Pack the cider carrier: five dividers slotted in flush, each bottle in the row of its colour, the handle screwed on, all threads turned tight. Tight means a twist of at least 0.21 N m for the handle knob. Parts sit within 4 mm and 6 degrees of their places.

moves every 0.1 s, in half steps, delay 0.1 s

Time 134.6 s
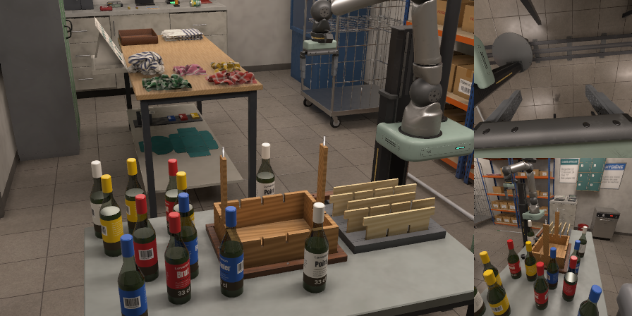C524 R572624712500600500404500472110e661549722

hold
R501500498
R503498490
R507498474
R514496457
R520494442
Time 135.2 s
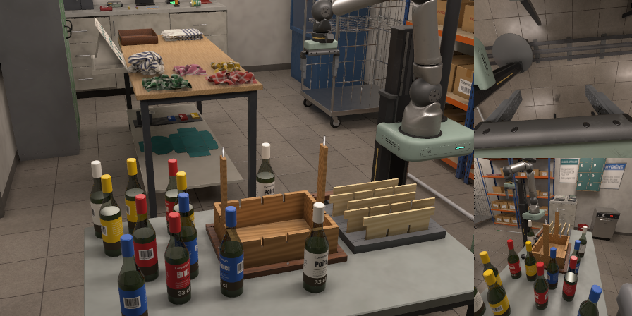C524 R573624708500600500404500472110e662549722

R526492430
R535490419
R544488410
R554488404
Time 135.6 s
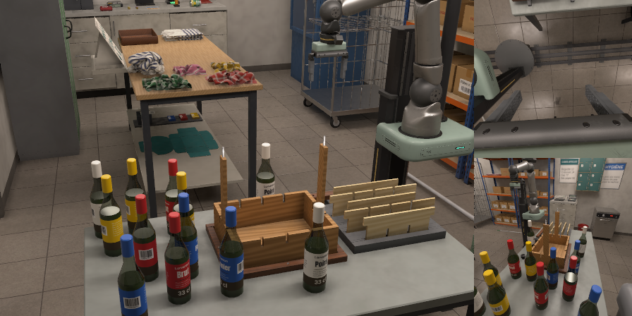C524 R580622692500600500404500472110e665549721

R565488401
R574486404
R581486407
R586488412
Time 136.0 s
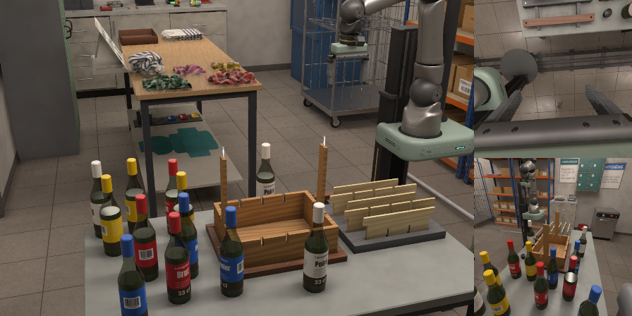C524 R595619670500600500404500472110e670548720

R591488419498502499500
R592488429e517498511
R591488440e510498515
R599488442
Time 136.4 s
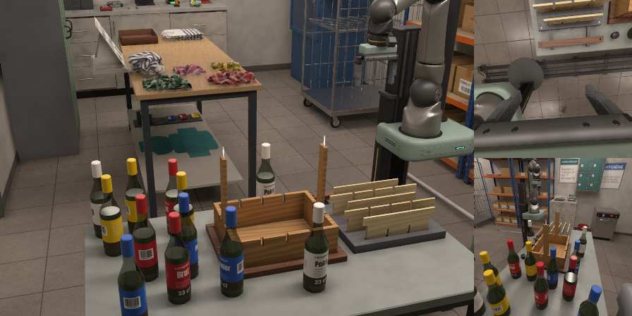C524 R613616655500600500404500473110e674548722

R600490449
R577492466
R558492477
R548494483
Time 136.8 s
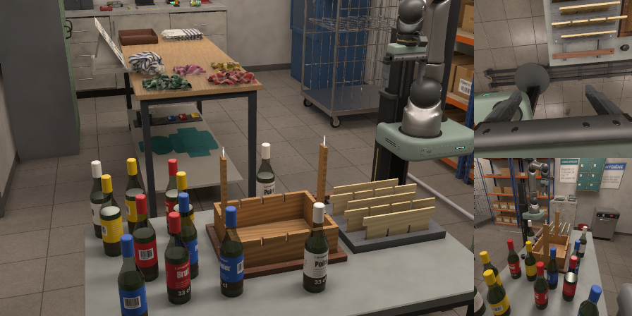C524 R632614645500600500404500473110e676547725

R535498489
R522498493
hold
hold
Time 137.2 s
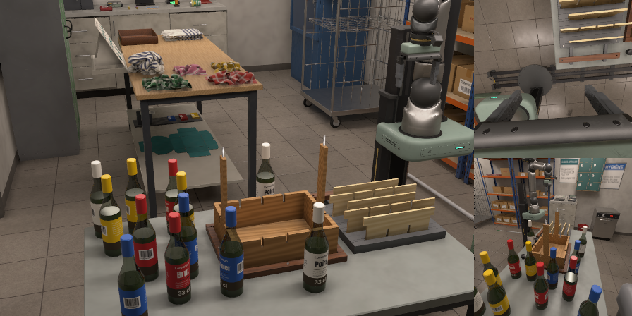C524 R639613643500600500404500473110e677547725

hold
B500499500
B500494500
B500486500
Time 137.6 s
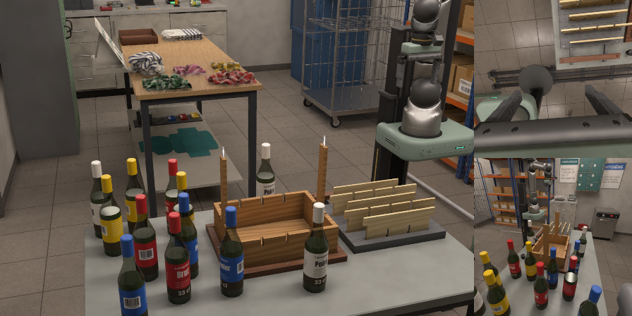C524 R638613643500600500404500473110e676547725

B500477500
B499469500
B499461500
B500455500
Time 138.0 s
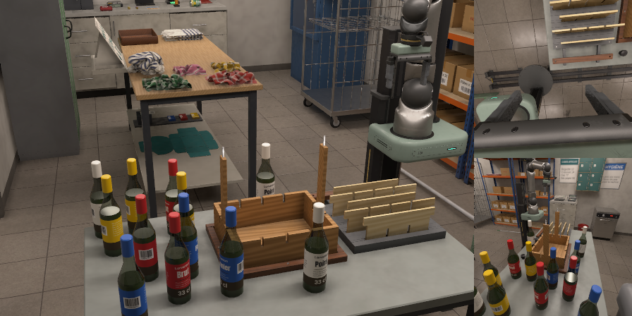C524 R626613640500600500404500473110e663547722

B500449501
B499443501
B499439500
B500436500
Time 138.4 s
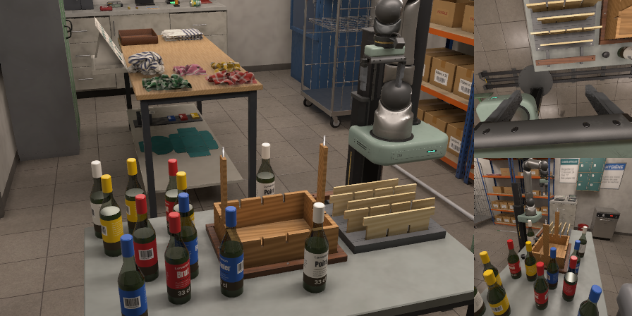C524 R602613633500600500404500473110e640547715

B499433501
B499431501
B499430500
B499431500
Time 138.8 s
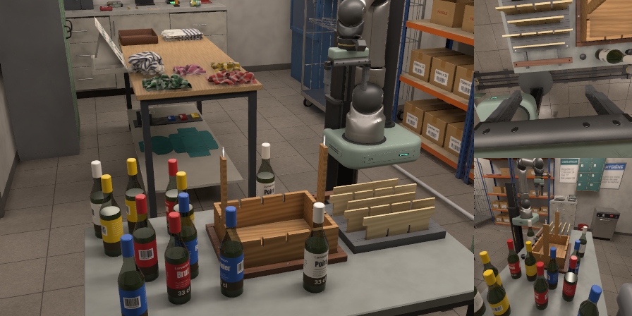C524 R573614624500600500404500473110e611547707

B499433500
B499435500
B499439501
B499443501
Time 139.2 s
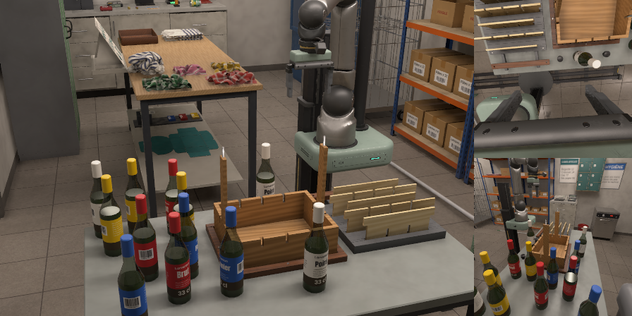C524 R545614617500600500404500473110e583547699

B500448500
B499454500
R502500501 B499461500
B500469500
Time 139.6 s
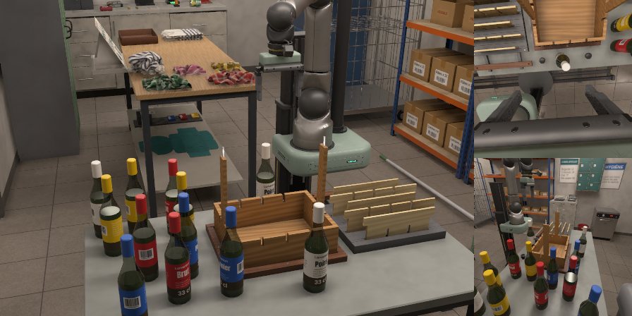C524 R525613612500600500404500473110e563547694

B500477500
B500484500
B499492500
hold
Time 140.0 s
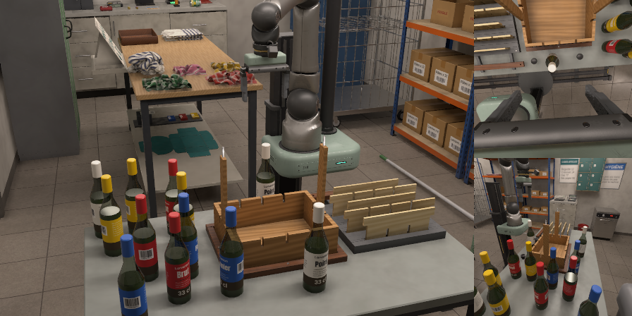C524 R518614609500600500404500473110e555547692

hold
hold
hold
hold
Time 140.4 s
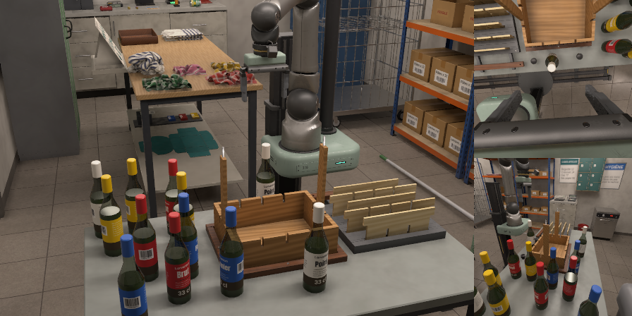C524 R518613609500600500404500473110e556547692

R517512498500492500460
R534526496500482500460
R553540494500472500460
R563548493500466500460
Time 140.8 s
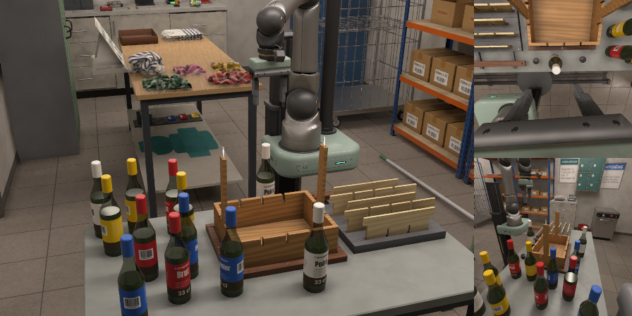C524 R525619609500600500408500461062e556547693

R570552492500462500468
R570552492500462500500
R572552493500462500500
R572554493500462500500
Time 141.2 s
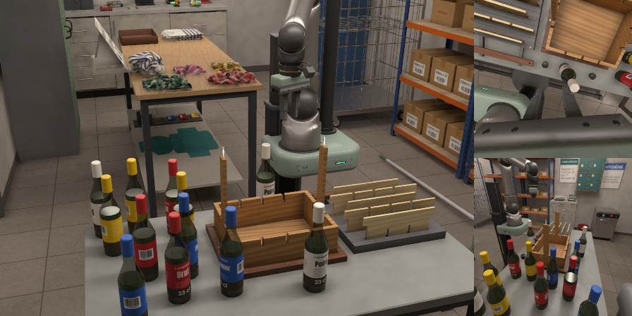C524 R540630607500600500423500436030e557547693

R570554492500462500500
R570552492498462499500
R570552492498462499500
R570552492500464500500
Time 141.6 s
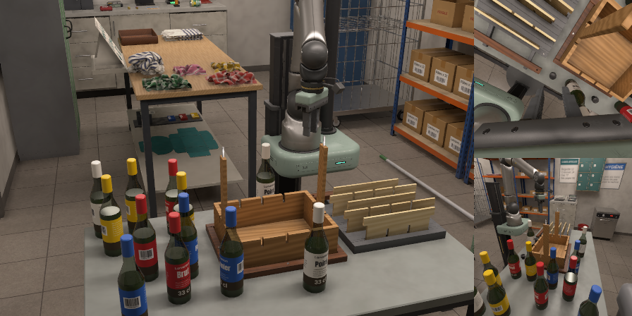C524 R556642606500600499445499416030e557548689

R570554492501464498500
R570552492501462498500
R570552492500462500500
R571552490500462500500
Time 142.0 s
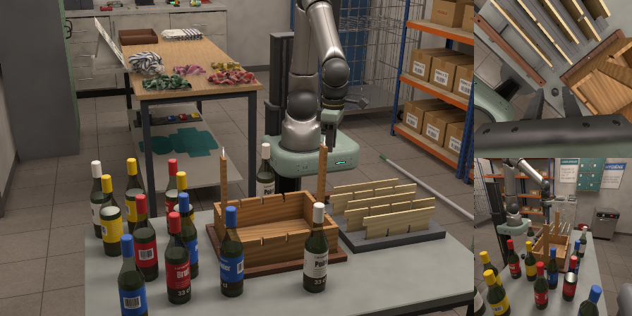C524 R572654604500600500471500404030e558548680

R570552492498462499500
R570554492498462499500
R572552493500462500500
R570552492500464500500
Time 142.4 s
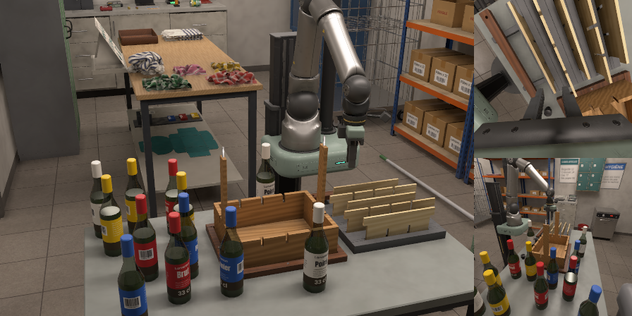C524 R587666602500600500500500400030e561551668

R567550493500464500500
R563546493500466500500
R547536493498476499500
R529522497499486497500
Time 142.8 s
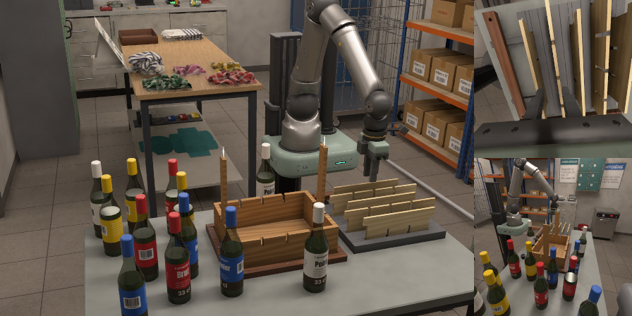C524 R600676601499600500524500403030e565555656

R513510500501492498500
R503502499500498500500
hold
hold
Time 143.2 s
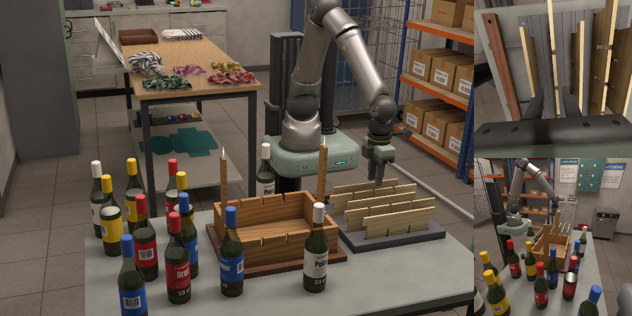C524 R602677601500600500527500404030e566556655

R499520493
R499540488
R498556490
R500558496
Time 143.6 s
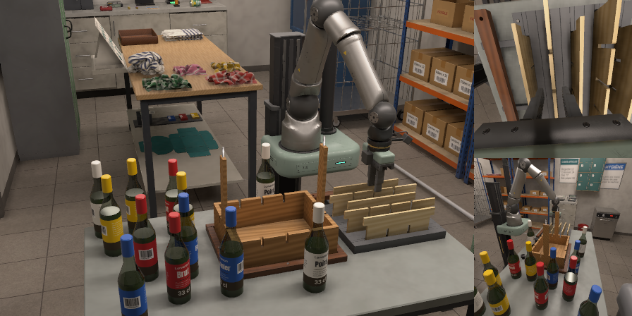C524 R602685599500600500527500404030e567559649

R501548498
R500530500
R499514502
R500504500
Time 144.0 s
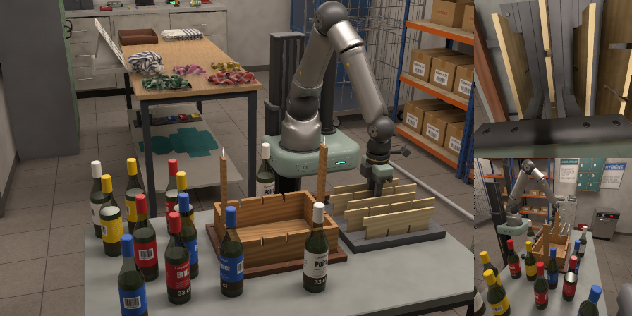C524 R602692599500600500527500404030e569562644

hold
R500498500500500500470
R500500500
hold
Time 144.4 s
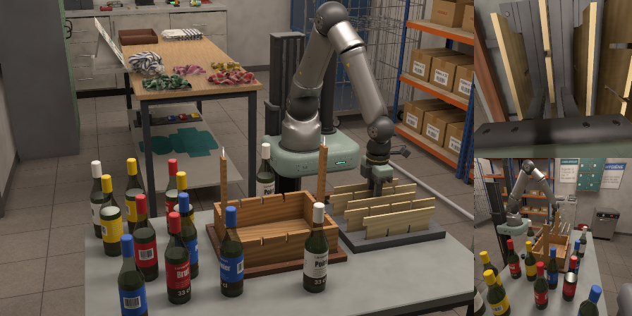C524 R602692599500600500527500404005e569562644

hold
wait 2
R500480500
R498456499
R495436497
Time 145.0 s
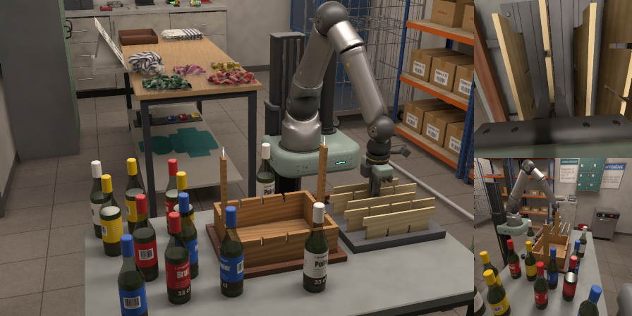C524 R602689599500600500527500404006e568560647

R488426496
R472420489
R455418483501500498500
R442420478
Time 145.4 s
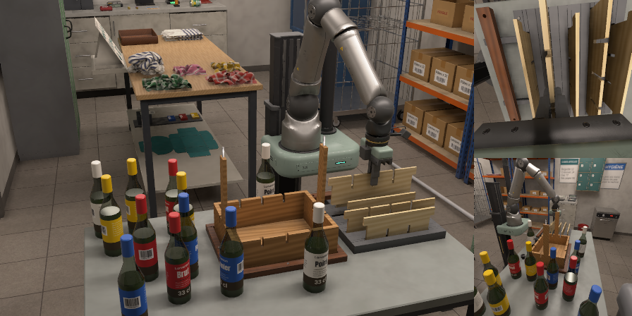C524 R597672597500600500527500404006e562554658

R435424477
R429430476
R423436475501500498500
R421442474
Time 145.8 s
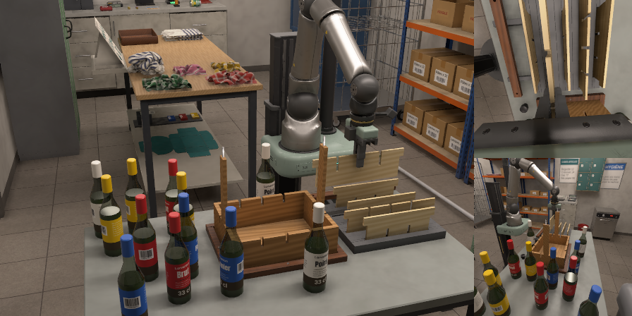C524 R582656592501600500527500404006e558551666

R418446472
R413452472
R410460472
R408470473500500500500
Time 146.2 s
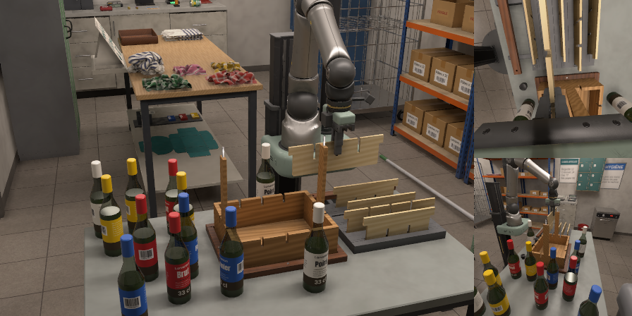C524 R564645586502600501527500404006e554551668

R404478471
R403488469501500498500
R404498467
R404510467
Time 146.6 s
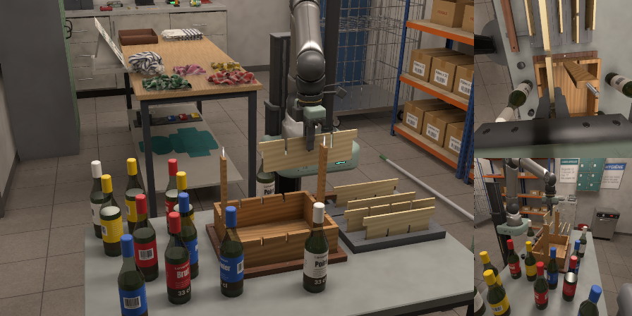C524 R543641579503600501527500404006e549553662

R406520468498502499500
R417534469
R433546473500500500500
R460558481
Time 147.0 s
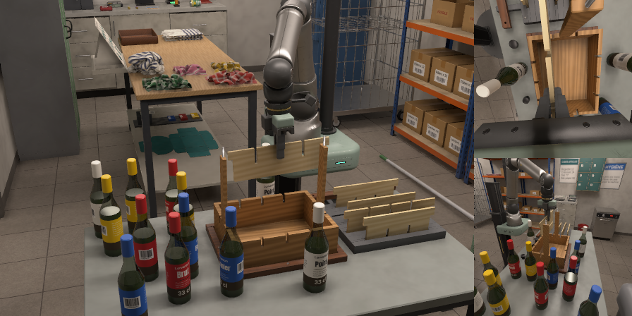C524 R523646572504600501526500404006e541557652

R486564488
R499562493
R504554493
R502542496
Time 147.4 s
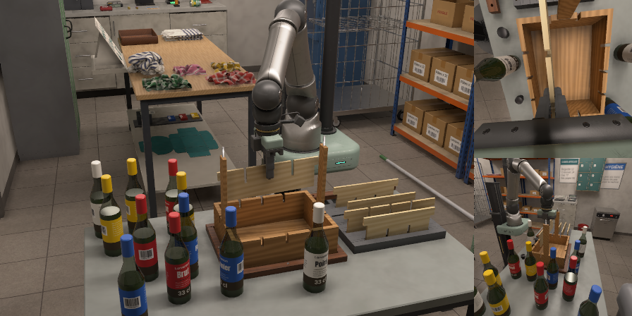C524 R520660569504600501527500404006e539561646

R501528498
R500514500
hold
hold
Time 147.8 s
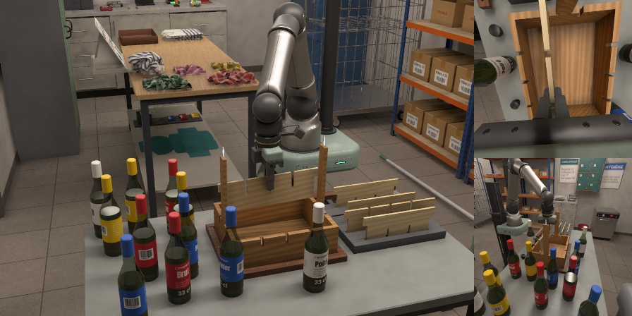C524 R520665569504600501527500404006e538562645

R500508500
R500516500
R500520500
R500520500
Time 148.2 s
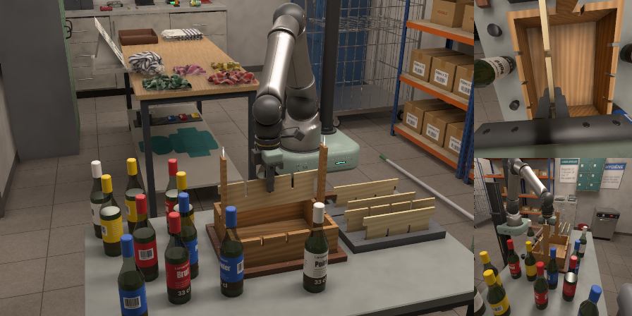C524 R520668569504600501527500404006e538563643

R500522500
R502524501
R502520501
R500516500
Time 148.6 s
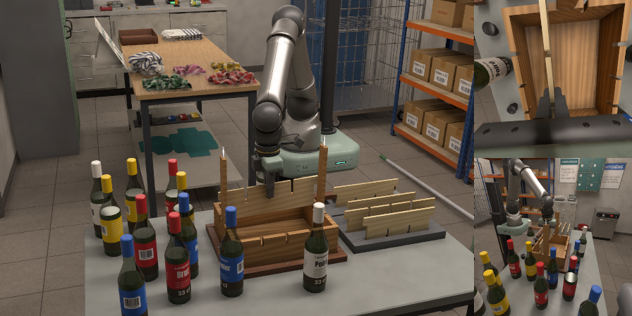C524 R521673569504600501527500404006e537564641

R496510500
R494506499
R496506498
R500506500499500502500
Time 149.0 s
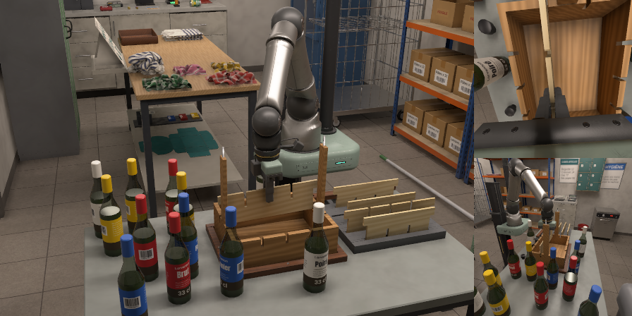C524 R520675569504600501527500404006e536565640

R502508501497500505500
R502510501498500508500
R502514501
R502516501
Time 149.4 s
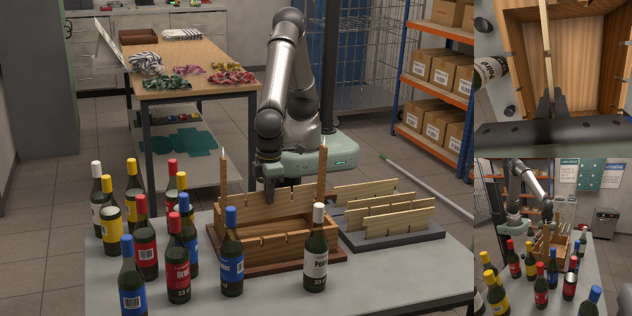C524 R521677569500600500527500404006e538565640

R502512501
hold
hold
hold
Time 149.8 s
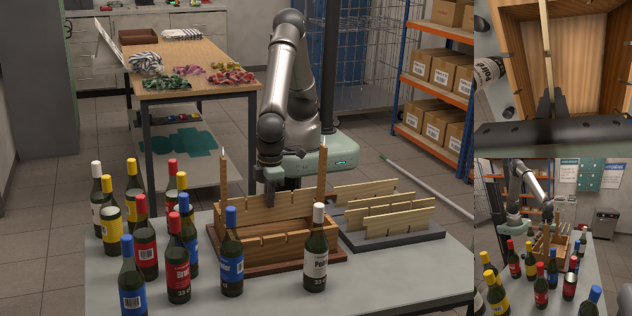C524 R521679569500600500527500404006e537566639

hold
R500512500
R500524500
R500530500
R500528500
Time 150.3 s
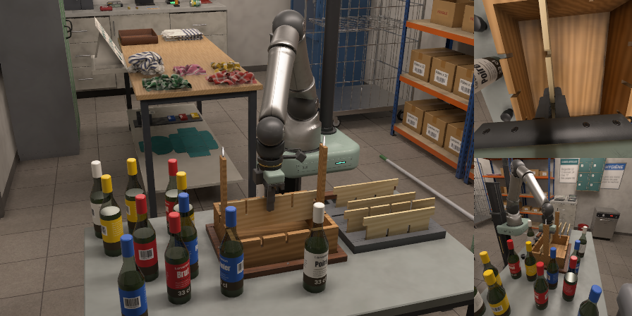C524 R521683569500600500527500404006e537567637

R500528500
R500528500
R500526500
R500522500
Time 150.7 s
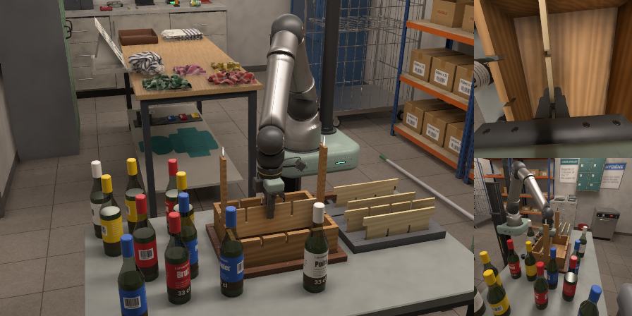C524 R521690569500600500527500404006e536570634

hold
hold
hold
R500502500500500500520
hold
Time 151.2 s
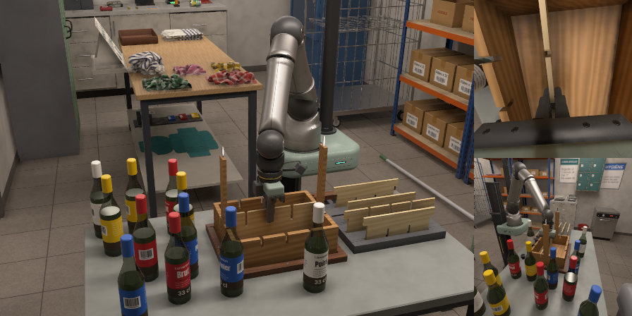C524 R521691569500600500527500404006e536570633

hold
hold
R500486500
R500464500
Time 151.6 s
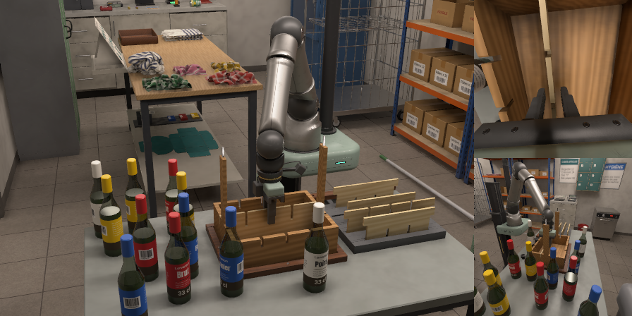C524 R521691569500600500527500404026e536570634

R500440500
R502422501
R513420514500500500504
R534434534
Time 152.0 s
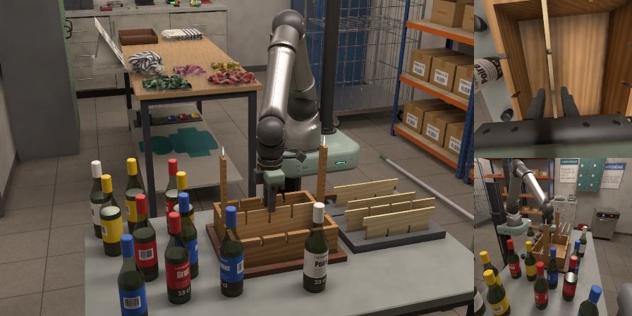C524 R521677569500600500527500404026e538564642

R553454553
R564472566
R573484571
R578492571
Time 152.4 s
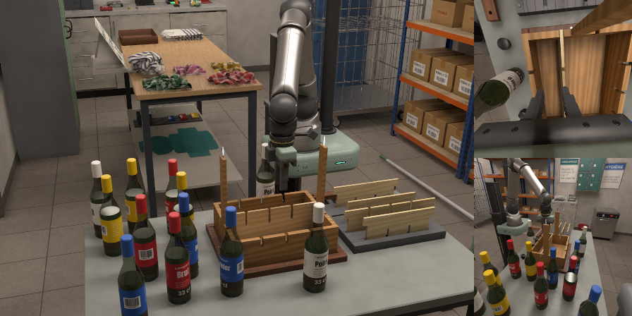C524 R533668582500600500527500404030e546555656

R581496564
R588498552
R597500531
R603502512
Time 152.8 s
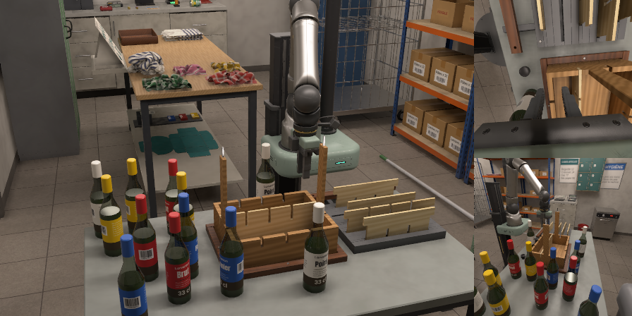C524 R552667595500600500527500404030e553551666

R601504493
R600504474
R598506462
R596508456
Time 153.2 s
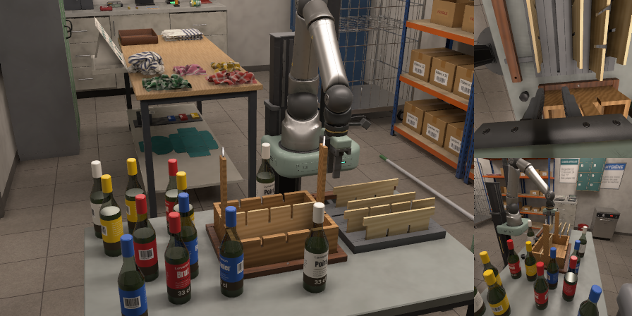C524 R574668592500600500527500404030e558553659

R594512455
R593516454
R588524454
R581532459
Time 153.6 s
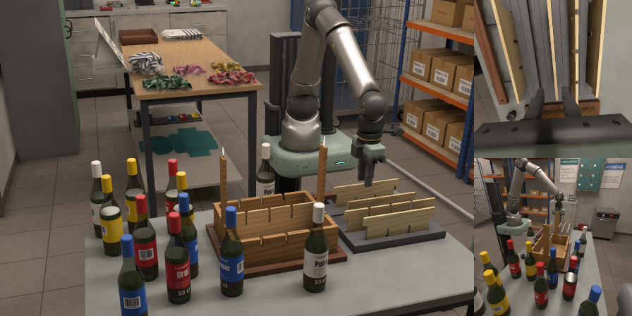C524 R595671582500600500527500404030e565560646

R565532467
R544524478
R522514489
R509506496
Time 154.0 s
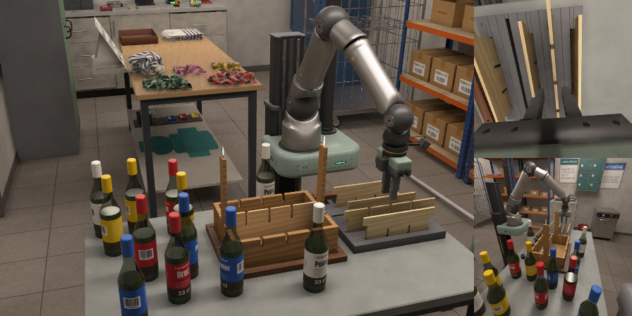C524 R608677576500600500527500404030e570565638

hold
hold
R500518500
R500538500
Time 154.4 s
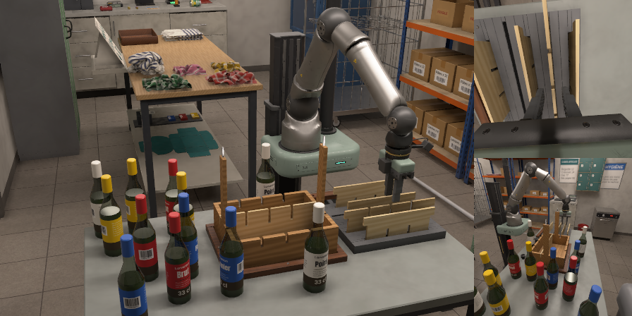C524 R608679576500600500527500404030e571566637

R500554500
R500560500
R500548500
R500530500
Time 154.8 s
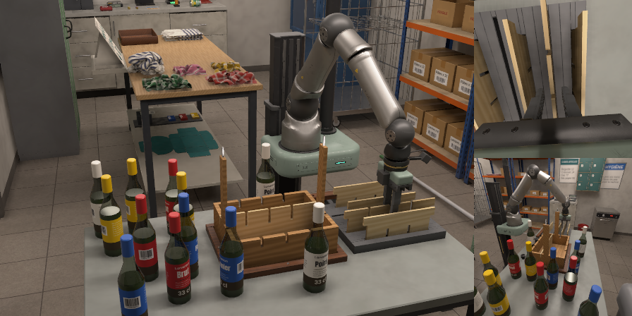C524 R608690575500600500527500404030e573571632

R499512502
R500504500
hold
R500500500500500500470
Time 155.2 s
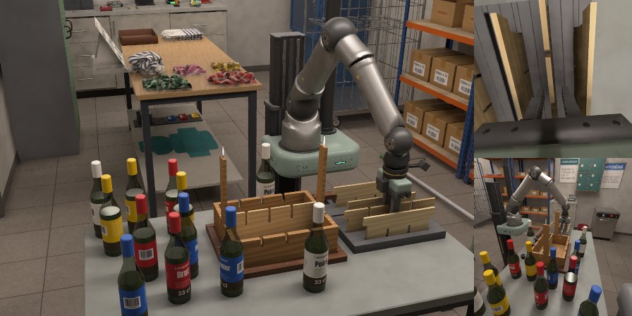C524 R608692576500600500527500404030e573571631

hold
hold
hold
hold
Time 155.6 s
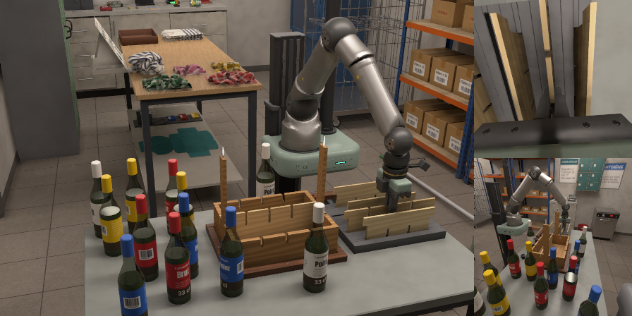C524 R608692576500600500527500404006e573571631

hold
R500478500
R498456499
R495438497
R488428493
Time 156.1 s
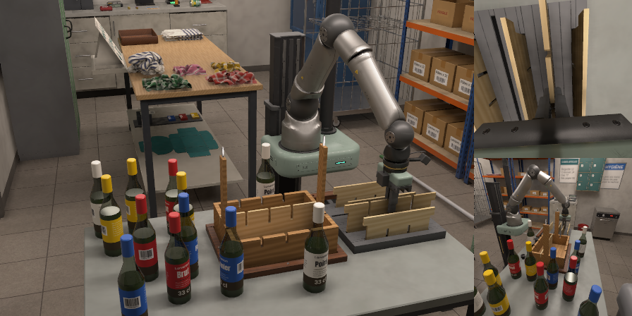C524 R608684575500600500527500404006e571568635

R469420486
R451418478501500498500
R439422474
R434426471
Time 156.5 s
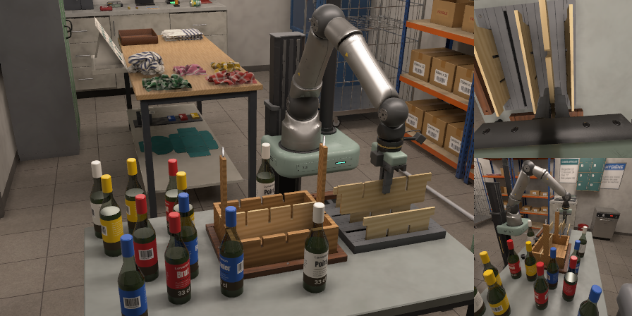C524 R596664570501600500527500404006e564562642

R430432469
R427436470501500498500
R424438468
R419442468
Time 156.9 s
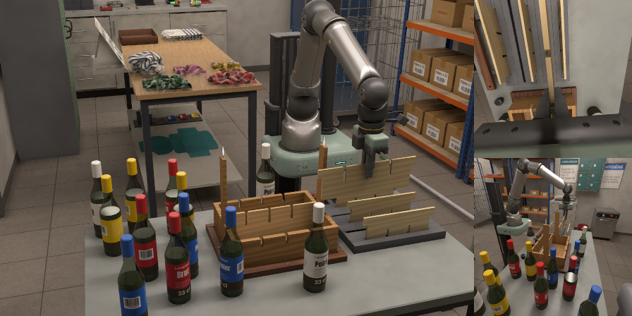C524 R582651564502600501527500404006e558560645

R417450469
R411458471
R406468472501500498500
R404478476
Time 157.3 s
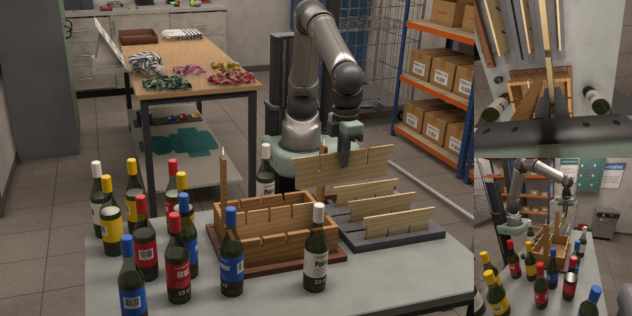C524 R563642558503600501527500404006e551560644

R402488479
R399496480
R399508482500502500500
R402518484
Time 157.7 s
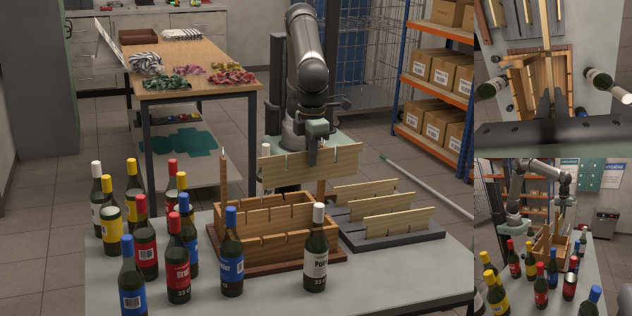C524 R541641553503600501527500404006e544563641

R414532486498500499500
R430548490
R458562498500500500500
R484568505
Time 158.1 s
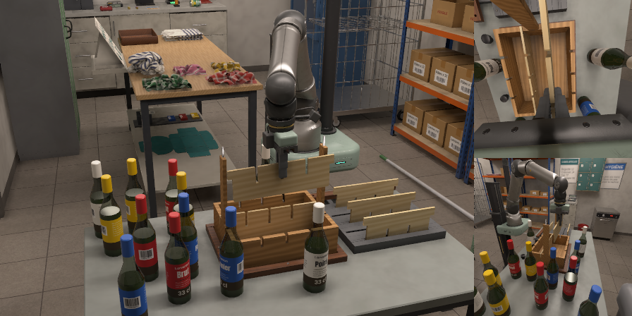C524 R526651551504600501527500404006e537568637

R496564507500500500500
R498554508
R500542504
R502528501
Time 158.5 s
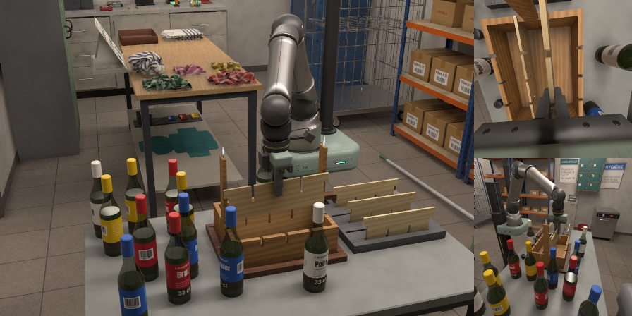C524 R525664553504600501527500404006e536570634

R502514501
hold
hold
hold
R498506499
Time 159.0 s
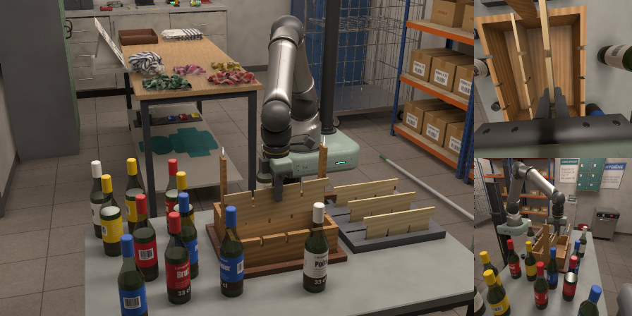C524 R525665553504600501527500404006e536570634

R498514499
R500520500
R500522500
R500524500
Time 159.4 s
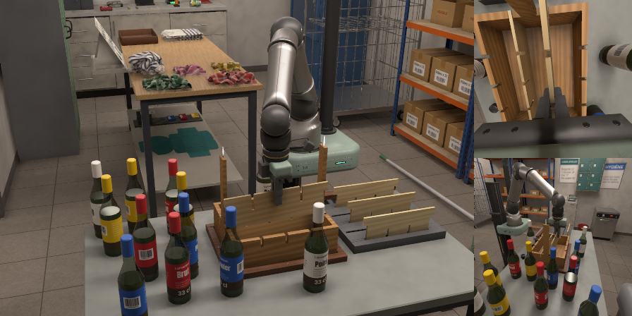C524 R525669552504600501527500404006e535571633

R500524500
R500520500
R500516500
R498510499
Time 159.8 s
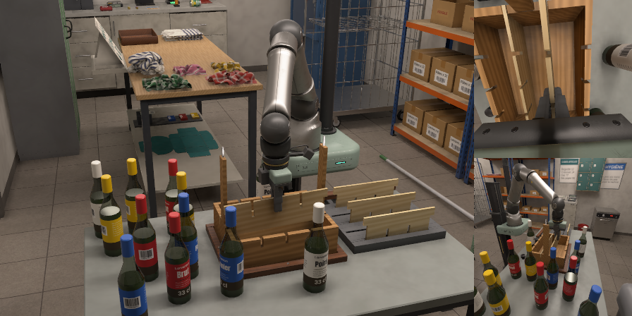C524 R525674553504600501527500404006e535573631

R496506498
R496504498
R498504499499500502500
R500508500499500506500
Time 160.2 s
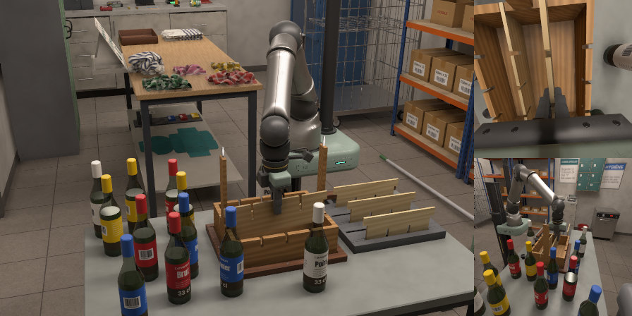C524 R525675552504600501527500404006e534573630

R502512501498500508500
R502514501
R501516503
R500512500
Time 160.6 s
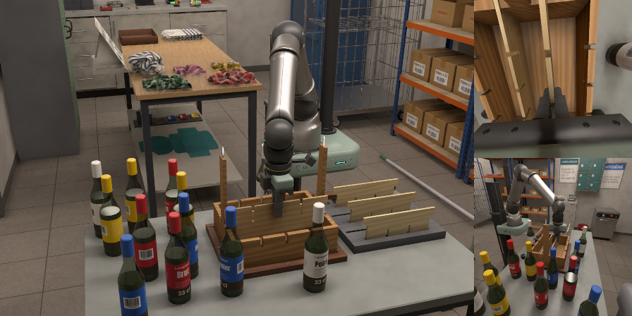C524 R525679553500600500527500404006e536574630

hold
hold
hold
R500512500
R500524500
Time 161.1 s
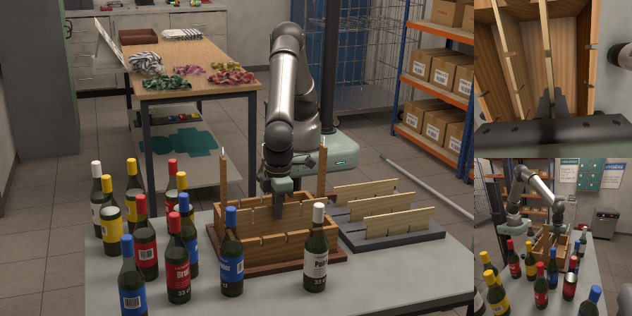C524 R525679552500600500527500404006e536574629

R500530500
R500530500
R500530500
R500528500
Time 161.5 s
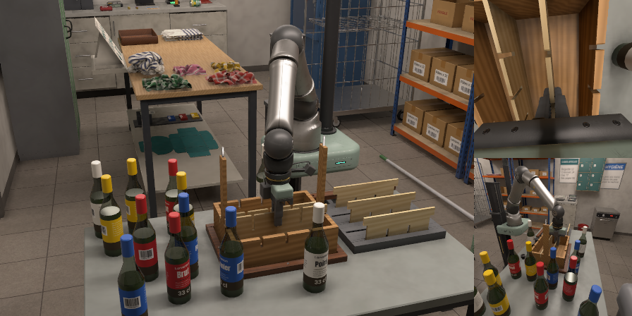C524 R525686552500600500527500404006e535577627

R499526502
R500520500
R500510500
hold
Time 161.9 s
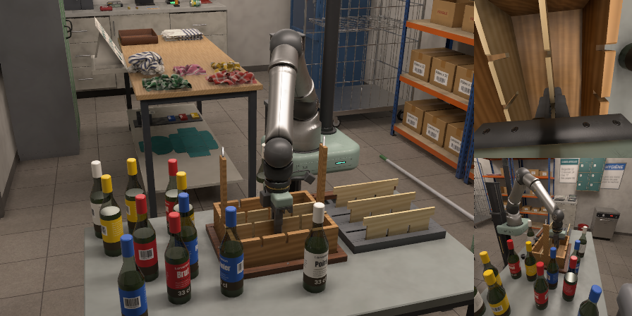C524 R525691553500600500527500404006e534579625

hold
R500500500500500500520
hold
hold
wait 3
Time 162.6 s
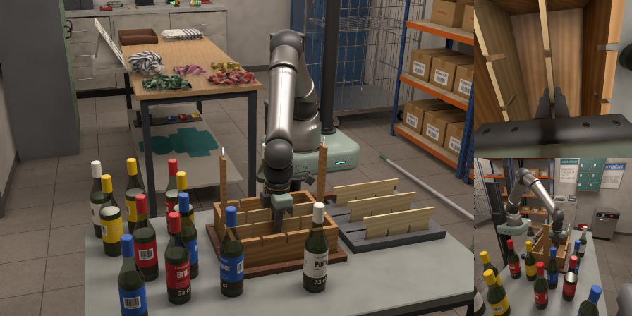C524 R525691553500600500527500404025e535579625

R500496500
R500478500
R500454500
R501432503
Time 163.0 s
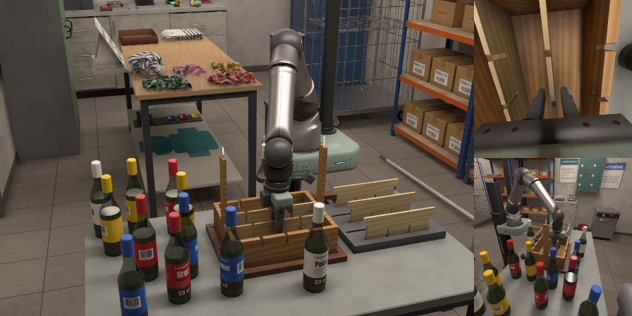C524 R525688553500600500527500404026e535576627

R504422509500500500505
R512432536
R521452563
R526470582
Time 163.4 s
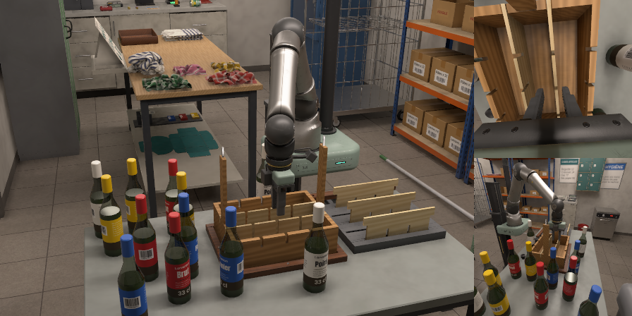C524 R527673558500600500527500404031e538567638

R531484594
R538494598
R546496593
R557498585
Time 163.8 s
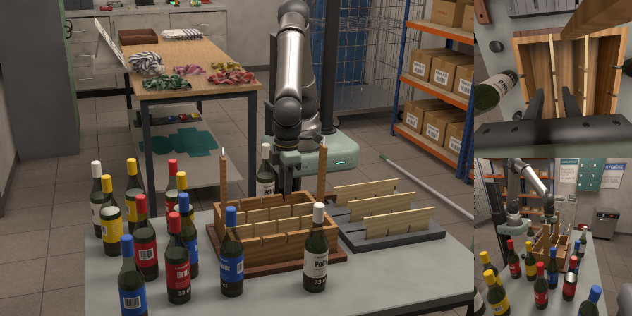C524 R536669581500600499527499404031e544557653

R569498575
R582498560
R591496546
R597500536
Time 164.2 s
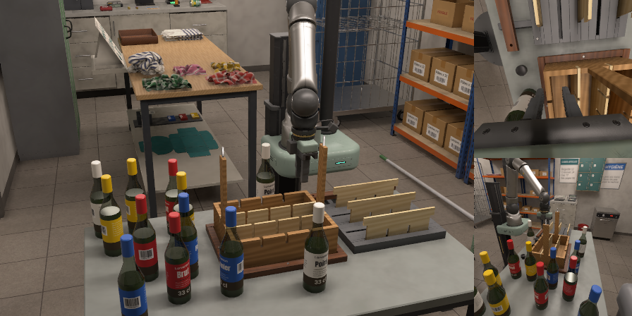C524 R550669594500600499527499404031e551552664

R599504531
R599512528
R595518530
R587528533
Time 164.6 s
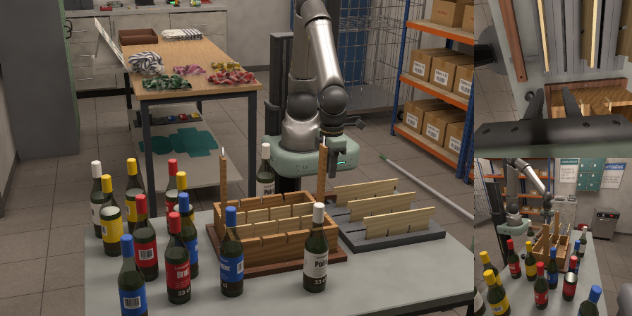C524 R572671601500600500527500404031e557551666

R578532533
R556526523
R535518514
R517508507
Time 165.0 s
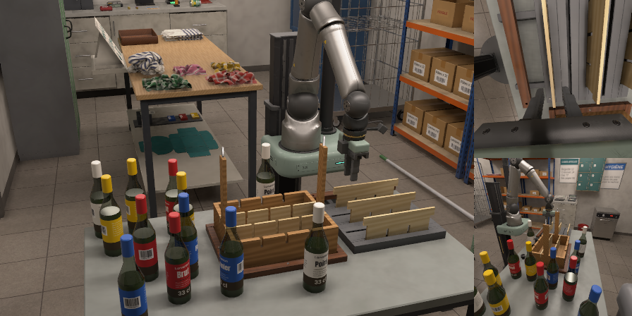C524 R587677607500600500527500404031e560552663

R504502502
hold
hold
R516506504
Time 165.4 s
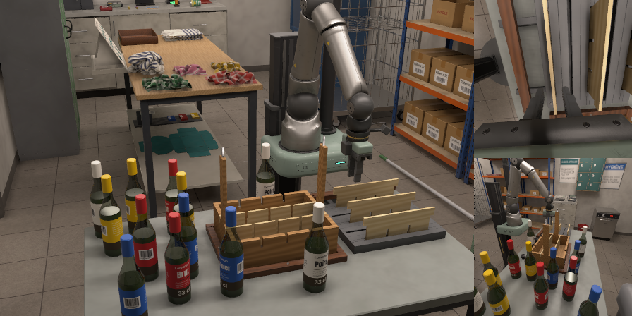C524 R588677607500600500527500404031e560552663

R532512508
R542526511
R544540512
R534550509
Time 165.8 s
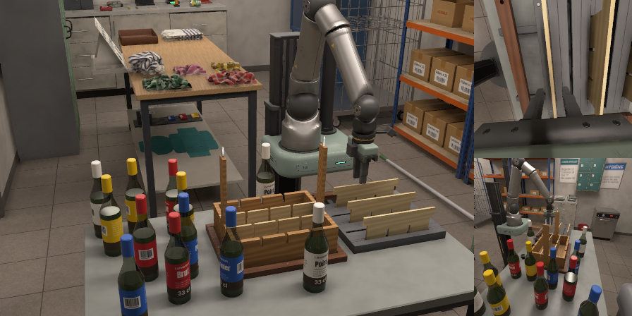C524 R595681609500600500527500404031e564554657

R520552506
R508542502
R502526501
R499512502
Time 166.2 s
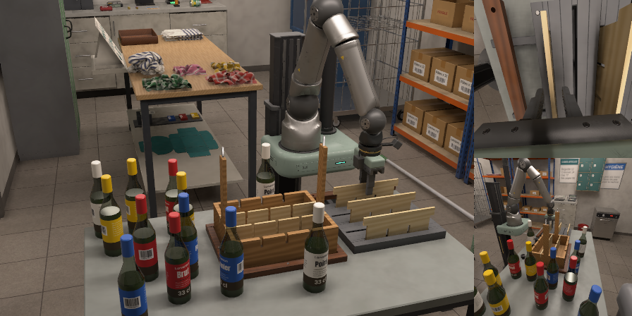C524 R599691610500600500527500404031e567558650

hold
hold
R501498498500500500469
hold
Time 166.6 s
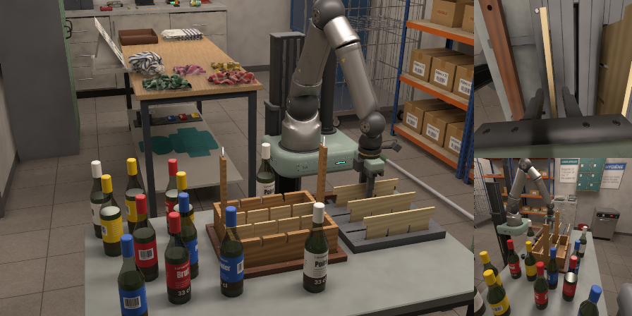C524 R599692610500600500527500404029e567558650

R500500500
hold
hold
hold
R500478500
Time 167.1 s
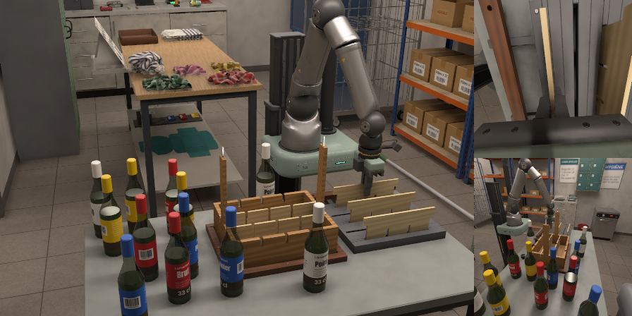C524 R599692610500600500527500404005e567558650

R498452499
R491432495500508500500
R482420491500516500500
R468412483500524500500
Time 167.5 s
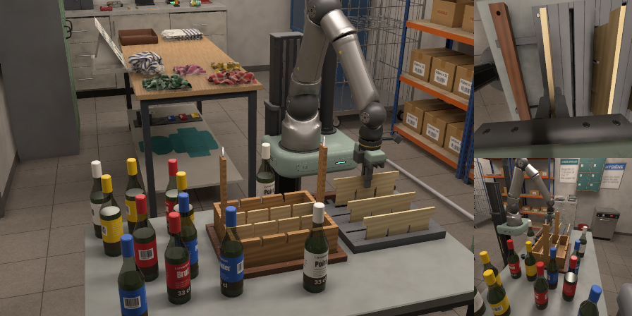C524 R598681610500600500523500403005e563553661

R454408475501530498500
R447408472501532498500
R445408471500532500500
R445410468500530500500
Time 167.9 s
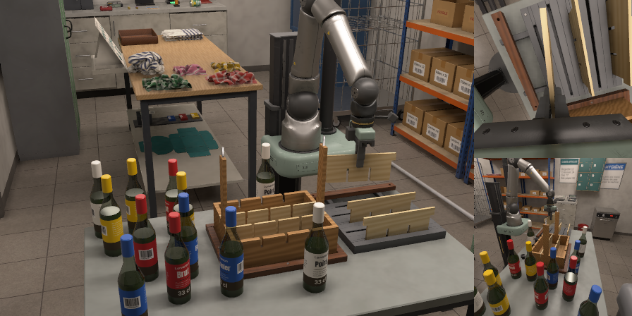C524 R588660604501600499500499400005e559549675

R443414467500530500500
R441414466500532500500
R441414466498532499500
R439416465498532499500
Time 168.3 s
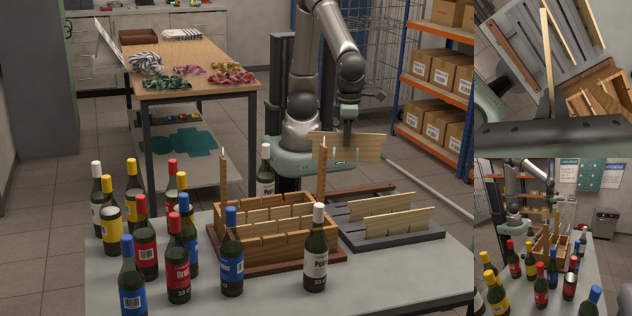C524 R575641597502600499476499403005e558548680

R439416465500532500500
R438418462500532500500
R436422459500530500500
R431428456498530499500
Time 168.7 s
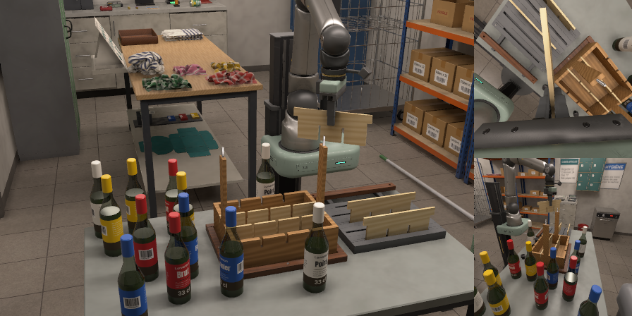C524 R561622589502600498453499411005e556548678

R426440451498532499500
R419468448500532500500
R412502444500532500500
R413532447498532499500
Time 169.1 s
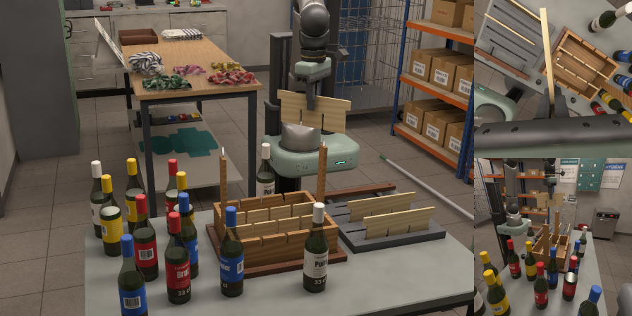C524 R544612578502600497434499425005e552551668

R418552454498532499500
R426566456498530499500
R430576458498530499500
R434580462498532499500
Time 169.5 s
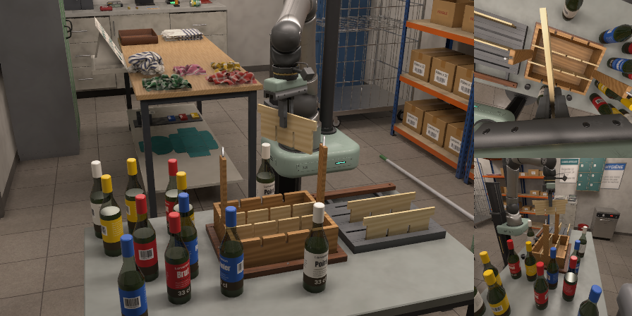C524 R527624567502600496418500443005e546555655

R437580464498532499500
R441584466500532500500
R448588470500530500500
R461584479497522501500
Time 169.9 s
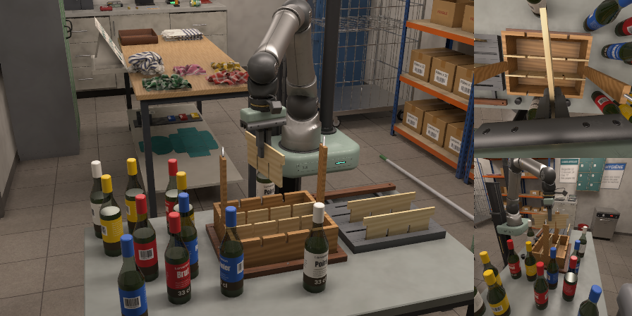C524 R513643559502600496406500465005e541562643

R474578489497512501500
R481568492500504500500
R483560493
R489546499500500500500
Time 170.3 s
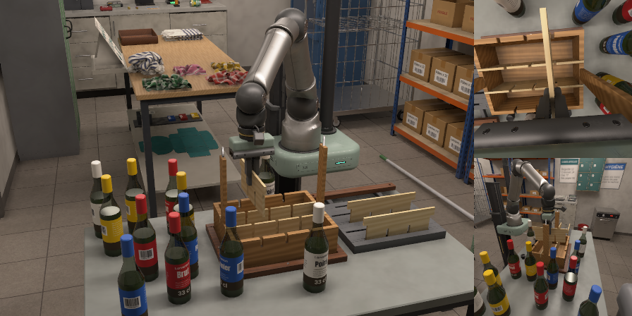C524 R507660557502600495404500473005e537567637

R499532502
R502514501
R500504500
hold
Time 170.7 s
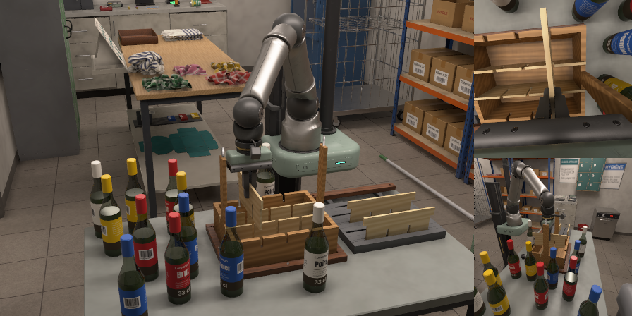C524 R506666557501600495404500473005e537569635

hold
R500506500
R500514500
R500520500
R500522500
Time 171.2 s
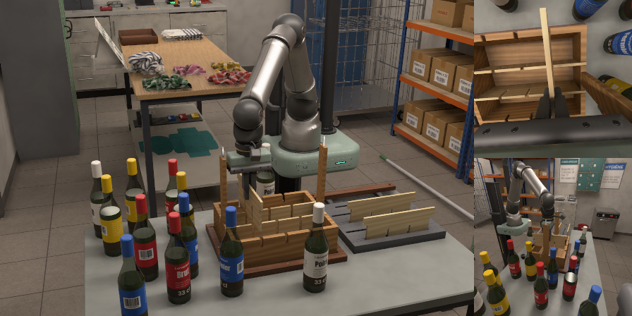C524 R506668557501600495404500473005e536569635

R500524500
R500524500
R500520500
R500516500
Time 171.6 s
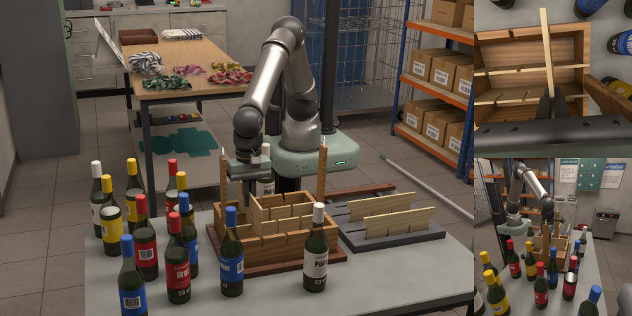C524 R506673557502600495404500473005e536571633

R499510502
R498506504
R498504504
R499506502504500502500
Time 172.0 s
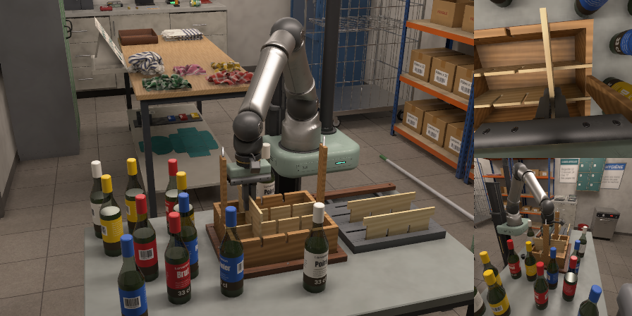C524 R506675557502600495404500473005e535571633

R500510500508500502500
R501512498510500503500
R501516498
R500520500
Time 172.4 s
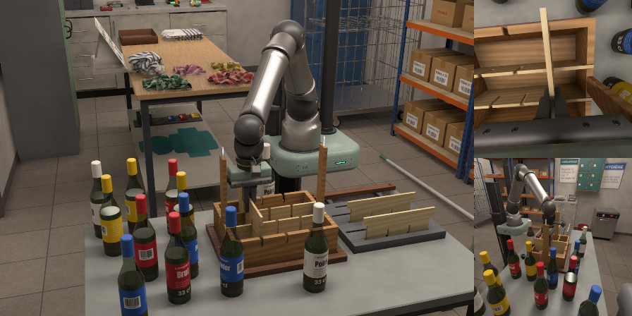C524 R506677556500600500404500473005e536574629

R500512500
hold
hold
hold
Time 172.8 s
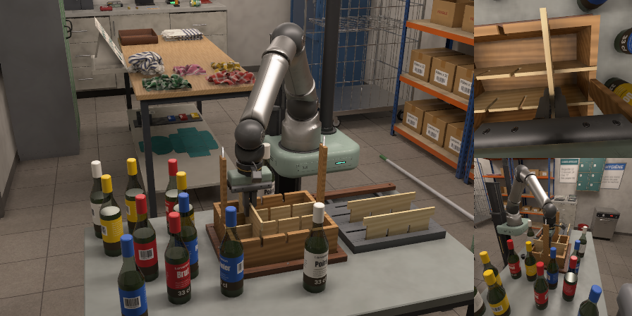C524 R506679556500600500404500473005e536574629

R500512500
R500524500
R500530500
R500528500
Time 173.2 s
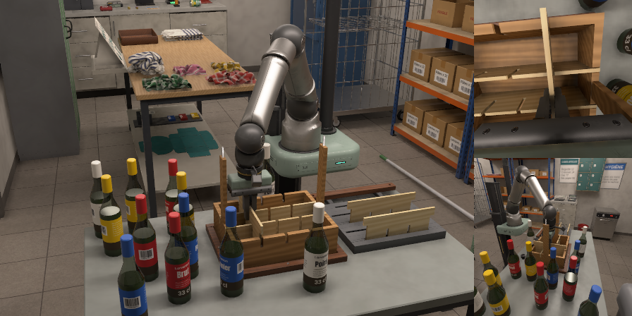C524 R506684556500600500404500473005e535576627

R500528500
R500528500
R500526500
R500520500
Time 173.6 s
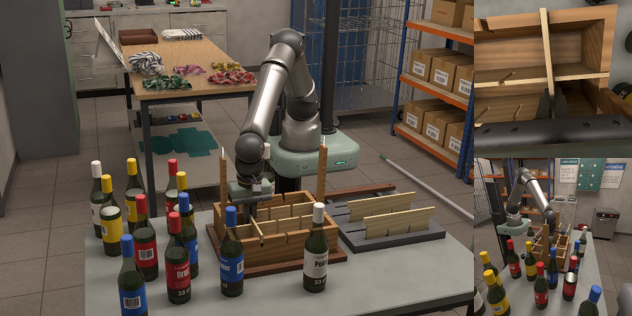C524 R506690556500600500404500473005e535579625

R500512500
hold
hold
R500500500500500500520
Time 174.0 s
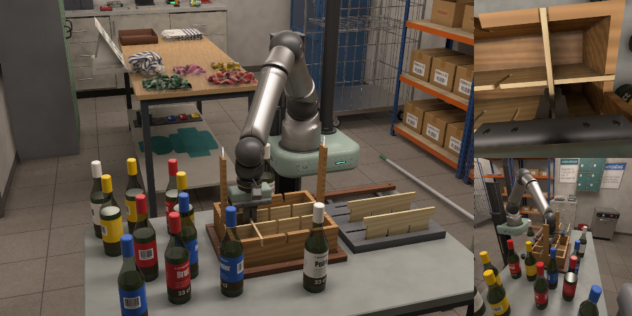C524 R506691556500600500404500473005e534579624

hold
hold
hold
R500496500
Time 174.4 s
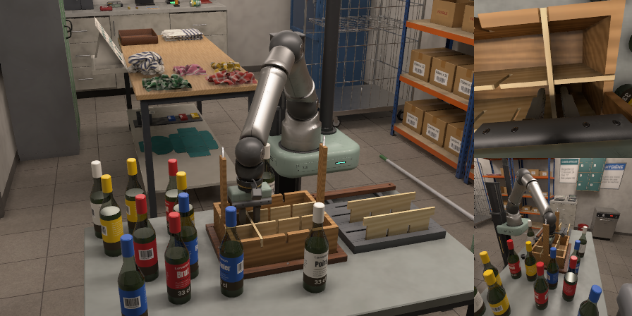C524 R506691556500600500404500473025e534579624

R500478500
R500454500
R504428500
R508410502500500500505
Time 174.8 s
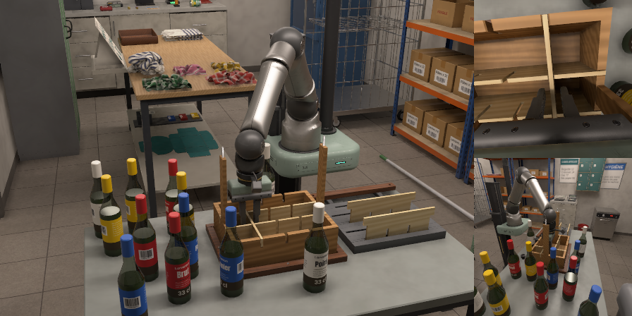C524 R507682556500600500404500473025e536575628

R517408507501496498500
R526414511501490498500
R539428521500480500500
R552444535502470501500
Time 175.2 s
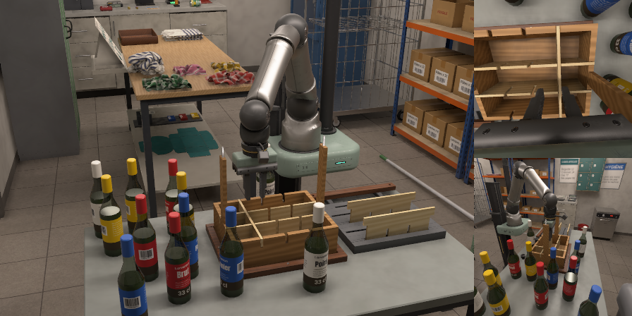C524 R514662560500600500407500462030e540567637

R562460545502464501500
R565470548500464500500
R566476551500464500500
R568478550500464500500
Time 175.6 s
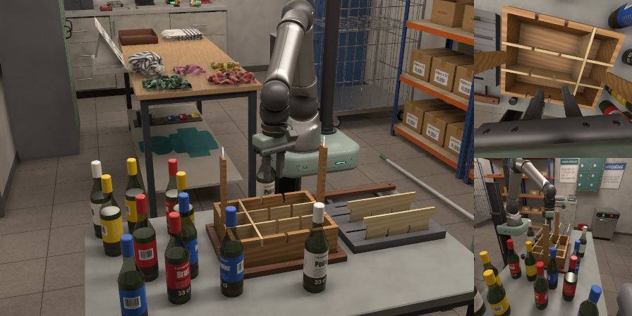C524 R526655570500600500419500441030e546558650

R568480550501464498500
R567480552501466498500
R568482550500466500500
R570486551502464501500
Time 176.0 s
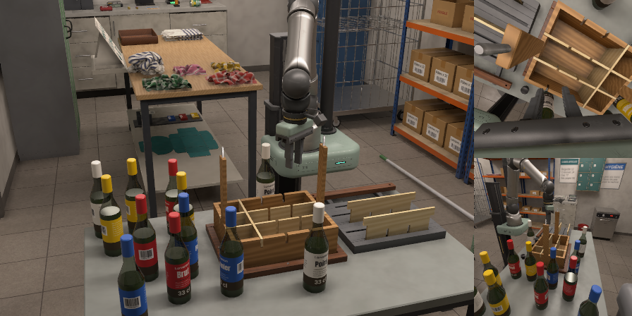C524 R542651581500600499438499422030e551552662

R571490549502464501500
R574496544501464498500
R577508534501466498500
R581520523500466500500
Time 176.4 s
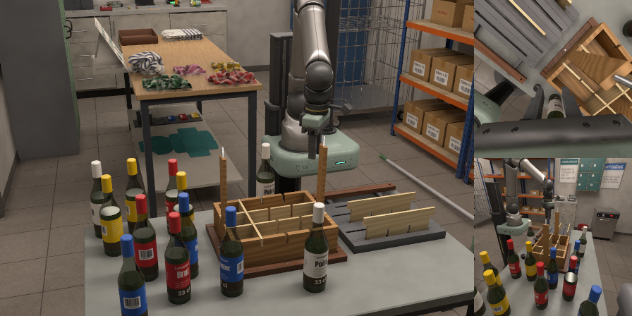C524 R558651591500600500462500408030e555550671

R579532509500464500500
R575542499500464500500
R569550489501464498500
R568554484501464498500
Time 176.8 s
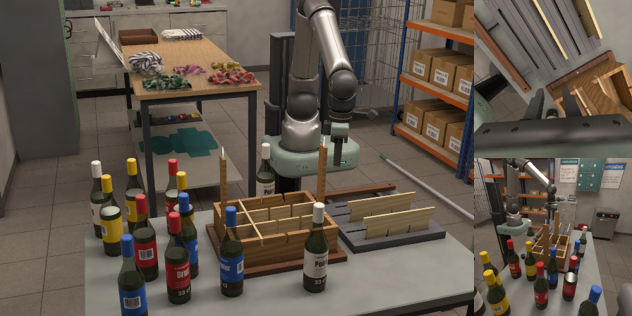C524 R575659591500600500489500401030e557551665

R564556478500466500500
R562556477500466500500
R557554478500466500500
R553548478498470499500
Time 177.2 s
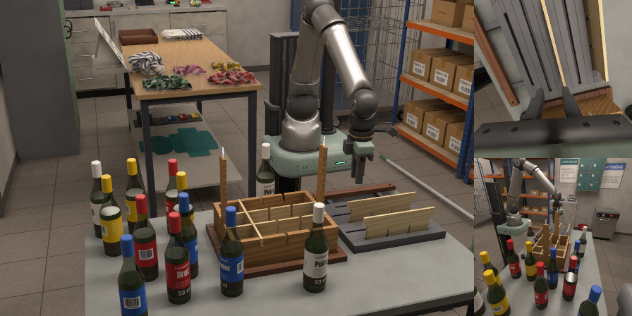C524 R588672586500600501515501401030e561557651

R540536485498478499500
R524522493500486500500
R511510497
hold
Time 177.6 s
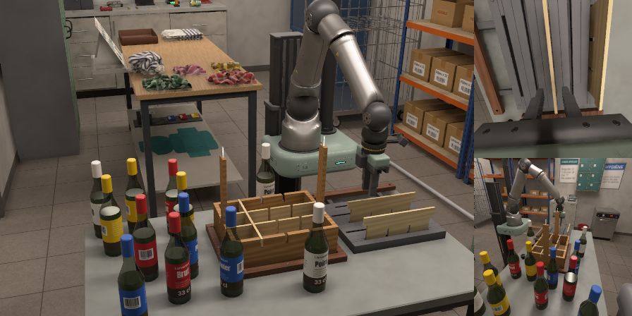C524 R594677584500600500527501404030e563560645

hold
R515506506
R532514508
R542526511
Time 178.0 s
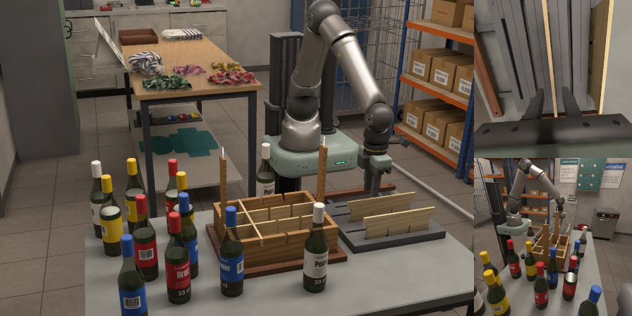C524 R599680585500600500526500404030e564561644

R544538512
R533550511
R518552505498500499500
R506540501
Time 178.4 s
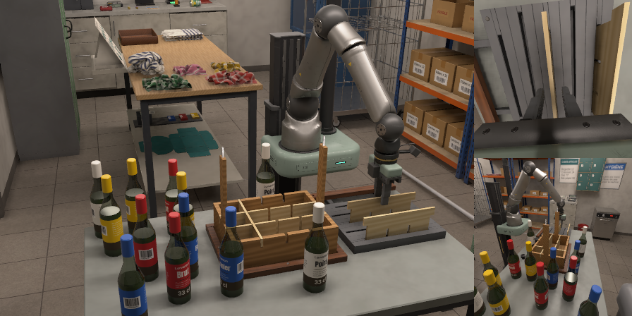C524 R605689587500600500526500404030e569565639

R502526501
R502512501
hold
hold
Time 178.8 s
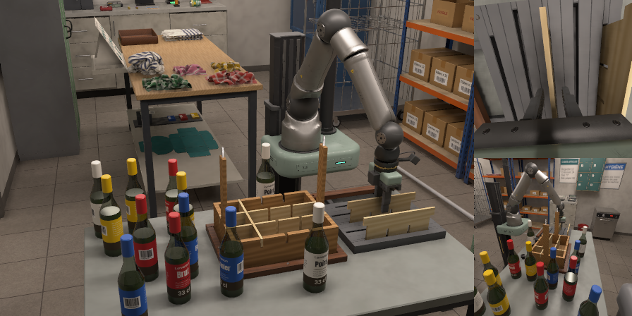C524 R605692587500600500526500404030e570566637

R500500500500500500470
hold
hold
hold
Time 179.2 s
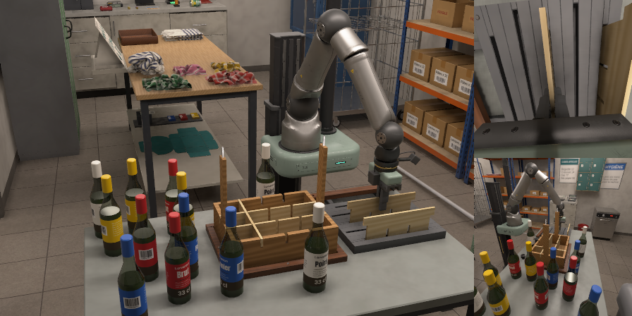C524 R605692587500600500527500404005e570566637

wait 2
R498478499
R498454499
R495432497500506500500
R487420495500516500500
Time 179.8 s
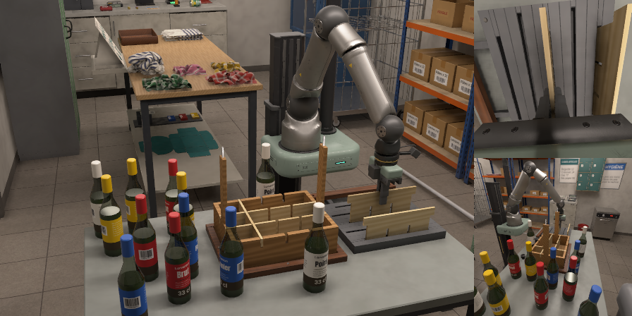C524 R604681587500600500523500403005e568563642

R472410489501524498500
R460406485501528498500
R455406483500530500500
R452406483500530500500
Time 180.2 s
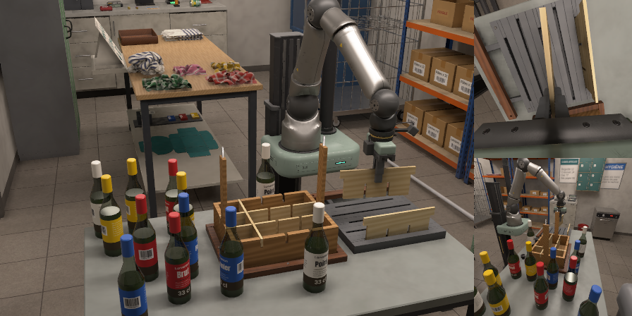C524 R597663584501600499504499400005e563556653

R449406482500532500500
R449408482501532498500
R446410482498530499500
R444410481498530499500
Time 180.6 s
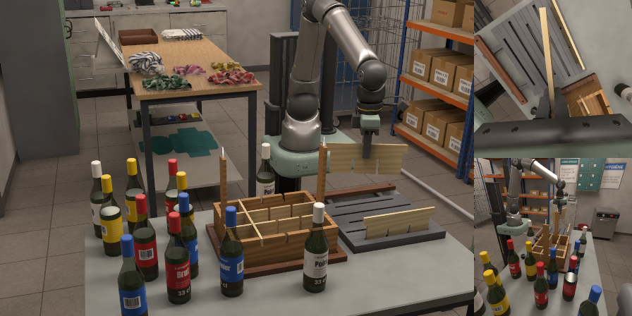C524 R585642580502600499481499402005e560552662

R442412480500532500500
R439414479501532498500
R436416479501530498500
R433418480500530500500
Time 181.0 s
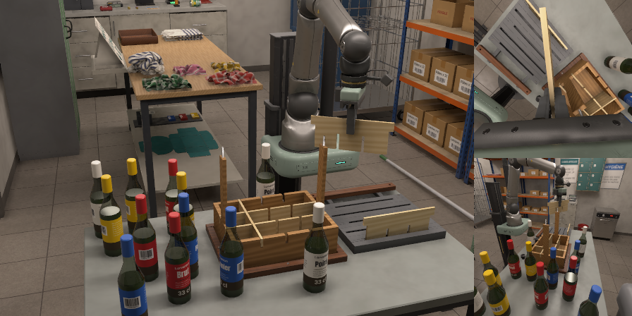C524 R572623576502600498458499409005e557551665

R425430478500532500500
R417448476498530499500
R411484475498530499500
R411522475500530500500
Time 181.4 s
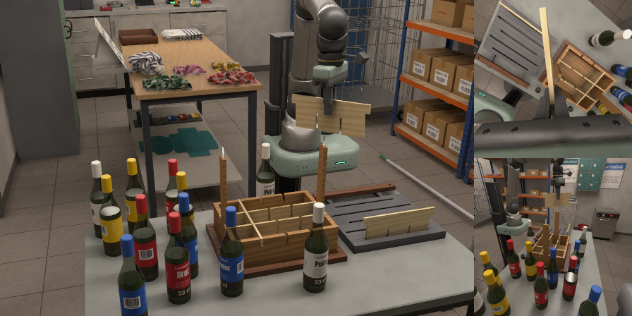C524 R554612571502600497437499422005e554552663

R418556474500530500500
R428576477500532500500
R437586482500532500500
R445590484498530499500
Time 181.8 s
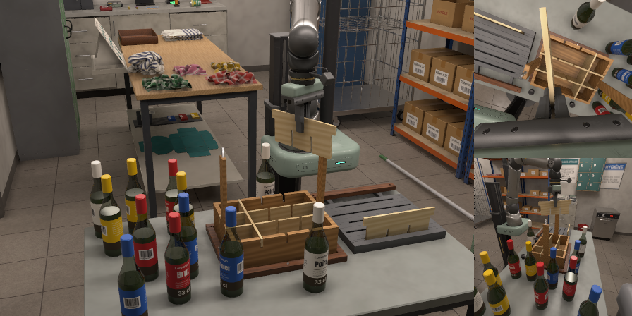C524 R538627566502600497421500439005e550555656

R448592486498530499500
R451594485498532499500
R456596485500532500500
R459594487500530500500
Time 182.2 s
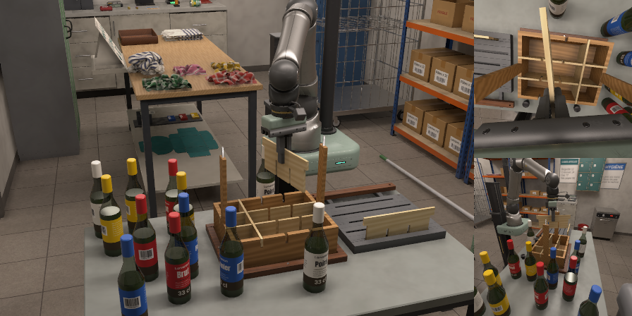C524 R527648562502600496408500460005e547559647

R471582491498524499500
R484566496498518499500e485516476
R494546499500510500500e488512484
R500532500
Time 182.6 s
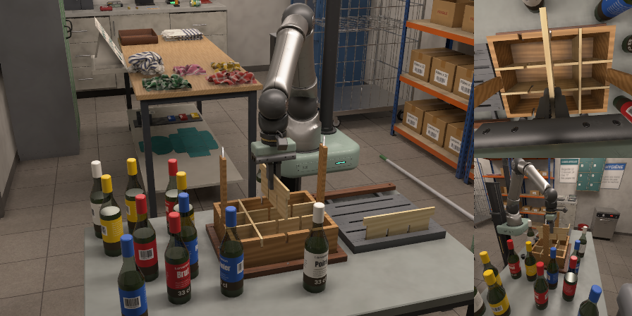C524 R523664561502600495404501473005e544563641

R502516501
hold
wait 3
R497506501
R497514501499500502500
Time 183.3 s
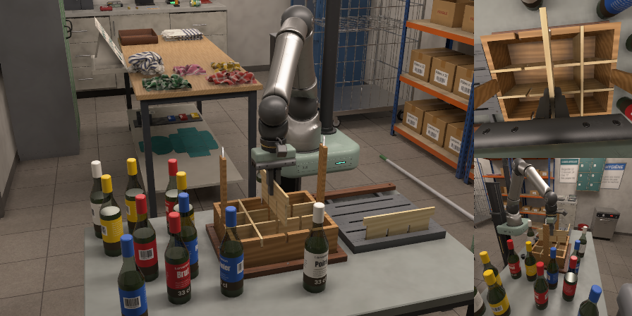C524 R523666561502600495404500473005e543564640

R500520500
R502520501
R500522500
R500524500
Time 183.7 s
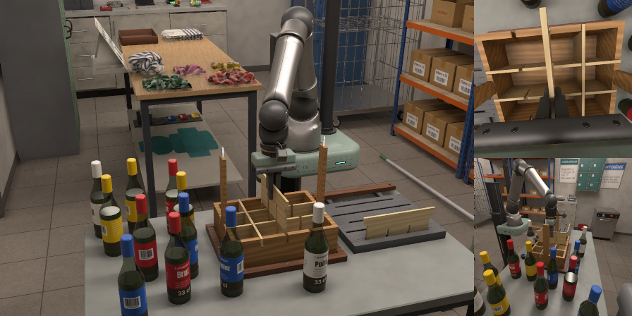C524 R523671561501600495404500473005e543565639

R500522500
R500516500
R499510502
R498506504
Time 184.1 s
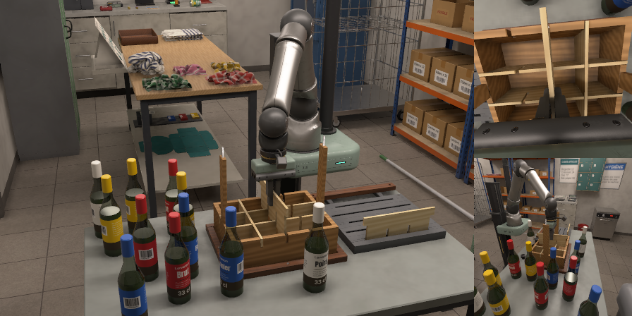C524 R523675561501600495404500473005e543566637

R498504504
R500506500504500500500
R501508498508500502500
R501512498510500503500
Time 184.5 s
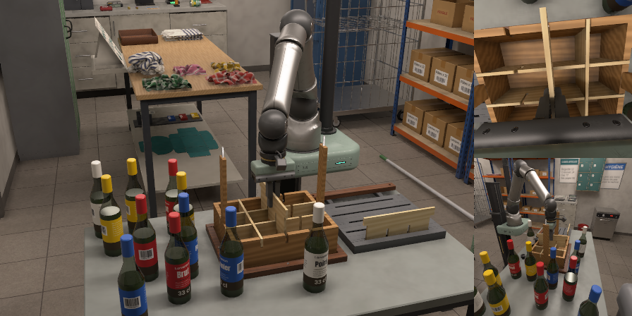C524 R523676561501600497404500473005e543567635

R501516498
R501518498
R500512500
hold
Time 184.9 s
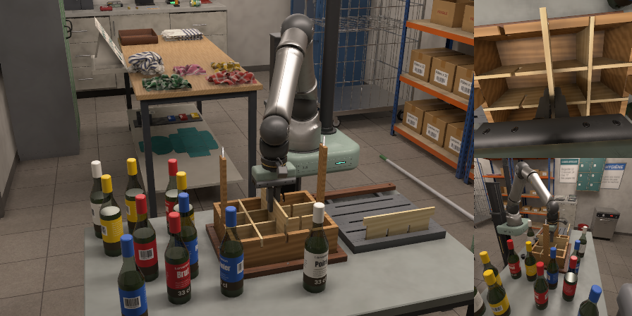C524 R523679561500600500404500473005e543569633

hold
hold
R500512500
R500524500
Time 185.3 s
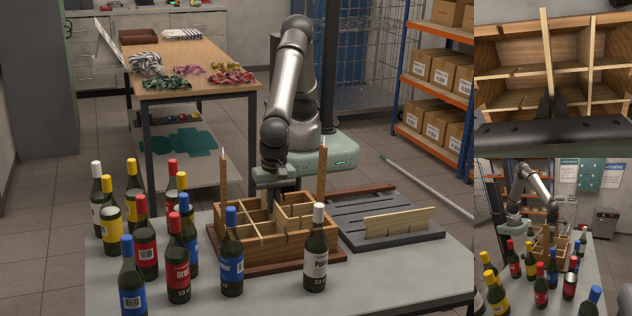C524 R523681561500600500404500473005e543570632

R500530500
R500528500
R500528500
R500528500
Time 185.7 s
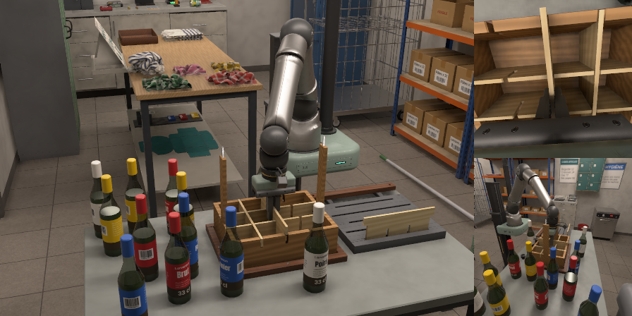C524 R523687561500600500404500473005e542572630

R500526500
R500522500
R500512500
hold
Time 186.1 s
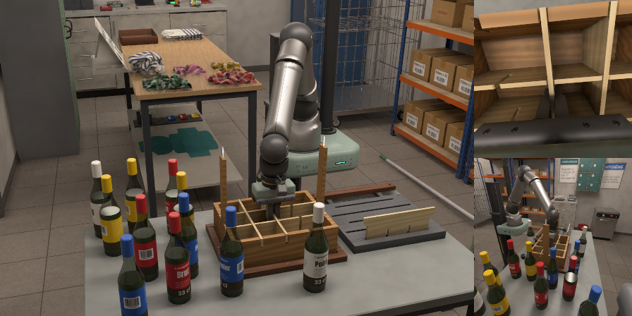C524 R523691561500600500404500473005e542574627

hold
R500500500500500500520
hold
hold
hold
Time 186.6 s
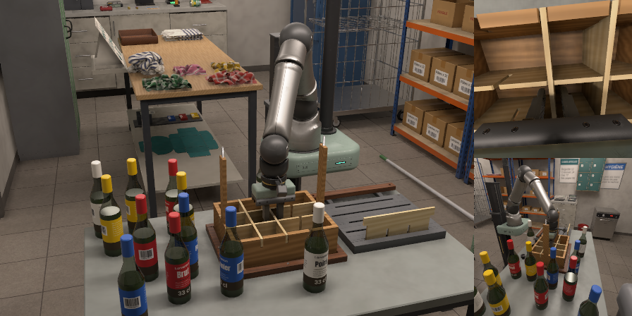C524 R523691561500600500404500473025e542574627

R500496500
R500476500
R500454500
R503434499500496500500
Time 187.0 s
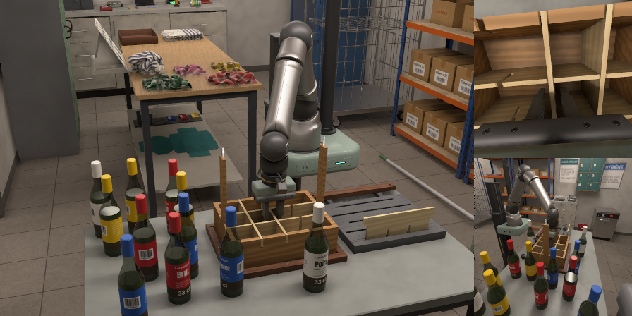C524 R523686561500600500404500473025e542572630

R506428497500490500505
R523438487500480500500
R542454477500470500500
R555470468500466500500
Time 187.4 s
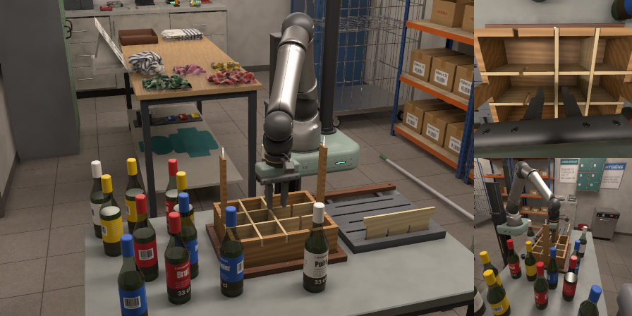C524 R528673558500600500409500459030e544568634

R559476466500464500500
R561484467502464501500
R562486470500464500500
R565488471500464500500
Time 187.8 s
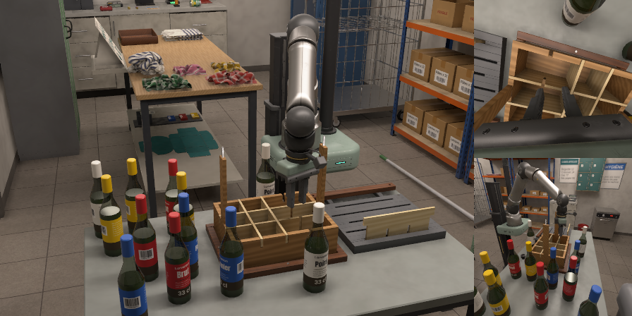C524 R541669551500600500423500436030e548569632

R565488476500464500500
R569488478500464500500
R568490484500466500500
R569492489500466500500
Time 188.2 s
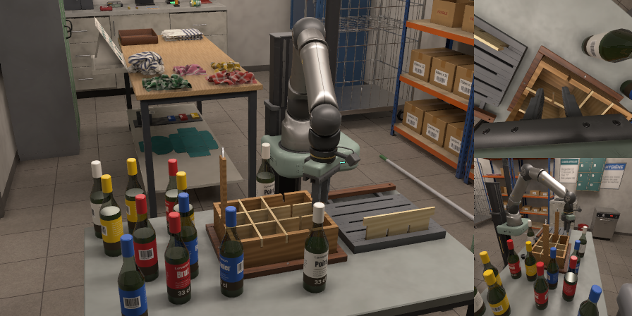C524 R556666546499600500444500417030e552571629

R570496497501464498500
R571500504500464500500
R570508510498464499500
R567512518498464499500
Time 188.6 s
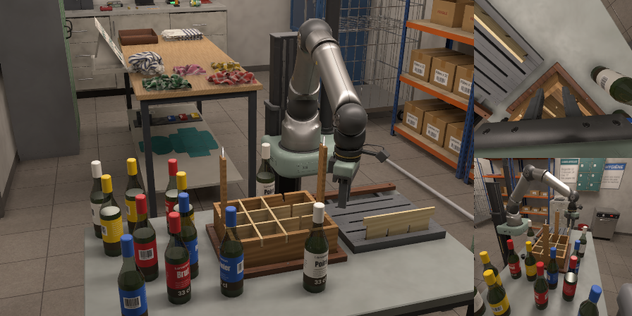C524 R572666547500600500468500405030e556572629

R565516523500466500500
R565520528500466500500
R562524529500464500500
R558526531500464500500
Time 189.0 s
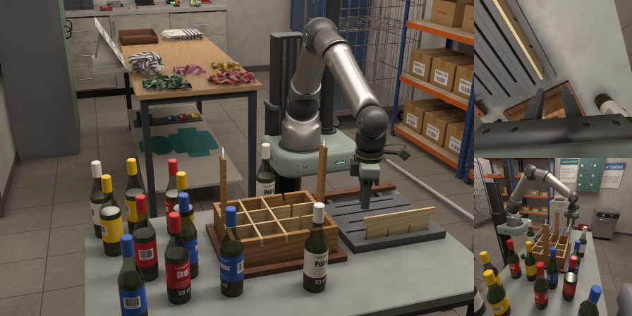C524 R586670553500600500495500400030e560571629

R558526531501466498500
R555524529500466500500
R548522528500470500500
R537516520500478500500
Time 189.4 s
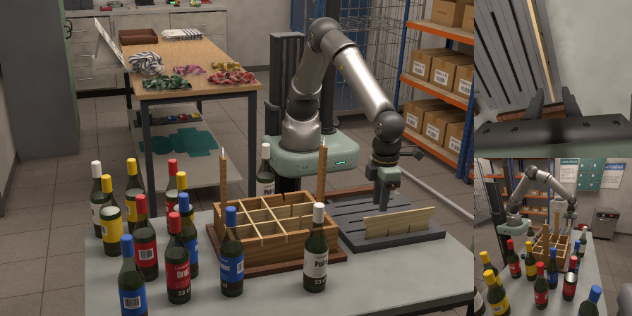C524 R598676559500600500520500402030e563571630

R523510512500486500500
R511506506
hold
hold
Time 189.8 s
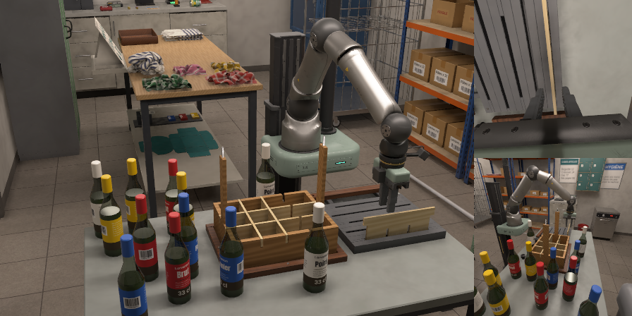C524 R601677561500600500526500404030e565571629

R514506503
R532512508
R544526512
R545540513
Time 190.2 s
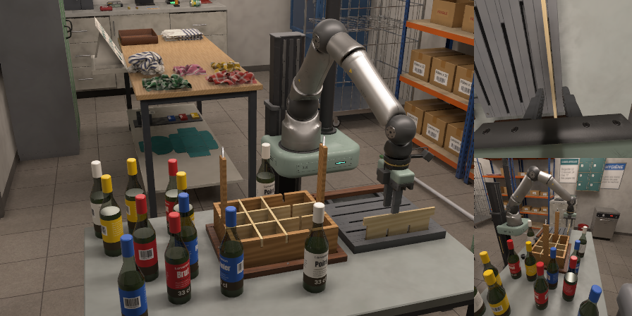C524 R607680563500600500526500404030e568573628

R532552508
R518552505500498500500
R507540504
R504526502
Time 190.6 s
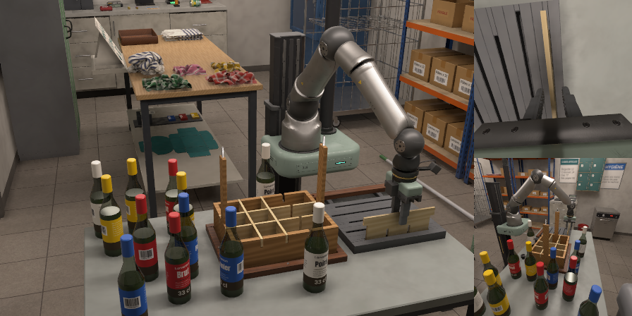C524 R612691564500600500527500404030e571578624

R500512500
hold
hold
R500500500500500500470
hold
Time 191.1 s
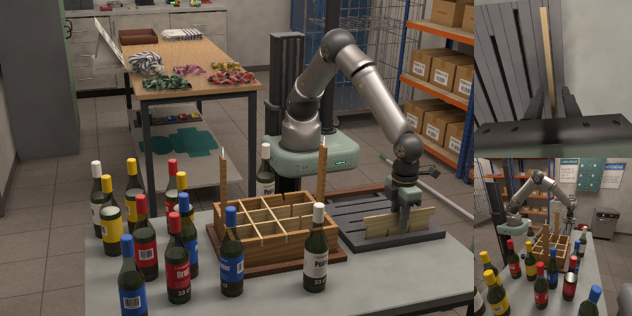C524 R612692564500600500527500404030e572578624

hold
hold
hold
hold
R500476500
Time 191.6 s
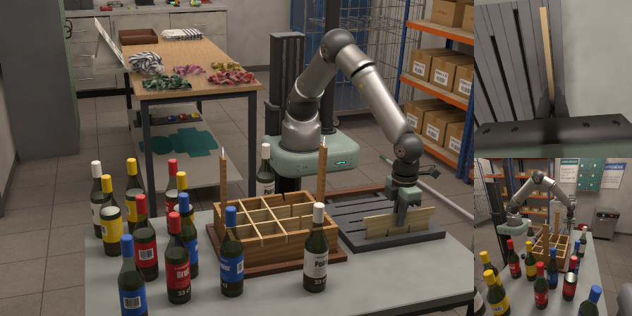C524 R612692564500600500527500404005e572578624

R498452499500502500500
R492438494500510500500
R483436489501518498500
R467436480501528498500
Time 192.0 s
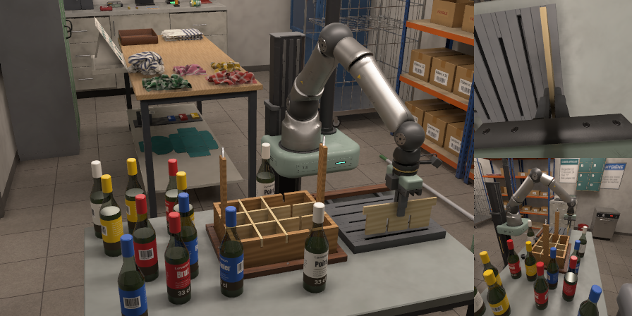C524 R610680563500600500520500402005e569573628

R456438472500536500500
R447444467500538500500
R443444467498538499500
R439446470499538497500
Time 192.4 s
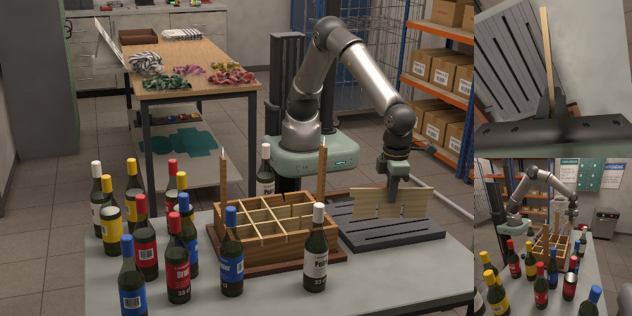C524 R599667556501600499492499400005e565570632

R440448472499536497500
R438448476500536500500
R435448481500538500500
R434448487498538499500
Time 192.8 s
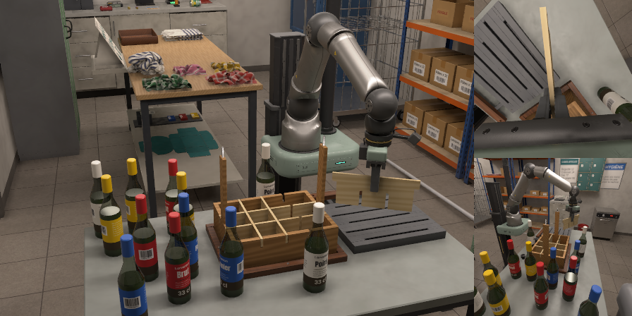C524 R585656551502600499464500407005e561567634

R431448493498538499500
R430454499500536500500
R427460504500536500500
R424468514501538498500
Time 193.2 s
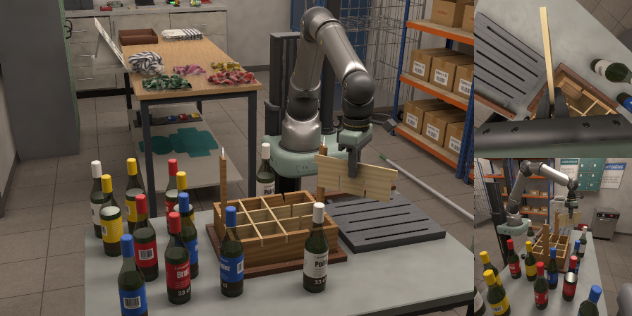C524 R569645550502600497439499421005e557564639

R421476521501538498500
R421486528500538500500
R423492534498538499500
R426500537498536499500
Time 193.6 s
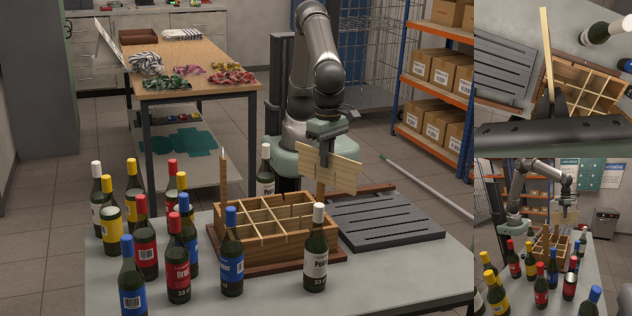C524 R550642557502600496416499445005e553560646

R426510540500536500500
R433528537500538500500
R445542530500536500500
R472558519501524498500
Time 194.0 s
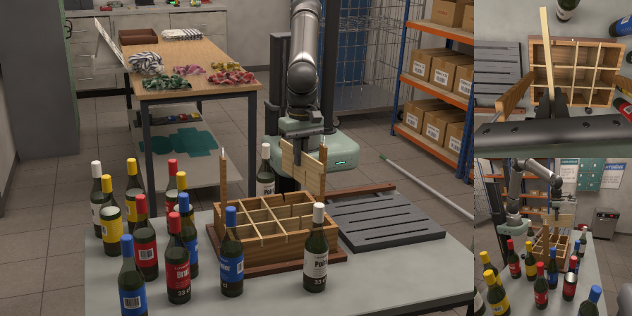C524 R537647564501600495406500467005e550557651

R499566511500514500500
R513566505
R516558504
R510544503
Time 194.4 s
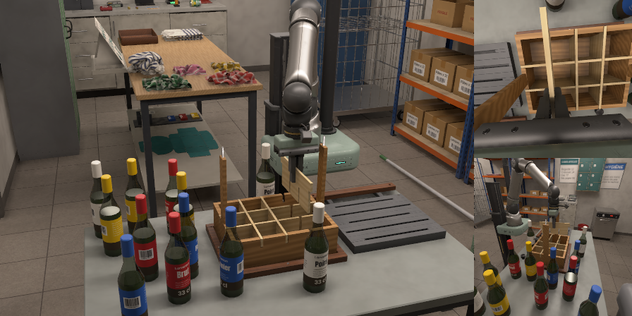C524 R539661566501600495404500473005e550559647

R504532502
R500516500
hold
hold
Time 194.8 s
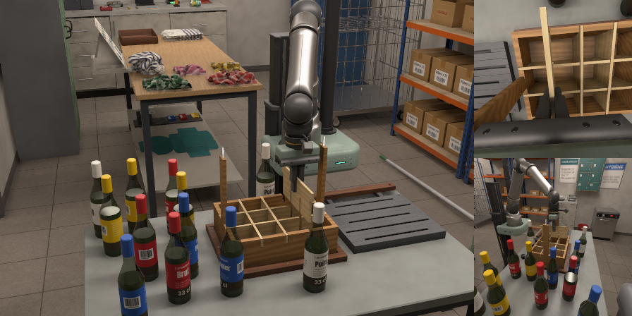C524 R539666566501600495404500473005e550560645

R502506501
R502514501
R501520498
R501522498498500499500
R500524500
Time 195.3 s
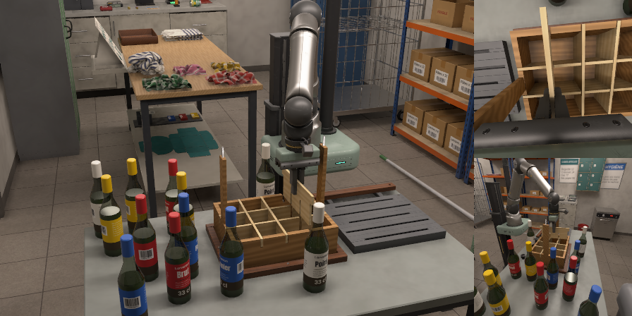C524 R539669566501600495404500473005e550561643

R500522500
R500520500
R499518502
R498512504
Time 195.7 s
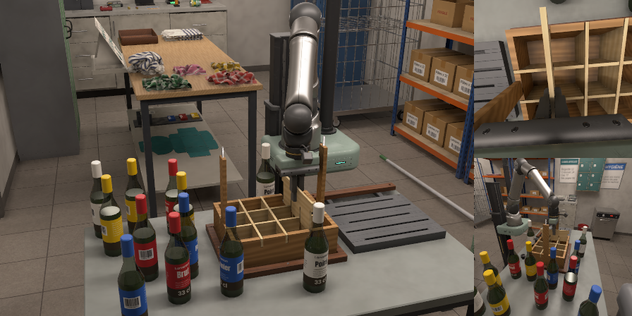C524 R539674566502600494404500473005e549562641

R498506504
R499502502502500501500
R500504500504500500500
R501508498508500502500
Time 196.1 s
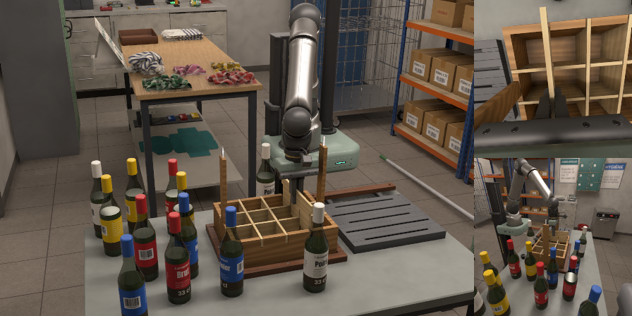C524 R539675566501600495404500473005e549563640

R501512498510502503500
R501516498
R501518498
R500512500
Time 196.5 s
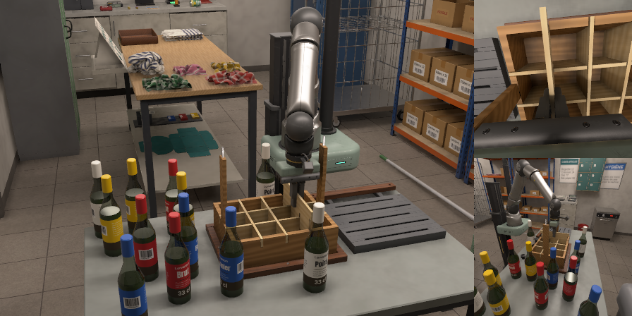C524 R539678566500600500404500474005e550565637

hold
hold
hold
R500512500
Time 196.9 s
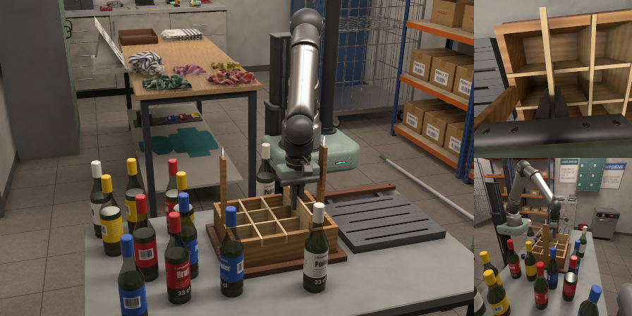C524 R539679566500600500403500474005e550566637

R500524500
R501530498
R500528500
R500530500
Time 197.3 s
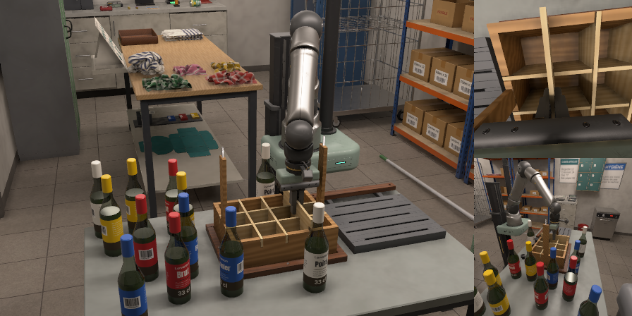C524 R539685565500600500403500474005e549568634

R500528500
R500526500
R500520500
R500512500
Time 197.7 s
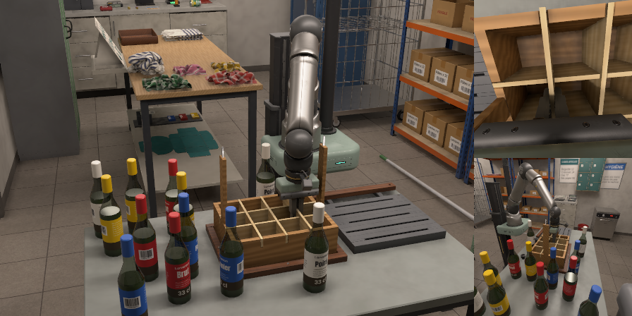C524 R539691565500600500404500474005e549570631

hold
hold
R500500500500500500520
hold
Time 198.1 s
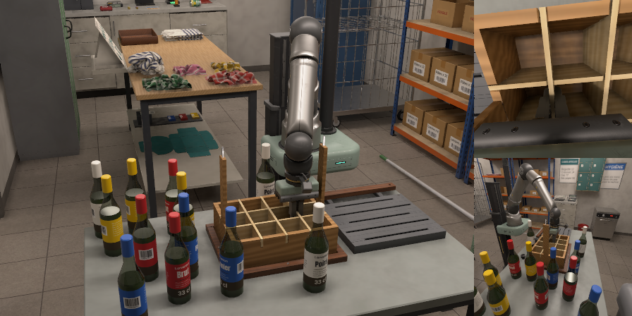C524 R539691565500600500404500474007e549570631

hold
hold
R500498500
R500480500
R500458500
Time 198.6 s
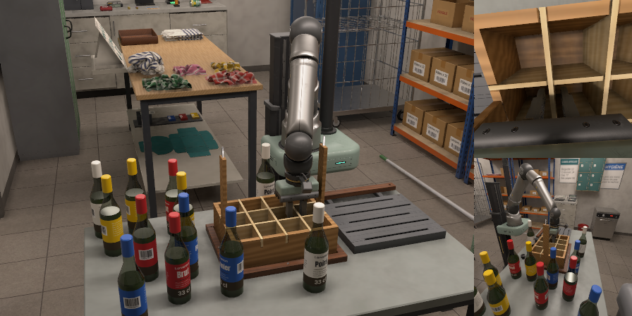C524 R539691565500600500404500474025e549570631

R498432499
R494416499
R486408497
R480408494
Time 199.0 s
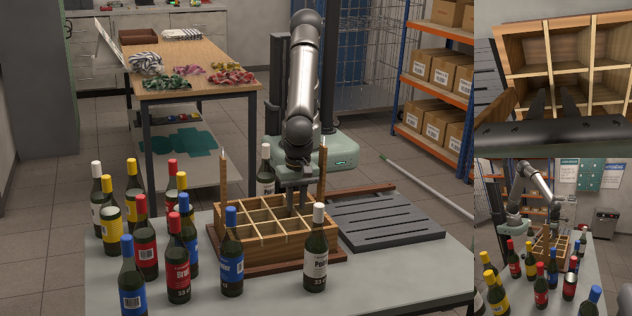C524 R538675565500600500404500474025e550563640

R485406494
R494406499
R500404500
R500404500
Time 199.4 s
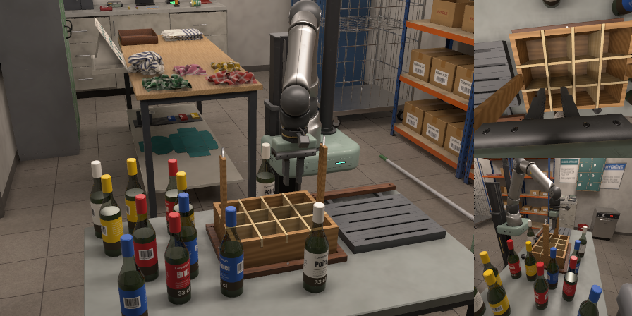C524 R536654564500600500403500474025e550559647

R500404500
R500404500
R500410500
R500420500
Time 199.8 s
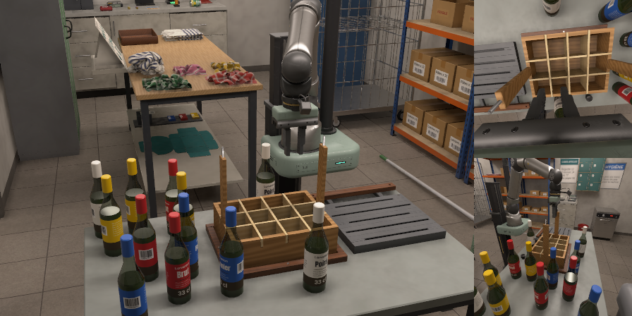C524 R536633564500600500403500474025e551556653

R500442500
R500466500
R500486500
R500496500
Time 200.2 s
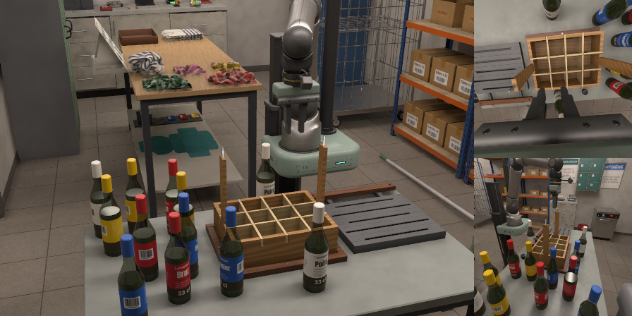C524 R536621565500600500403500474025e551556654

hold
hold
B500498500
B500491500
B500481500
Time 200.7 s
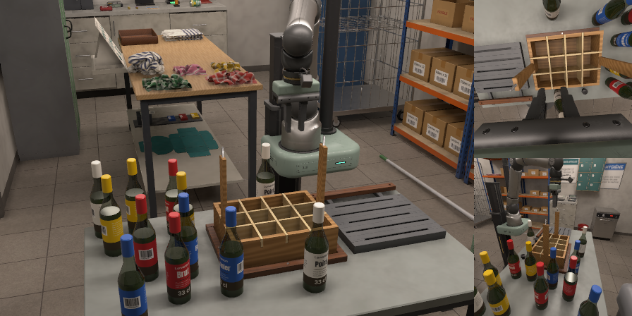C524 R535621564500600500403500474025e550556653

B500471500
R498500499 B500461500
B499453500
B499447500
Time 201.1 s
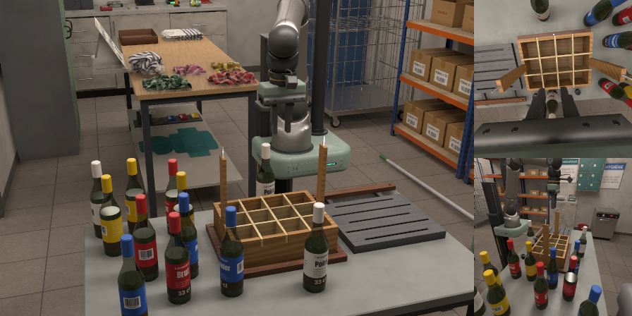C524 R522621560500600500403500474025e534556649

B499441500
B499437500
B499434500
B499433500
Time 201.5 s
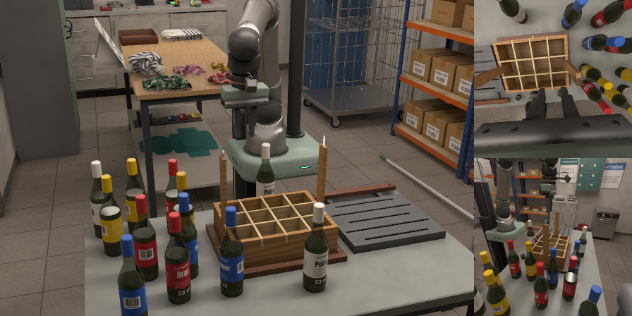C524 R496621553500600500403500474025e507556641

B499434501
B499435501
B499439500
B499444500
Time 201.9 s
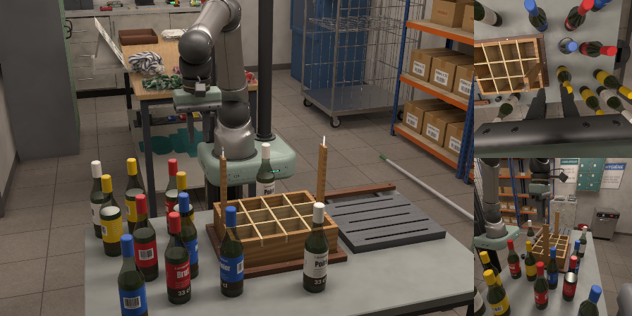C524 R468621545500600500404500474025e480556634

B499450500
B499458500
B500466500
B500475500
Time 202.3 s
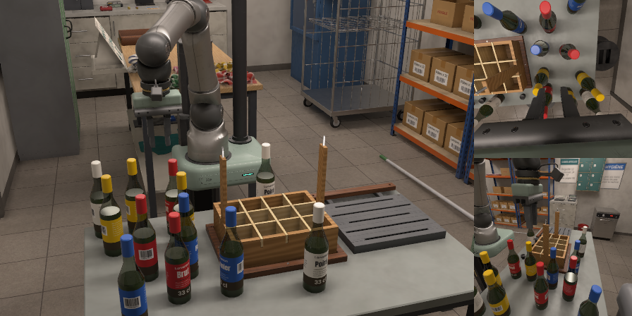C524 R448621540500600500404500474025e461556628

B499485500
hold
hold
hold
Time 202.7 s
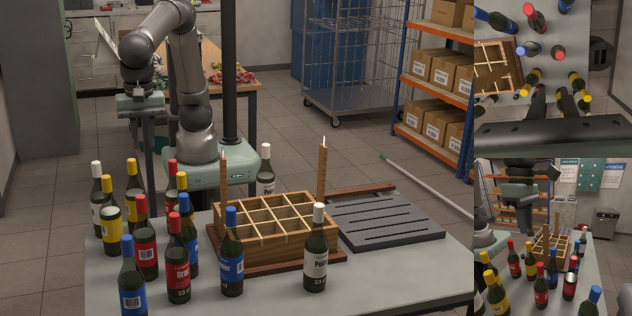C524 R443621538500600500404500474025e458556628

hold
hold
R501500503500502500531
R503506511500508500500
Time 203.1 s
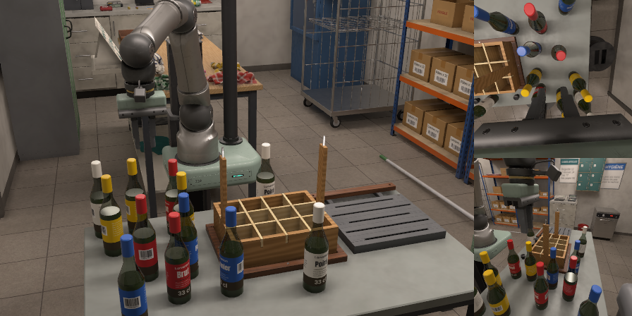C524 R443621539500600500403500474025e458556628

R505512521500516500500
R510516532500524500500
R511522542500530500500
R511524547500534500500
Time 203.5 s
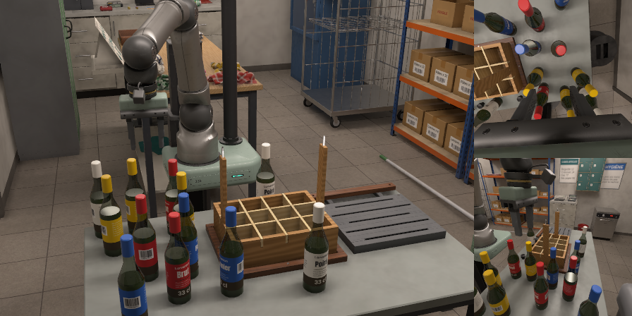C524 R444624544500600500401500488056e459553634

R511524547500536500500
R514524546500536500500
R513524548500536500500
R511524547501536498500
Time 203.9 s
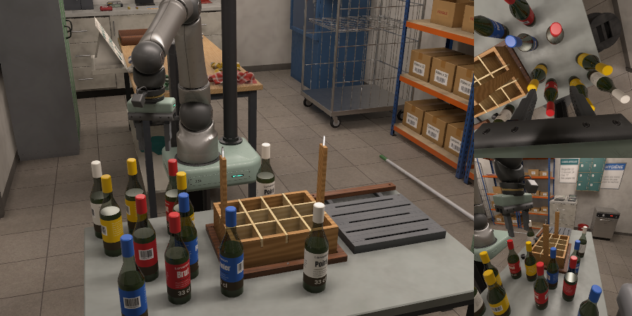C524 R447630554500600499401500515056e461550643

R512524545501534498500
R512526545500534500500
R513524548502536501500
R511524547502536501500
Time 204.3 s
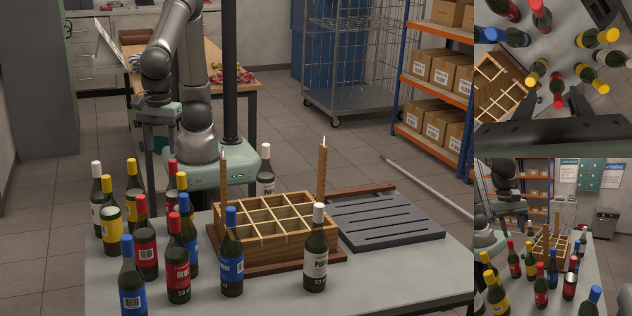C524 R450635565500600499409500541056e462549651

R512524545500534500500
R512522545500532500500
R511520540500530500500
R507516529501522498500
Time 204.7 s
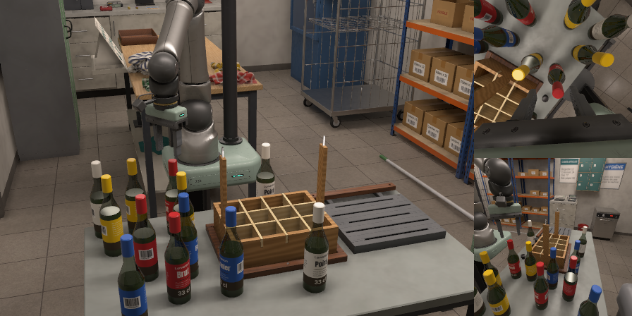C524 R452640575500600500423500563056e462548659

R506510519501514498500
R502504510
R501502503500502500500
hold
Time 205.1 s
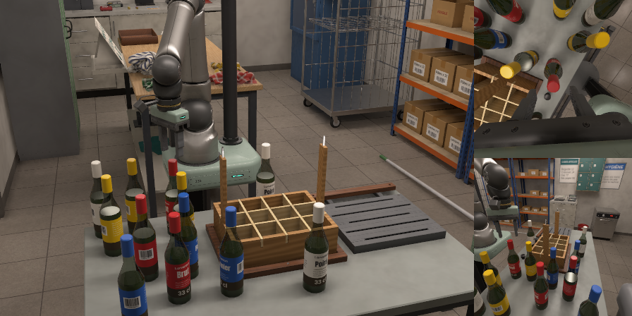C524 R453642578500600500429500570056e462548661

hold
R500516500
R500534500
R498546499500498500500
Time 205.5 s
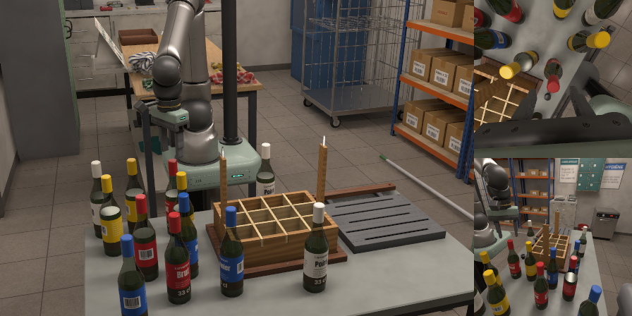C524 R453645578500600500429500571056e462548659

R498548499
R500538500
R500524500
hold
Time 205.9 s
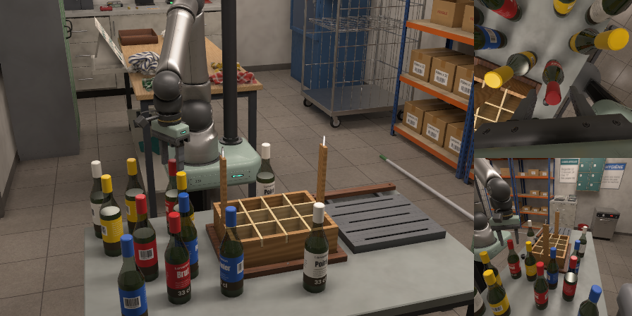C524 R453654578500600500428500570056e462548655

R500504500
hold
R500500500502500501460
R500498500502500501460
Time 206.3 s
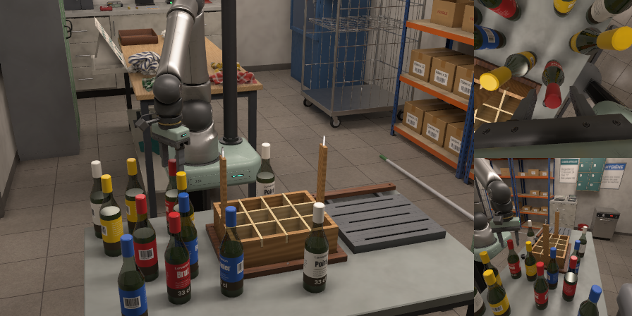C524 R453655578500600500429500570049e462548654

R500500500500500500460
R500500500498500499475
hold
hold
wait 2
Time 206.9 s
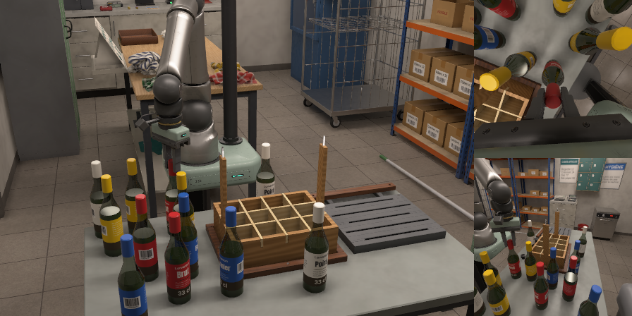C524 R453655578500600500429500570026e462548654

R503476499
R507450499
R526426498
R548410494
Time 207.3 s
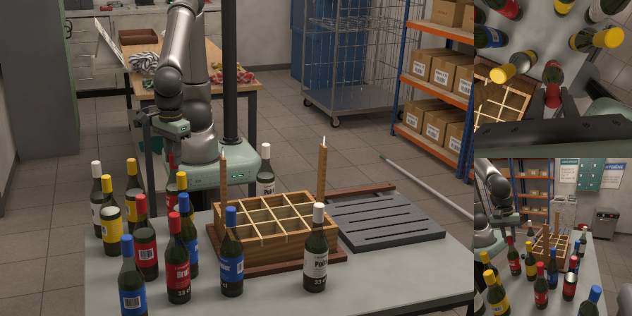C524 R455646578500600501429500570026e462548659

R566410492
R573418491
R580424491
R582428492
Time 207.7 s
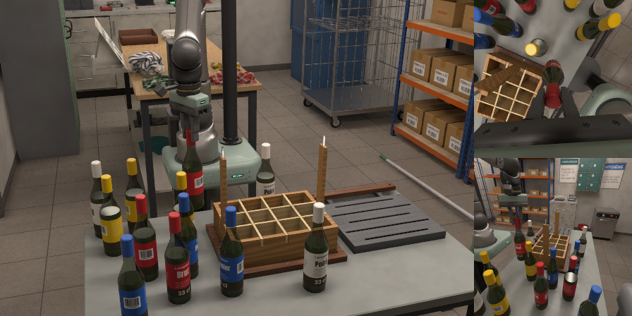C524 R471628577500600500429500570026e463548664

R587434490
R591440487
R593446487
R596450486
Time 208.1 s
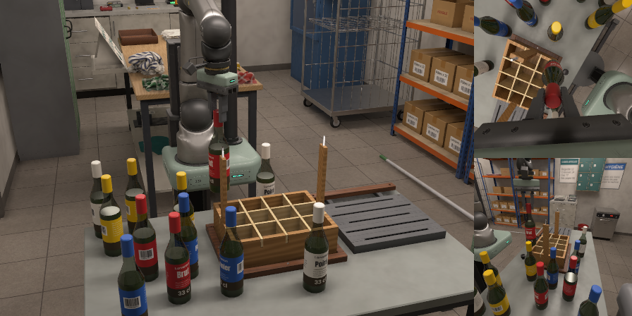C524 R491614574500600500429500570026e465548660

R597458484500500500500
R600464483
R603470482
R603474482
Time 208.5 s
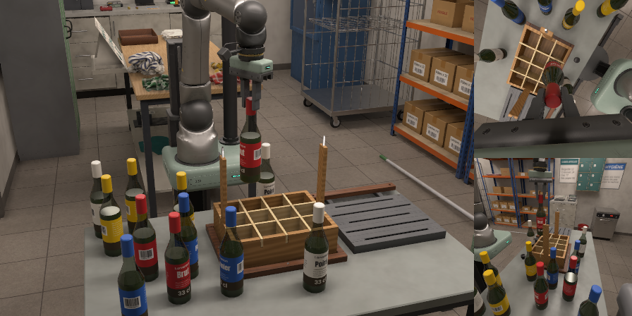C524 R513606571499600501429499570026e470549650

R605482482
R604492483
R597510484
R584530488
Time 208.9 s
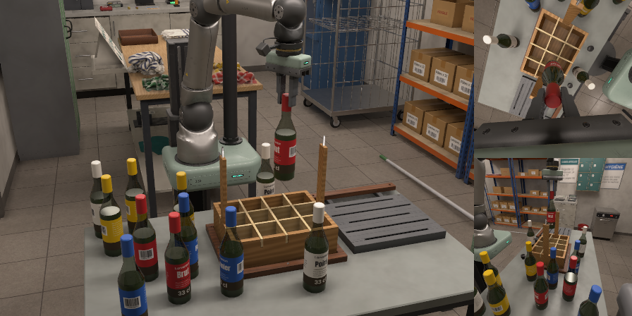C524 R536605567500600500429500570026e479554637

R557548494
R533560502
R518564505
R515560506
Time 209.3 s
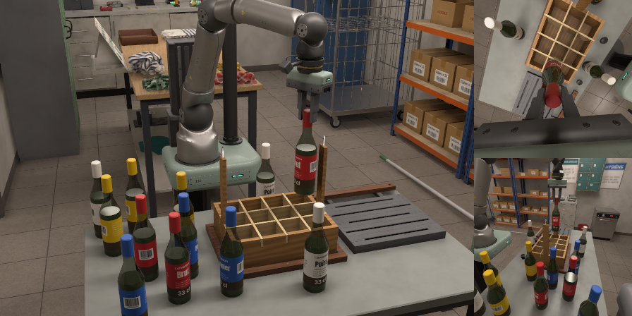C524 R545619566500600500429500570026e483556633

R510548503
R504534502
R497516501
hold
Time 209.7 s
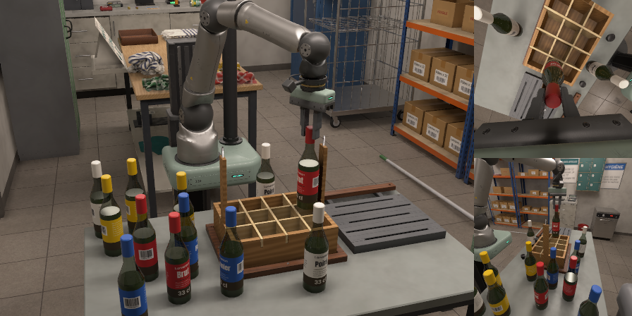C524 R546627567500600500429500570026e484557631

hold
hold
R505500503
R508504502
R505510503
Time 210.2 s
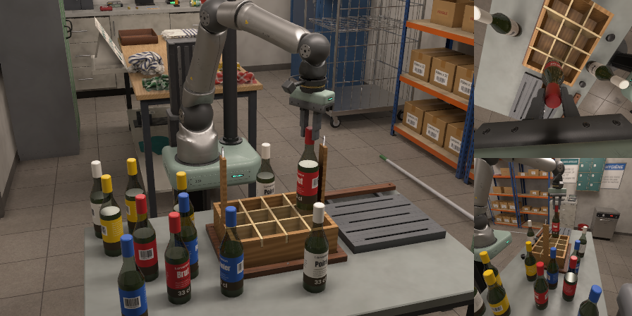C524 R547628567500600500429500570026e485557631

R502514501
R500518500
R500524500
R499534502
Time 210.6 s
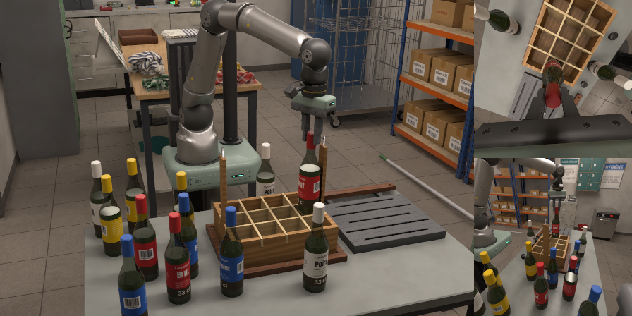C524 R548633567500600500429500570026e485557631

R499546502
R498554499
R498556499
R500550500
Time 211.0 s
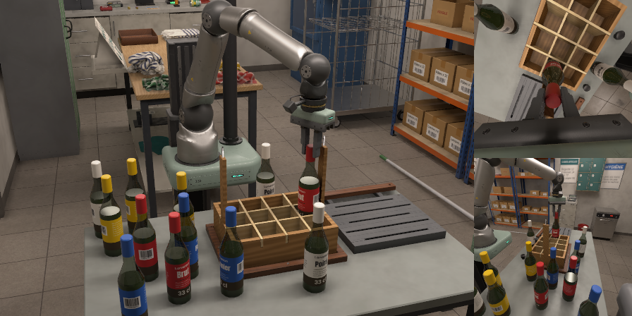C524 R547643567500600500429500570026e486558628

R500540500
R499526502
R499514502
R500506500
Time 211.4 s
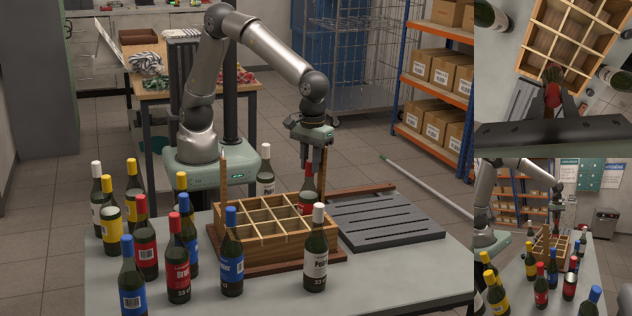C524 R547652567500600500429500570026e488560626

R500500500
hold
hold
R500496500
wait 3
R500500500500500500521
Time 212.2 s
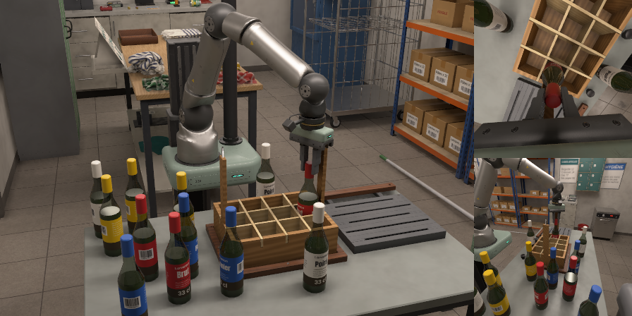C524 R547652567500600500429500570026e488560626

hold
hold
hold
hold
R500482500
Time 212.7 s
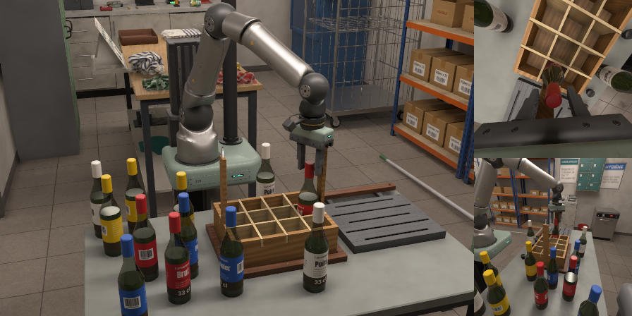C524 R547652567500600500429500570047e488560626

R502460501
R502436501
R500420500500500500509
R497416501500496500500
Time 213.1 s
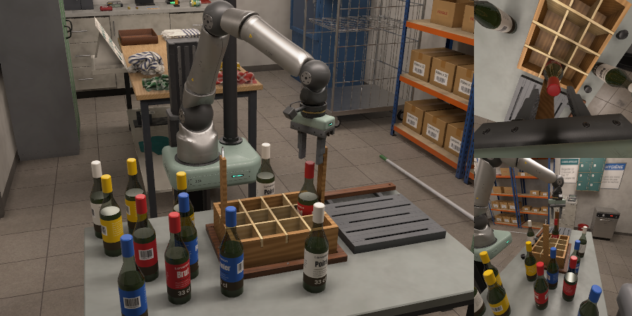C524 R548639567500600500429500570056e486558630

R496420503500492500500
R487434516500482500500
R474448531500470500500
R461466543500466500500
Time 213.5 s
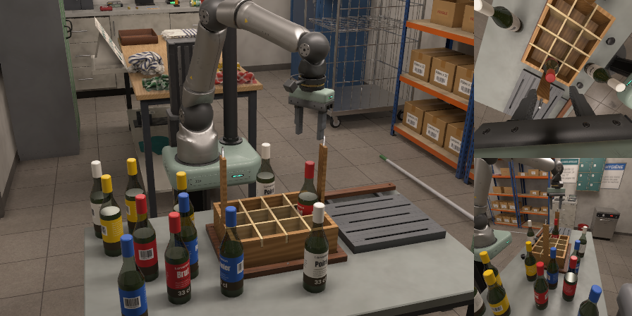C524 R545624571500600500419500559056e482554636

R456484549500464500500
R456500553502464501500
R457510554502464501500
R461522552500464500500
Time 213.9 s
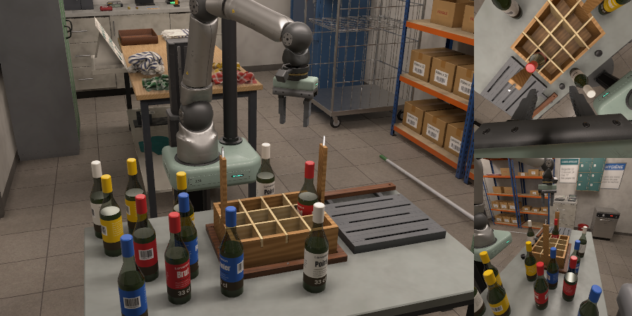C524 R535623582500600500406500535056e474550648

R464528551500464500500
R466534550500464500500
R466538550499464502500
R469540549499464502500
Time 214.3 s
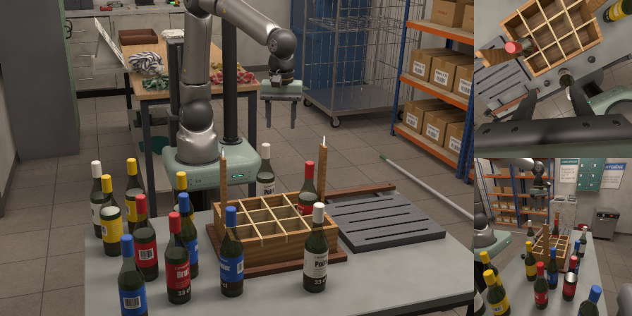C524 R526632595500600499400500504056e469548659

R472540548502464501500
R474540548502466501500
R478540545500468500500
R484532534500474500500
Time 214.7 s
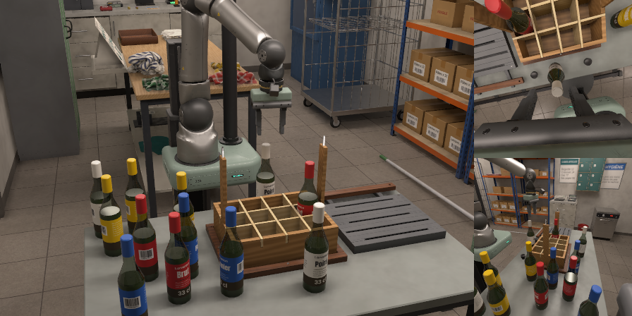C524 R521640604500600500402500481056e466548667

R489520521500484500500
R495508509
R499502502500498500500
R500500500
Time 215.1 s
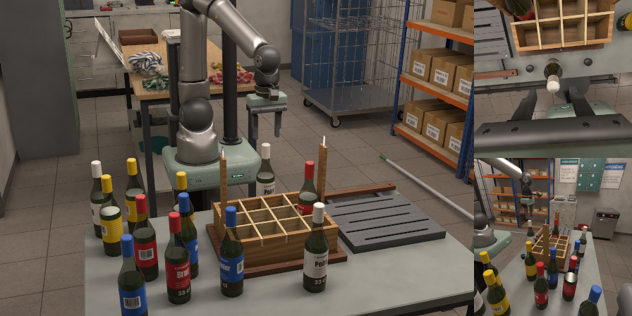C524 R520642607500600499404500474056e465548669

hold
R500500500
R500514500
R500530500502500501500
R500544500
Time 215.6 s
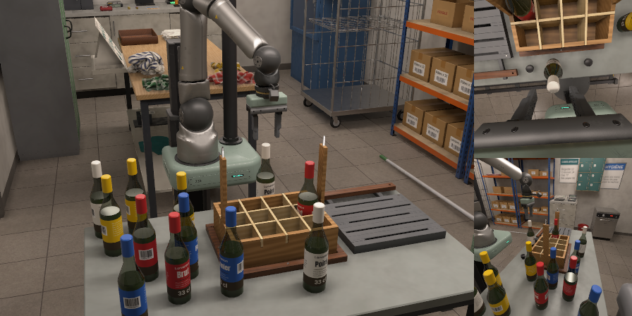C524 R520644607500600500404500474056e466548668

R500550500
R500542500
R500528500
R500514500
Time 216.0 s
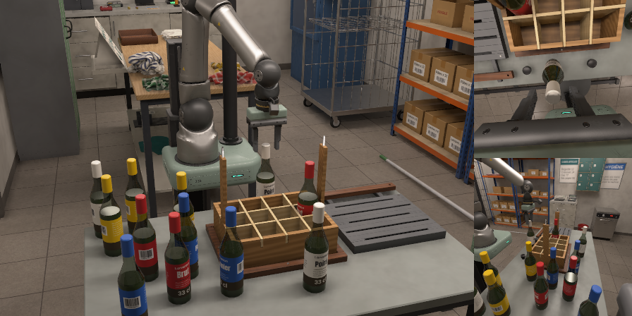C524 R520654607500600500404500474056e468548663

hold
hold
R500498500500500500460
R500500500500500500460
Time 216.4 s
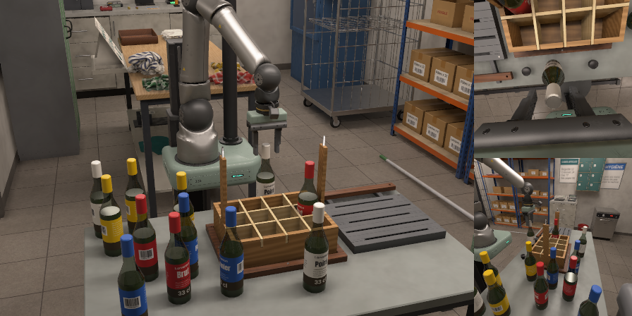C524 R520655607500600500404500473056e468548663

R500500500500500500460
R500500500500500500475
hold
hold
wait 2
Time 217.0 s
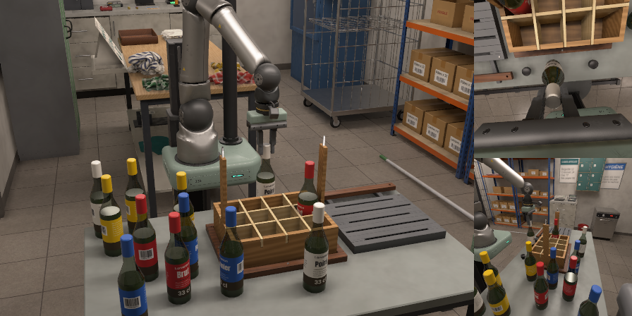C524 R520655607500600500404500474025e468548663

R500478500500496500500
R498456499500490500500
R497436494498480499500
R496424486498470499500
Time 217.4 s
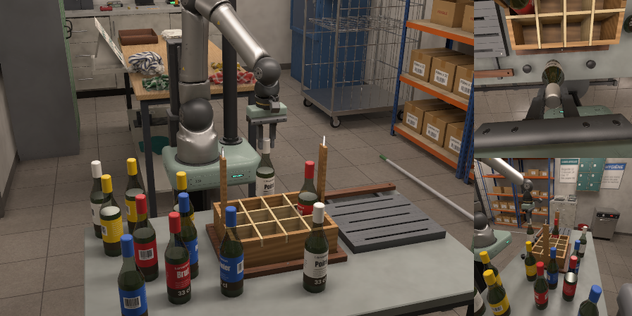C524 R519647606500600501406500465025e466548667

R493420478500466500500
R488424471498464499500
R486430463498464499500
R485432460498464499500
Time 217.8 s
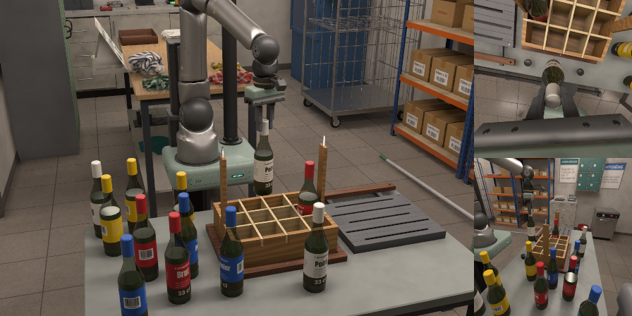C524 R517630600500600500419500442025e464548669

R486438454500464500500
R484440450498464499500
R484442446498464499500
R483446443498464499500
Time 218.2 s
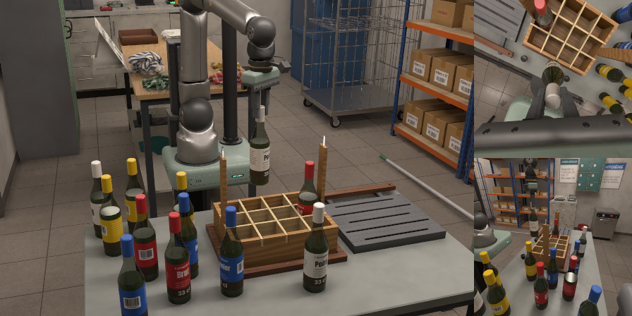C524 R514617589500600500438500421025e465548665

R484452441500464500500
R483454439500462500500
R480460435498462499500
R479470430498464499500
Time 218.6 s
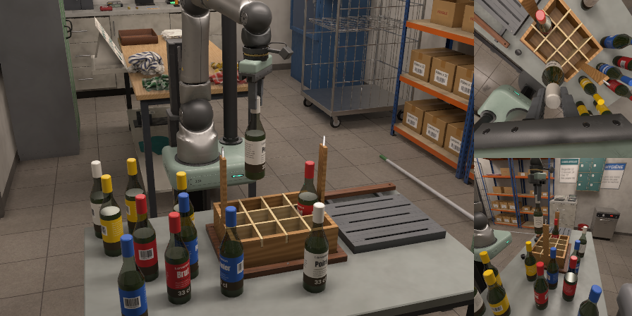C524 R510608576500600500463500407025e468548656

R477482429500464500500
R475494428500464500500
R477510433498466499500
R479526441500468500500
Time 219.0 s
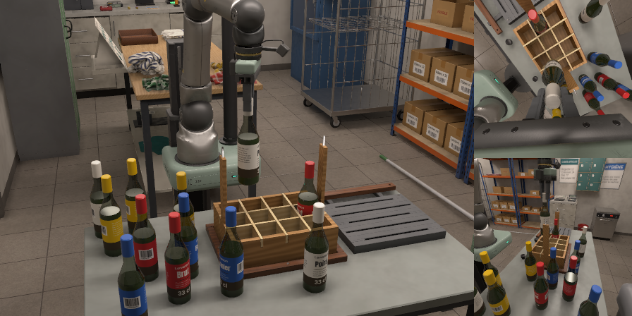C524 R505607560500600500489500401025e471550644

R481544463500478500500
R482556483500488500500
R480560499
R483558498
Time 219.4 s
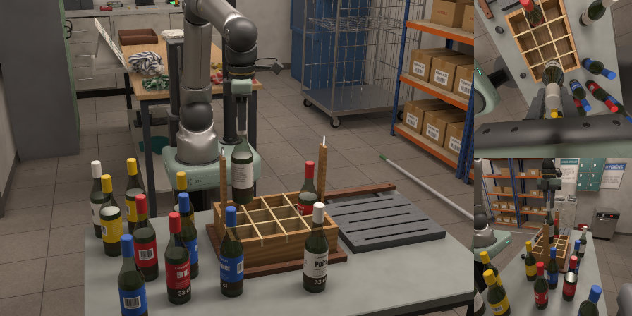C524 R500619554500600500501500400025e471552640

R489546499
R497532501
R502516501
R502502501
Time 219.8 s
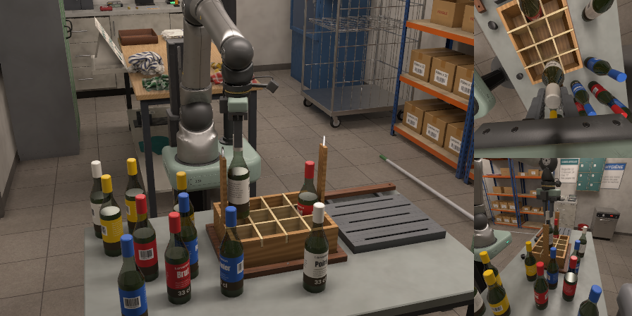C524 R499627554500600500501500400025e471552638

hold
hold
R494500499
R490506497
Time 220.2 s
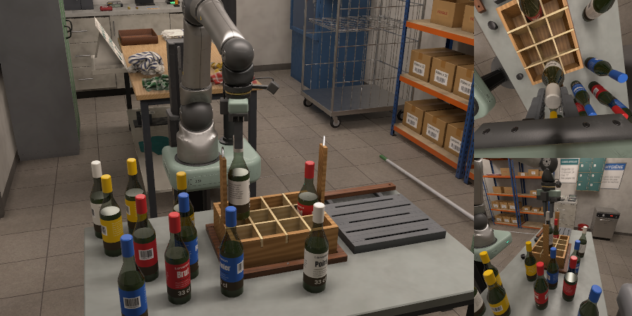C524 R499627554500600500501500400025e471552638

R493512496
R498514499
R500518500
R499524502
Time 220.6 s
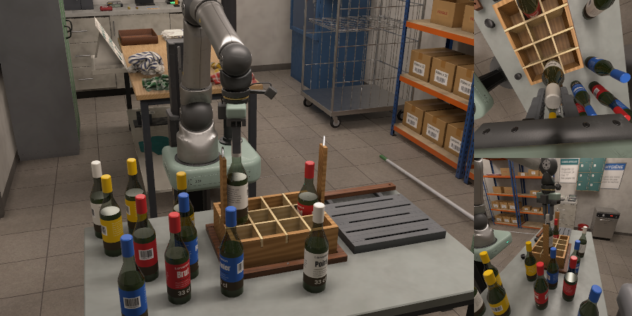C524 R498632554500600500501500400025e471552637

R500534500
R500544500
R500554500
R501558503
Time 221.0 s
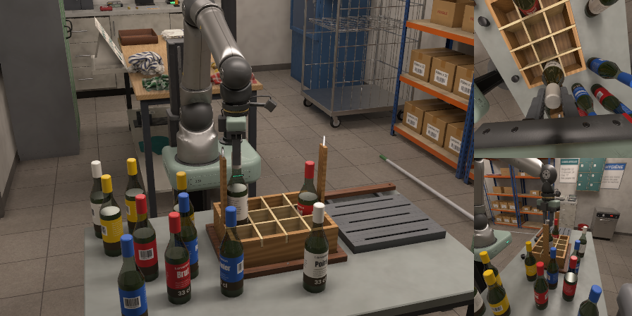C524 R498642554500600500501500400025e471553635

R501550503
R500540500
R500528500
R500514500
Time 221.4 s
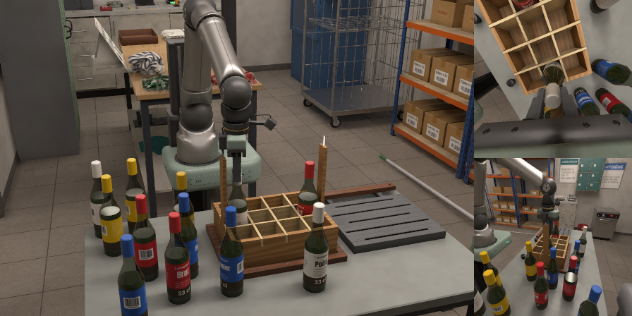C524 R498652554500600500501500400025e472555631

R499504502
hold
hold
R500496500
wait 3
R500500500500500500521
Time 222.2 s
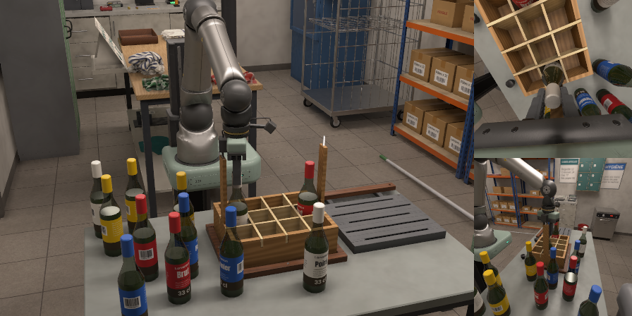C524 R498652554500600500501500400025e472555631

hold
hold
hold
R500492500
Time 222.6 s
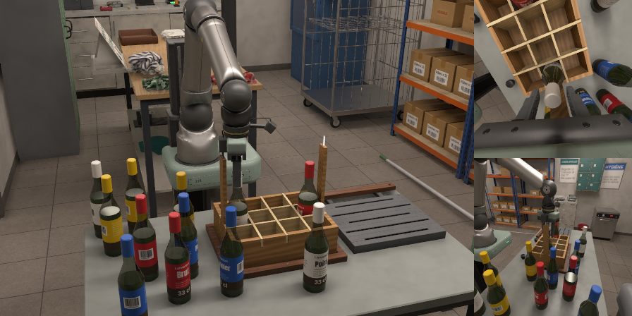C524 R498652554500600500501500400046e472555631

R499470502
R499444502500500500510
R496416498
R488408493
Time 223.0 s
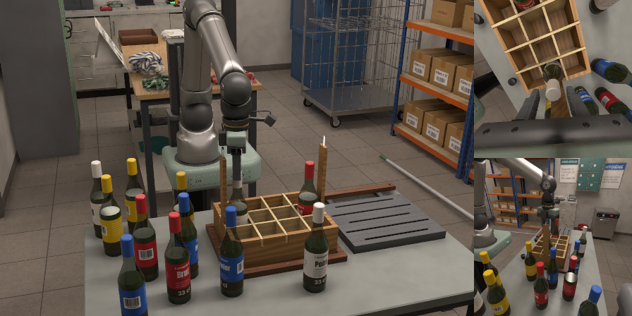C524 R498643554500600500501500400046e471553635

R470420493
R446442494500500500500
R419466502
R401490511
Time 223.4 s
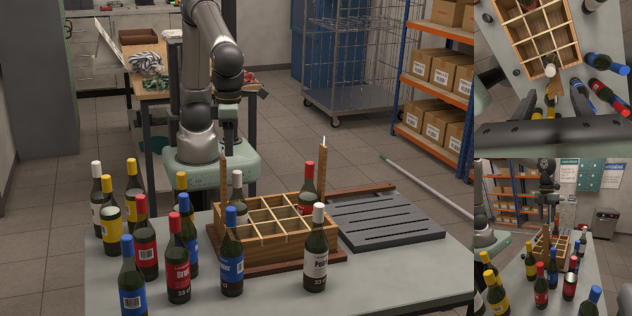C524 R486627553500600500501500400056e468551640

R398516516
R406540518
R421558517
R441560514
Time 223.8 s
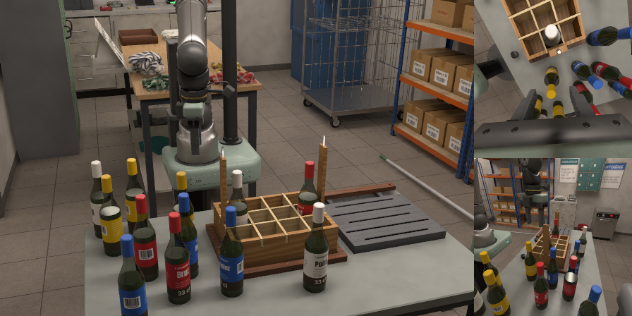C524 R468633556500600500501500400056e464550643

R467550507
R485532503
R495514502
hold
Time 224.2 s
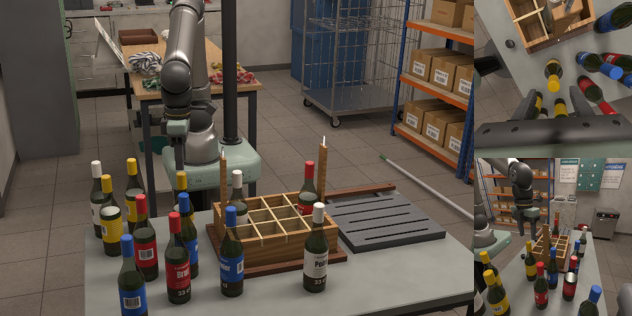C524 R461642557500600500501500400056e463551642

hold
R501516498
R501534498
R501548498
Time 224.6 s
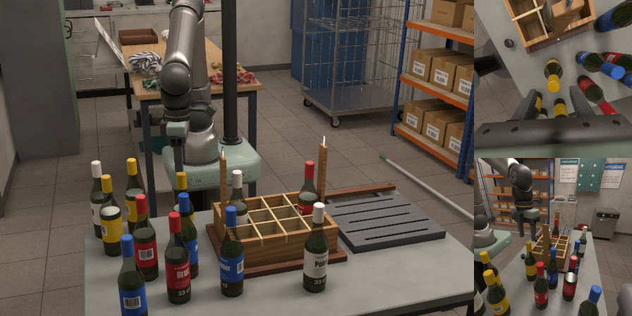C524 R461645557500600500501500400056e463551640

R500550500
R500538500
R500524500
R500512500
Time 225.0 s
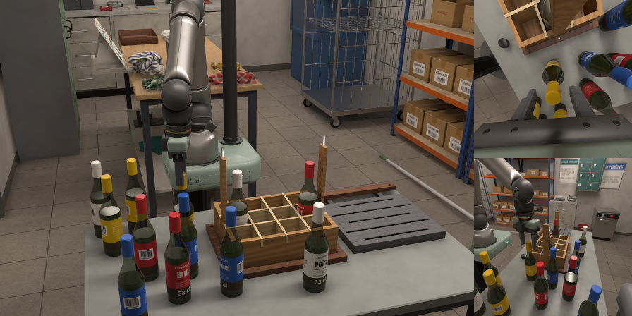C524 R461654557500600500501500400056e463552636

hold
hold
R500498500500500500460
R500500500500500500460
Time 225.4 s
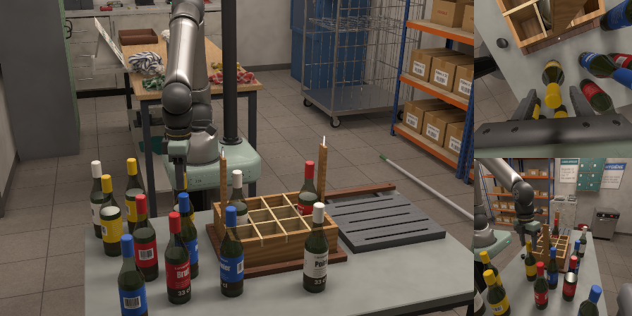C524 R461655557500600500501500400042e463552636

R500500500500500500460
R500500500500500500490
R500500500500500500490
R500500500500500500490
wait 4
R502476501
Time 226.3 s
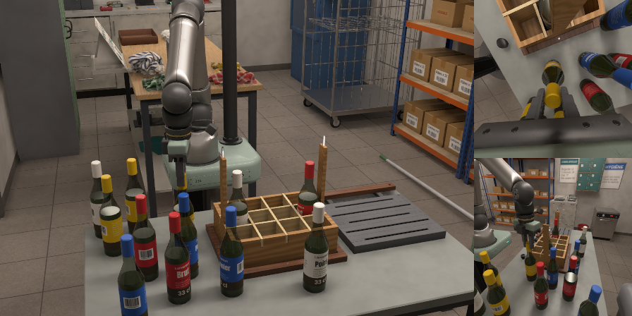C524 R461655557500600500501500400026e463552636

R505448503
R517420511
R531404519
R547402530
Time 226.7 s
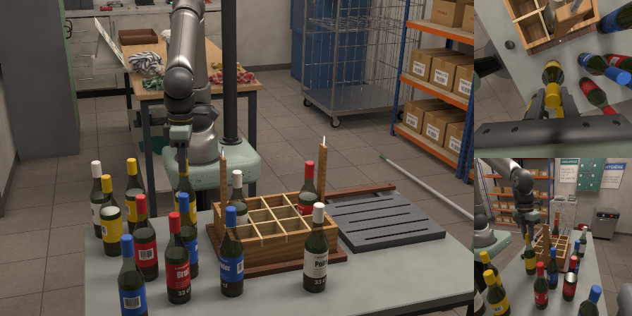C524 R465640560500600501501501400026e464550644

R560412537
R568422539
R575428538
R585436532
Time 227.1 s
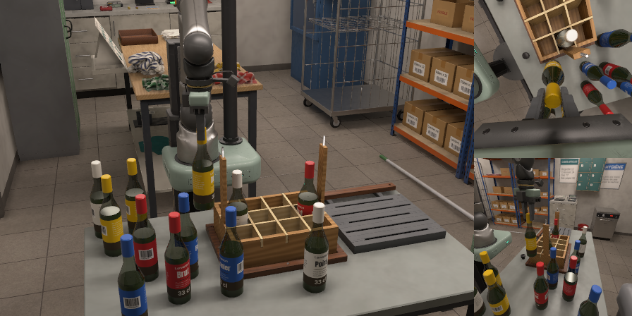C524 R479622568500600501501501400026e465548656

R591442521
R597450509498500499500
R601458498
R606466489
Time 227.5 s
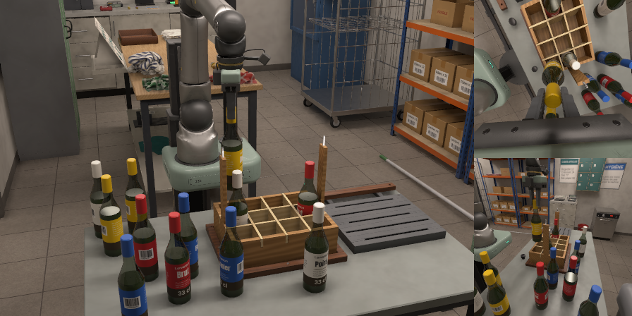C524 R500611571500600500501500400026e467548655

R606476484
R605490477
R599504471
R580530473
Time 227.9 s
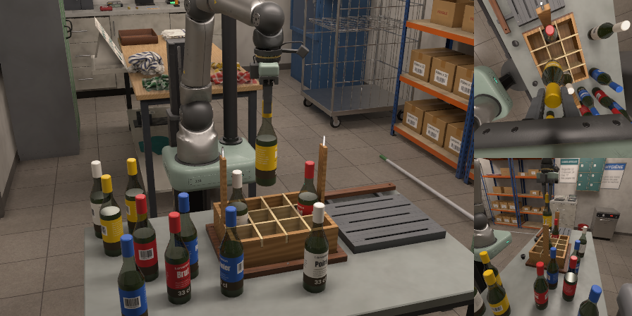C524 R523609566500600500501500400026e474551642

R557550478
R527558487
R506558497
R496548503
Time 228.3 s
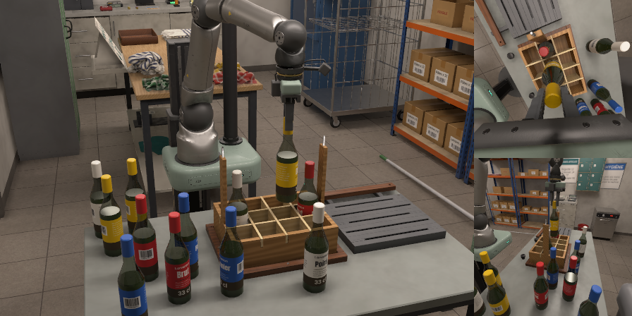C524 R531622563500600500501499400026e478554636

R497536501
R498518499
hold
hold
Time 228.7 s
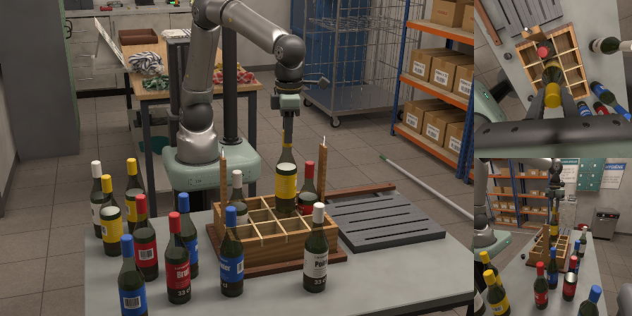C524 R531627563500600500501500400026e478554635

hold
R499500502
R498504504
R498510504
R499514502
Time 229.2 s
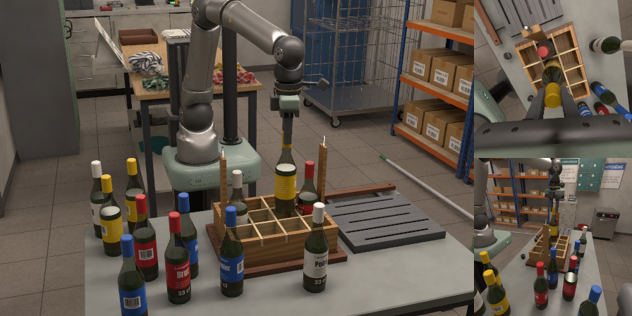C524 R531629563500600500501500400026e478554635

R500518500
R500524500
R500536500
R500546500
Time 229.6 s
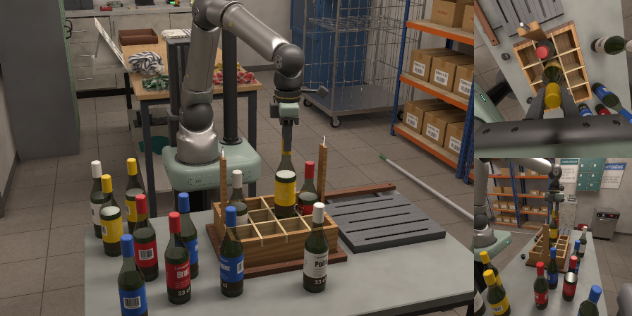C524 R531637563500600500501500400026e479554634

R500552500
R499556502
R499550502
R499540502
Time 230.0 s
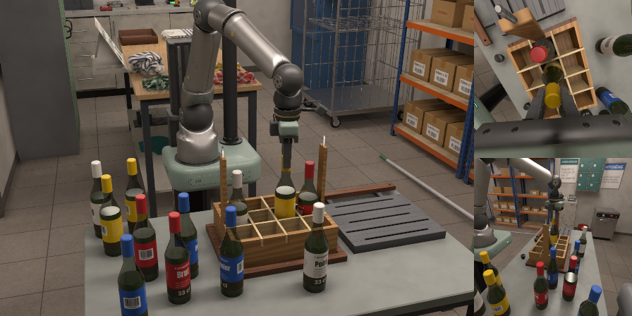C524 R531648563500600500501500400026e480556631

R500526500
R500516500
hold
hold
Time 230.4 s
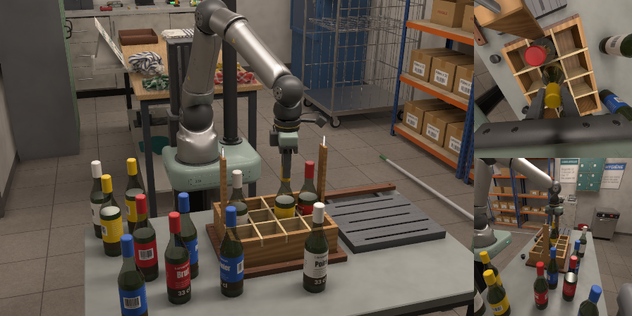C524 R531652563500600500501500400026e481557629

R500502500500500500520
hold
hold
hold
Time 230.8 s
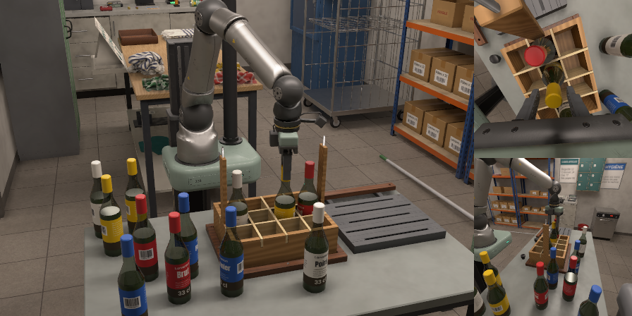C524 R531653563500600500501500400046e481557629

R499496502
R499478502
R500456500
R497434496
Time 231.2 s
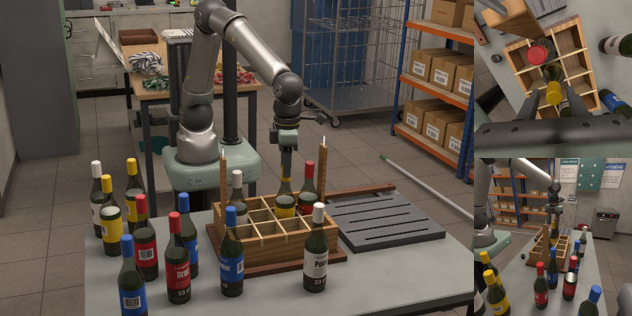C524 R531648563500600500501500400046e480556631

R490422490500500500510
R473426470
R455442449
R439462436
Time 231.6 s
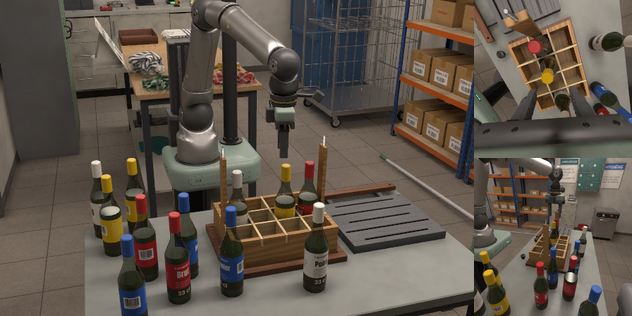C524 R525632557500600500501500400056e477555632

R430476435
R425490437
R422502438
R418512442
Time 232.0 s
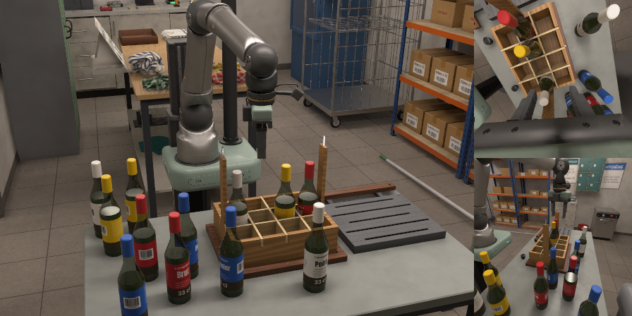C524 R509629543500600500501500400056e474557625

R415518447
R412522453
R411526459
R408528469
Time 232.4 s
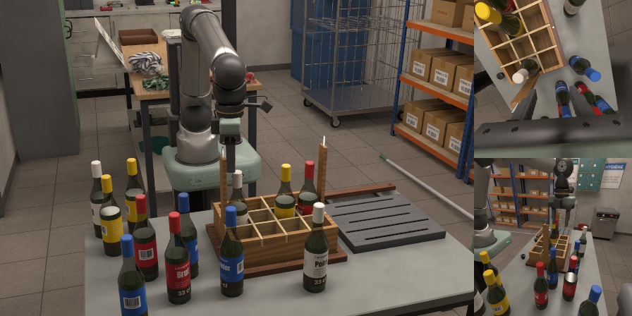C524 R490634532500600500501500400056e469560619

R409530476
R414530483
R421528487
R441522491
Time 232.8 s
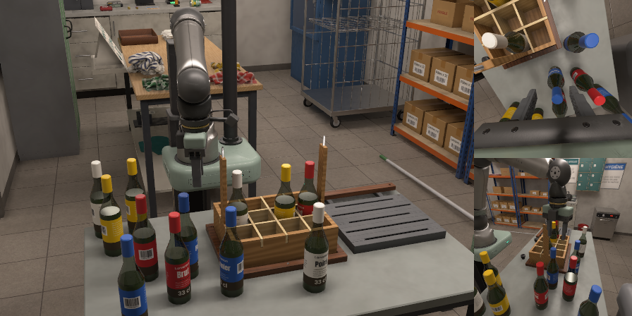C524 R471640528500600500501500400056e463562616

R463514494
R483506498
hold
hold
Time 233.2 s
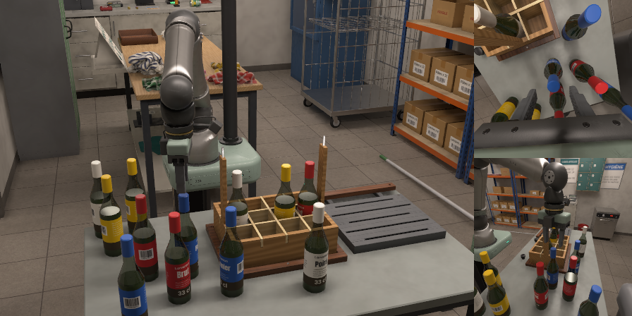C524 R465642527500600500501500400056e461562615

hold
hold
R501516498
R501534498
R501546498
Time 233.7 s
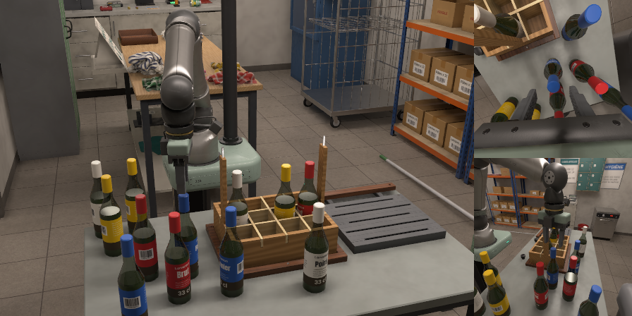C524 R466645527500600500501500400056e461563614

R500548500
R500540500
R500526500
hold
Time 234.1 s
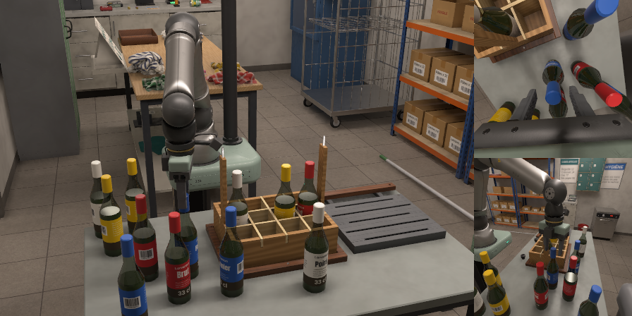C524 R466654527500600500501500400056e461564612

R500502500
hold
R500500500500500500460
R500500500502500501460
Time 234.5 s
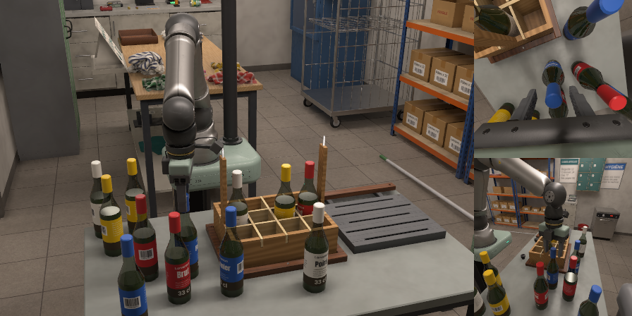C524 R466655527500600500501500400033e461565612

R500500500502500501460
R500500500500500500475
R500500500
hold
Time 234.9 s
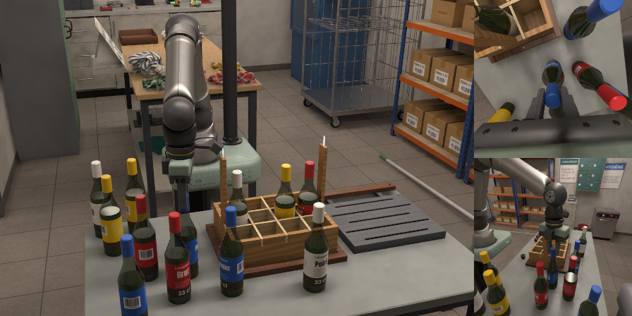C524 R466655527500600500501500400025e461565611

hold
hold
R500478500
R504452500
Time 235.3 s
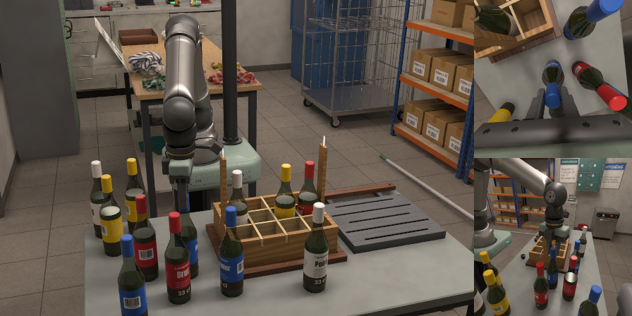C524 R466654527500600501501501400025e461565612

R520424504
R539408507
R555408511
R566416513
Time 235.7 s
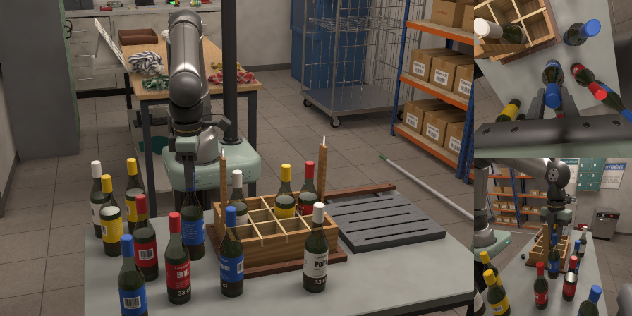C524 R473636528500600501501501400025e464561617

R574426515
R579432517
R583436519
R583438519
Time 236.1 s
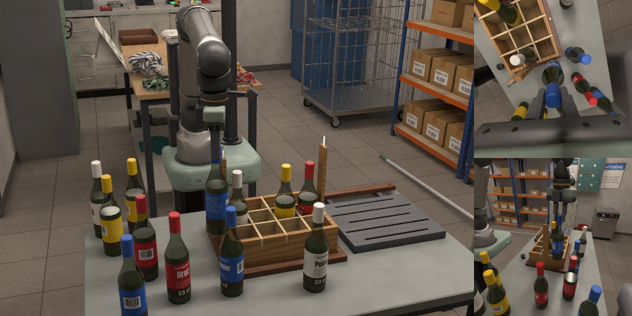C524 R491621532500600501501501400025e469560620

R583440524
R582442533
R576450550
R564464564
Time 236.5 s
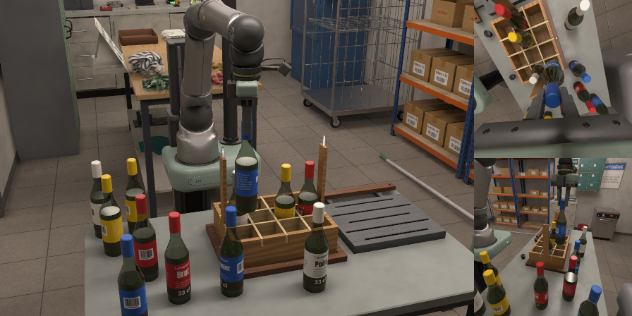C524 R508609540500600500501500400025e474558623

R542488579
R523512585
R507536567
R503556540
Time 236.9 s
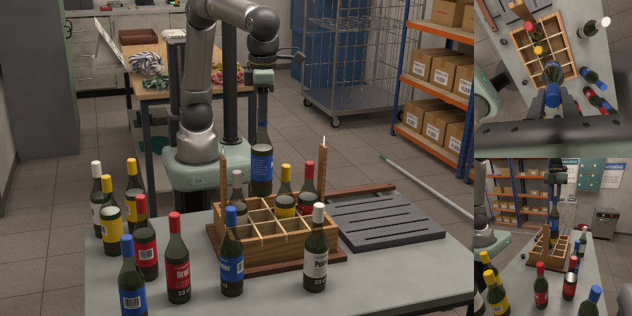C524 R515612556500600500501500400025e473553637

R501564514
R500556504
R498544499
R498530499
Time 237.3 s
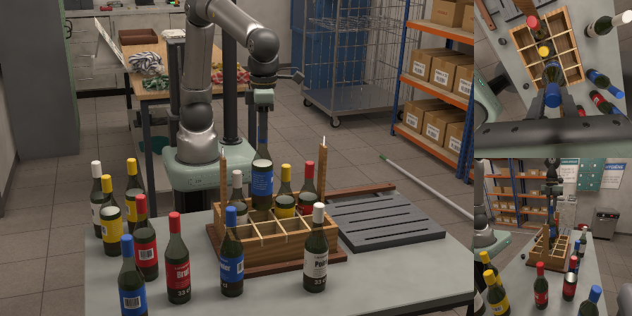C524 R515625558500600500501500400025e473552638

R499514502
hold
R500496500
hold
hold
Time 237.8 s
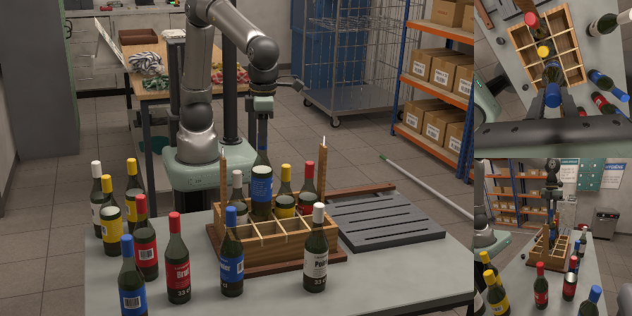C524 R515627558500600500501500400025e473553637

R500500500
R499506497
R499510497
R500514500
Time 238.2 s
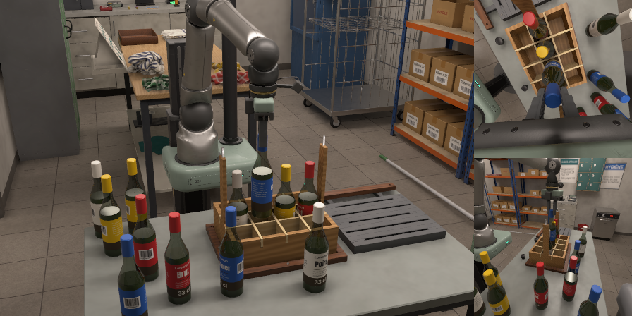C524 R515629558500600500501500400025e473553637

R499518502
R500524500
R500534500
R500546500
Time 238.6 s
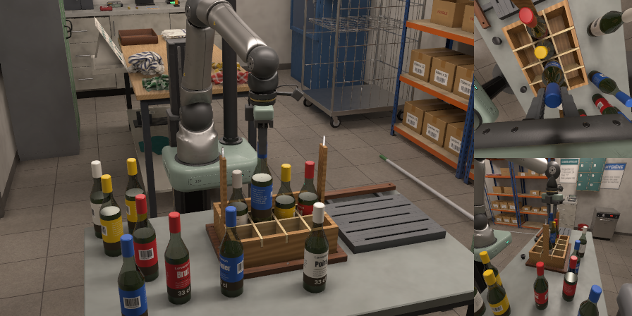C524 R515635558500600500501500400025e474553635

R499554502
R499556502
R500550500
R500540500
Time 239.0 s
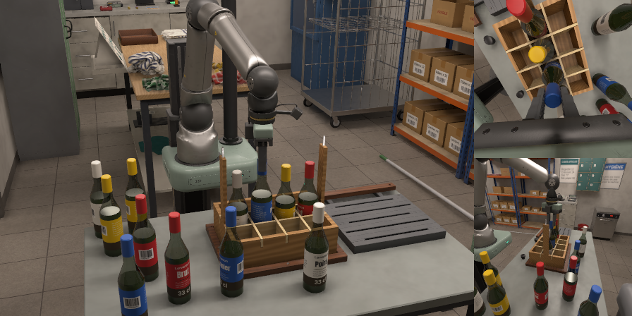C524 R515648558500600500501500400025e475555632

R499526502
R501516503
hold
R500500500
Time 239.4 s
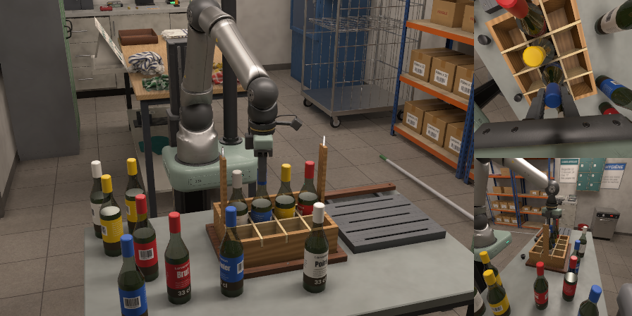C524 R515652558500600500501500400025e475555630

hold
hold
R500496500
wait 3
R500500500500500500521
hold
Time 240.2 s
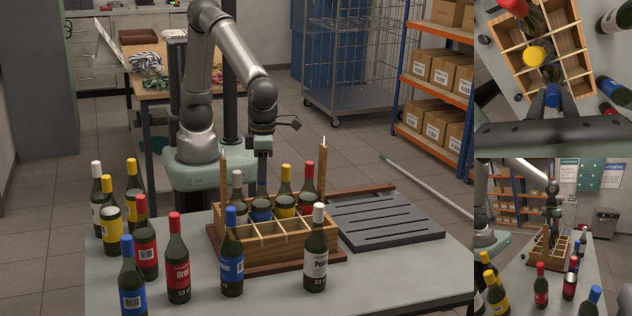C524 R515652558500600500501500400045e475555630

hold
hold
R500492500
R500470500
R497446501
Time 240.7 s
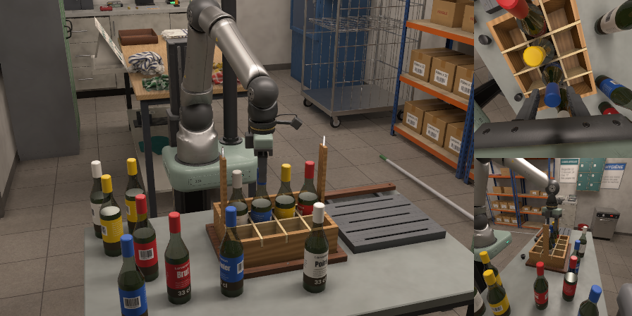C524 R515649558500600500501500400046e475555631

R489426499
R473418495500500500510
R444424490
R420438484
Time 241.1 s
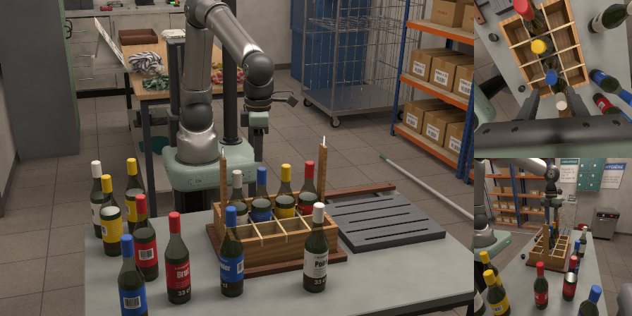C524 R508633557500600500501500400046e472552637

R409454476
R403470469
R402490463
R402504459
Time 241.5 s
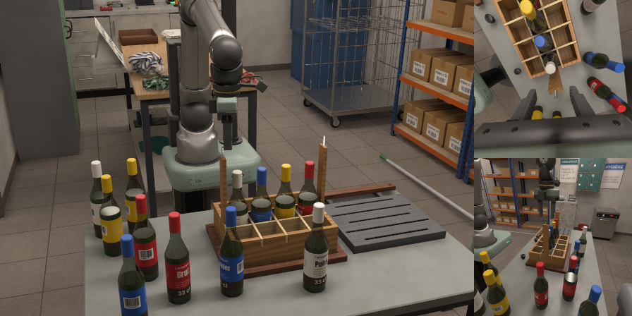C524 R485626549500600500501500400056e467552637

R404514455
R403520453
R406526452
R408530451
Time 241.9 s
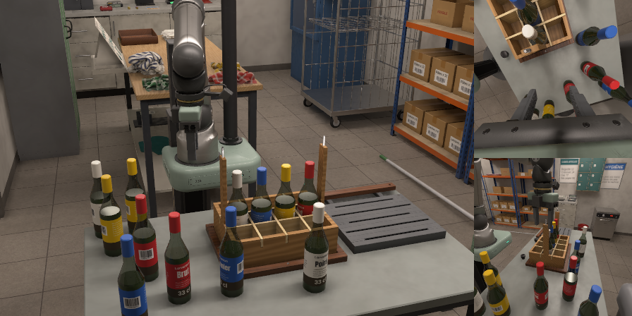C524 R466630540500600501501501400056e463555629

R411534450
R415540452
R420542455
R432538461
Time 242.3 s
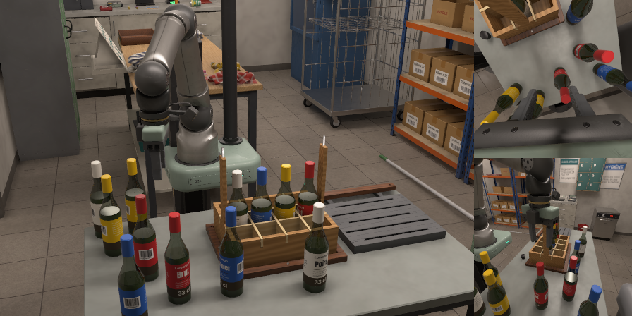C524 R447638529500600501501501400056e457561617

R451528474
R472518485
R489508494
hold
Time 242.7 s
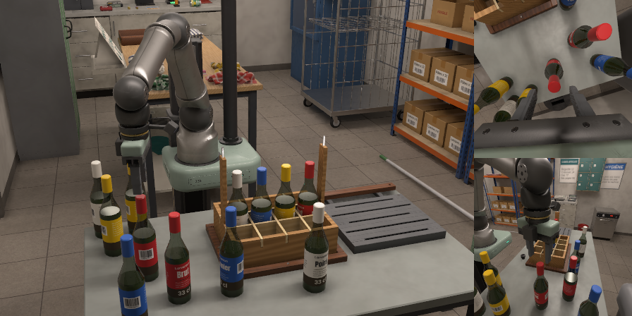C524 R440643525500600500501500400056e454564613

R500498500
hold
R500506500
R500522500
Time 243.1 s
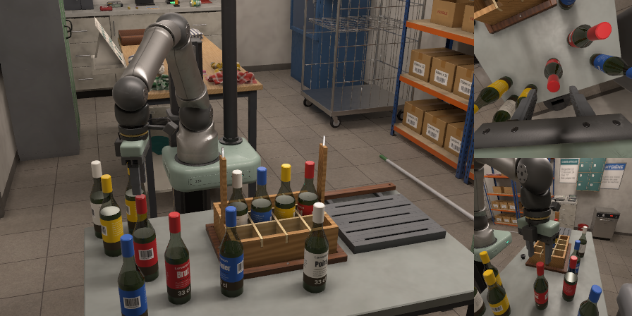C524 R440643525500600500501500400056e454565613

R501536498
R501548498
R500548500
R500536500
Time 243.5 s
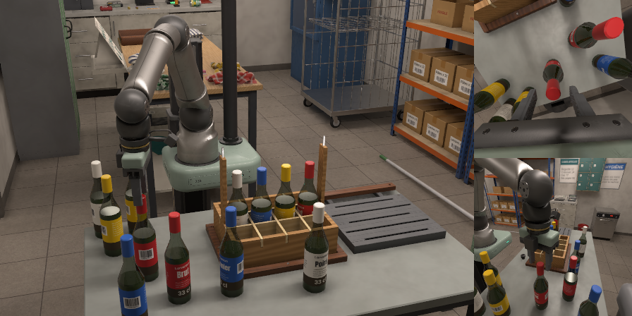C524 R440652525500600500501500400056e453566610

R500518500
R502508501
hold
hold
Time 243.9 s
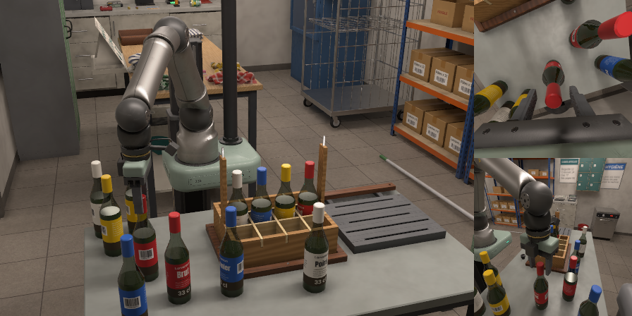C524 R440655525500600500501500400056e453567610

R498500499500500500460
R498500499500500500460
R500500500500500500460
R500500500500500500490
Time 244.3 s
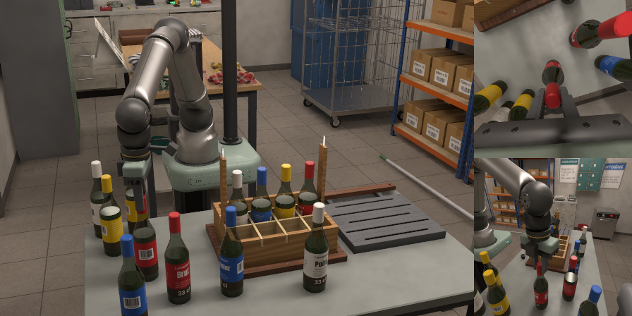C524 R440655525500600500501500400025e453567610

R500500500500500500490
R500500500500500500490
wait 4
R504474502
R507448508
R524428527
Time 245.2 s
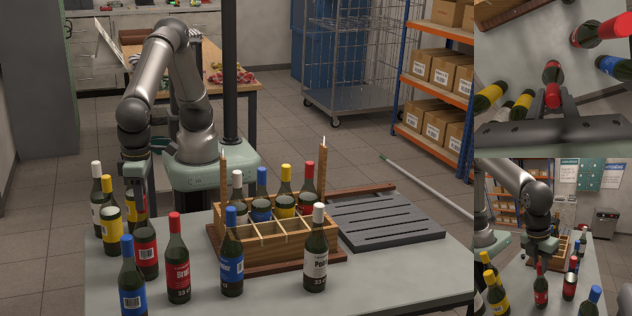C524 R440652525500600501501501400025e454565611

R542422548
R559428563
R564438571
R566448572
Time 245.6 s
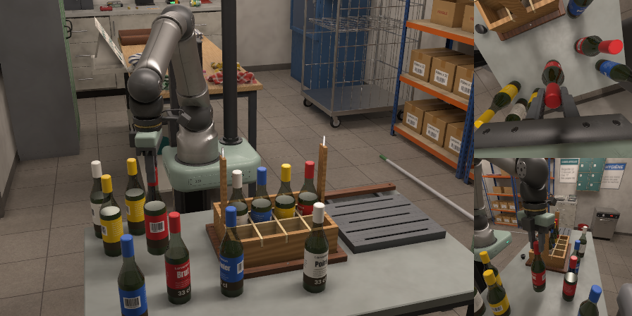C524 R450637537500600500501500400025e459556626

R569450574
R573452571
R575452567
R578452562
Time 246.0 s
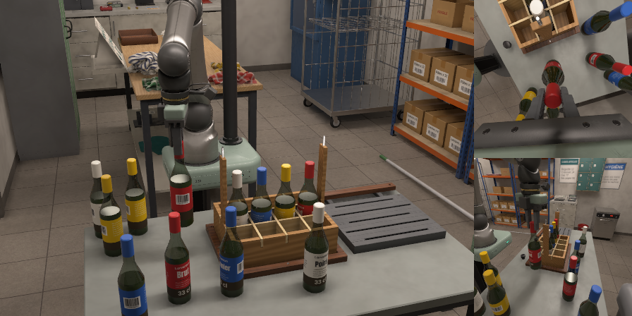C524 R466627552500600500501500400025e463550643

R582452560
R584452554498500499500
R586452551
R591452546
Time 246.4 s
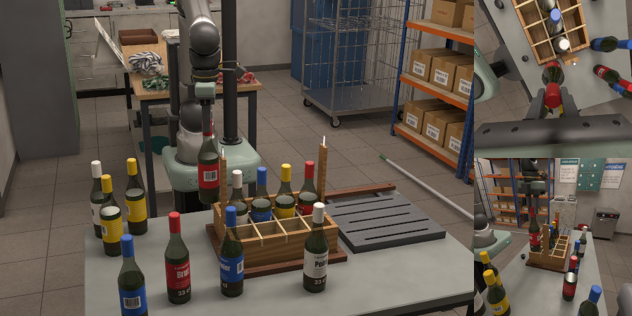C524 R486615567500600500501500400025e465548655

R594456541
R597462539
R598466537
R603474532
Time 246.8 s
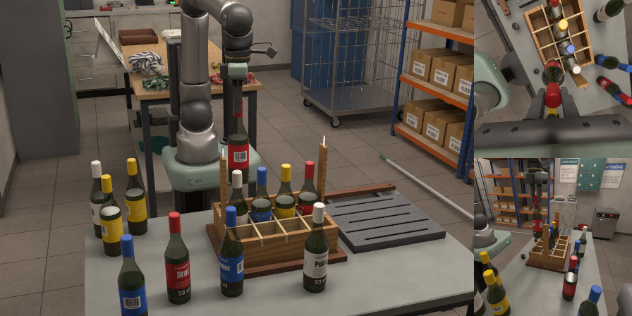C524 R505608575500600500501500400025e467548657

R605480529
R605488524
R605496520
R600512517
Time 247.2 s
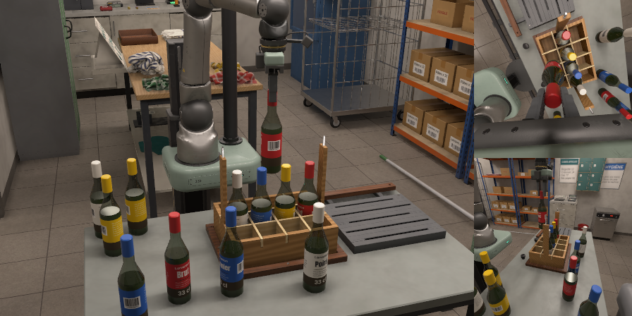C524 R528605581500600499501499400025e472549650

R585528516
R551546511
R520558504
R502562501
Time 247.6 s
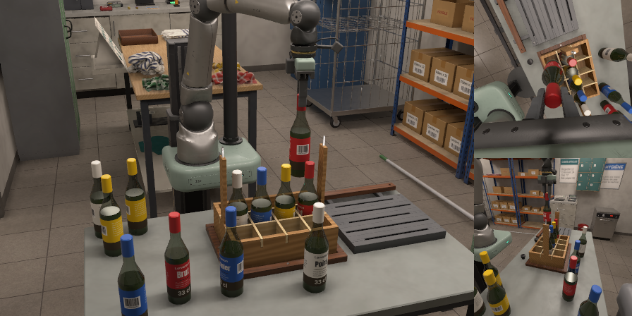C524 R543613584500600499501499400025e476551645

R497560501
R497550501
R498534499
R500516500
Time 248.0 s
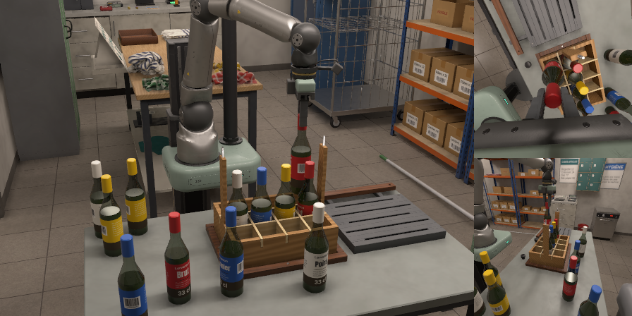C524 R543626584500600499501499400025e477551644

hold
hold
hold
R496500503
R495504504
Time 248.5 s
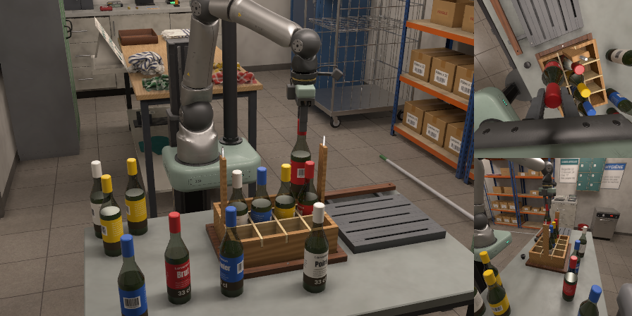C524 R543627584500600500501500400025e477551644

R498510504
R500514500
R500518500
R500524500
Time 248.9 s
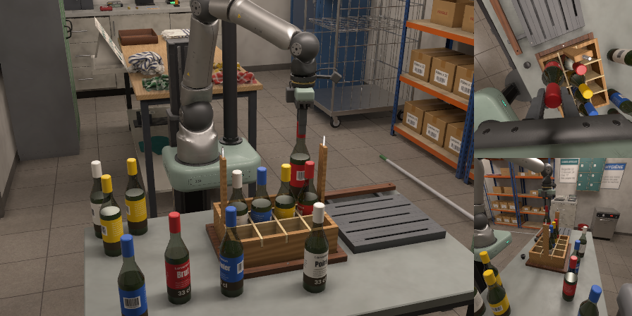C524 R543631584500600500501500400025e477551643

R499536502
R500546500
R499554502
R500556500
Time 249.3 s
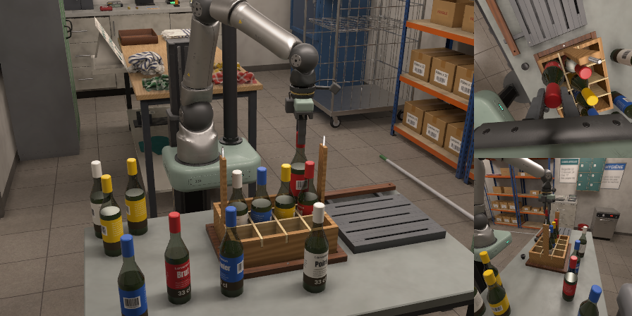C524 R543640584500600499501499400025e478552641

R499548502
R499540502
R500528500
R498516499
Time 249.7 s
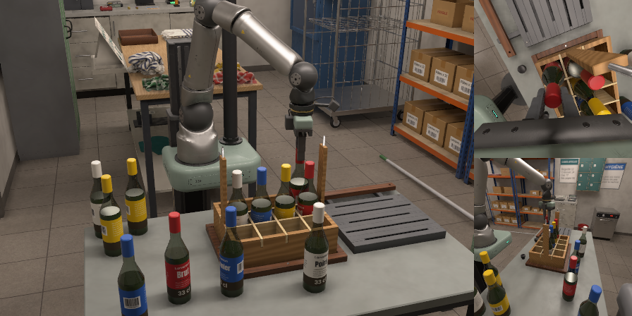C524 R543651584500600499501499400025e480554637

hold
hold
hold
R500502500502500501521
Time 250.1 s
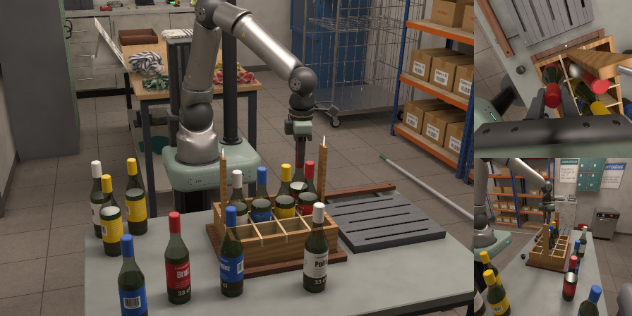C524 R543652584500600499501499400025e480554637

hold
hold
hold
R500496500
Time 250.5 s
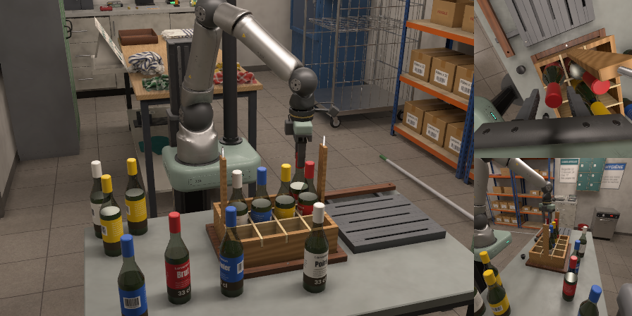C524 R543653584500600500501500400046e480554636

R500478500
R500454500
R496432498498504499500
R489422492498508499510
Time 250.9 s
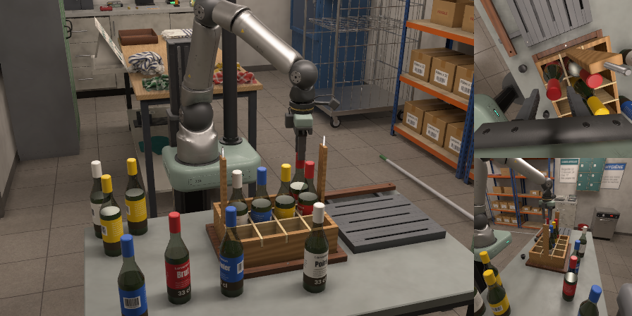C524 R542641584501600499499499400047e479552640

R467432473499512497500
R445454455498516495500
R427476441497518494500
R423488436497518494500
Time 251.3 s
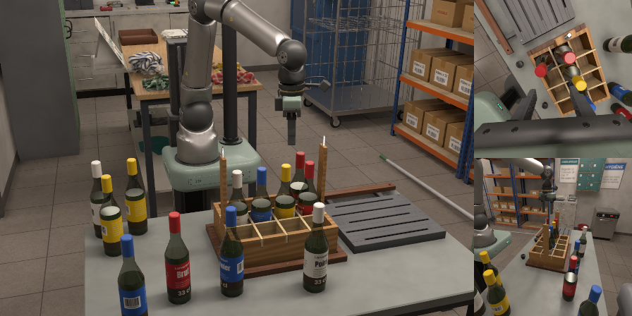C524 R532632575504600498488498401056e474551644

R423496432498520495500
R424496430498520495500
R425494428497518494500
R426494426497520494500
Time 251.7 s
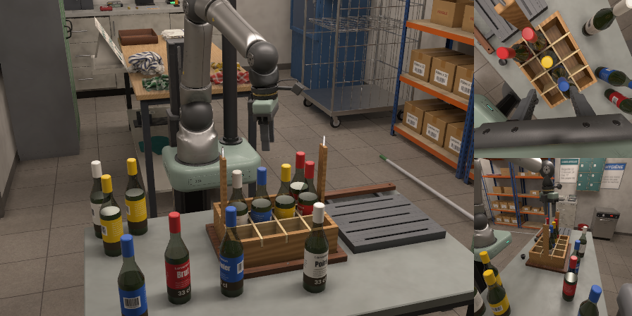C524 R515631560508600495474498403056e470551641

R429492426497520494500
R430492424498518495500
R430494424498520495500
R431498422497520494500
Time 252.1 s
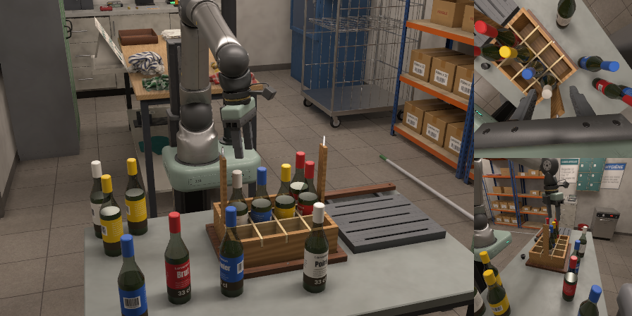C524 R499630543512599493459498409056e468554633

R431502425497518494500
R429508426497520494500
R429516426496520495500
R430522428496520495500
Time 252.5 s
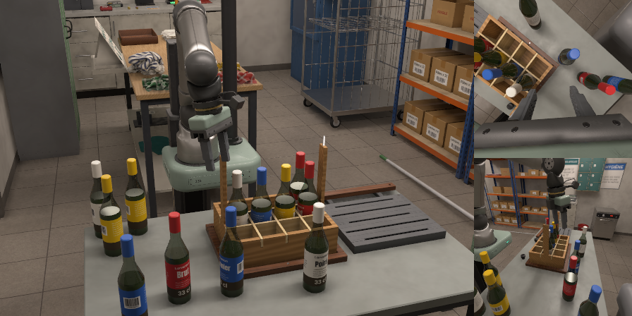C524 R483631526515598488446498416056e464558622

R430530431497518494500
R429534433497518494500
R434534437497518494500
R440534443498518495500
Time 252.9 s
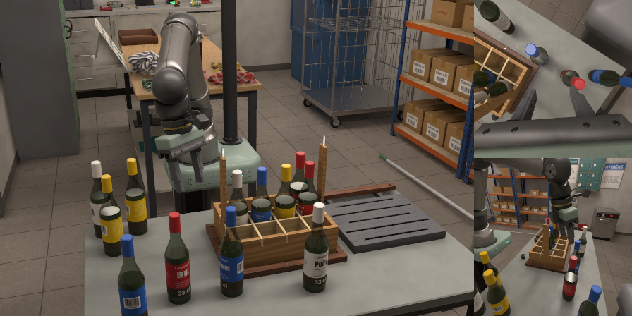C524 R468638511518597484435499424056e459566610

R455526458497514496500
R473516474
R488504489498502499500
R496502495500502500500
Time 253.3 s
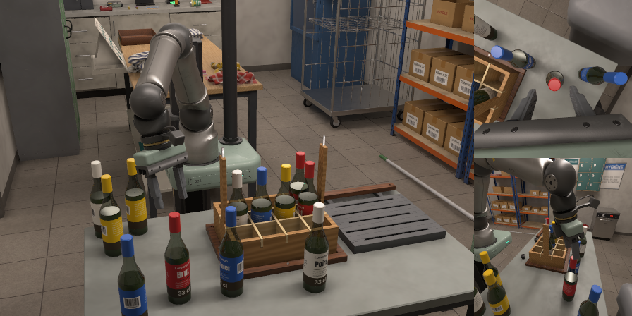C524 R461642505519597482430500428056e456570604

hold
R502500501
R502502501
R503516499
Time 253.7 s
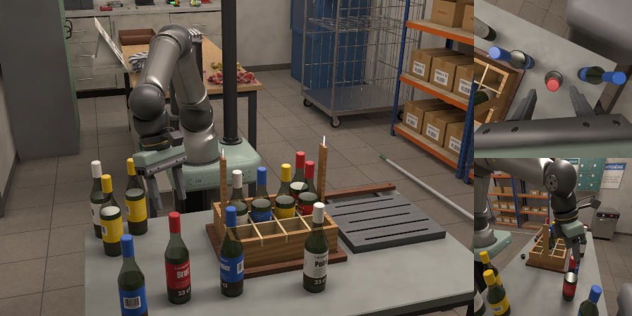C524 R461642505518597482430500429056e456570604

R506532494
R509546491
R509550491
R506538492
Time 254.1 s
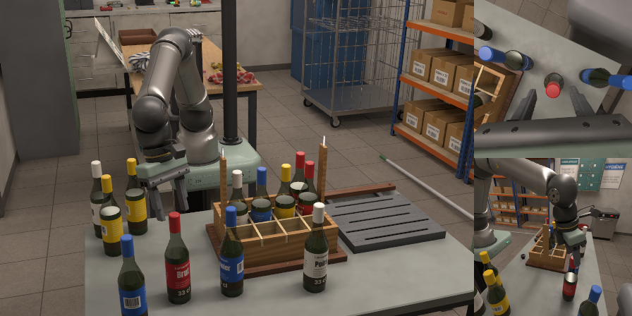C524 R463651503518597482430500429056e456573602

R505524496
R503510499
R500504500
hold
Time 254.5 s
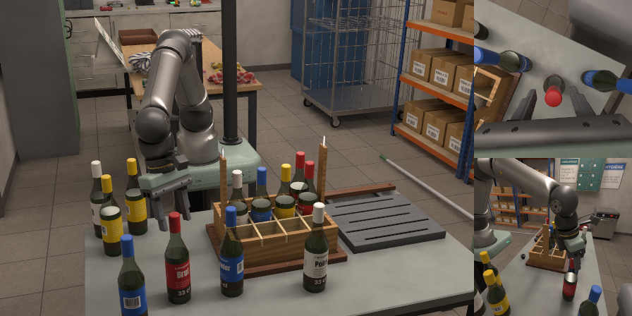C524 R464655503518597482430500429056e456574600

R500500500500500500460
R500498500500500500460
R500498500500500500460
R500500500500500500475
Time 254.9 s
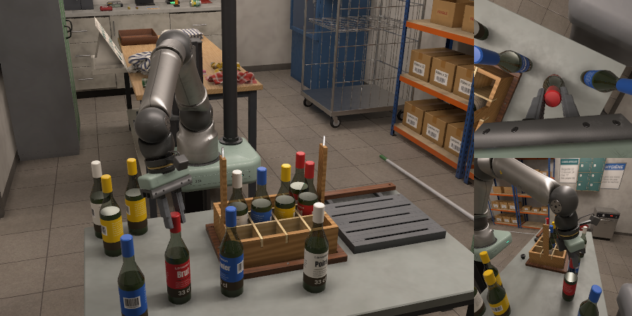C524 R464655503519597482430500429025e456574600

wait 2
R502476501500498500500
R506448506500496500500
R522426523497492501500
R540418544497488501500
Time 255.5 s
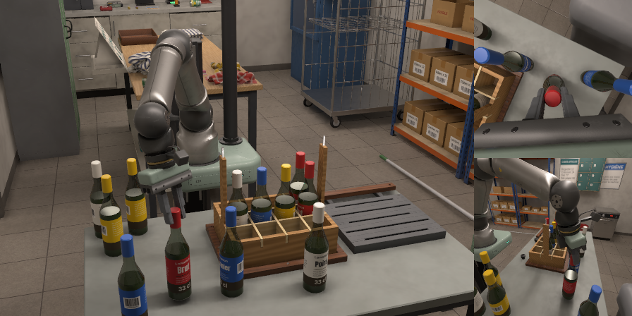C524 R466646505519597483432500426025e457571604

R556422562498486499500
R562434567498486499500
R571442567500486500500
R575444563500486500500
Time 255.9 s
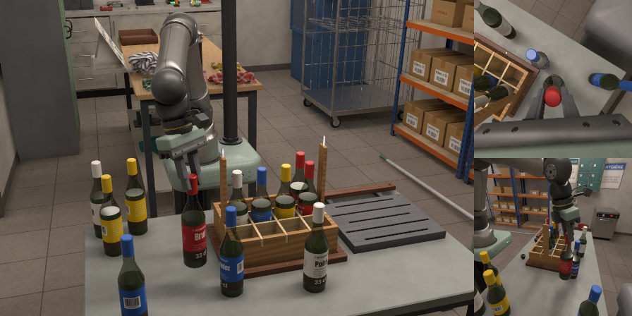C524 R477633517520597484439499421025e461561617

R581448557501486498500
R584450552501486498500
R588452543500486500500
R593454538498486499500
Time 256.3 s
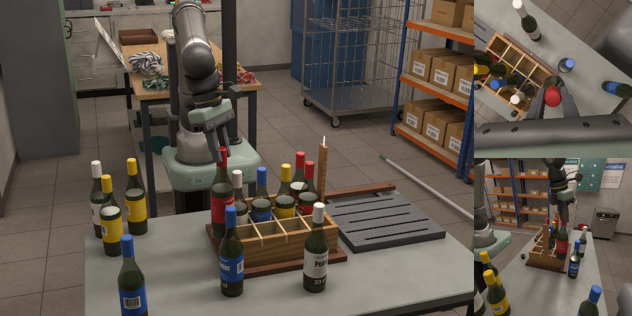C524 R495622529522597487448500415025e466556626

R597456534498486499500
R597462534500486500500
R599466535500486500500
R599470535498486499500
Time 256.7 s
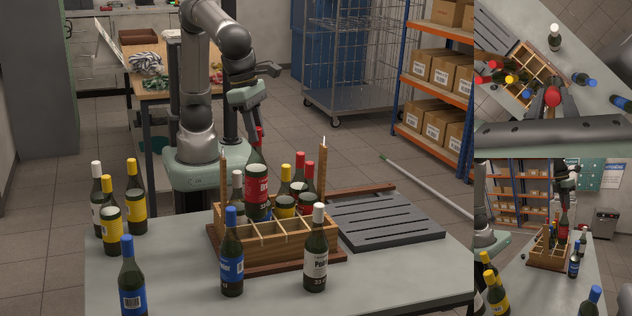C524 R516614537523597489458500409025e471556628

R601476536498486499500
R602482539501486498500
R602492539501486498500
R597502536500488500500
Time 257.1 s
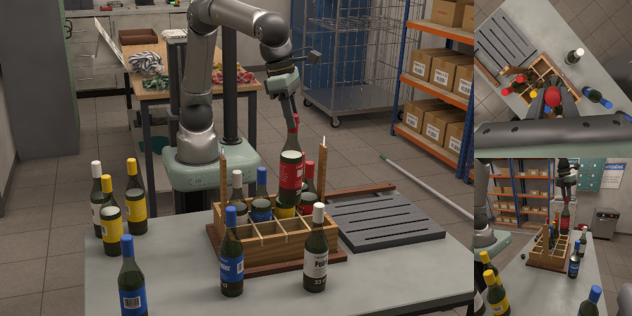C524 R539609545524597492468500405025e478557627

R573524528500490500500
R545544517500490500500
R519554508
R505558503
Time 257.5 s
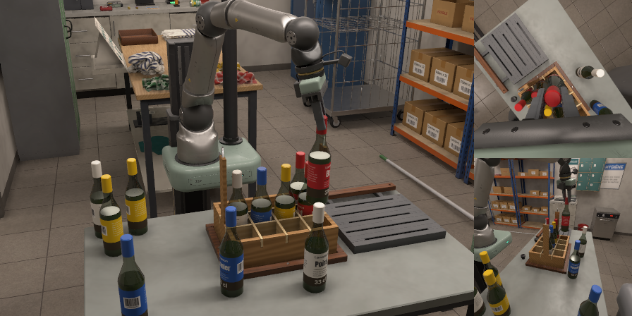C524 R553618551525597493475499403025e482559625

R499548502
R497534501
R497516501
hold
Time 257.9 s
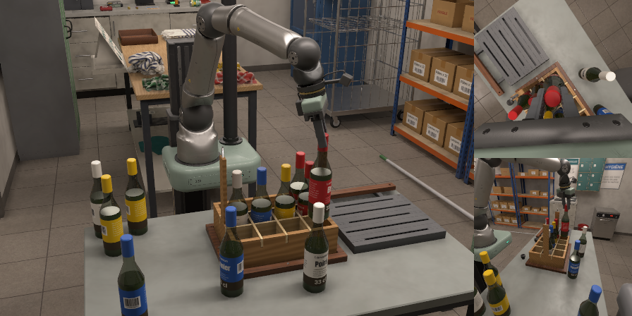C524 R553627551525597494475500403025e482559624

hold
hold
R500500500
R499504502
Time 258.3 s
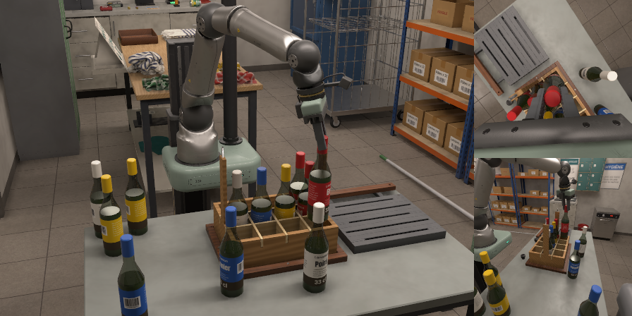C524 R553627551525597493475500403025e482559624

R499510502
R499514502
R500518500
R500522500
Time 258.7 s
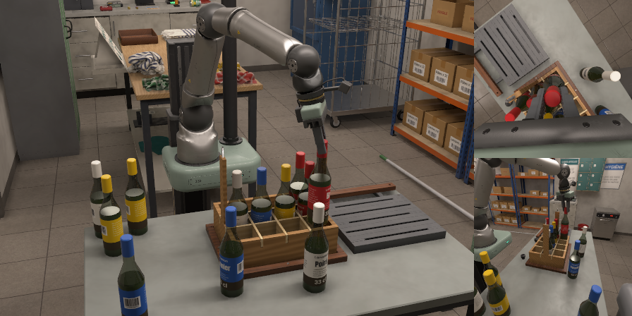C524 R553631551525597493475500403025e482559624

R497536501
R497546501
R499554502
R500556500
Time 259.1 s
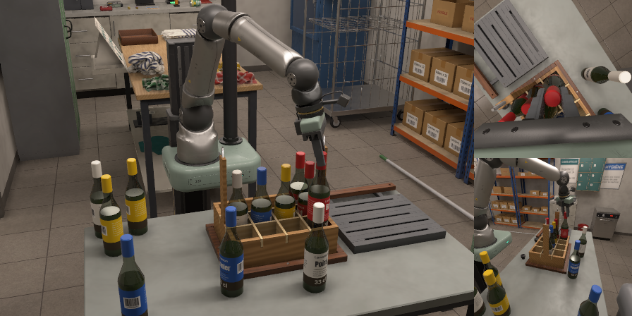C524 R553641551525597493475499403025e483561622

R500552500
R499540502
R499526502
R497516501
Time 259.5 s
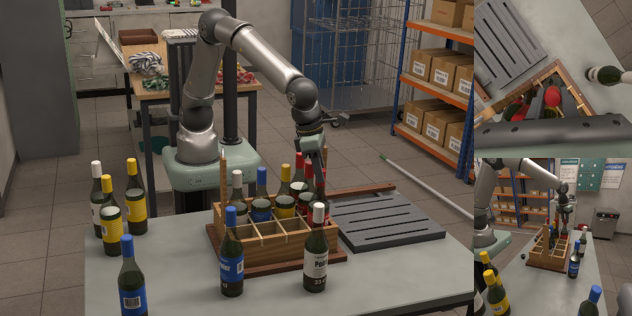C524 R553651551525597493475500403025e484562619

hold
hold
R500498500500500500500
hold
R500502500500500500521
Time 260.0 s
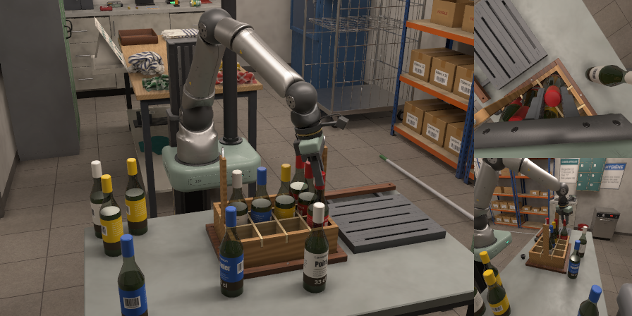C524 R553652551525597494475500403025e484563619

hold
hold
hold
R500496500
R500476500
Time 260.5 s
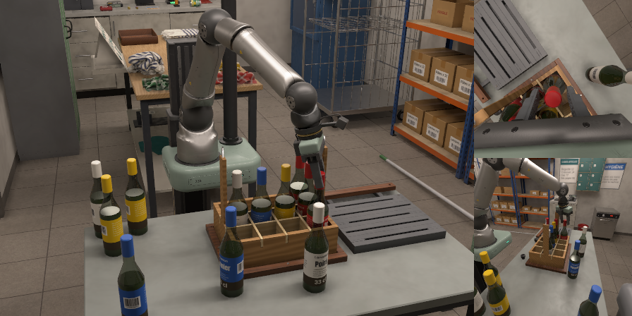C524 R553652551525597494475500403046e484563619

R499452502
R494432503
R481424506501500503510
R452430513
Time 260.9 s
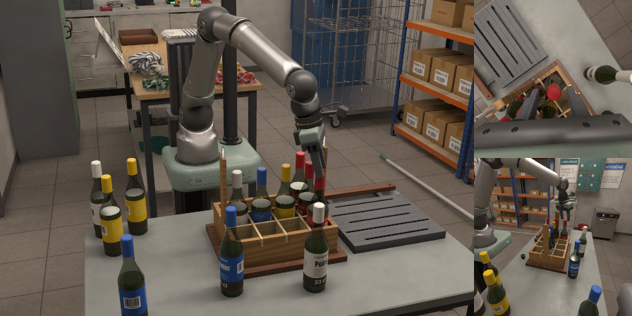C524 R552641551525597493475500403046e482560624

R422446522502500505500
R406460527502500505500
R401472529502500505500
R396480528503500506500
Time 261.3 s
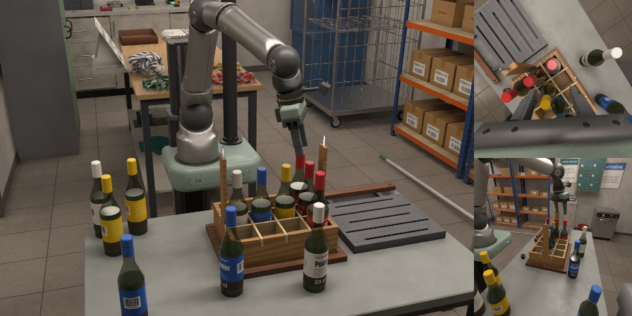C524 R535630556522597494475500403056e473553636

R396484528502500508500
R396488528502500508500
R396492528
R394496525502500505500
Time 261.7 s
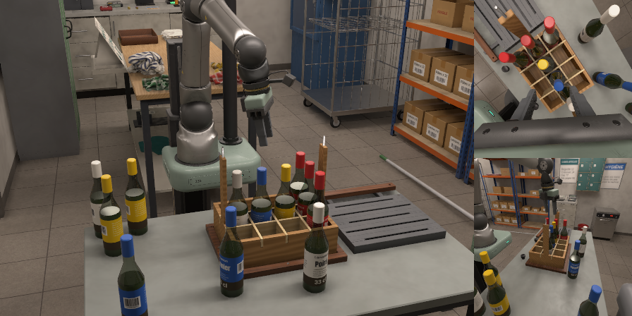C524 R512626562517598495475500403056e467549648

R395500526502500508500
R395506526502500508500
R395510523502500505500
R395512523502500505500
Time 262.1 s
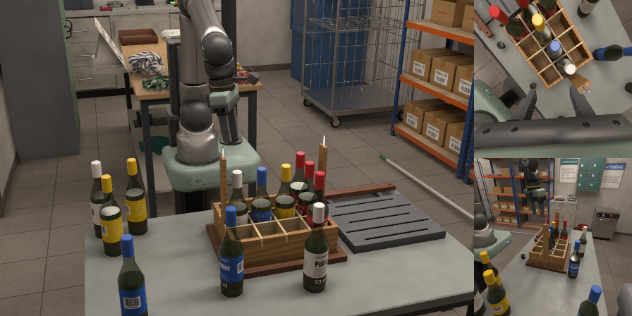C524 R488627568512599496475500403056e464548657

R396514521503500506500
R396520521502500508500
R396522521501500507500
R398524520502500505500
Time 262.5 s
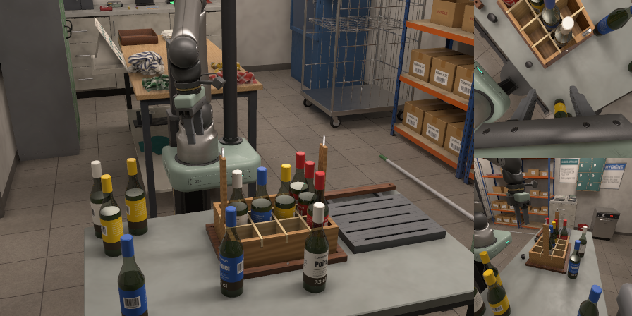C524 R465631573508600498475500403056e463548661

R397528519502500505500
R397530519502500508500
R399530519502500508500
R405530517502500505500
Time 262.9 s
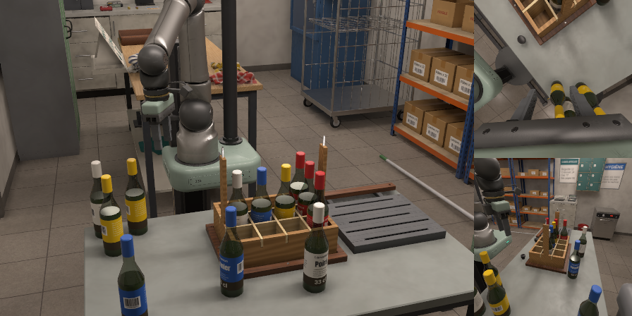C524 R442637577504600499475500403056e461548660

R411526518502500505500
R433518514
R460512508500500504500
R480506503
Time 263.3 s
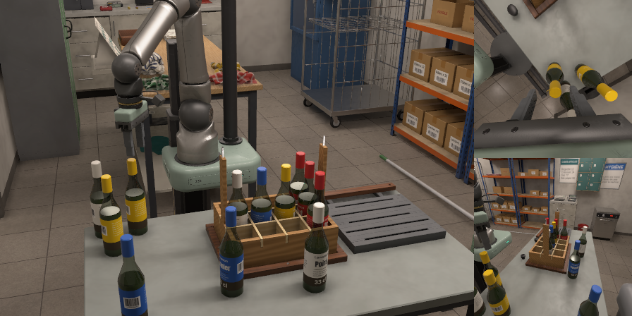C524 R425642580501600500475500403056e459548656

hold
hold
hold
R501516498
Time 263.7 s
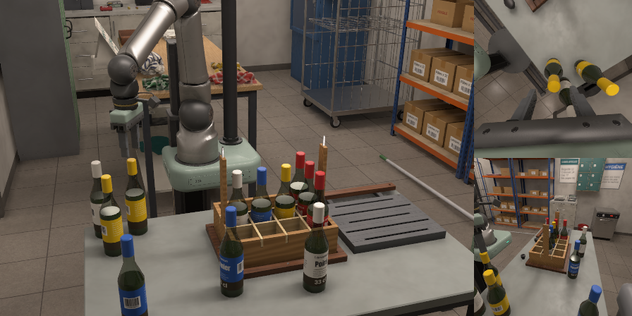C524 R424642581500600500475500403056e459548656

R501534498
R501546498
R500548500
R500538500
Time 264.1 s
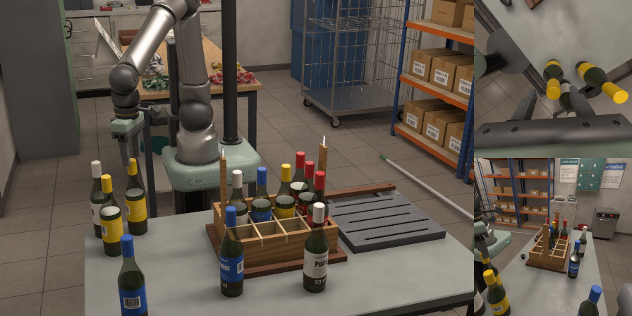C524 R424651580500600500475500403056e458549652

R500524500
R500512500
hold
hold
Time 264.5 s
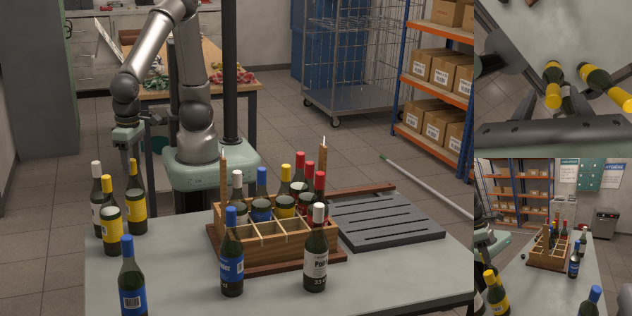C524 R424655580500600500475500403056e457549650

R500498500500502500460
R500500500500500500460
R500500500500500500460
hold
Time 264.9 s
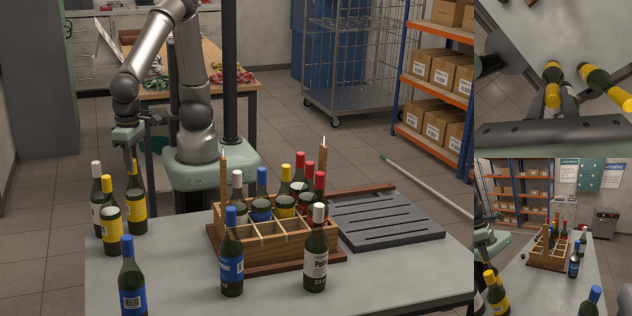C524 R424655580500600500475500403025e457549650

hold
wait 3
R502476501
R509452500
R533432497
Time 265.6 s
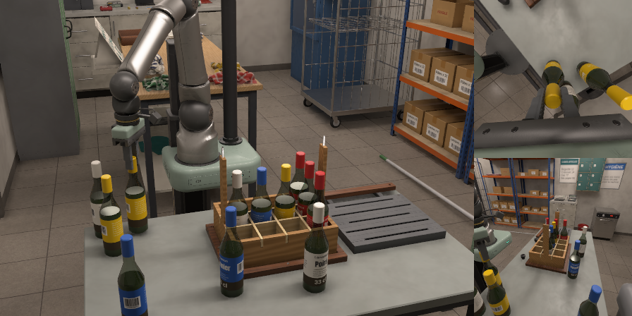C524 R425650580500600501475501403026e458549653

R561422496
R581428498
R590440498
R597448497
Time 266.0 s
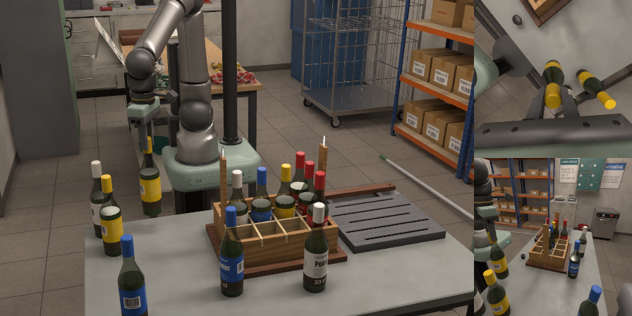C524 R441635580500600500475500403026e462548663

R598452498
R598456498
R598458498
R599458497
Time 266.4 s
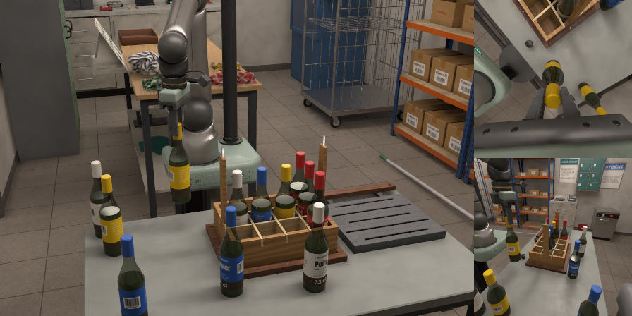C524 R466625580500600500475500403026e464548668

R599458497
R601460498
R601462498
R601462498
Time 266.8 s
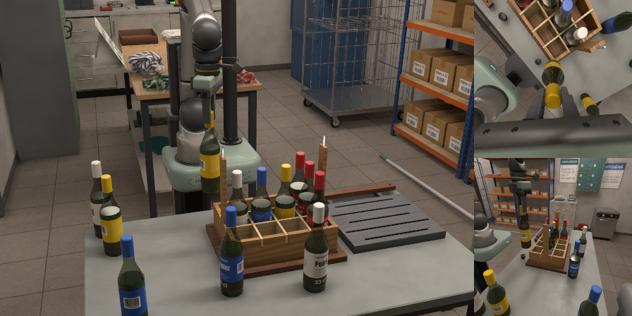C524 R485617579500600500474500403026e465548666

R600464499
R603466498
R603472498
R603482498
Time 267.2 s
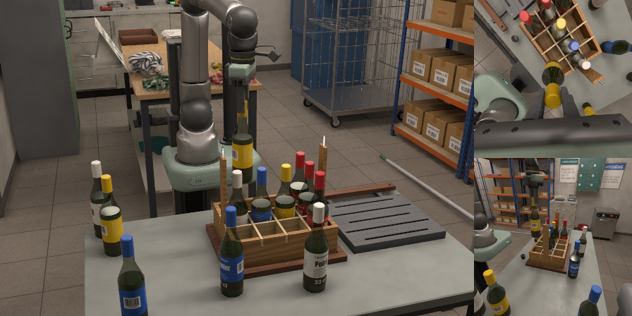C524 R508611579499600500474500403026e467548659

R599496501
R581522501
R556544501
R527554501
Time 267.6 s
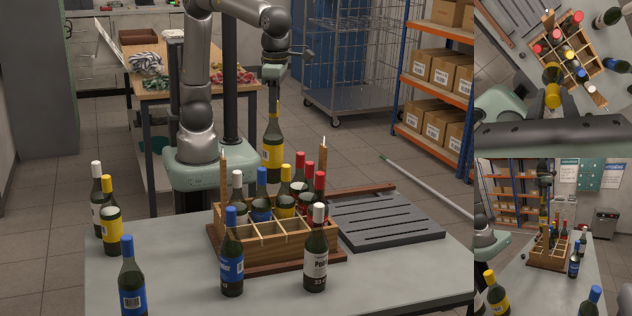C524 R526615579500600500474499403026e471549651

R506556501
R497548501
R497534501
R499514502
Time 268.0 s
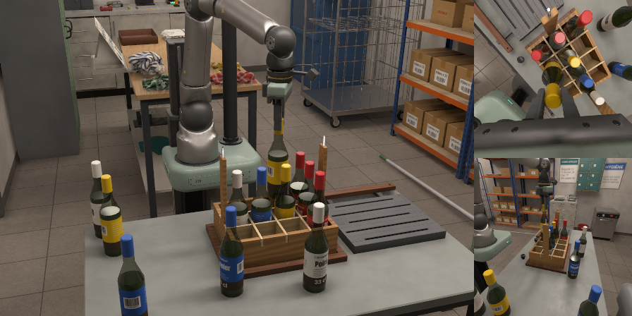C524 R527626579500600500475500403026e472549649

R498502499
hold
hold
R499500502
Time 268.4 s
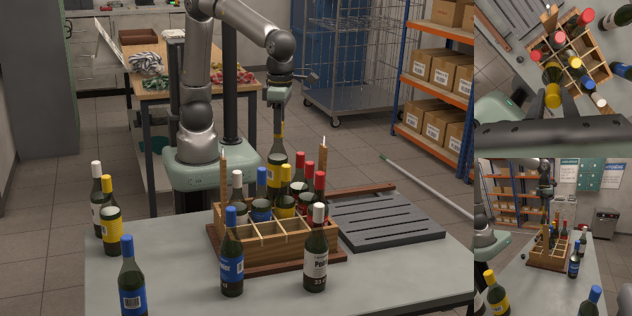C524 R527627579500600500475500403026e472550648

R501506503
R501510503
R499514502
R500518500
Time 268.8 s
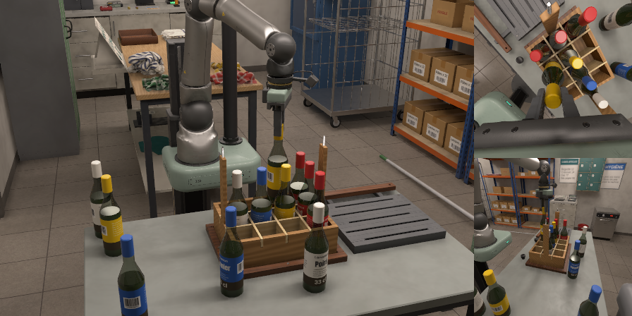C524 R527630579500600500475500403026e472550648

R500524500
R500534500
R499546502
R500554500
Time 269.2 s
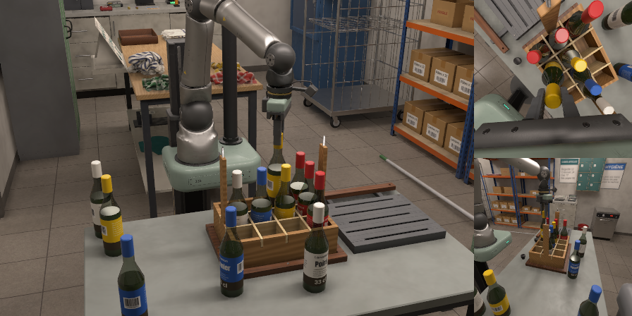C524 R527638579500600499475499403026e473550646

R500556500e501506473
R499550502
R497540501
R502526501
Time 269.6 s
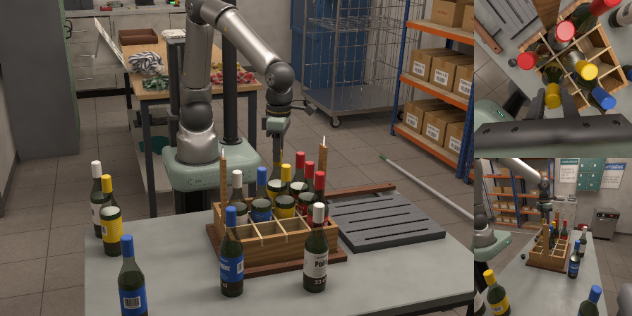C524 R527650579500600500475500403026e473551641

R500516500
hold
hold
hold
R500502500500498500521
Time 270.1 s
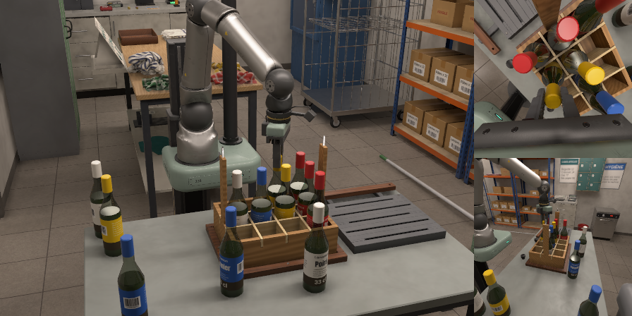C524 R527652579500600500475500403026e473552640

hold
hold
hold
R500488500
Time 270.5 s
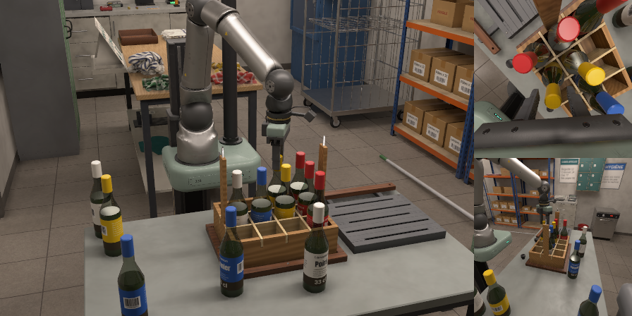C524 R527653579500600500475500403047e474552640

R500466500
R496444500
R491432500
R472432494500502500509
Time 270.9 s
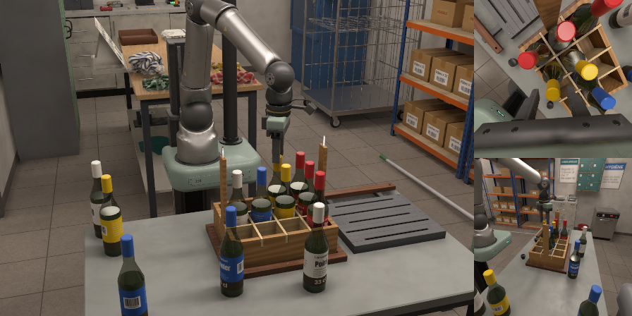C524 R526644579500600500475500403047e472550645

R439446488
R412462482
R402474479
R401484477
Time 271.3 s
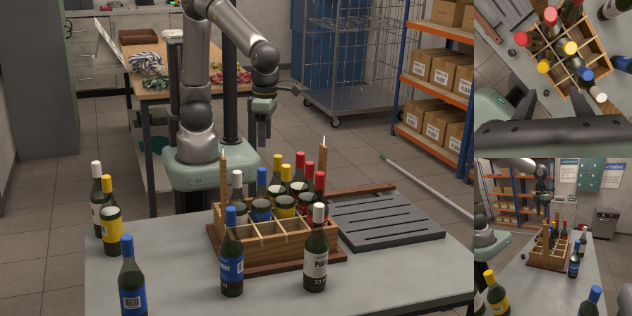C524 R512633576500600500475500403056e468549653

R400490476
R397498476
R399504477
R400510476
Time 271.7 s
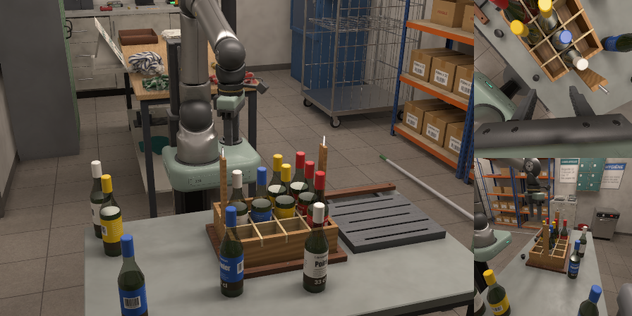C524 R489631571500600500475500403056e465548655

R401514474
R399514473
R398514475
R399516477
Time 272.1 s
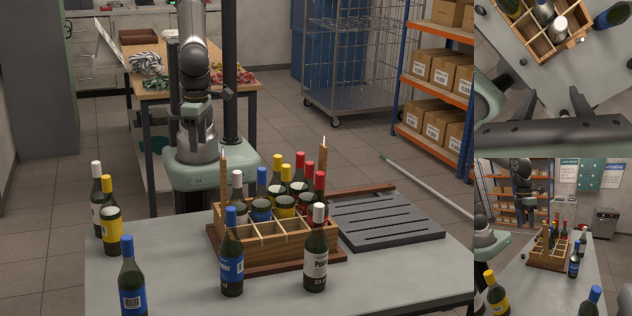C524 R467634565500600500475500403056e462549651

R400516478
R399514477
R399514477
R399516477
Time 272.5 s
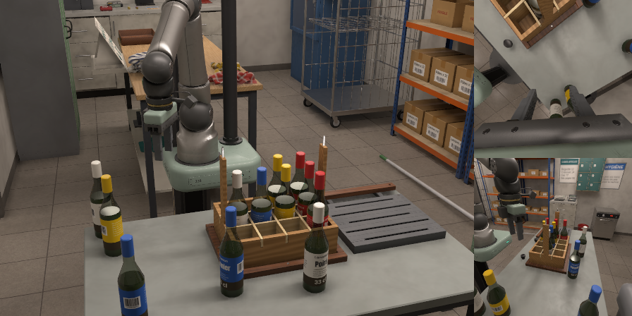C524 R444637560500600500475500403056e458550644

R399516477
R402514479
R407514482
R422512485
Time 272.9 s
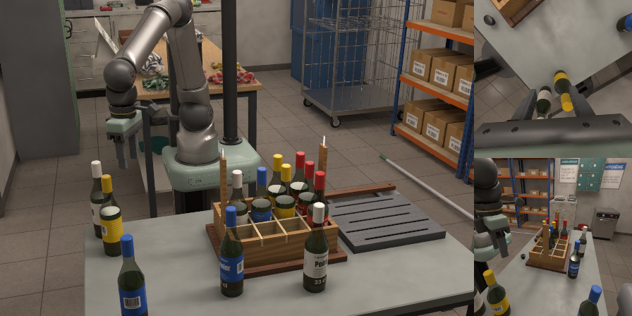C524 R420641555500600500475500403056e451554635

R448508488
R473504495
R489502499
hold
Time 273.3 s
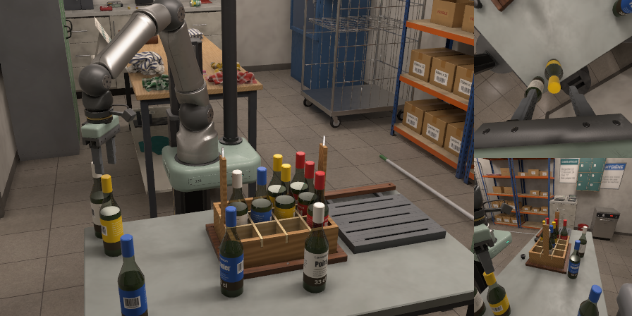C524 R412642553500600500475500403056e448555631

hold
hold
R501516498
R501534498
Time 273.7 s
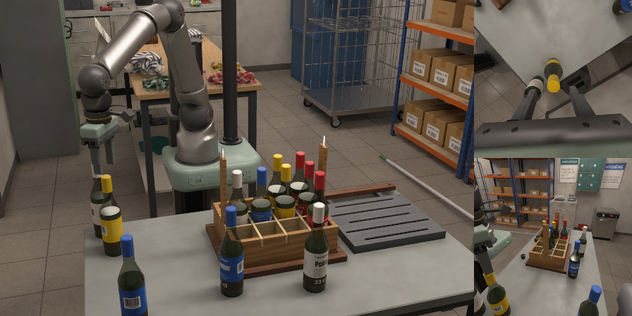C524 R412644553500600500475500403056e448555631

R501546498
R500548500
R500540500
R500526500
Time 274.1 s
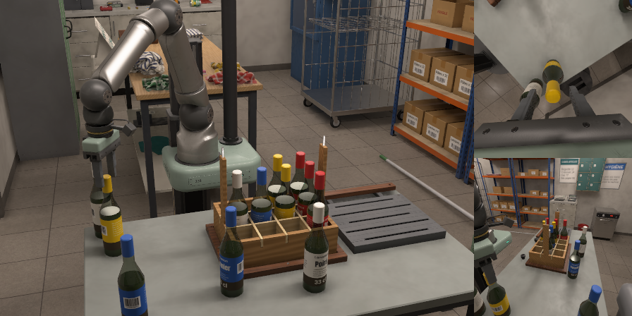C524 R412653553500600500475500403056e447557628

R500510500
hold
hold
R500500500500498500460
R500500500500498500460
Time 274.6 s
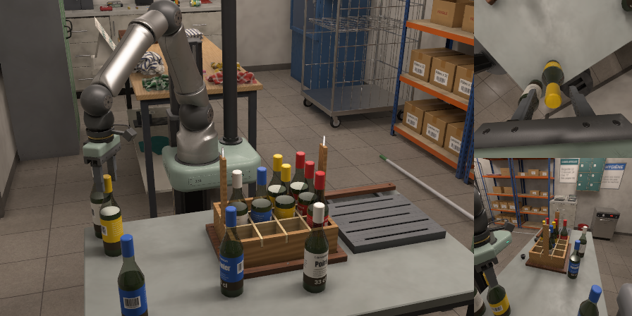C524 R412655553500600500475500403056e447557627

R500500500500500500460
R500500500500502500475
hold
hold
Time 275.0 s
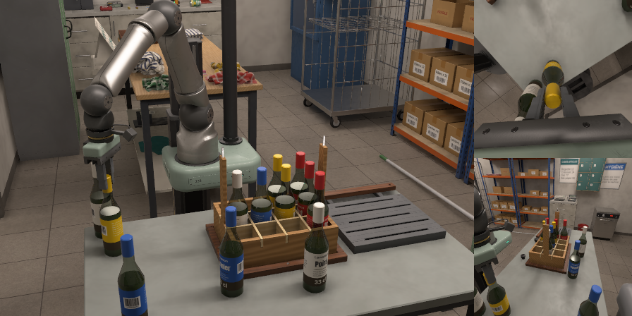C524 R412655553500600500475500403025e447557627

hold
hold
R502476501
R509450500
R533430493
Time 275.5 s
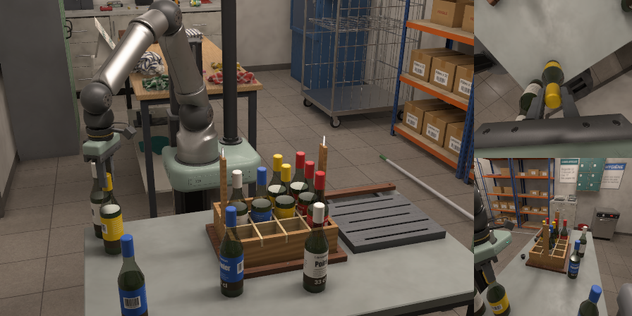C524 R413650553500600500475500403025e448556629

R561422487
R581428484500498500500
R591440483
R595450479
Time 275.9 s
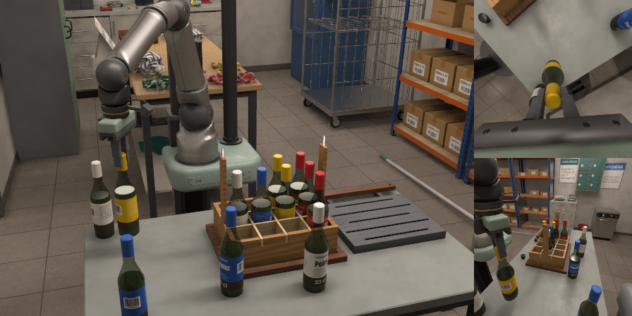C524 R429635550500600501475501403025e454554634

R597452479
R598452478
R596456477
R597458472
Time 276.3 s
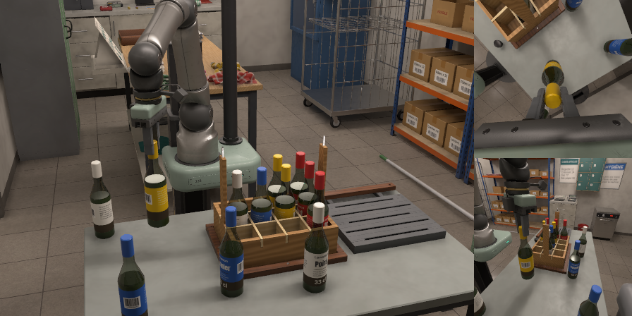C524 R454625545500600501475501403025e459553634

R595458471
R597458471
R599460471
R600462474
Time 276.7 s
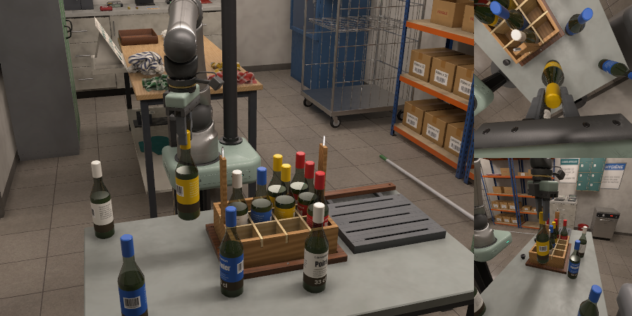C524 R473617539500600501475501403025e464555629

R602466480
R601468489
R604472497
R604476506
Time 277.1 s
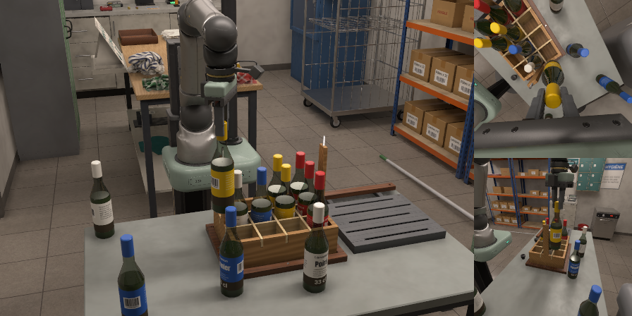C524 R495610536500600500475500403025e470558623

R606482514
R606486523
R602492530
R603500532
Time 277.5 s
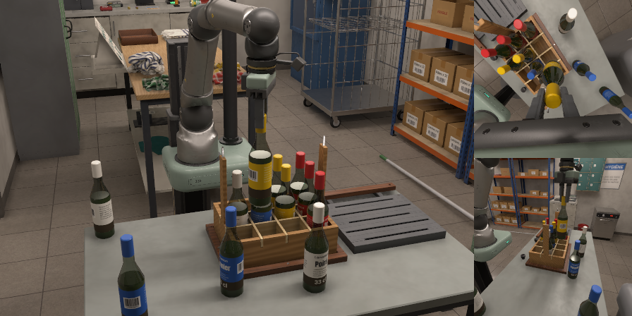C524 R519608541500600500475500403025e478560621

R597512531
R574532524
R545548517
R519558508
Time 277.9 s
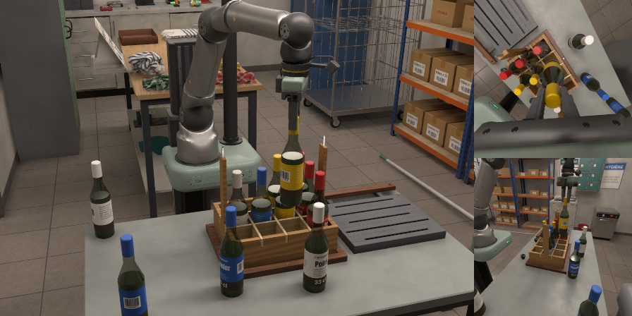C524 R535615546500600500475500403025e484561621

R504558502
R497548501
R499532502
R500514500
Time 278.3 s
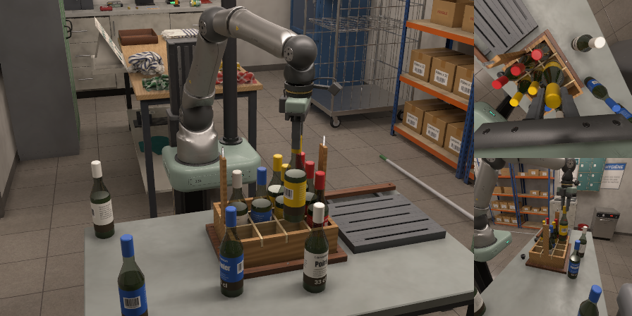C524 R536626546500600500475500403025e484562621

hold
hold
hold
R500502500
R498508499
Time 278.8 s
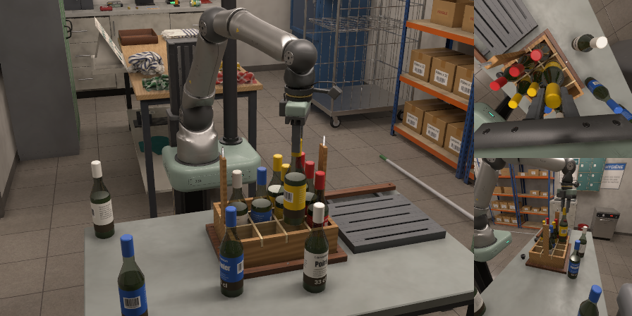C524 R536627546500600500475500403025e484562621

R497512501
R499514502
R499518502
R500524500
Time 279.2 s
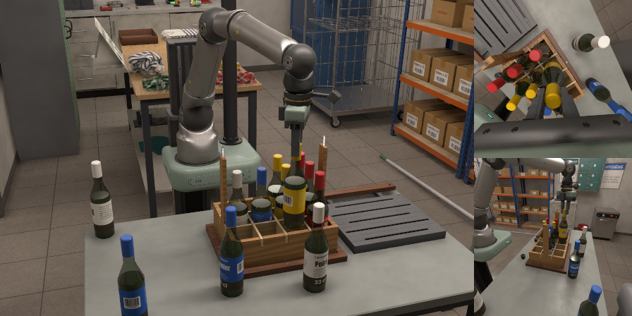C524 R536631546500600500475500403025e484562620

R500534500e494504490
R500546500
R500554500
R501556503
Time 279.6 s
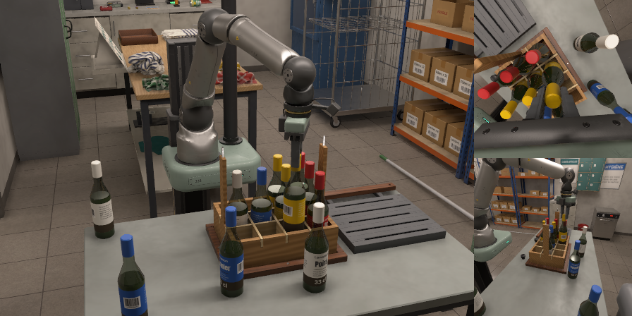C524 R536640546500600500475500403025e484563618

R499550502
R497540501
R500526500
R500514500
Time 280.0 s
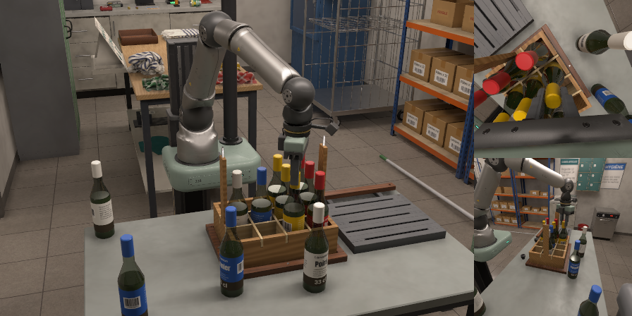C524 R536651546500600500475500403025e485565616

R500504500
hold
hold
R500496500
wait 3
R500500500500500500521
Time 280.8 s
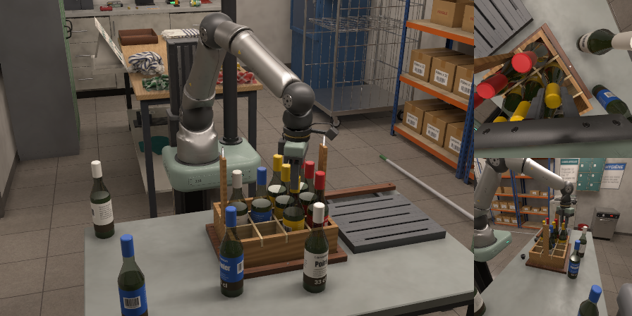C524 R536652546500600500475500403025e485565616

hold
hold
hold
R500492500
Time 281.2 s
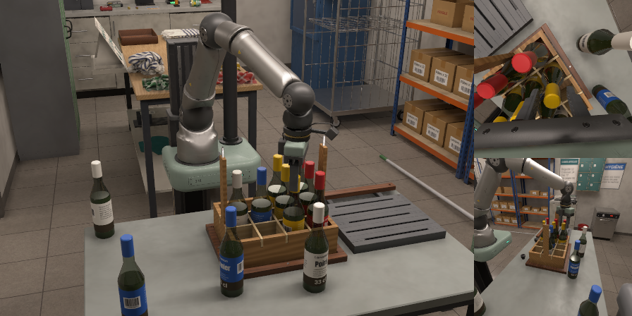C524 R536652546500600500475500403046e485565615

R499472502
R497450501500502500500
R496434495498510499500
R489434487497518496510
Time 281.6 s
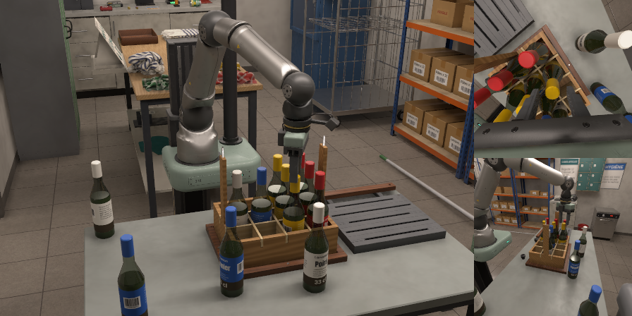C524 R535642546500600500472500404046e484563618

R475448475496526495500
R462464461494534494500
R456476456493536492500
R451486456493534492500
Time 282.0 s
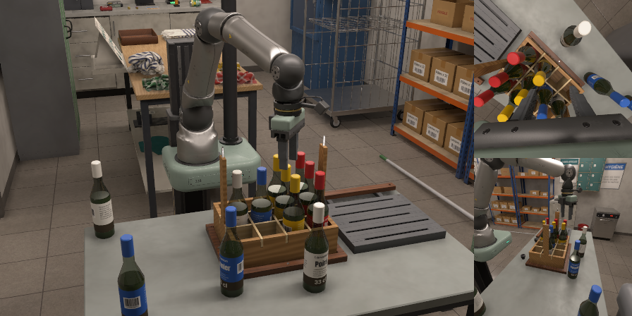C524 R528633539505600495451498413056e481562619

R445492455494536494500
R446500457494536494500
R445508459492536494500
R445512459492534494500
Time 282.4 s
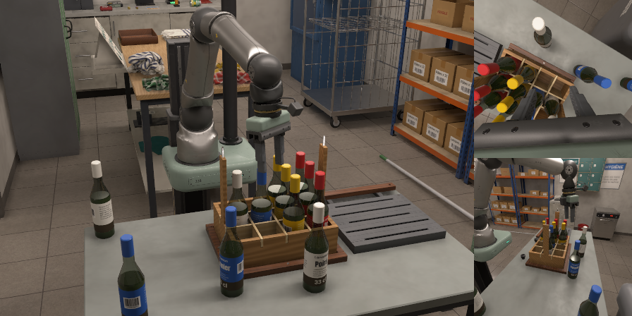C524 R516633529507599488429497430056e477561619

R445516459494534494500
R447520458494536494500
R449522459492536494500
R450524462492534494500
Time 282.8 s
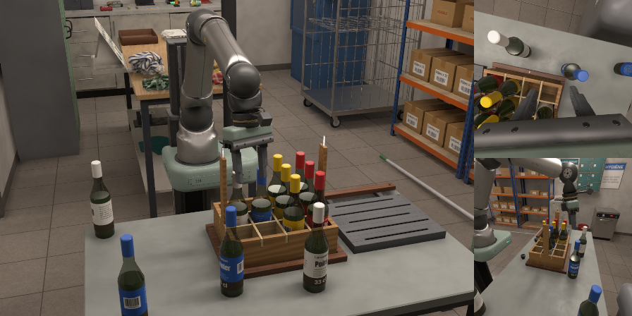C524 R504637520508598481412498452056e475562616

R452524463494532494500
R459520467494528494500
R472514476496520495500
R482508486498512499500
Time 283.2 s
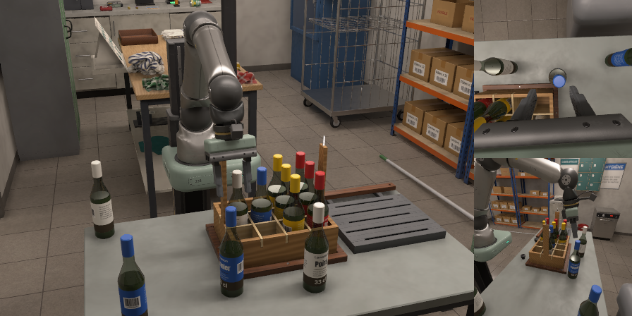C524 R495642513507597476404500471056e473564613

hold
R500500500
R500500500498500499500
R500500500
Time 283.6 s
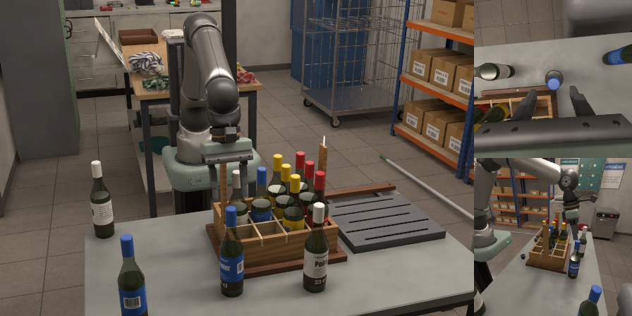C524 R494642512507597475404500473056e473564613

hold
R501506498
R501522494
R499536488
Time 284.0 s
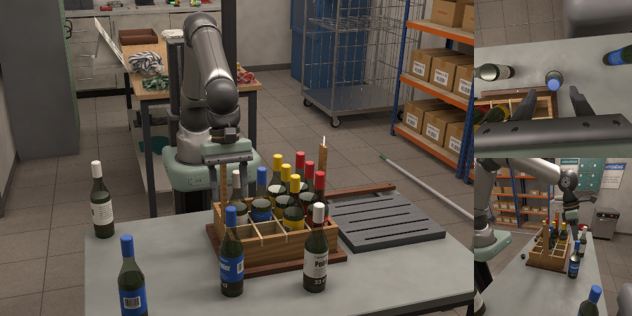C524 R495644511507596475404500473056e473565612

R501548485502500501500
R502550488
R503536490
R500518496
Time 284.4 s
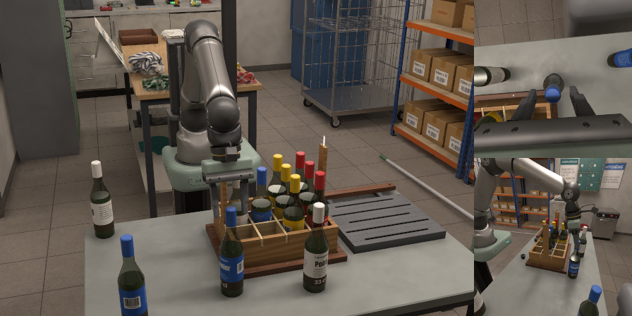C524 R495654509507597475404500473056e474568607

R501508498
hold
hold
R500500500500500500460
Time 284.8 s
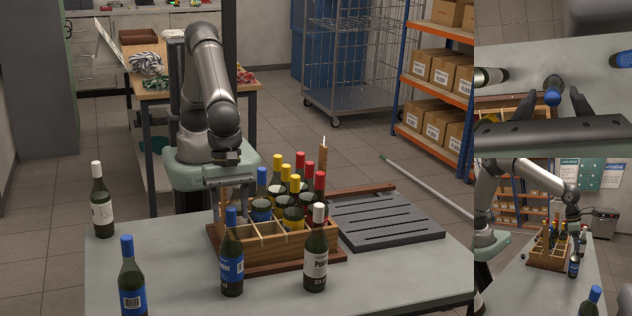C524 R495655508507597475404500473056e474569607

R500500500500500500460
R500500500500500500461
hold
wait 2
R500476500
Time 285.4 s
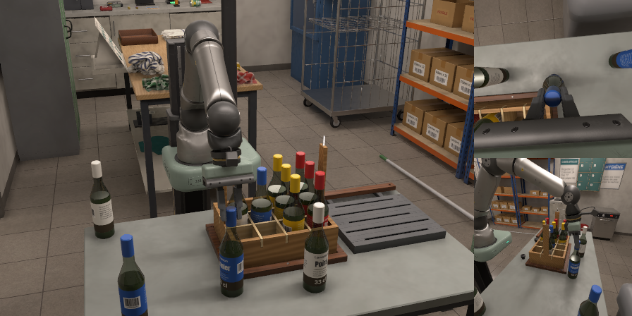C524 R495655508507597475404500473025e474569607

R500450500
R505418503498500499500
R512400511
R525396520
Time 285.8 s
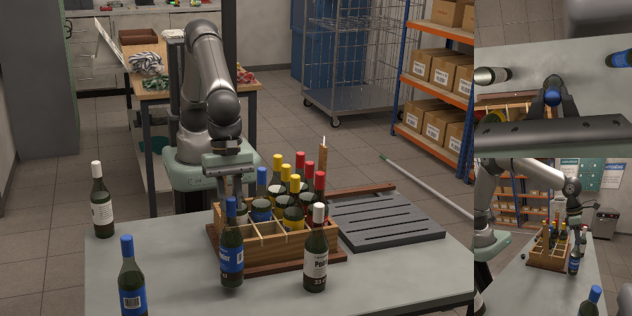C524 R496643509507597476404500473025e474566611

R536402531
R543410543
R546416554
R548426562
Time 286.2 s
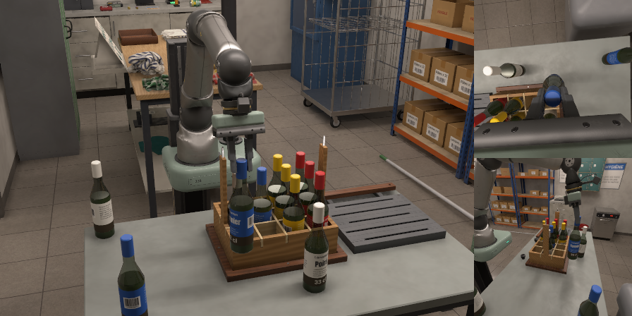C524 R504622517507597476404500473025e476560620

R549438569
R551456579
R550478581
R540512565
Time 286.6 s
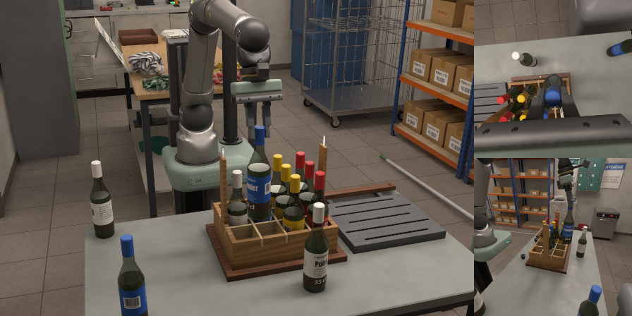C524 R515611533507597475404500473025e476554633

R526538541
R511554517
R503556506
R501548503
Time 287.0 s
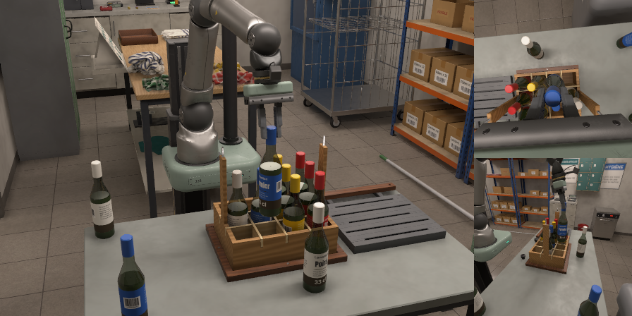C524 R520620541507597475404500473025e476553636

R499532502
R499514502
hold
hold
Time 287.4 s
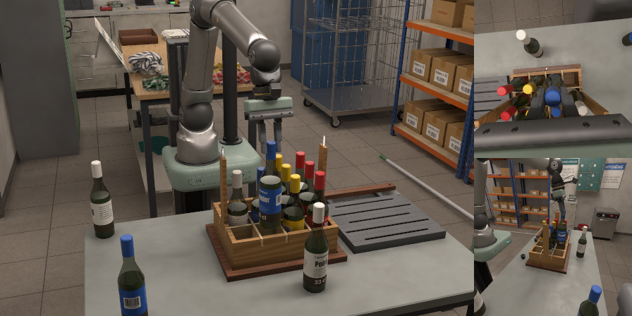C524 R520627541507597475404500473025e477553636

hold
R499502502
R499506502
R499510502
R499514502
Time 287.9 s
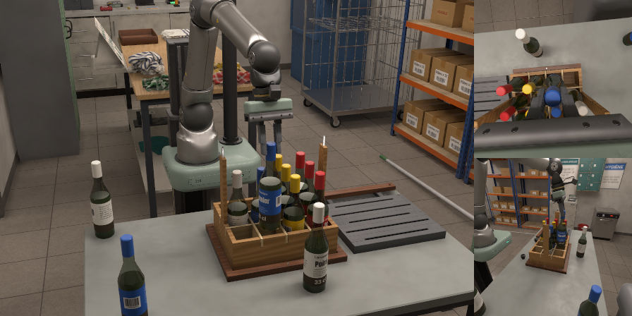C524 R519628541507597475404500473025e477553636

R499520502
R500524500
R500534500
R499546502
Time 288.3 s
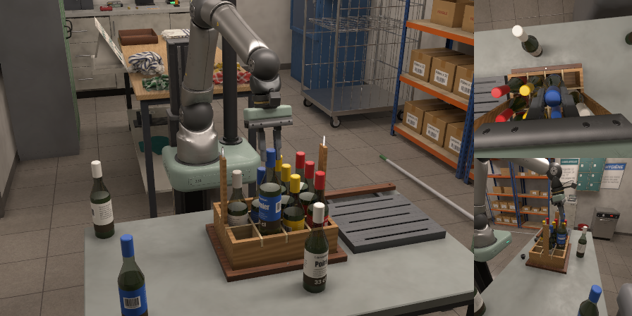C524 R519634541507597475404500473025e477554634

R499554502
R500556500
R499550502
R499542502
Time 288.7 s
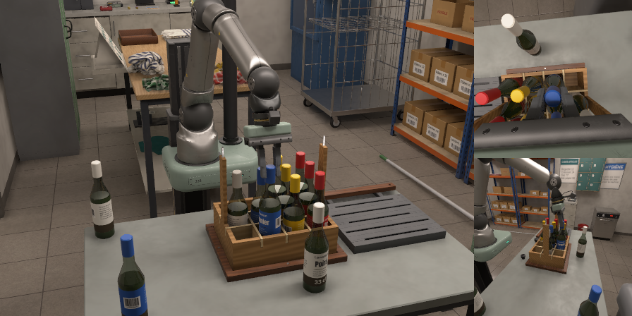C524 R519647541507597475404500473025e479556631

R499526502
R499516502
hold
hold
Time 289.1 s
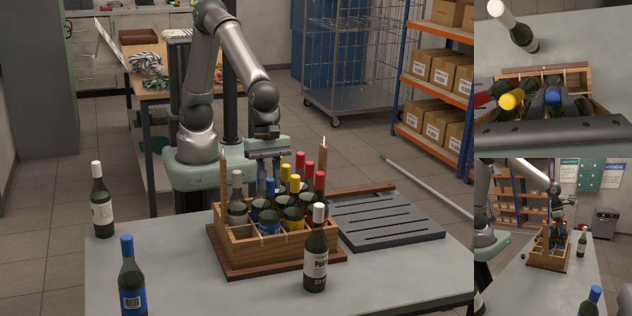C524 R519652541507597475404500473025e480556629

R500502500500500500521
hold
hold
hold
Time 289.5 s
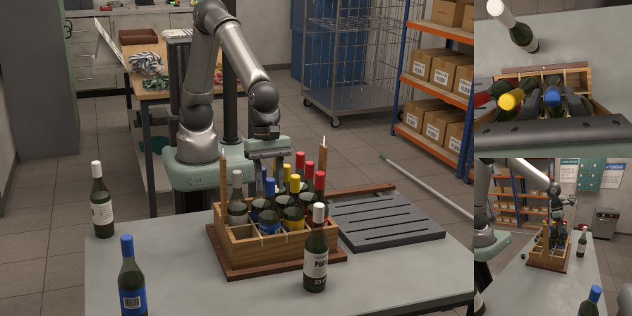C524 R519652541507597475404500473046e480556629

R500496500
R500478500
R498454499
R495432497
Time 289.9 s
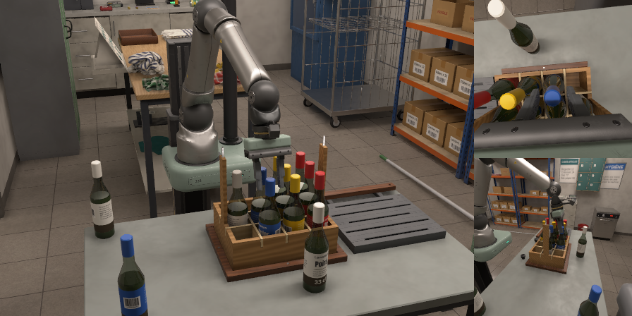C524 R519649541507597475404500473046e479555631

R487422491496502498510
R462434473494506499500
R435454456491508500500
R418476442489508499500
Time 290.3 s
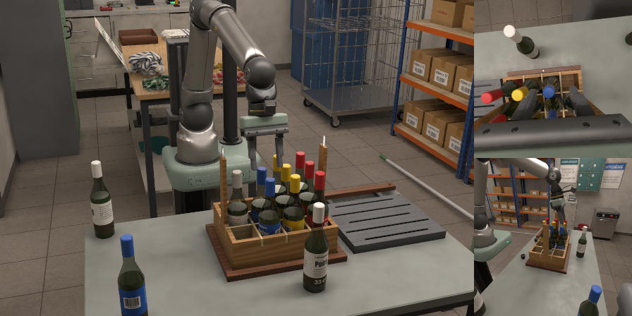C524 R513634537507596472403500476056e475554634

R413488442489508499500
R412496439489508499500
R412498439489508499500
R410500438489508499500
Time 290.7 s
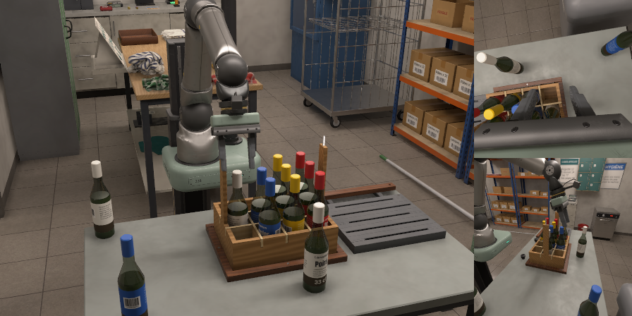C524 R494632524506593464402499482056e471555630

R410504438489508499500
R413506438488508498500
R413506438488508498500
R413510438489508499500
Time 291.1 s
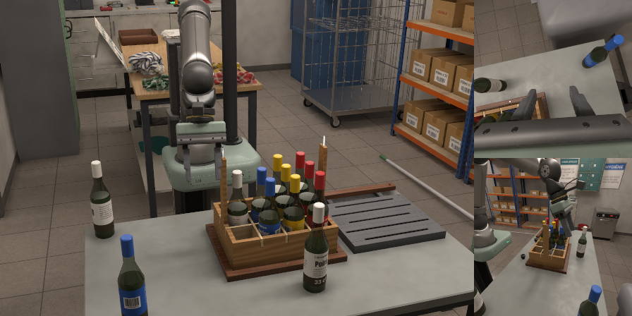C524 R475632510505590456401499488056e466558623

R415514439489508499500
R414520440488508501500
R416524441488508501500
R419528443489508499500
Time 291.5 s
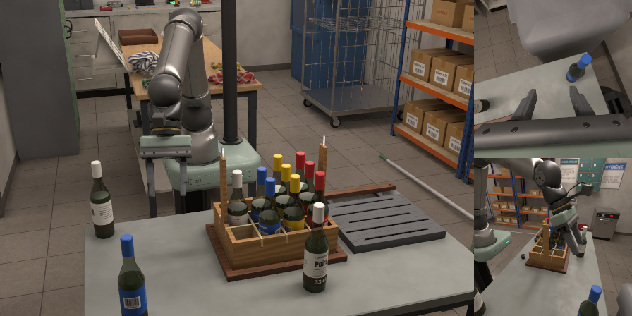C524 R456636497502586449400499494056e460564613

R427526450489508499500
R446520464492506498500
R467512478
R483504489497502501500
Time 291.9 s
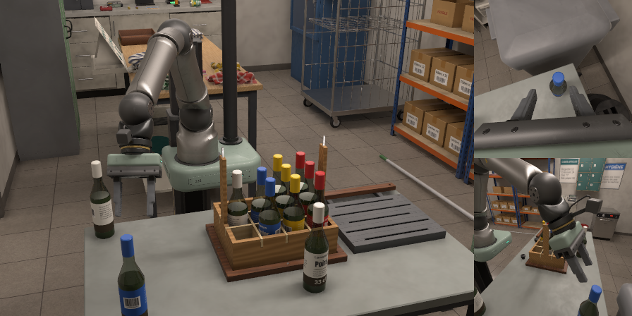C524 R442641487501583444400500499056e455569606

R497502496
hold
R500500500
R498502499
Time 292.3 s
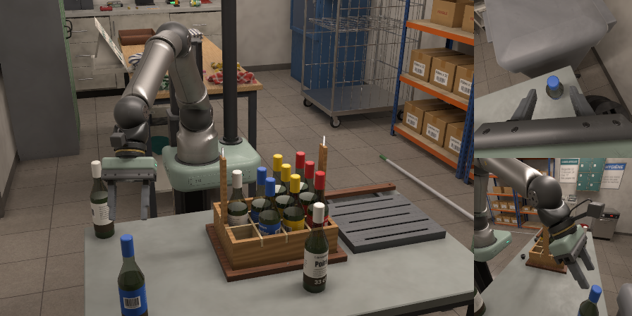C524 R441642486500582443400500500056e455569606

R500516491
R501534482
R500548470500498500500
R500550466
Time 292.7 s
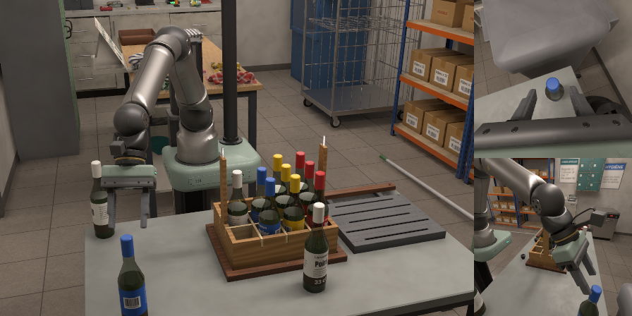C524 R441648482500582443400500499056e454573601

R501540473
R501524485
R499510493
hold
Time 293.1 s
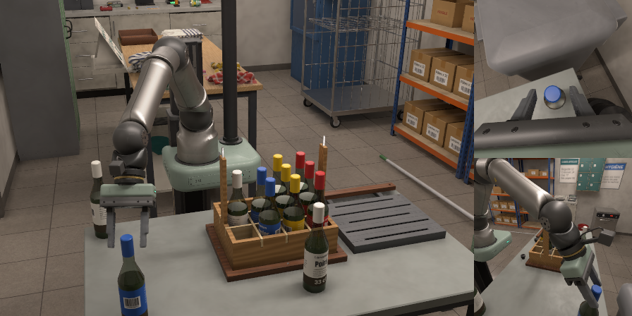C524 R441654478501582443400500499056e453578597

hold
R500500500500500500460
R500500500500500500460
R500500500500500500460
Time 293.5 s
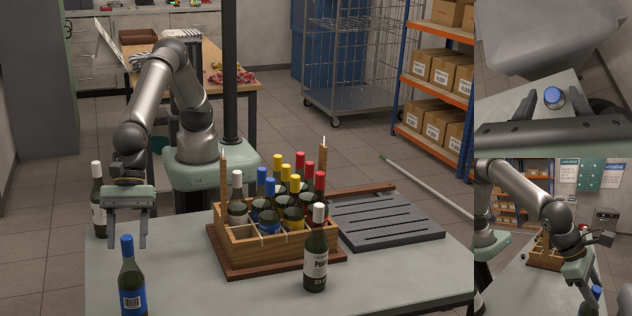C524 R441654478501582443400500499025e453578597

R499500502500500500475
hold
hold
R500500500
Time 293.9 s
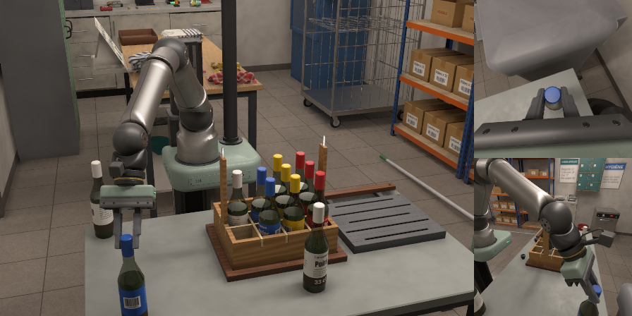C524 R441654478501582443400500499026e453578597

R500496500
R501476503
R504452509
R517428527
R532422551498500499500
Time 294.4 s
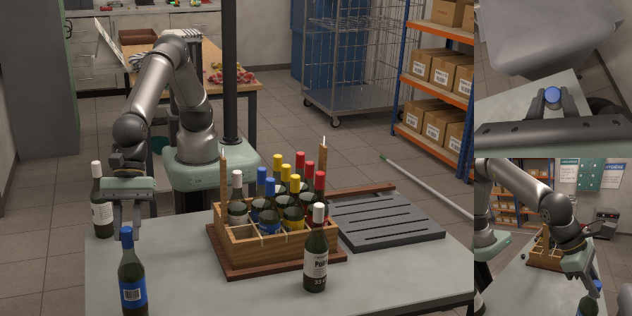C524 R442646481501582443400500499026e455574601

R543426568
R544438578
R544448583
R543452589
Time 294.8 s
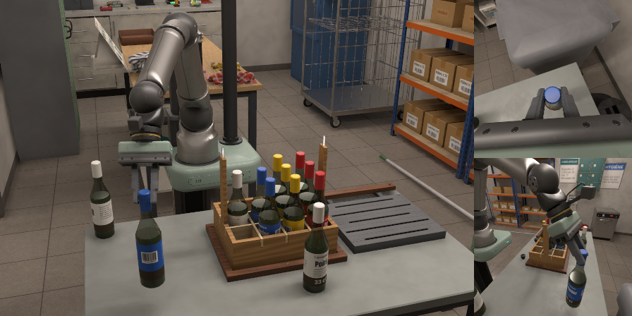C524 R451632497501582443400500499026e460561618

R540456590
R537460592
R536462594
R535462596
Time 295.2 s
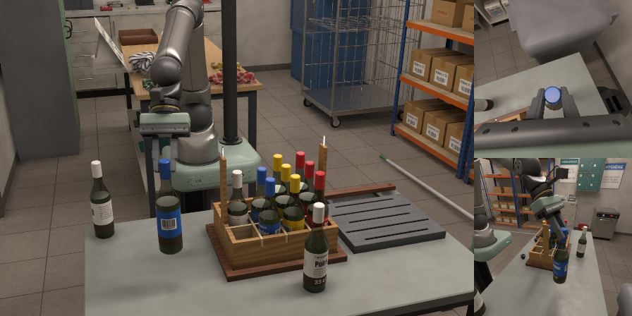C524 R460624517501582443400500499026e463552638

R535464596
R534464598
R537466597
R538466595
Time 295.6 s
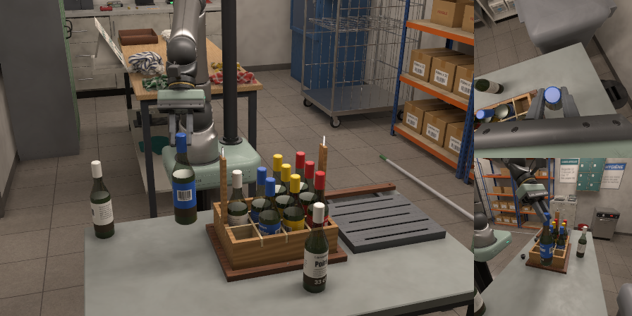C524 R467616539501582443400500499026e463548660

R544468592
R552470589
R563474581
R572476573
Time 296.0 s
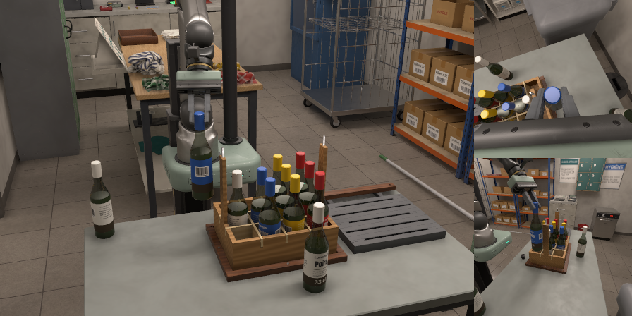C524 R478611558501582443400500499026e461548680

R584480559
R595486547
R601496536
R599510528
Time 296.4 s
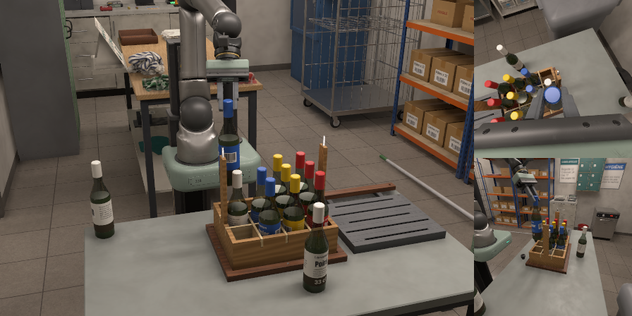C524 R498608569501582443400500499026e462549686

R575532520
R550548513
R523556508
R507558504
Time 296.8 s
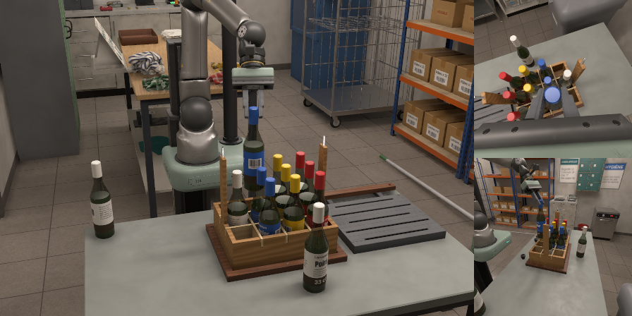C524 R510618572501582442400500499026e465549682

R499548502
R497532501
R500514500
hold
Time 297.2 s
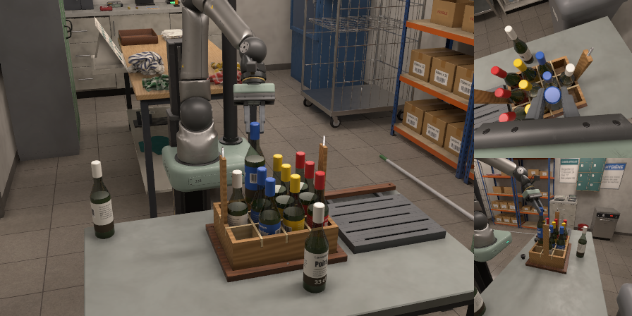C524 R510626572501582443400500499026e466548679

hold
R499498502
hold
R498502504
R495508504
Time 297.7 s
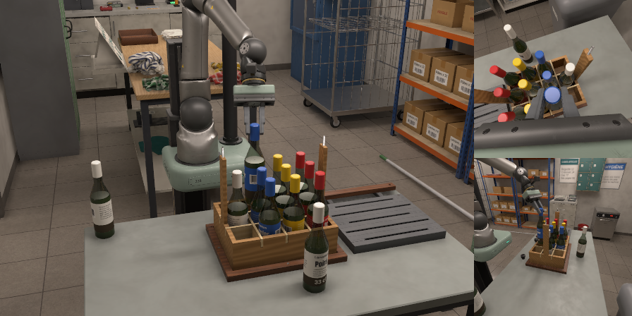C524 R510627572501582443400500499026e466548679

R496512503
R499516502
R499520502
R499524502
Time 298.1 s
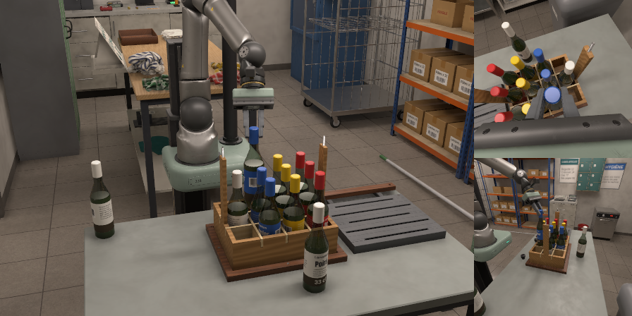C524 R510630573501582443400500499026e466548678

R502534501
R502548501
R500556500
R499558502
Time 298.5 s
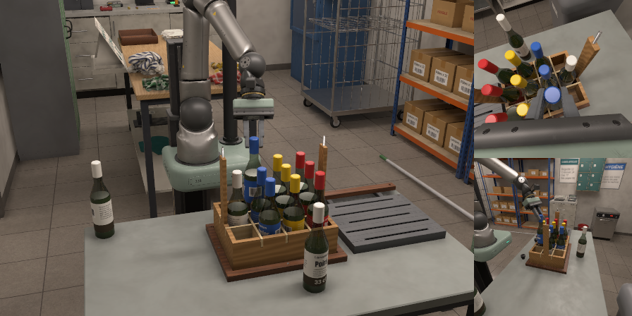C524 R510640573501582442400500499026e468548673

R499552502
R501542503
R501528503
R502516501
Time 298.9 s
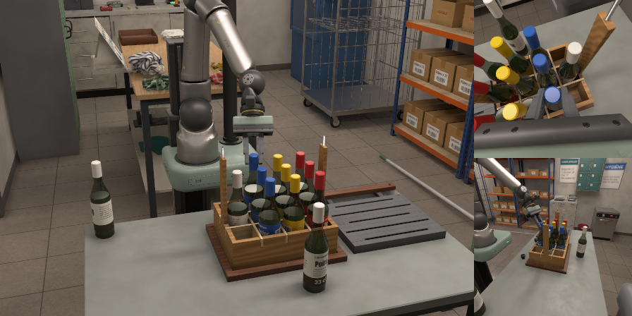C524 R510650573501582442400500499026e469548666

R499506502
R499502502
hold
hold
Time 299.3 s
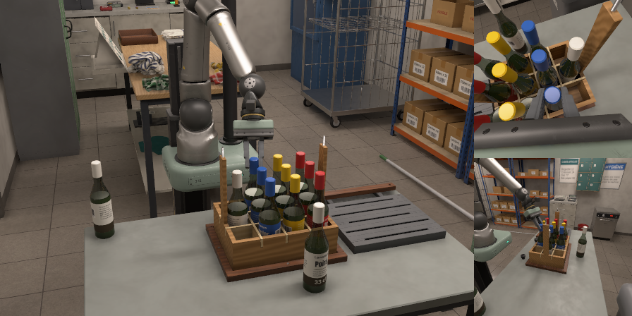C524 R510652573501582442400500499026e469548665

R500498500500500500500
hold
R500498500
hold
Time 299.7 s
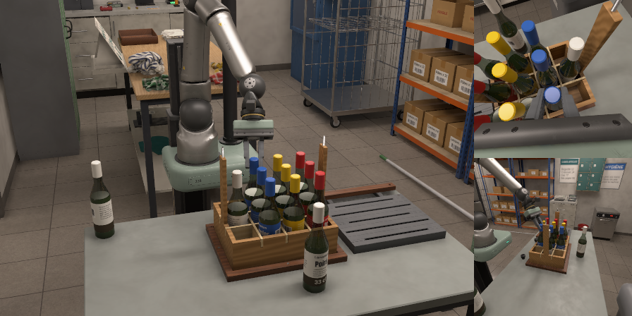C524 R510652573501582442400500499026e469548665

R500500500500500500520
hold
hold
hold
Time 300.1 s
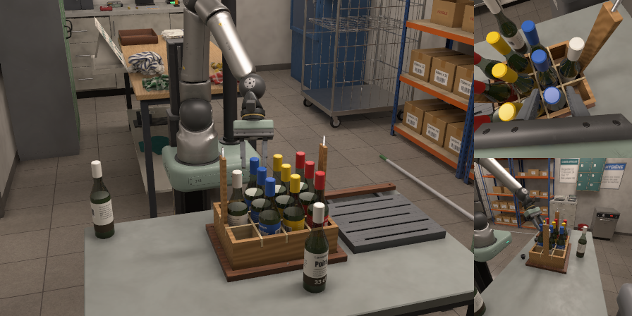C524 R510652573501582443400500499046e469548665

R500492500
R498472499
R500450500
R504432497502494501500
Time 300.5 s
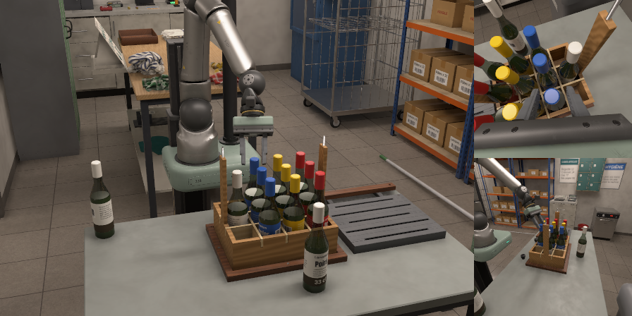C524 R510646573501582442400500499046e468548670

R510426485504484502510
R523438460505474503500
R535456439507466504500
R540474429507464504500
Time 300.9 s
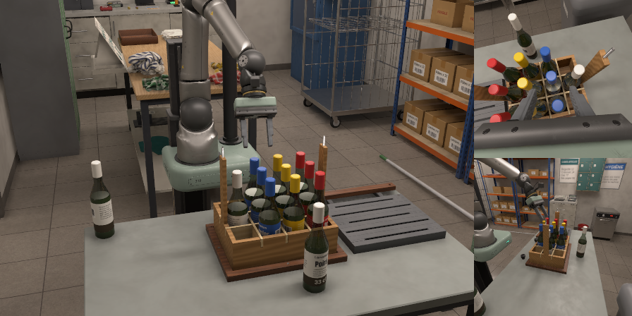C524 R515632565509584447402499481056e467548668

R542486425506464506500
R543496423506464506500
R545504424507464504500
R544508426505464503500
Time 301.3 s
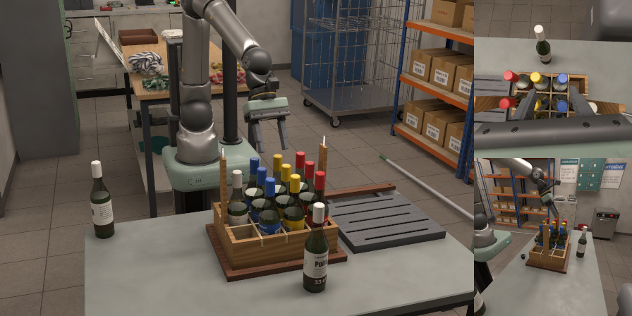C524 R524631548520588456411497455056e469549648

R544512426505464503500
R542516425507464504500
R541520427507464504500
R539524428505464503500
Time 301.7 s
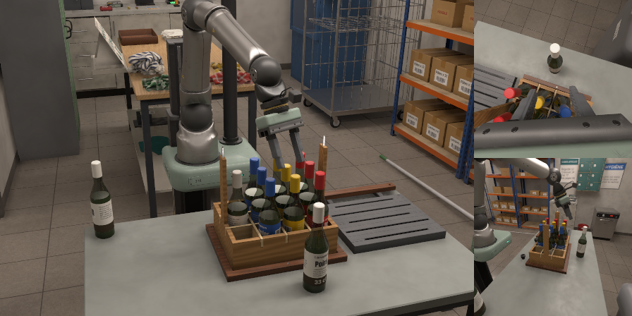C524 R534634532528590467427498432056e472557625

R538528429505464503500
R536530433505466503500
R532528445505472503500
R521520461503480504500
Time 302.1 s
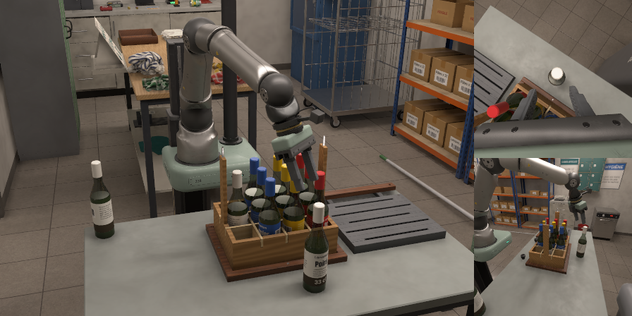C524 R542641518532592480446500416056e475570605

R512510477500488500500
R505504491
R499500497500500500500
R500500500
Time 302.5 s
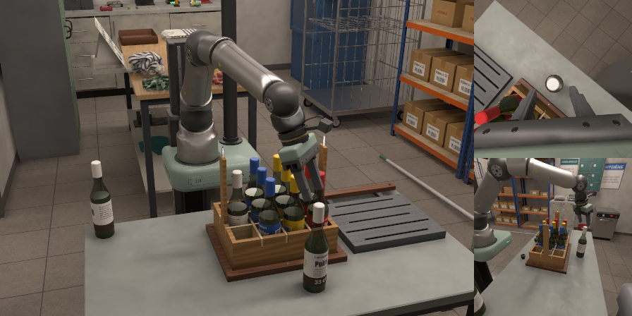C524 R543642515533593482451500413056e476574601

hold
R503506499
R506520497
R510538494
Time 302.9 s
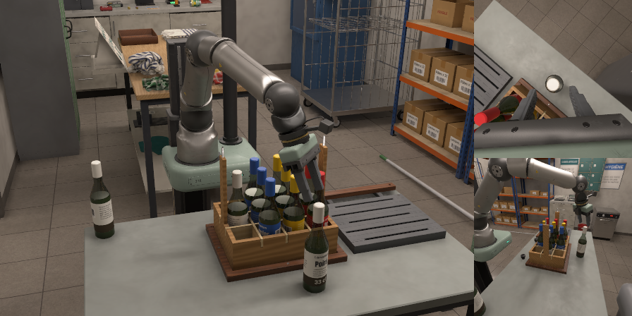C524 R544644514533593482450500413056e476575600

R514548491
R516548491
R514536491
R507520495
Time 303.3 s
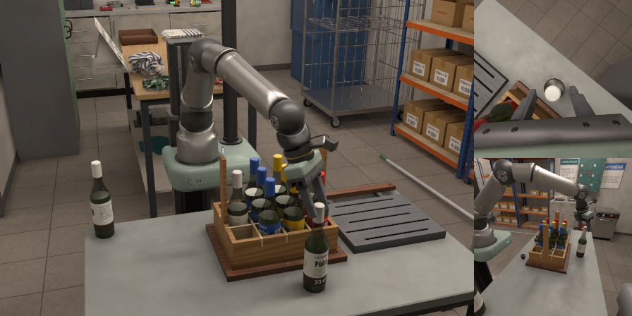C524 R547654513533593482451500413056e479579597

hold
hold
R500500500500500500460
R500500500500500500460
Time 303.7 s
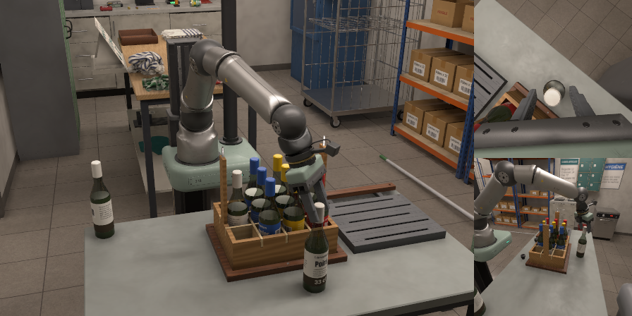C524 R547655512533593482450500413029e479580596

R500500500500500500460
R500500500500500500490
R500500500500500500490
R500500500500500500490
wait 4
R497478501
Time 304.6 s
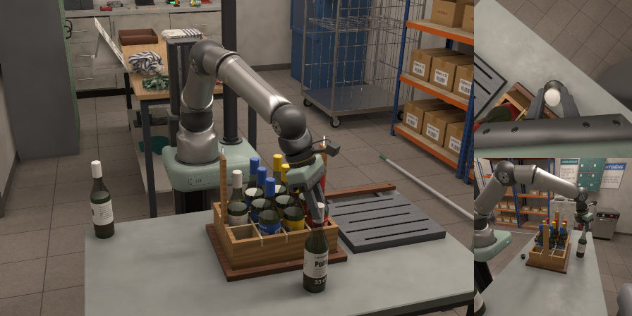C524 R547655512533593482451500413026e479580596

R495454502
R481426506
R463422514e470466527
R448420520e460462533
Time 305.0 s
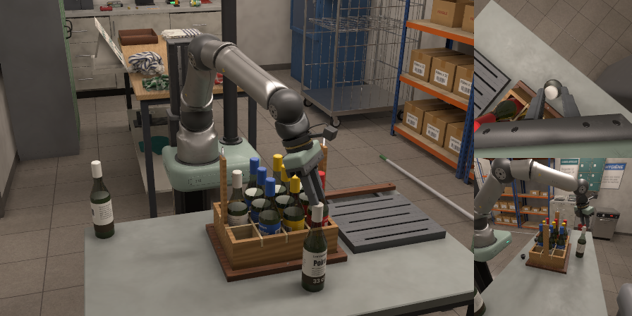C524 R543641514533593481450500413019e476574601

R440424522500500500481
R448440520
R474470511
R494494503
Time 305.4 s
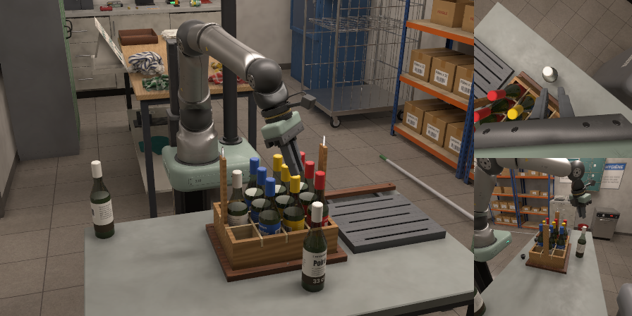C524 R533628518533593481450500413016e469568607

hold
hold
R504508500500508500540
R512516499500518500540
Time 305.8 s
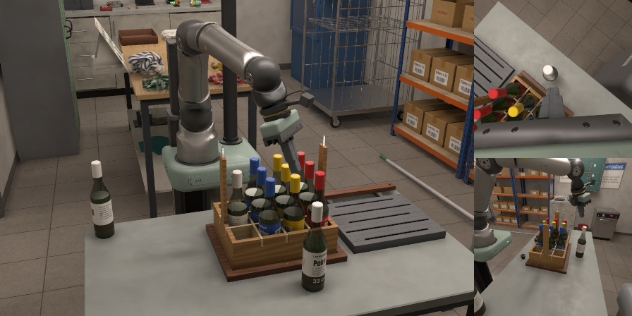C524 R533629518532593481448500414015e469568608

R521522500500526500540
R523528499500532500516
R526532498500534500500
R526532498500536500500
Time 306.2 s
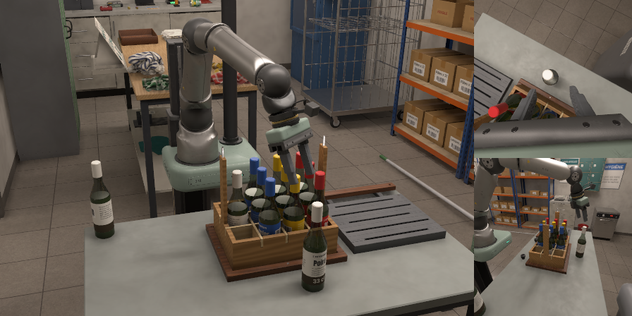C524 R538635518527593474430500428056e475567609

R523532499500536500500
R521528500500532500500
R514522499500524500500
R510514498500514500500
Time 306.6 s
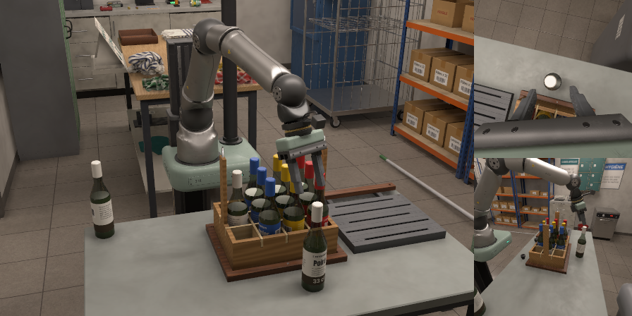C524 R542641517520593469415500447056e482568610

R504506500499506502500
hold
R500500500500500500500
hold
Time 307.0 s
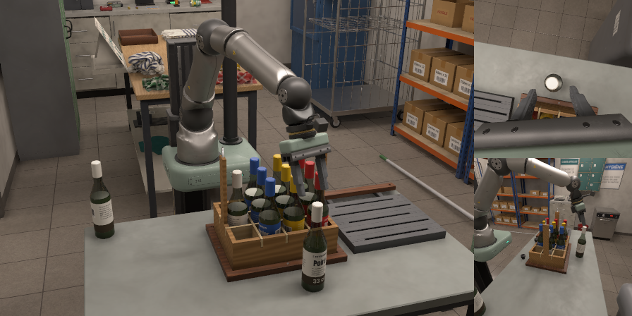C524 R543642517519593468414500449056e483568610

R500502500
R505516496
R508532489
R511546483
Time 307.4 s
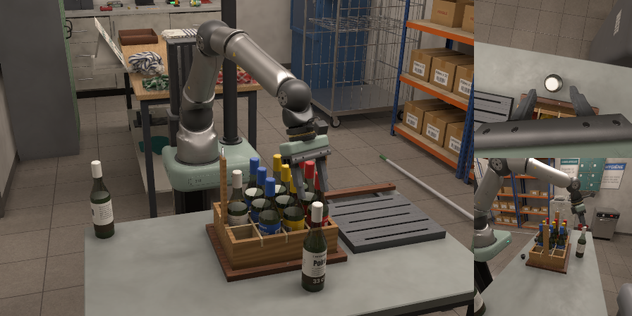C524 R544646516519593468414500449056e484570608

R511550483
R509540487
R505524491
R502510496
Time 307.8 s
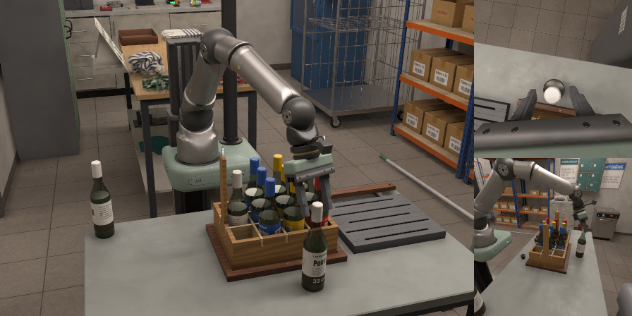C524 R546654513519593468414500449056e486574604

hold
hold
R500500500500500500460
R500500500500500500460
R500500500500500500460
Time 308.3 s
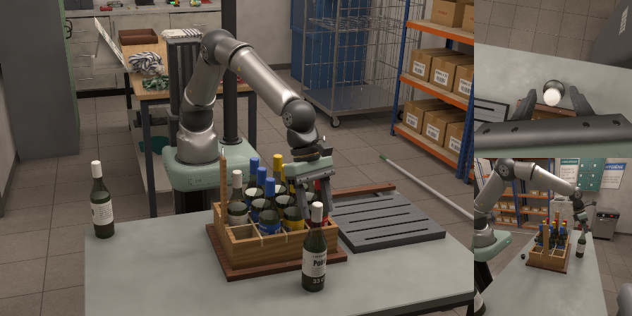C524 R546655513519593468414500449042e486574604

R500500500500500500473
hold
hold
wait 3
R500478500
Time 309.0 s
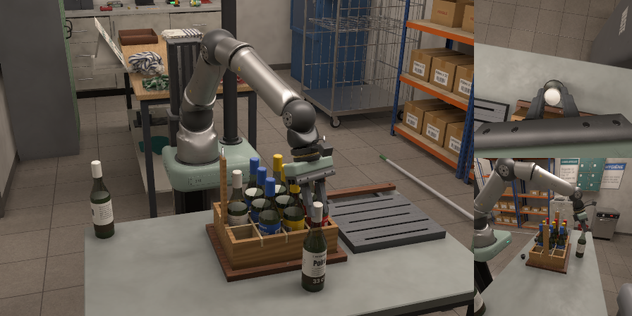C524 R546655513519593468414500449026e486574604

R497454501
R483424507
R466410513
R448408517
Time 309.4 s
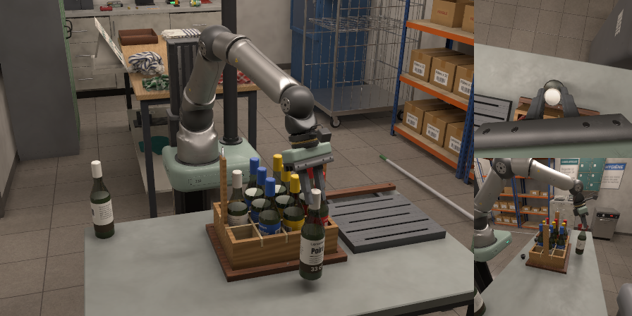C524 R542641514519593468414500449026e483570608

R439418522
R433424523
R432426525
R431428527
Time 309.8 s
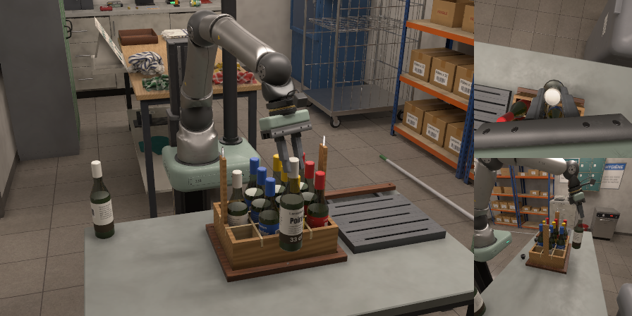C524 R528624519519593468414500449026e475561618

R429430528
R427436534
R428446541
R436468552
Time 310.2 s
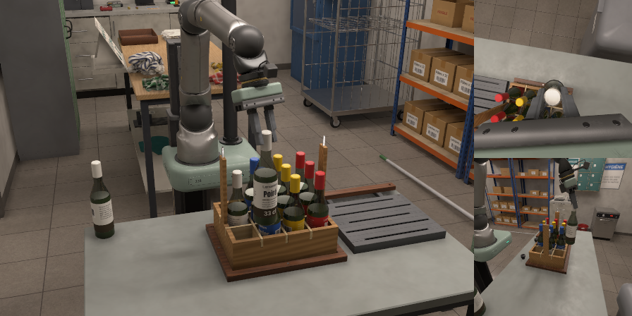C524 R512611527519593468414500449026e468555630

R447496556
R466526543
R482546525
R493558510
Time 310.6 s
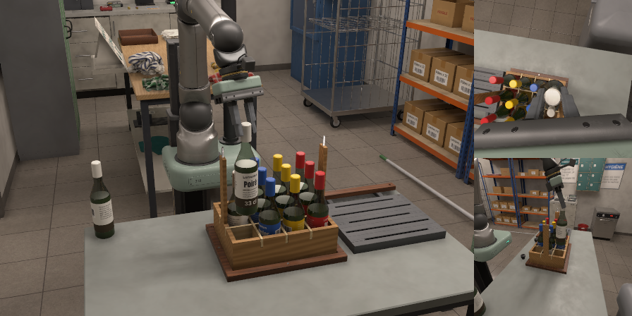C524 R504616536519593467414500449026e465551641

R498556504
R500542500
R502528501
R501512503
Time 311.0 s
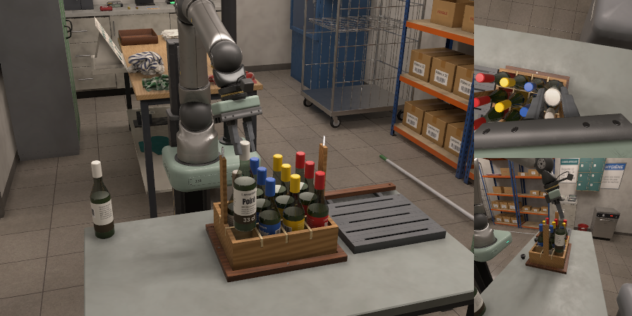C524 R504626536519593468414500449026e465551639

R499502502
hold
hold
R500500500
R499504502
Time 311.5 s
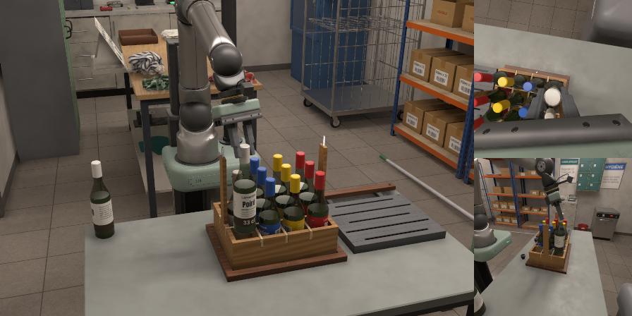C524 R504627536519593468414500449026e465551639

R499510502
R499514502
R499520502
R500524500
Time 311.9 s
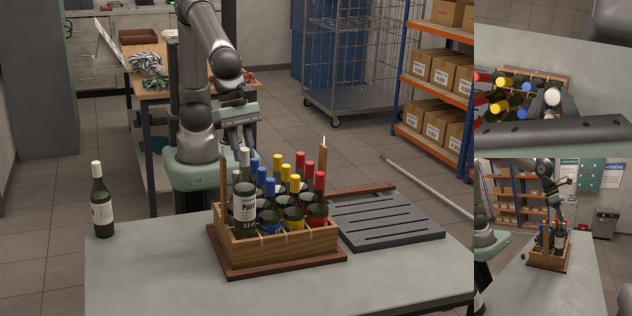C524 R503630536519593468414500449026e465552638

R500534500501500498500
R499546502
R499554502
R501556503
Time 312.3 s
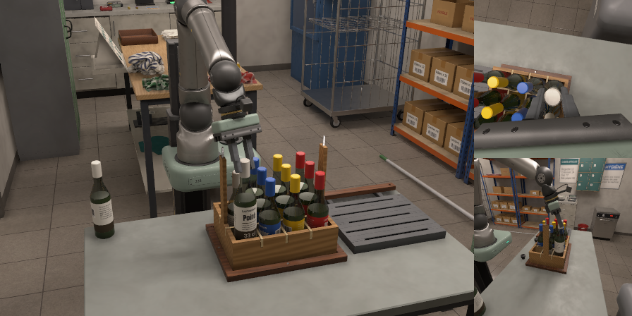C524 R503640536520593468414501449026e465553635

R501552503
R499540502
R499528502
R499516502
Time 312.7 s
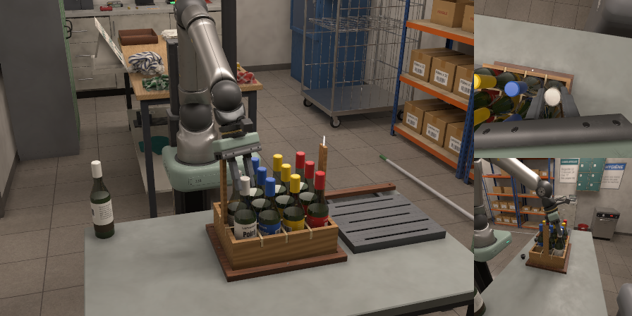C524 R504651536520593468414501449026e466554631

R499504502
hold
hold
R500502500500500500520
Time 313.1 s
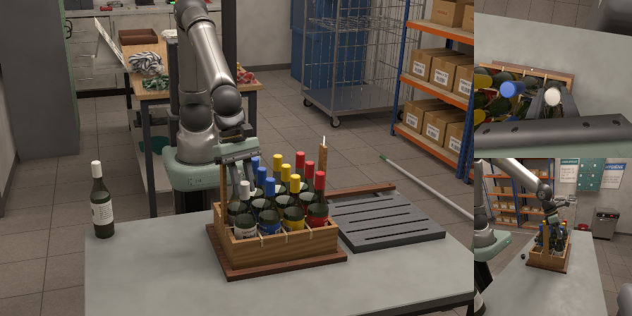C524 R504652536520593468414501449026e466554630

hold
hold
hold
R500488500
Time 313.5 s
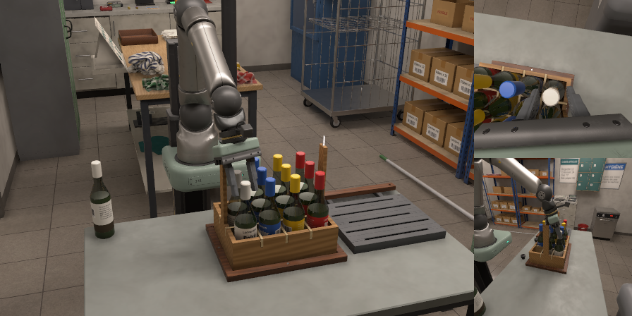C524 R504652536520593468414501449046e466554630

R500464500
R496440500502500501500
R487426500
R462432500505500503510
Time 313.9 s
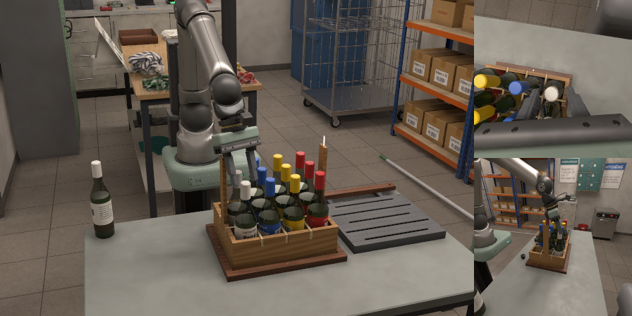C524 R502641536519593469414501449046e465553635

R428448500507500504500
R403466498509500505500
R394478500508500506500
R391488505508500506500
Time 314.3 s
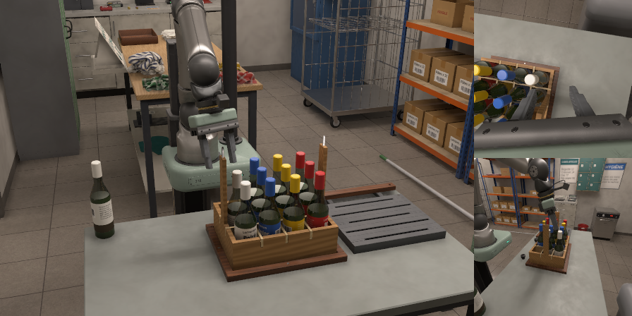C524 R483632536516595474414500449056e462552638

R390494514511500506500
R392500524511500506500
R393504534509500505500
R396506542509500505500
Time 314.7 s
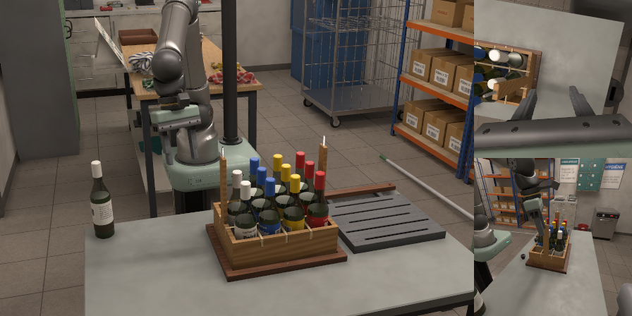C524 R459632541512597481414501449056e458551640

R398508545510500507500
R401512549510500507500
R403516555509500505500
R404516557509502505500
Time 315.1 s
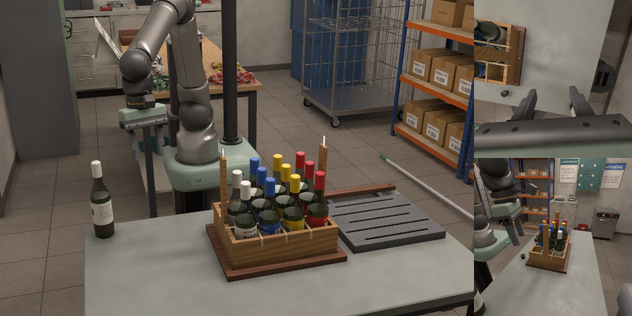C524 R437634552508599487414501449056e455551643

R406516556510500507500
R406516556510500507500
R407520559511500506500
R411522561509500505500
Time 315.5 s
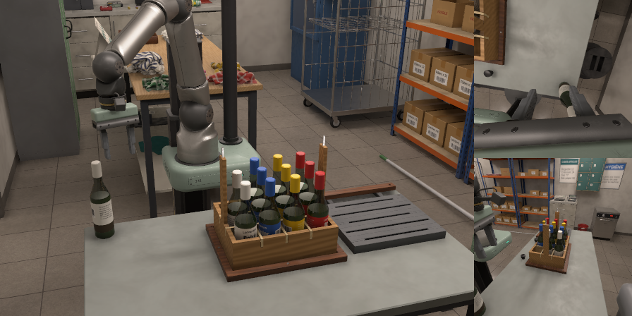C524 R413639566503600495414501449056e452550645

R416522559508500506500
R431520552508500506500
R454514534
R474508518504500502500e487502502
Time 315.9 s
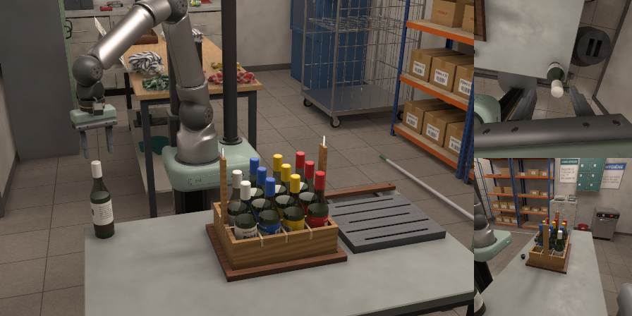C524 R401642576501600499414500449056e449551645

hold
hold
hold
hold
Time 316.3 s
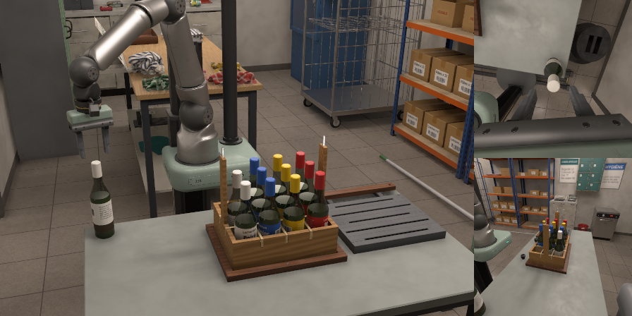C524 R400643576500600500414500449056e448551646

R498516499
R499534497
R501546498
R502548501
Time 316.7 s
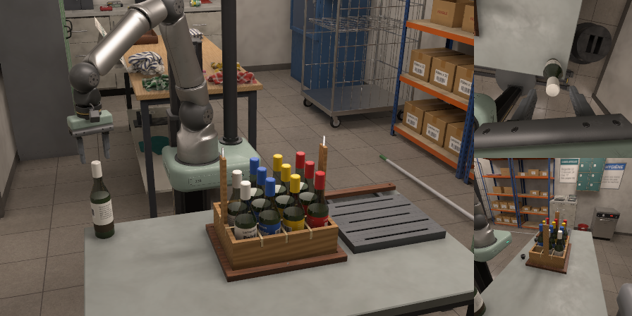C524 R400649576500600500414500449056e446552643

R500538500
R500526500
hold
R500502500
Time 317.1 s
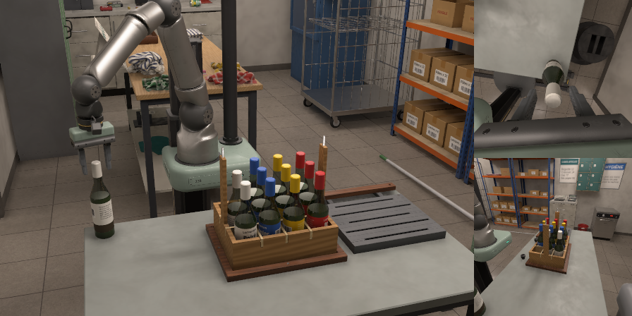C524 R400655576500600500414500449056e445553641

R500500500500500500460
R500500500500500500460
R500500500500500500464
hold
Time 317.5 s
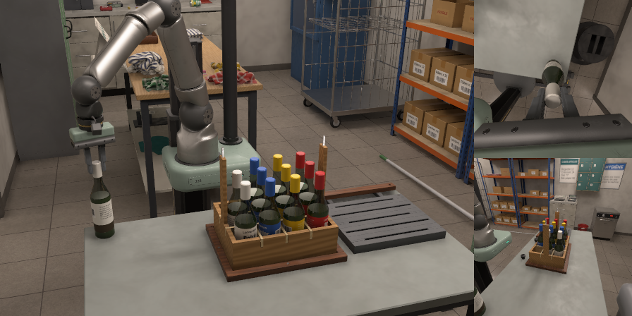C524 R400655576500600500414500449025e445553641

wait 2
R503476499
R512450499
R536428497
R565420494
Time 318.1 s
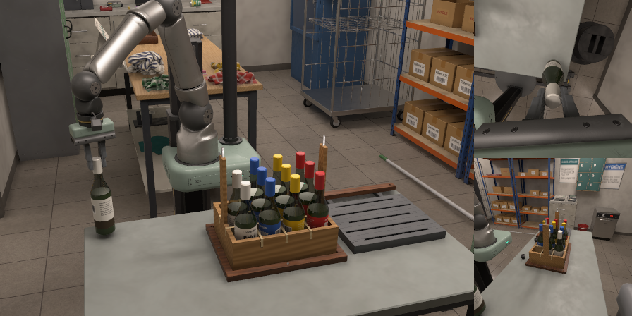C524 R403646576500600501414501449025e449551645

R583426493
R591436495
R596442495
R597444493
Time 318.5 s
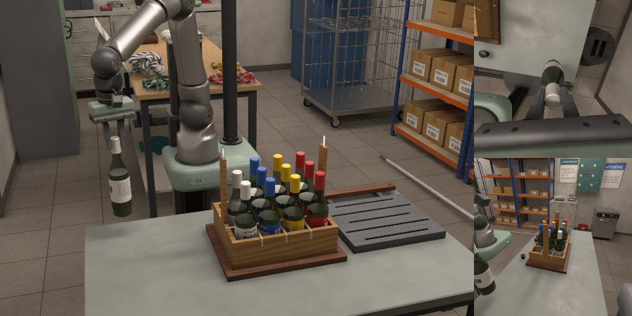C524 R423632575500600501414500449025e458548654

R597446493
R597448493
R600448492
R600452490
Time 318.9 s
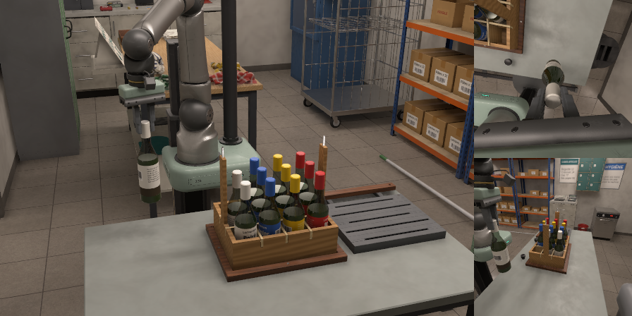C524 R442622573500600501414500449025e463548660

R600454490
R601458493
R604464492
R606470493
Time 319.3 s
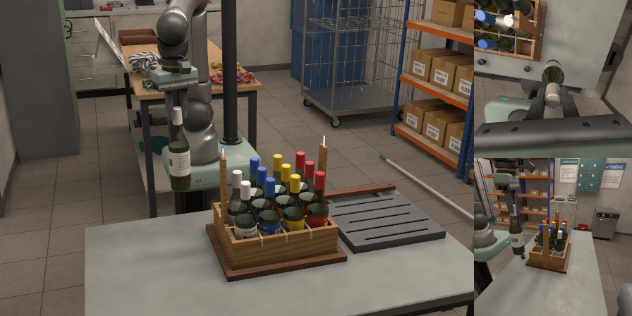C524 R468612571500600500414500449025e465548662

R608484494
R605498495
R586520496
R561540496
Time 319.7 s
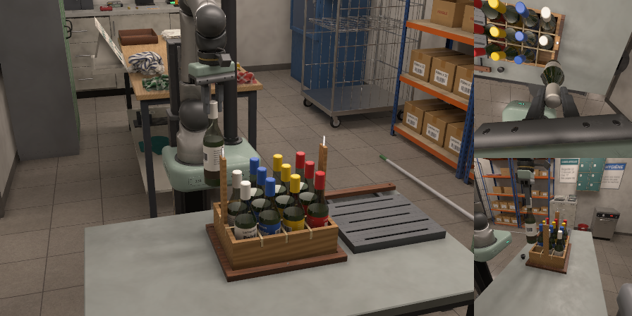C524 R488611570500600500414500449025e466548658

R530554498
R507558499
R499550502
R499534502
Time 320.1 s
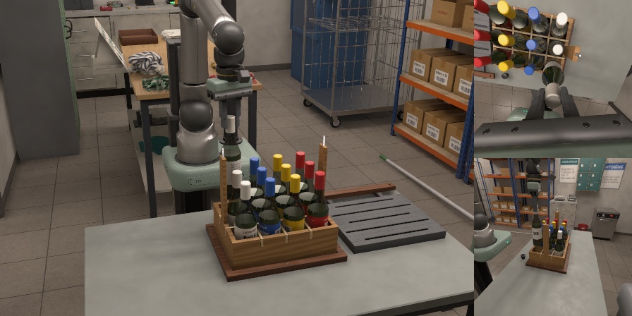C524 R494623570500600500414500449025e466548655

R499516502
hold
hold
hold
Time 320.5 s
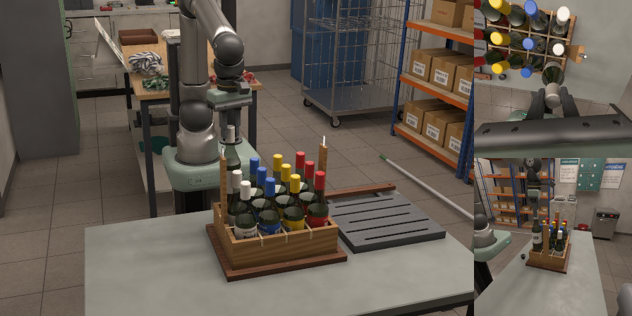C524 R494627570500600500414500449025e466548654

R501502498
R501506498
R501510498
R500514500
R500520500
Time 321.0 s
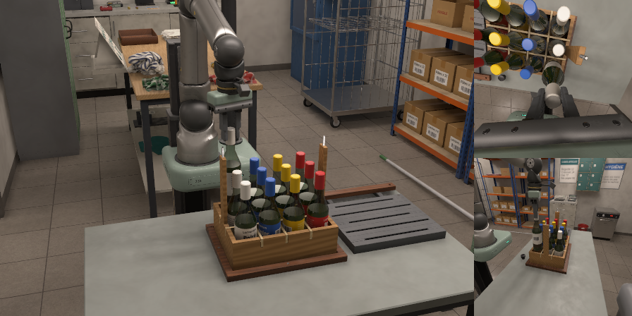C524 R494629570500600500414500449025e466548653

R499524502
R500534500
R500546500
R499554502
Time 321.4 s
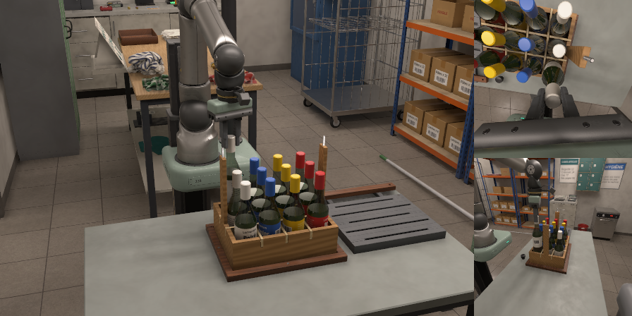C524 R494637570500600500414500449025e465549650

R499556502
R500550500
R500540500
R499528502
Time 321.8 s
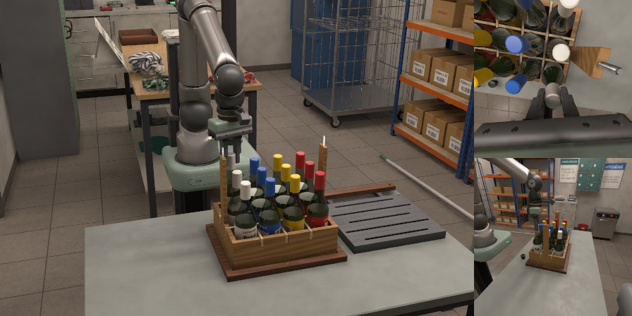C524 R494649570500600500414500449025e465550645

R500514500e492502489
R500504500
hold
hold
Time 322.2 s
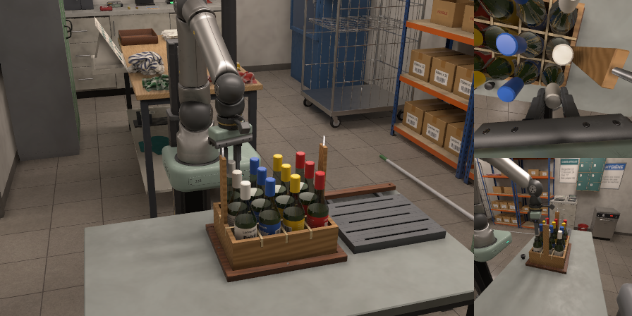C524 R494652570500600500414500449025e464550643

R501502503500500500521
hold
R500502500
hold
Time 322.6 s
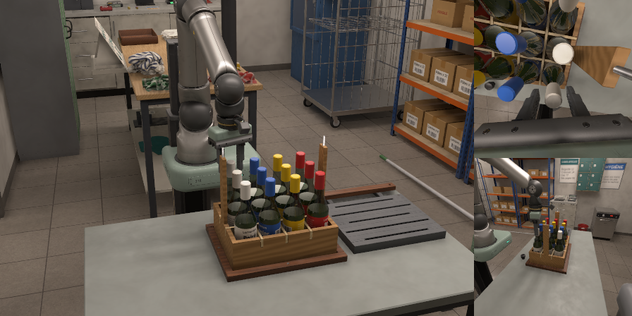C524 R494653570500600500414500449046e464550643

R500496500
R500476500
R500454500
R503436504500496500500
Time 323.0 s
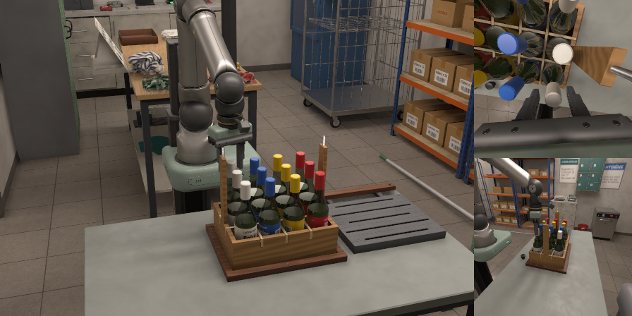C524 R494649570500600500414500449046e464550646

R510428507500492500500
R531444523500484500500
R555470541500476500500
R573494555500470500500
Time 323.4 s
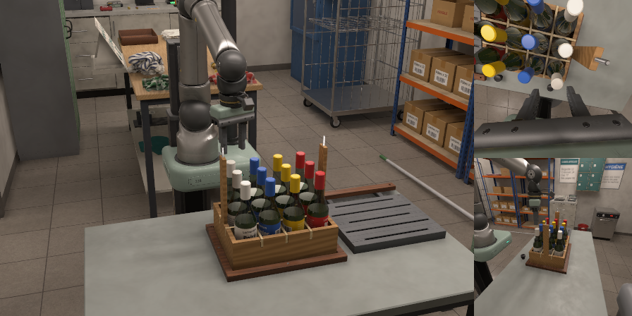C524 R501636575500600500421500439046e466548654

R577512559500468500500
R579524560500468500500
R579530560500468500500
R576538561500466500500
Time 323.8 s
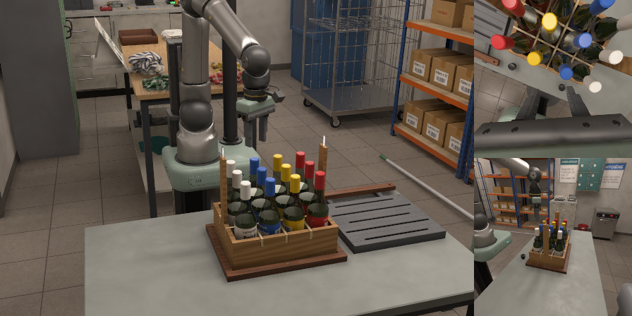C524 R516639587500600500435500424046e469548657

R572544561501466498500
R567548561501468498500
R565552560500468500500
R565558557500468500500
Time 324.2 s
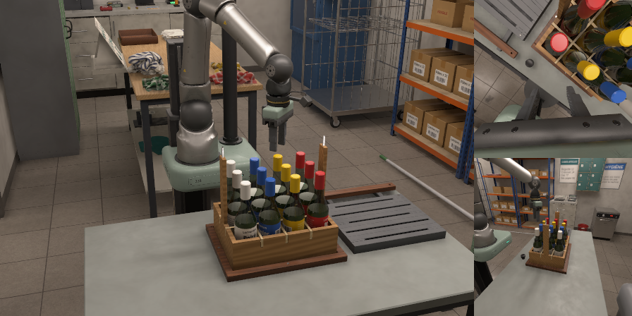C524 R531649601500600500457500410046e471549652

R564562555501468498500
R564562550501468498500
R564564546500468500500e540526426
R567568540500468500500
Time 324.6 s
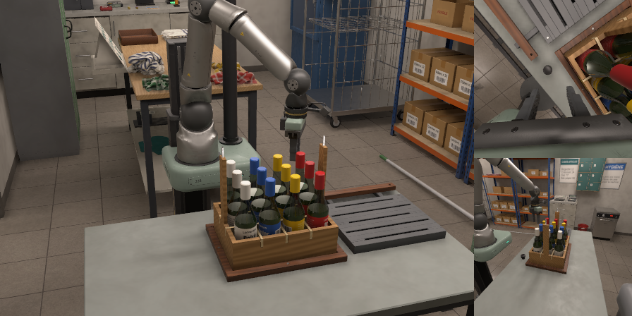C524 R545663612500600500480500402046e478553638

R569568537500468500500
R571568533501468498500
R568570530501468498500
R565568528500468500500
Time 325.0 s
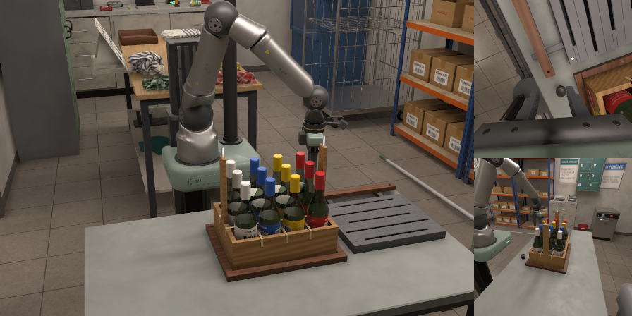C524 R562680621500600501508501400046e494563624

R559560525498472499500
R543544516499480497500
R526528511501488498500
R512512504500494500500
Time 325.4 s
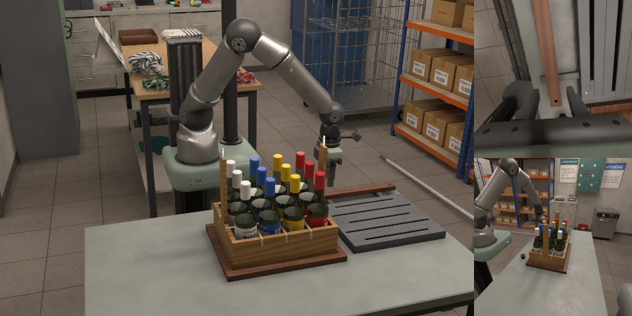C524 R572690625500600500524500403046e505571619

hold
R500500500
R500500500
R502500501
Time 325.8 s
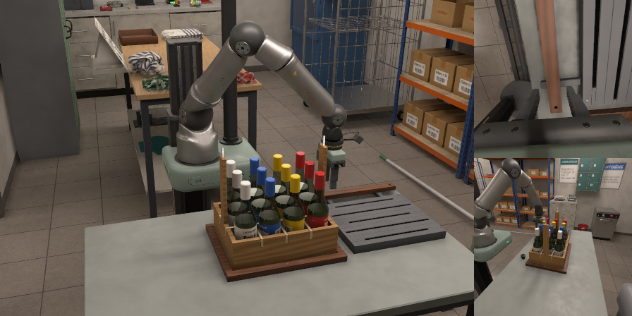C524 R573691625500600500525500403046e506572619

R514500503
R530504507
R546508511
R556510514
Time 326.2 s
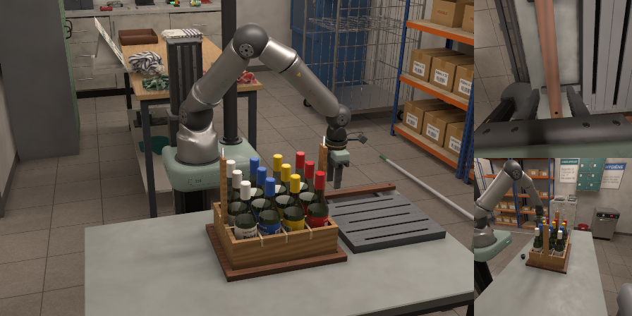C524 R579692627500600500525500403046e510574619

R559516516500498500500
R558522515
R548530512
R535536507
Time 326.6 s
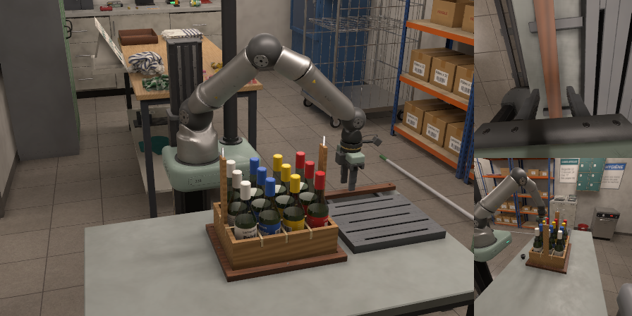C524 R591697630500600500526500403046e521582620

R519530503
R504520500
R500510500
hold
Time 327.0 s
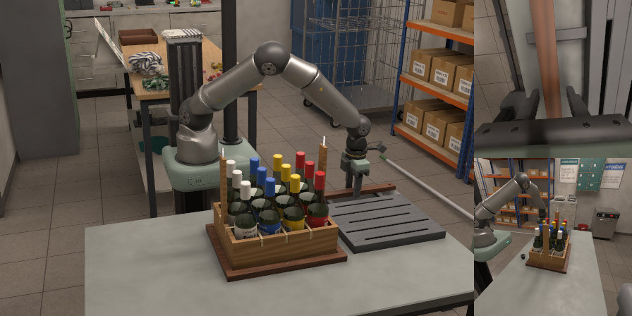C524 R593702630500600500526500403046e524586620

hold
R500498500500498500460
R500500500500498500460
R500500500500500500461
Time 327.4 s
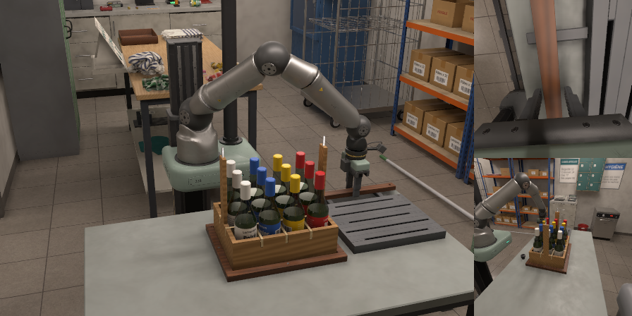C524 R593702631500600500527500404027e524586620

hold
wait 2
R496476498
R492450494
R480428482e454460496
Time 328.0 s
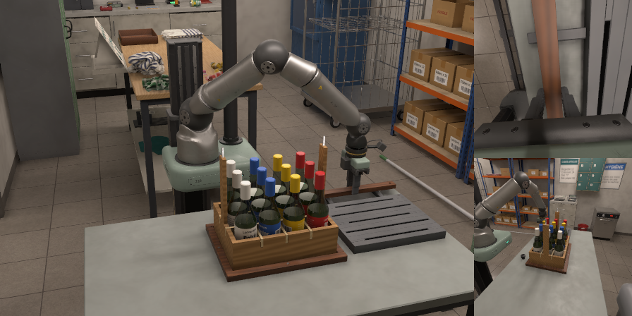C524 R593696630500600500527500404027e521583620

R467418469e438452492
R454414459
R451416456500500500500
R448420454
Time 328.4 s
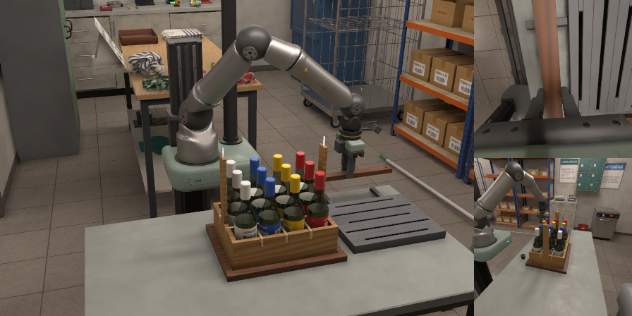C524 R584678622501600500527500404027e506572619

R446420453
R446422453
R447422451
R445422450
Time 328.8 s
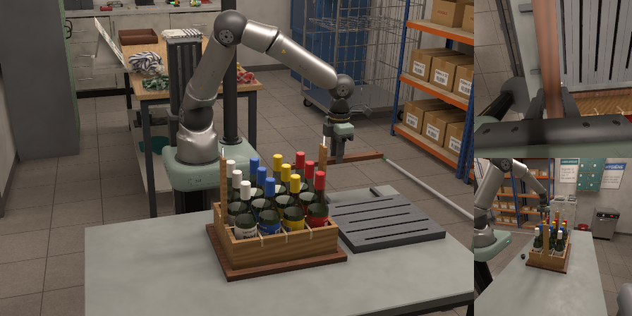C524 R572661611501600500527500404027e491562623

R446424448
R446424448
R446422448
R447424447
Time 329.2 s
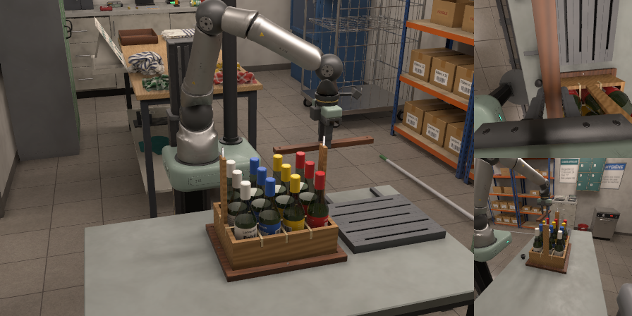C524 R560643600501600500527500404027e479556630

R449426448
R448426445
R447426442
R444432438e475496505
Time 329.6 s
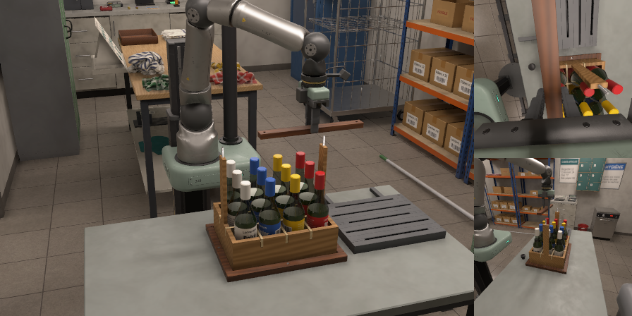C524 R548627587501600500527500404027e472553635

R443438438
R437448432
R433462430
R428484427
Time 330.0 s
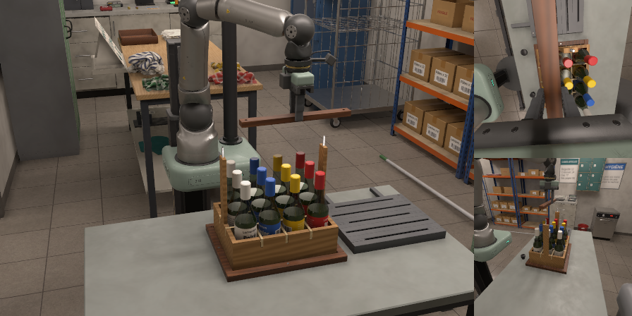C524 R534615573500600500527500404027e468553634

R430502431
R450524448
R472542471
R489542487
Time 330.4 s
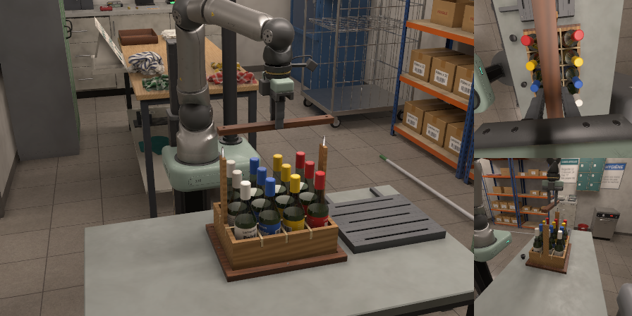C524 R523620561500600500527500404027e464554630

R497530496
R502518501
hold
hold
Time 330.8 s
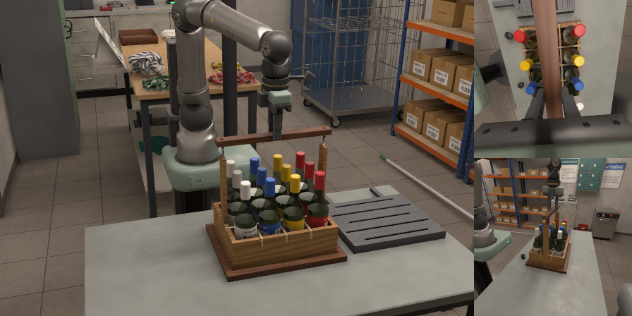C524 R523624561500600500527500404027e464555629

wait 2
R502502501
R502506501
R500508500
R500510500
R500514500
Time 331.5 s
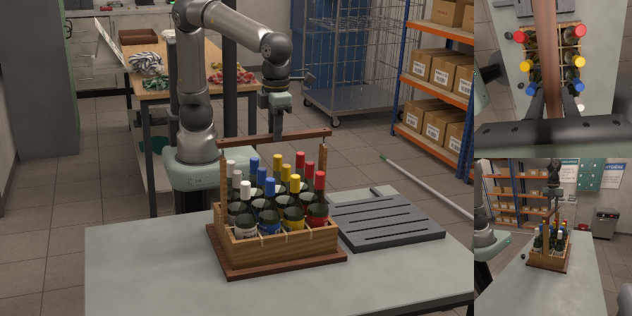C524 R523626561500600500527500404027e464555629

R500522500500500500500
R500526500
R500524500
R500518500
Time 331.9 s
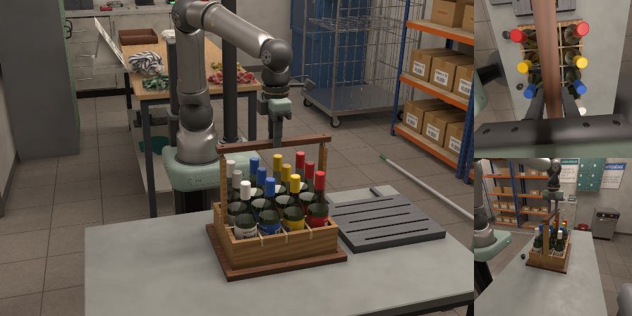C524 R523631561500600500527500404027e464555628

R500510500
hold
hold
R500500500500500500519
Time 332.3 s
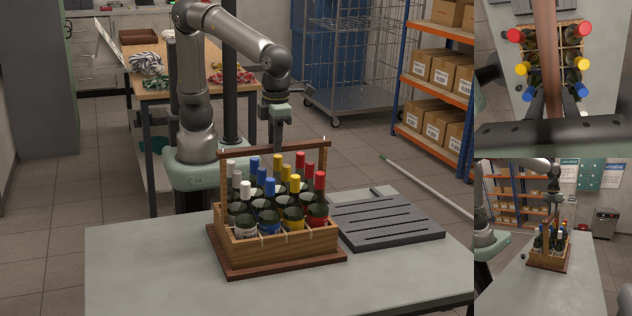C524 R523633561500600500527500404027e464556627

hold
hold
hold
R500496500
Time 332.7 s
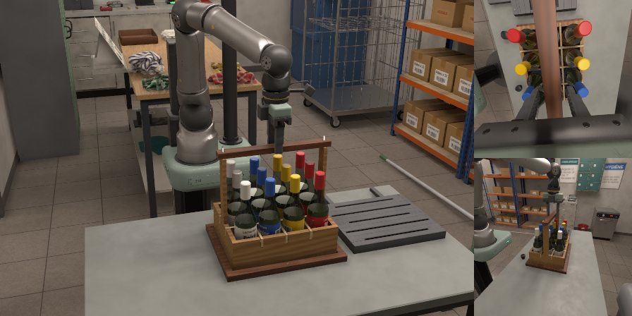C524 R523633561500600500527500404046e464556627

R500476500
R499456502
R503446515500506500500
R511450531500512500500
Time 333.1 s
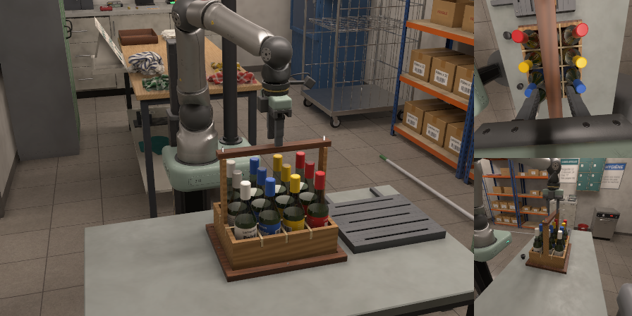C524 R523625562500600500525500403046e465554630

R519478558500518500500
R525510579500524500500
R527538585500526500500
R525558579500526500500
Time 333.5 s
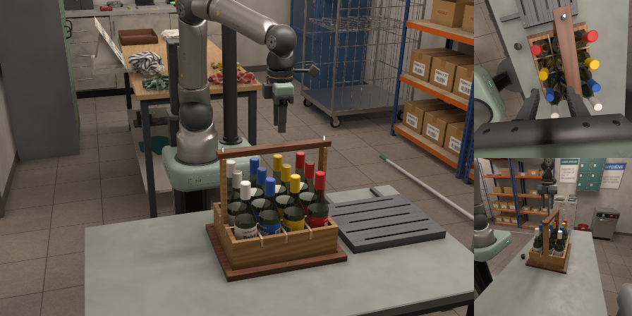C524 R528625578500600499508499400046e467550643

R524570574502526501500
R523574571502526501500
R521580563500526500500
R519582558500526500500
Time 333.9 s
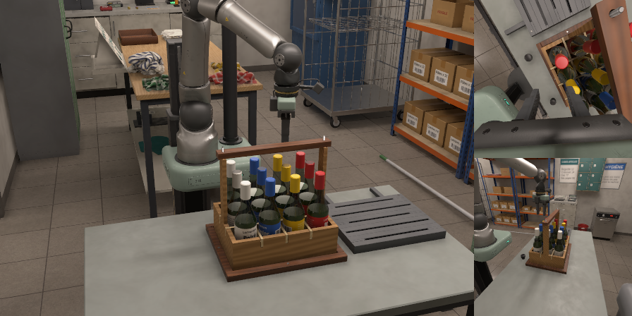C524 R533642593500600500488500401046e470549648

R518586555501526498500
R517590552501526498500e508508468
R515590549500526500500e513514455
R515592544500526500500
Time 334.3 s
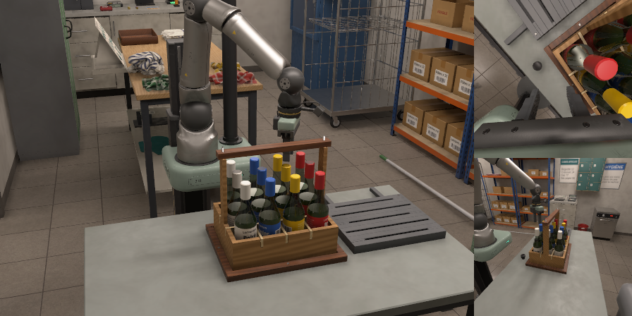C524 R537662605500600500469500405046e472551641

R514594542500526500500
R513594539501526498500
R512592536501524498500
R509584530500522500500
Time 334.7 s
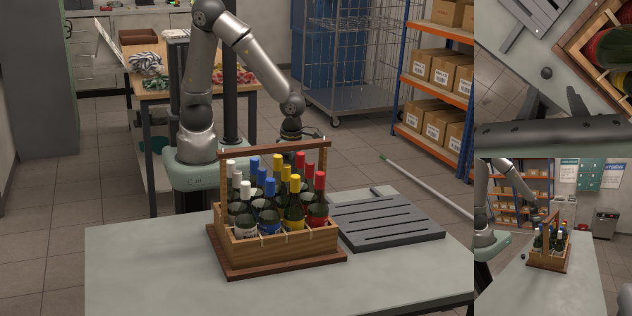C524 R540683614500600500451500413046e481557630

R507562517500518500500
R502538508500512500500
R501518503
hold
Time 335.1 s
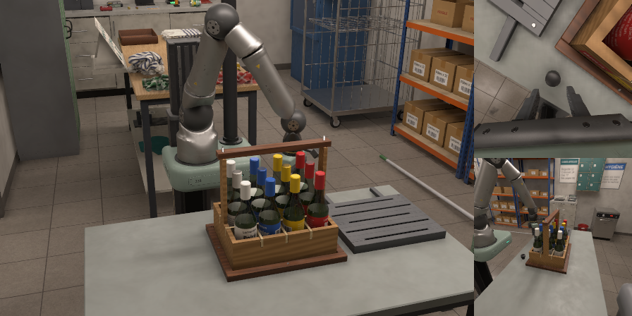C524 R541692616500600500443500418046e488560625

hold
hold
R506510494
R513522489
R513532489
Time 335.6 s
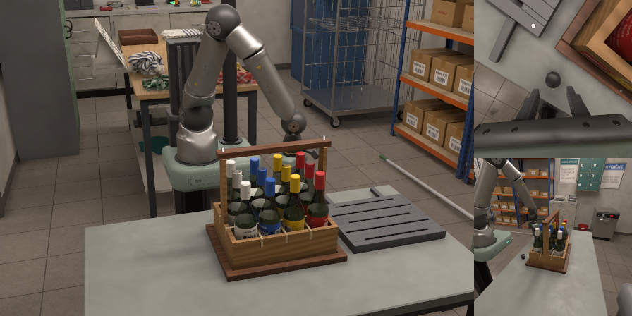C524 R542694615500600500443500418046e491562623

R508536493498500499500
R504530497
R500520500
hold
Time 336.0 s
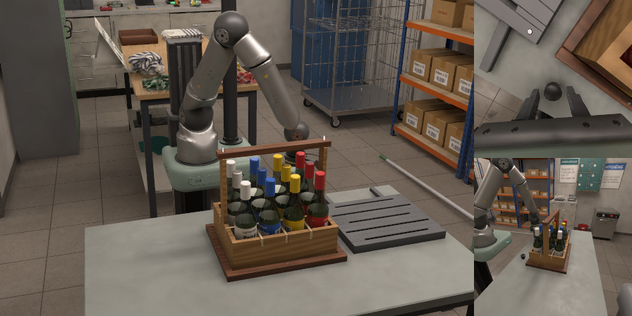C524 R543701614500600500443500418046e496566621

R500502500
hold
R500500500500500500460
R500500500500500500460
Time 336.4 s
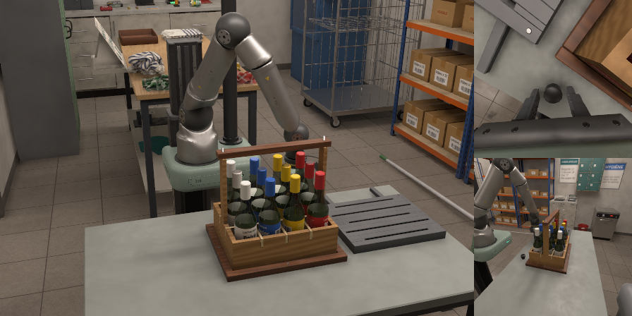C524 R543701614500600500443500418044e496566621

R500500500500500500469
hold
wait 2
R500476500500496500500
R501446498500492500500
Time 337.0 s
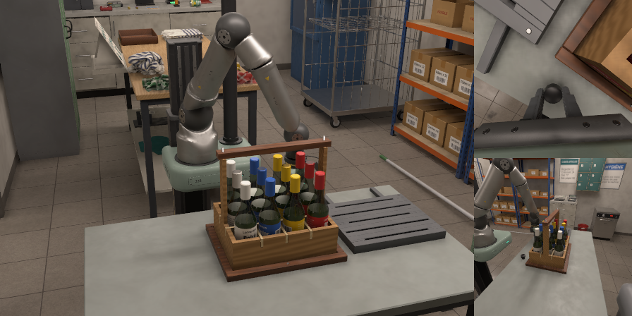C524 R543701614500600500444500417030e494565621

R500420491500482500500
R504404484500472500500
R506396476500468500500
R509394471502468501500e445476530
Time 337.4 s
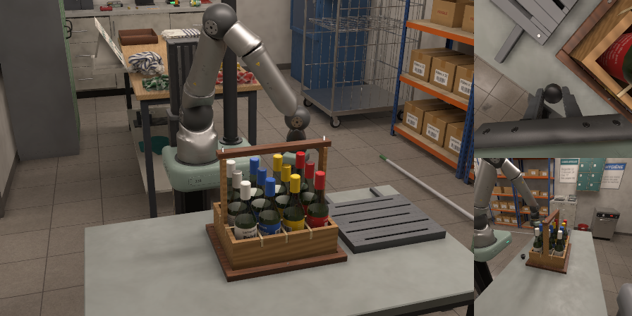C524 R544682611501600499458500409030e482557629

R511396467502468501500e456480526
R510396464500466500500e467482528
R512398465500466500500
R511398463500468500500
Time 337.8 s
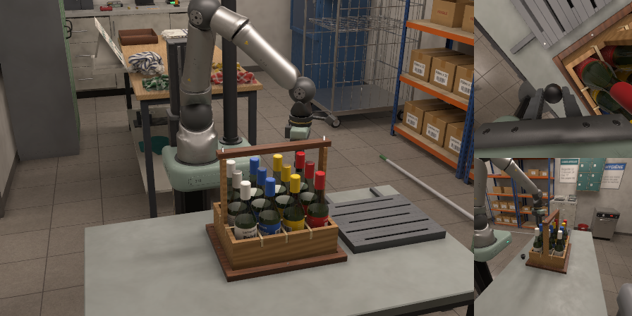C524 R546659604501600500482500402030e474553635

R512398461500468500500
R511398458500466500500
R513402455500466500500
R514402453500468500500
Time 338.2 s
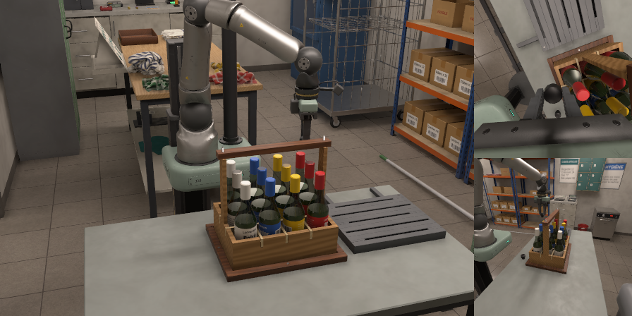C524 R548636596501600500507500400030e471552636

R515404447500468500500
R519412440500468500500
R524434426500468500500
R526460418500470500500e527544417
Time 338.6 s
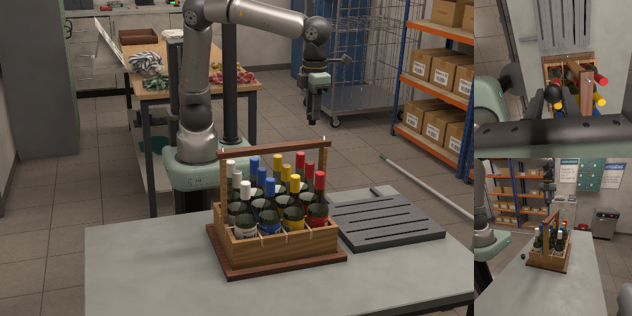C524 R552616584501600500532500405030e474557626

R523498428499474502500
R516528449499480502500
R511538474498488499500
R503534490
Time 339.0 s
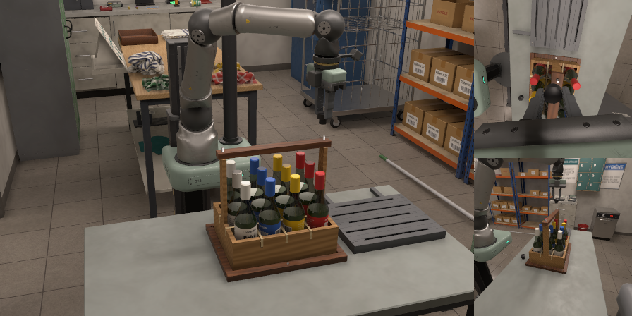C524 R556616571500600501548501412030e477564615

R500520500
hold
hold
hold
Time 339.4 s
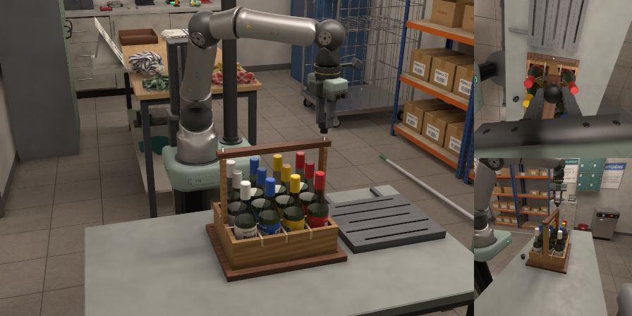C524 R556620570501600500549500413030e477564615

R501504498
R501508498
R501512498
R500512500
R500512500
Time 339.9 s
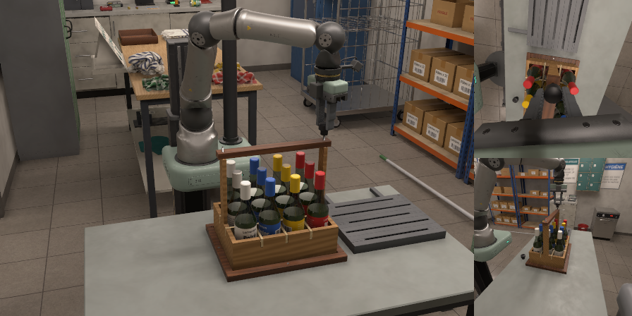C524 R557622570501600500549500413030e477564614

R500510500
R500510500
R500508500
R500506500
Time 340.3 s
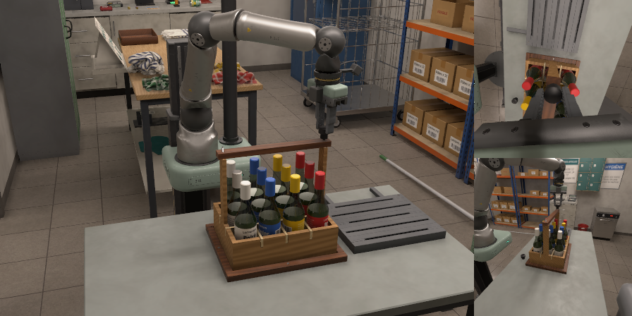C524 R557624570501600500549500413030e477564614

hold
hold
R500504500502544501500
R500504500502588501500
R500504500502602501500
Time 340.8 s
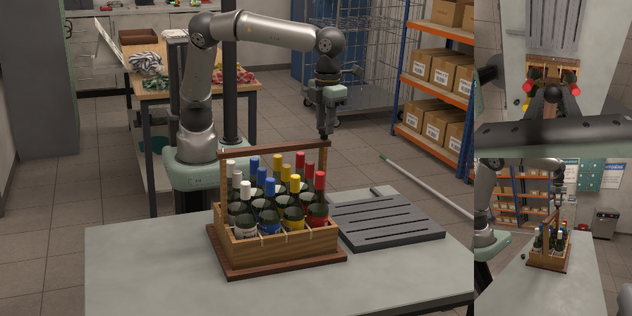C524 R557624570501600500528500404030e478563616

R499504502502604501500e511492517
R499504502502604501500
R499504502502604501500
R499504502502604501500
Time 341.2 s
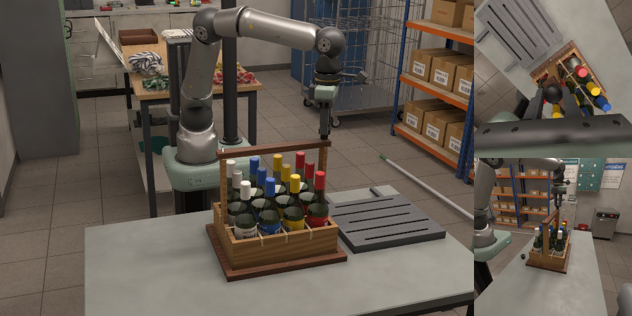C524 R557624570501600499453500412030e481561621

R499504502503604499500
R499504502503604499500
R501504503503604499500
R501504503503604499500
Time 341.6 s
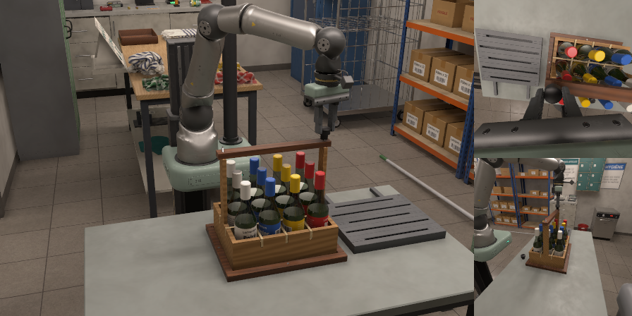C524 R557624570500600499404500471030e484560624

R501504503503604499500e507498508
R501504503503606499500
R501504503503606499500
R501504503501604498500
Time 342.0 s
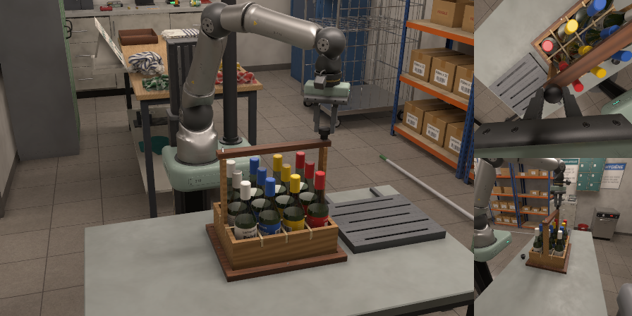C524 R556624570500600500412500548030e486559627

R501504503501604498500
R502504501501604498500
R502504501501604498500
R502504501501604498500
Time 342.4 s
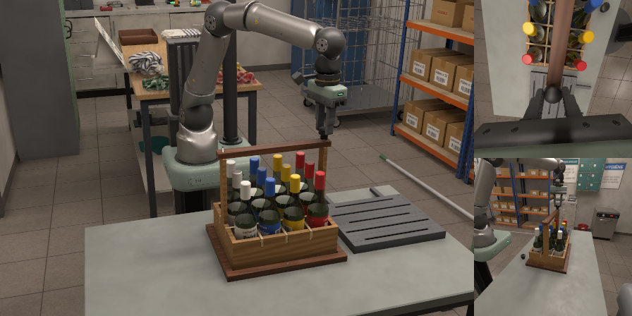C524 R556624570500600500471500596030e489558630

R502504501500598500500
R502504501500560500500
R502504501501522498500
hold
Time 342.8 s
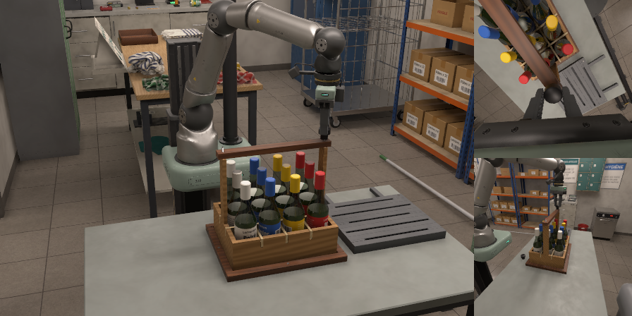C524 R556624570500600500526500596030e490558631

hold
R500500500500500500500
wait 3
R500500500500500500511
hold
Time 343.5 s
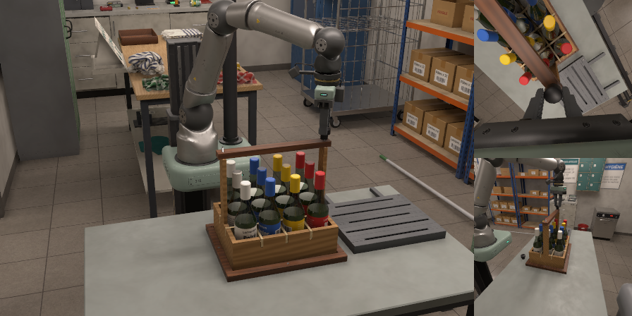C524 R556624570500600500527500596031e490558631

hold
hold
R500500500500482500500
R502502501500440500500
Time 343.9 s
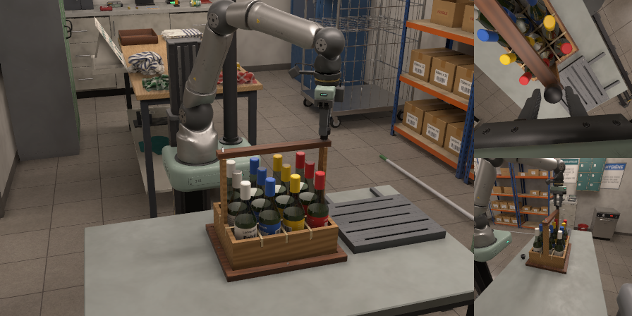C524 R556624570500600500522500598041e490558631

R502504501500406500500
R502504501500396500500
R500500500500394500500
R500500500500392500500
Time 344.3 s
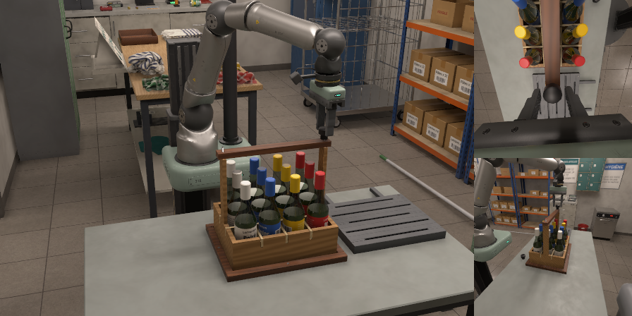C524 R557625570500600500449500586041e488558629

R500500500500390500500
R500500500500392500500
R500500500500394500500e486504484
R500500500500392500500
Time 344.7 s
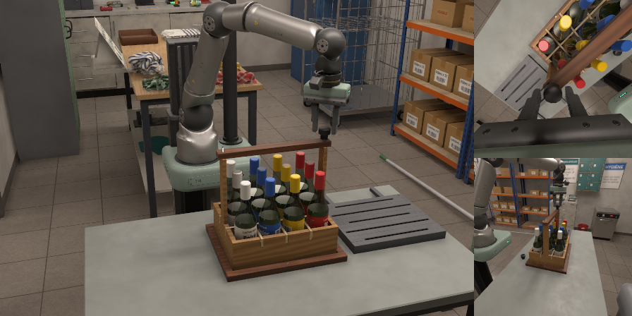C524 R557625570500600500402500521041e486559626

R501500498500392500500
R500500500498392499500
R500502500500392500500
R500500500500392500500
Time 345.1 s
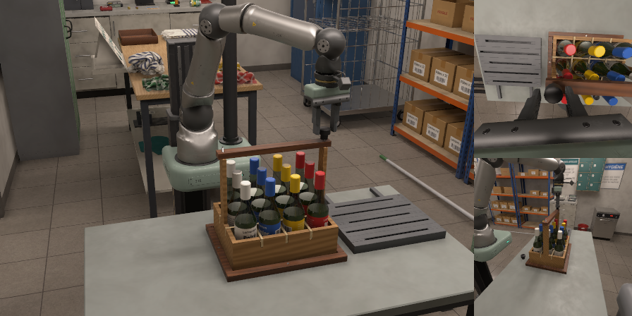C524 R556625570500600500418500443041e483560623

R501500498500392500500e484508480
R499500502500392500500
R500502500500394500500
R500500500498394499500
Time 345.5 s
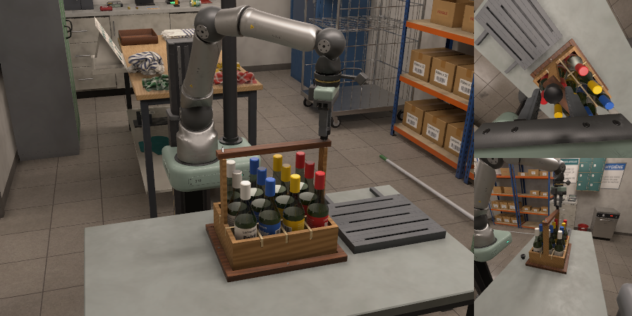C524 R557625570500600500486500401041e481562619

R500500500498392499500
R500500500500392500500
R500500500500392500500e484516471
R500500500500392500500
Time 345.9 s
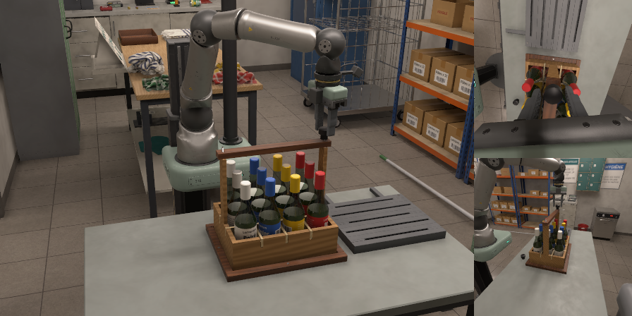C524 R557625570501600500563500423041e477564614

R500500500500392500500
R502500501500392500500
R500500500498392499500
R498502499498392499500e483522468
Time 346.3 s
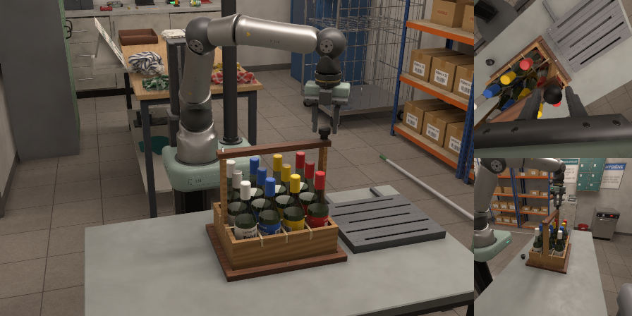C524 R557625570501600500600499494041e474568609

R499500502500392500500
R500500500500392500500
R500500500500410500500
R500500500500452500500
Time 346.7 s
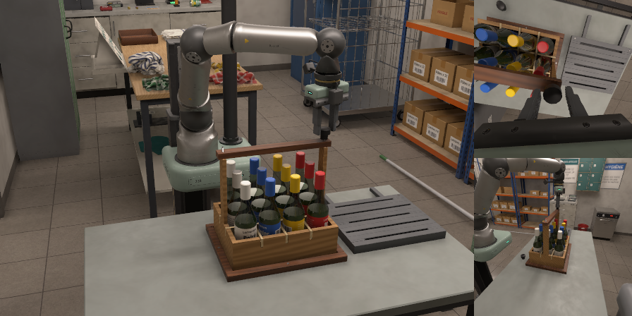C524 R557625570500600500576500565041e472573602

hold
hold
R500500500500500500460
hold
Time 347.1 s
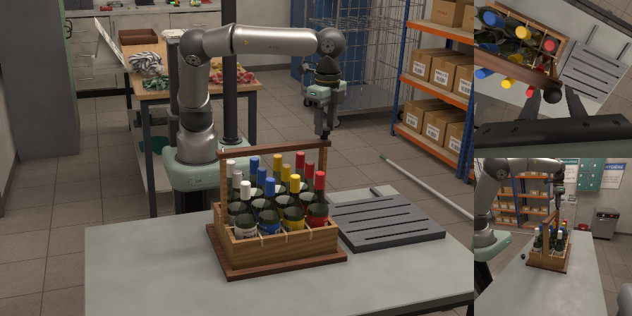C524 R557625570500600500571500570037e472573602

hold
hold
R502500501500518500500
R502500501500560500500
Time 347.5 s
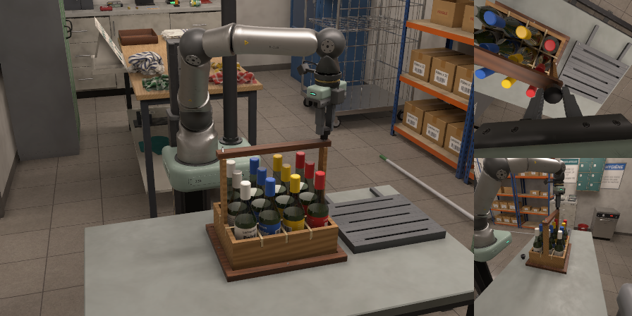C524 R556625570500600500575500566030e472573602

R502500501500594500500
R502500501500606500500e509478525
R502500501500608500500
R500500500502608501500
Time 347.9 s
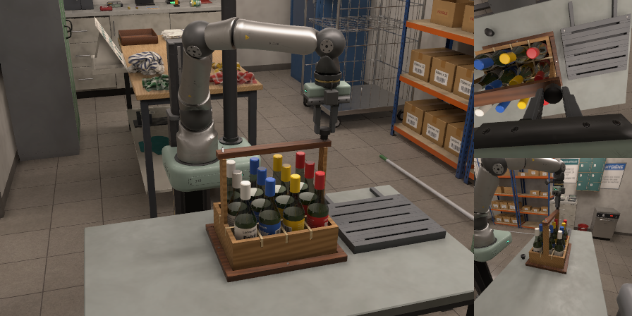C524 R557625570500600500600500496030e474568608

R502500501502606501500
R502500501500608500500
R502500501500608500500
R500500500502608501500
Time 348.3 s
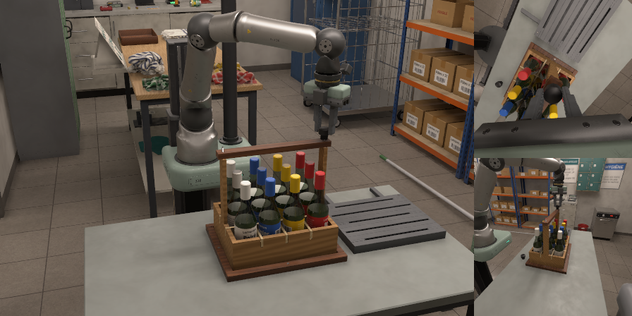C524 R557625570500600500565500424030e478564615

R500500500502608501500
R502500501502608501500e511492517
R502500501503608499500
R502500501503608499500
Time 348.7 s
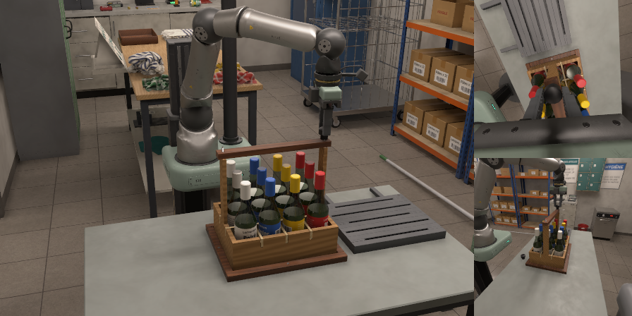C524 R557625570500600500488500401030e480561619

R502500501503608499500
R502500501503606499500
R502500501503608499500
R501500503503608499500
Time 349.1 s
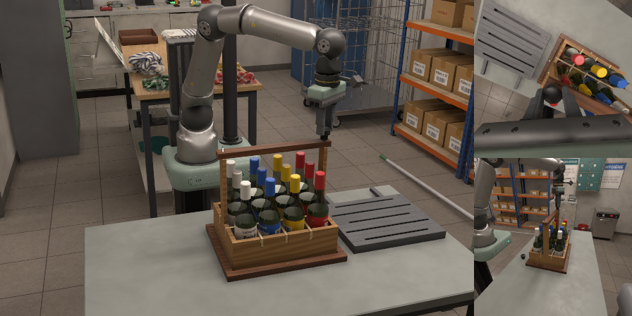C524 R557625570500600500419500441030e484560624

R501500503503608499500e506498510
R502500501501608498500
R502500501501608498500
R502500501501608498500
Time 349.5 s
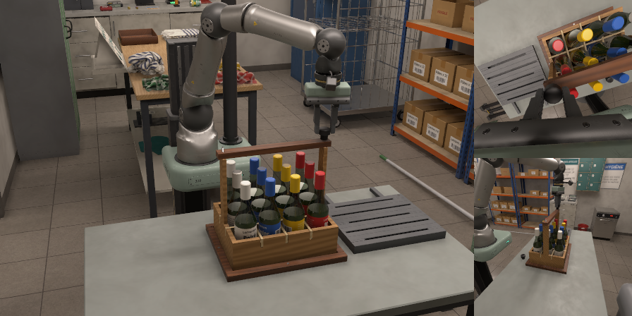C524 R556625570500600500402500519030e486559626

R502500501501608498500
R502500501501608498500
R502500501501608498500
R502500501501608498500
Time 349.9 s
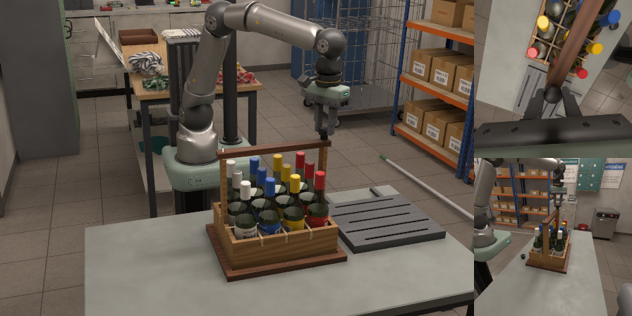C524 R556625570500600500447500585030e489558629

R502500501501608498500
R502500501501608498500
R502500501501592498500
R502500501500548500500
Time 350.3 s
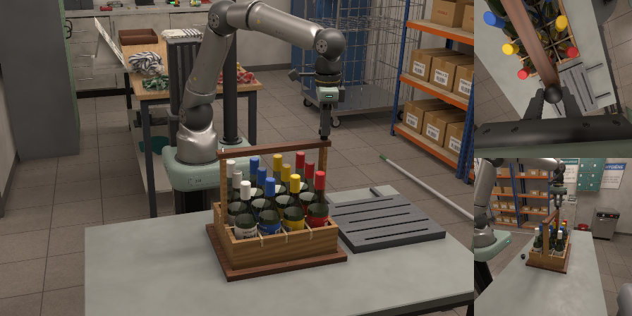C524 R556625570500600500525500597030e491558632

R502500501500514500500
hold
hold
R502500501500498500511
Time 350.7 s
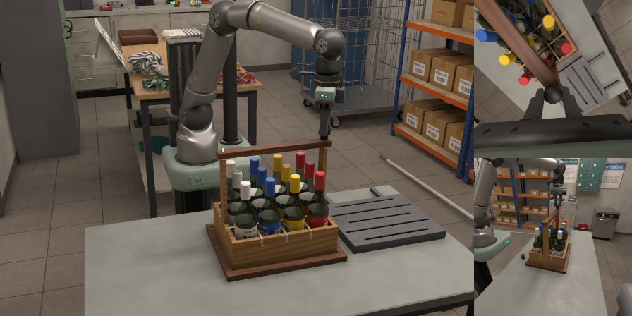C524 R556625570500600500528500596030e491558632

hold
hold
hold
R498500499500482500500e490500493
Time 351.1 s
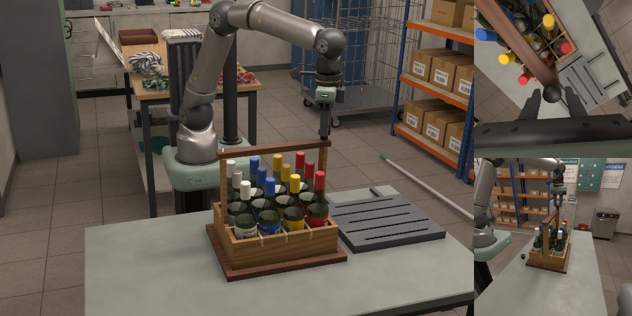C524 R557625570500600500527500596041e491558632

R498500499500440500500
R498502499500406500500
R502502501500394500500
R500500500500392500500
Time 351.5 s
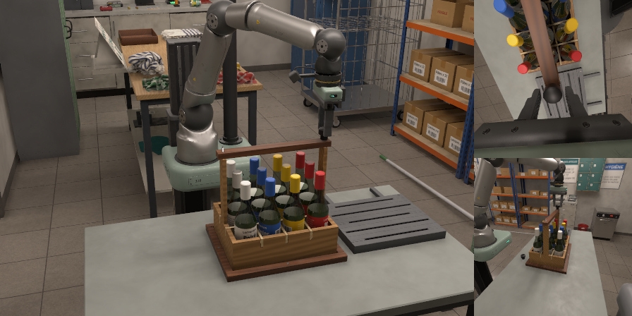C524 R557625570500600500467500595041e489558630

R498500499500392500500
R500500500501394498500
R500500500500392500500
R500500500498392499500
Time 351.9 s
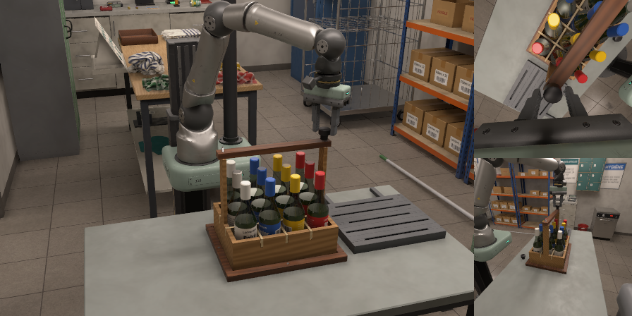C524 R557625570500600500409500541041e487559627

R500500500498392499500
R500500500500392500500e485506481
R500500500500392500500
R498500499500392500500
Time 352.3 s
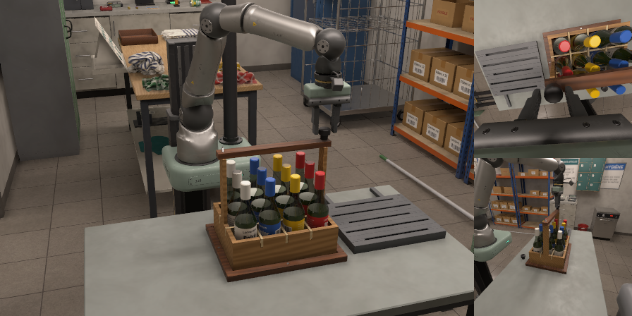C524 R556625570501600500413501451041e484560624

R500500500500392500500
R503500499500394500500
R500500500498394499500
R499500502498392499500
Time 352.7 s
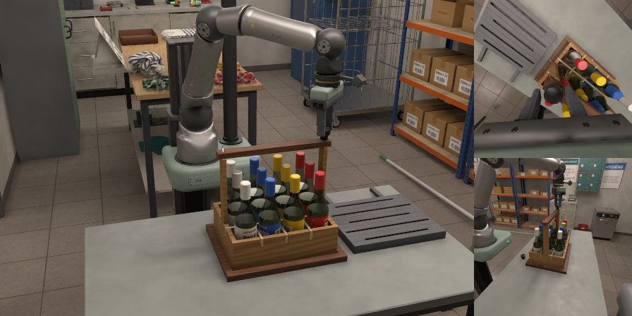C524 R557625570501600500466500406041e481561621

R498500499500392500500e484512475
R501500498500392500500
R500500500500392500500
R499500502498392499500
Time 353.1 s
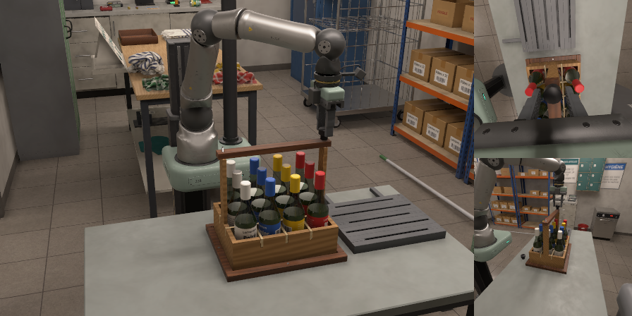C524 R557625570501600501546500411041e478563616

R500502500498392499500
R500500500500392500500e485518469
R500500500500394500500
R499500497498392499500
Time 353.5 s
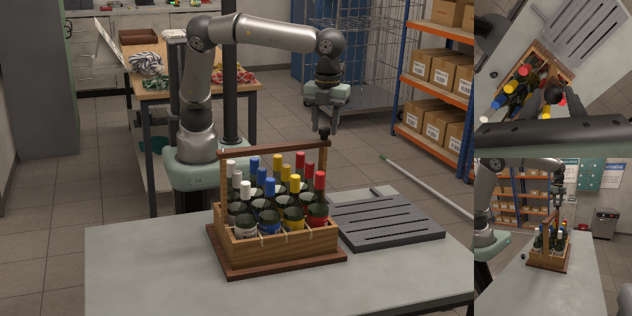C524 R557625570501600501596500473041e475567610

R500500500498392499500
R502500501500392500500
R500502500500392500500e489528465
R500500500498410499500
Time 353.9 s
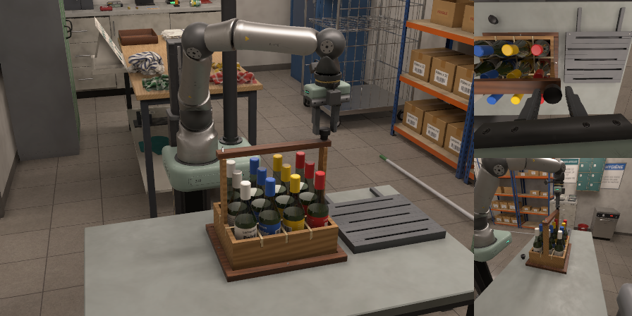C524 R557625570501600500585499553041e472571603

R500500500500452500500
hold
hold
R498500499500500500460
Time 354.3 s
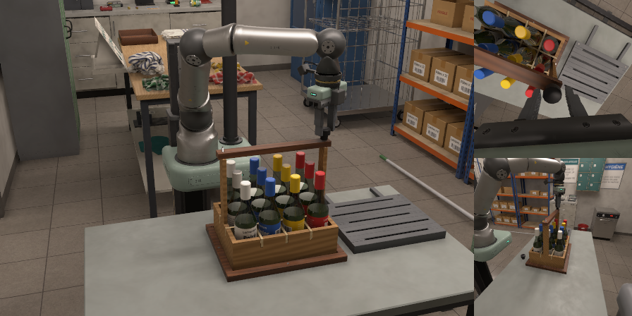C524 R557625570500600501572499570041e472573601

hold
R500500500
hold
R500500500500518500500
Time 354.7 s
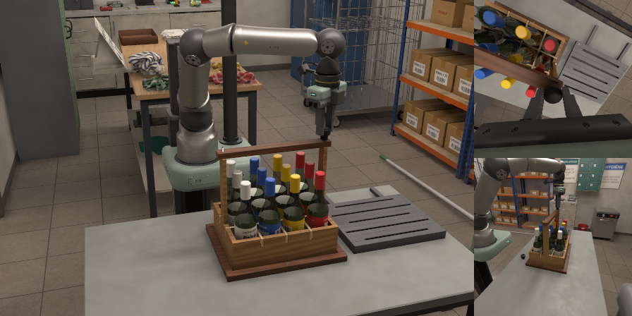C524 R557625570500600501572499570030e472573601

R502500501500560500500
R502500501500594500500
R502500501500606500500
R502500501500606500500e511480526
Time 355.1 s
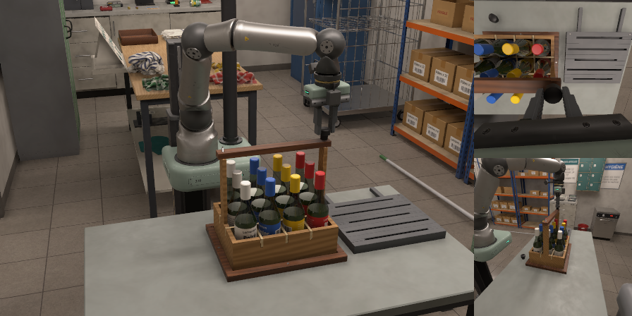C524 R557625570501600500599499516030e474568607

R502500501502608501500
R502500501502608501500
R502500501502608501500
R502500501502608501500
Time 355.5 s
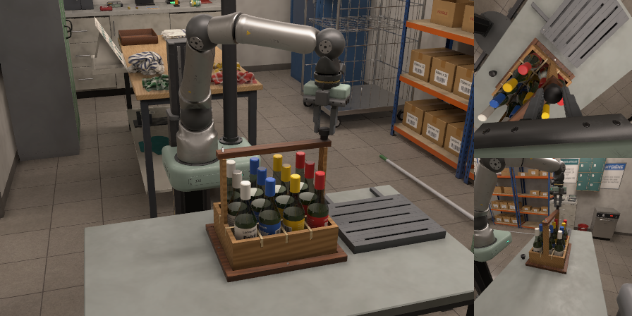C524 R556625570501600500579499439030e477564613

R502500501502608501500
R502500501502608501500e513492518
R502500501502608501500
R502500501502608501500
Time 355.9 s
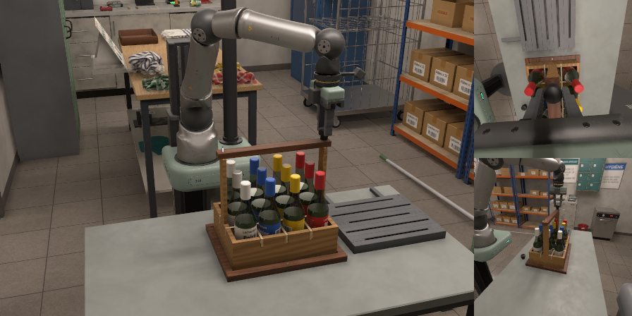C524 R556625570501600499509499400030e480562618

R502500501503608499500
R502500501503606499500
R502500501503608499500
R502500501503608499500
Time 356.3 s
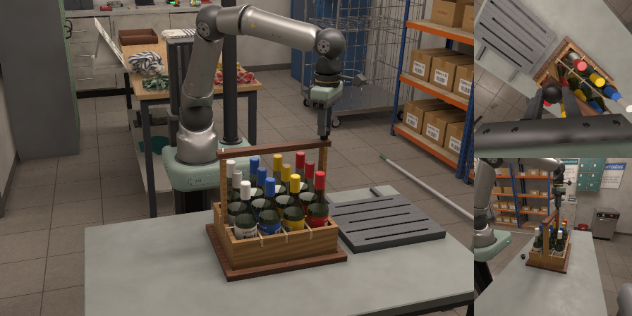C524 R556625570500600499433499426030e483560623

R502500501503608499500
R502500501503608499500
R502500501501608498500e505498507
R502500501501608498500
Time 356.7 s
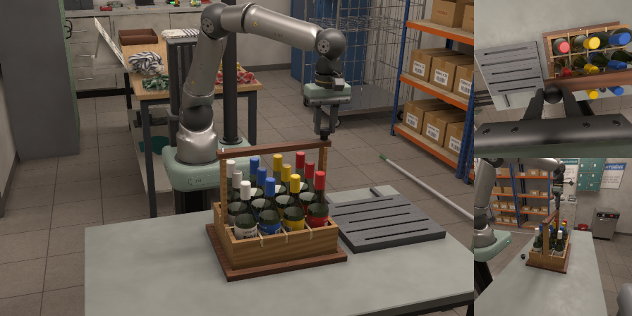C524 R556625570499600500400499499030e486559626

R502500501501608498500
R502500501501608498500
R502500501501608498500
R502500501501606498500
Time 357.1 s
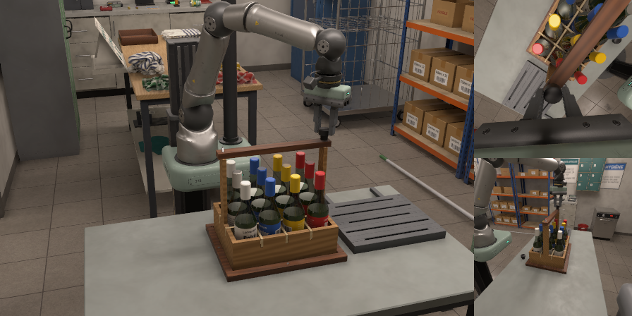C524 R556625570500600500431499572030e488559628

R502500501501608498500
R502500501501608498500
R502500501500606500500
R502500501500590500500
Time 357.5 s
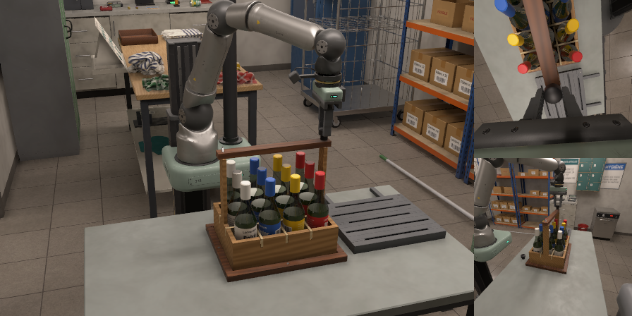C524 R557625570500600500506500600030e490558631

R502500501500550500500
hold
hold
R502500501500498500511
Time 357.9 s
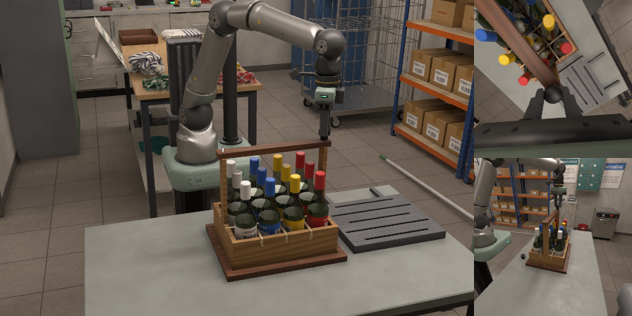C524 R557625570500600500528500596030e491558632

hold
R500500500
hold
R498500499500498500500
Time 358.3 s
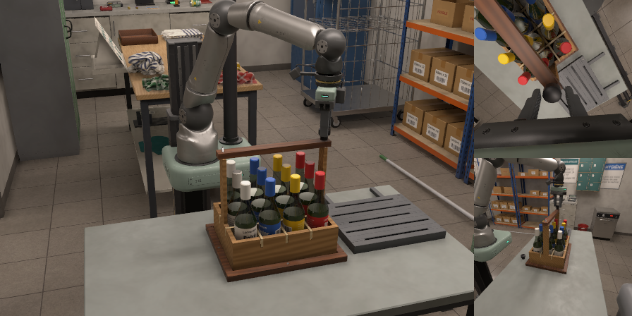C524 R557625570500600500527500596041e491558632

R498500499500464500500
R500500500500420500500
R500500500498396499500
R500500500498392499500e483502484
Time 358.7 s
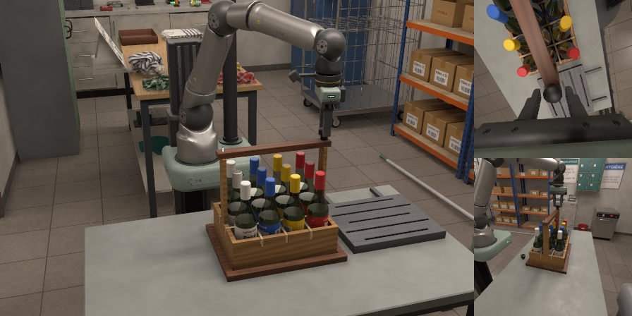C524 R557625570500600500477500597041e490558631

R499500502500392500500
R498502499500392500500
R500500500500392500500
R500500500500392500500
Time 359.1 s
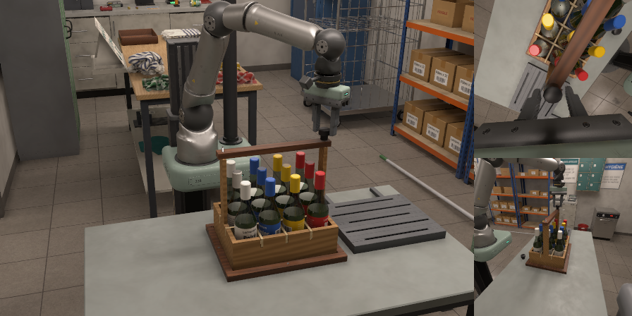C524 R557625570500600500413500549041e487559627

R500500500500392500500
R500500500500392500500
R500500500500394500500
R500500500498394499500
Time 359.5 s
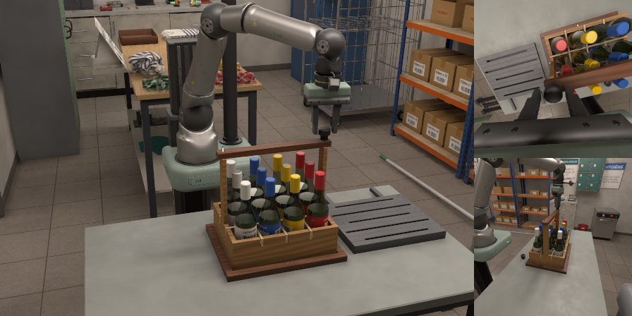C524 R557625570500600500405500470041e485560625

R500500500498392499500e485506481
R500500500500392500500
R501500498500392500500
R500500500500392500500
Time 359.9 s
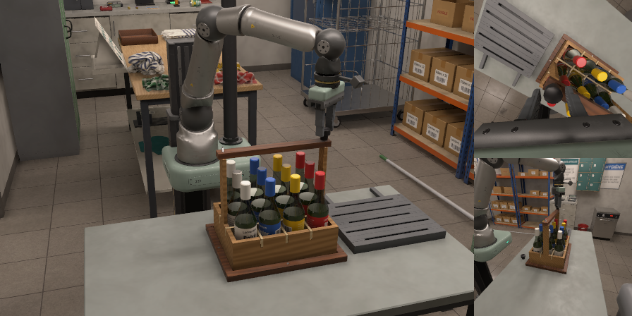C524 R557625570501600500457501410041e482561621

R498502499500392500500
R500500500498392499500
R501500503498392499500
R500500500500392500500e483512473
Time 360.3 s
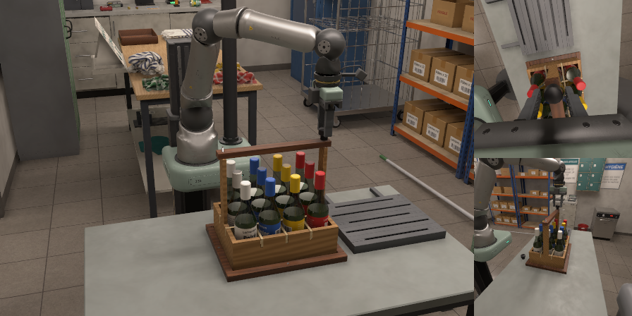C524 R557625570501600500537500407041e479563617

R501500498500392500500
R498500499500394500500
R499500502498394499500
R500502500498392499500e484520471
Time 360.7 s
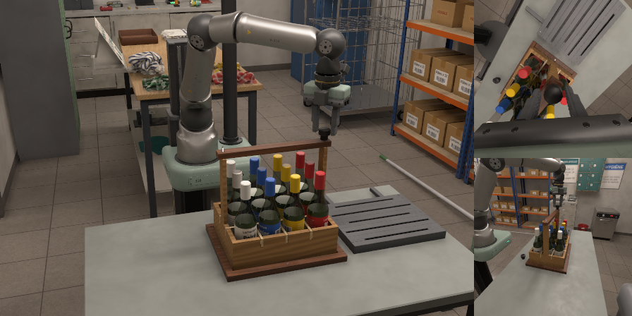C524 R557625570501600500596499473041e476565611

R500500500500392500500
R501500498500392500500
R500500500500392500500
R500500500500396500500
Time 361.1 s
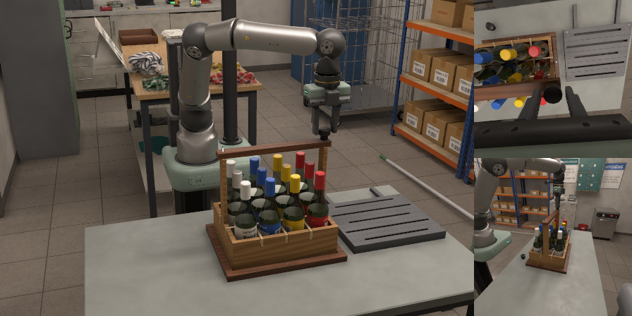C524 R557625570500600500590499544041e473571604

R500500500500430500500
hold
R502500501500496500500
R500500500500500500460
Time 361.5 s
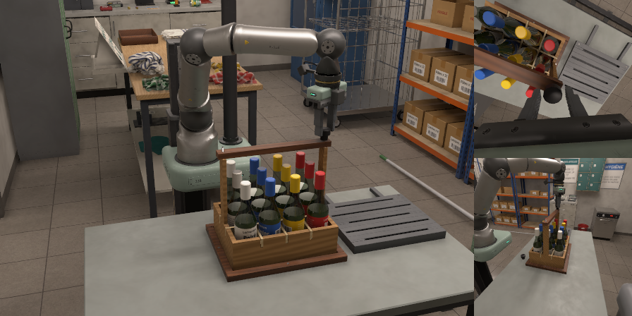C524 R557625570500600500572500570041e472573602

R500502500500500500460
R499500502500500500469
hold
R499500502500504500500
R499500502500538500500e502494505
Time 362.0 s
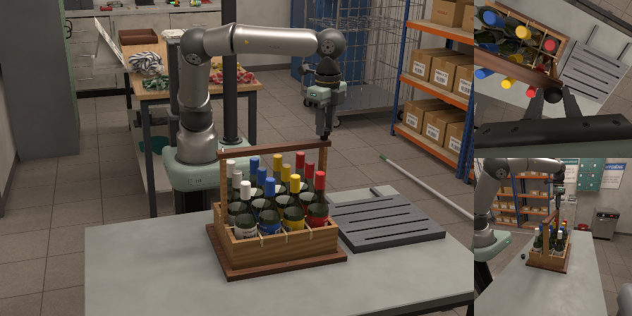C524 R557625570500600500572500570030e472573602

R501502503500580500500
R501502503500602500500
R501500503500608500500
R501500503500610500500
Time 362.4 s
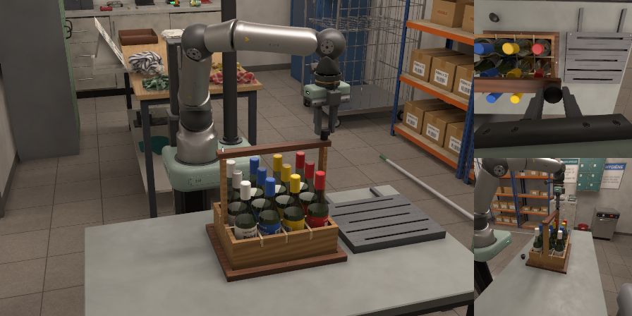C524 R557625570500600500598500517030e474568608

R501502503500610500500
R501502503500610500500e512484524
R502502501502610501500
R502502501502608501500
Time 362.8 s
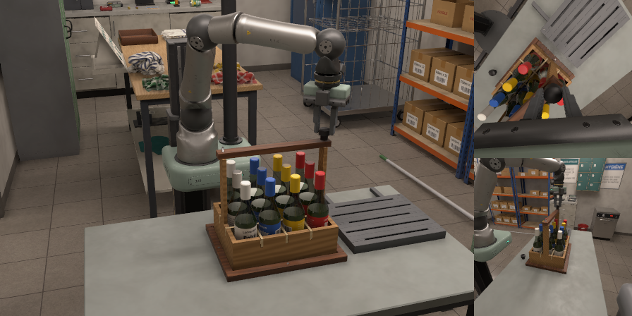C524 R556625570500600500580500439030e477564613

R502500501503610499500
R502500501503610499500
R502500501502610501500
R502500501502608501500
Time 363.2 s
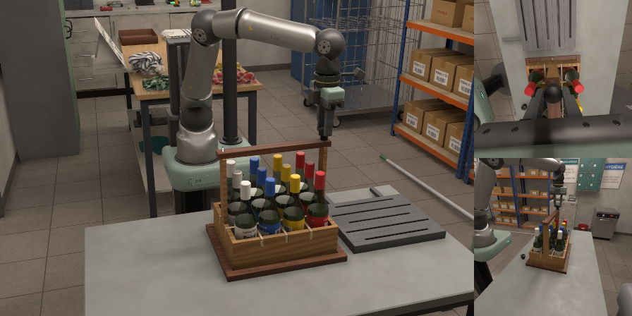C524 R556625570501600500509500400030e480561619

R502500501502608501500
R502500501503608499500
R502500501503608499500e508496511
R502500501503608499500
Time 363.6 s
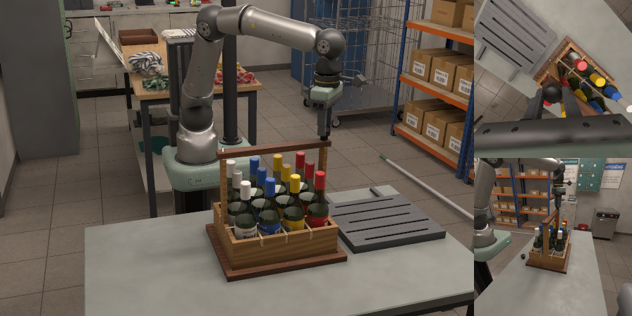C524 R556625570500600500433500426030e483560623

R502500501503608499500
R502500501501608498500
R502500501501608498500
R502500501501608498500
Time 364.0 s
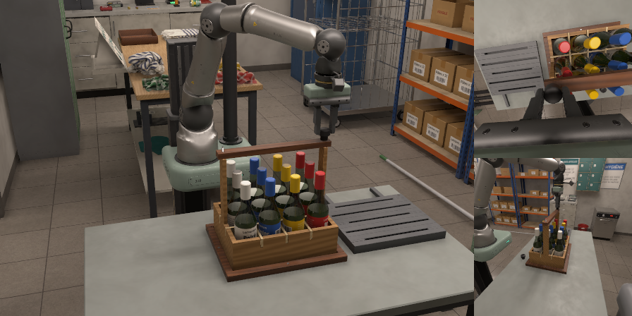C524 R556625570500600500400500498030e486559626

R500500500501608498500
R500500500501608498500
R500500500501608498500
R500500500501608498500
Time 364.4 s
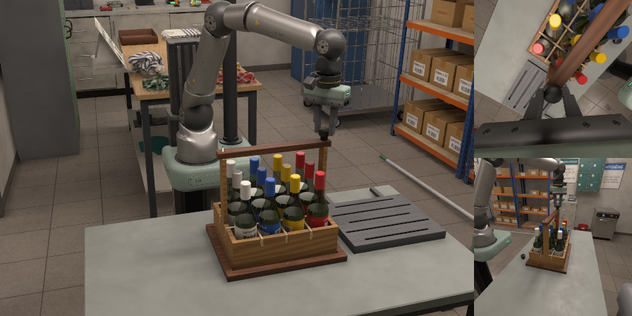C524 R557625570500600500431500572030e489558629

R500500500501608498500e503500506
R500500500500608500500
R500500500500606500500
R500500500500570500500
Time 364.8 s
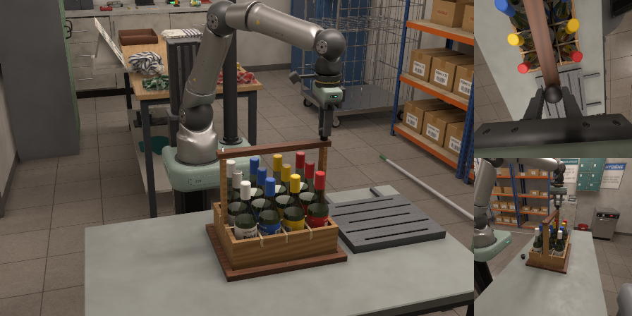C524 R557625570500600500506500600030e490558631

R500500500500528500500
hold
hold
R500500500500498500511
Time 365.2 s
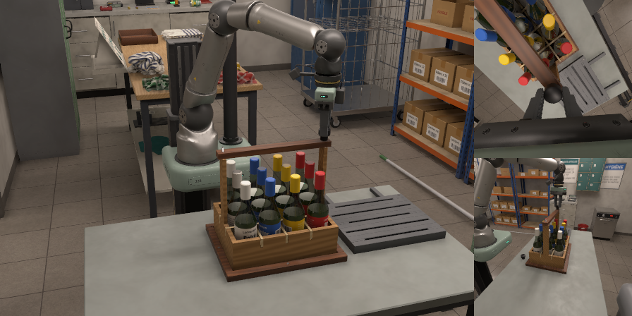C524 R557625570500600500528500596030e490558632

hold
hold
hold
R502500501500498500500
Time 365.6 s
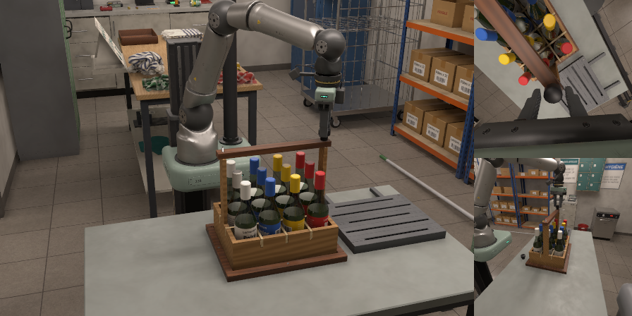C524 R557625570500600500527500596041e490558631

R502500501500464500500
R500500500500420500500
R498500499500398500500
R500502500500394500500
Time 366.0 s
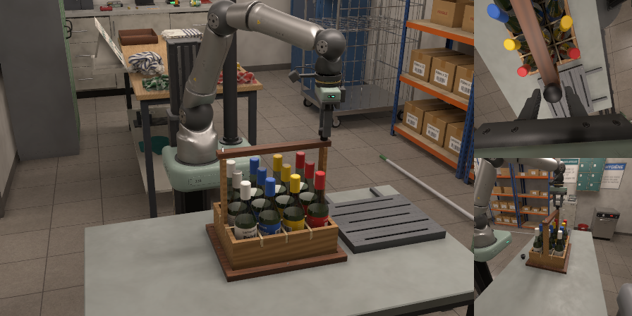C524 R557625570500600500477500597041e489558630

R500502500500392500500
R500500500500392500500
R499500502500392500500
R500500500500392500500e483502484
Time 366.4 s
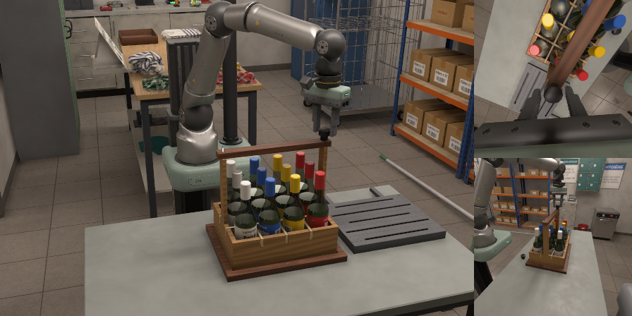C524 R557625570500600500413500550041e487559628

R500500500500392500500
R498500499500392500500
R500500500500392500500
R501500498500392500500
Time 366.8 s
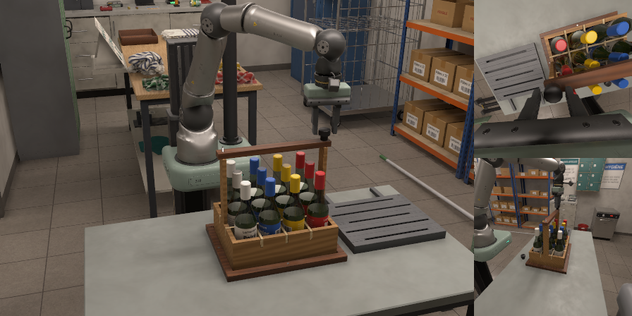C524 R557625570500600500405500470041e485560625

R500500500500394500500
R500500500498394499500
R500500500501392498500e484508480
R500500500500390500500
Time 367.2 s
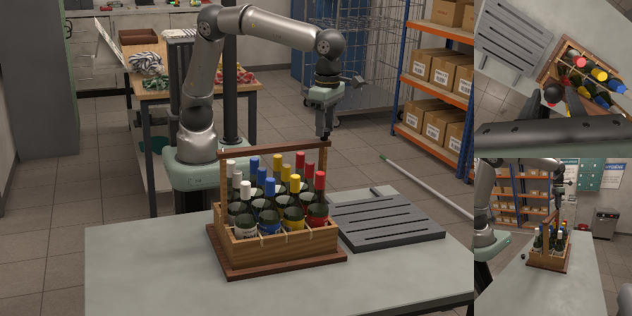C524 R557625570501600500457501410041e482561621

R500500500500392500500
R501500503500392500500
R500500500498392499500e484510475
R498500499498394499500
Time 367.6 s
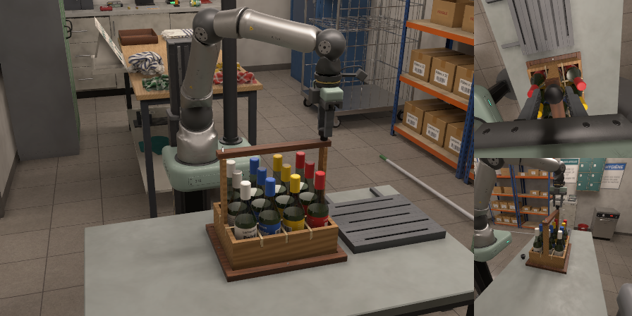C524 R557625570501600500537500407041e479563617

R498500499500394500500
R500502500500392500500
R500500500500392500500
R500500500498392499500
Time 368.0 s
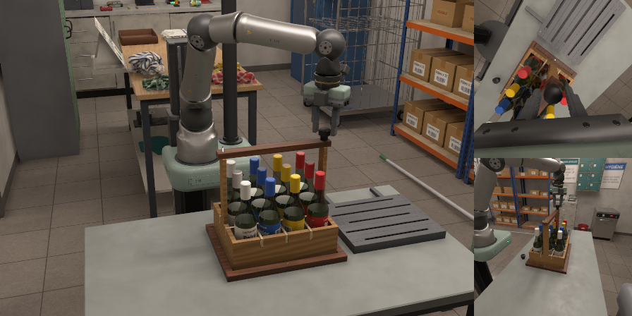C524 R556625570500600500593500464041e476566611

R501500498498392499500e485522469
R500500500500392500500
R500500500500394500500
R501500503500396500500
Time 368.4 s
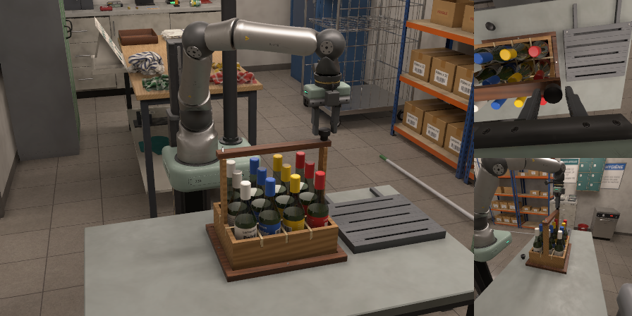C524 R557625570500600500590500544041e473570605

R500500500500428500500
hold
R500500500500496500500
R500502500500500500460
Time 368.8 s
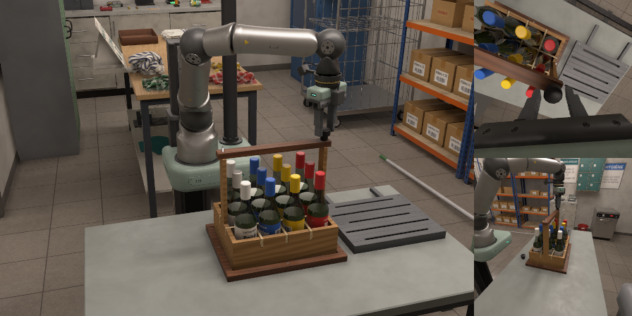C524 R557625570500600500572500570041e472573602

hold
hold
hold
R502500501500504500500
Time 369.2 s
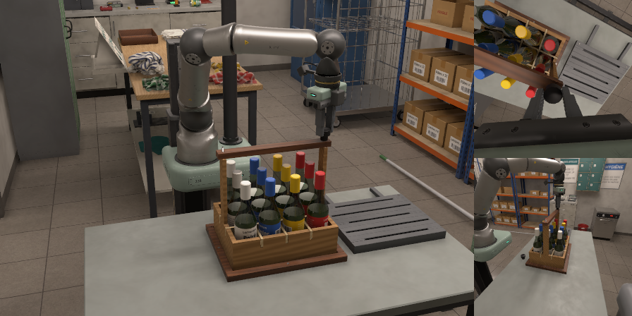C524 R557625570500600500572500570030e472573602

R502500501500536500500
R502500501500576500500e504484518
R500500500500596500500
R500500500500600500500
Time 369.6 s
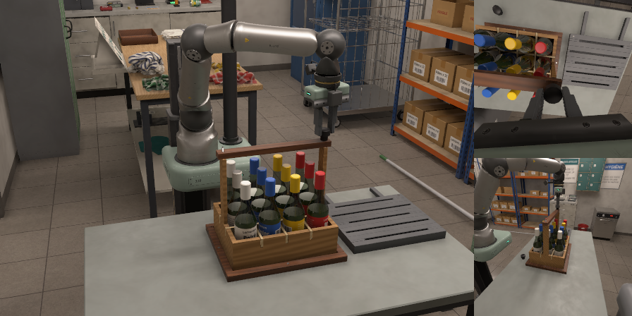C524 R557625570500600500596500529030e473569606

R502500501500602500500
R502500501502604501500
R502500501502602501500
R502500501500602500500
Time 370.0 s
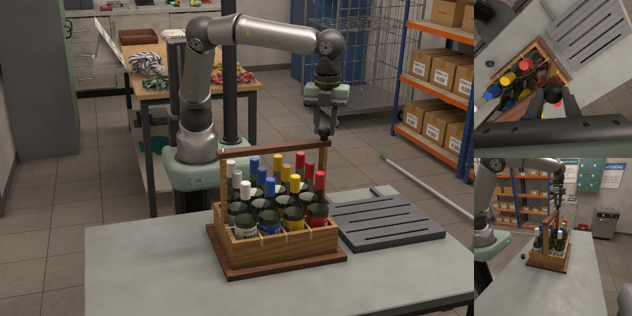C524 R556625570500600500588500453030e476565612

R502500501500602500500e512488520
R502500501502602501500
R502500501502602501500
R502500501502602501500
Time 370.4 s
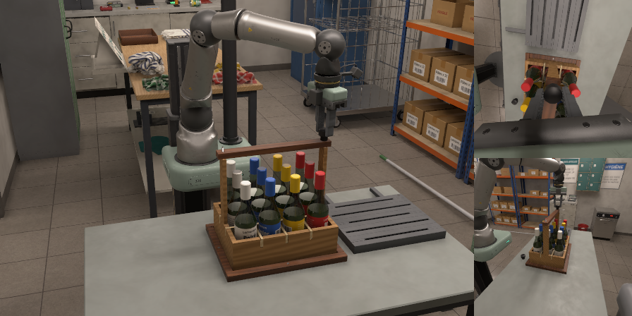C524 R556625570500600500530500405030e479562617

R502500501502604501500
R502500501503602499500
R502500501503602499500
R502500501503602499500
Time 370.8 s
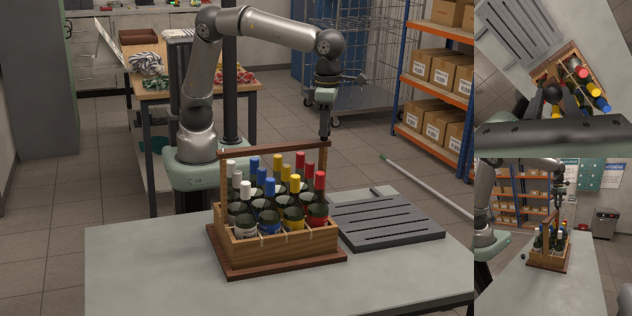C524 R556626570500600500454500411030e482560622

R502500501503602499500e509498509
R502500501503602499500
R502500501503602499500
R502500501501604498500
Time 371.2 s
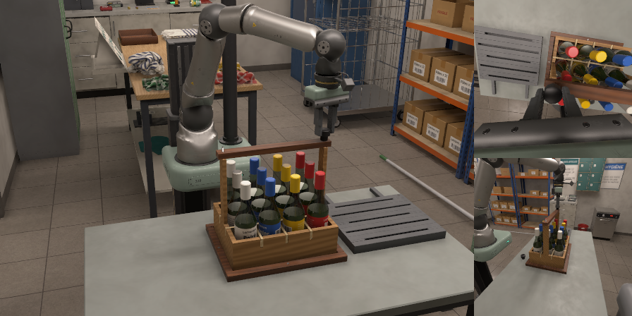C524 R556626570500600500405500469030e485560625

R502500501501602498500
R502500501501602498500
R502500501501604498500
R500500500501604498500
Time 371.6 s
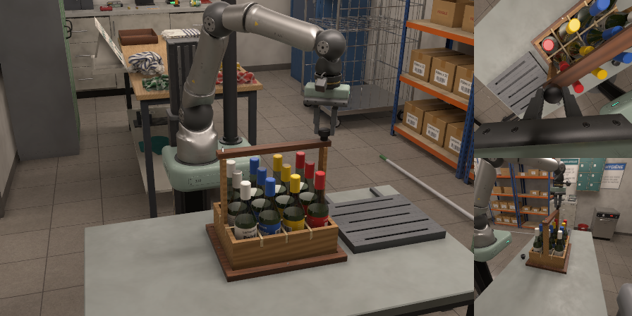C524 R557626570500600500410500544031e487559628

R500500500500606500500
R500500500500604500500
R500500500500572500500
hold
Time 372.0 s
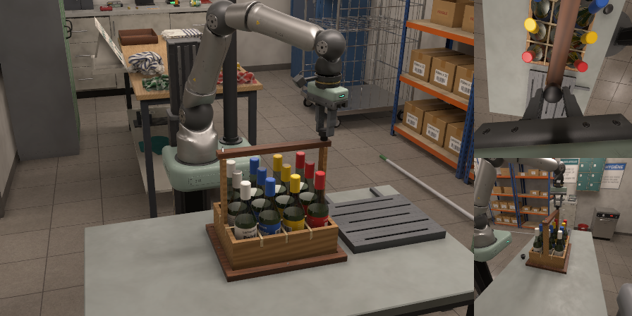C524 R557626570501600500457500590031e489558630

R498500499500508500500
hold
R498500499500502500517
hold
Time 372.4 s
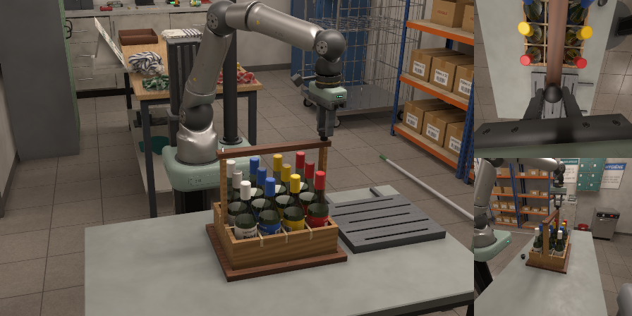C524 R557626570501600500460500591038e489558630

hold
R500500500500502500500
R502498501
R501482503
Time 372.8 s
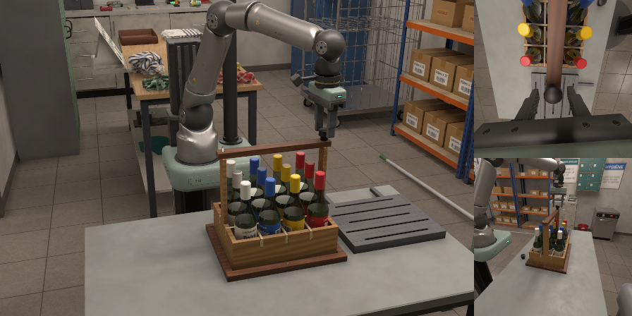C524 R557625570501600500461500592047e489558630

R499462502e495500497
R498458499
R499464497
R502478501
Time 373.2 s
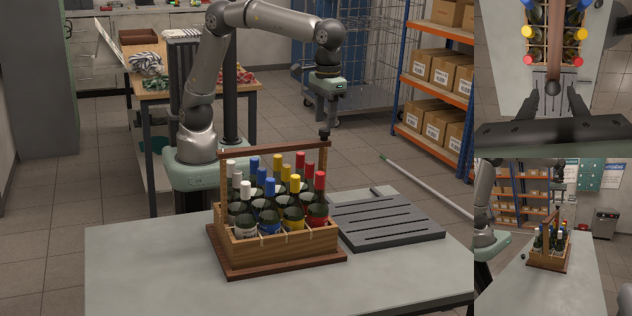C524 R556617570501600500461500592047e488558630

hold
hold
hold
B500494500
B500481500
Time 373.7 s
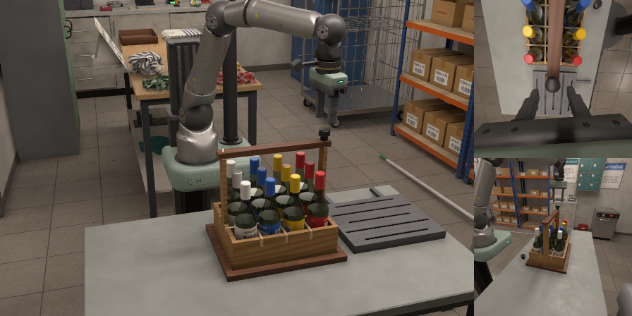C524 R556616570501600500461500592047e488558630

B500465500
B499453500
B499446500
B499445500
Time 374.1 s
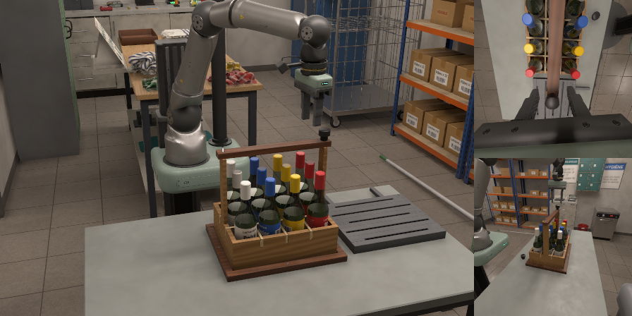C524 R541616566501600500461500592047e470558625

B499448500
B500457500
B499469500
B499485500
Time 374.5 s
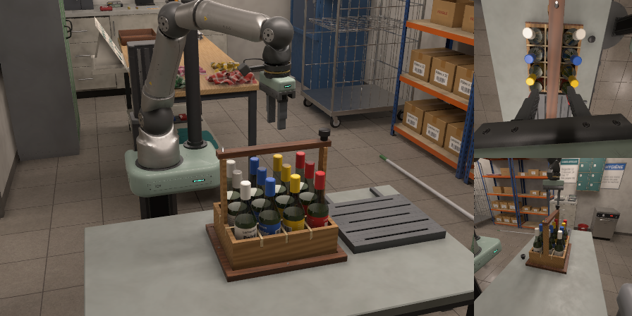C524 R519616559501600500461500592047e451558620

hold
hold
hold
hold
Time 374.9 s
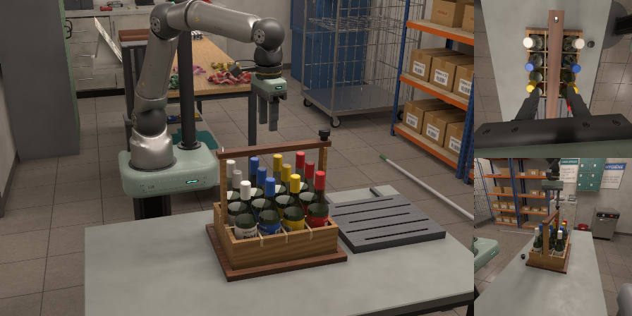C524 R518616560501600500461500592047e450558619

hold
hold
R483504516500492500500
R464508533500484500500
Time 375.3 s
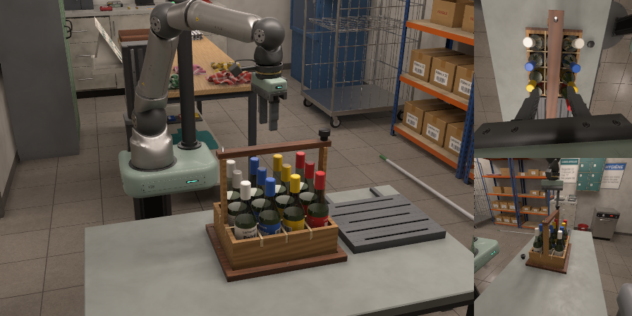C524 R517617561500600500459500591047e449557621

R448512551500478500500
R440524561500472500500
R442546562500468500500
R452564560500468500500
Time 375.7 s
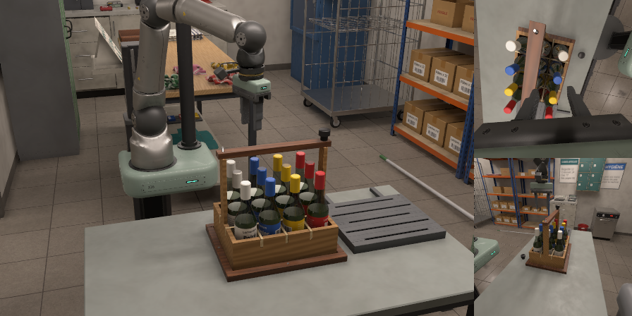C524 R505623573501600500441501581047e439551634

R464578554500468500500
R473584551500468500500
R477590547500468500500
R481590544500468500500
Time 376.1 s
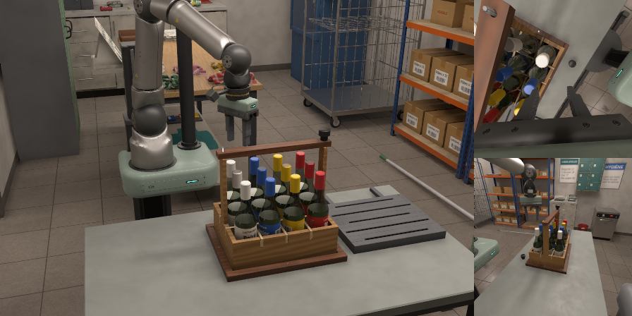C524 R498642584501600500423501564047e435549641

R482590542500468500500
R481592540500468500500
R477592538500468500500
R477592535499468502500
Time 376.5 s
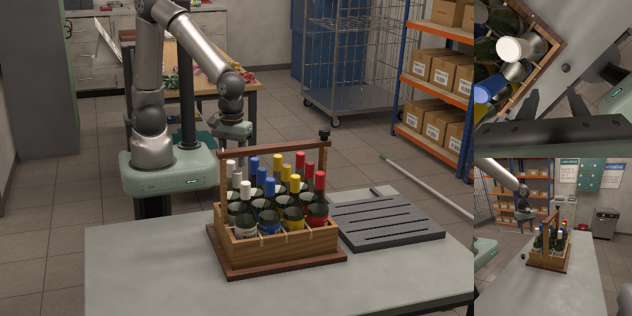C524 R493665594501600500408501540047e437550640

R474594531499468502500
R474594527500468500500
R475590521500468500500
R477584517500472500500
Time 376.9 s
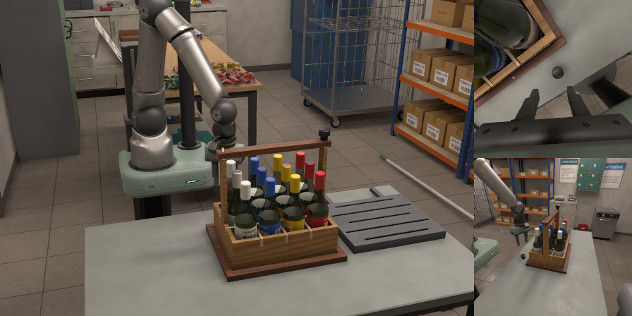C524 R488683599500600500402500519047e442552630

R484562512500480500500
R493538505500488500500
R499518502500494500500
hold
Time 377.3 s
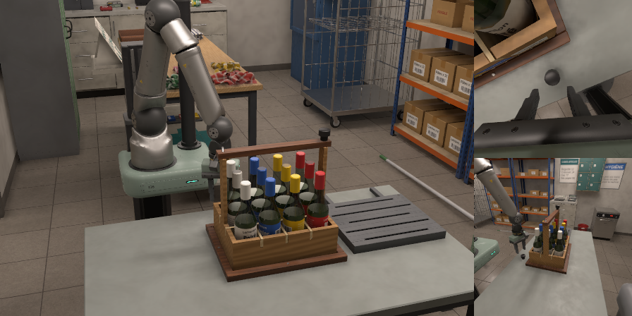C524 R486693601500600500400500508047e446555624

hold
hold
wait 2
R499510488
R498520478
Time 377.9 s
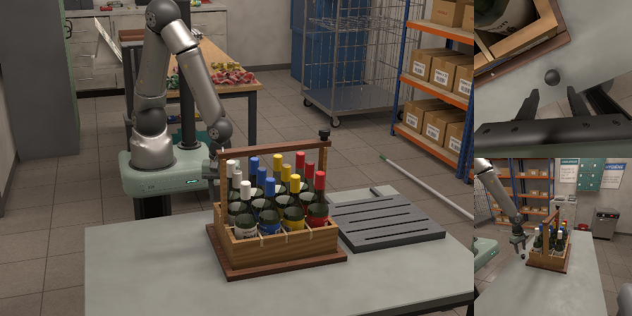C524 R486693601500600500400500508047e447556623

R497532480
R498538487
R501532494
R501520498
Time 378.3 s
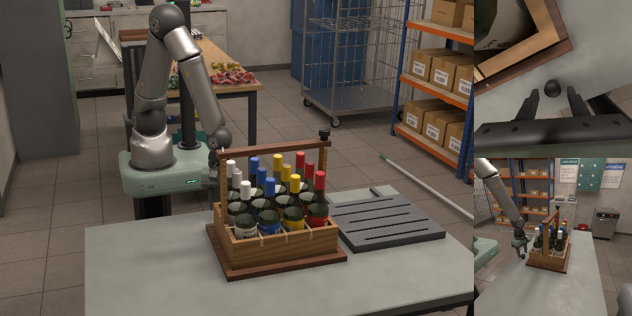C524 R485701597500600500400500508047e452560616

R500508500
hold
R500500500
R500500500500500500460
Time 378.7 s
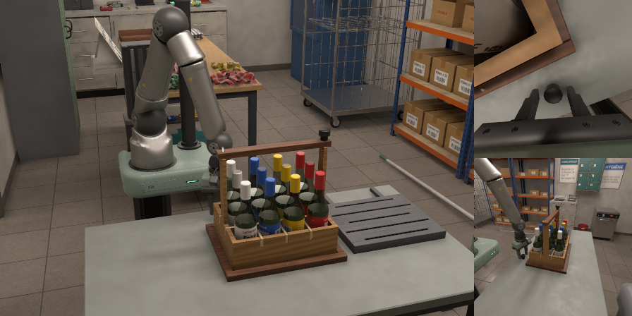C524 R485702597500600500400500508047e452561616

R500500500500500500460
R500500500500500500460
R500500500500500500490
R500500500500500500490
R500500500500500500490
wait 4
R500480500500496500500
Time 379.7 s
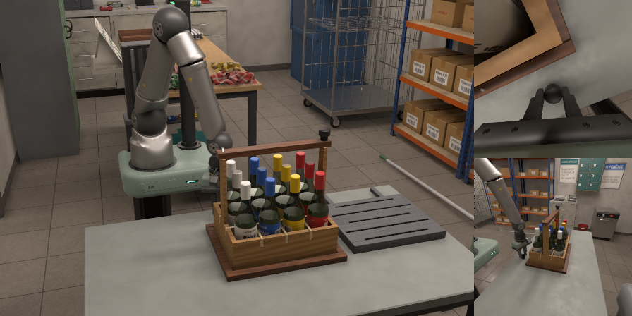C524 R485702597500600500400500508030e453561616

R501456498500492500500
R498438495500482500500
R499428488500470500500
R500422484500466500500
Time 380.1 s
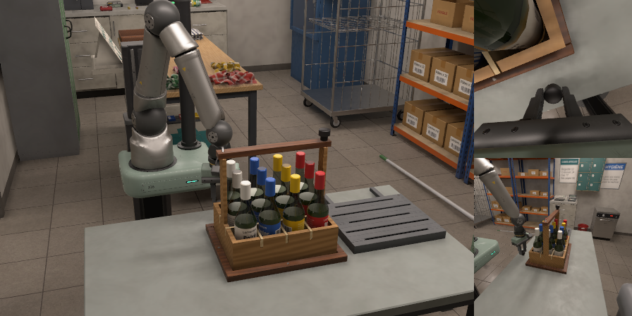C524 R486689596501600500400501494030e443555623

R501422480502466501500
R503424477502464501500
R503424474500464500500
R502424471500464500500
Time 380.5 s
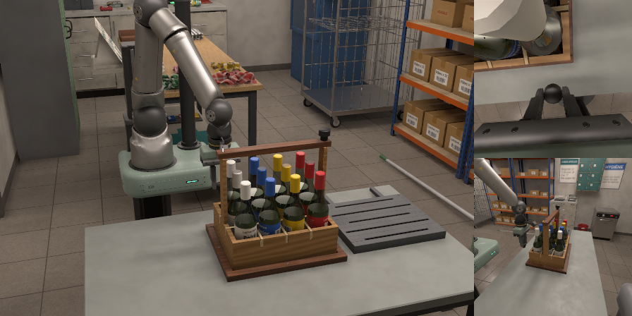C524 R486672591500600500405500468030e435551633

R502426471500464500500
R503426470500464500500
R503424470500466500500
R501426469500466500500
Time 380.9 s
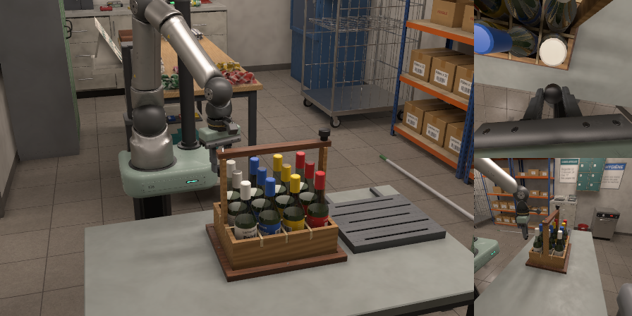C524 R486655584501600500418501443030e433549640

R501426469499464502500
R502426467499464502500
R502428467500466500500
R502428467500466500500
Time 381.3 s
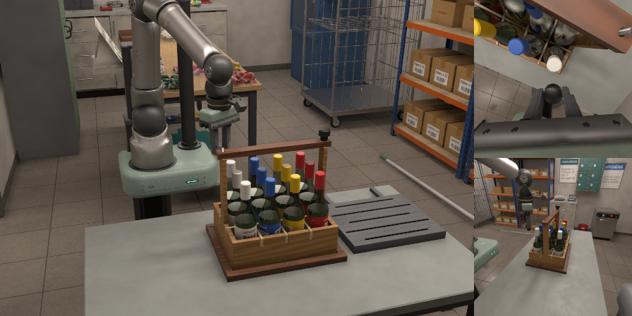C524 R487638577500600500436500423030e432549642

R503428465500464500500
R502430462500464500500
R501432460500466500500
R504434454500466500500
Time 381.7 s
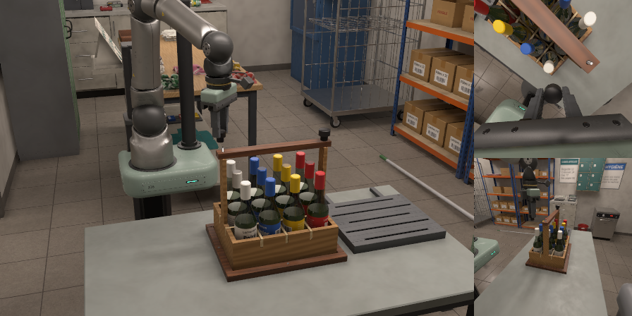C524 R487622569500600500459500409030e432549639

R505440448500464500500e498510453
R505460439500464500500
R505480432500468500500
R506510446500472500500
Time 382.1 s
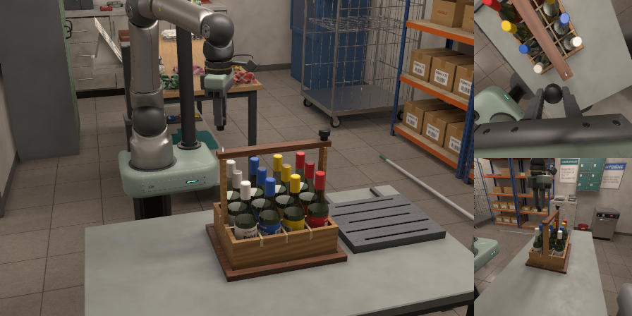C524 R488613556500600501484501401030e432552626

R504532468498478499500
R503534486498488499500
R502530496
R500516500
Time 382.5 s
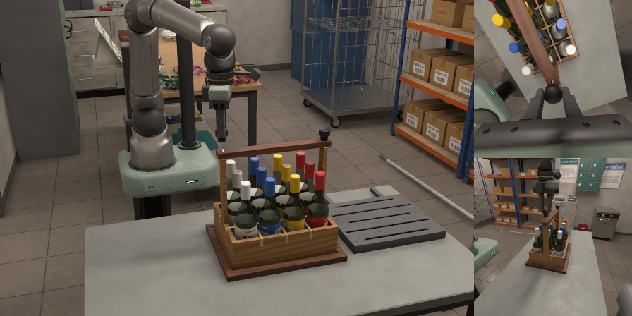C524 R489620551500600500495500400030e432554621

hold
R500500500
hold
R500500500
hold
R500502500
R502506501
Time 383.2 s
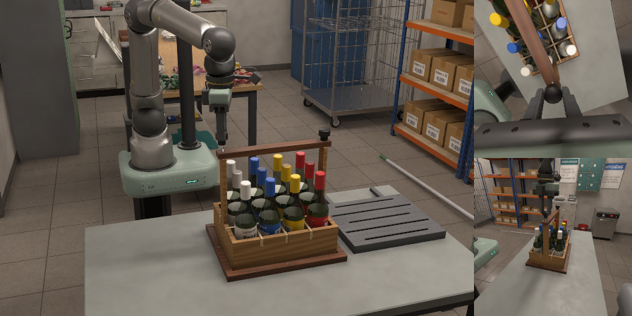C524 R489620551500600500495500400030e432554621

R502508501
R502510501
R500512500
R500512500
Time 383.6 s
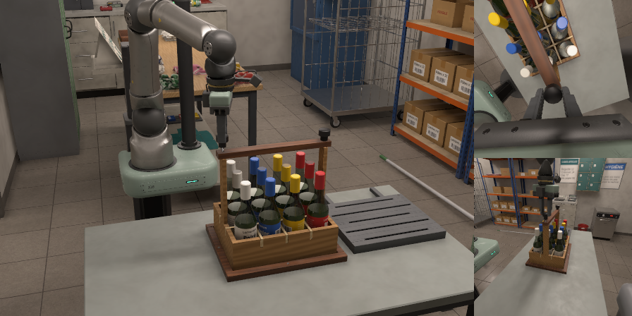C524 R489623551500600500495500400030e432554621

R500510500
R500510500
R500508500
hold
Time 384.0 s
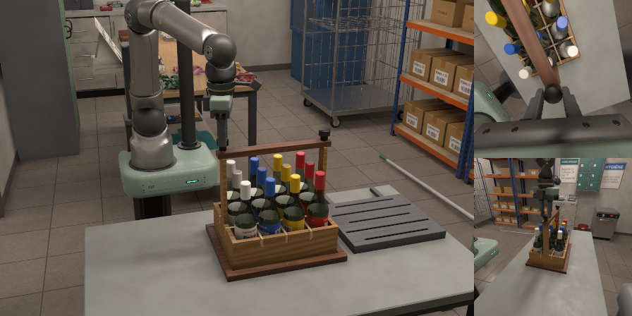C524 R489624551500600500495500400030e432554621

hold
R500504500500544500500
R500504500500590500500
R499504502500606500500
R499504502500608500500
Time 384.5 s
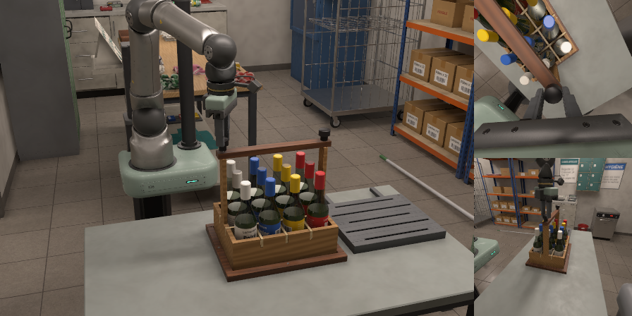C524 R489624551500600500454500411030e434554622

R499504502502608501500
R499504502502608501500
R499504502500610500500
R499504502502610501500
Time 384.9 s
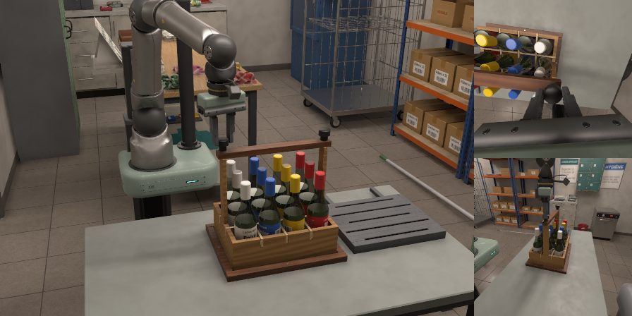C524 R489624551500600499401500483030e436554624

R499504502502608501500
R501504503500608500500
R501504503500608500500
R502504501503608499500
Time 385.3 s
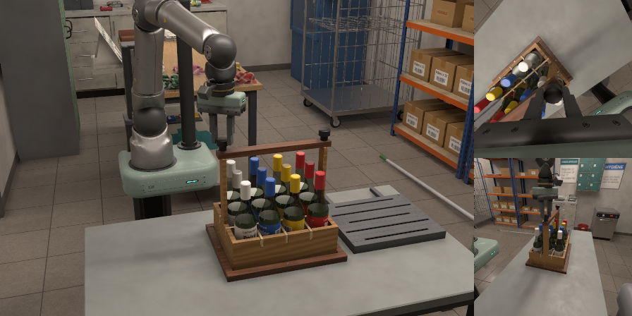C524 R489624551500600500414500552030e438553625

R502504501501608498500
R502504501500608500500
R502504501500608500500
R502504501500608500500
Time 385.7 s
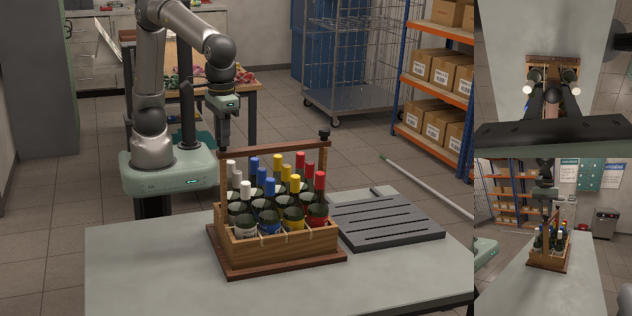C524 R489624551500600500479500598030e440553626

R502504501501608498500
R502504501500602500500
R502504501500564500500
hold
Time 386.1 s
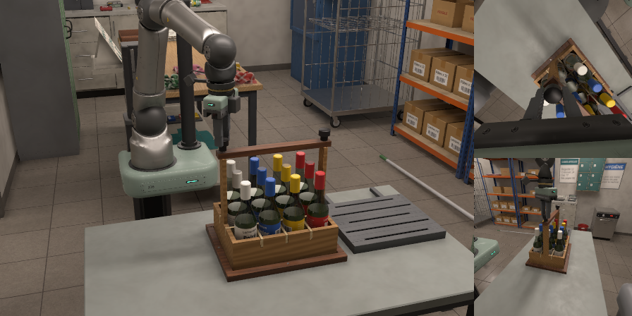C524 R489624551500600500551500586030e441553627

hold
hold
R500500500
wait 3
R500500500500500500511
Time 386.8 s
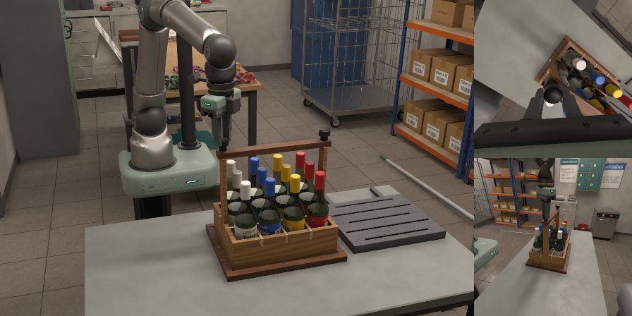C524 R489624551500600500554500584030e441553627

hold
hold
hold
R500500500500484500500
R503502499500442500500
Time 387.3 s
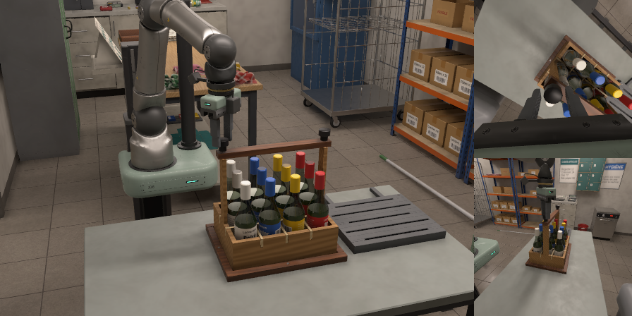C524 R489624551500600500553500585041e441553627

R503504499500406500500
R500502500500394500500
R500500500500392500500
R500500500500392500500
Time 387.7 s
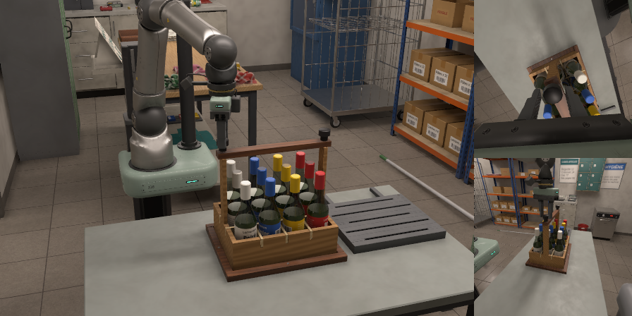C524 R489625551500600500487500599041e440553626

R500500500500392500500
R500500500500392500500
R500500500500392500500
R500500500500392500500
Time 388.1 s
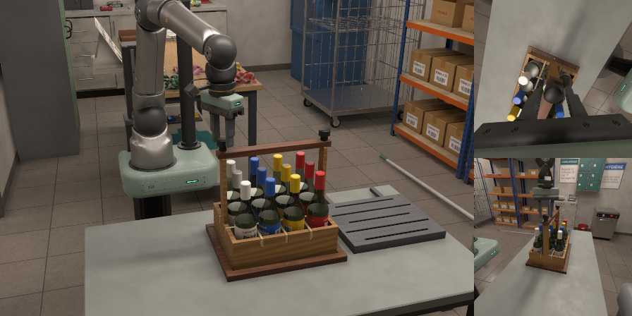C524 R489625551500600500418500557041e438553625

R500500500500392500500
R500502500500392500500
R500502500500392500500
R500500500500392500500
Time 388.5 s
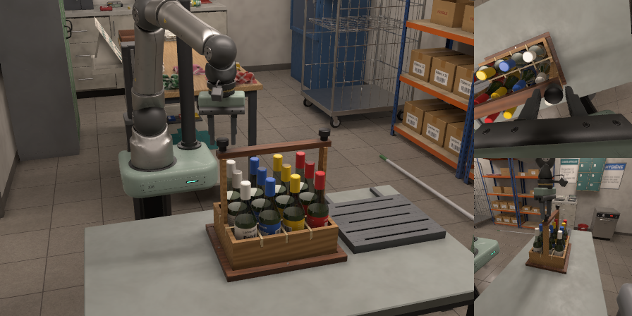C524 R489625551500600500402500479041e437554624

R500500500500392500500
R500500500500392500500
R500500500500394500500
R500500500500394500500e487502491
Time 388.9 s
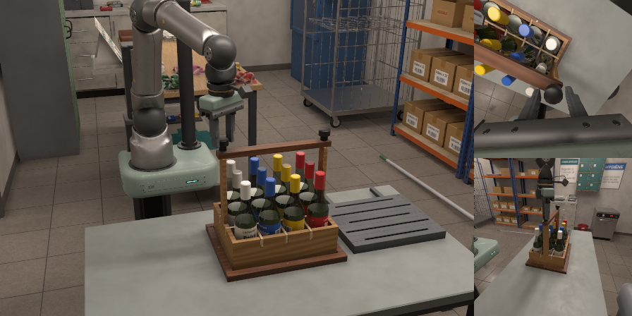C524 R490625551500600500449501414041e435554623

R500500500500392500500
R500500500498392499500
R502500501498392499500
R500500500500392500500
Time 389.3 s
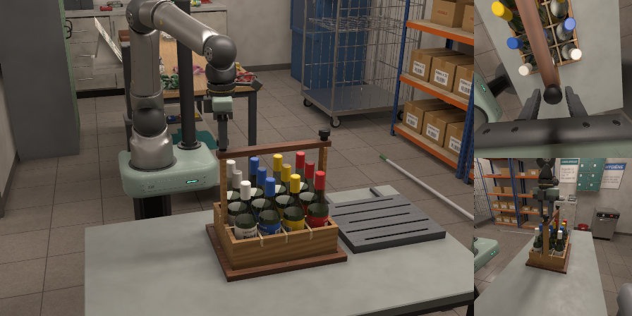C524 R490625551500600500528500404041e433554621

R498500499500392500500
R500500500500392500500
R500500500500392500500
R500500500500392500500e482504486
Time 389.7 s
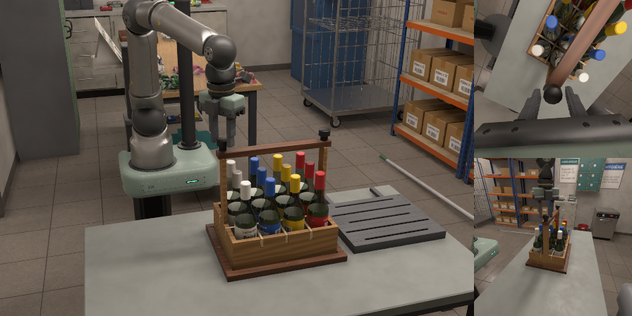C524 R490625551500600501589500455041e430555619

R499500502498392499500
R500500500498394499500
R500500500500410500500
R498500499500450500500
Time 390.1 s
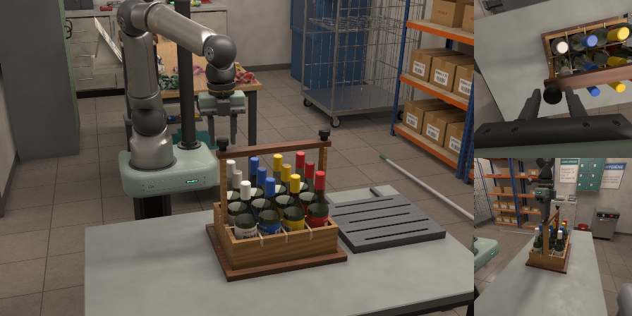C524 R490625551500600500594500533041e427556616

R500500500
hold
R502500501500502500460
R500500500
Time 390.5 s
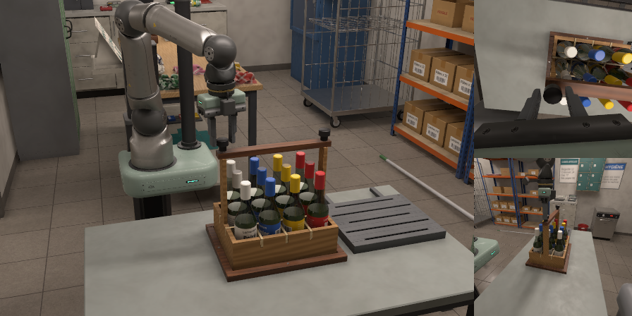C524 R489625551500600500589500546041e427556616

hold
hold
R502500501500516500500
R502500501500558500500
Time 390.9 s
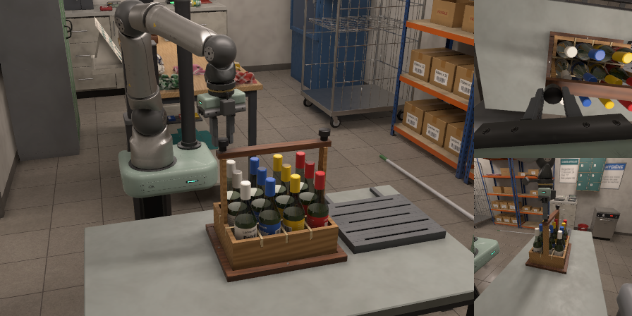C524 R489625551500600500590500544030e427556616

R502500501500594500500
R502500501500606500500
R502500501500608500500
R502500501500608500500
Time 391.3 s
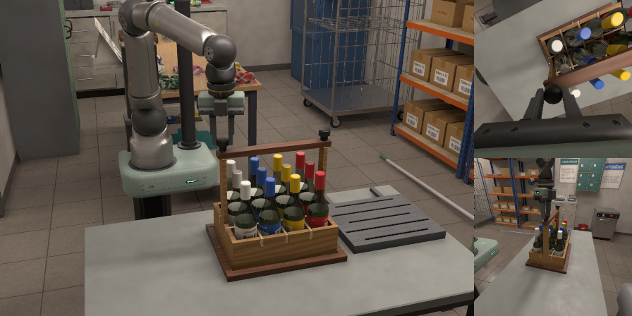C524 R489625551500600500597500477030e430555619

R502500501501608498500
R502500501501608498500
R502500501500608500500
R502500501500608500500
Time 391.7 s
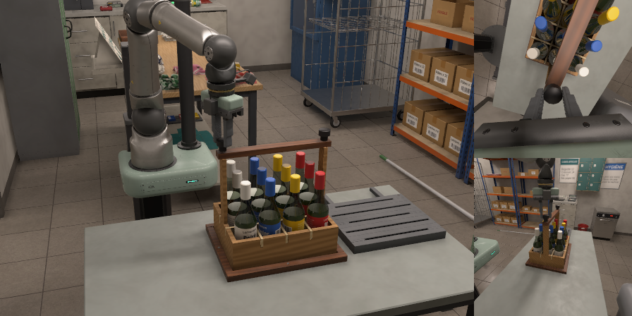C524 R489625551500600500549500413030e433554621

R502500501501608498500
R502500501501608498500
R502500501500608500500
R502500501500608500500
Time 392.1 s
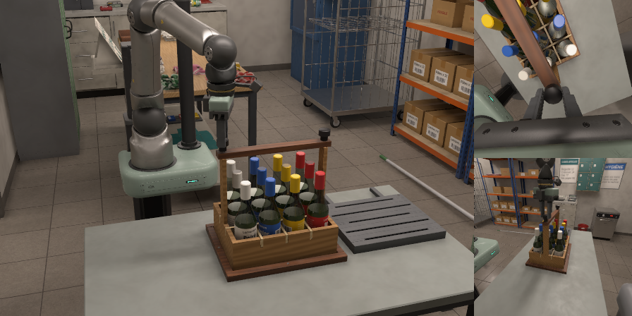C524 R489625551500600500470500405030e435554623

R502500501501608498500
R502500501501608498500
R502500501500608500500
R502500501500608500500
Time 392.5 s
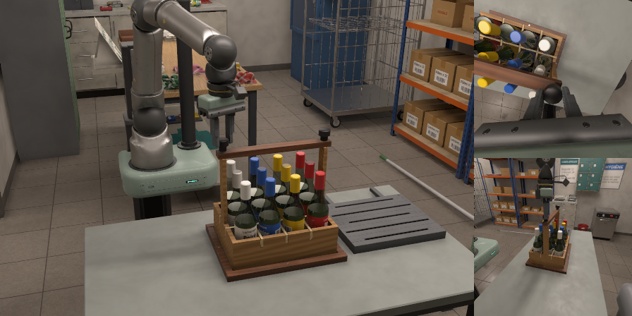C524 R489625551500600500409500458030e437553624

R502500501501608498500
R502500501501608498500
R502500501500608500500
R502500501500608500500
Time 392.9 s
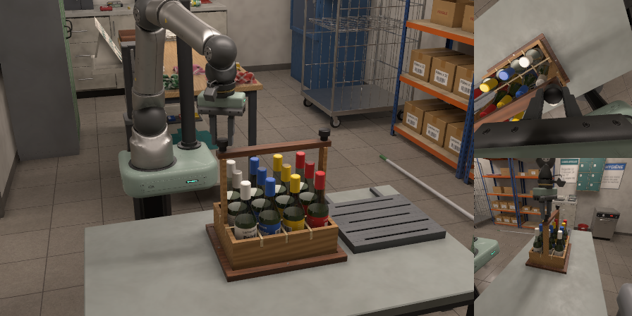C524 R489625551500600500407500537030e439553625

R502500501500608500500
R502500501500608500500
R502500501500608500500
R502500501500608500500
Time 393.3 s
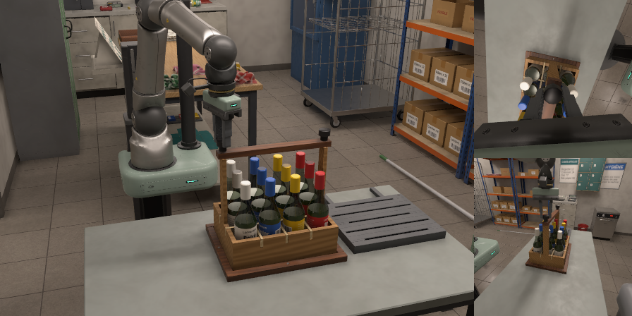C524 R489625551500600500464500593030e440553626

R502500501500608500500e499500502
R502500501500608500500
R502500501500592500500
R502500501500550500500
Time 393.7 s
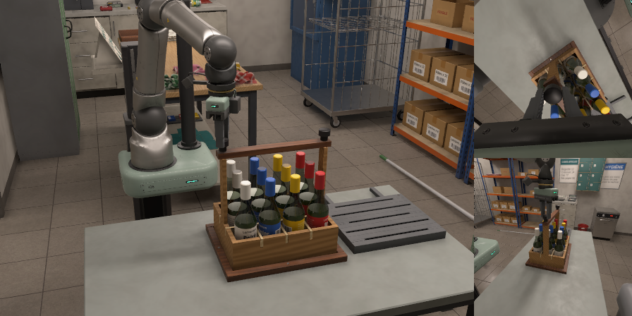C524 R489625551500600500543500590030e441553627

hold
hold
R502500501500500500511
hold
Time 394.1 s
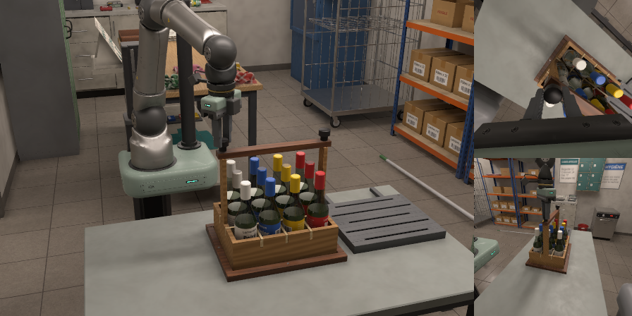C524 R489625551500600500555500584030e441553627

hold
hold
R498500499500496500500
R498500499500462500500
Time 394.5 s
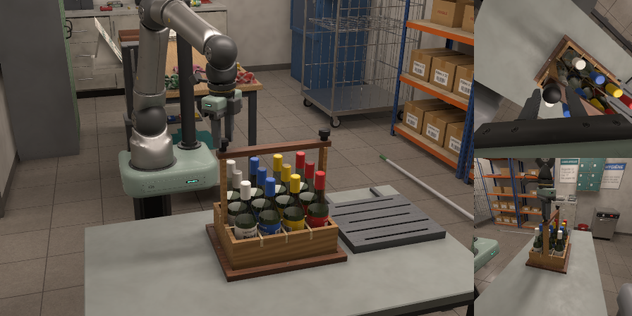C524 R490625552500600500554500584041e441553627

R500500500500420500500
R500500500500398500500
R500500500500392500500
R500500500500392500500
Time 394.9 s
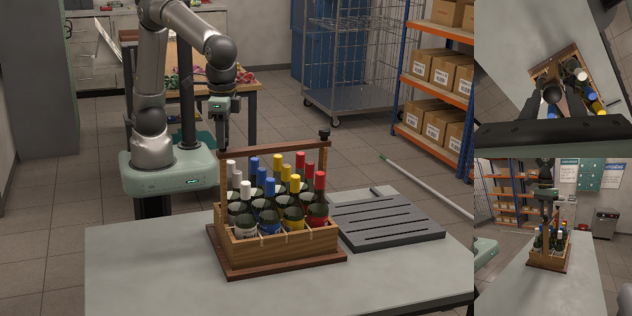C524 R489625551500600500497500600041e440553626

R500500500500392500500
R500500500500392500500
R500500500500392500500
R500500500500392500500
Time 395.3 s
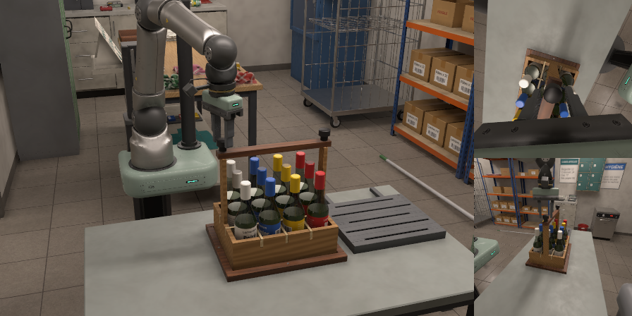C524 R490625552500600500425500566041e439553625

R500502500500392500500
R500502500500392500500
R498500499500392500500
R500500500500392500500
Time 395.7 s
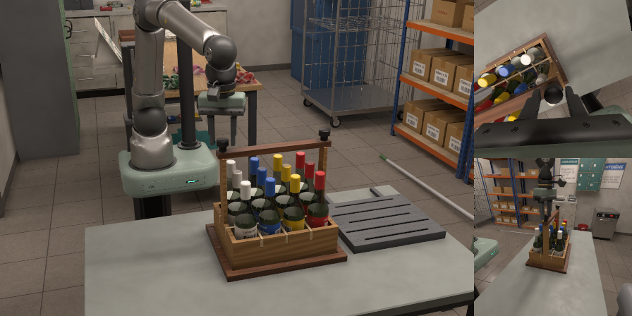C524 R489625551500600500402500479041e437553624

R500500500500392500500
R500500500500392500500
R500500500500392500500
R500500500500394500500
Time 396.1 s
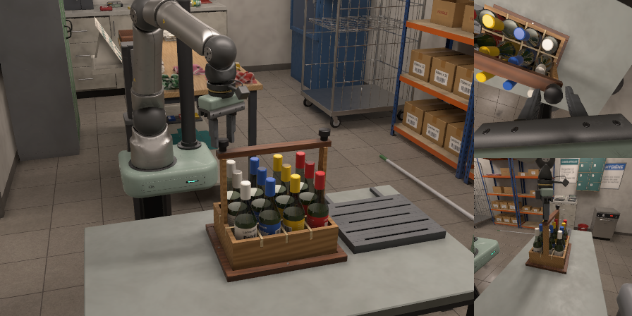C524 R489625551500600500440500420041e435554623

R500500500500392500500e486504488
R500500500500392500500
R498500499500392500500
R502500501498392499500
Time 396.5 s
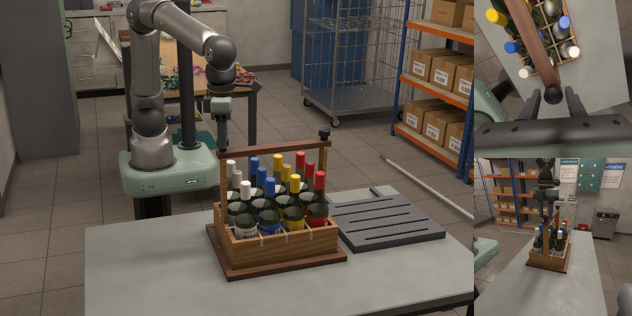C524 R489625551500600501528500404041e433554621

R500500500498392499500
R500500500500392500500
R500500500500392500500
R500500500500394500500
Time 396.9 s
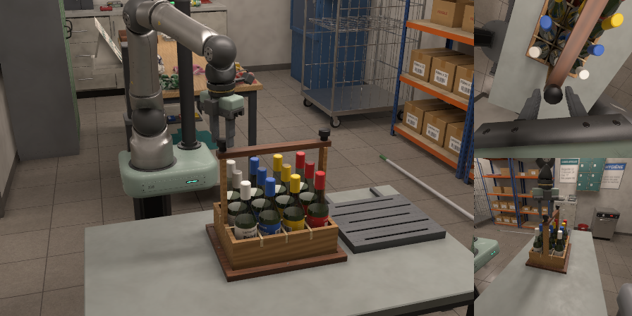C524 R490625551500600500584500446041e430555619

R500500500500392500500
R501500498500392500500
R498500499498396499500
R500500500498430499500e483504489
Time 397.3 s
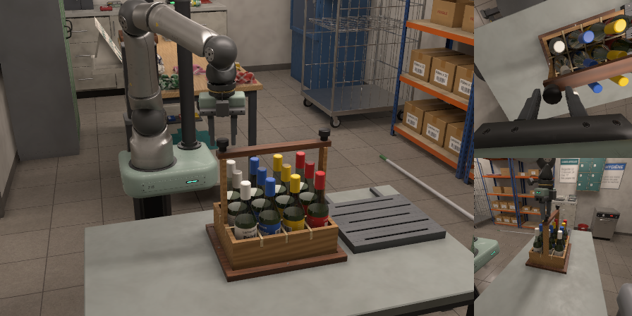C524 R490625551500600500597500525041e428556617

R500500500500472500500
hold
R502500501500500500460
hold
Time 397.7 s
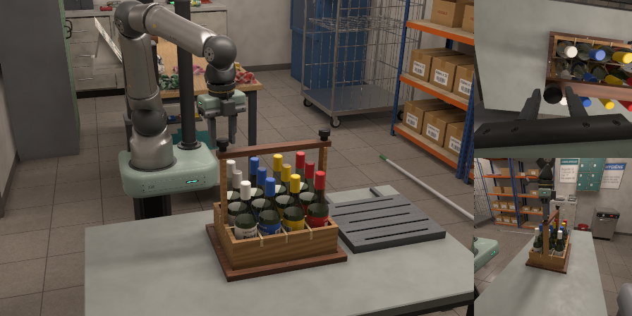C524 R489625551500600500589500546037e426556616

R502500501
hold
R502500501500504500500
R502500501500538500500
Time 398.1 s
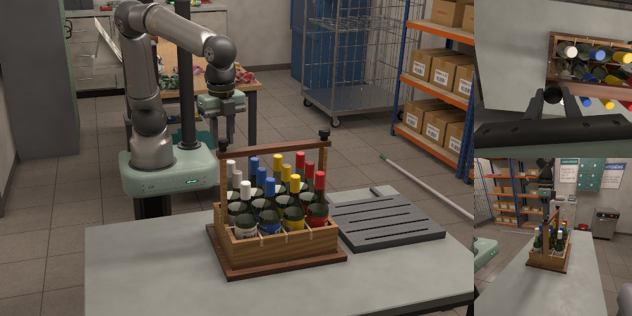C524 R489625551500600500591500541030e426556616

R502500501500580500500
R502500501500602500500
R502500501500608500500
R502500501500608500500
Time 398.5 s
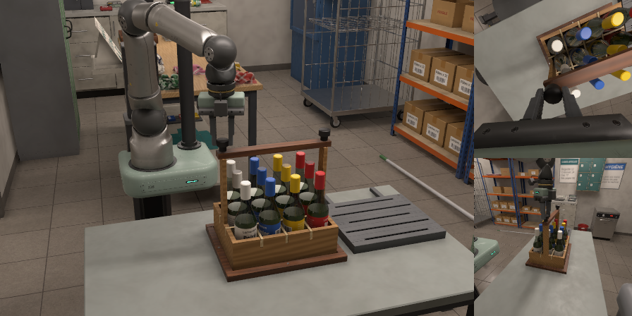C524 R489625551500600500597500477030e429555618

R502500501500608500500
R502500501500608500500
R502500501500610500500
R502500501500610500500
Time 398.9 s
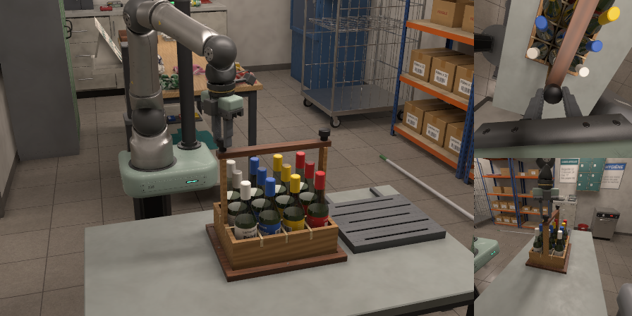C524 R489625551500600500549500413030e432554621

R502500501501608498500
R502500501501608498500
R502500501500608500500
R502500501500608500500
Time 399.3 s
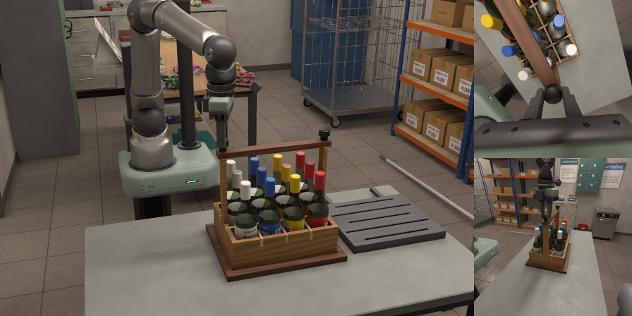C524 R489625551500600500469500405030e435554623

R502500501501608498500
R502500501501608498500
R502500501501608498500
R502500501501608498500
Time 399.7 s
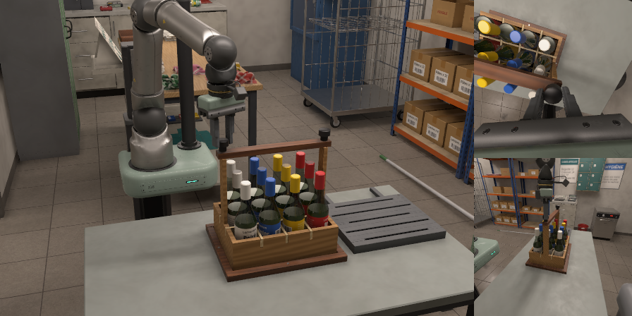C524 R489625551500600500409500458030e437554624

R502500501501608498500
R502500501501608498500
R502500501500608500500
R502500501500608500500
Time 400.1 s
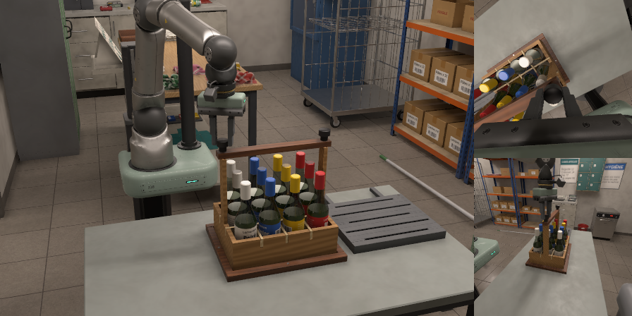C524 R489625551500600500412500547030e439554625

R502500501501608498500
R502500501500608500500
R502500501500608500500
R502500501500608500500
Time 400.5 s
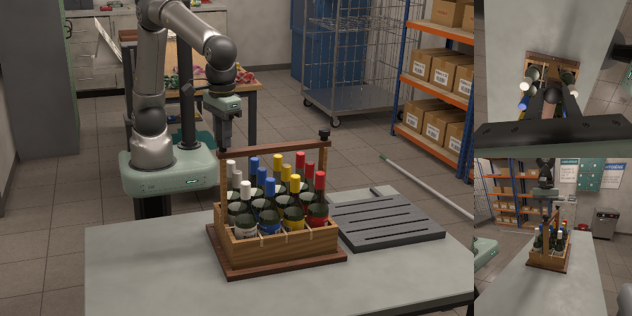C524 R489625551500600500474500597030e440553626

R502500501500608500500
R502500501500608500500
R502500501500604500500
R502500501500572500500
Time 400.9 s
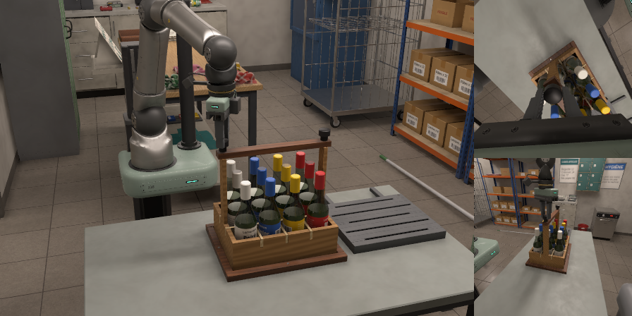C524 R489625551500600500543500590030e442553627

hold
R502500501500506500500
hold
hold
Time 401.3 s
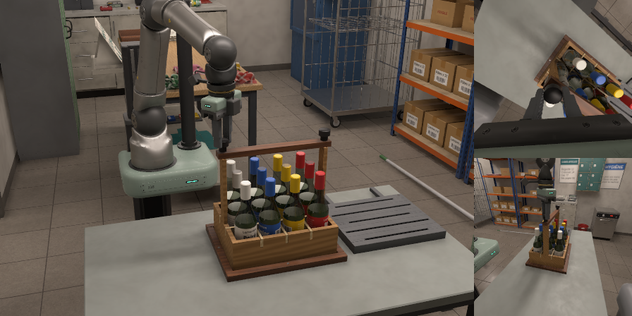C524 R489625551500600500555500583030e442553627

R502500501500498500511
hold
R500500500
hold
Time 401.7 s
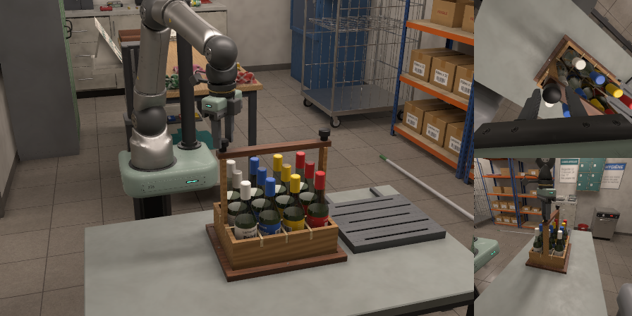C524 R490625552500600500555500584041e442553627

R498500499500496500500
R500500500500462500500
R500500500500420500500
R500500500500398500500e486500492
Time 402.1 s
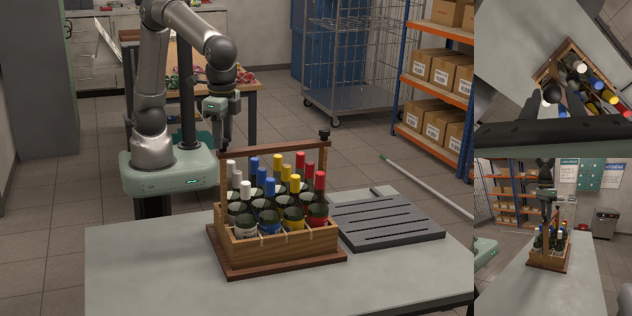C524 R490625551500600500527500596041e442553627

R500500500500392500500
R498500499500392500500
R500500500500392500500
R500500500500392500500
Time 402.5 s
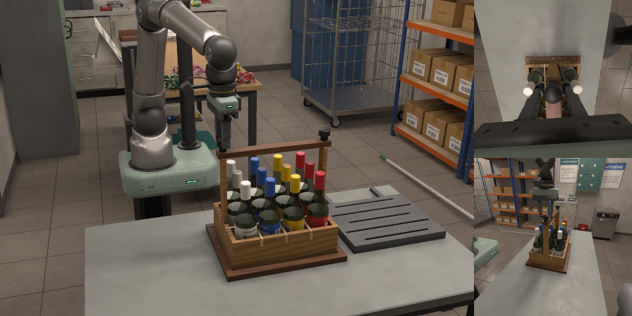C524 R489625551500600500448500585041e439553626

R500500500500392500500
R500500500500392500500
R500500500500394500500
R500500500500392500500
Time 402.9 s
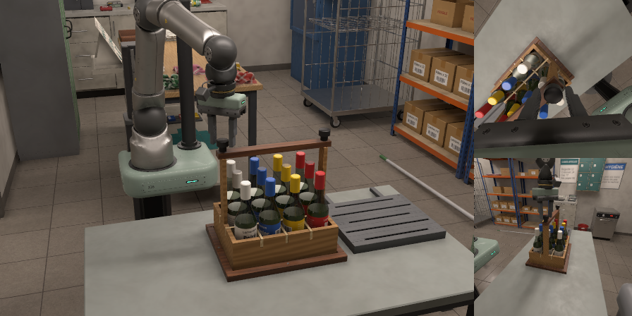C524 R490625551500600500402500520041e438553625

R500500500500392500500
R500500500500392500500
R500500500500392500500
R500500500500392500500
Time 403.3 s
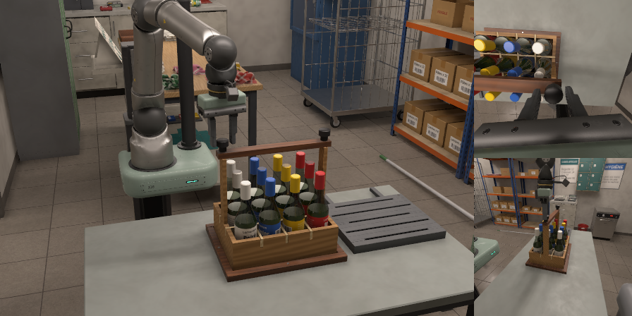C524 R489625551500600500419500442041e436554624

R500502500500392500500
R500502500500392500500
R500500500500392500500
R500498500500392500500
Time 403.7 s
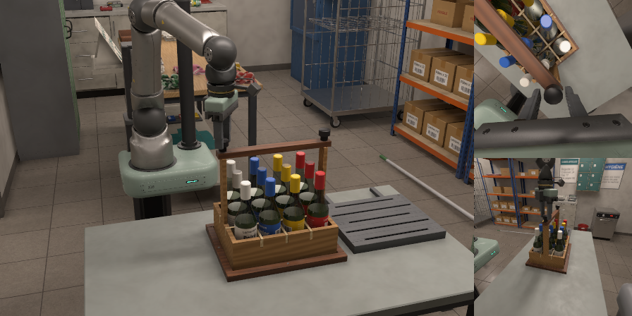C524 R490625551500600500488500401041e434554622

R500500500500392500500
R500500500498392499500e485502490
R500500500498394499500
R498500499500394500500
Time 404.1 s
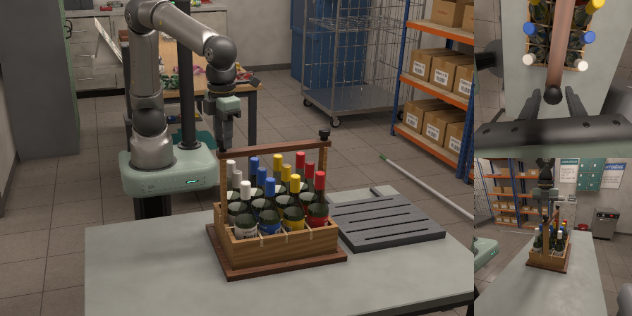C524 R489625551500600500564500423041e432554620

R500500500500392500500
R500500500500392500500
R500500500500392500500
R500500500500392500500
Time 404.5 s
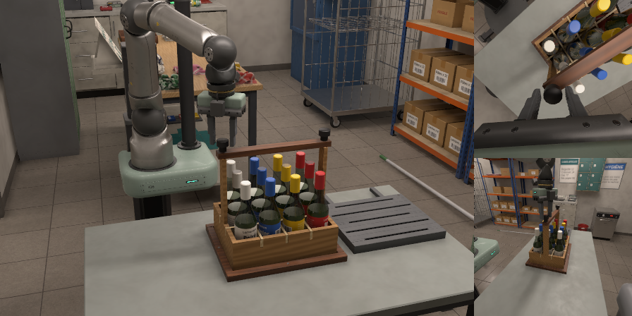C524 R490625551500600500600500495041e429555618

R498500499500396500500
R500500500500430500500
R500500500500472500500
hold
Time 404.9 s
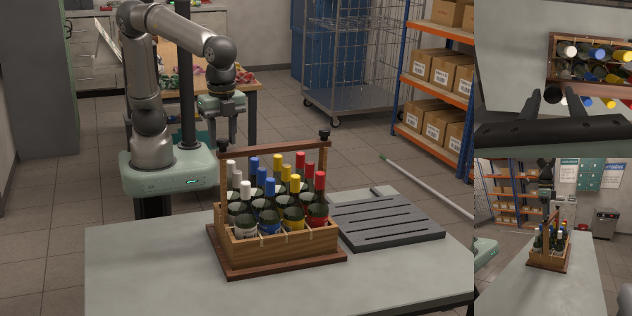C524 R489625551500600500589500546041e427556616

R502500501500500500460
R503500499500502500460
R500500500500502500466
hold
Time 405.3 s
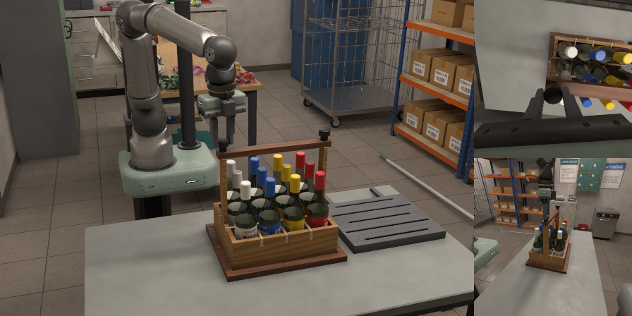C524 R489625551500600500589500545030e427556616

R502500501500502500500
R502500501500536500500
R502500501500580500500
R502500501500604500500
R502500501500608500500
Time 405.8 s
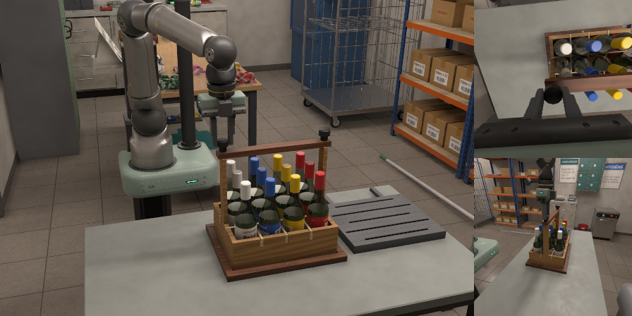C524 R489625551500600500600500507030e429555618

R502500501500608500500
R502500501500608500500
R502500501500608500500
R502500501500608500500
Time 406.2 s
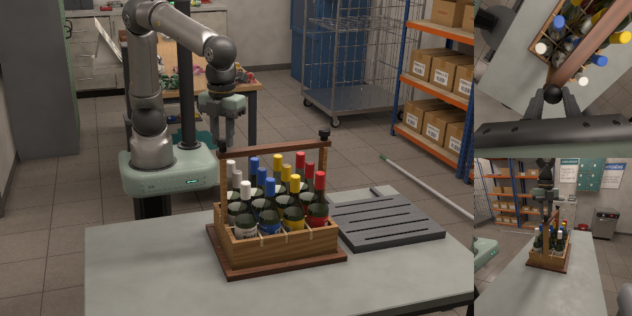C524 R489625551500600500573500432030e432554620

R502500501500608500500
R500500500500608500500
R502500501500608500500
R502500501500608500500
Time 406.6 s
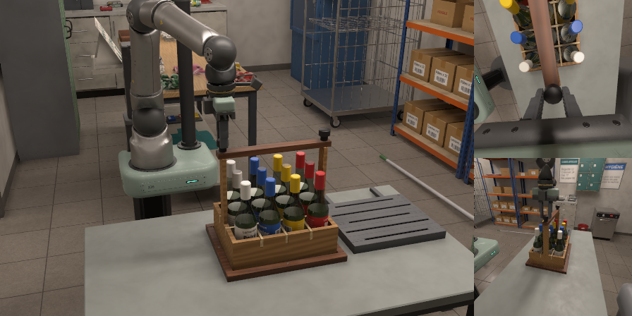C524 R489625551500600500500500400030e435554622

R502500501500608500500
R502500501500608500500
R502500501500608500500
R502500501500608500500
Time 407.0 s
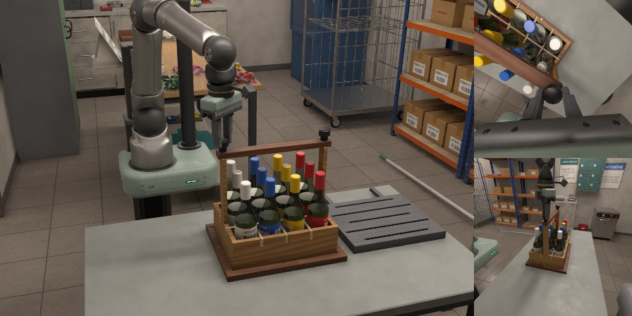C524 R489625551500600500426500432030e437554624

R502500501500608500500
R502500501500608500500
R502500501500608500500
R502500501501608498500
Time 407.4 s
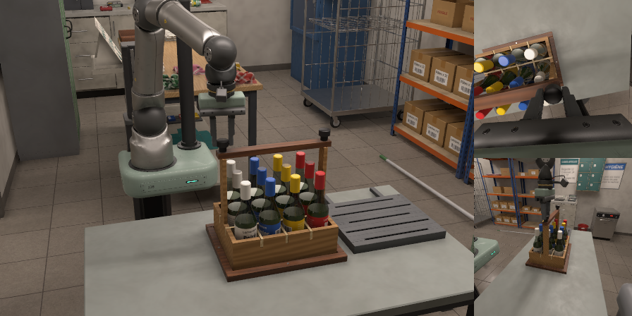C524 R489625551500600500400500508030e438553625

R502500501501608498500
R502500501501608498500
R502500501501608498500
R502500501501608498500e500500500
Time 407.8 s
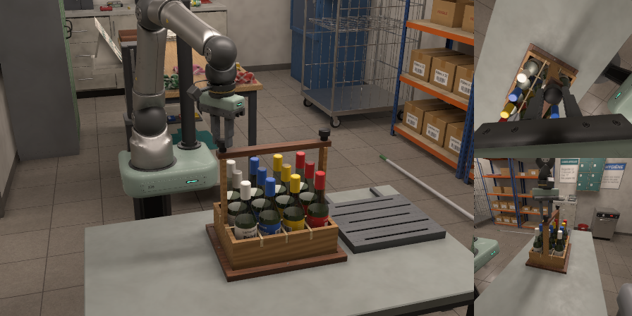C524 R489625551500600500438500578030e440553626

R502500501501608498500
R502500501501608498500
R502500501501608498500
R502500501501604498500
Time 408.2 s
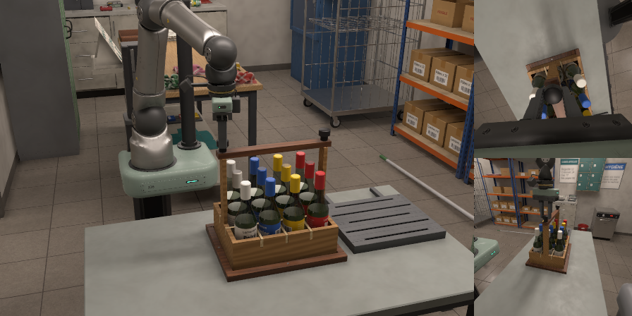C524 R489626551500600500515500599030e441553627

R502500501501570498500
R502500501501528498500
hold
hold
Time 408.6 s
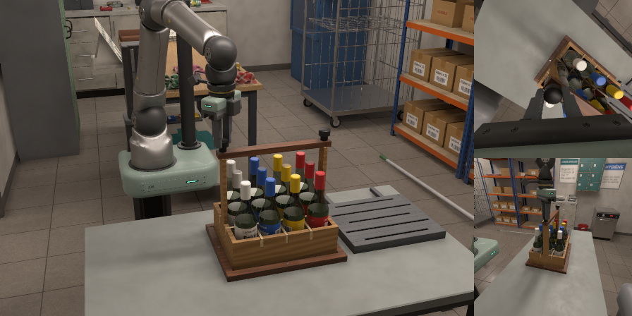C524 R489626551500600500555500584030e442553627

R502500501501500498511
hold
hold
hold
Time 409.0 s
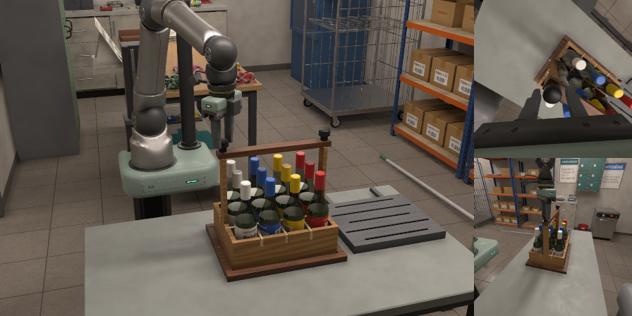C524 R490626552500600500555500584041e442553627

R498500499500496500500
R500500500500462500500
R500500500500420500500
R498500499500400500500
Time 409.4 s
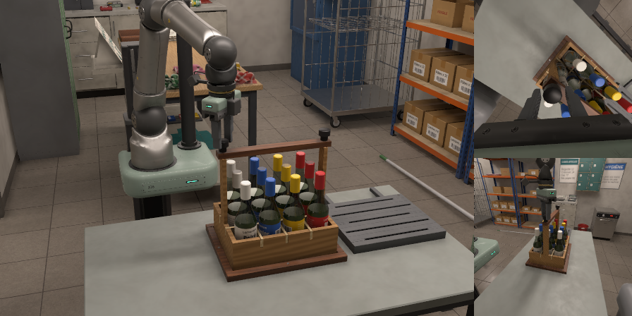C524 R490626552500600500537500593041e441553627

R500500500498396499500
R500500500498394499500
R500500500500394500500
R500500500500396500500
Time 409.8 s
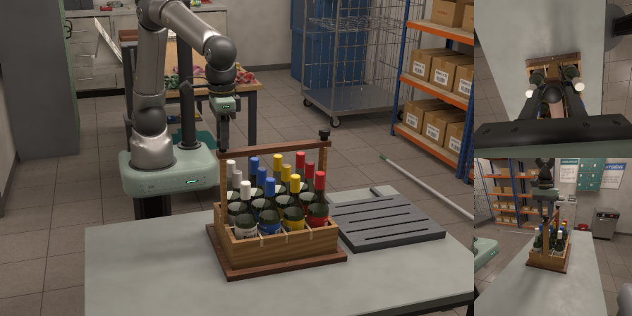C524 R489625552500600500459500591041e440553626

R500500500500394500500
R500500500500394500500
R500502500500394500500
R500500500500394500500
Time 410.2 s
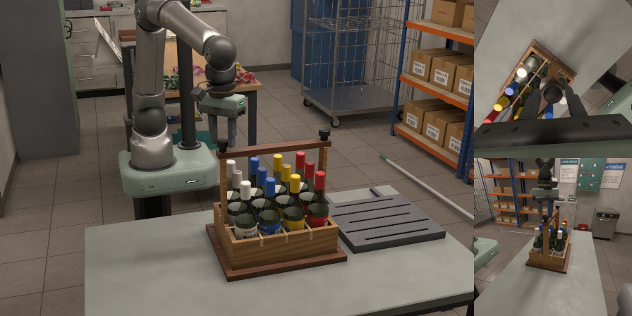C524 R490626551500600500406500534041e438553625

R500500500500394500500
R500500500500394500500
R500500500500396500500
R500500500500396500500
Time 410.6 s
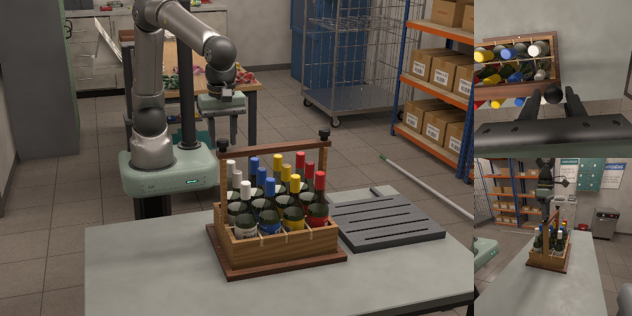C524 R490625552500600500411501455041e437554624

R500500500500394500500e487502491
R500500500498394499500
R498500499498394499500
R500500500500394500500
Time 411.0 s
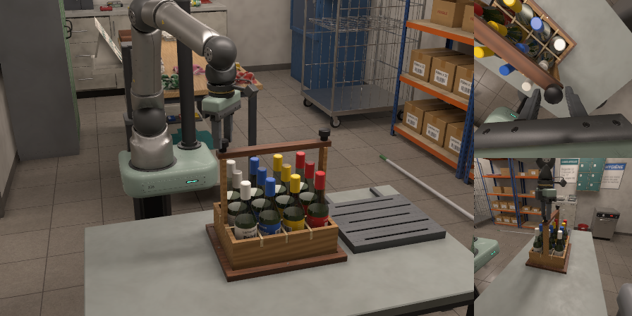C524 R489626551501600500470500405041e434554622

R500500500500394500500
R500500500500396500500
R500500500500396500500
R501500498498394499500
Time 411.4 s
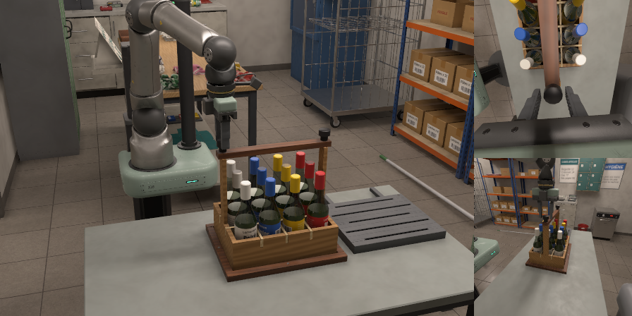C524 R489625552500600501548500412041e432554620

R500500500498394499500
R499500502500394500500
R500502500500398500500
R500500500500430500500
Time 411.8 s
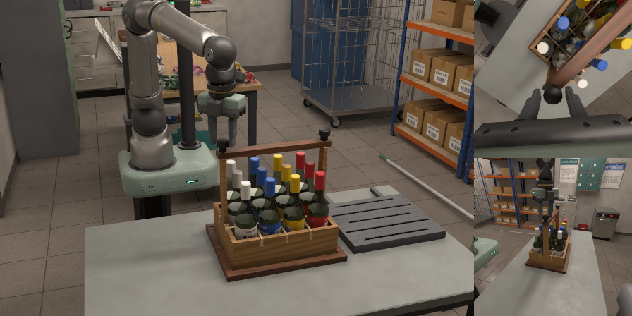C524 R489626551500600500596500474041e430555619

R500500500500472500500
hold
R500500500500502500460
hold
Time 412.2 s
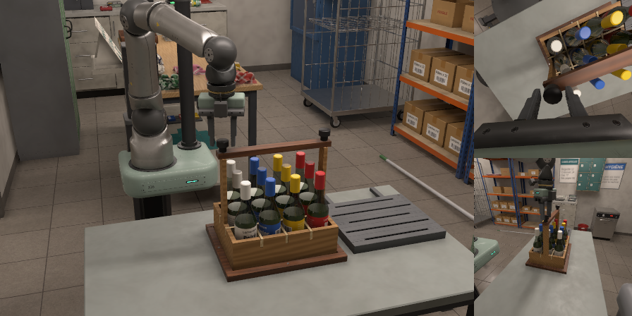C524 R489626551500600500600500495041e430555618

hold
hold
R502500501500502500500
R502500501500536500500
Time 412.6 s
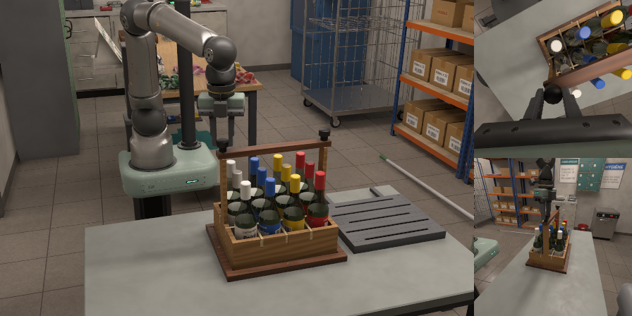C524 R489626551500600500600500490030e430555618

R502500501500578500500
R502500501500600500500
R500500500500606500500
R500500500500606500500
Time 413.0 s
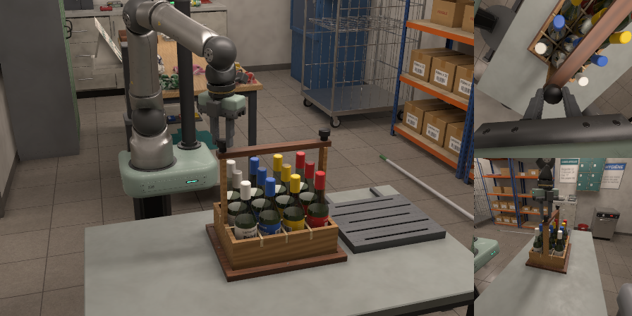C524 R489626551500600500573500432030e432554620

R502500501500606500500
R502500501500606500500
R502500501500604500500
R500500500500604500500
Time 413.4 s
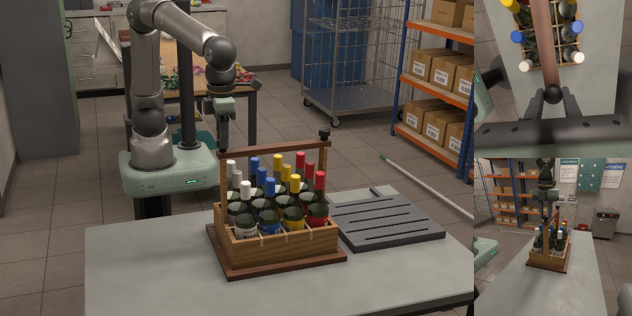C524 R489626551500600500502500400030e434554622

R500500500500606500500
R502500501500606500500
R502500501500606500500
R502500501500606500500
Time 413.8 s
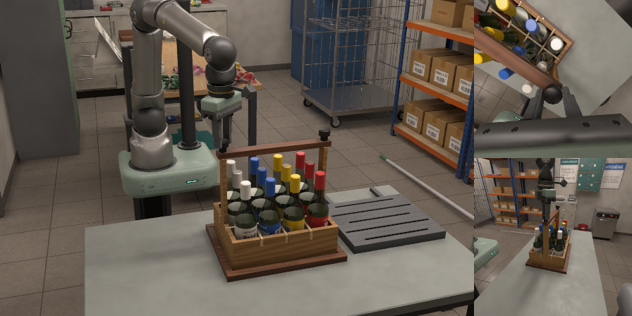C524 R489626551500600500429500429030e436554624

R502500501500606500500
R502500501501606498500e502500501
R502500501501606498500
R502500501501604498500
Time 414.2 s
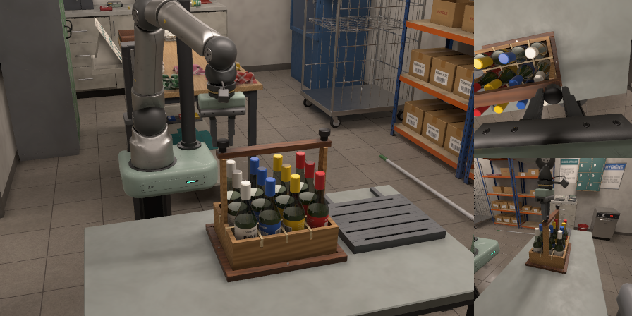C524 R489626551500600500400500502030e437554624

R502500501501606498500
R502500501501606498500
R502500501501606498500
R502500501501606498500
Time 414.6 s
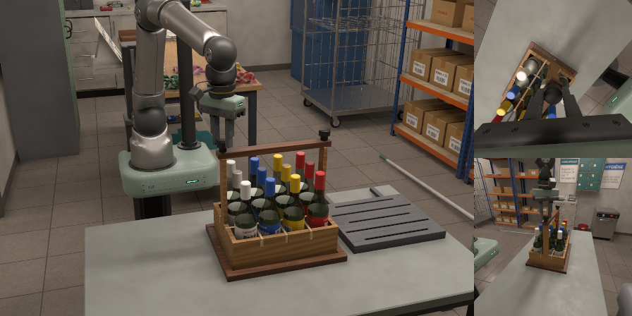C524 R489626551500600500432500573030e439553625

R502500501501606498500
R502500501501606498500
R502500501500606500500
R502500501500608500500
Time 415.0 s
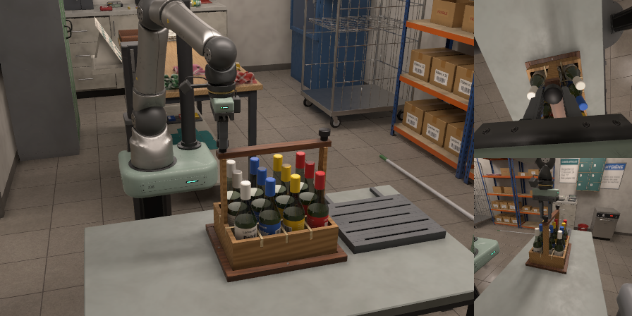C524 R489626551500600500504500600031e441553627

R500500500500608500500
R499500502500574500500
R499500502500530500500
R499500502
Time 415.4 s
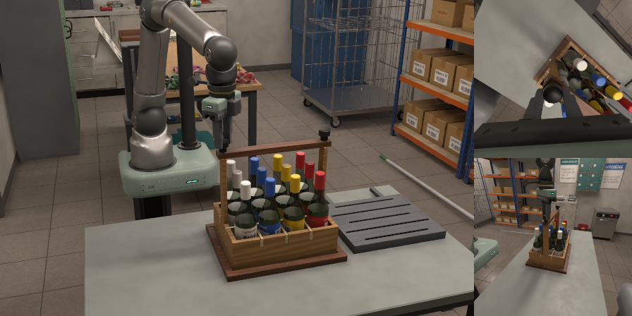C524 R490626551500600500553500585031e442553627

hold
R499500502500504500510
hold
hold
hold
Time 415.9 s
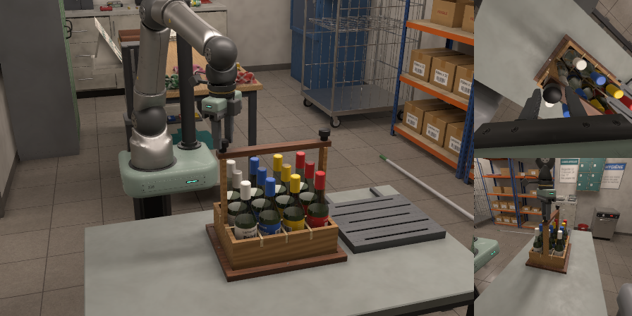C524 R490626551500600500554500584040e442553627

R498500499500498500500
R500500500500468500500
R500500500500432500500
R500500500500414500500
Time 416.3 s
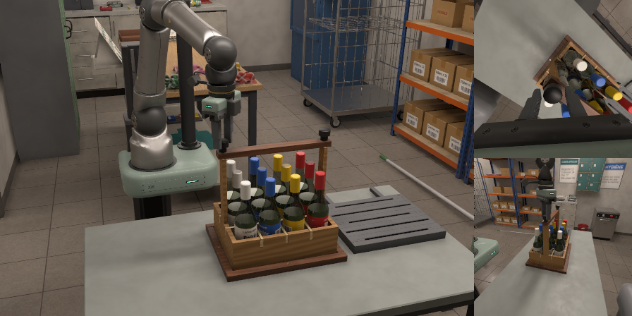C524 R490626551500600500539500592040e441553627

R500500500500410500500
R500500500500408500500
R498500499500408500500
R500500500500408500500
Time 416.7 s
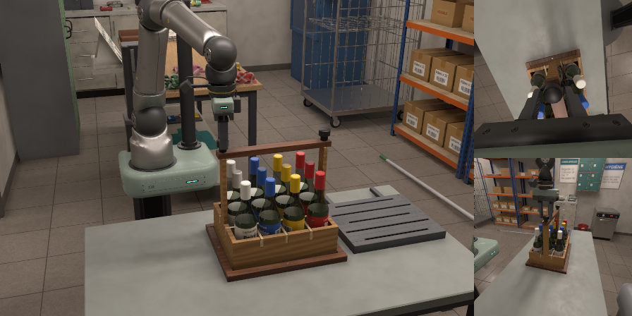C524 R490626551500600500471500596040e440553626

R500500500500410500500
R500500500500410500500
R500500500500408500500
R500500500500408500500
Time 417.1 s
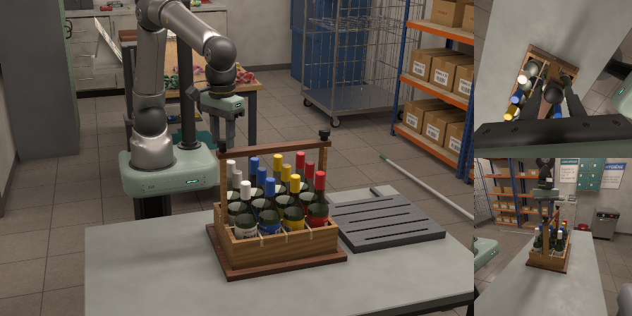C524 R489626551500600500417500555040e439553625

R500500500500412500500
R500500500500440500500
R500500500500476500500
hold
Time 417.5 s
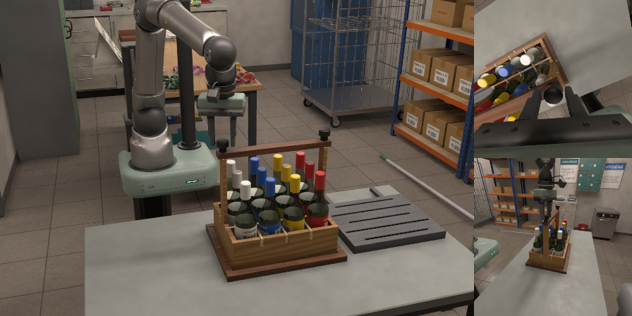C524 R489626551500600500400500505040e438554625

R500500500500500500460
hold
hold
hold
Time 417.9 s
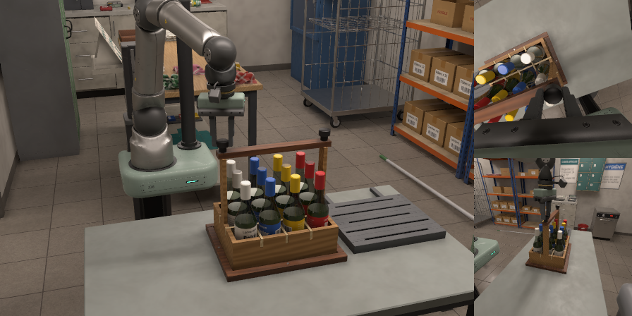C524 R489626551500600500400500505030e438554625

R502500501500504500500e493500496
R502500501500534500500
R502500501500574500500
R502500501500594500500
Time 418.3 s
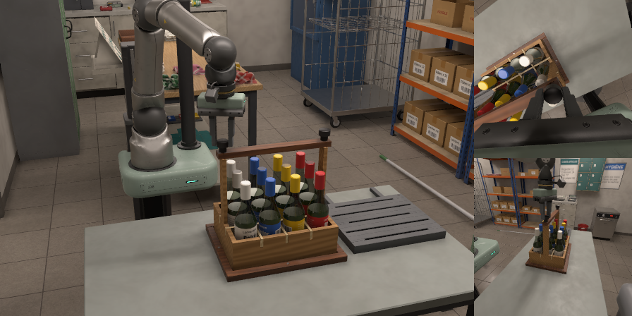C524 R489626551500600500404500530032e438554625

R502500501500600500500
R500500500500602500500
R500500500500600500500
R500500500500600500500
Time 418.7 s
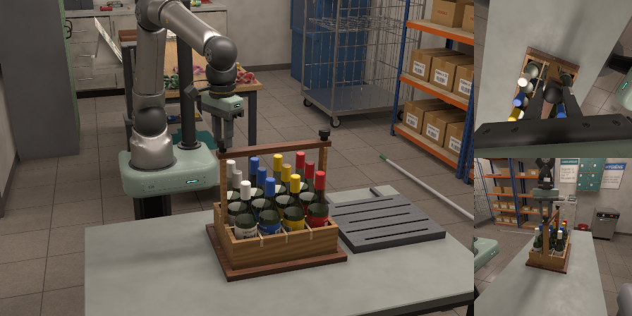C524 R490626552500600500449500586032e440553626

R500500500500600500500
R498500499500600500500
R498500499500598500500
R500500500500568500500
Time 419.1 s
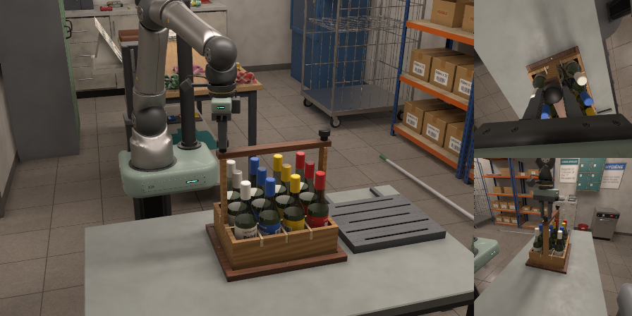C524 R489626551500600500519500598032e441553627

hold
R499500502500508500500
hold
R499500502500504500529
hold
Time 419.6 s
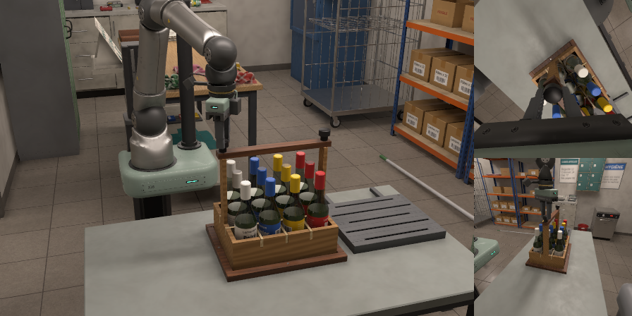C524 R490626551500600500529500596030e441553627

hold
hold
hold
R500484500
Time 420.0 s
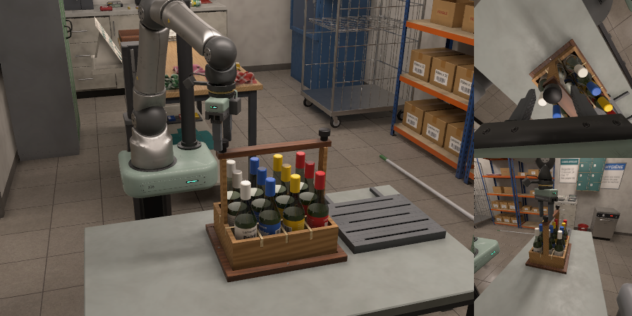C524 R489626552500600500531500595059e441553627

R500464500
R494444506
R489434517
R476438537
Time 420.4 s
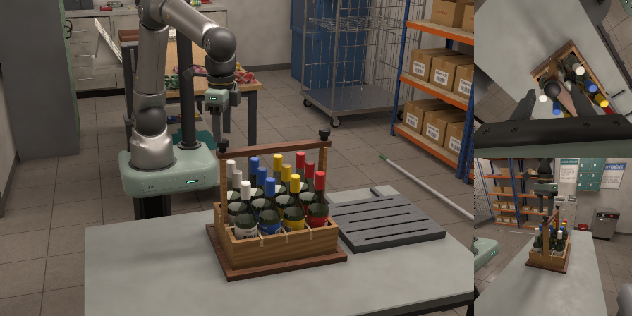C524 R489617553500600500531500595059e440552630

R464446558
R460452567
R462458562
R471468546
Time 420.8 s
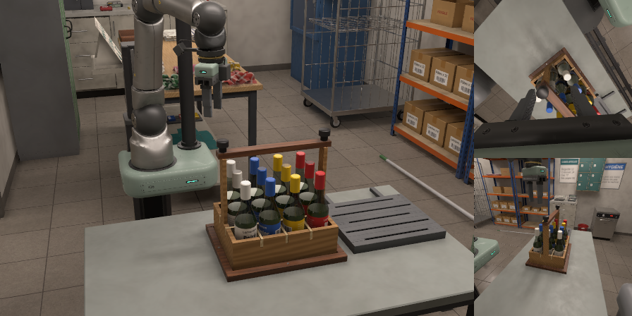C524 R480604566500600499531500595059e432548643

R481478531
R490490515
hold
R500500500
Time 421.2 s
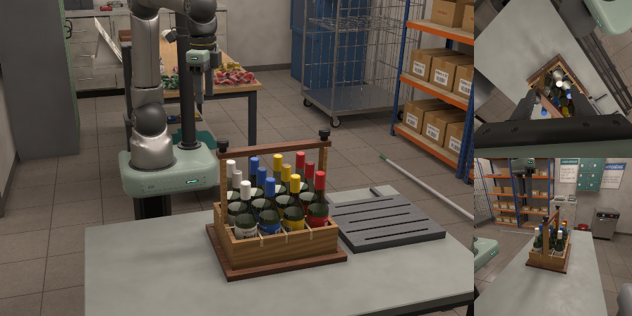C524 R477601571500600500531500595059e430548648

hold
hold
hold
hold
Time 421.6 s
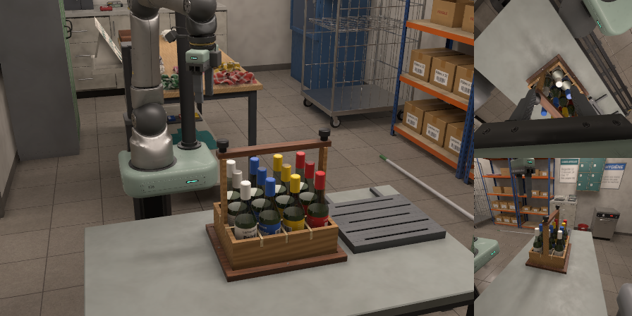C524 R477601571500600500531500595059e430548647

hold
hold
hold
hold
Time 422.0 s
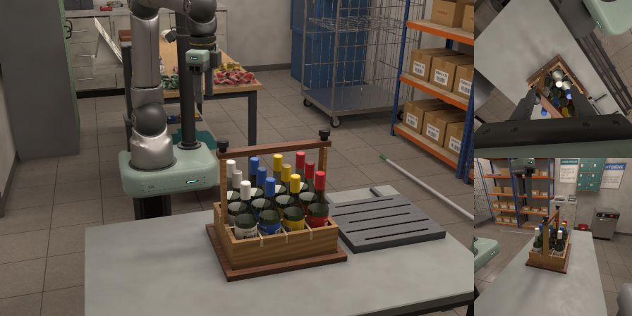C524 R477601570500600500531500595059e430548647

done
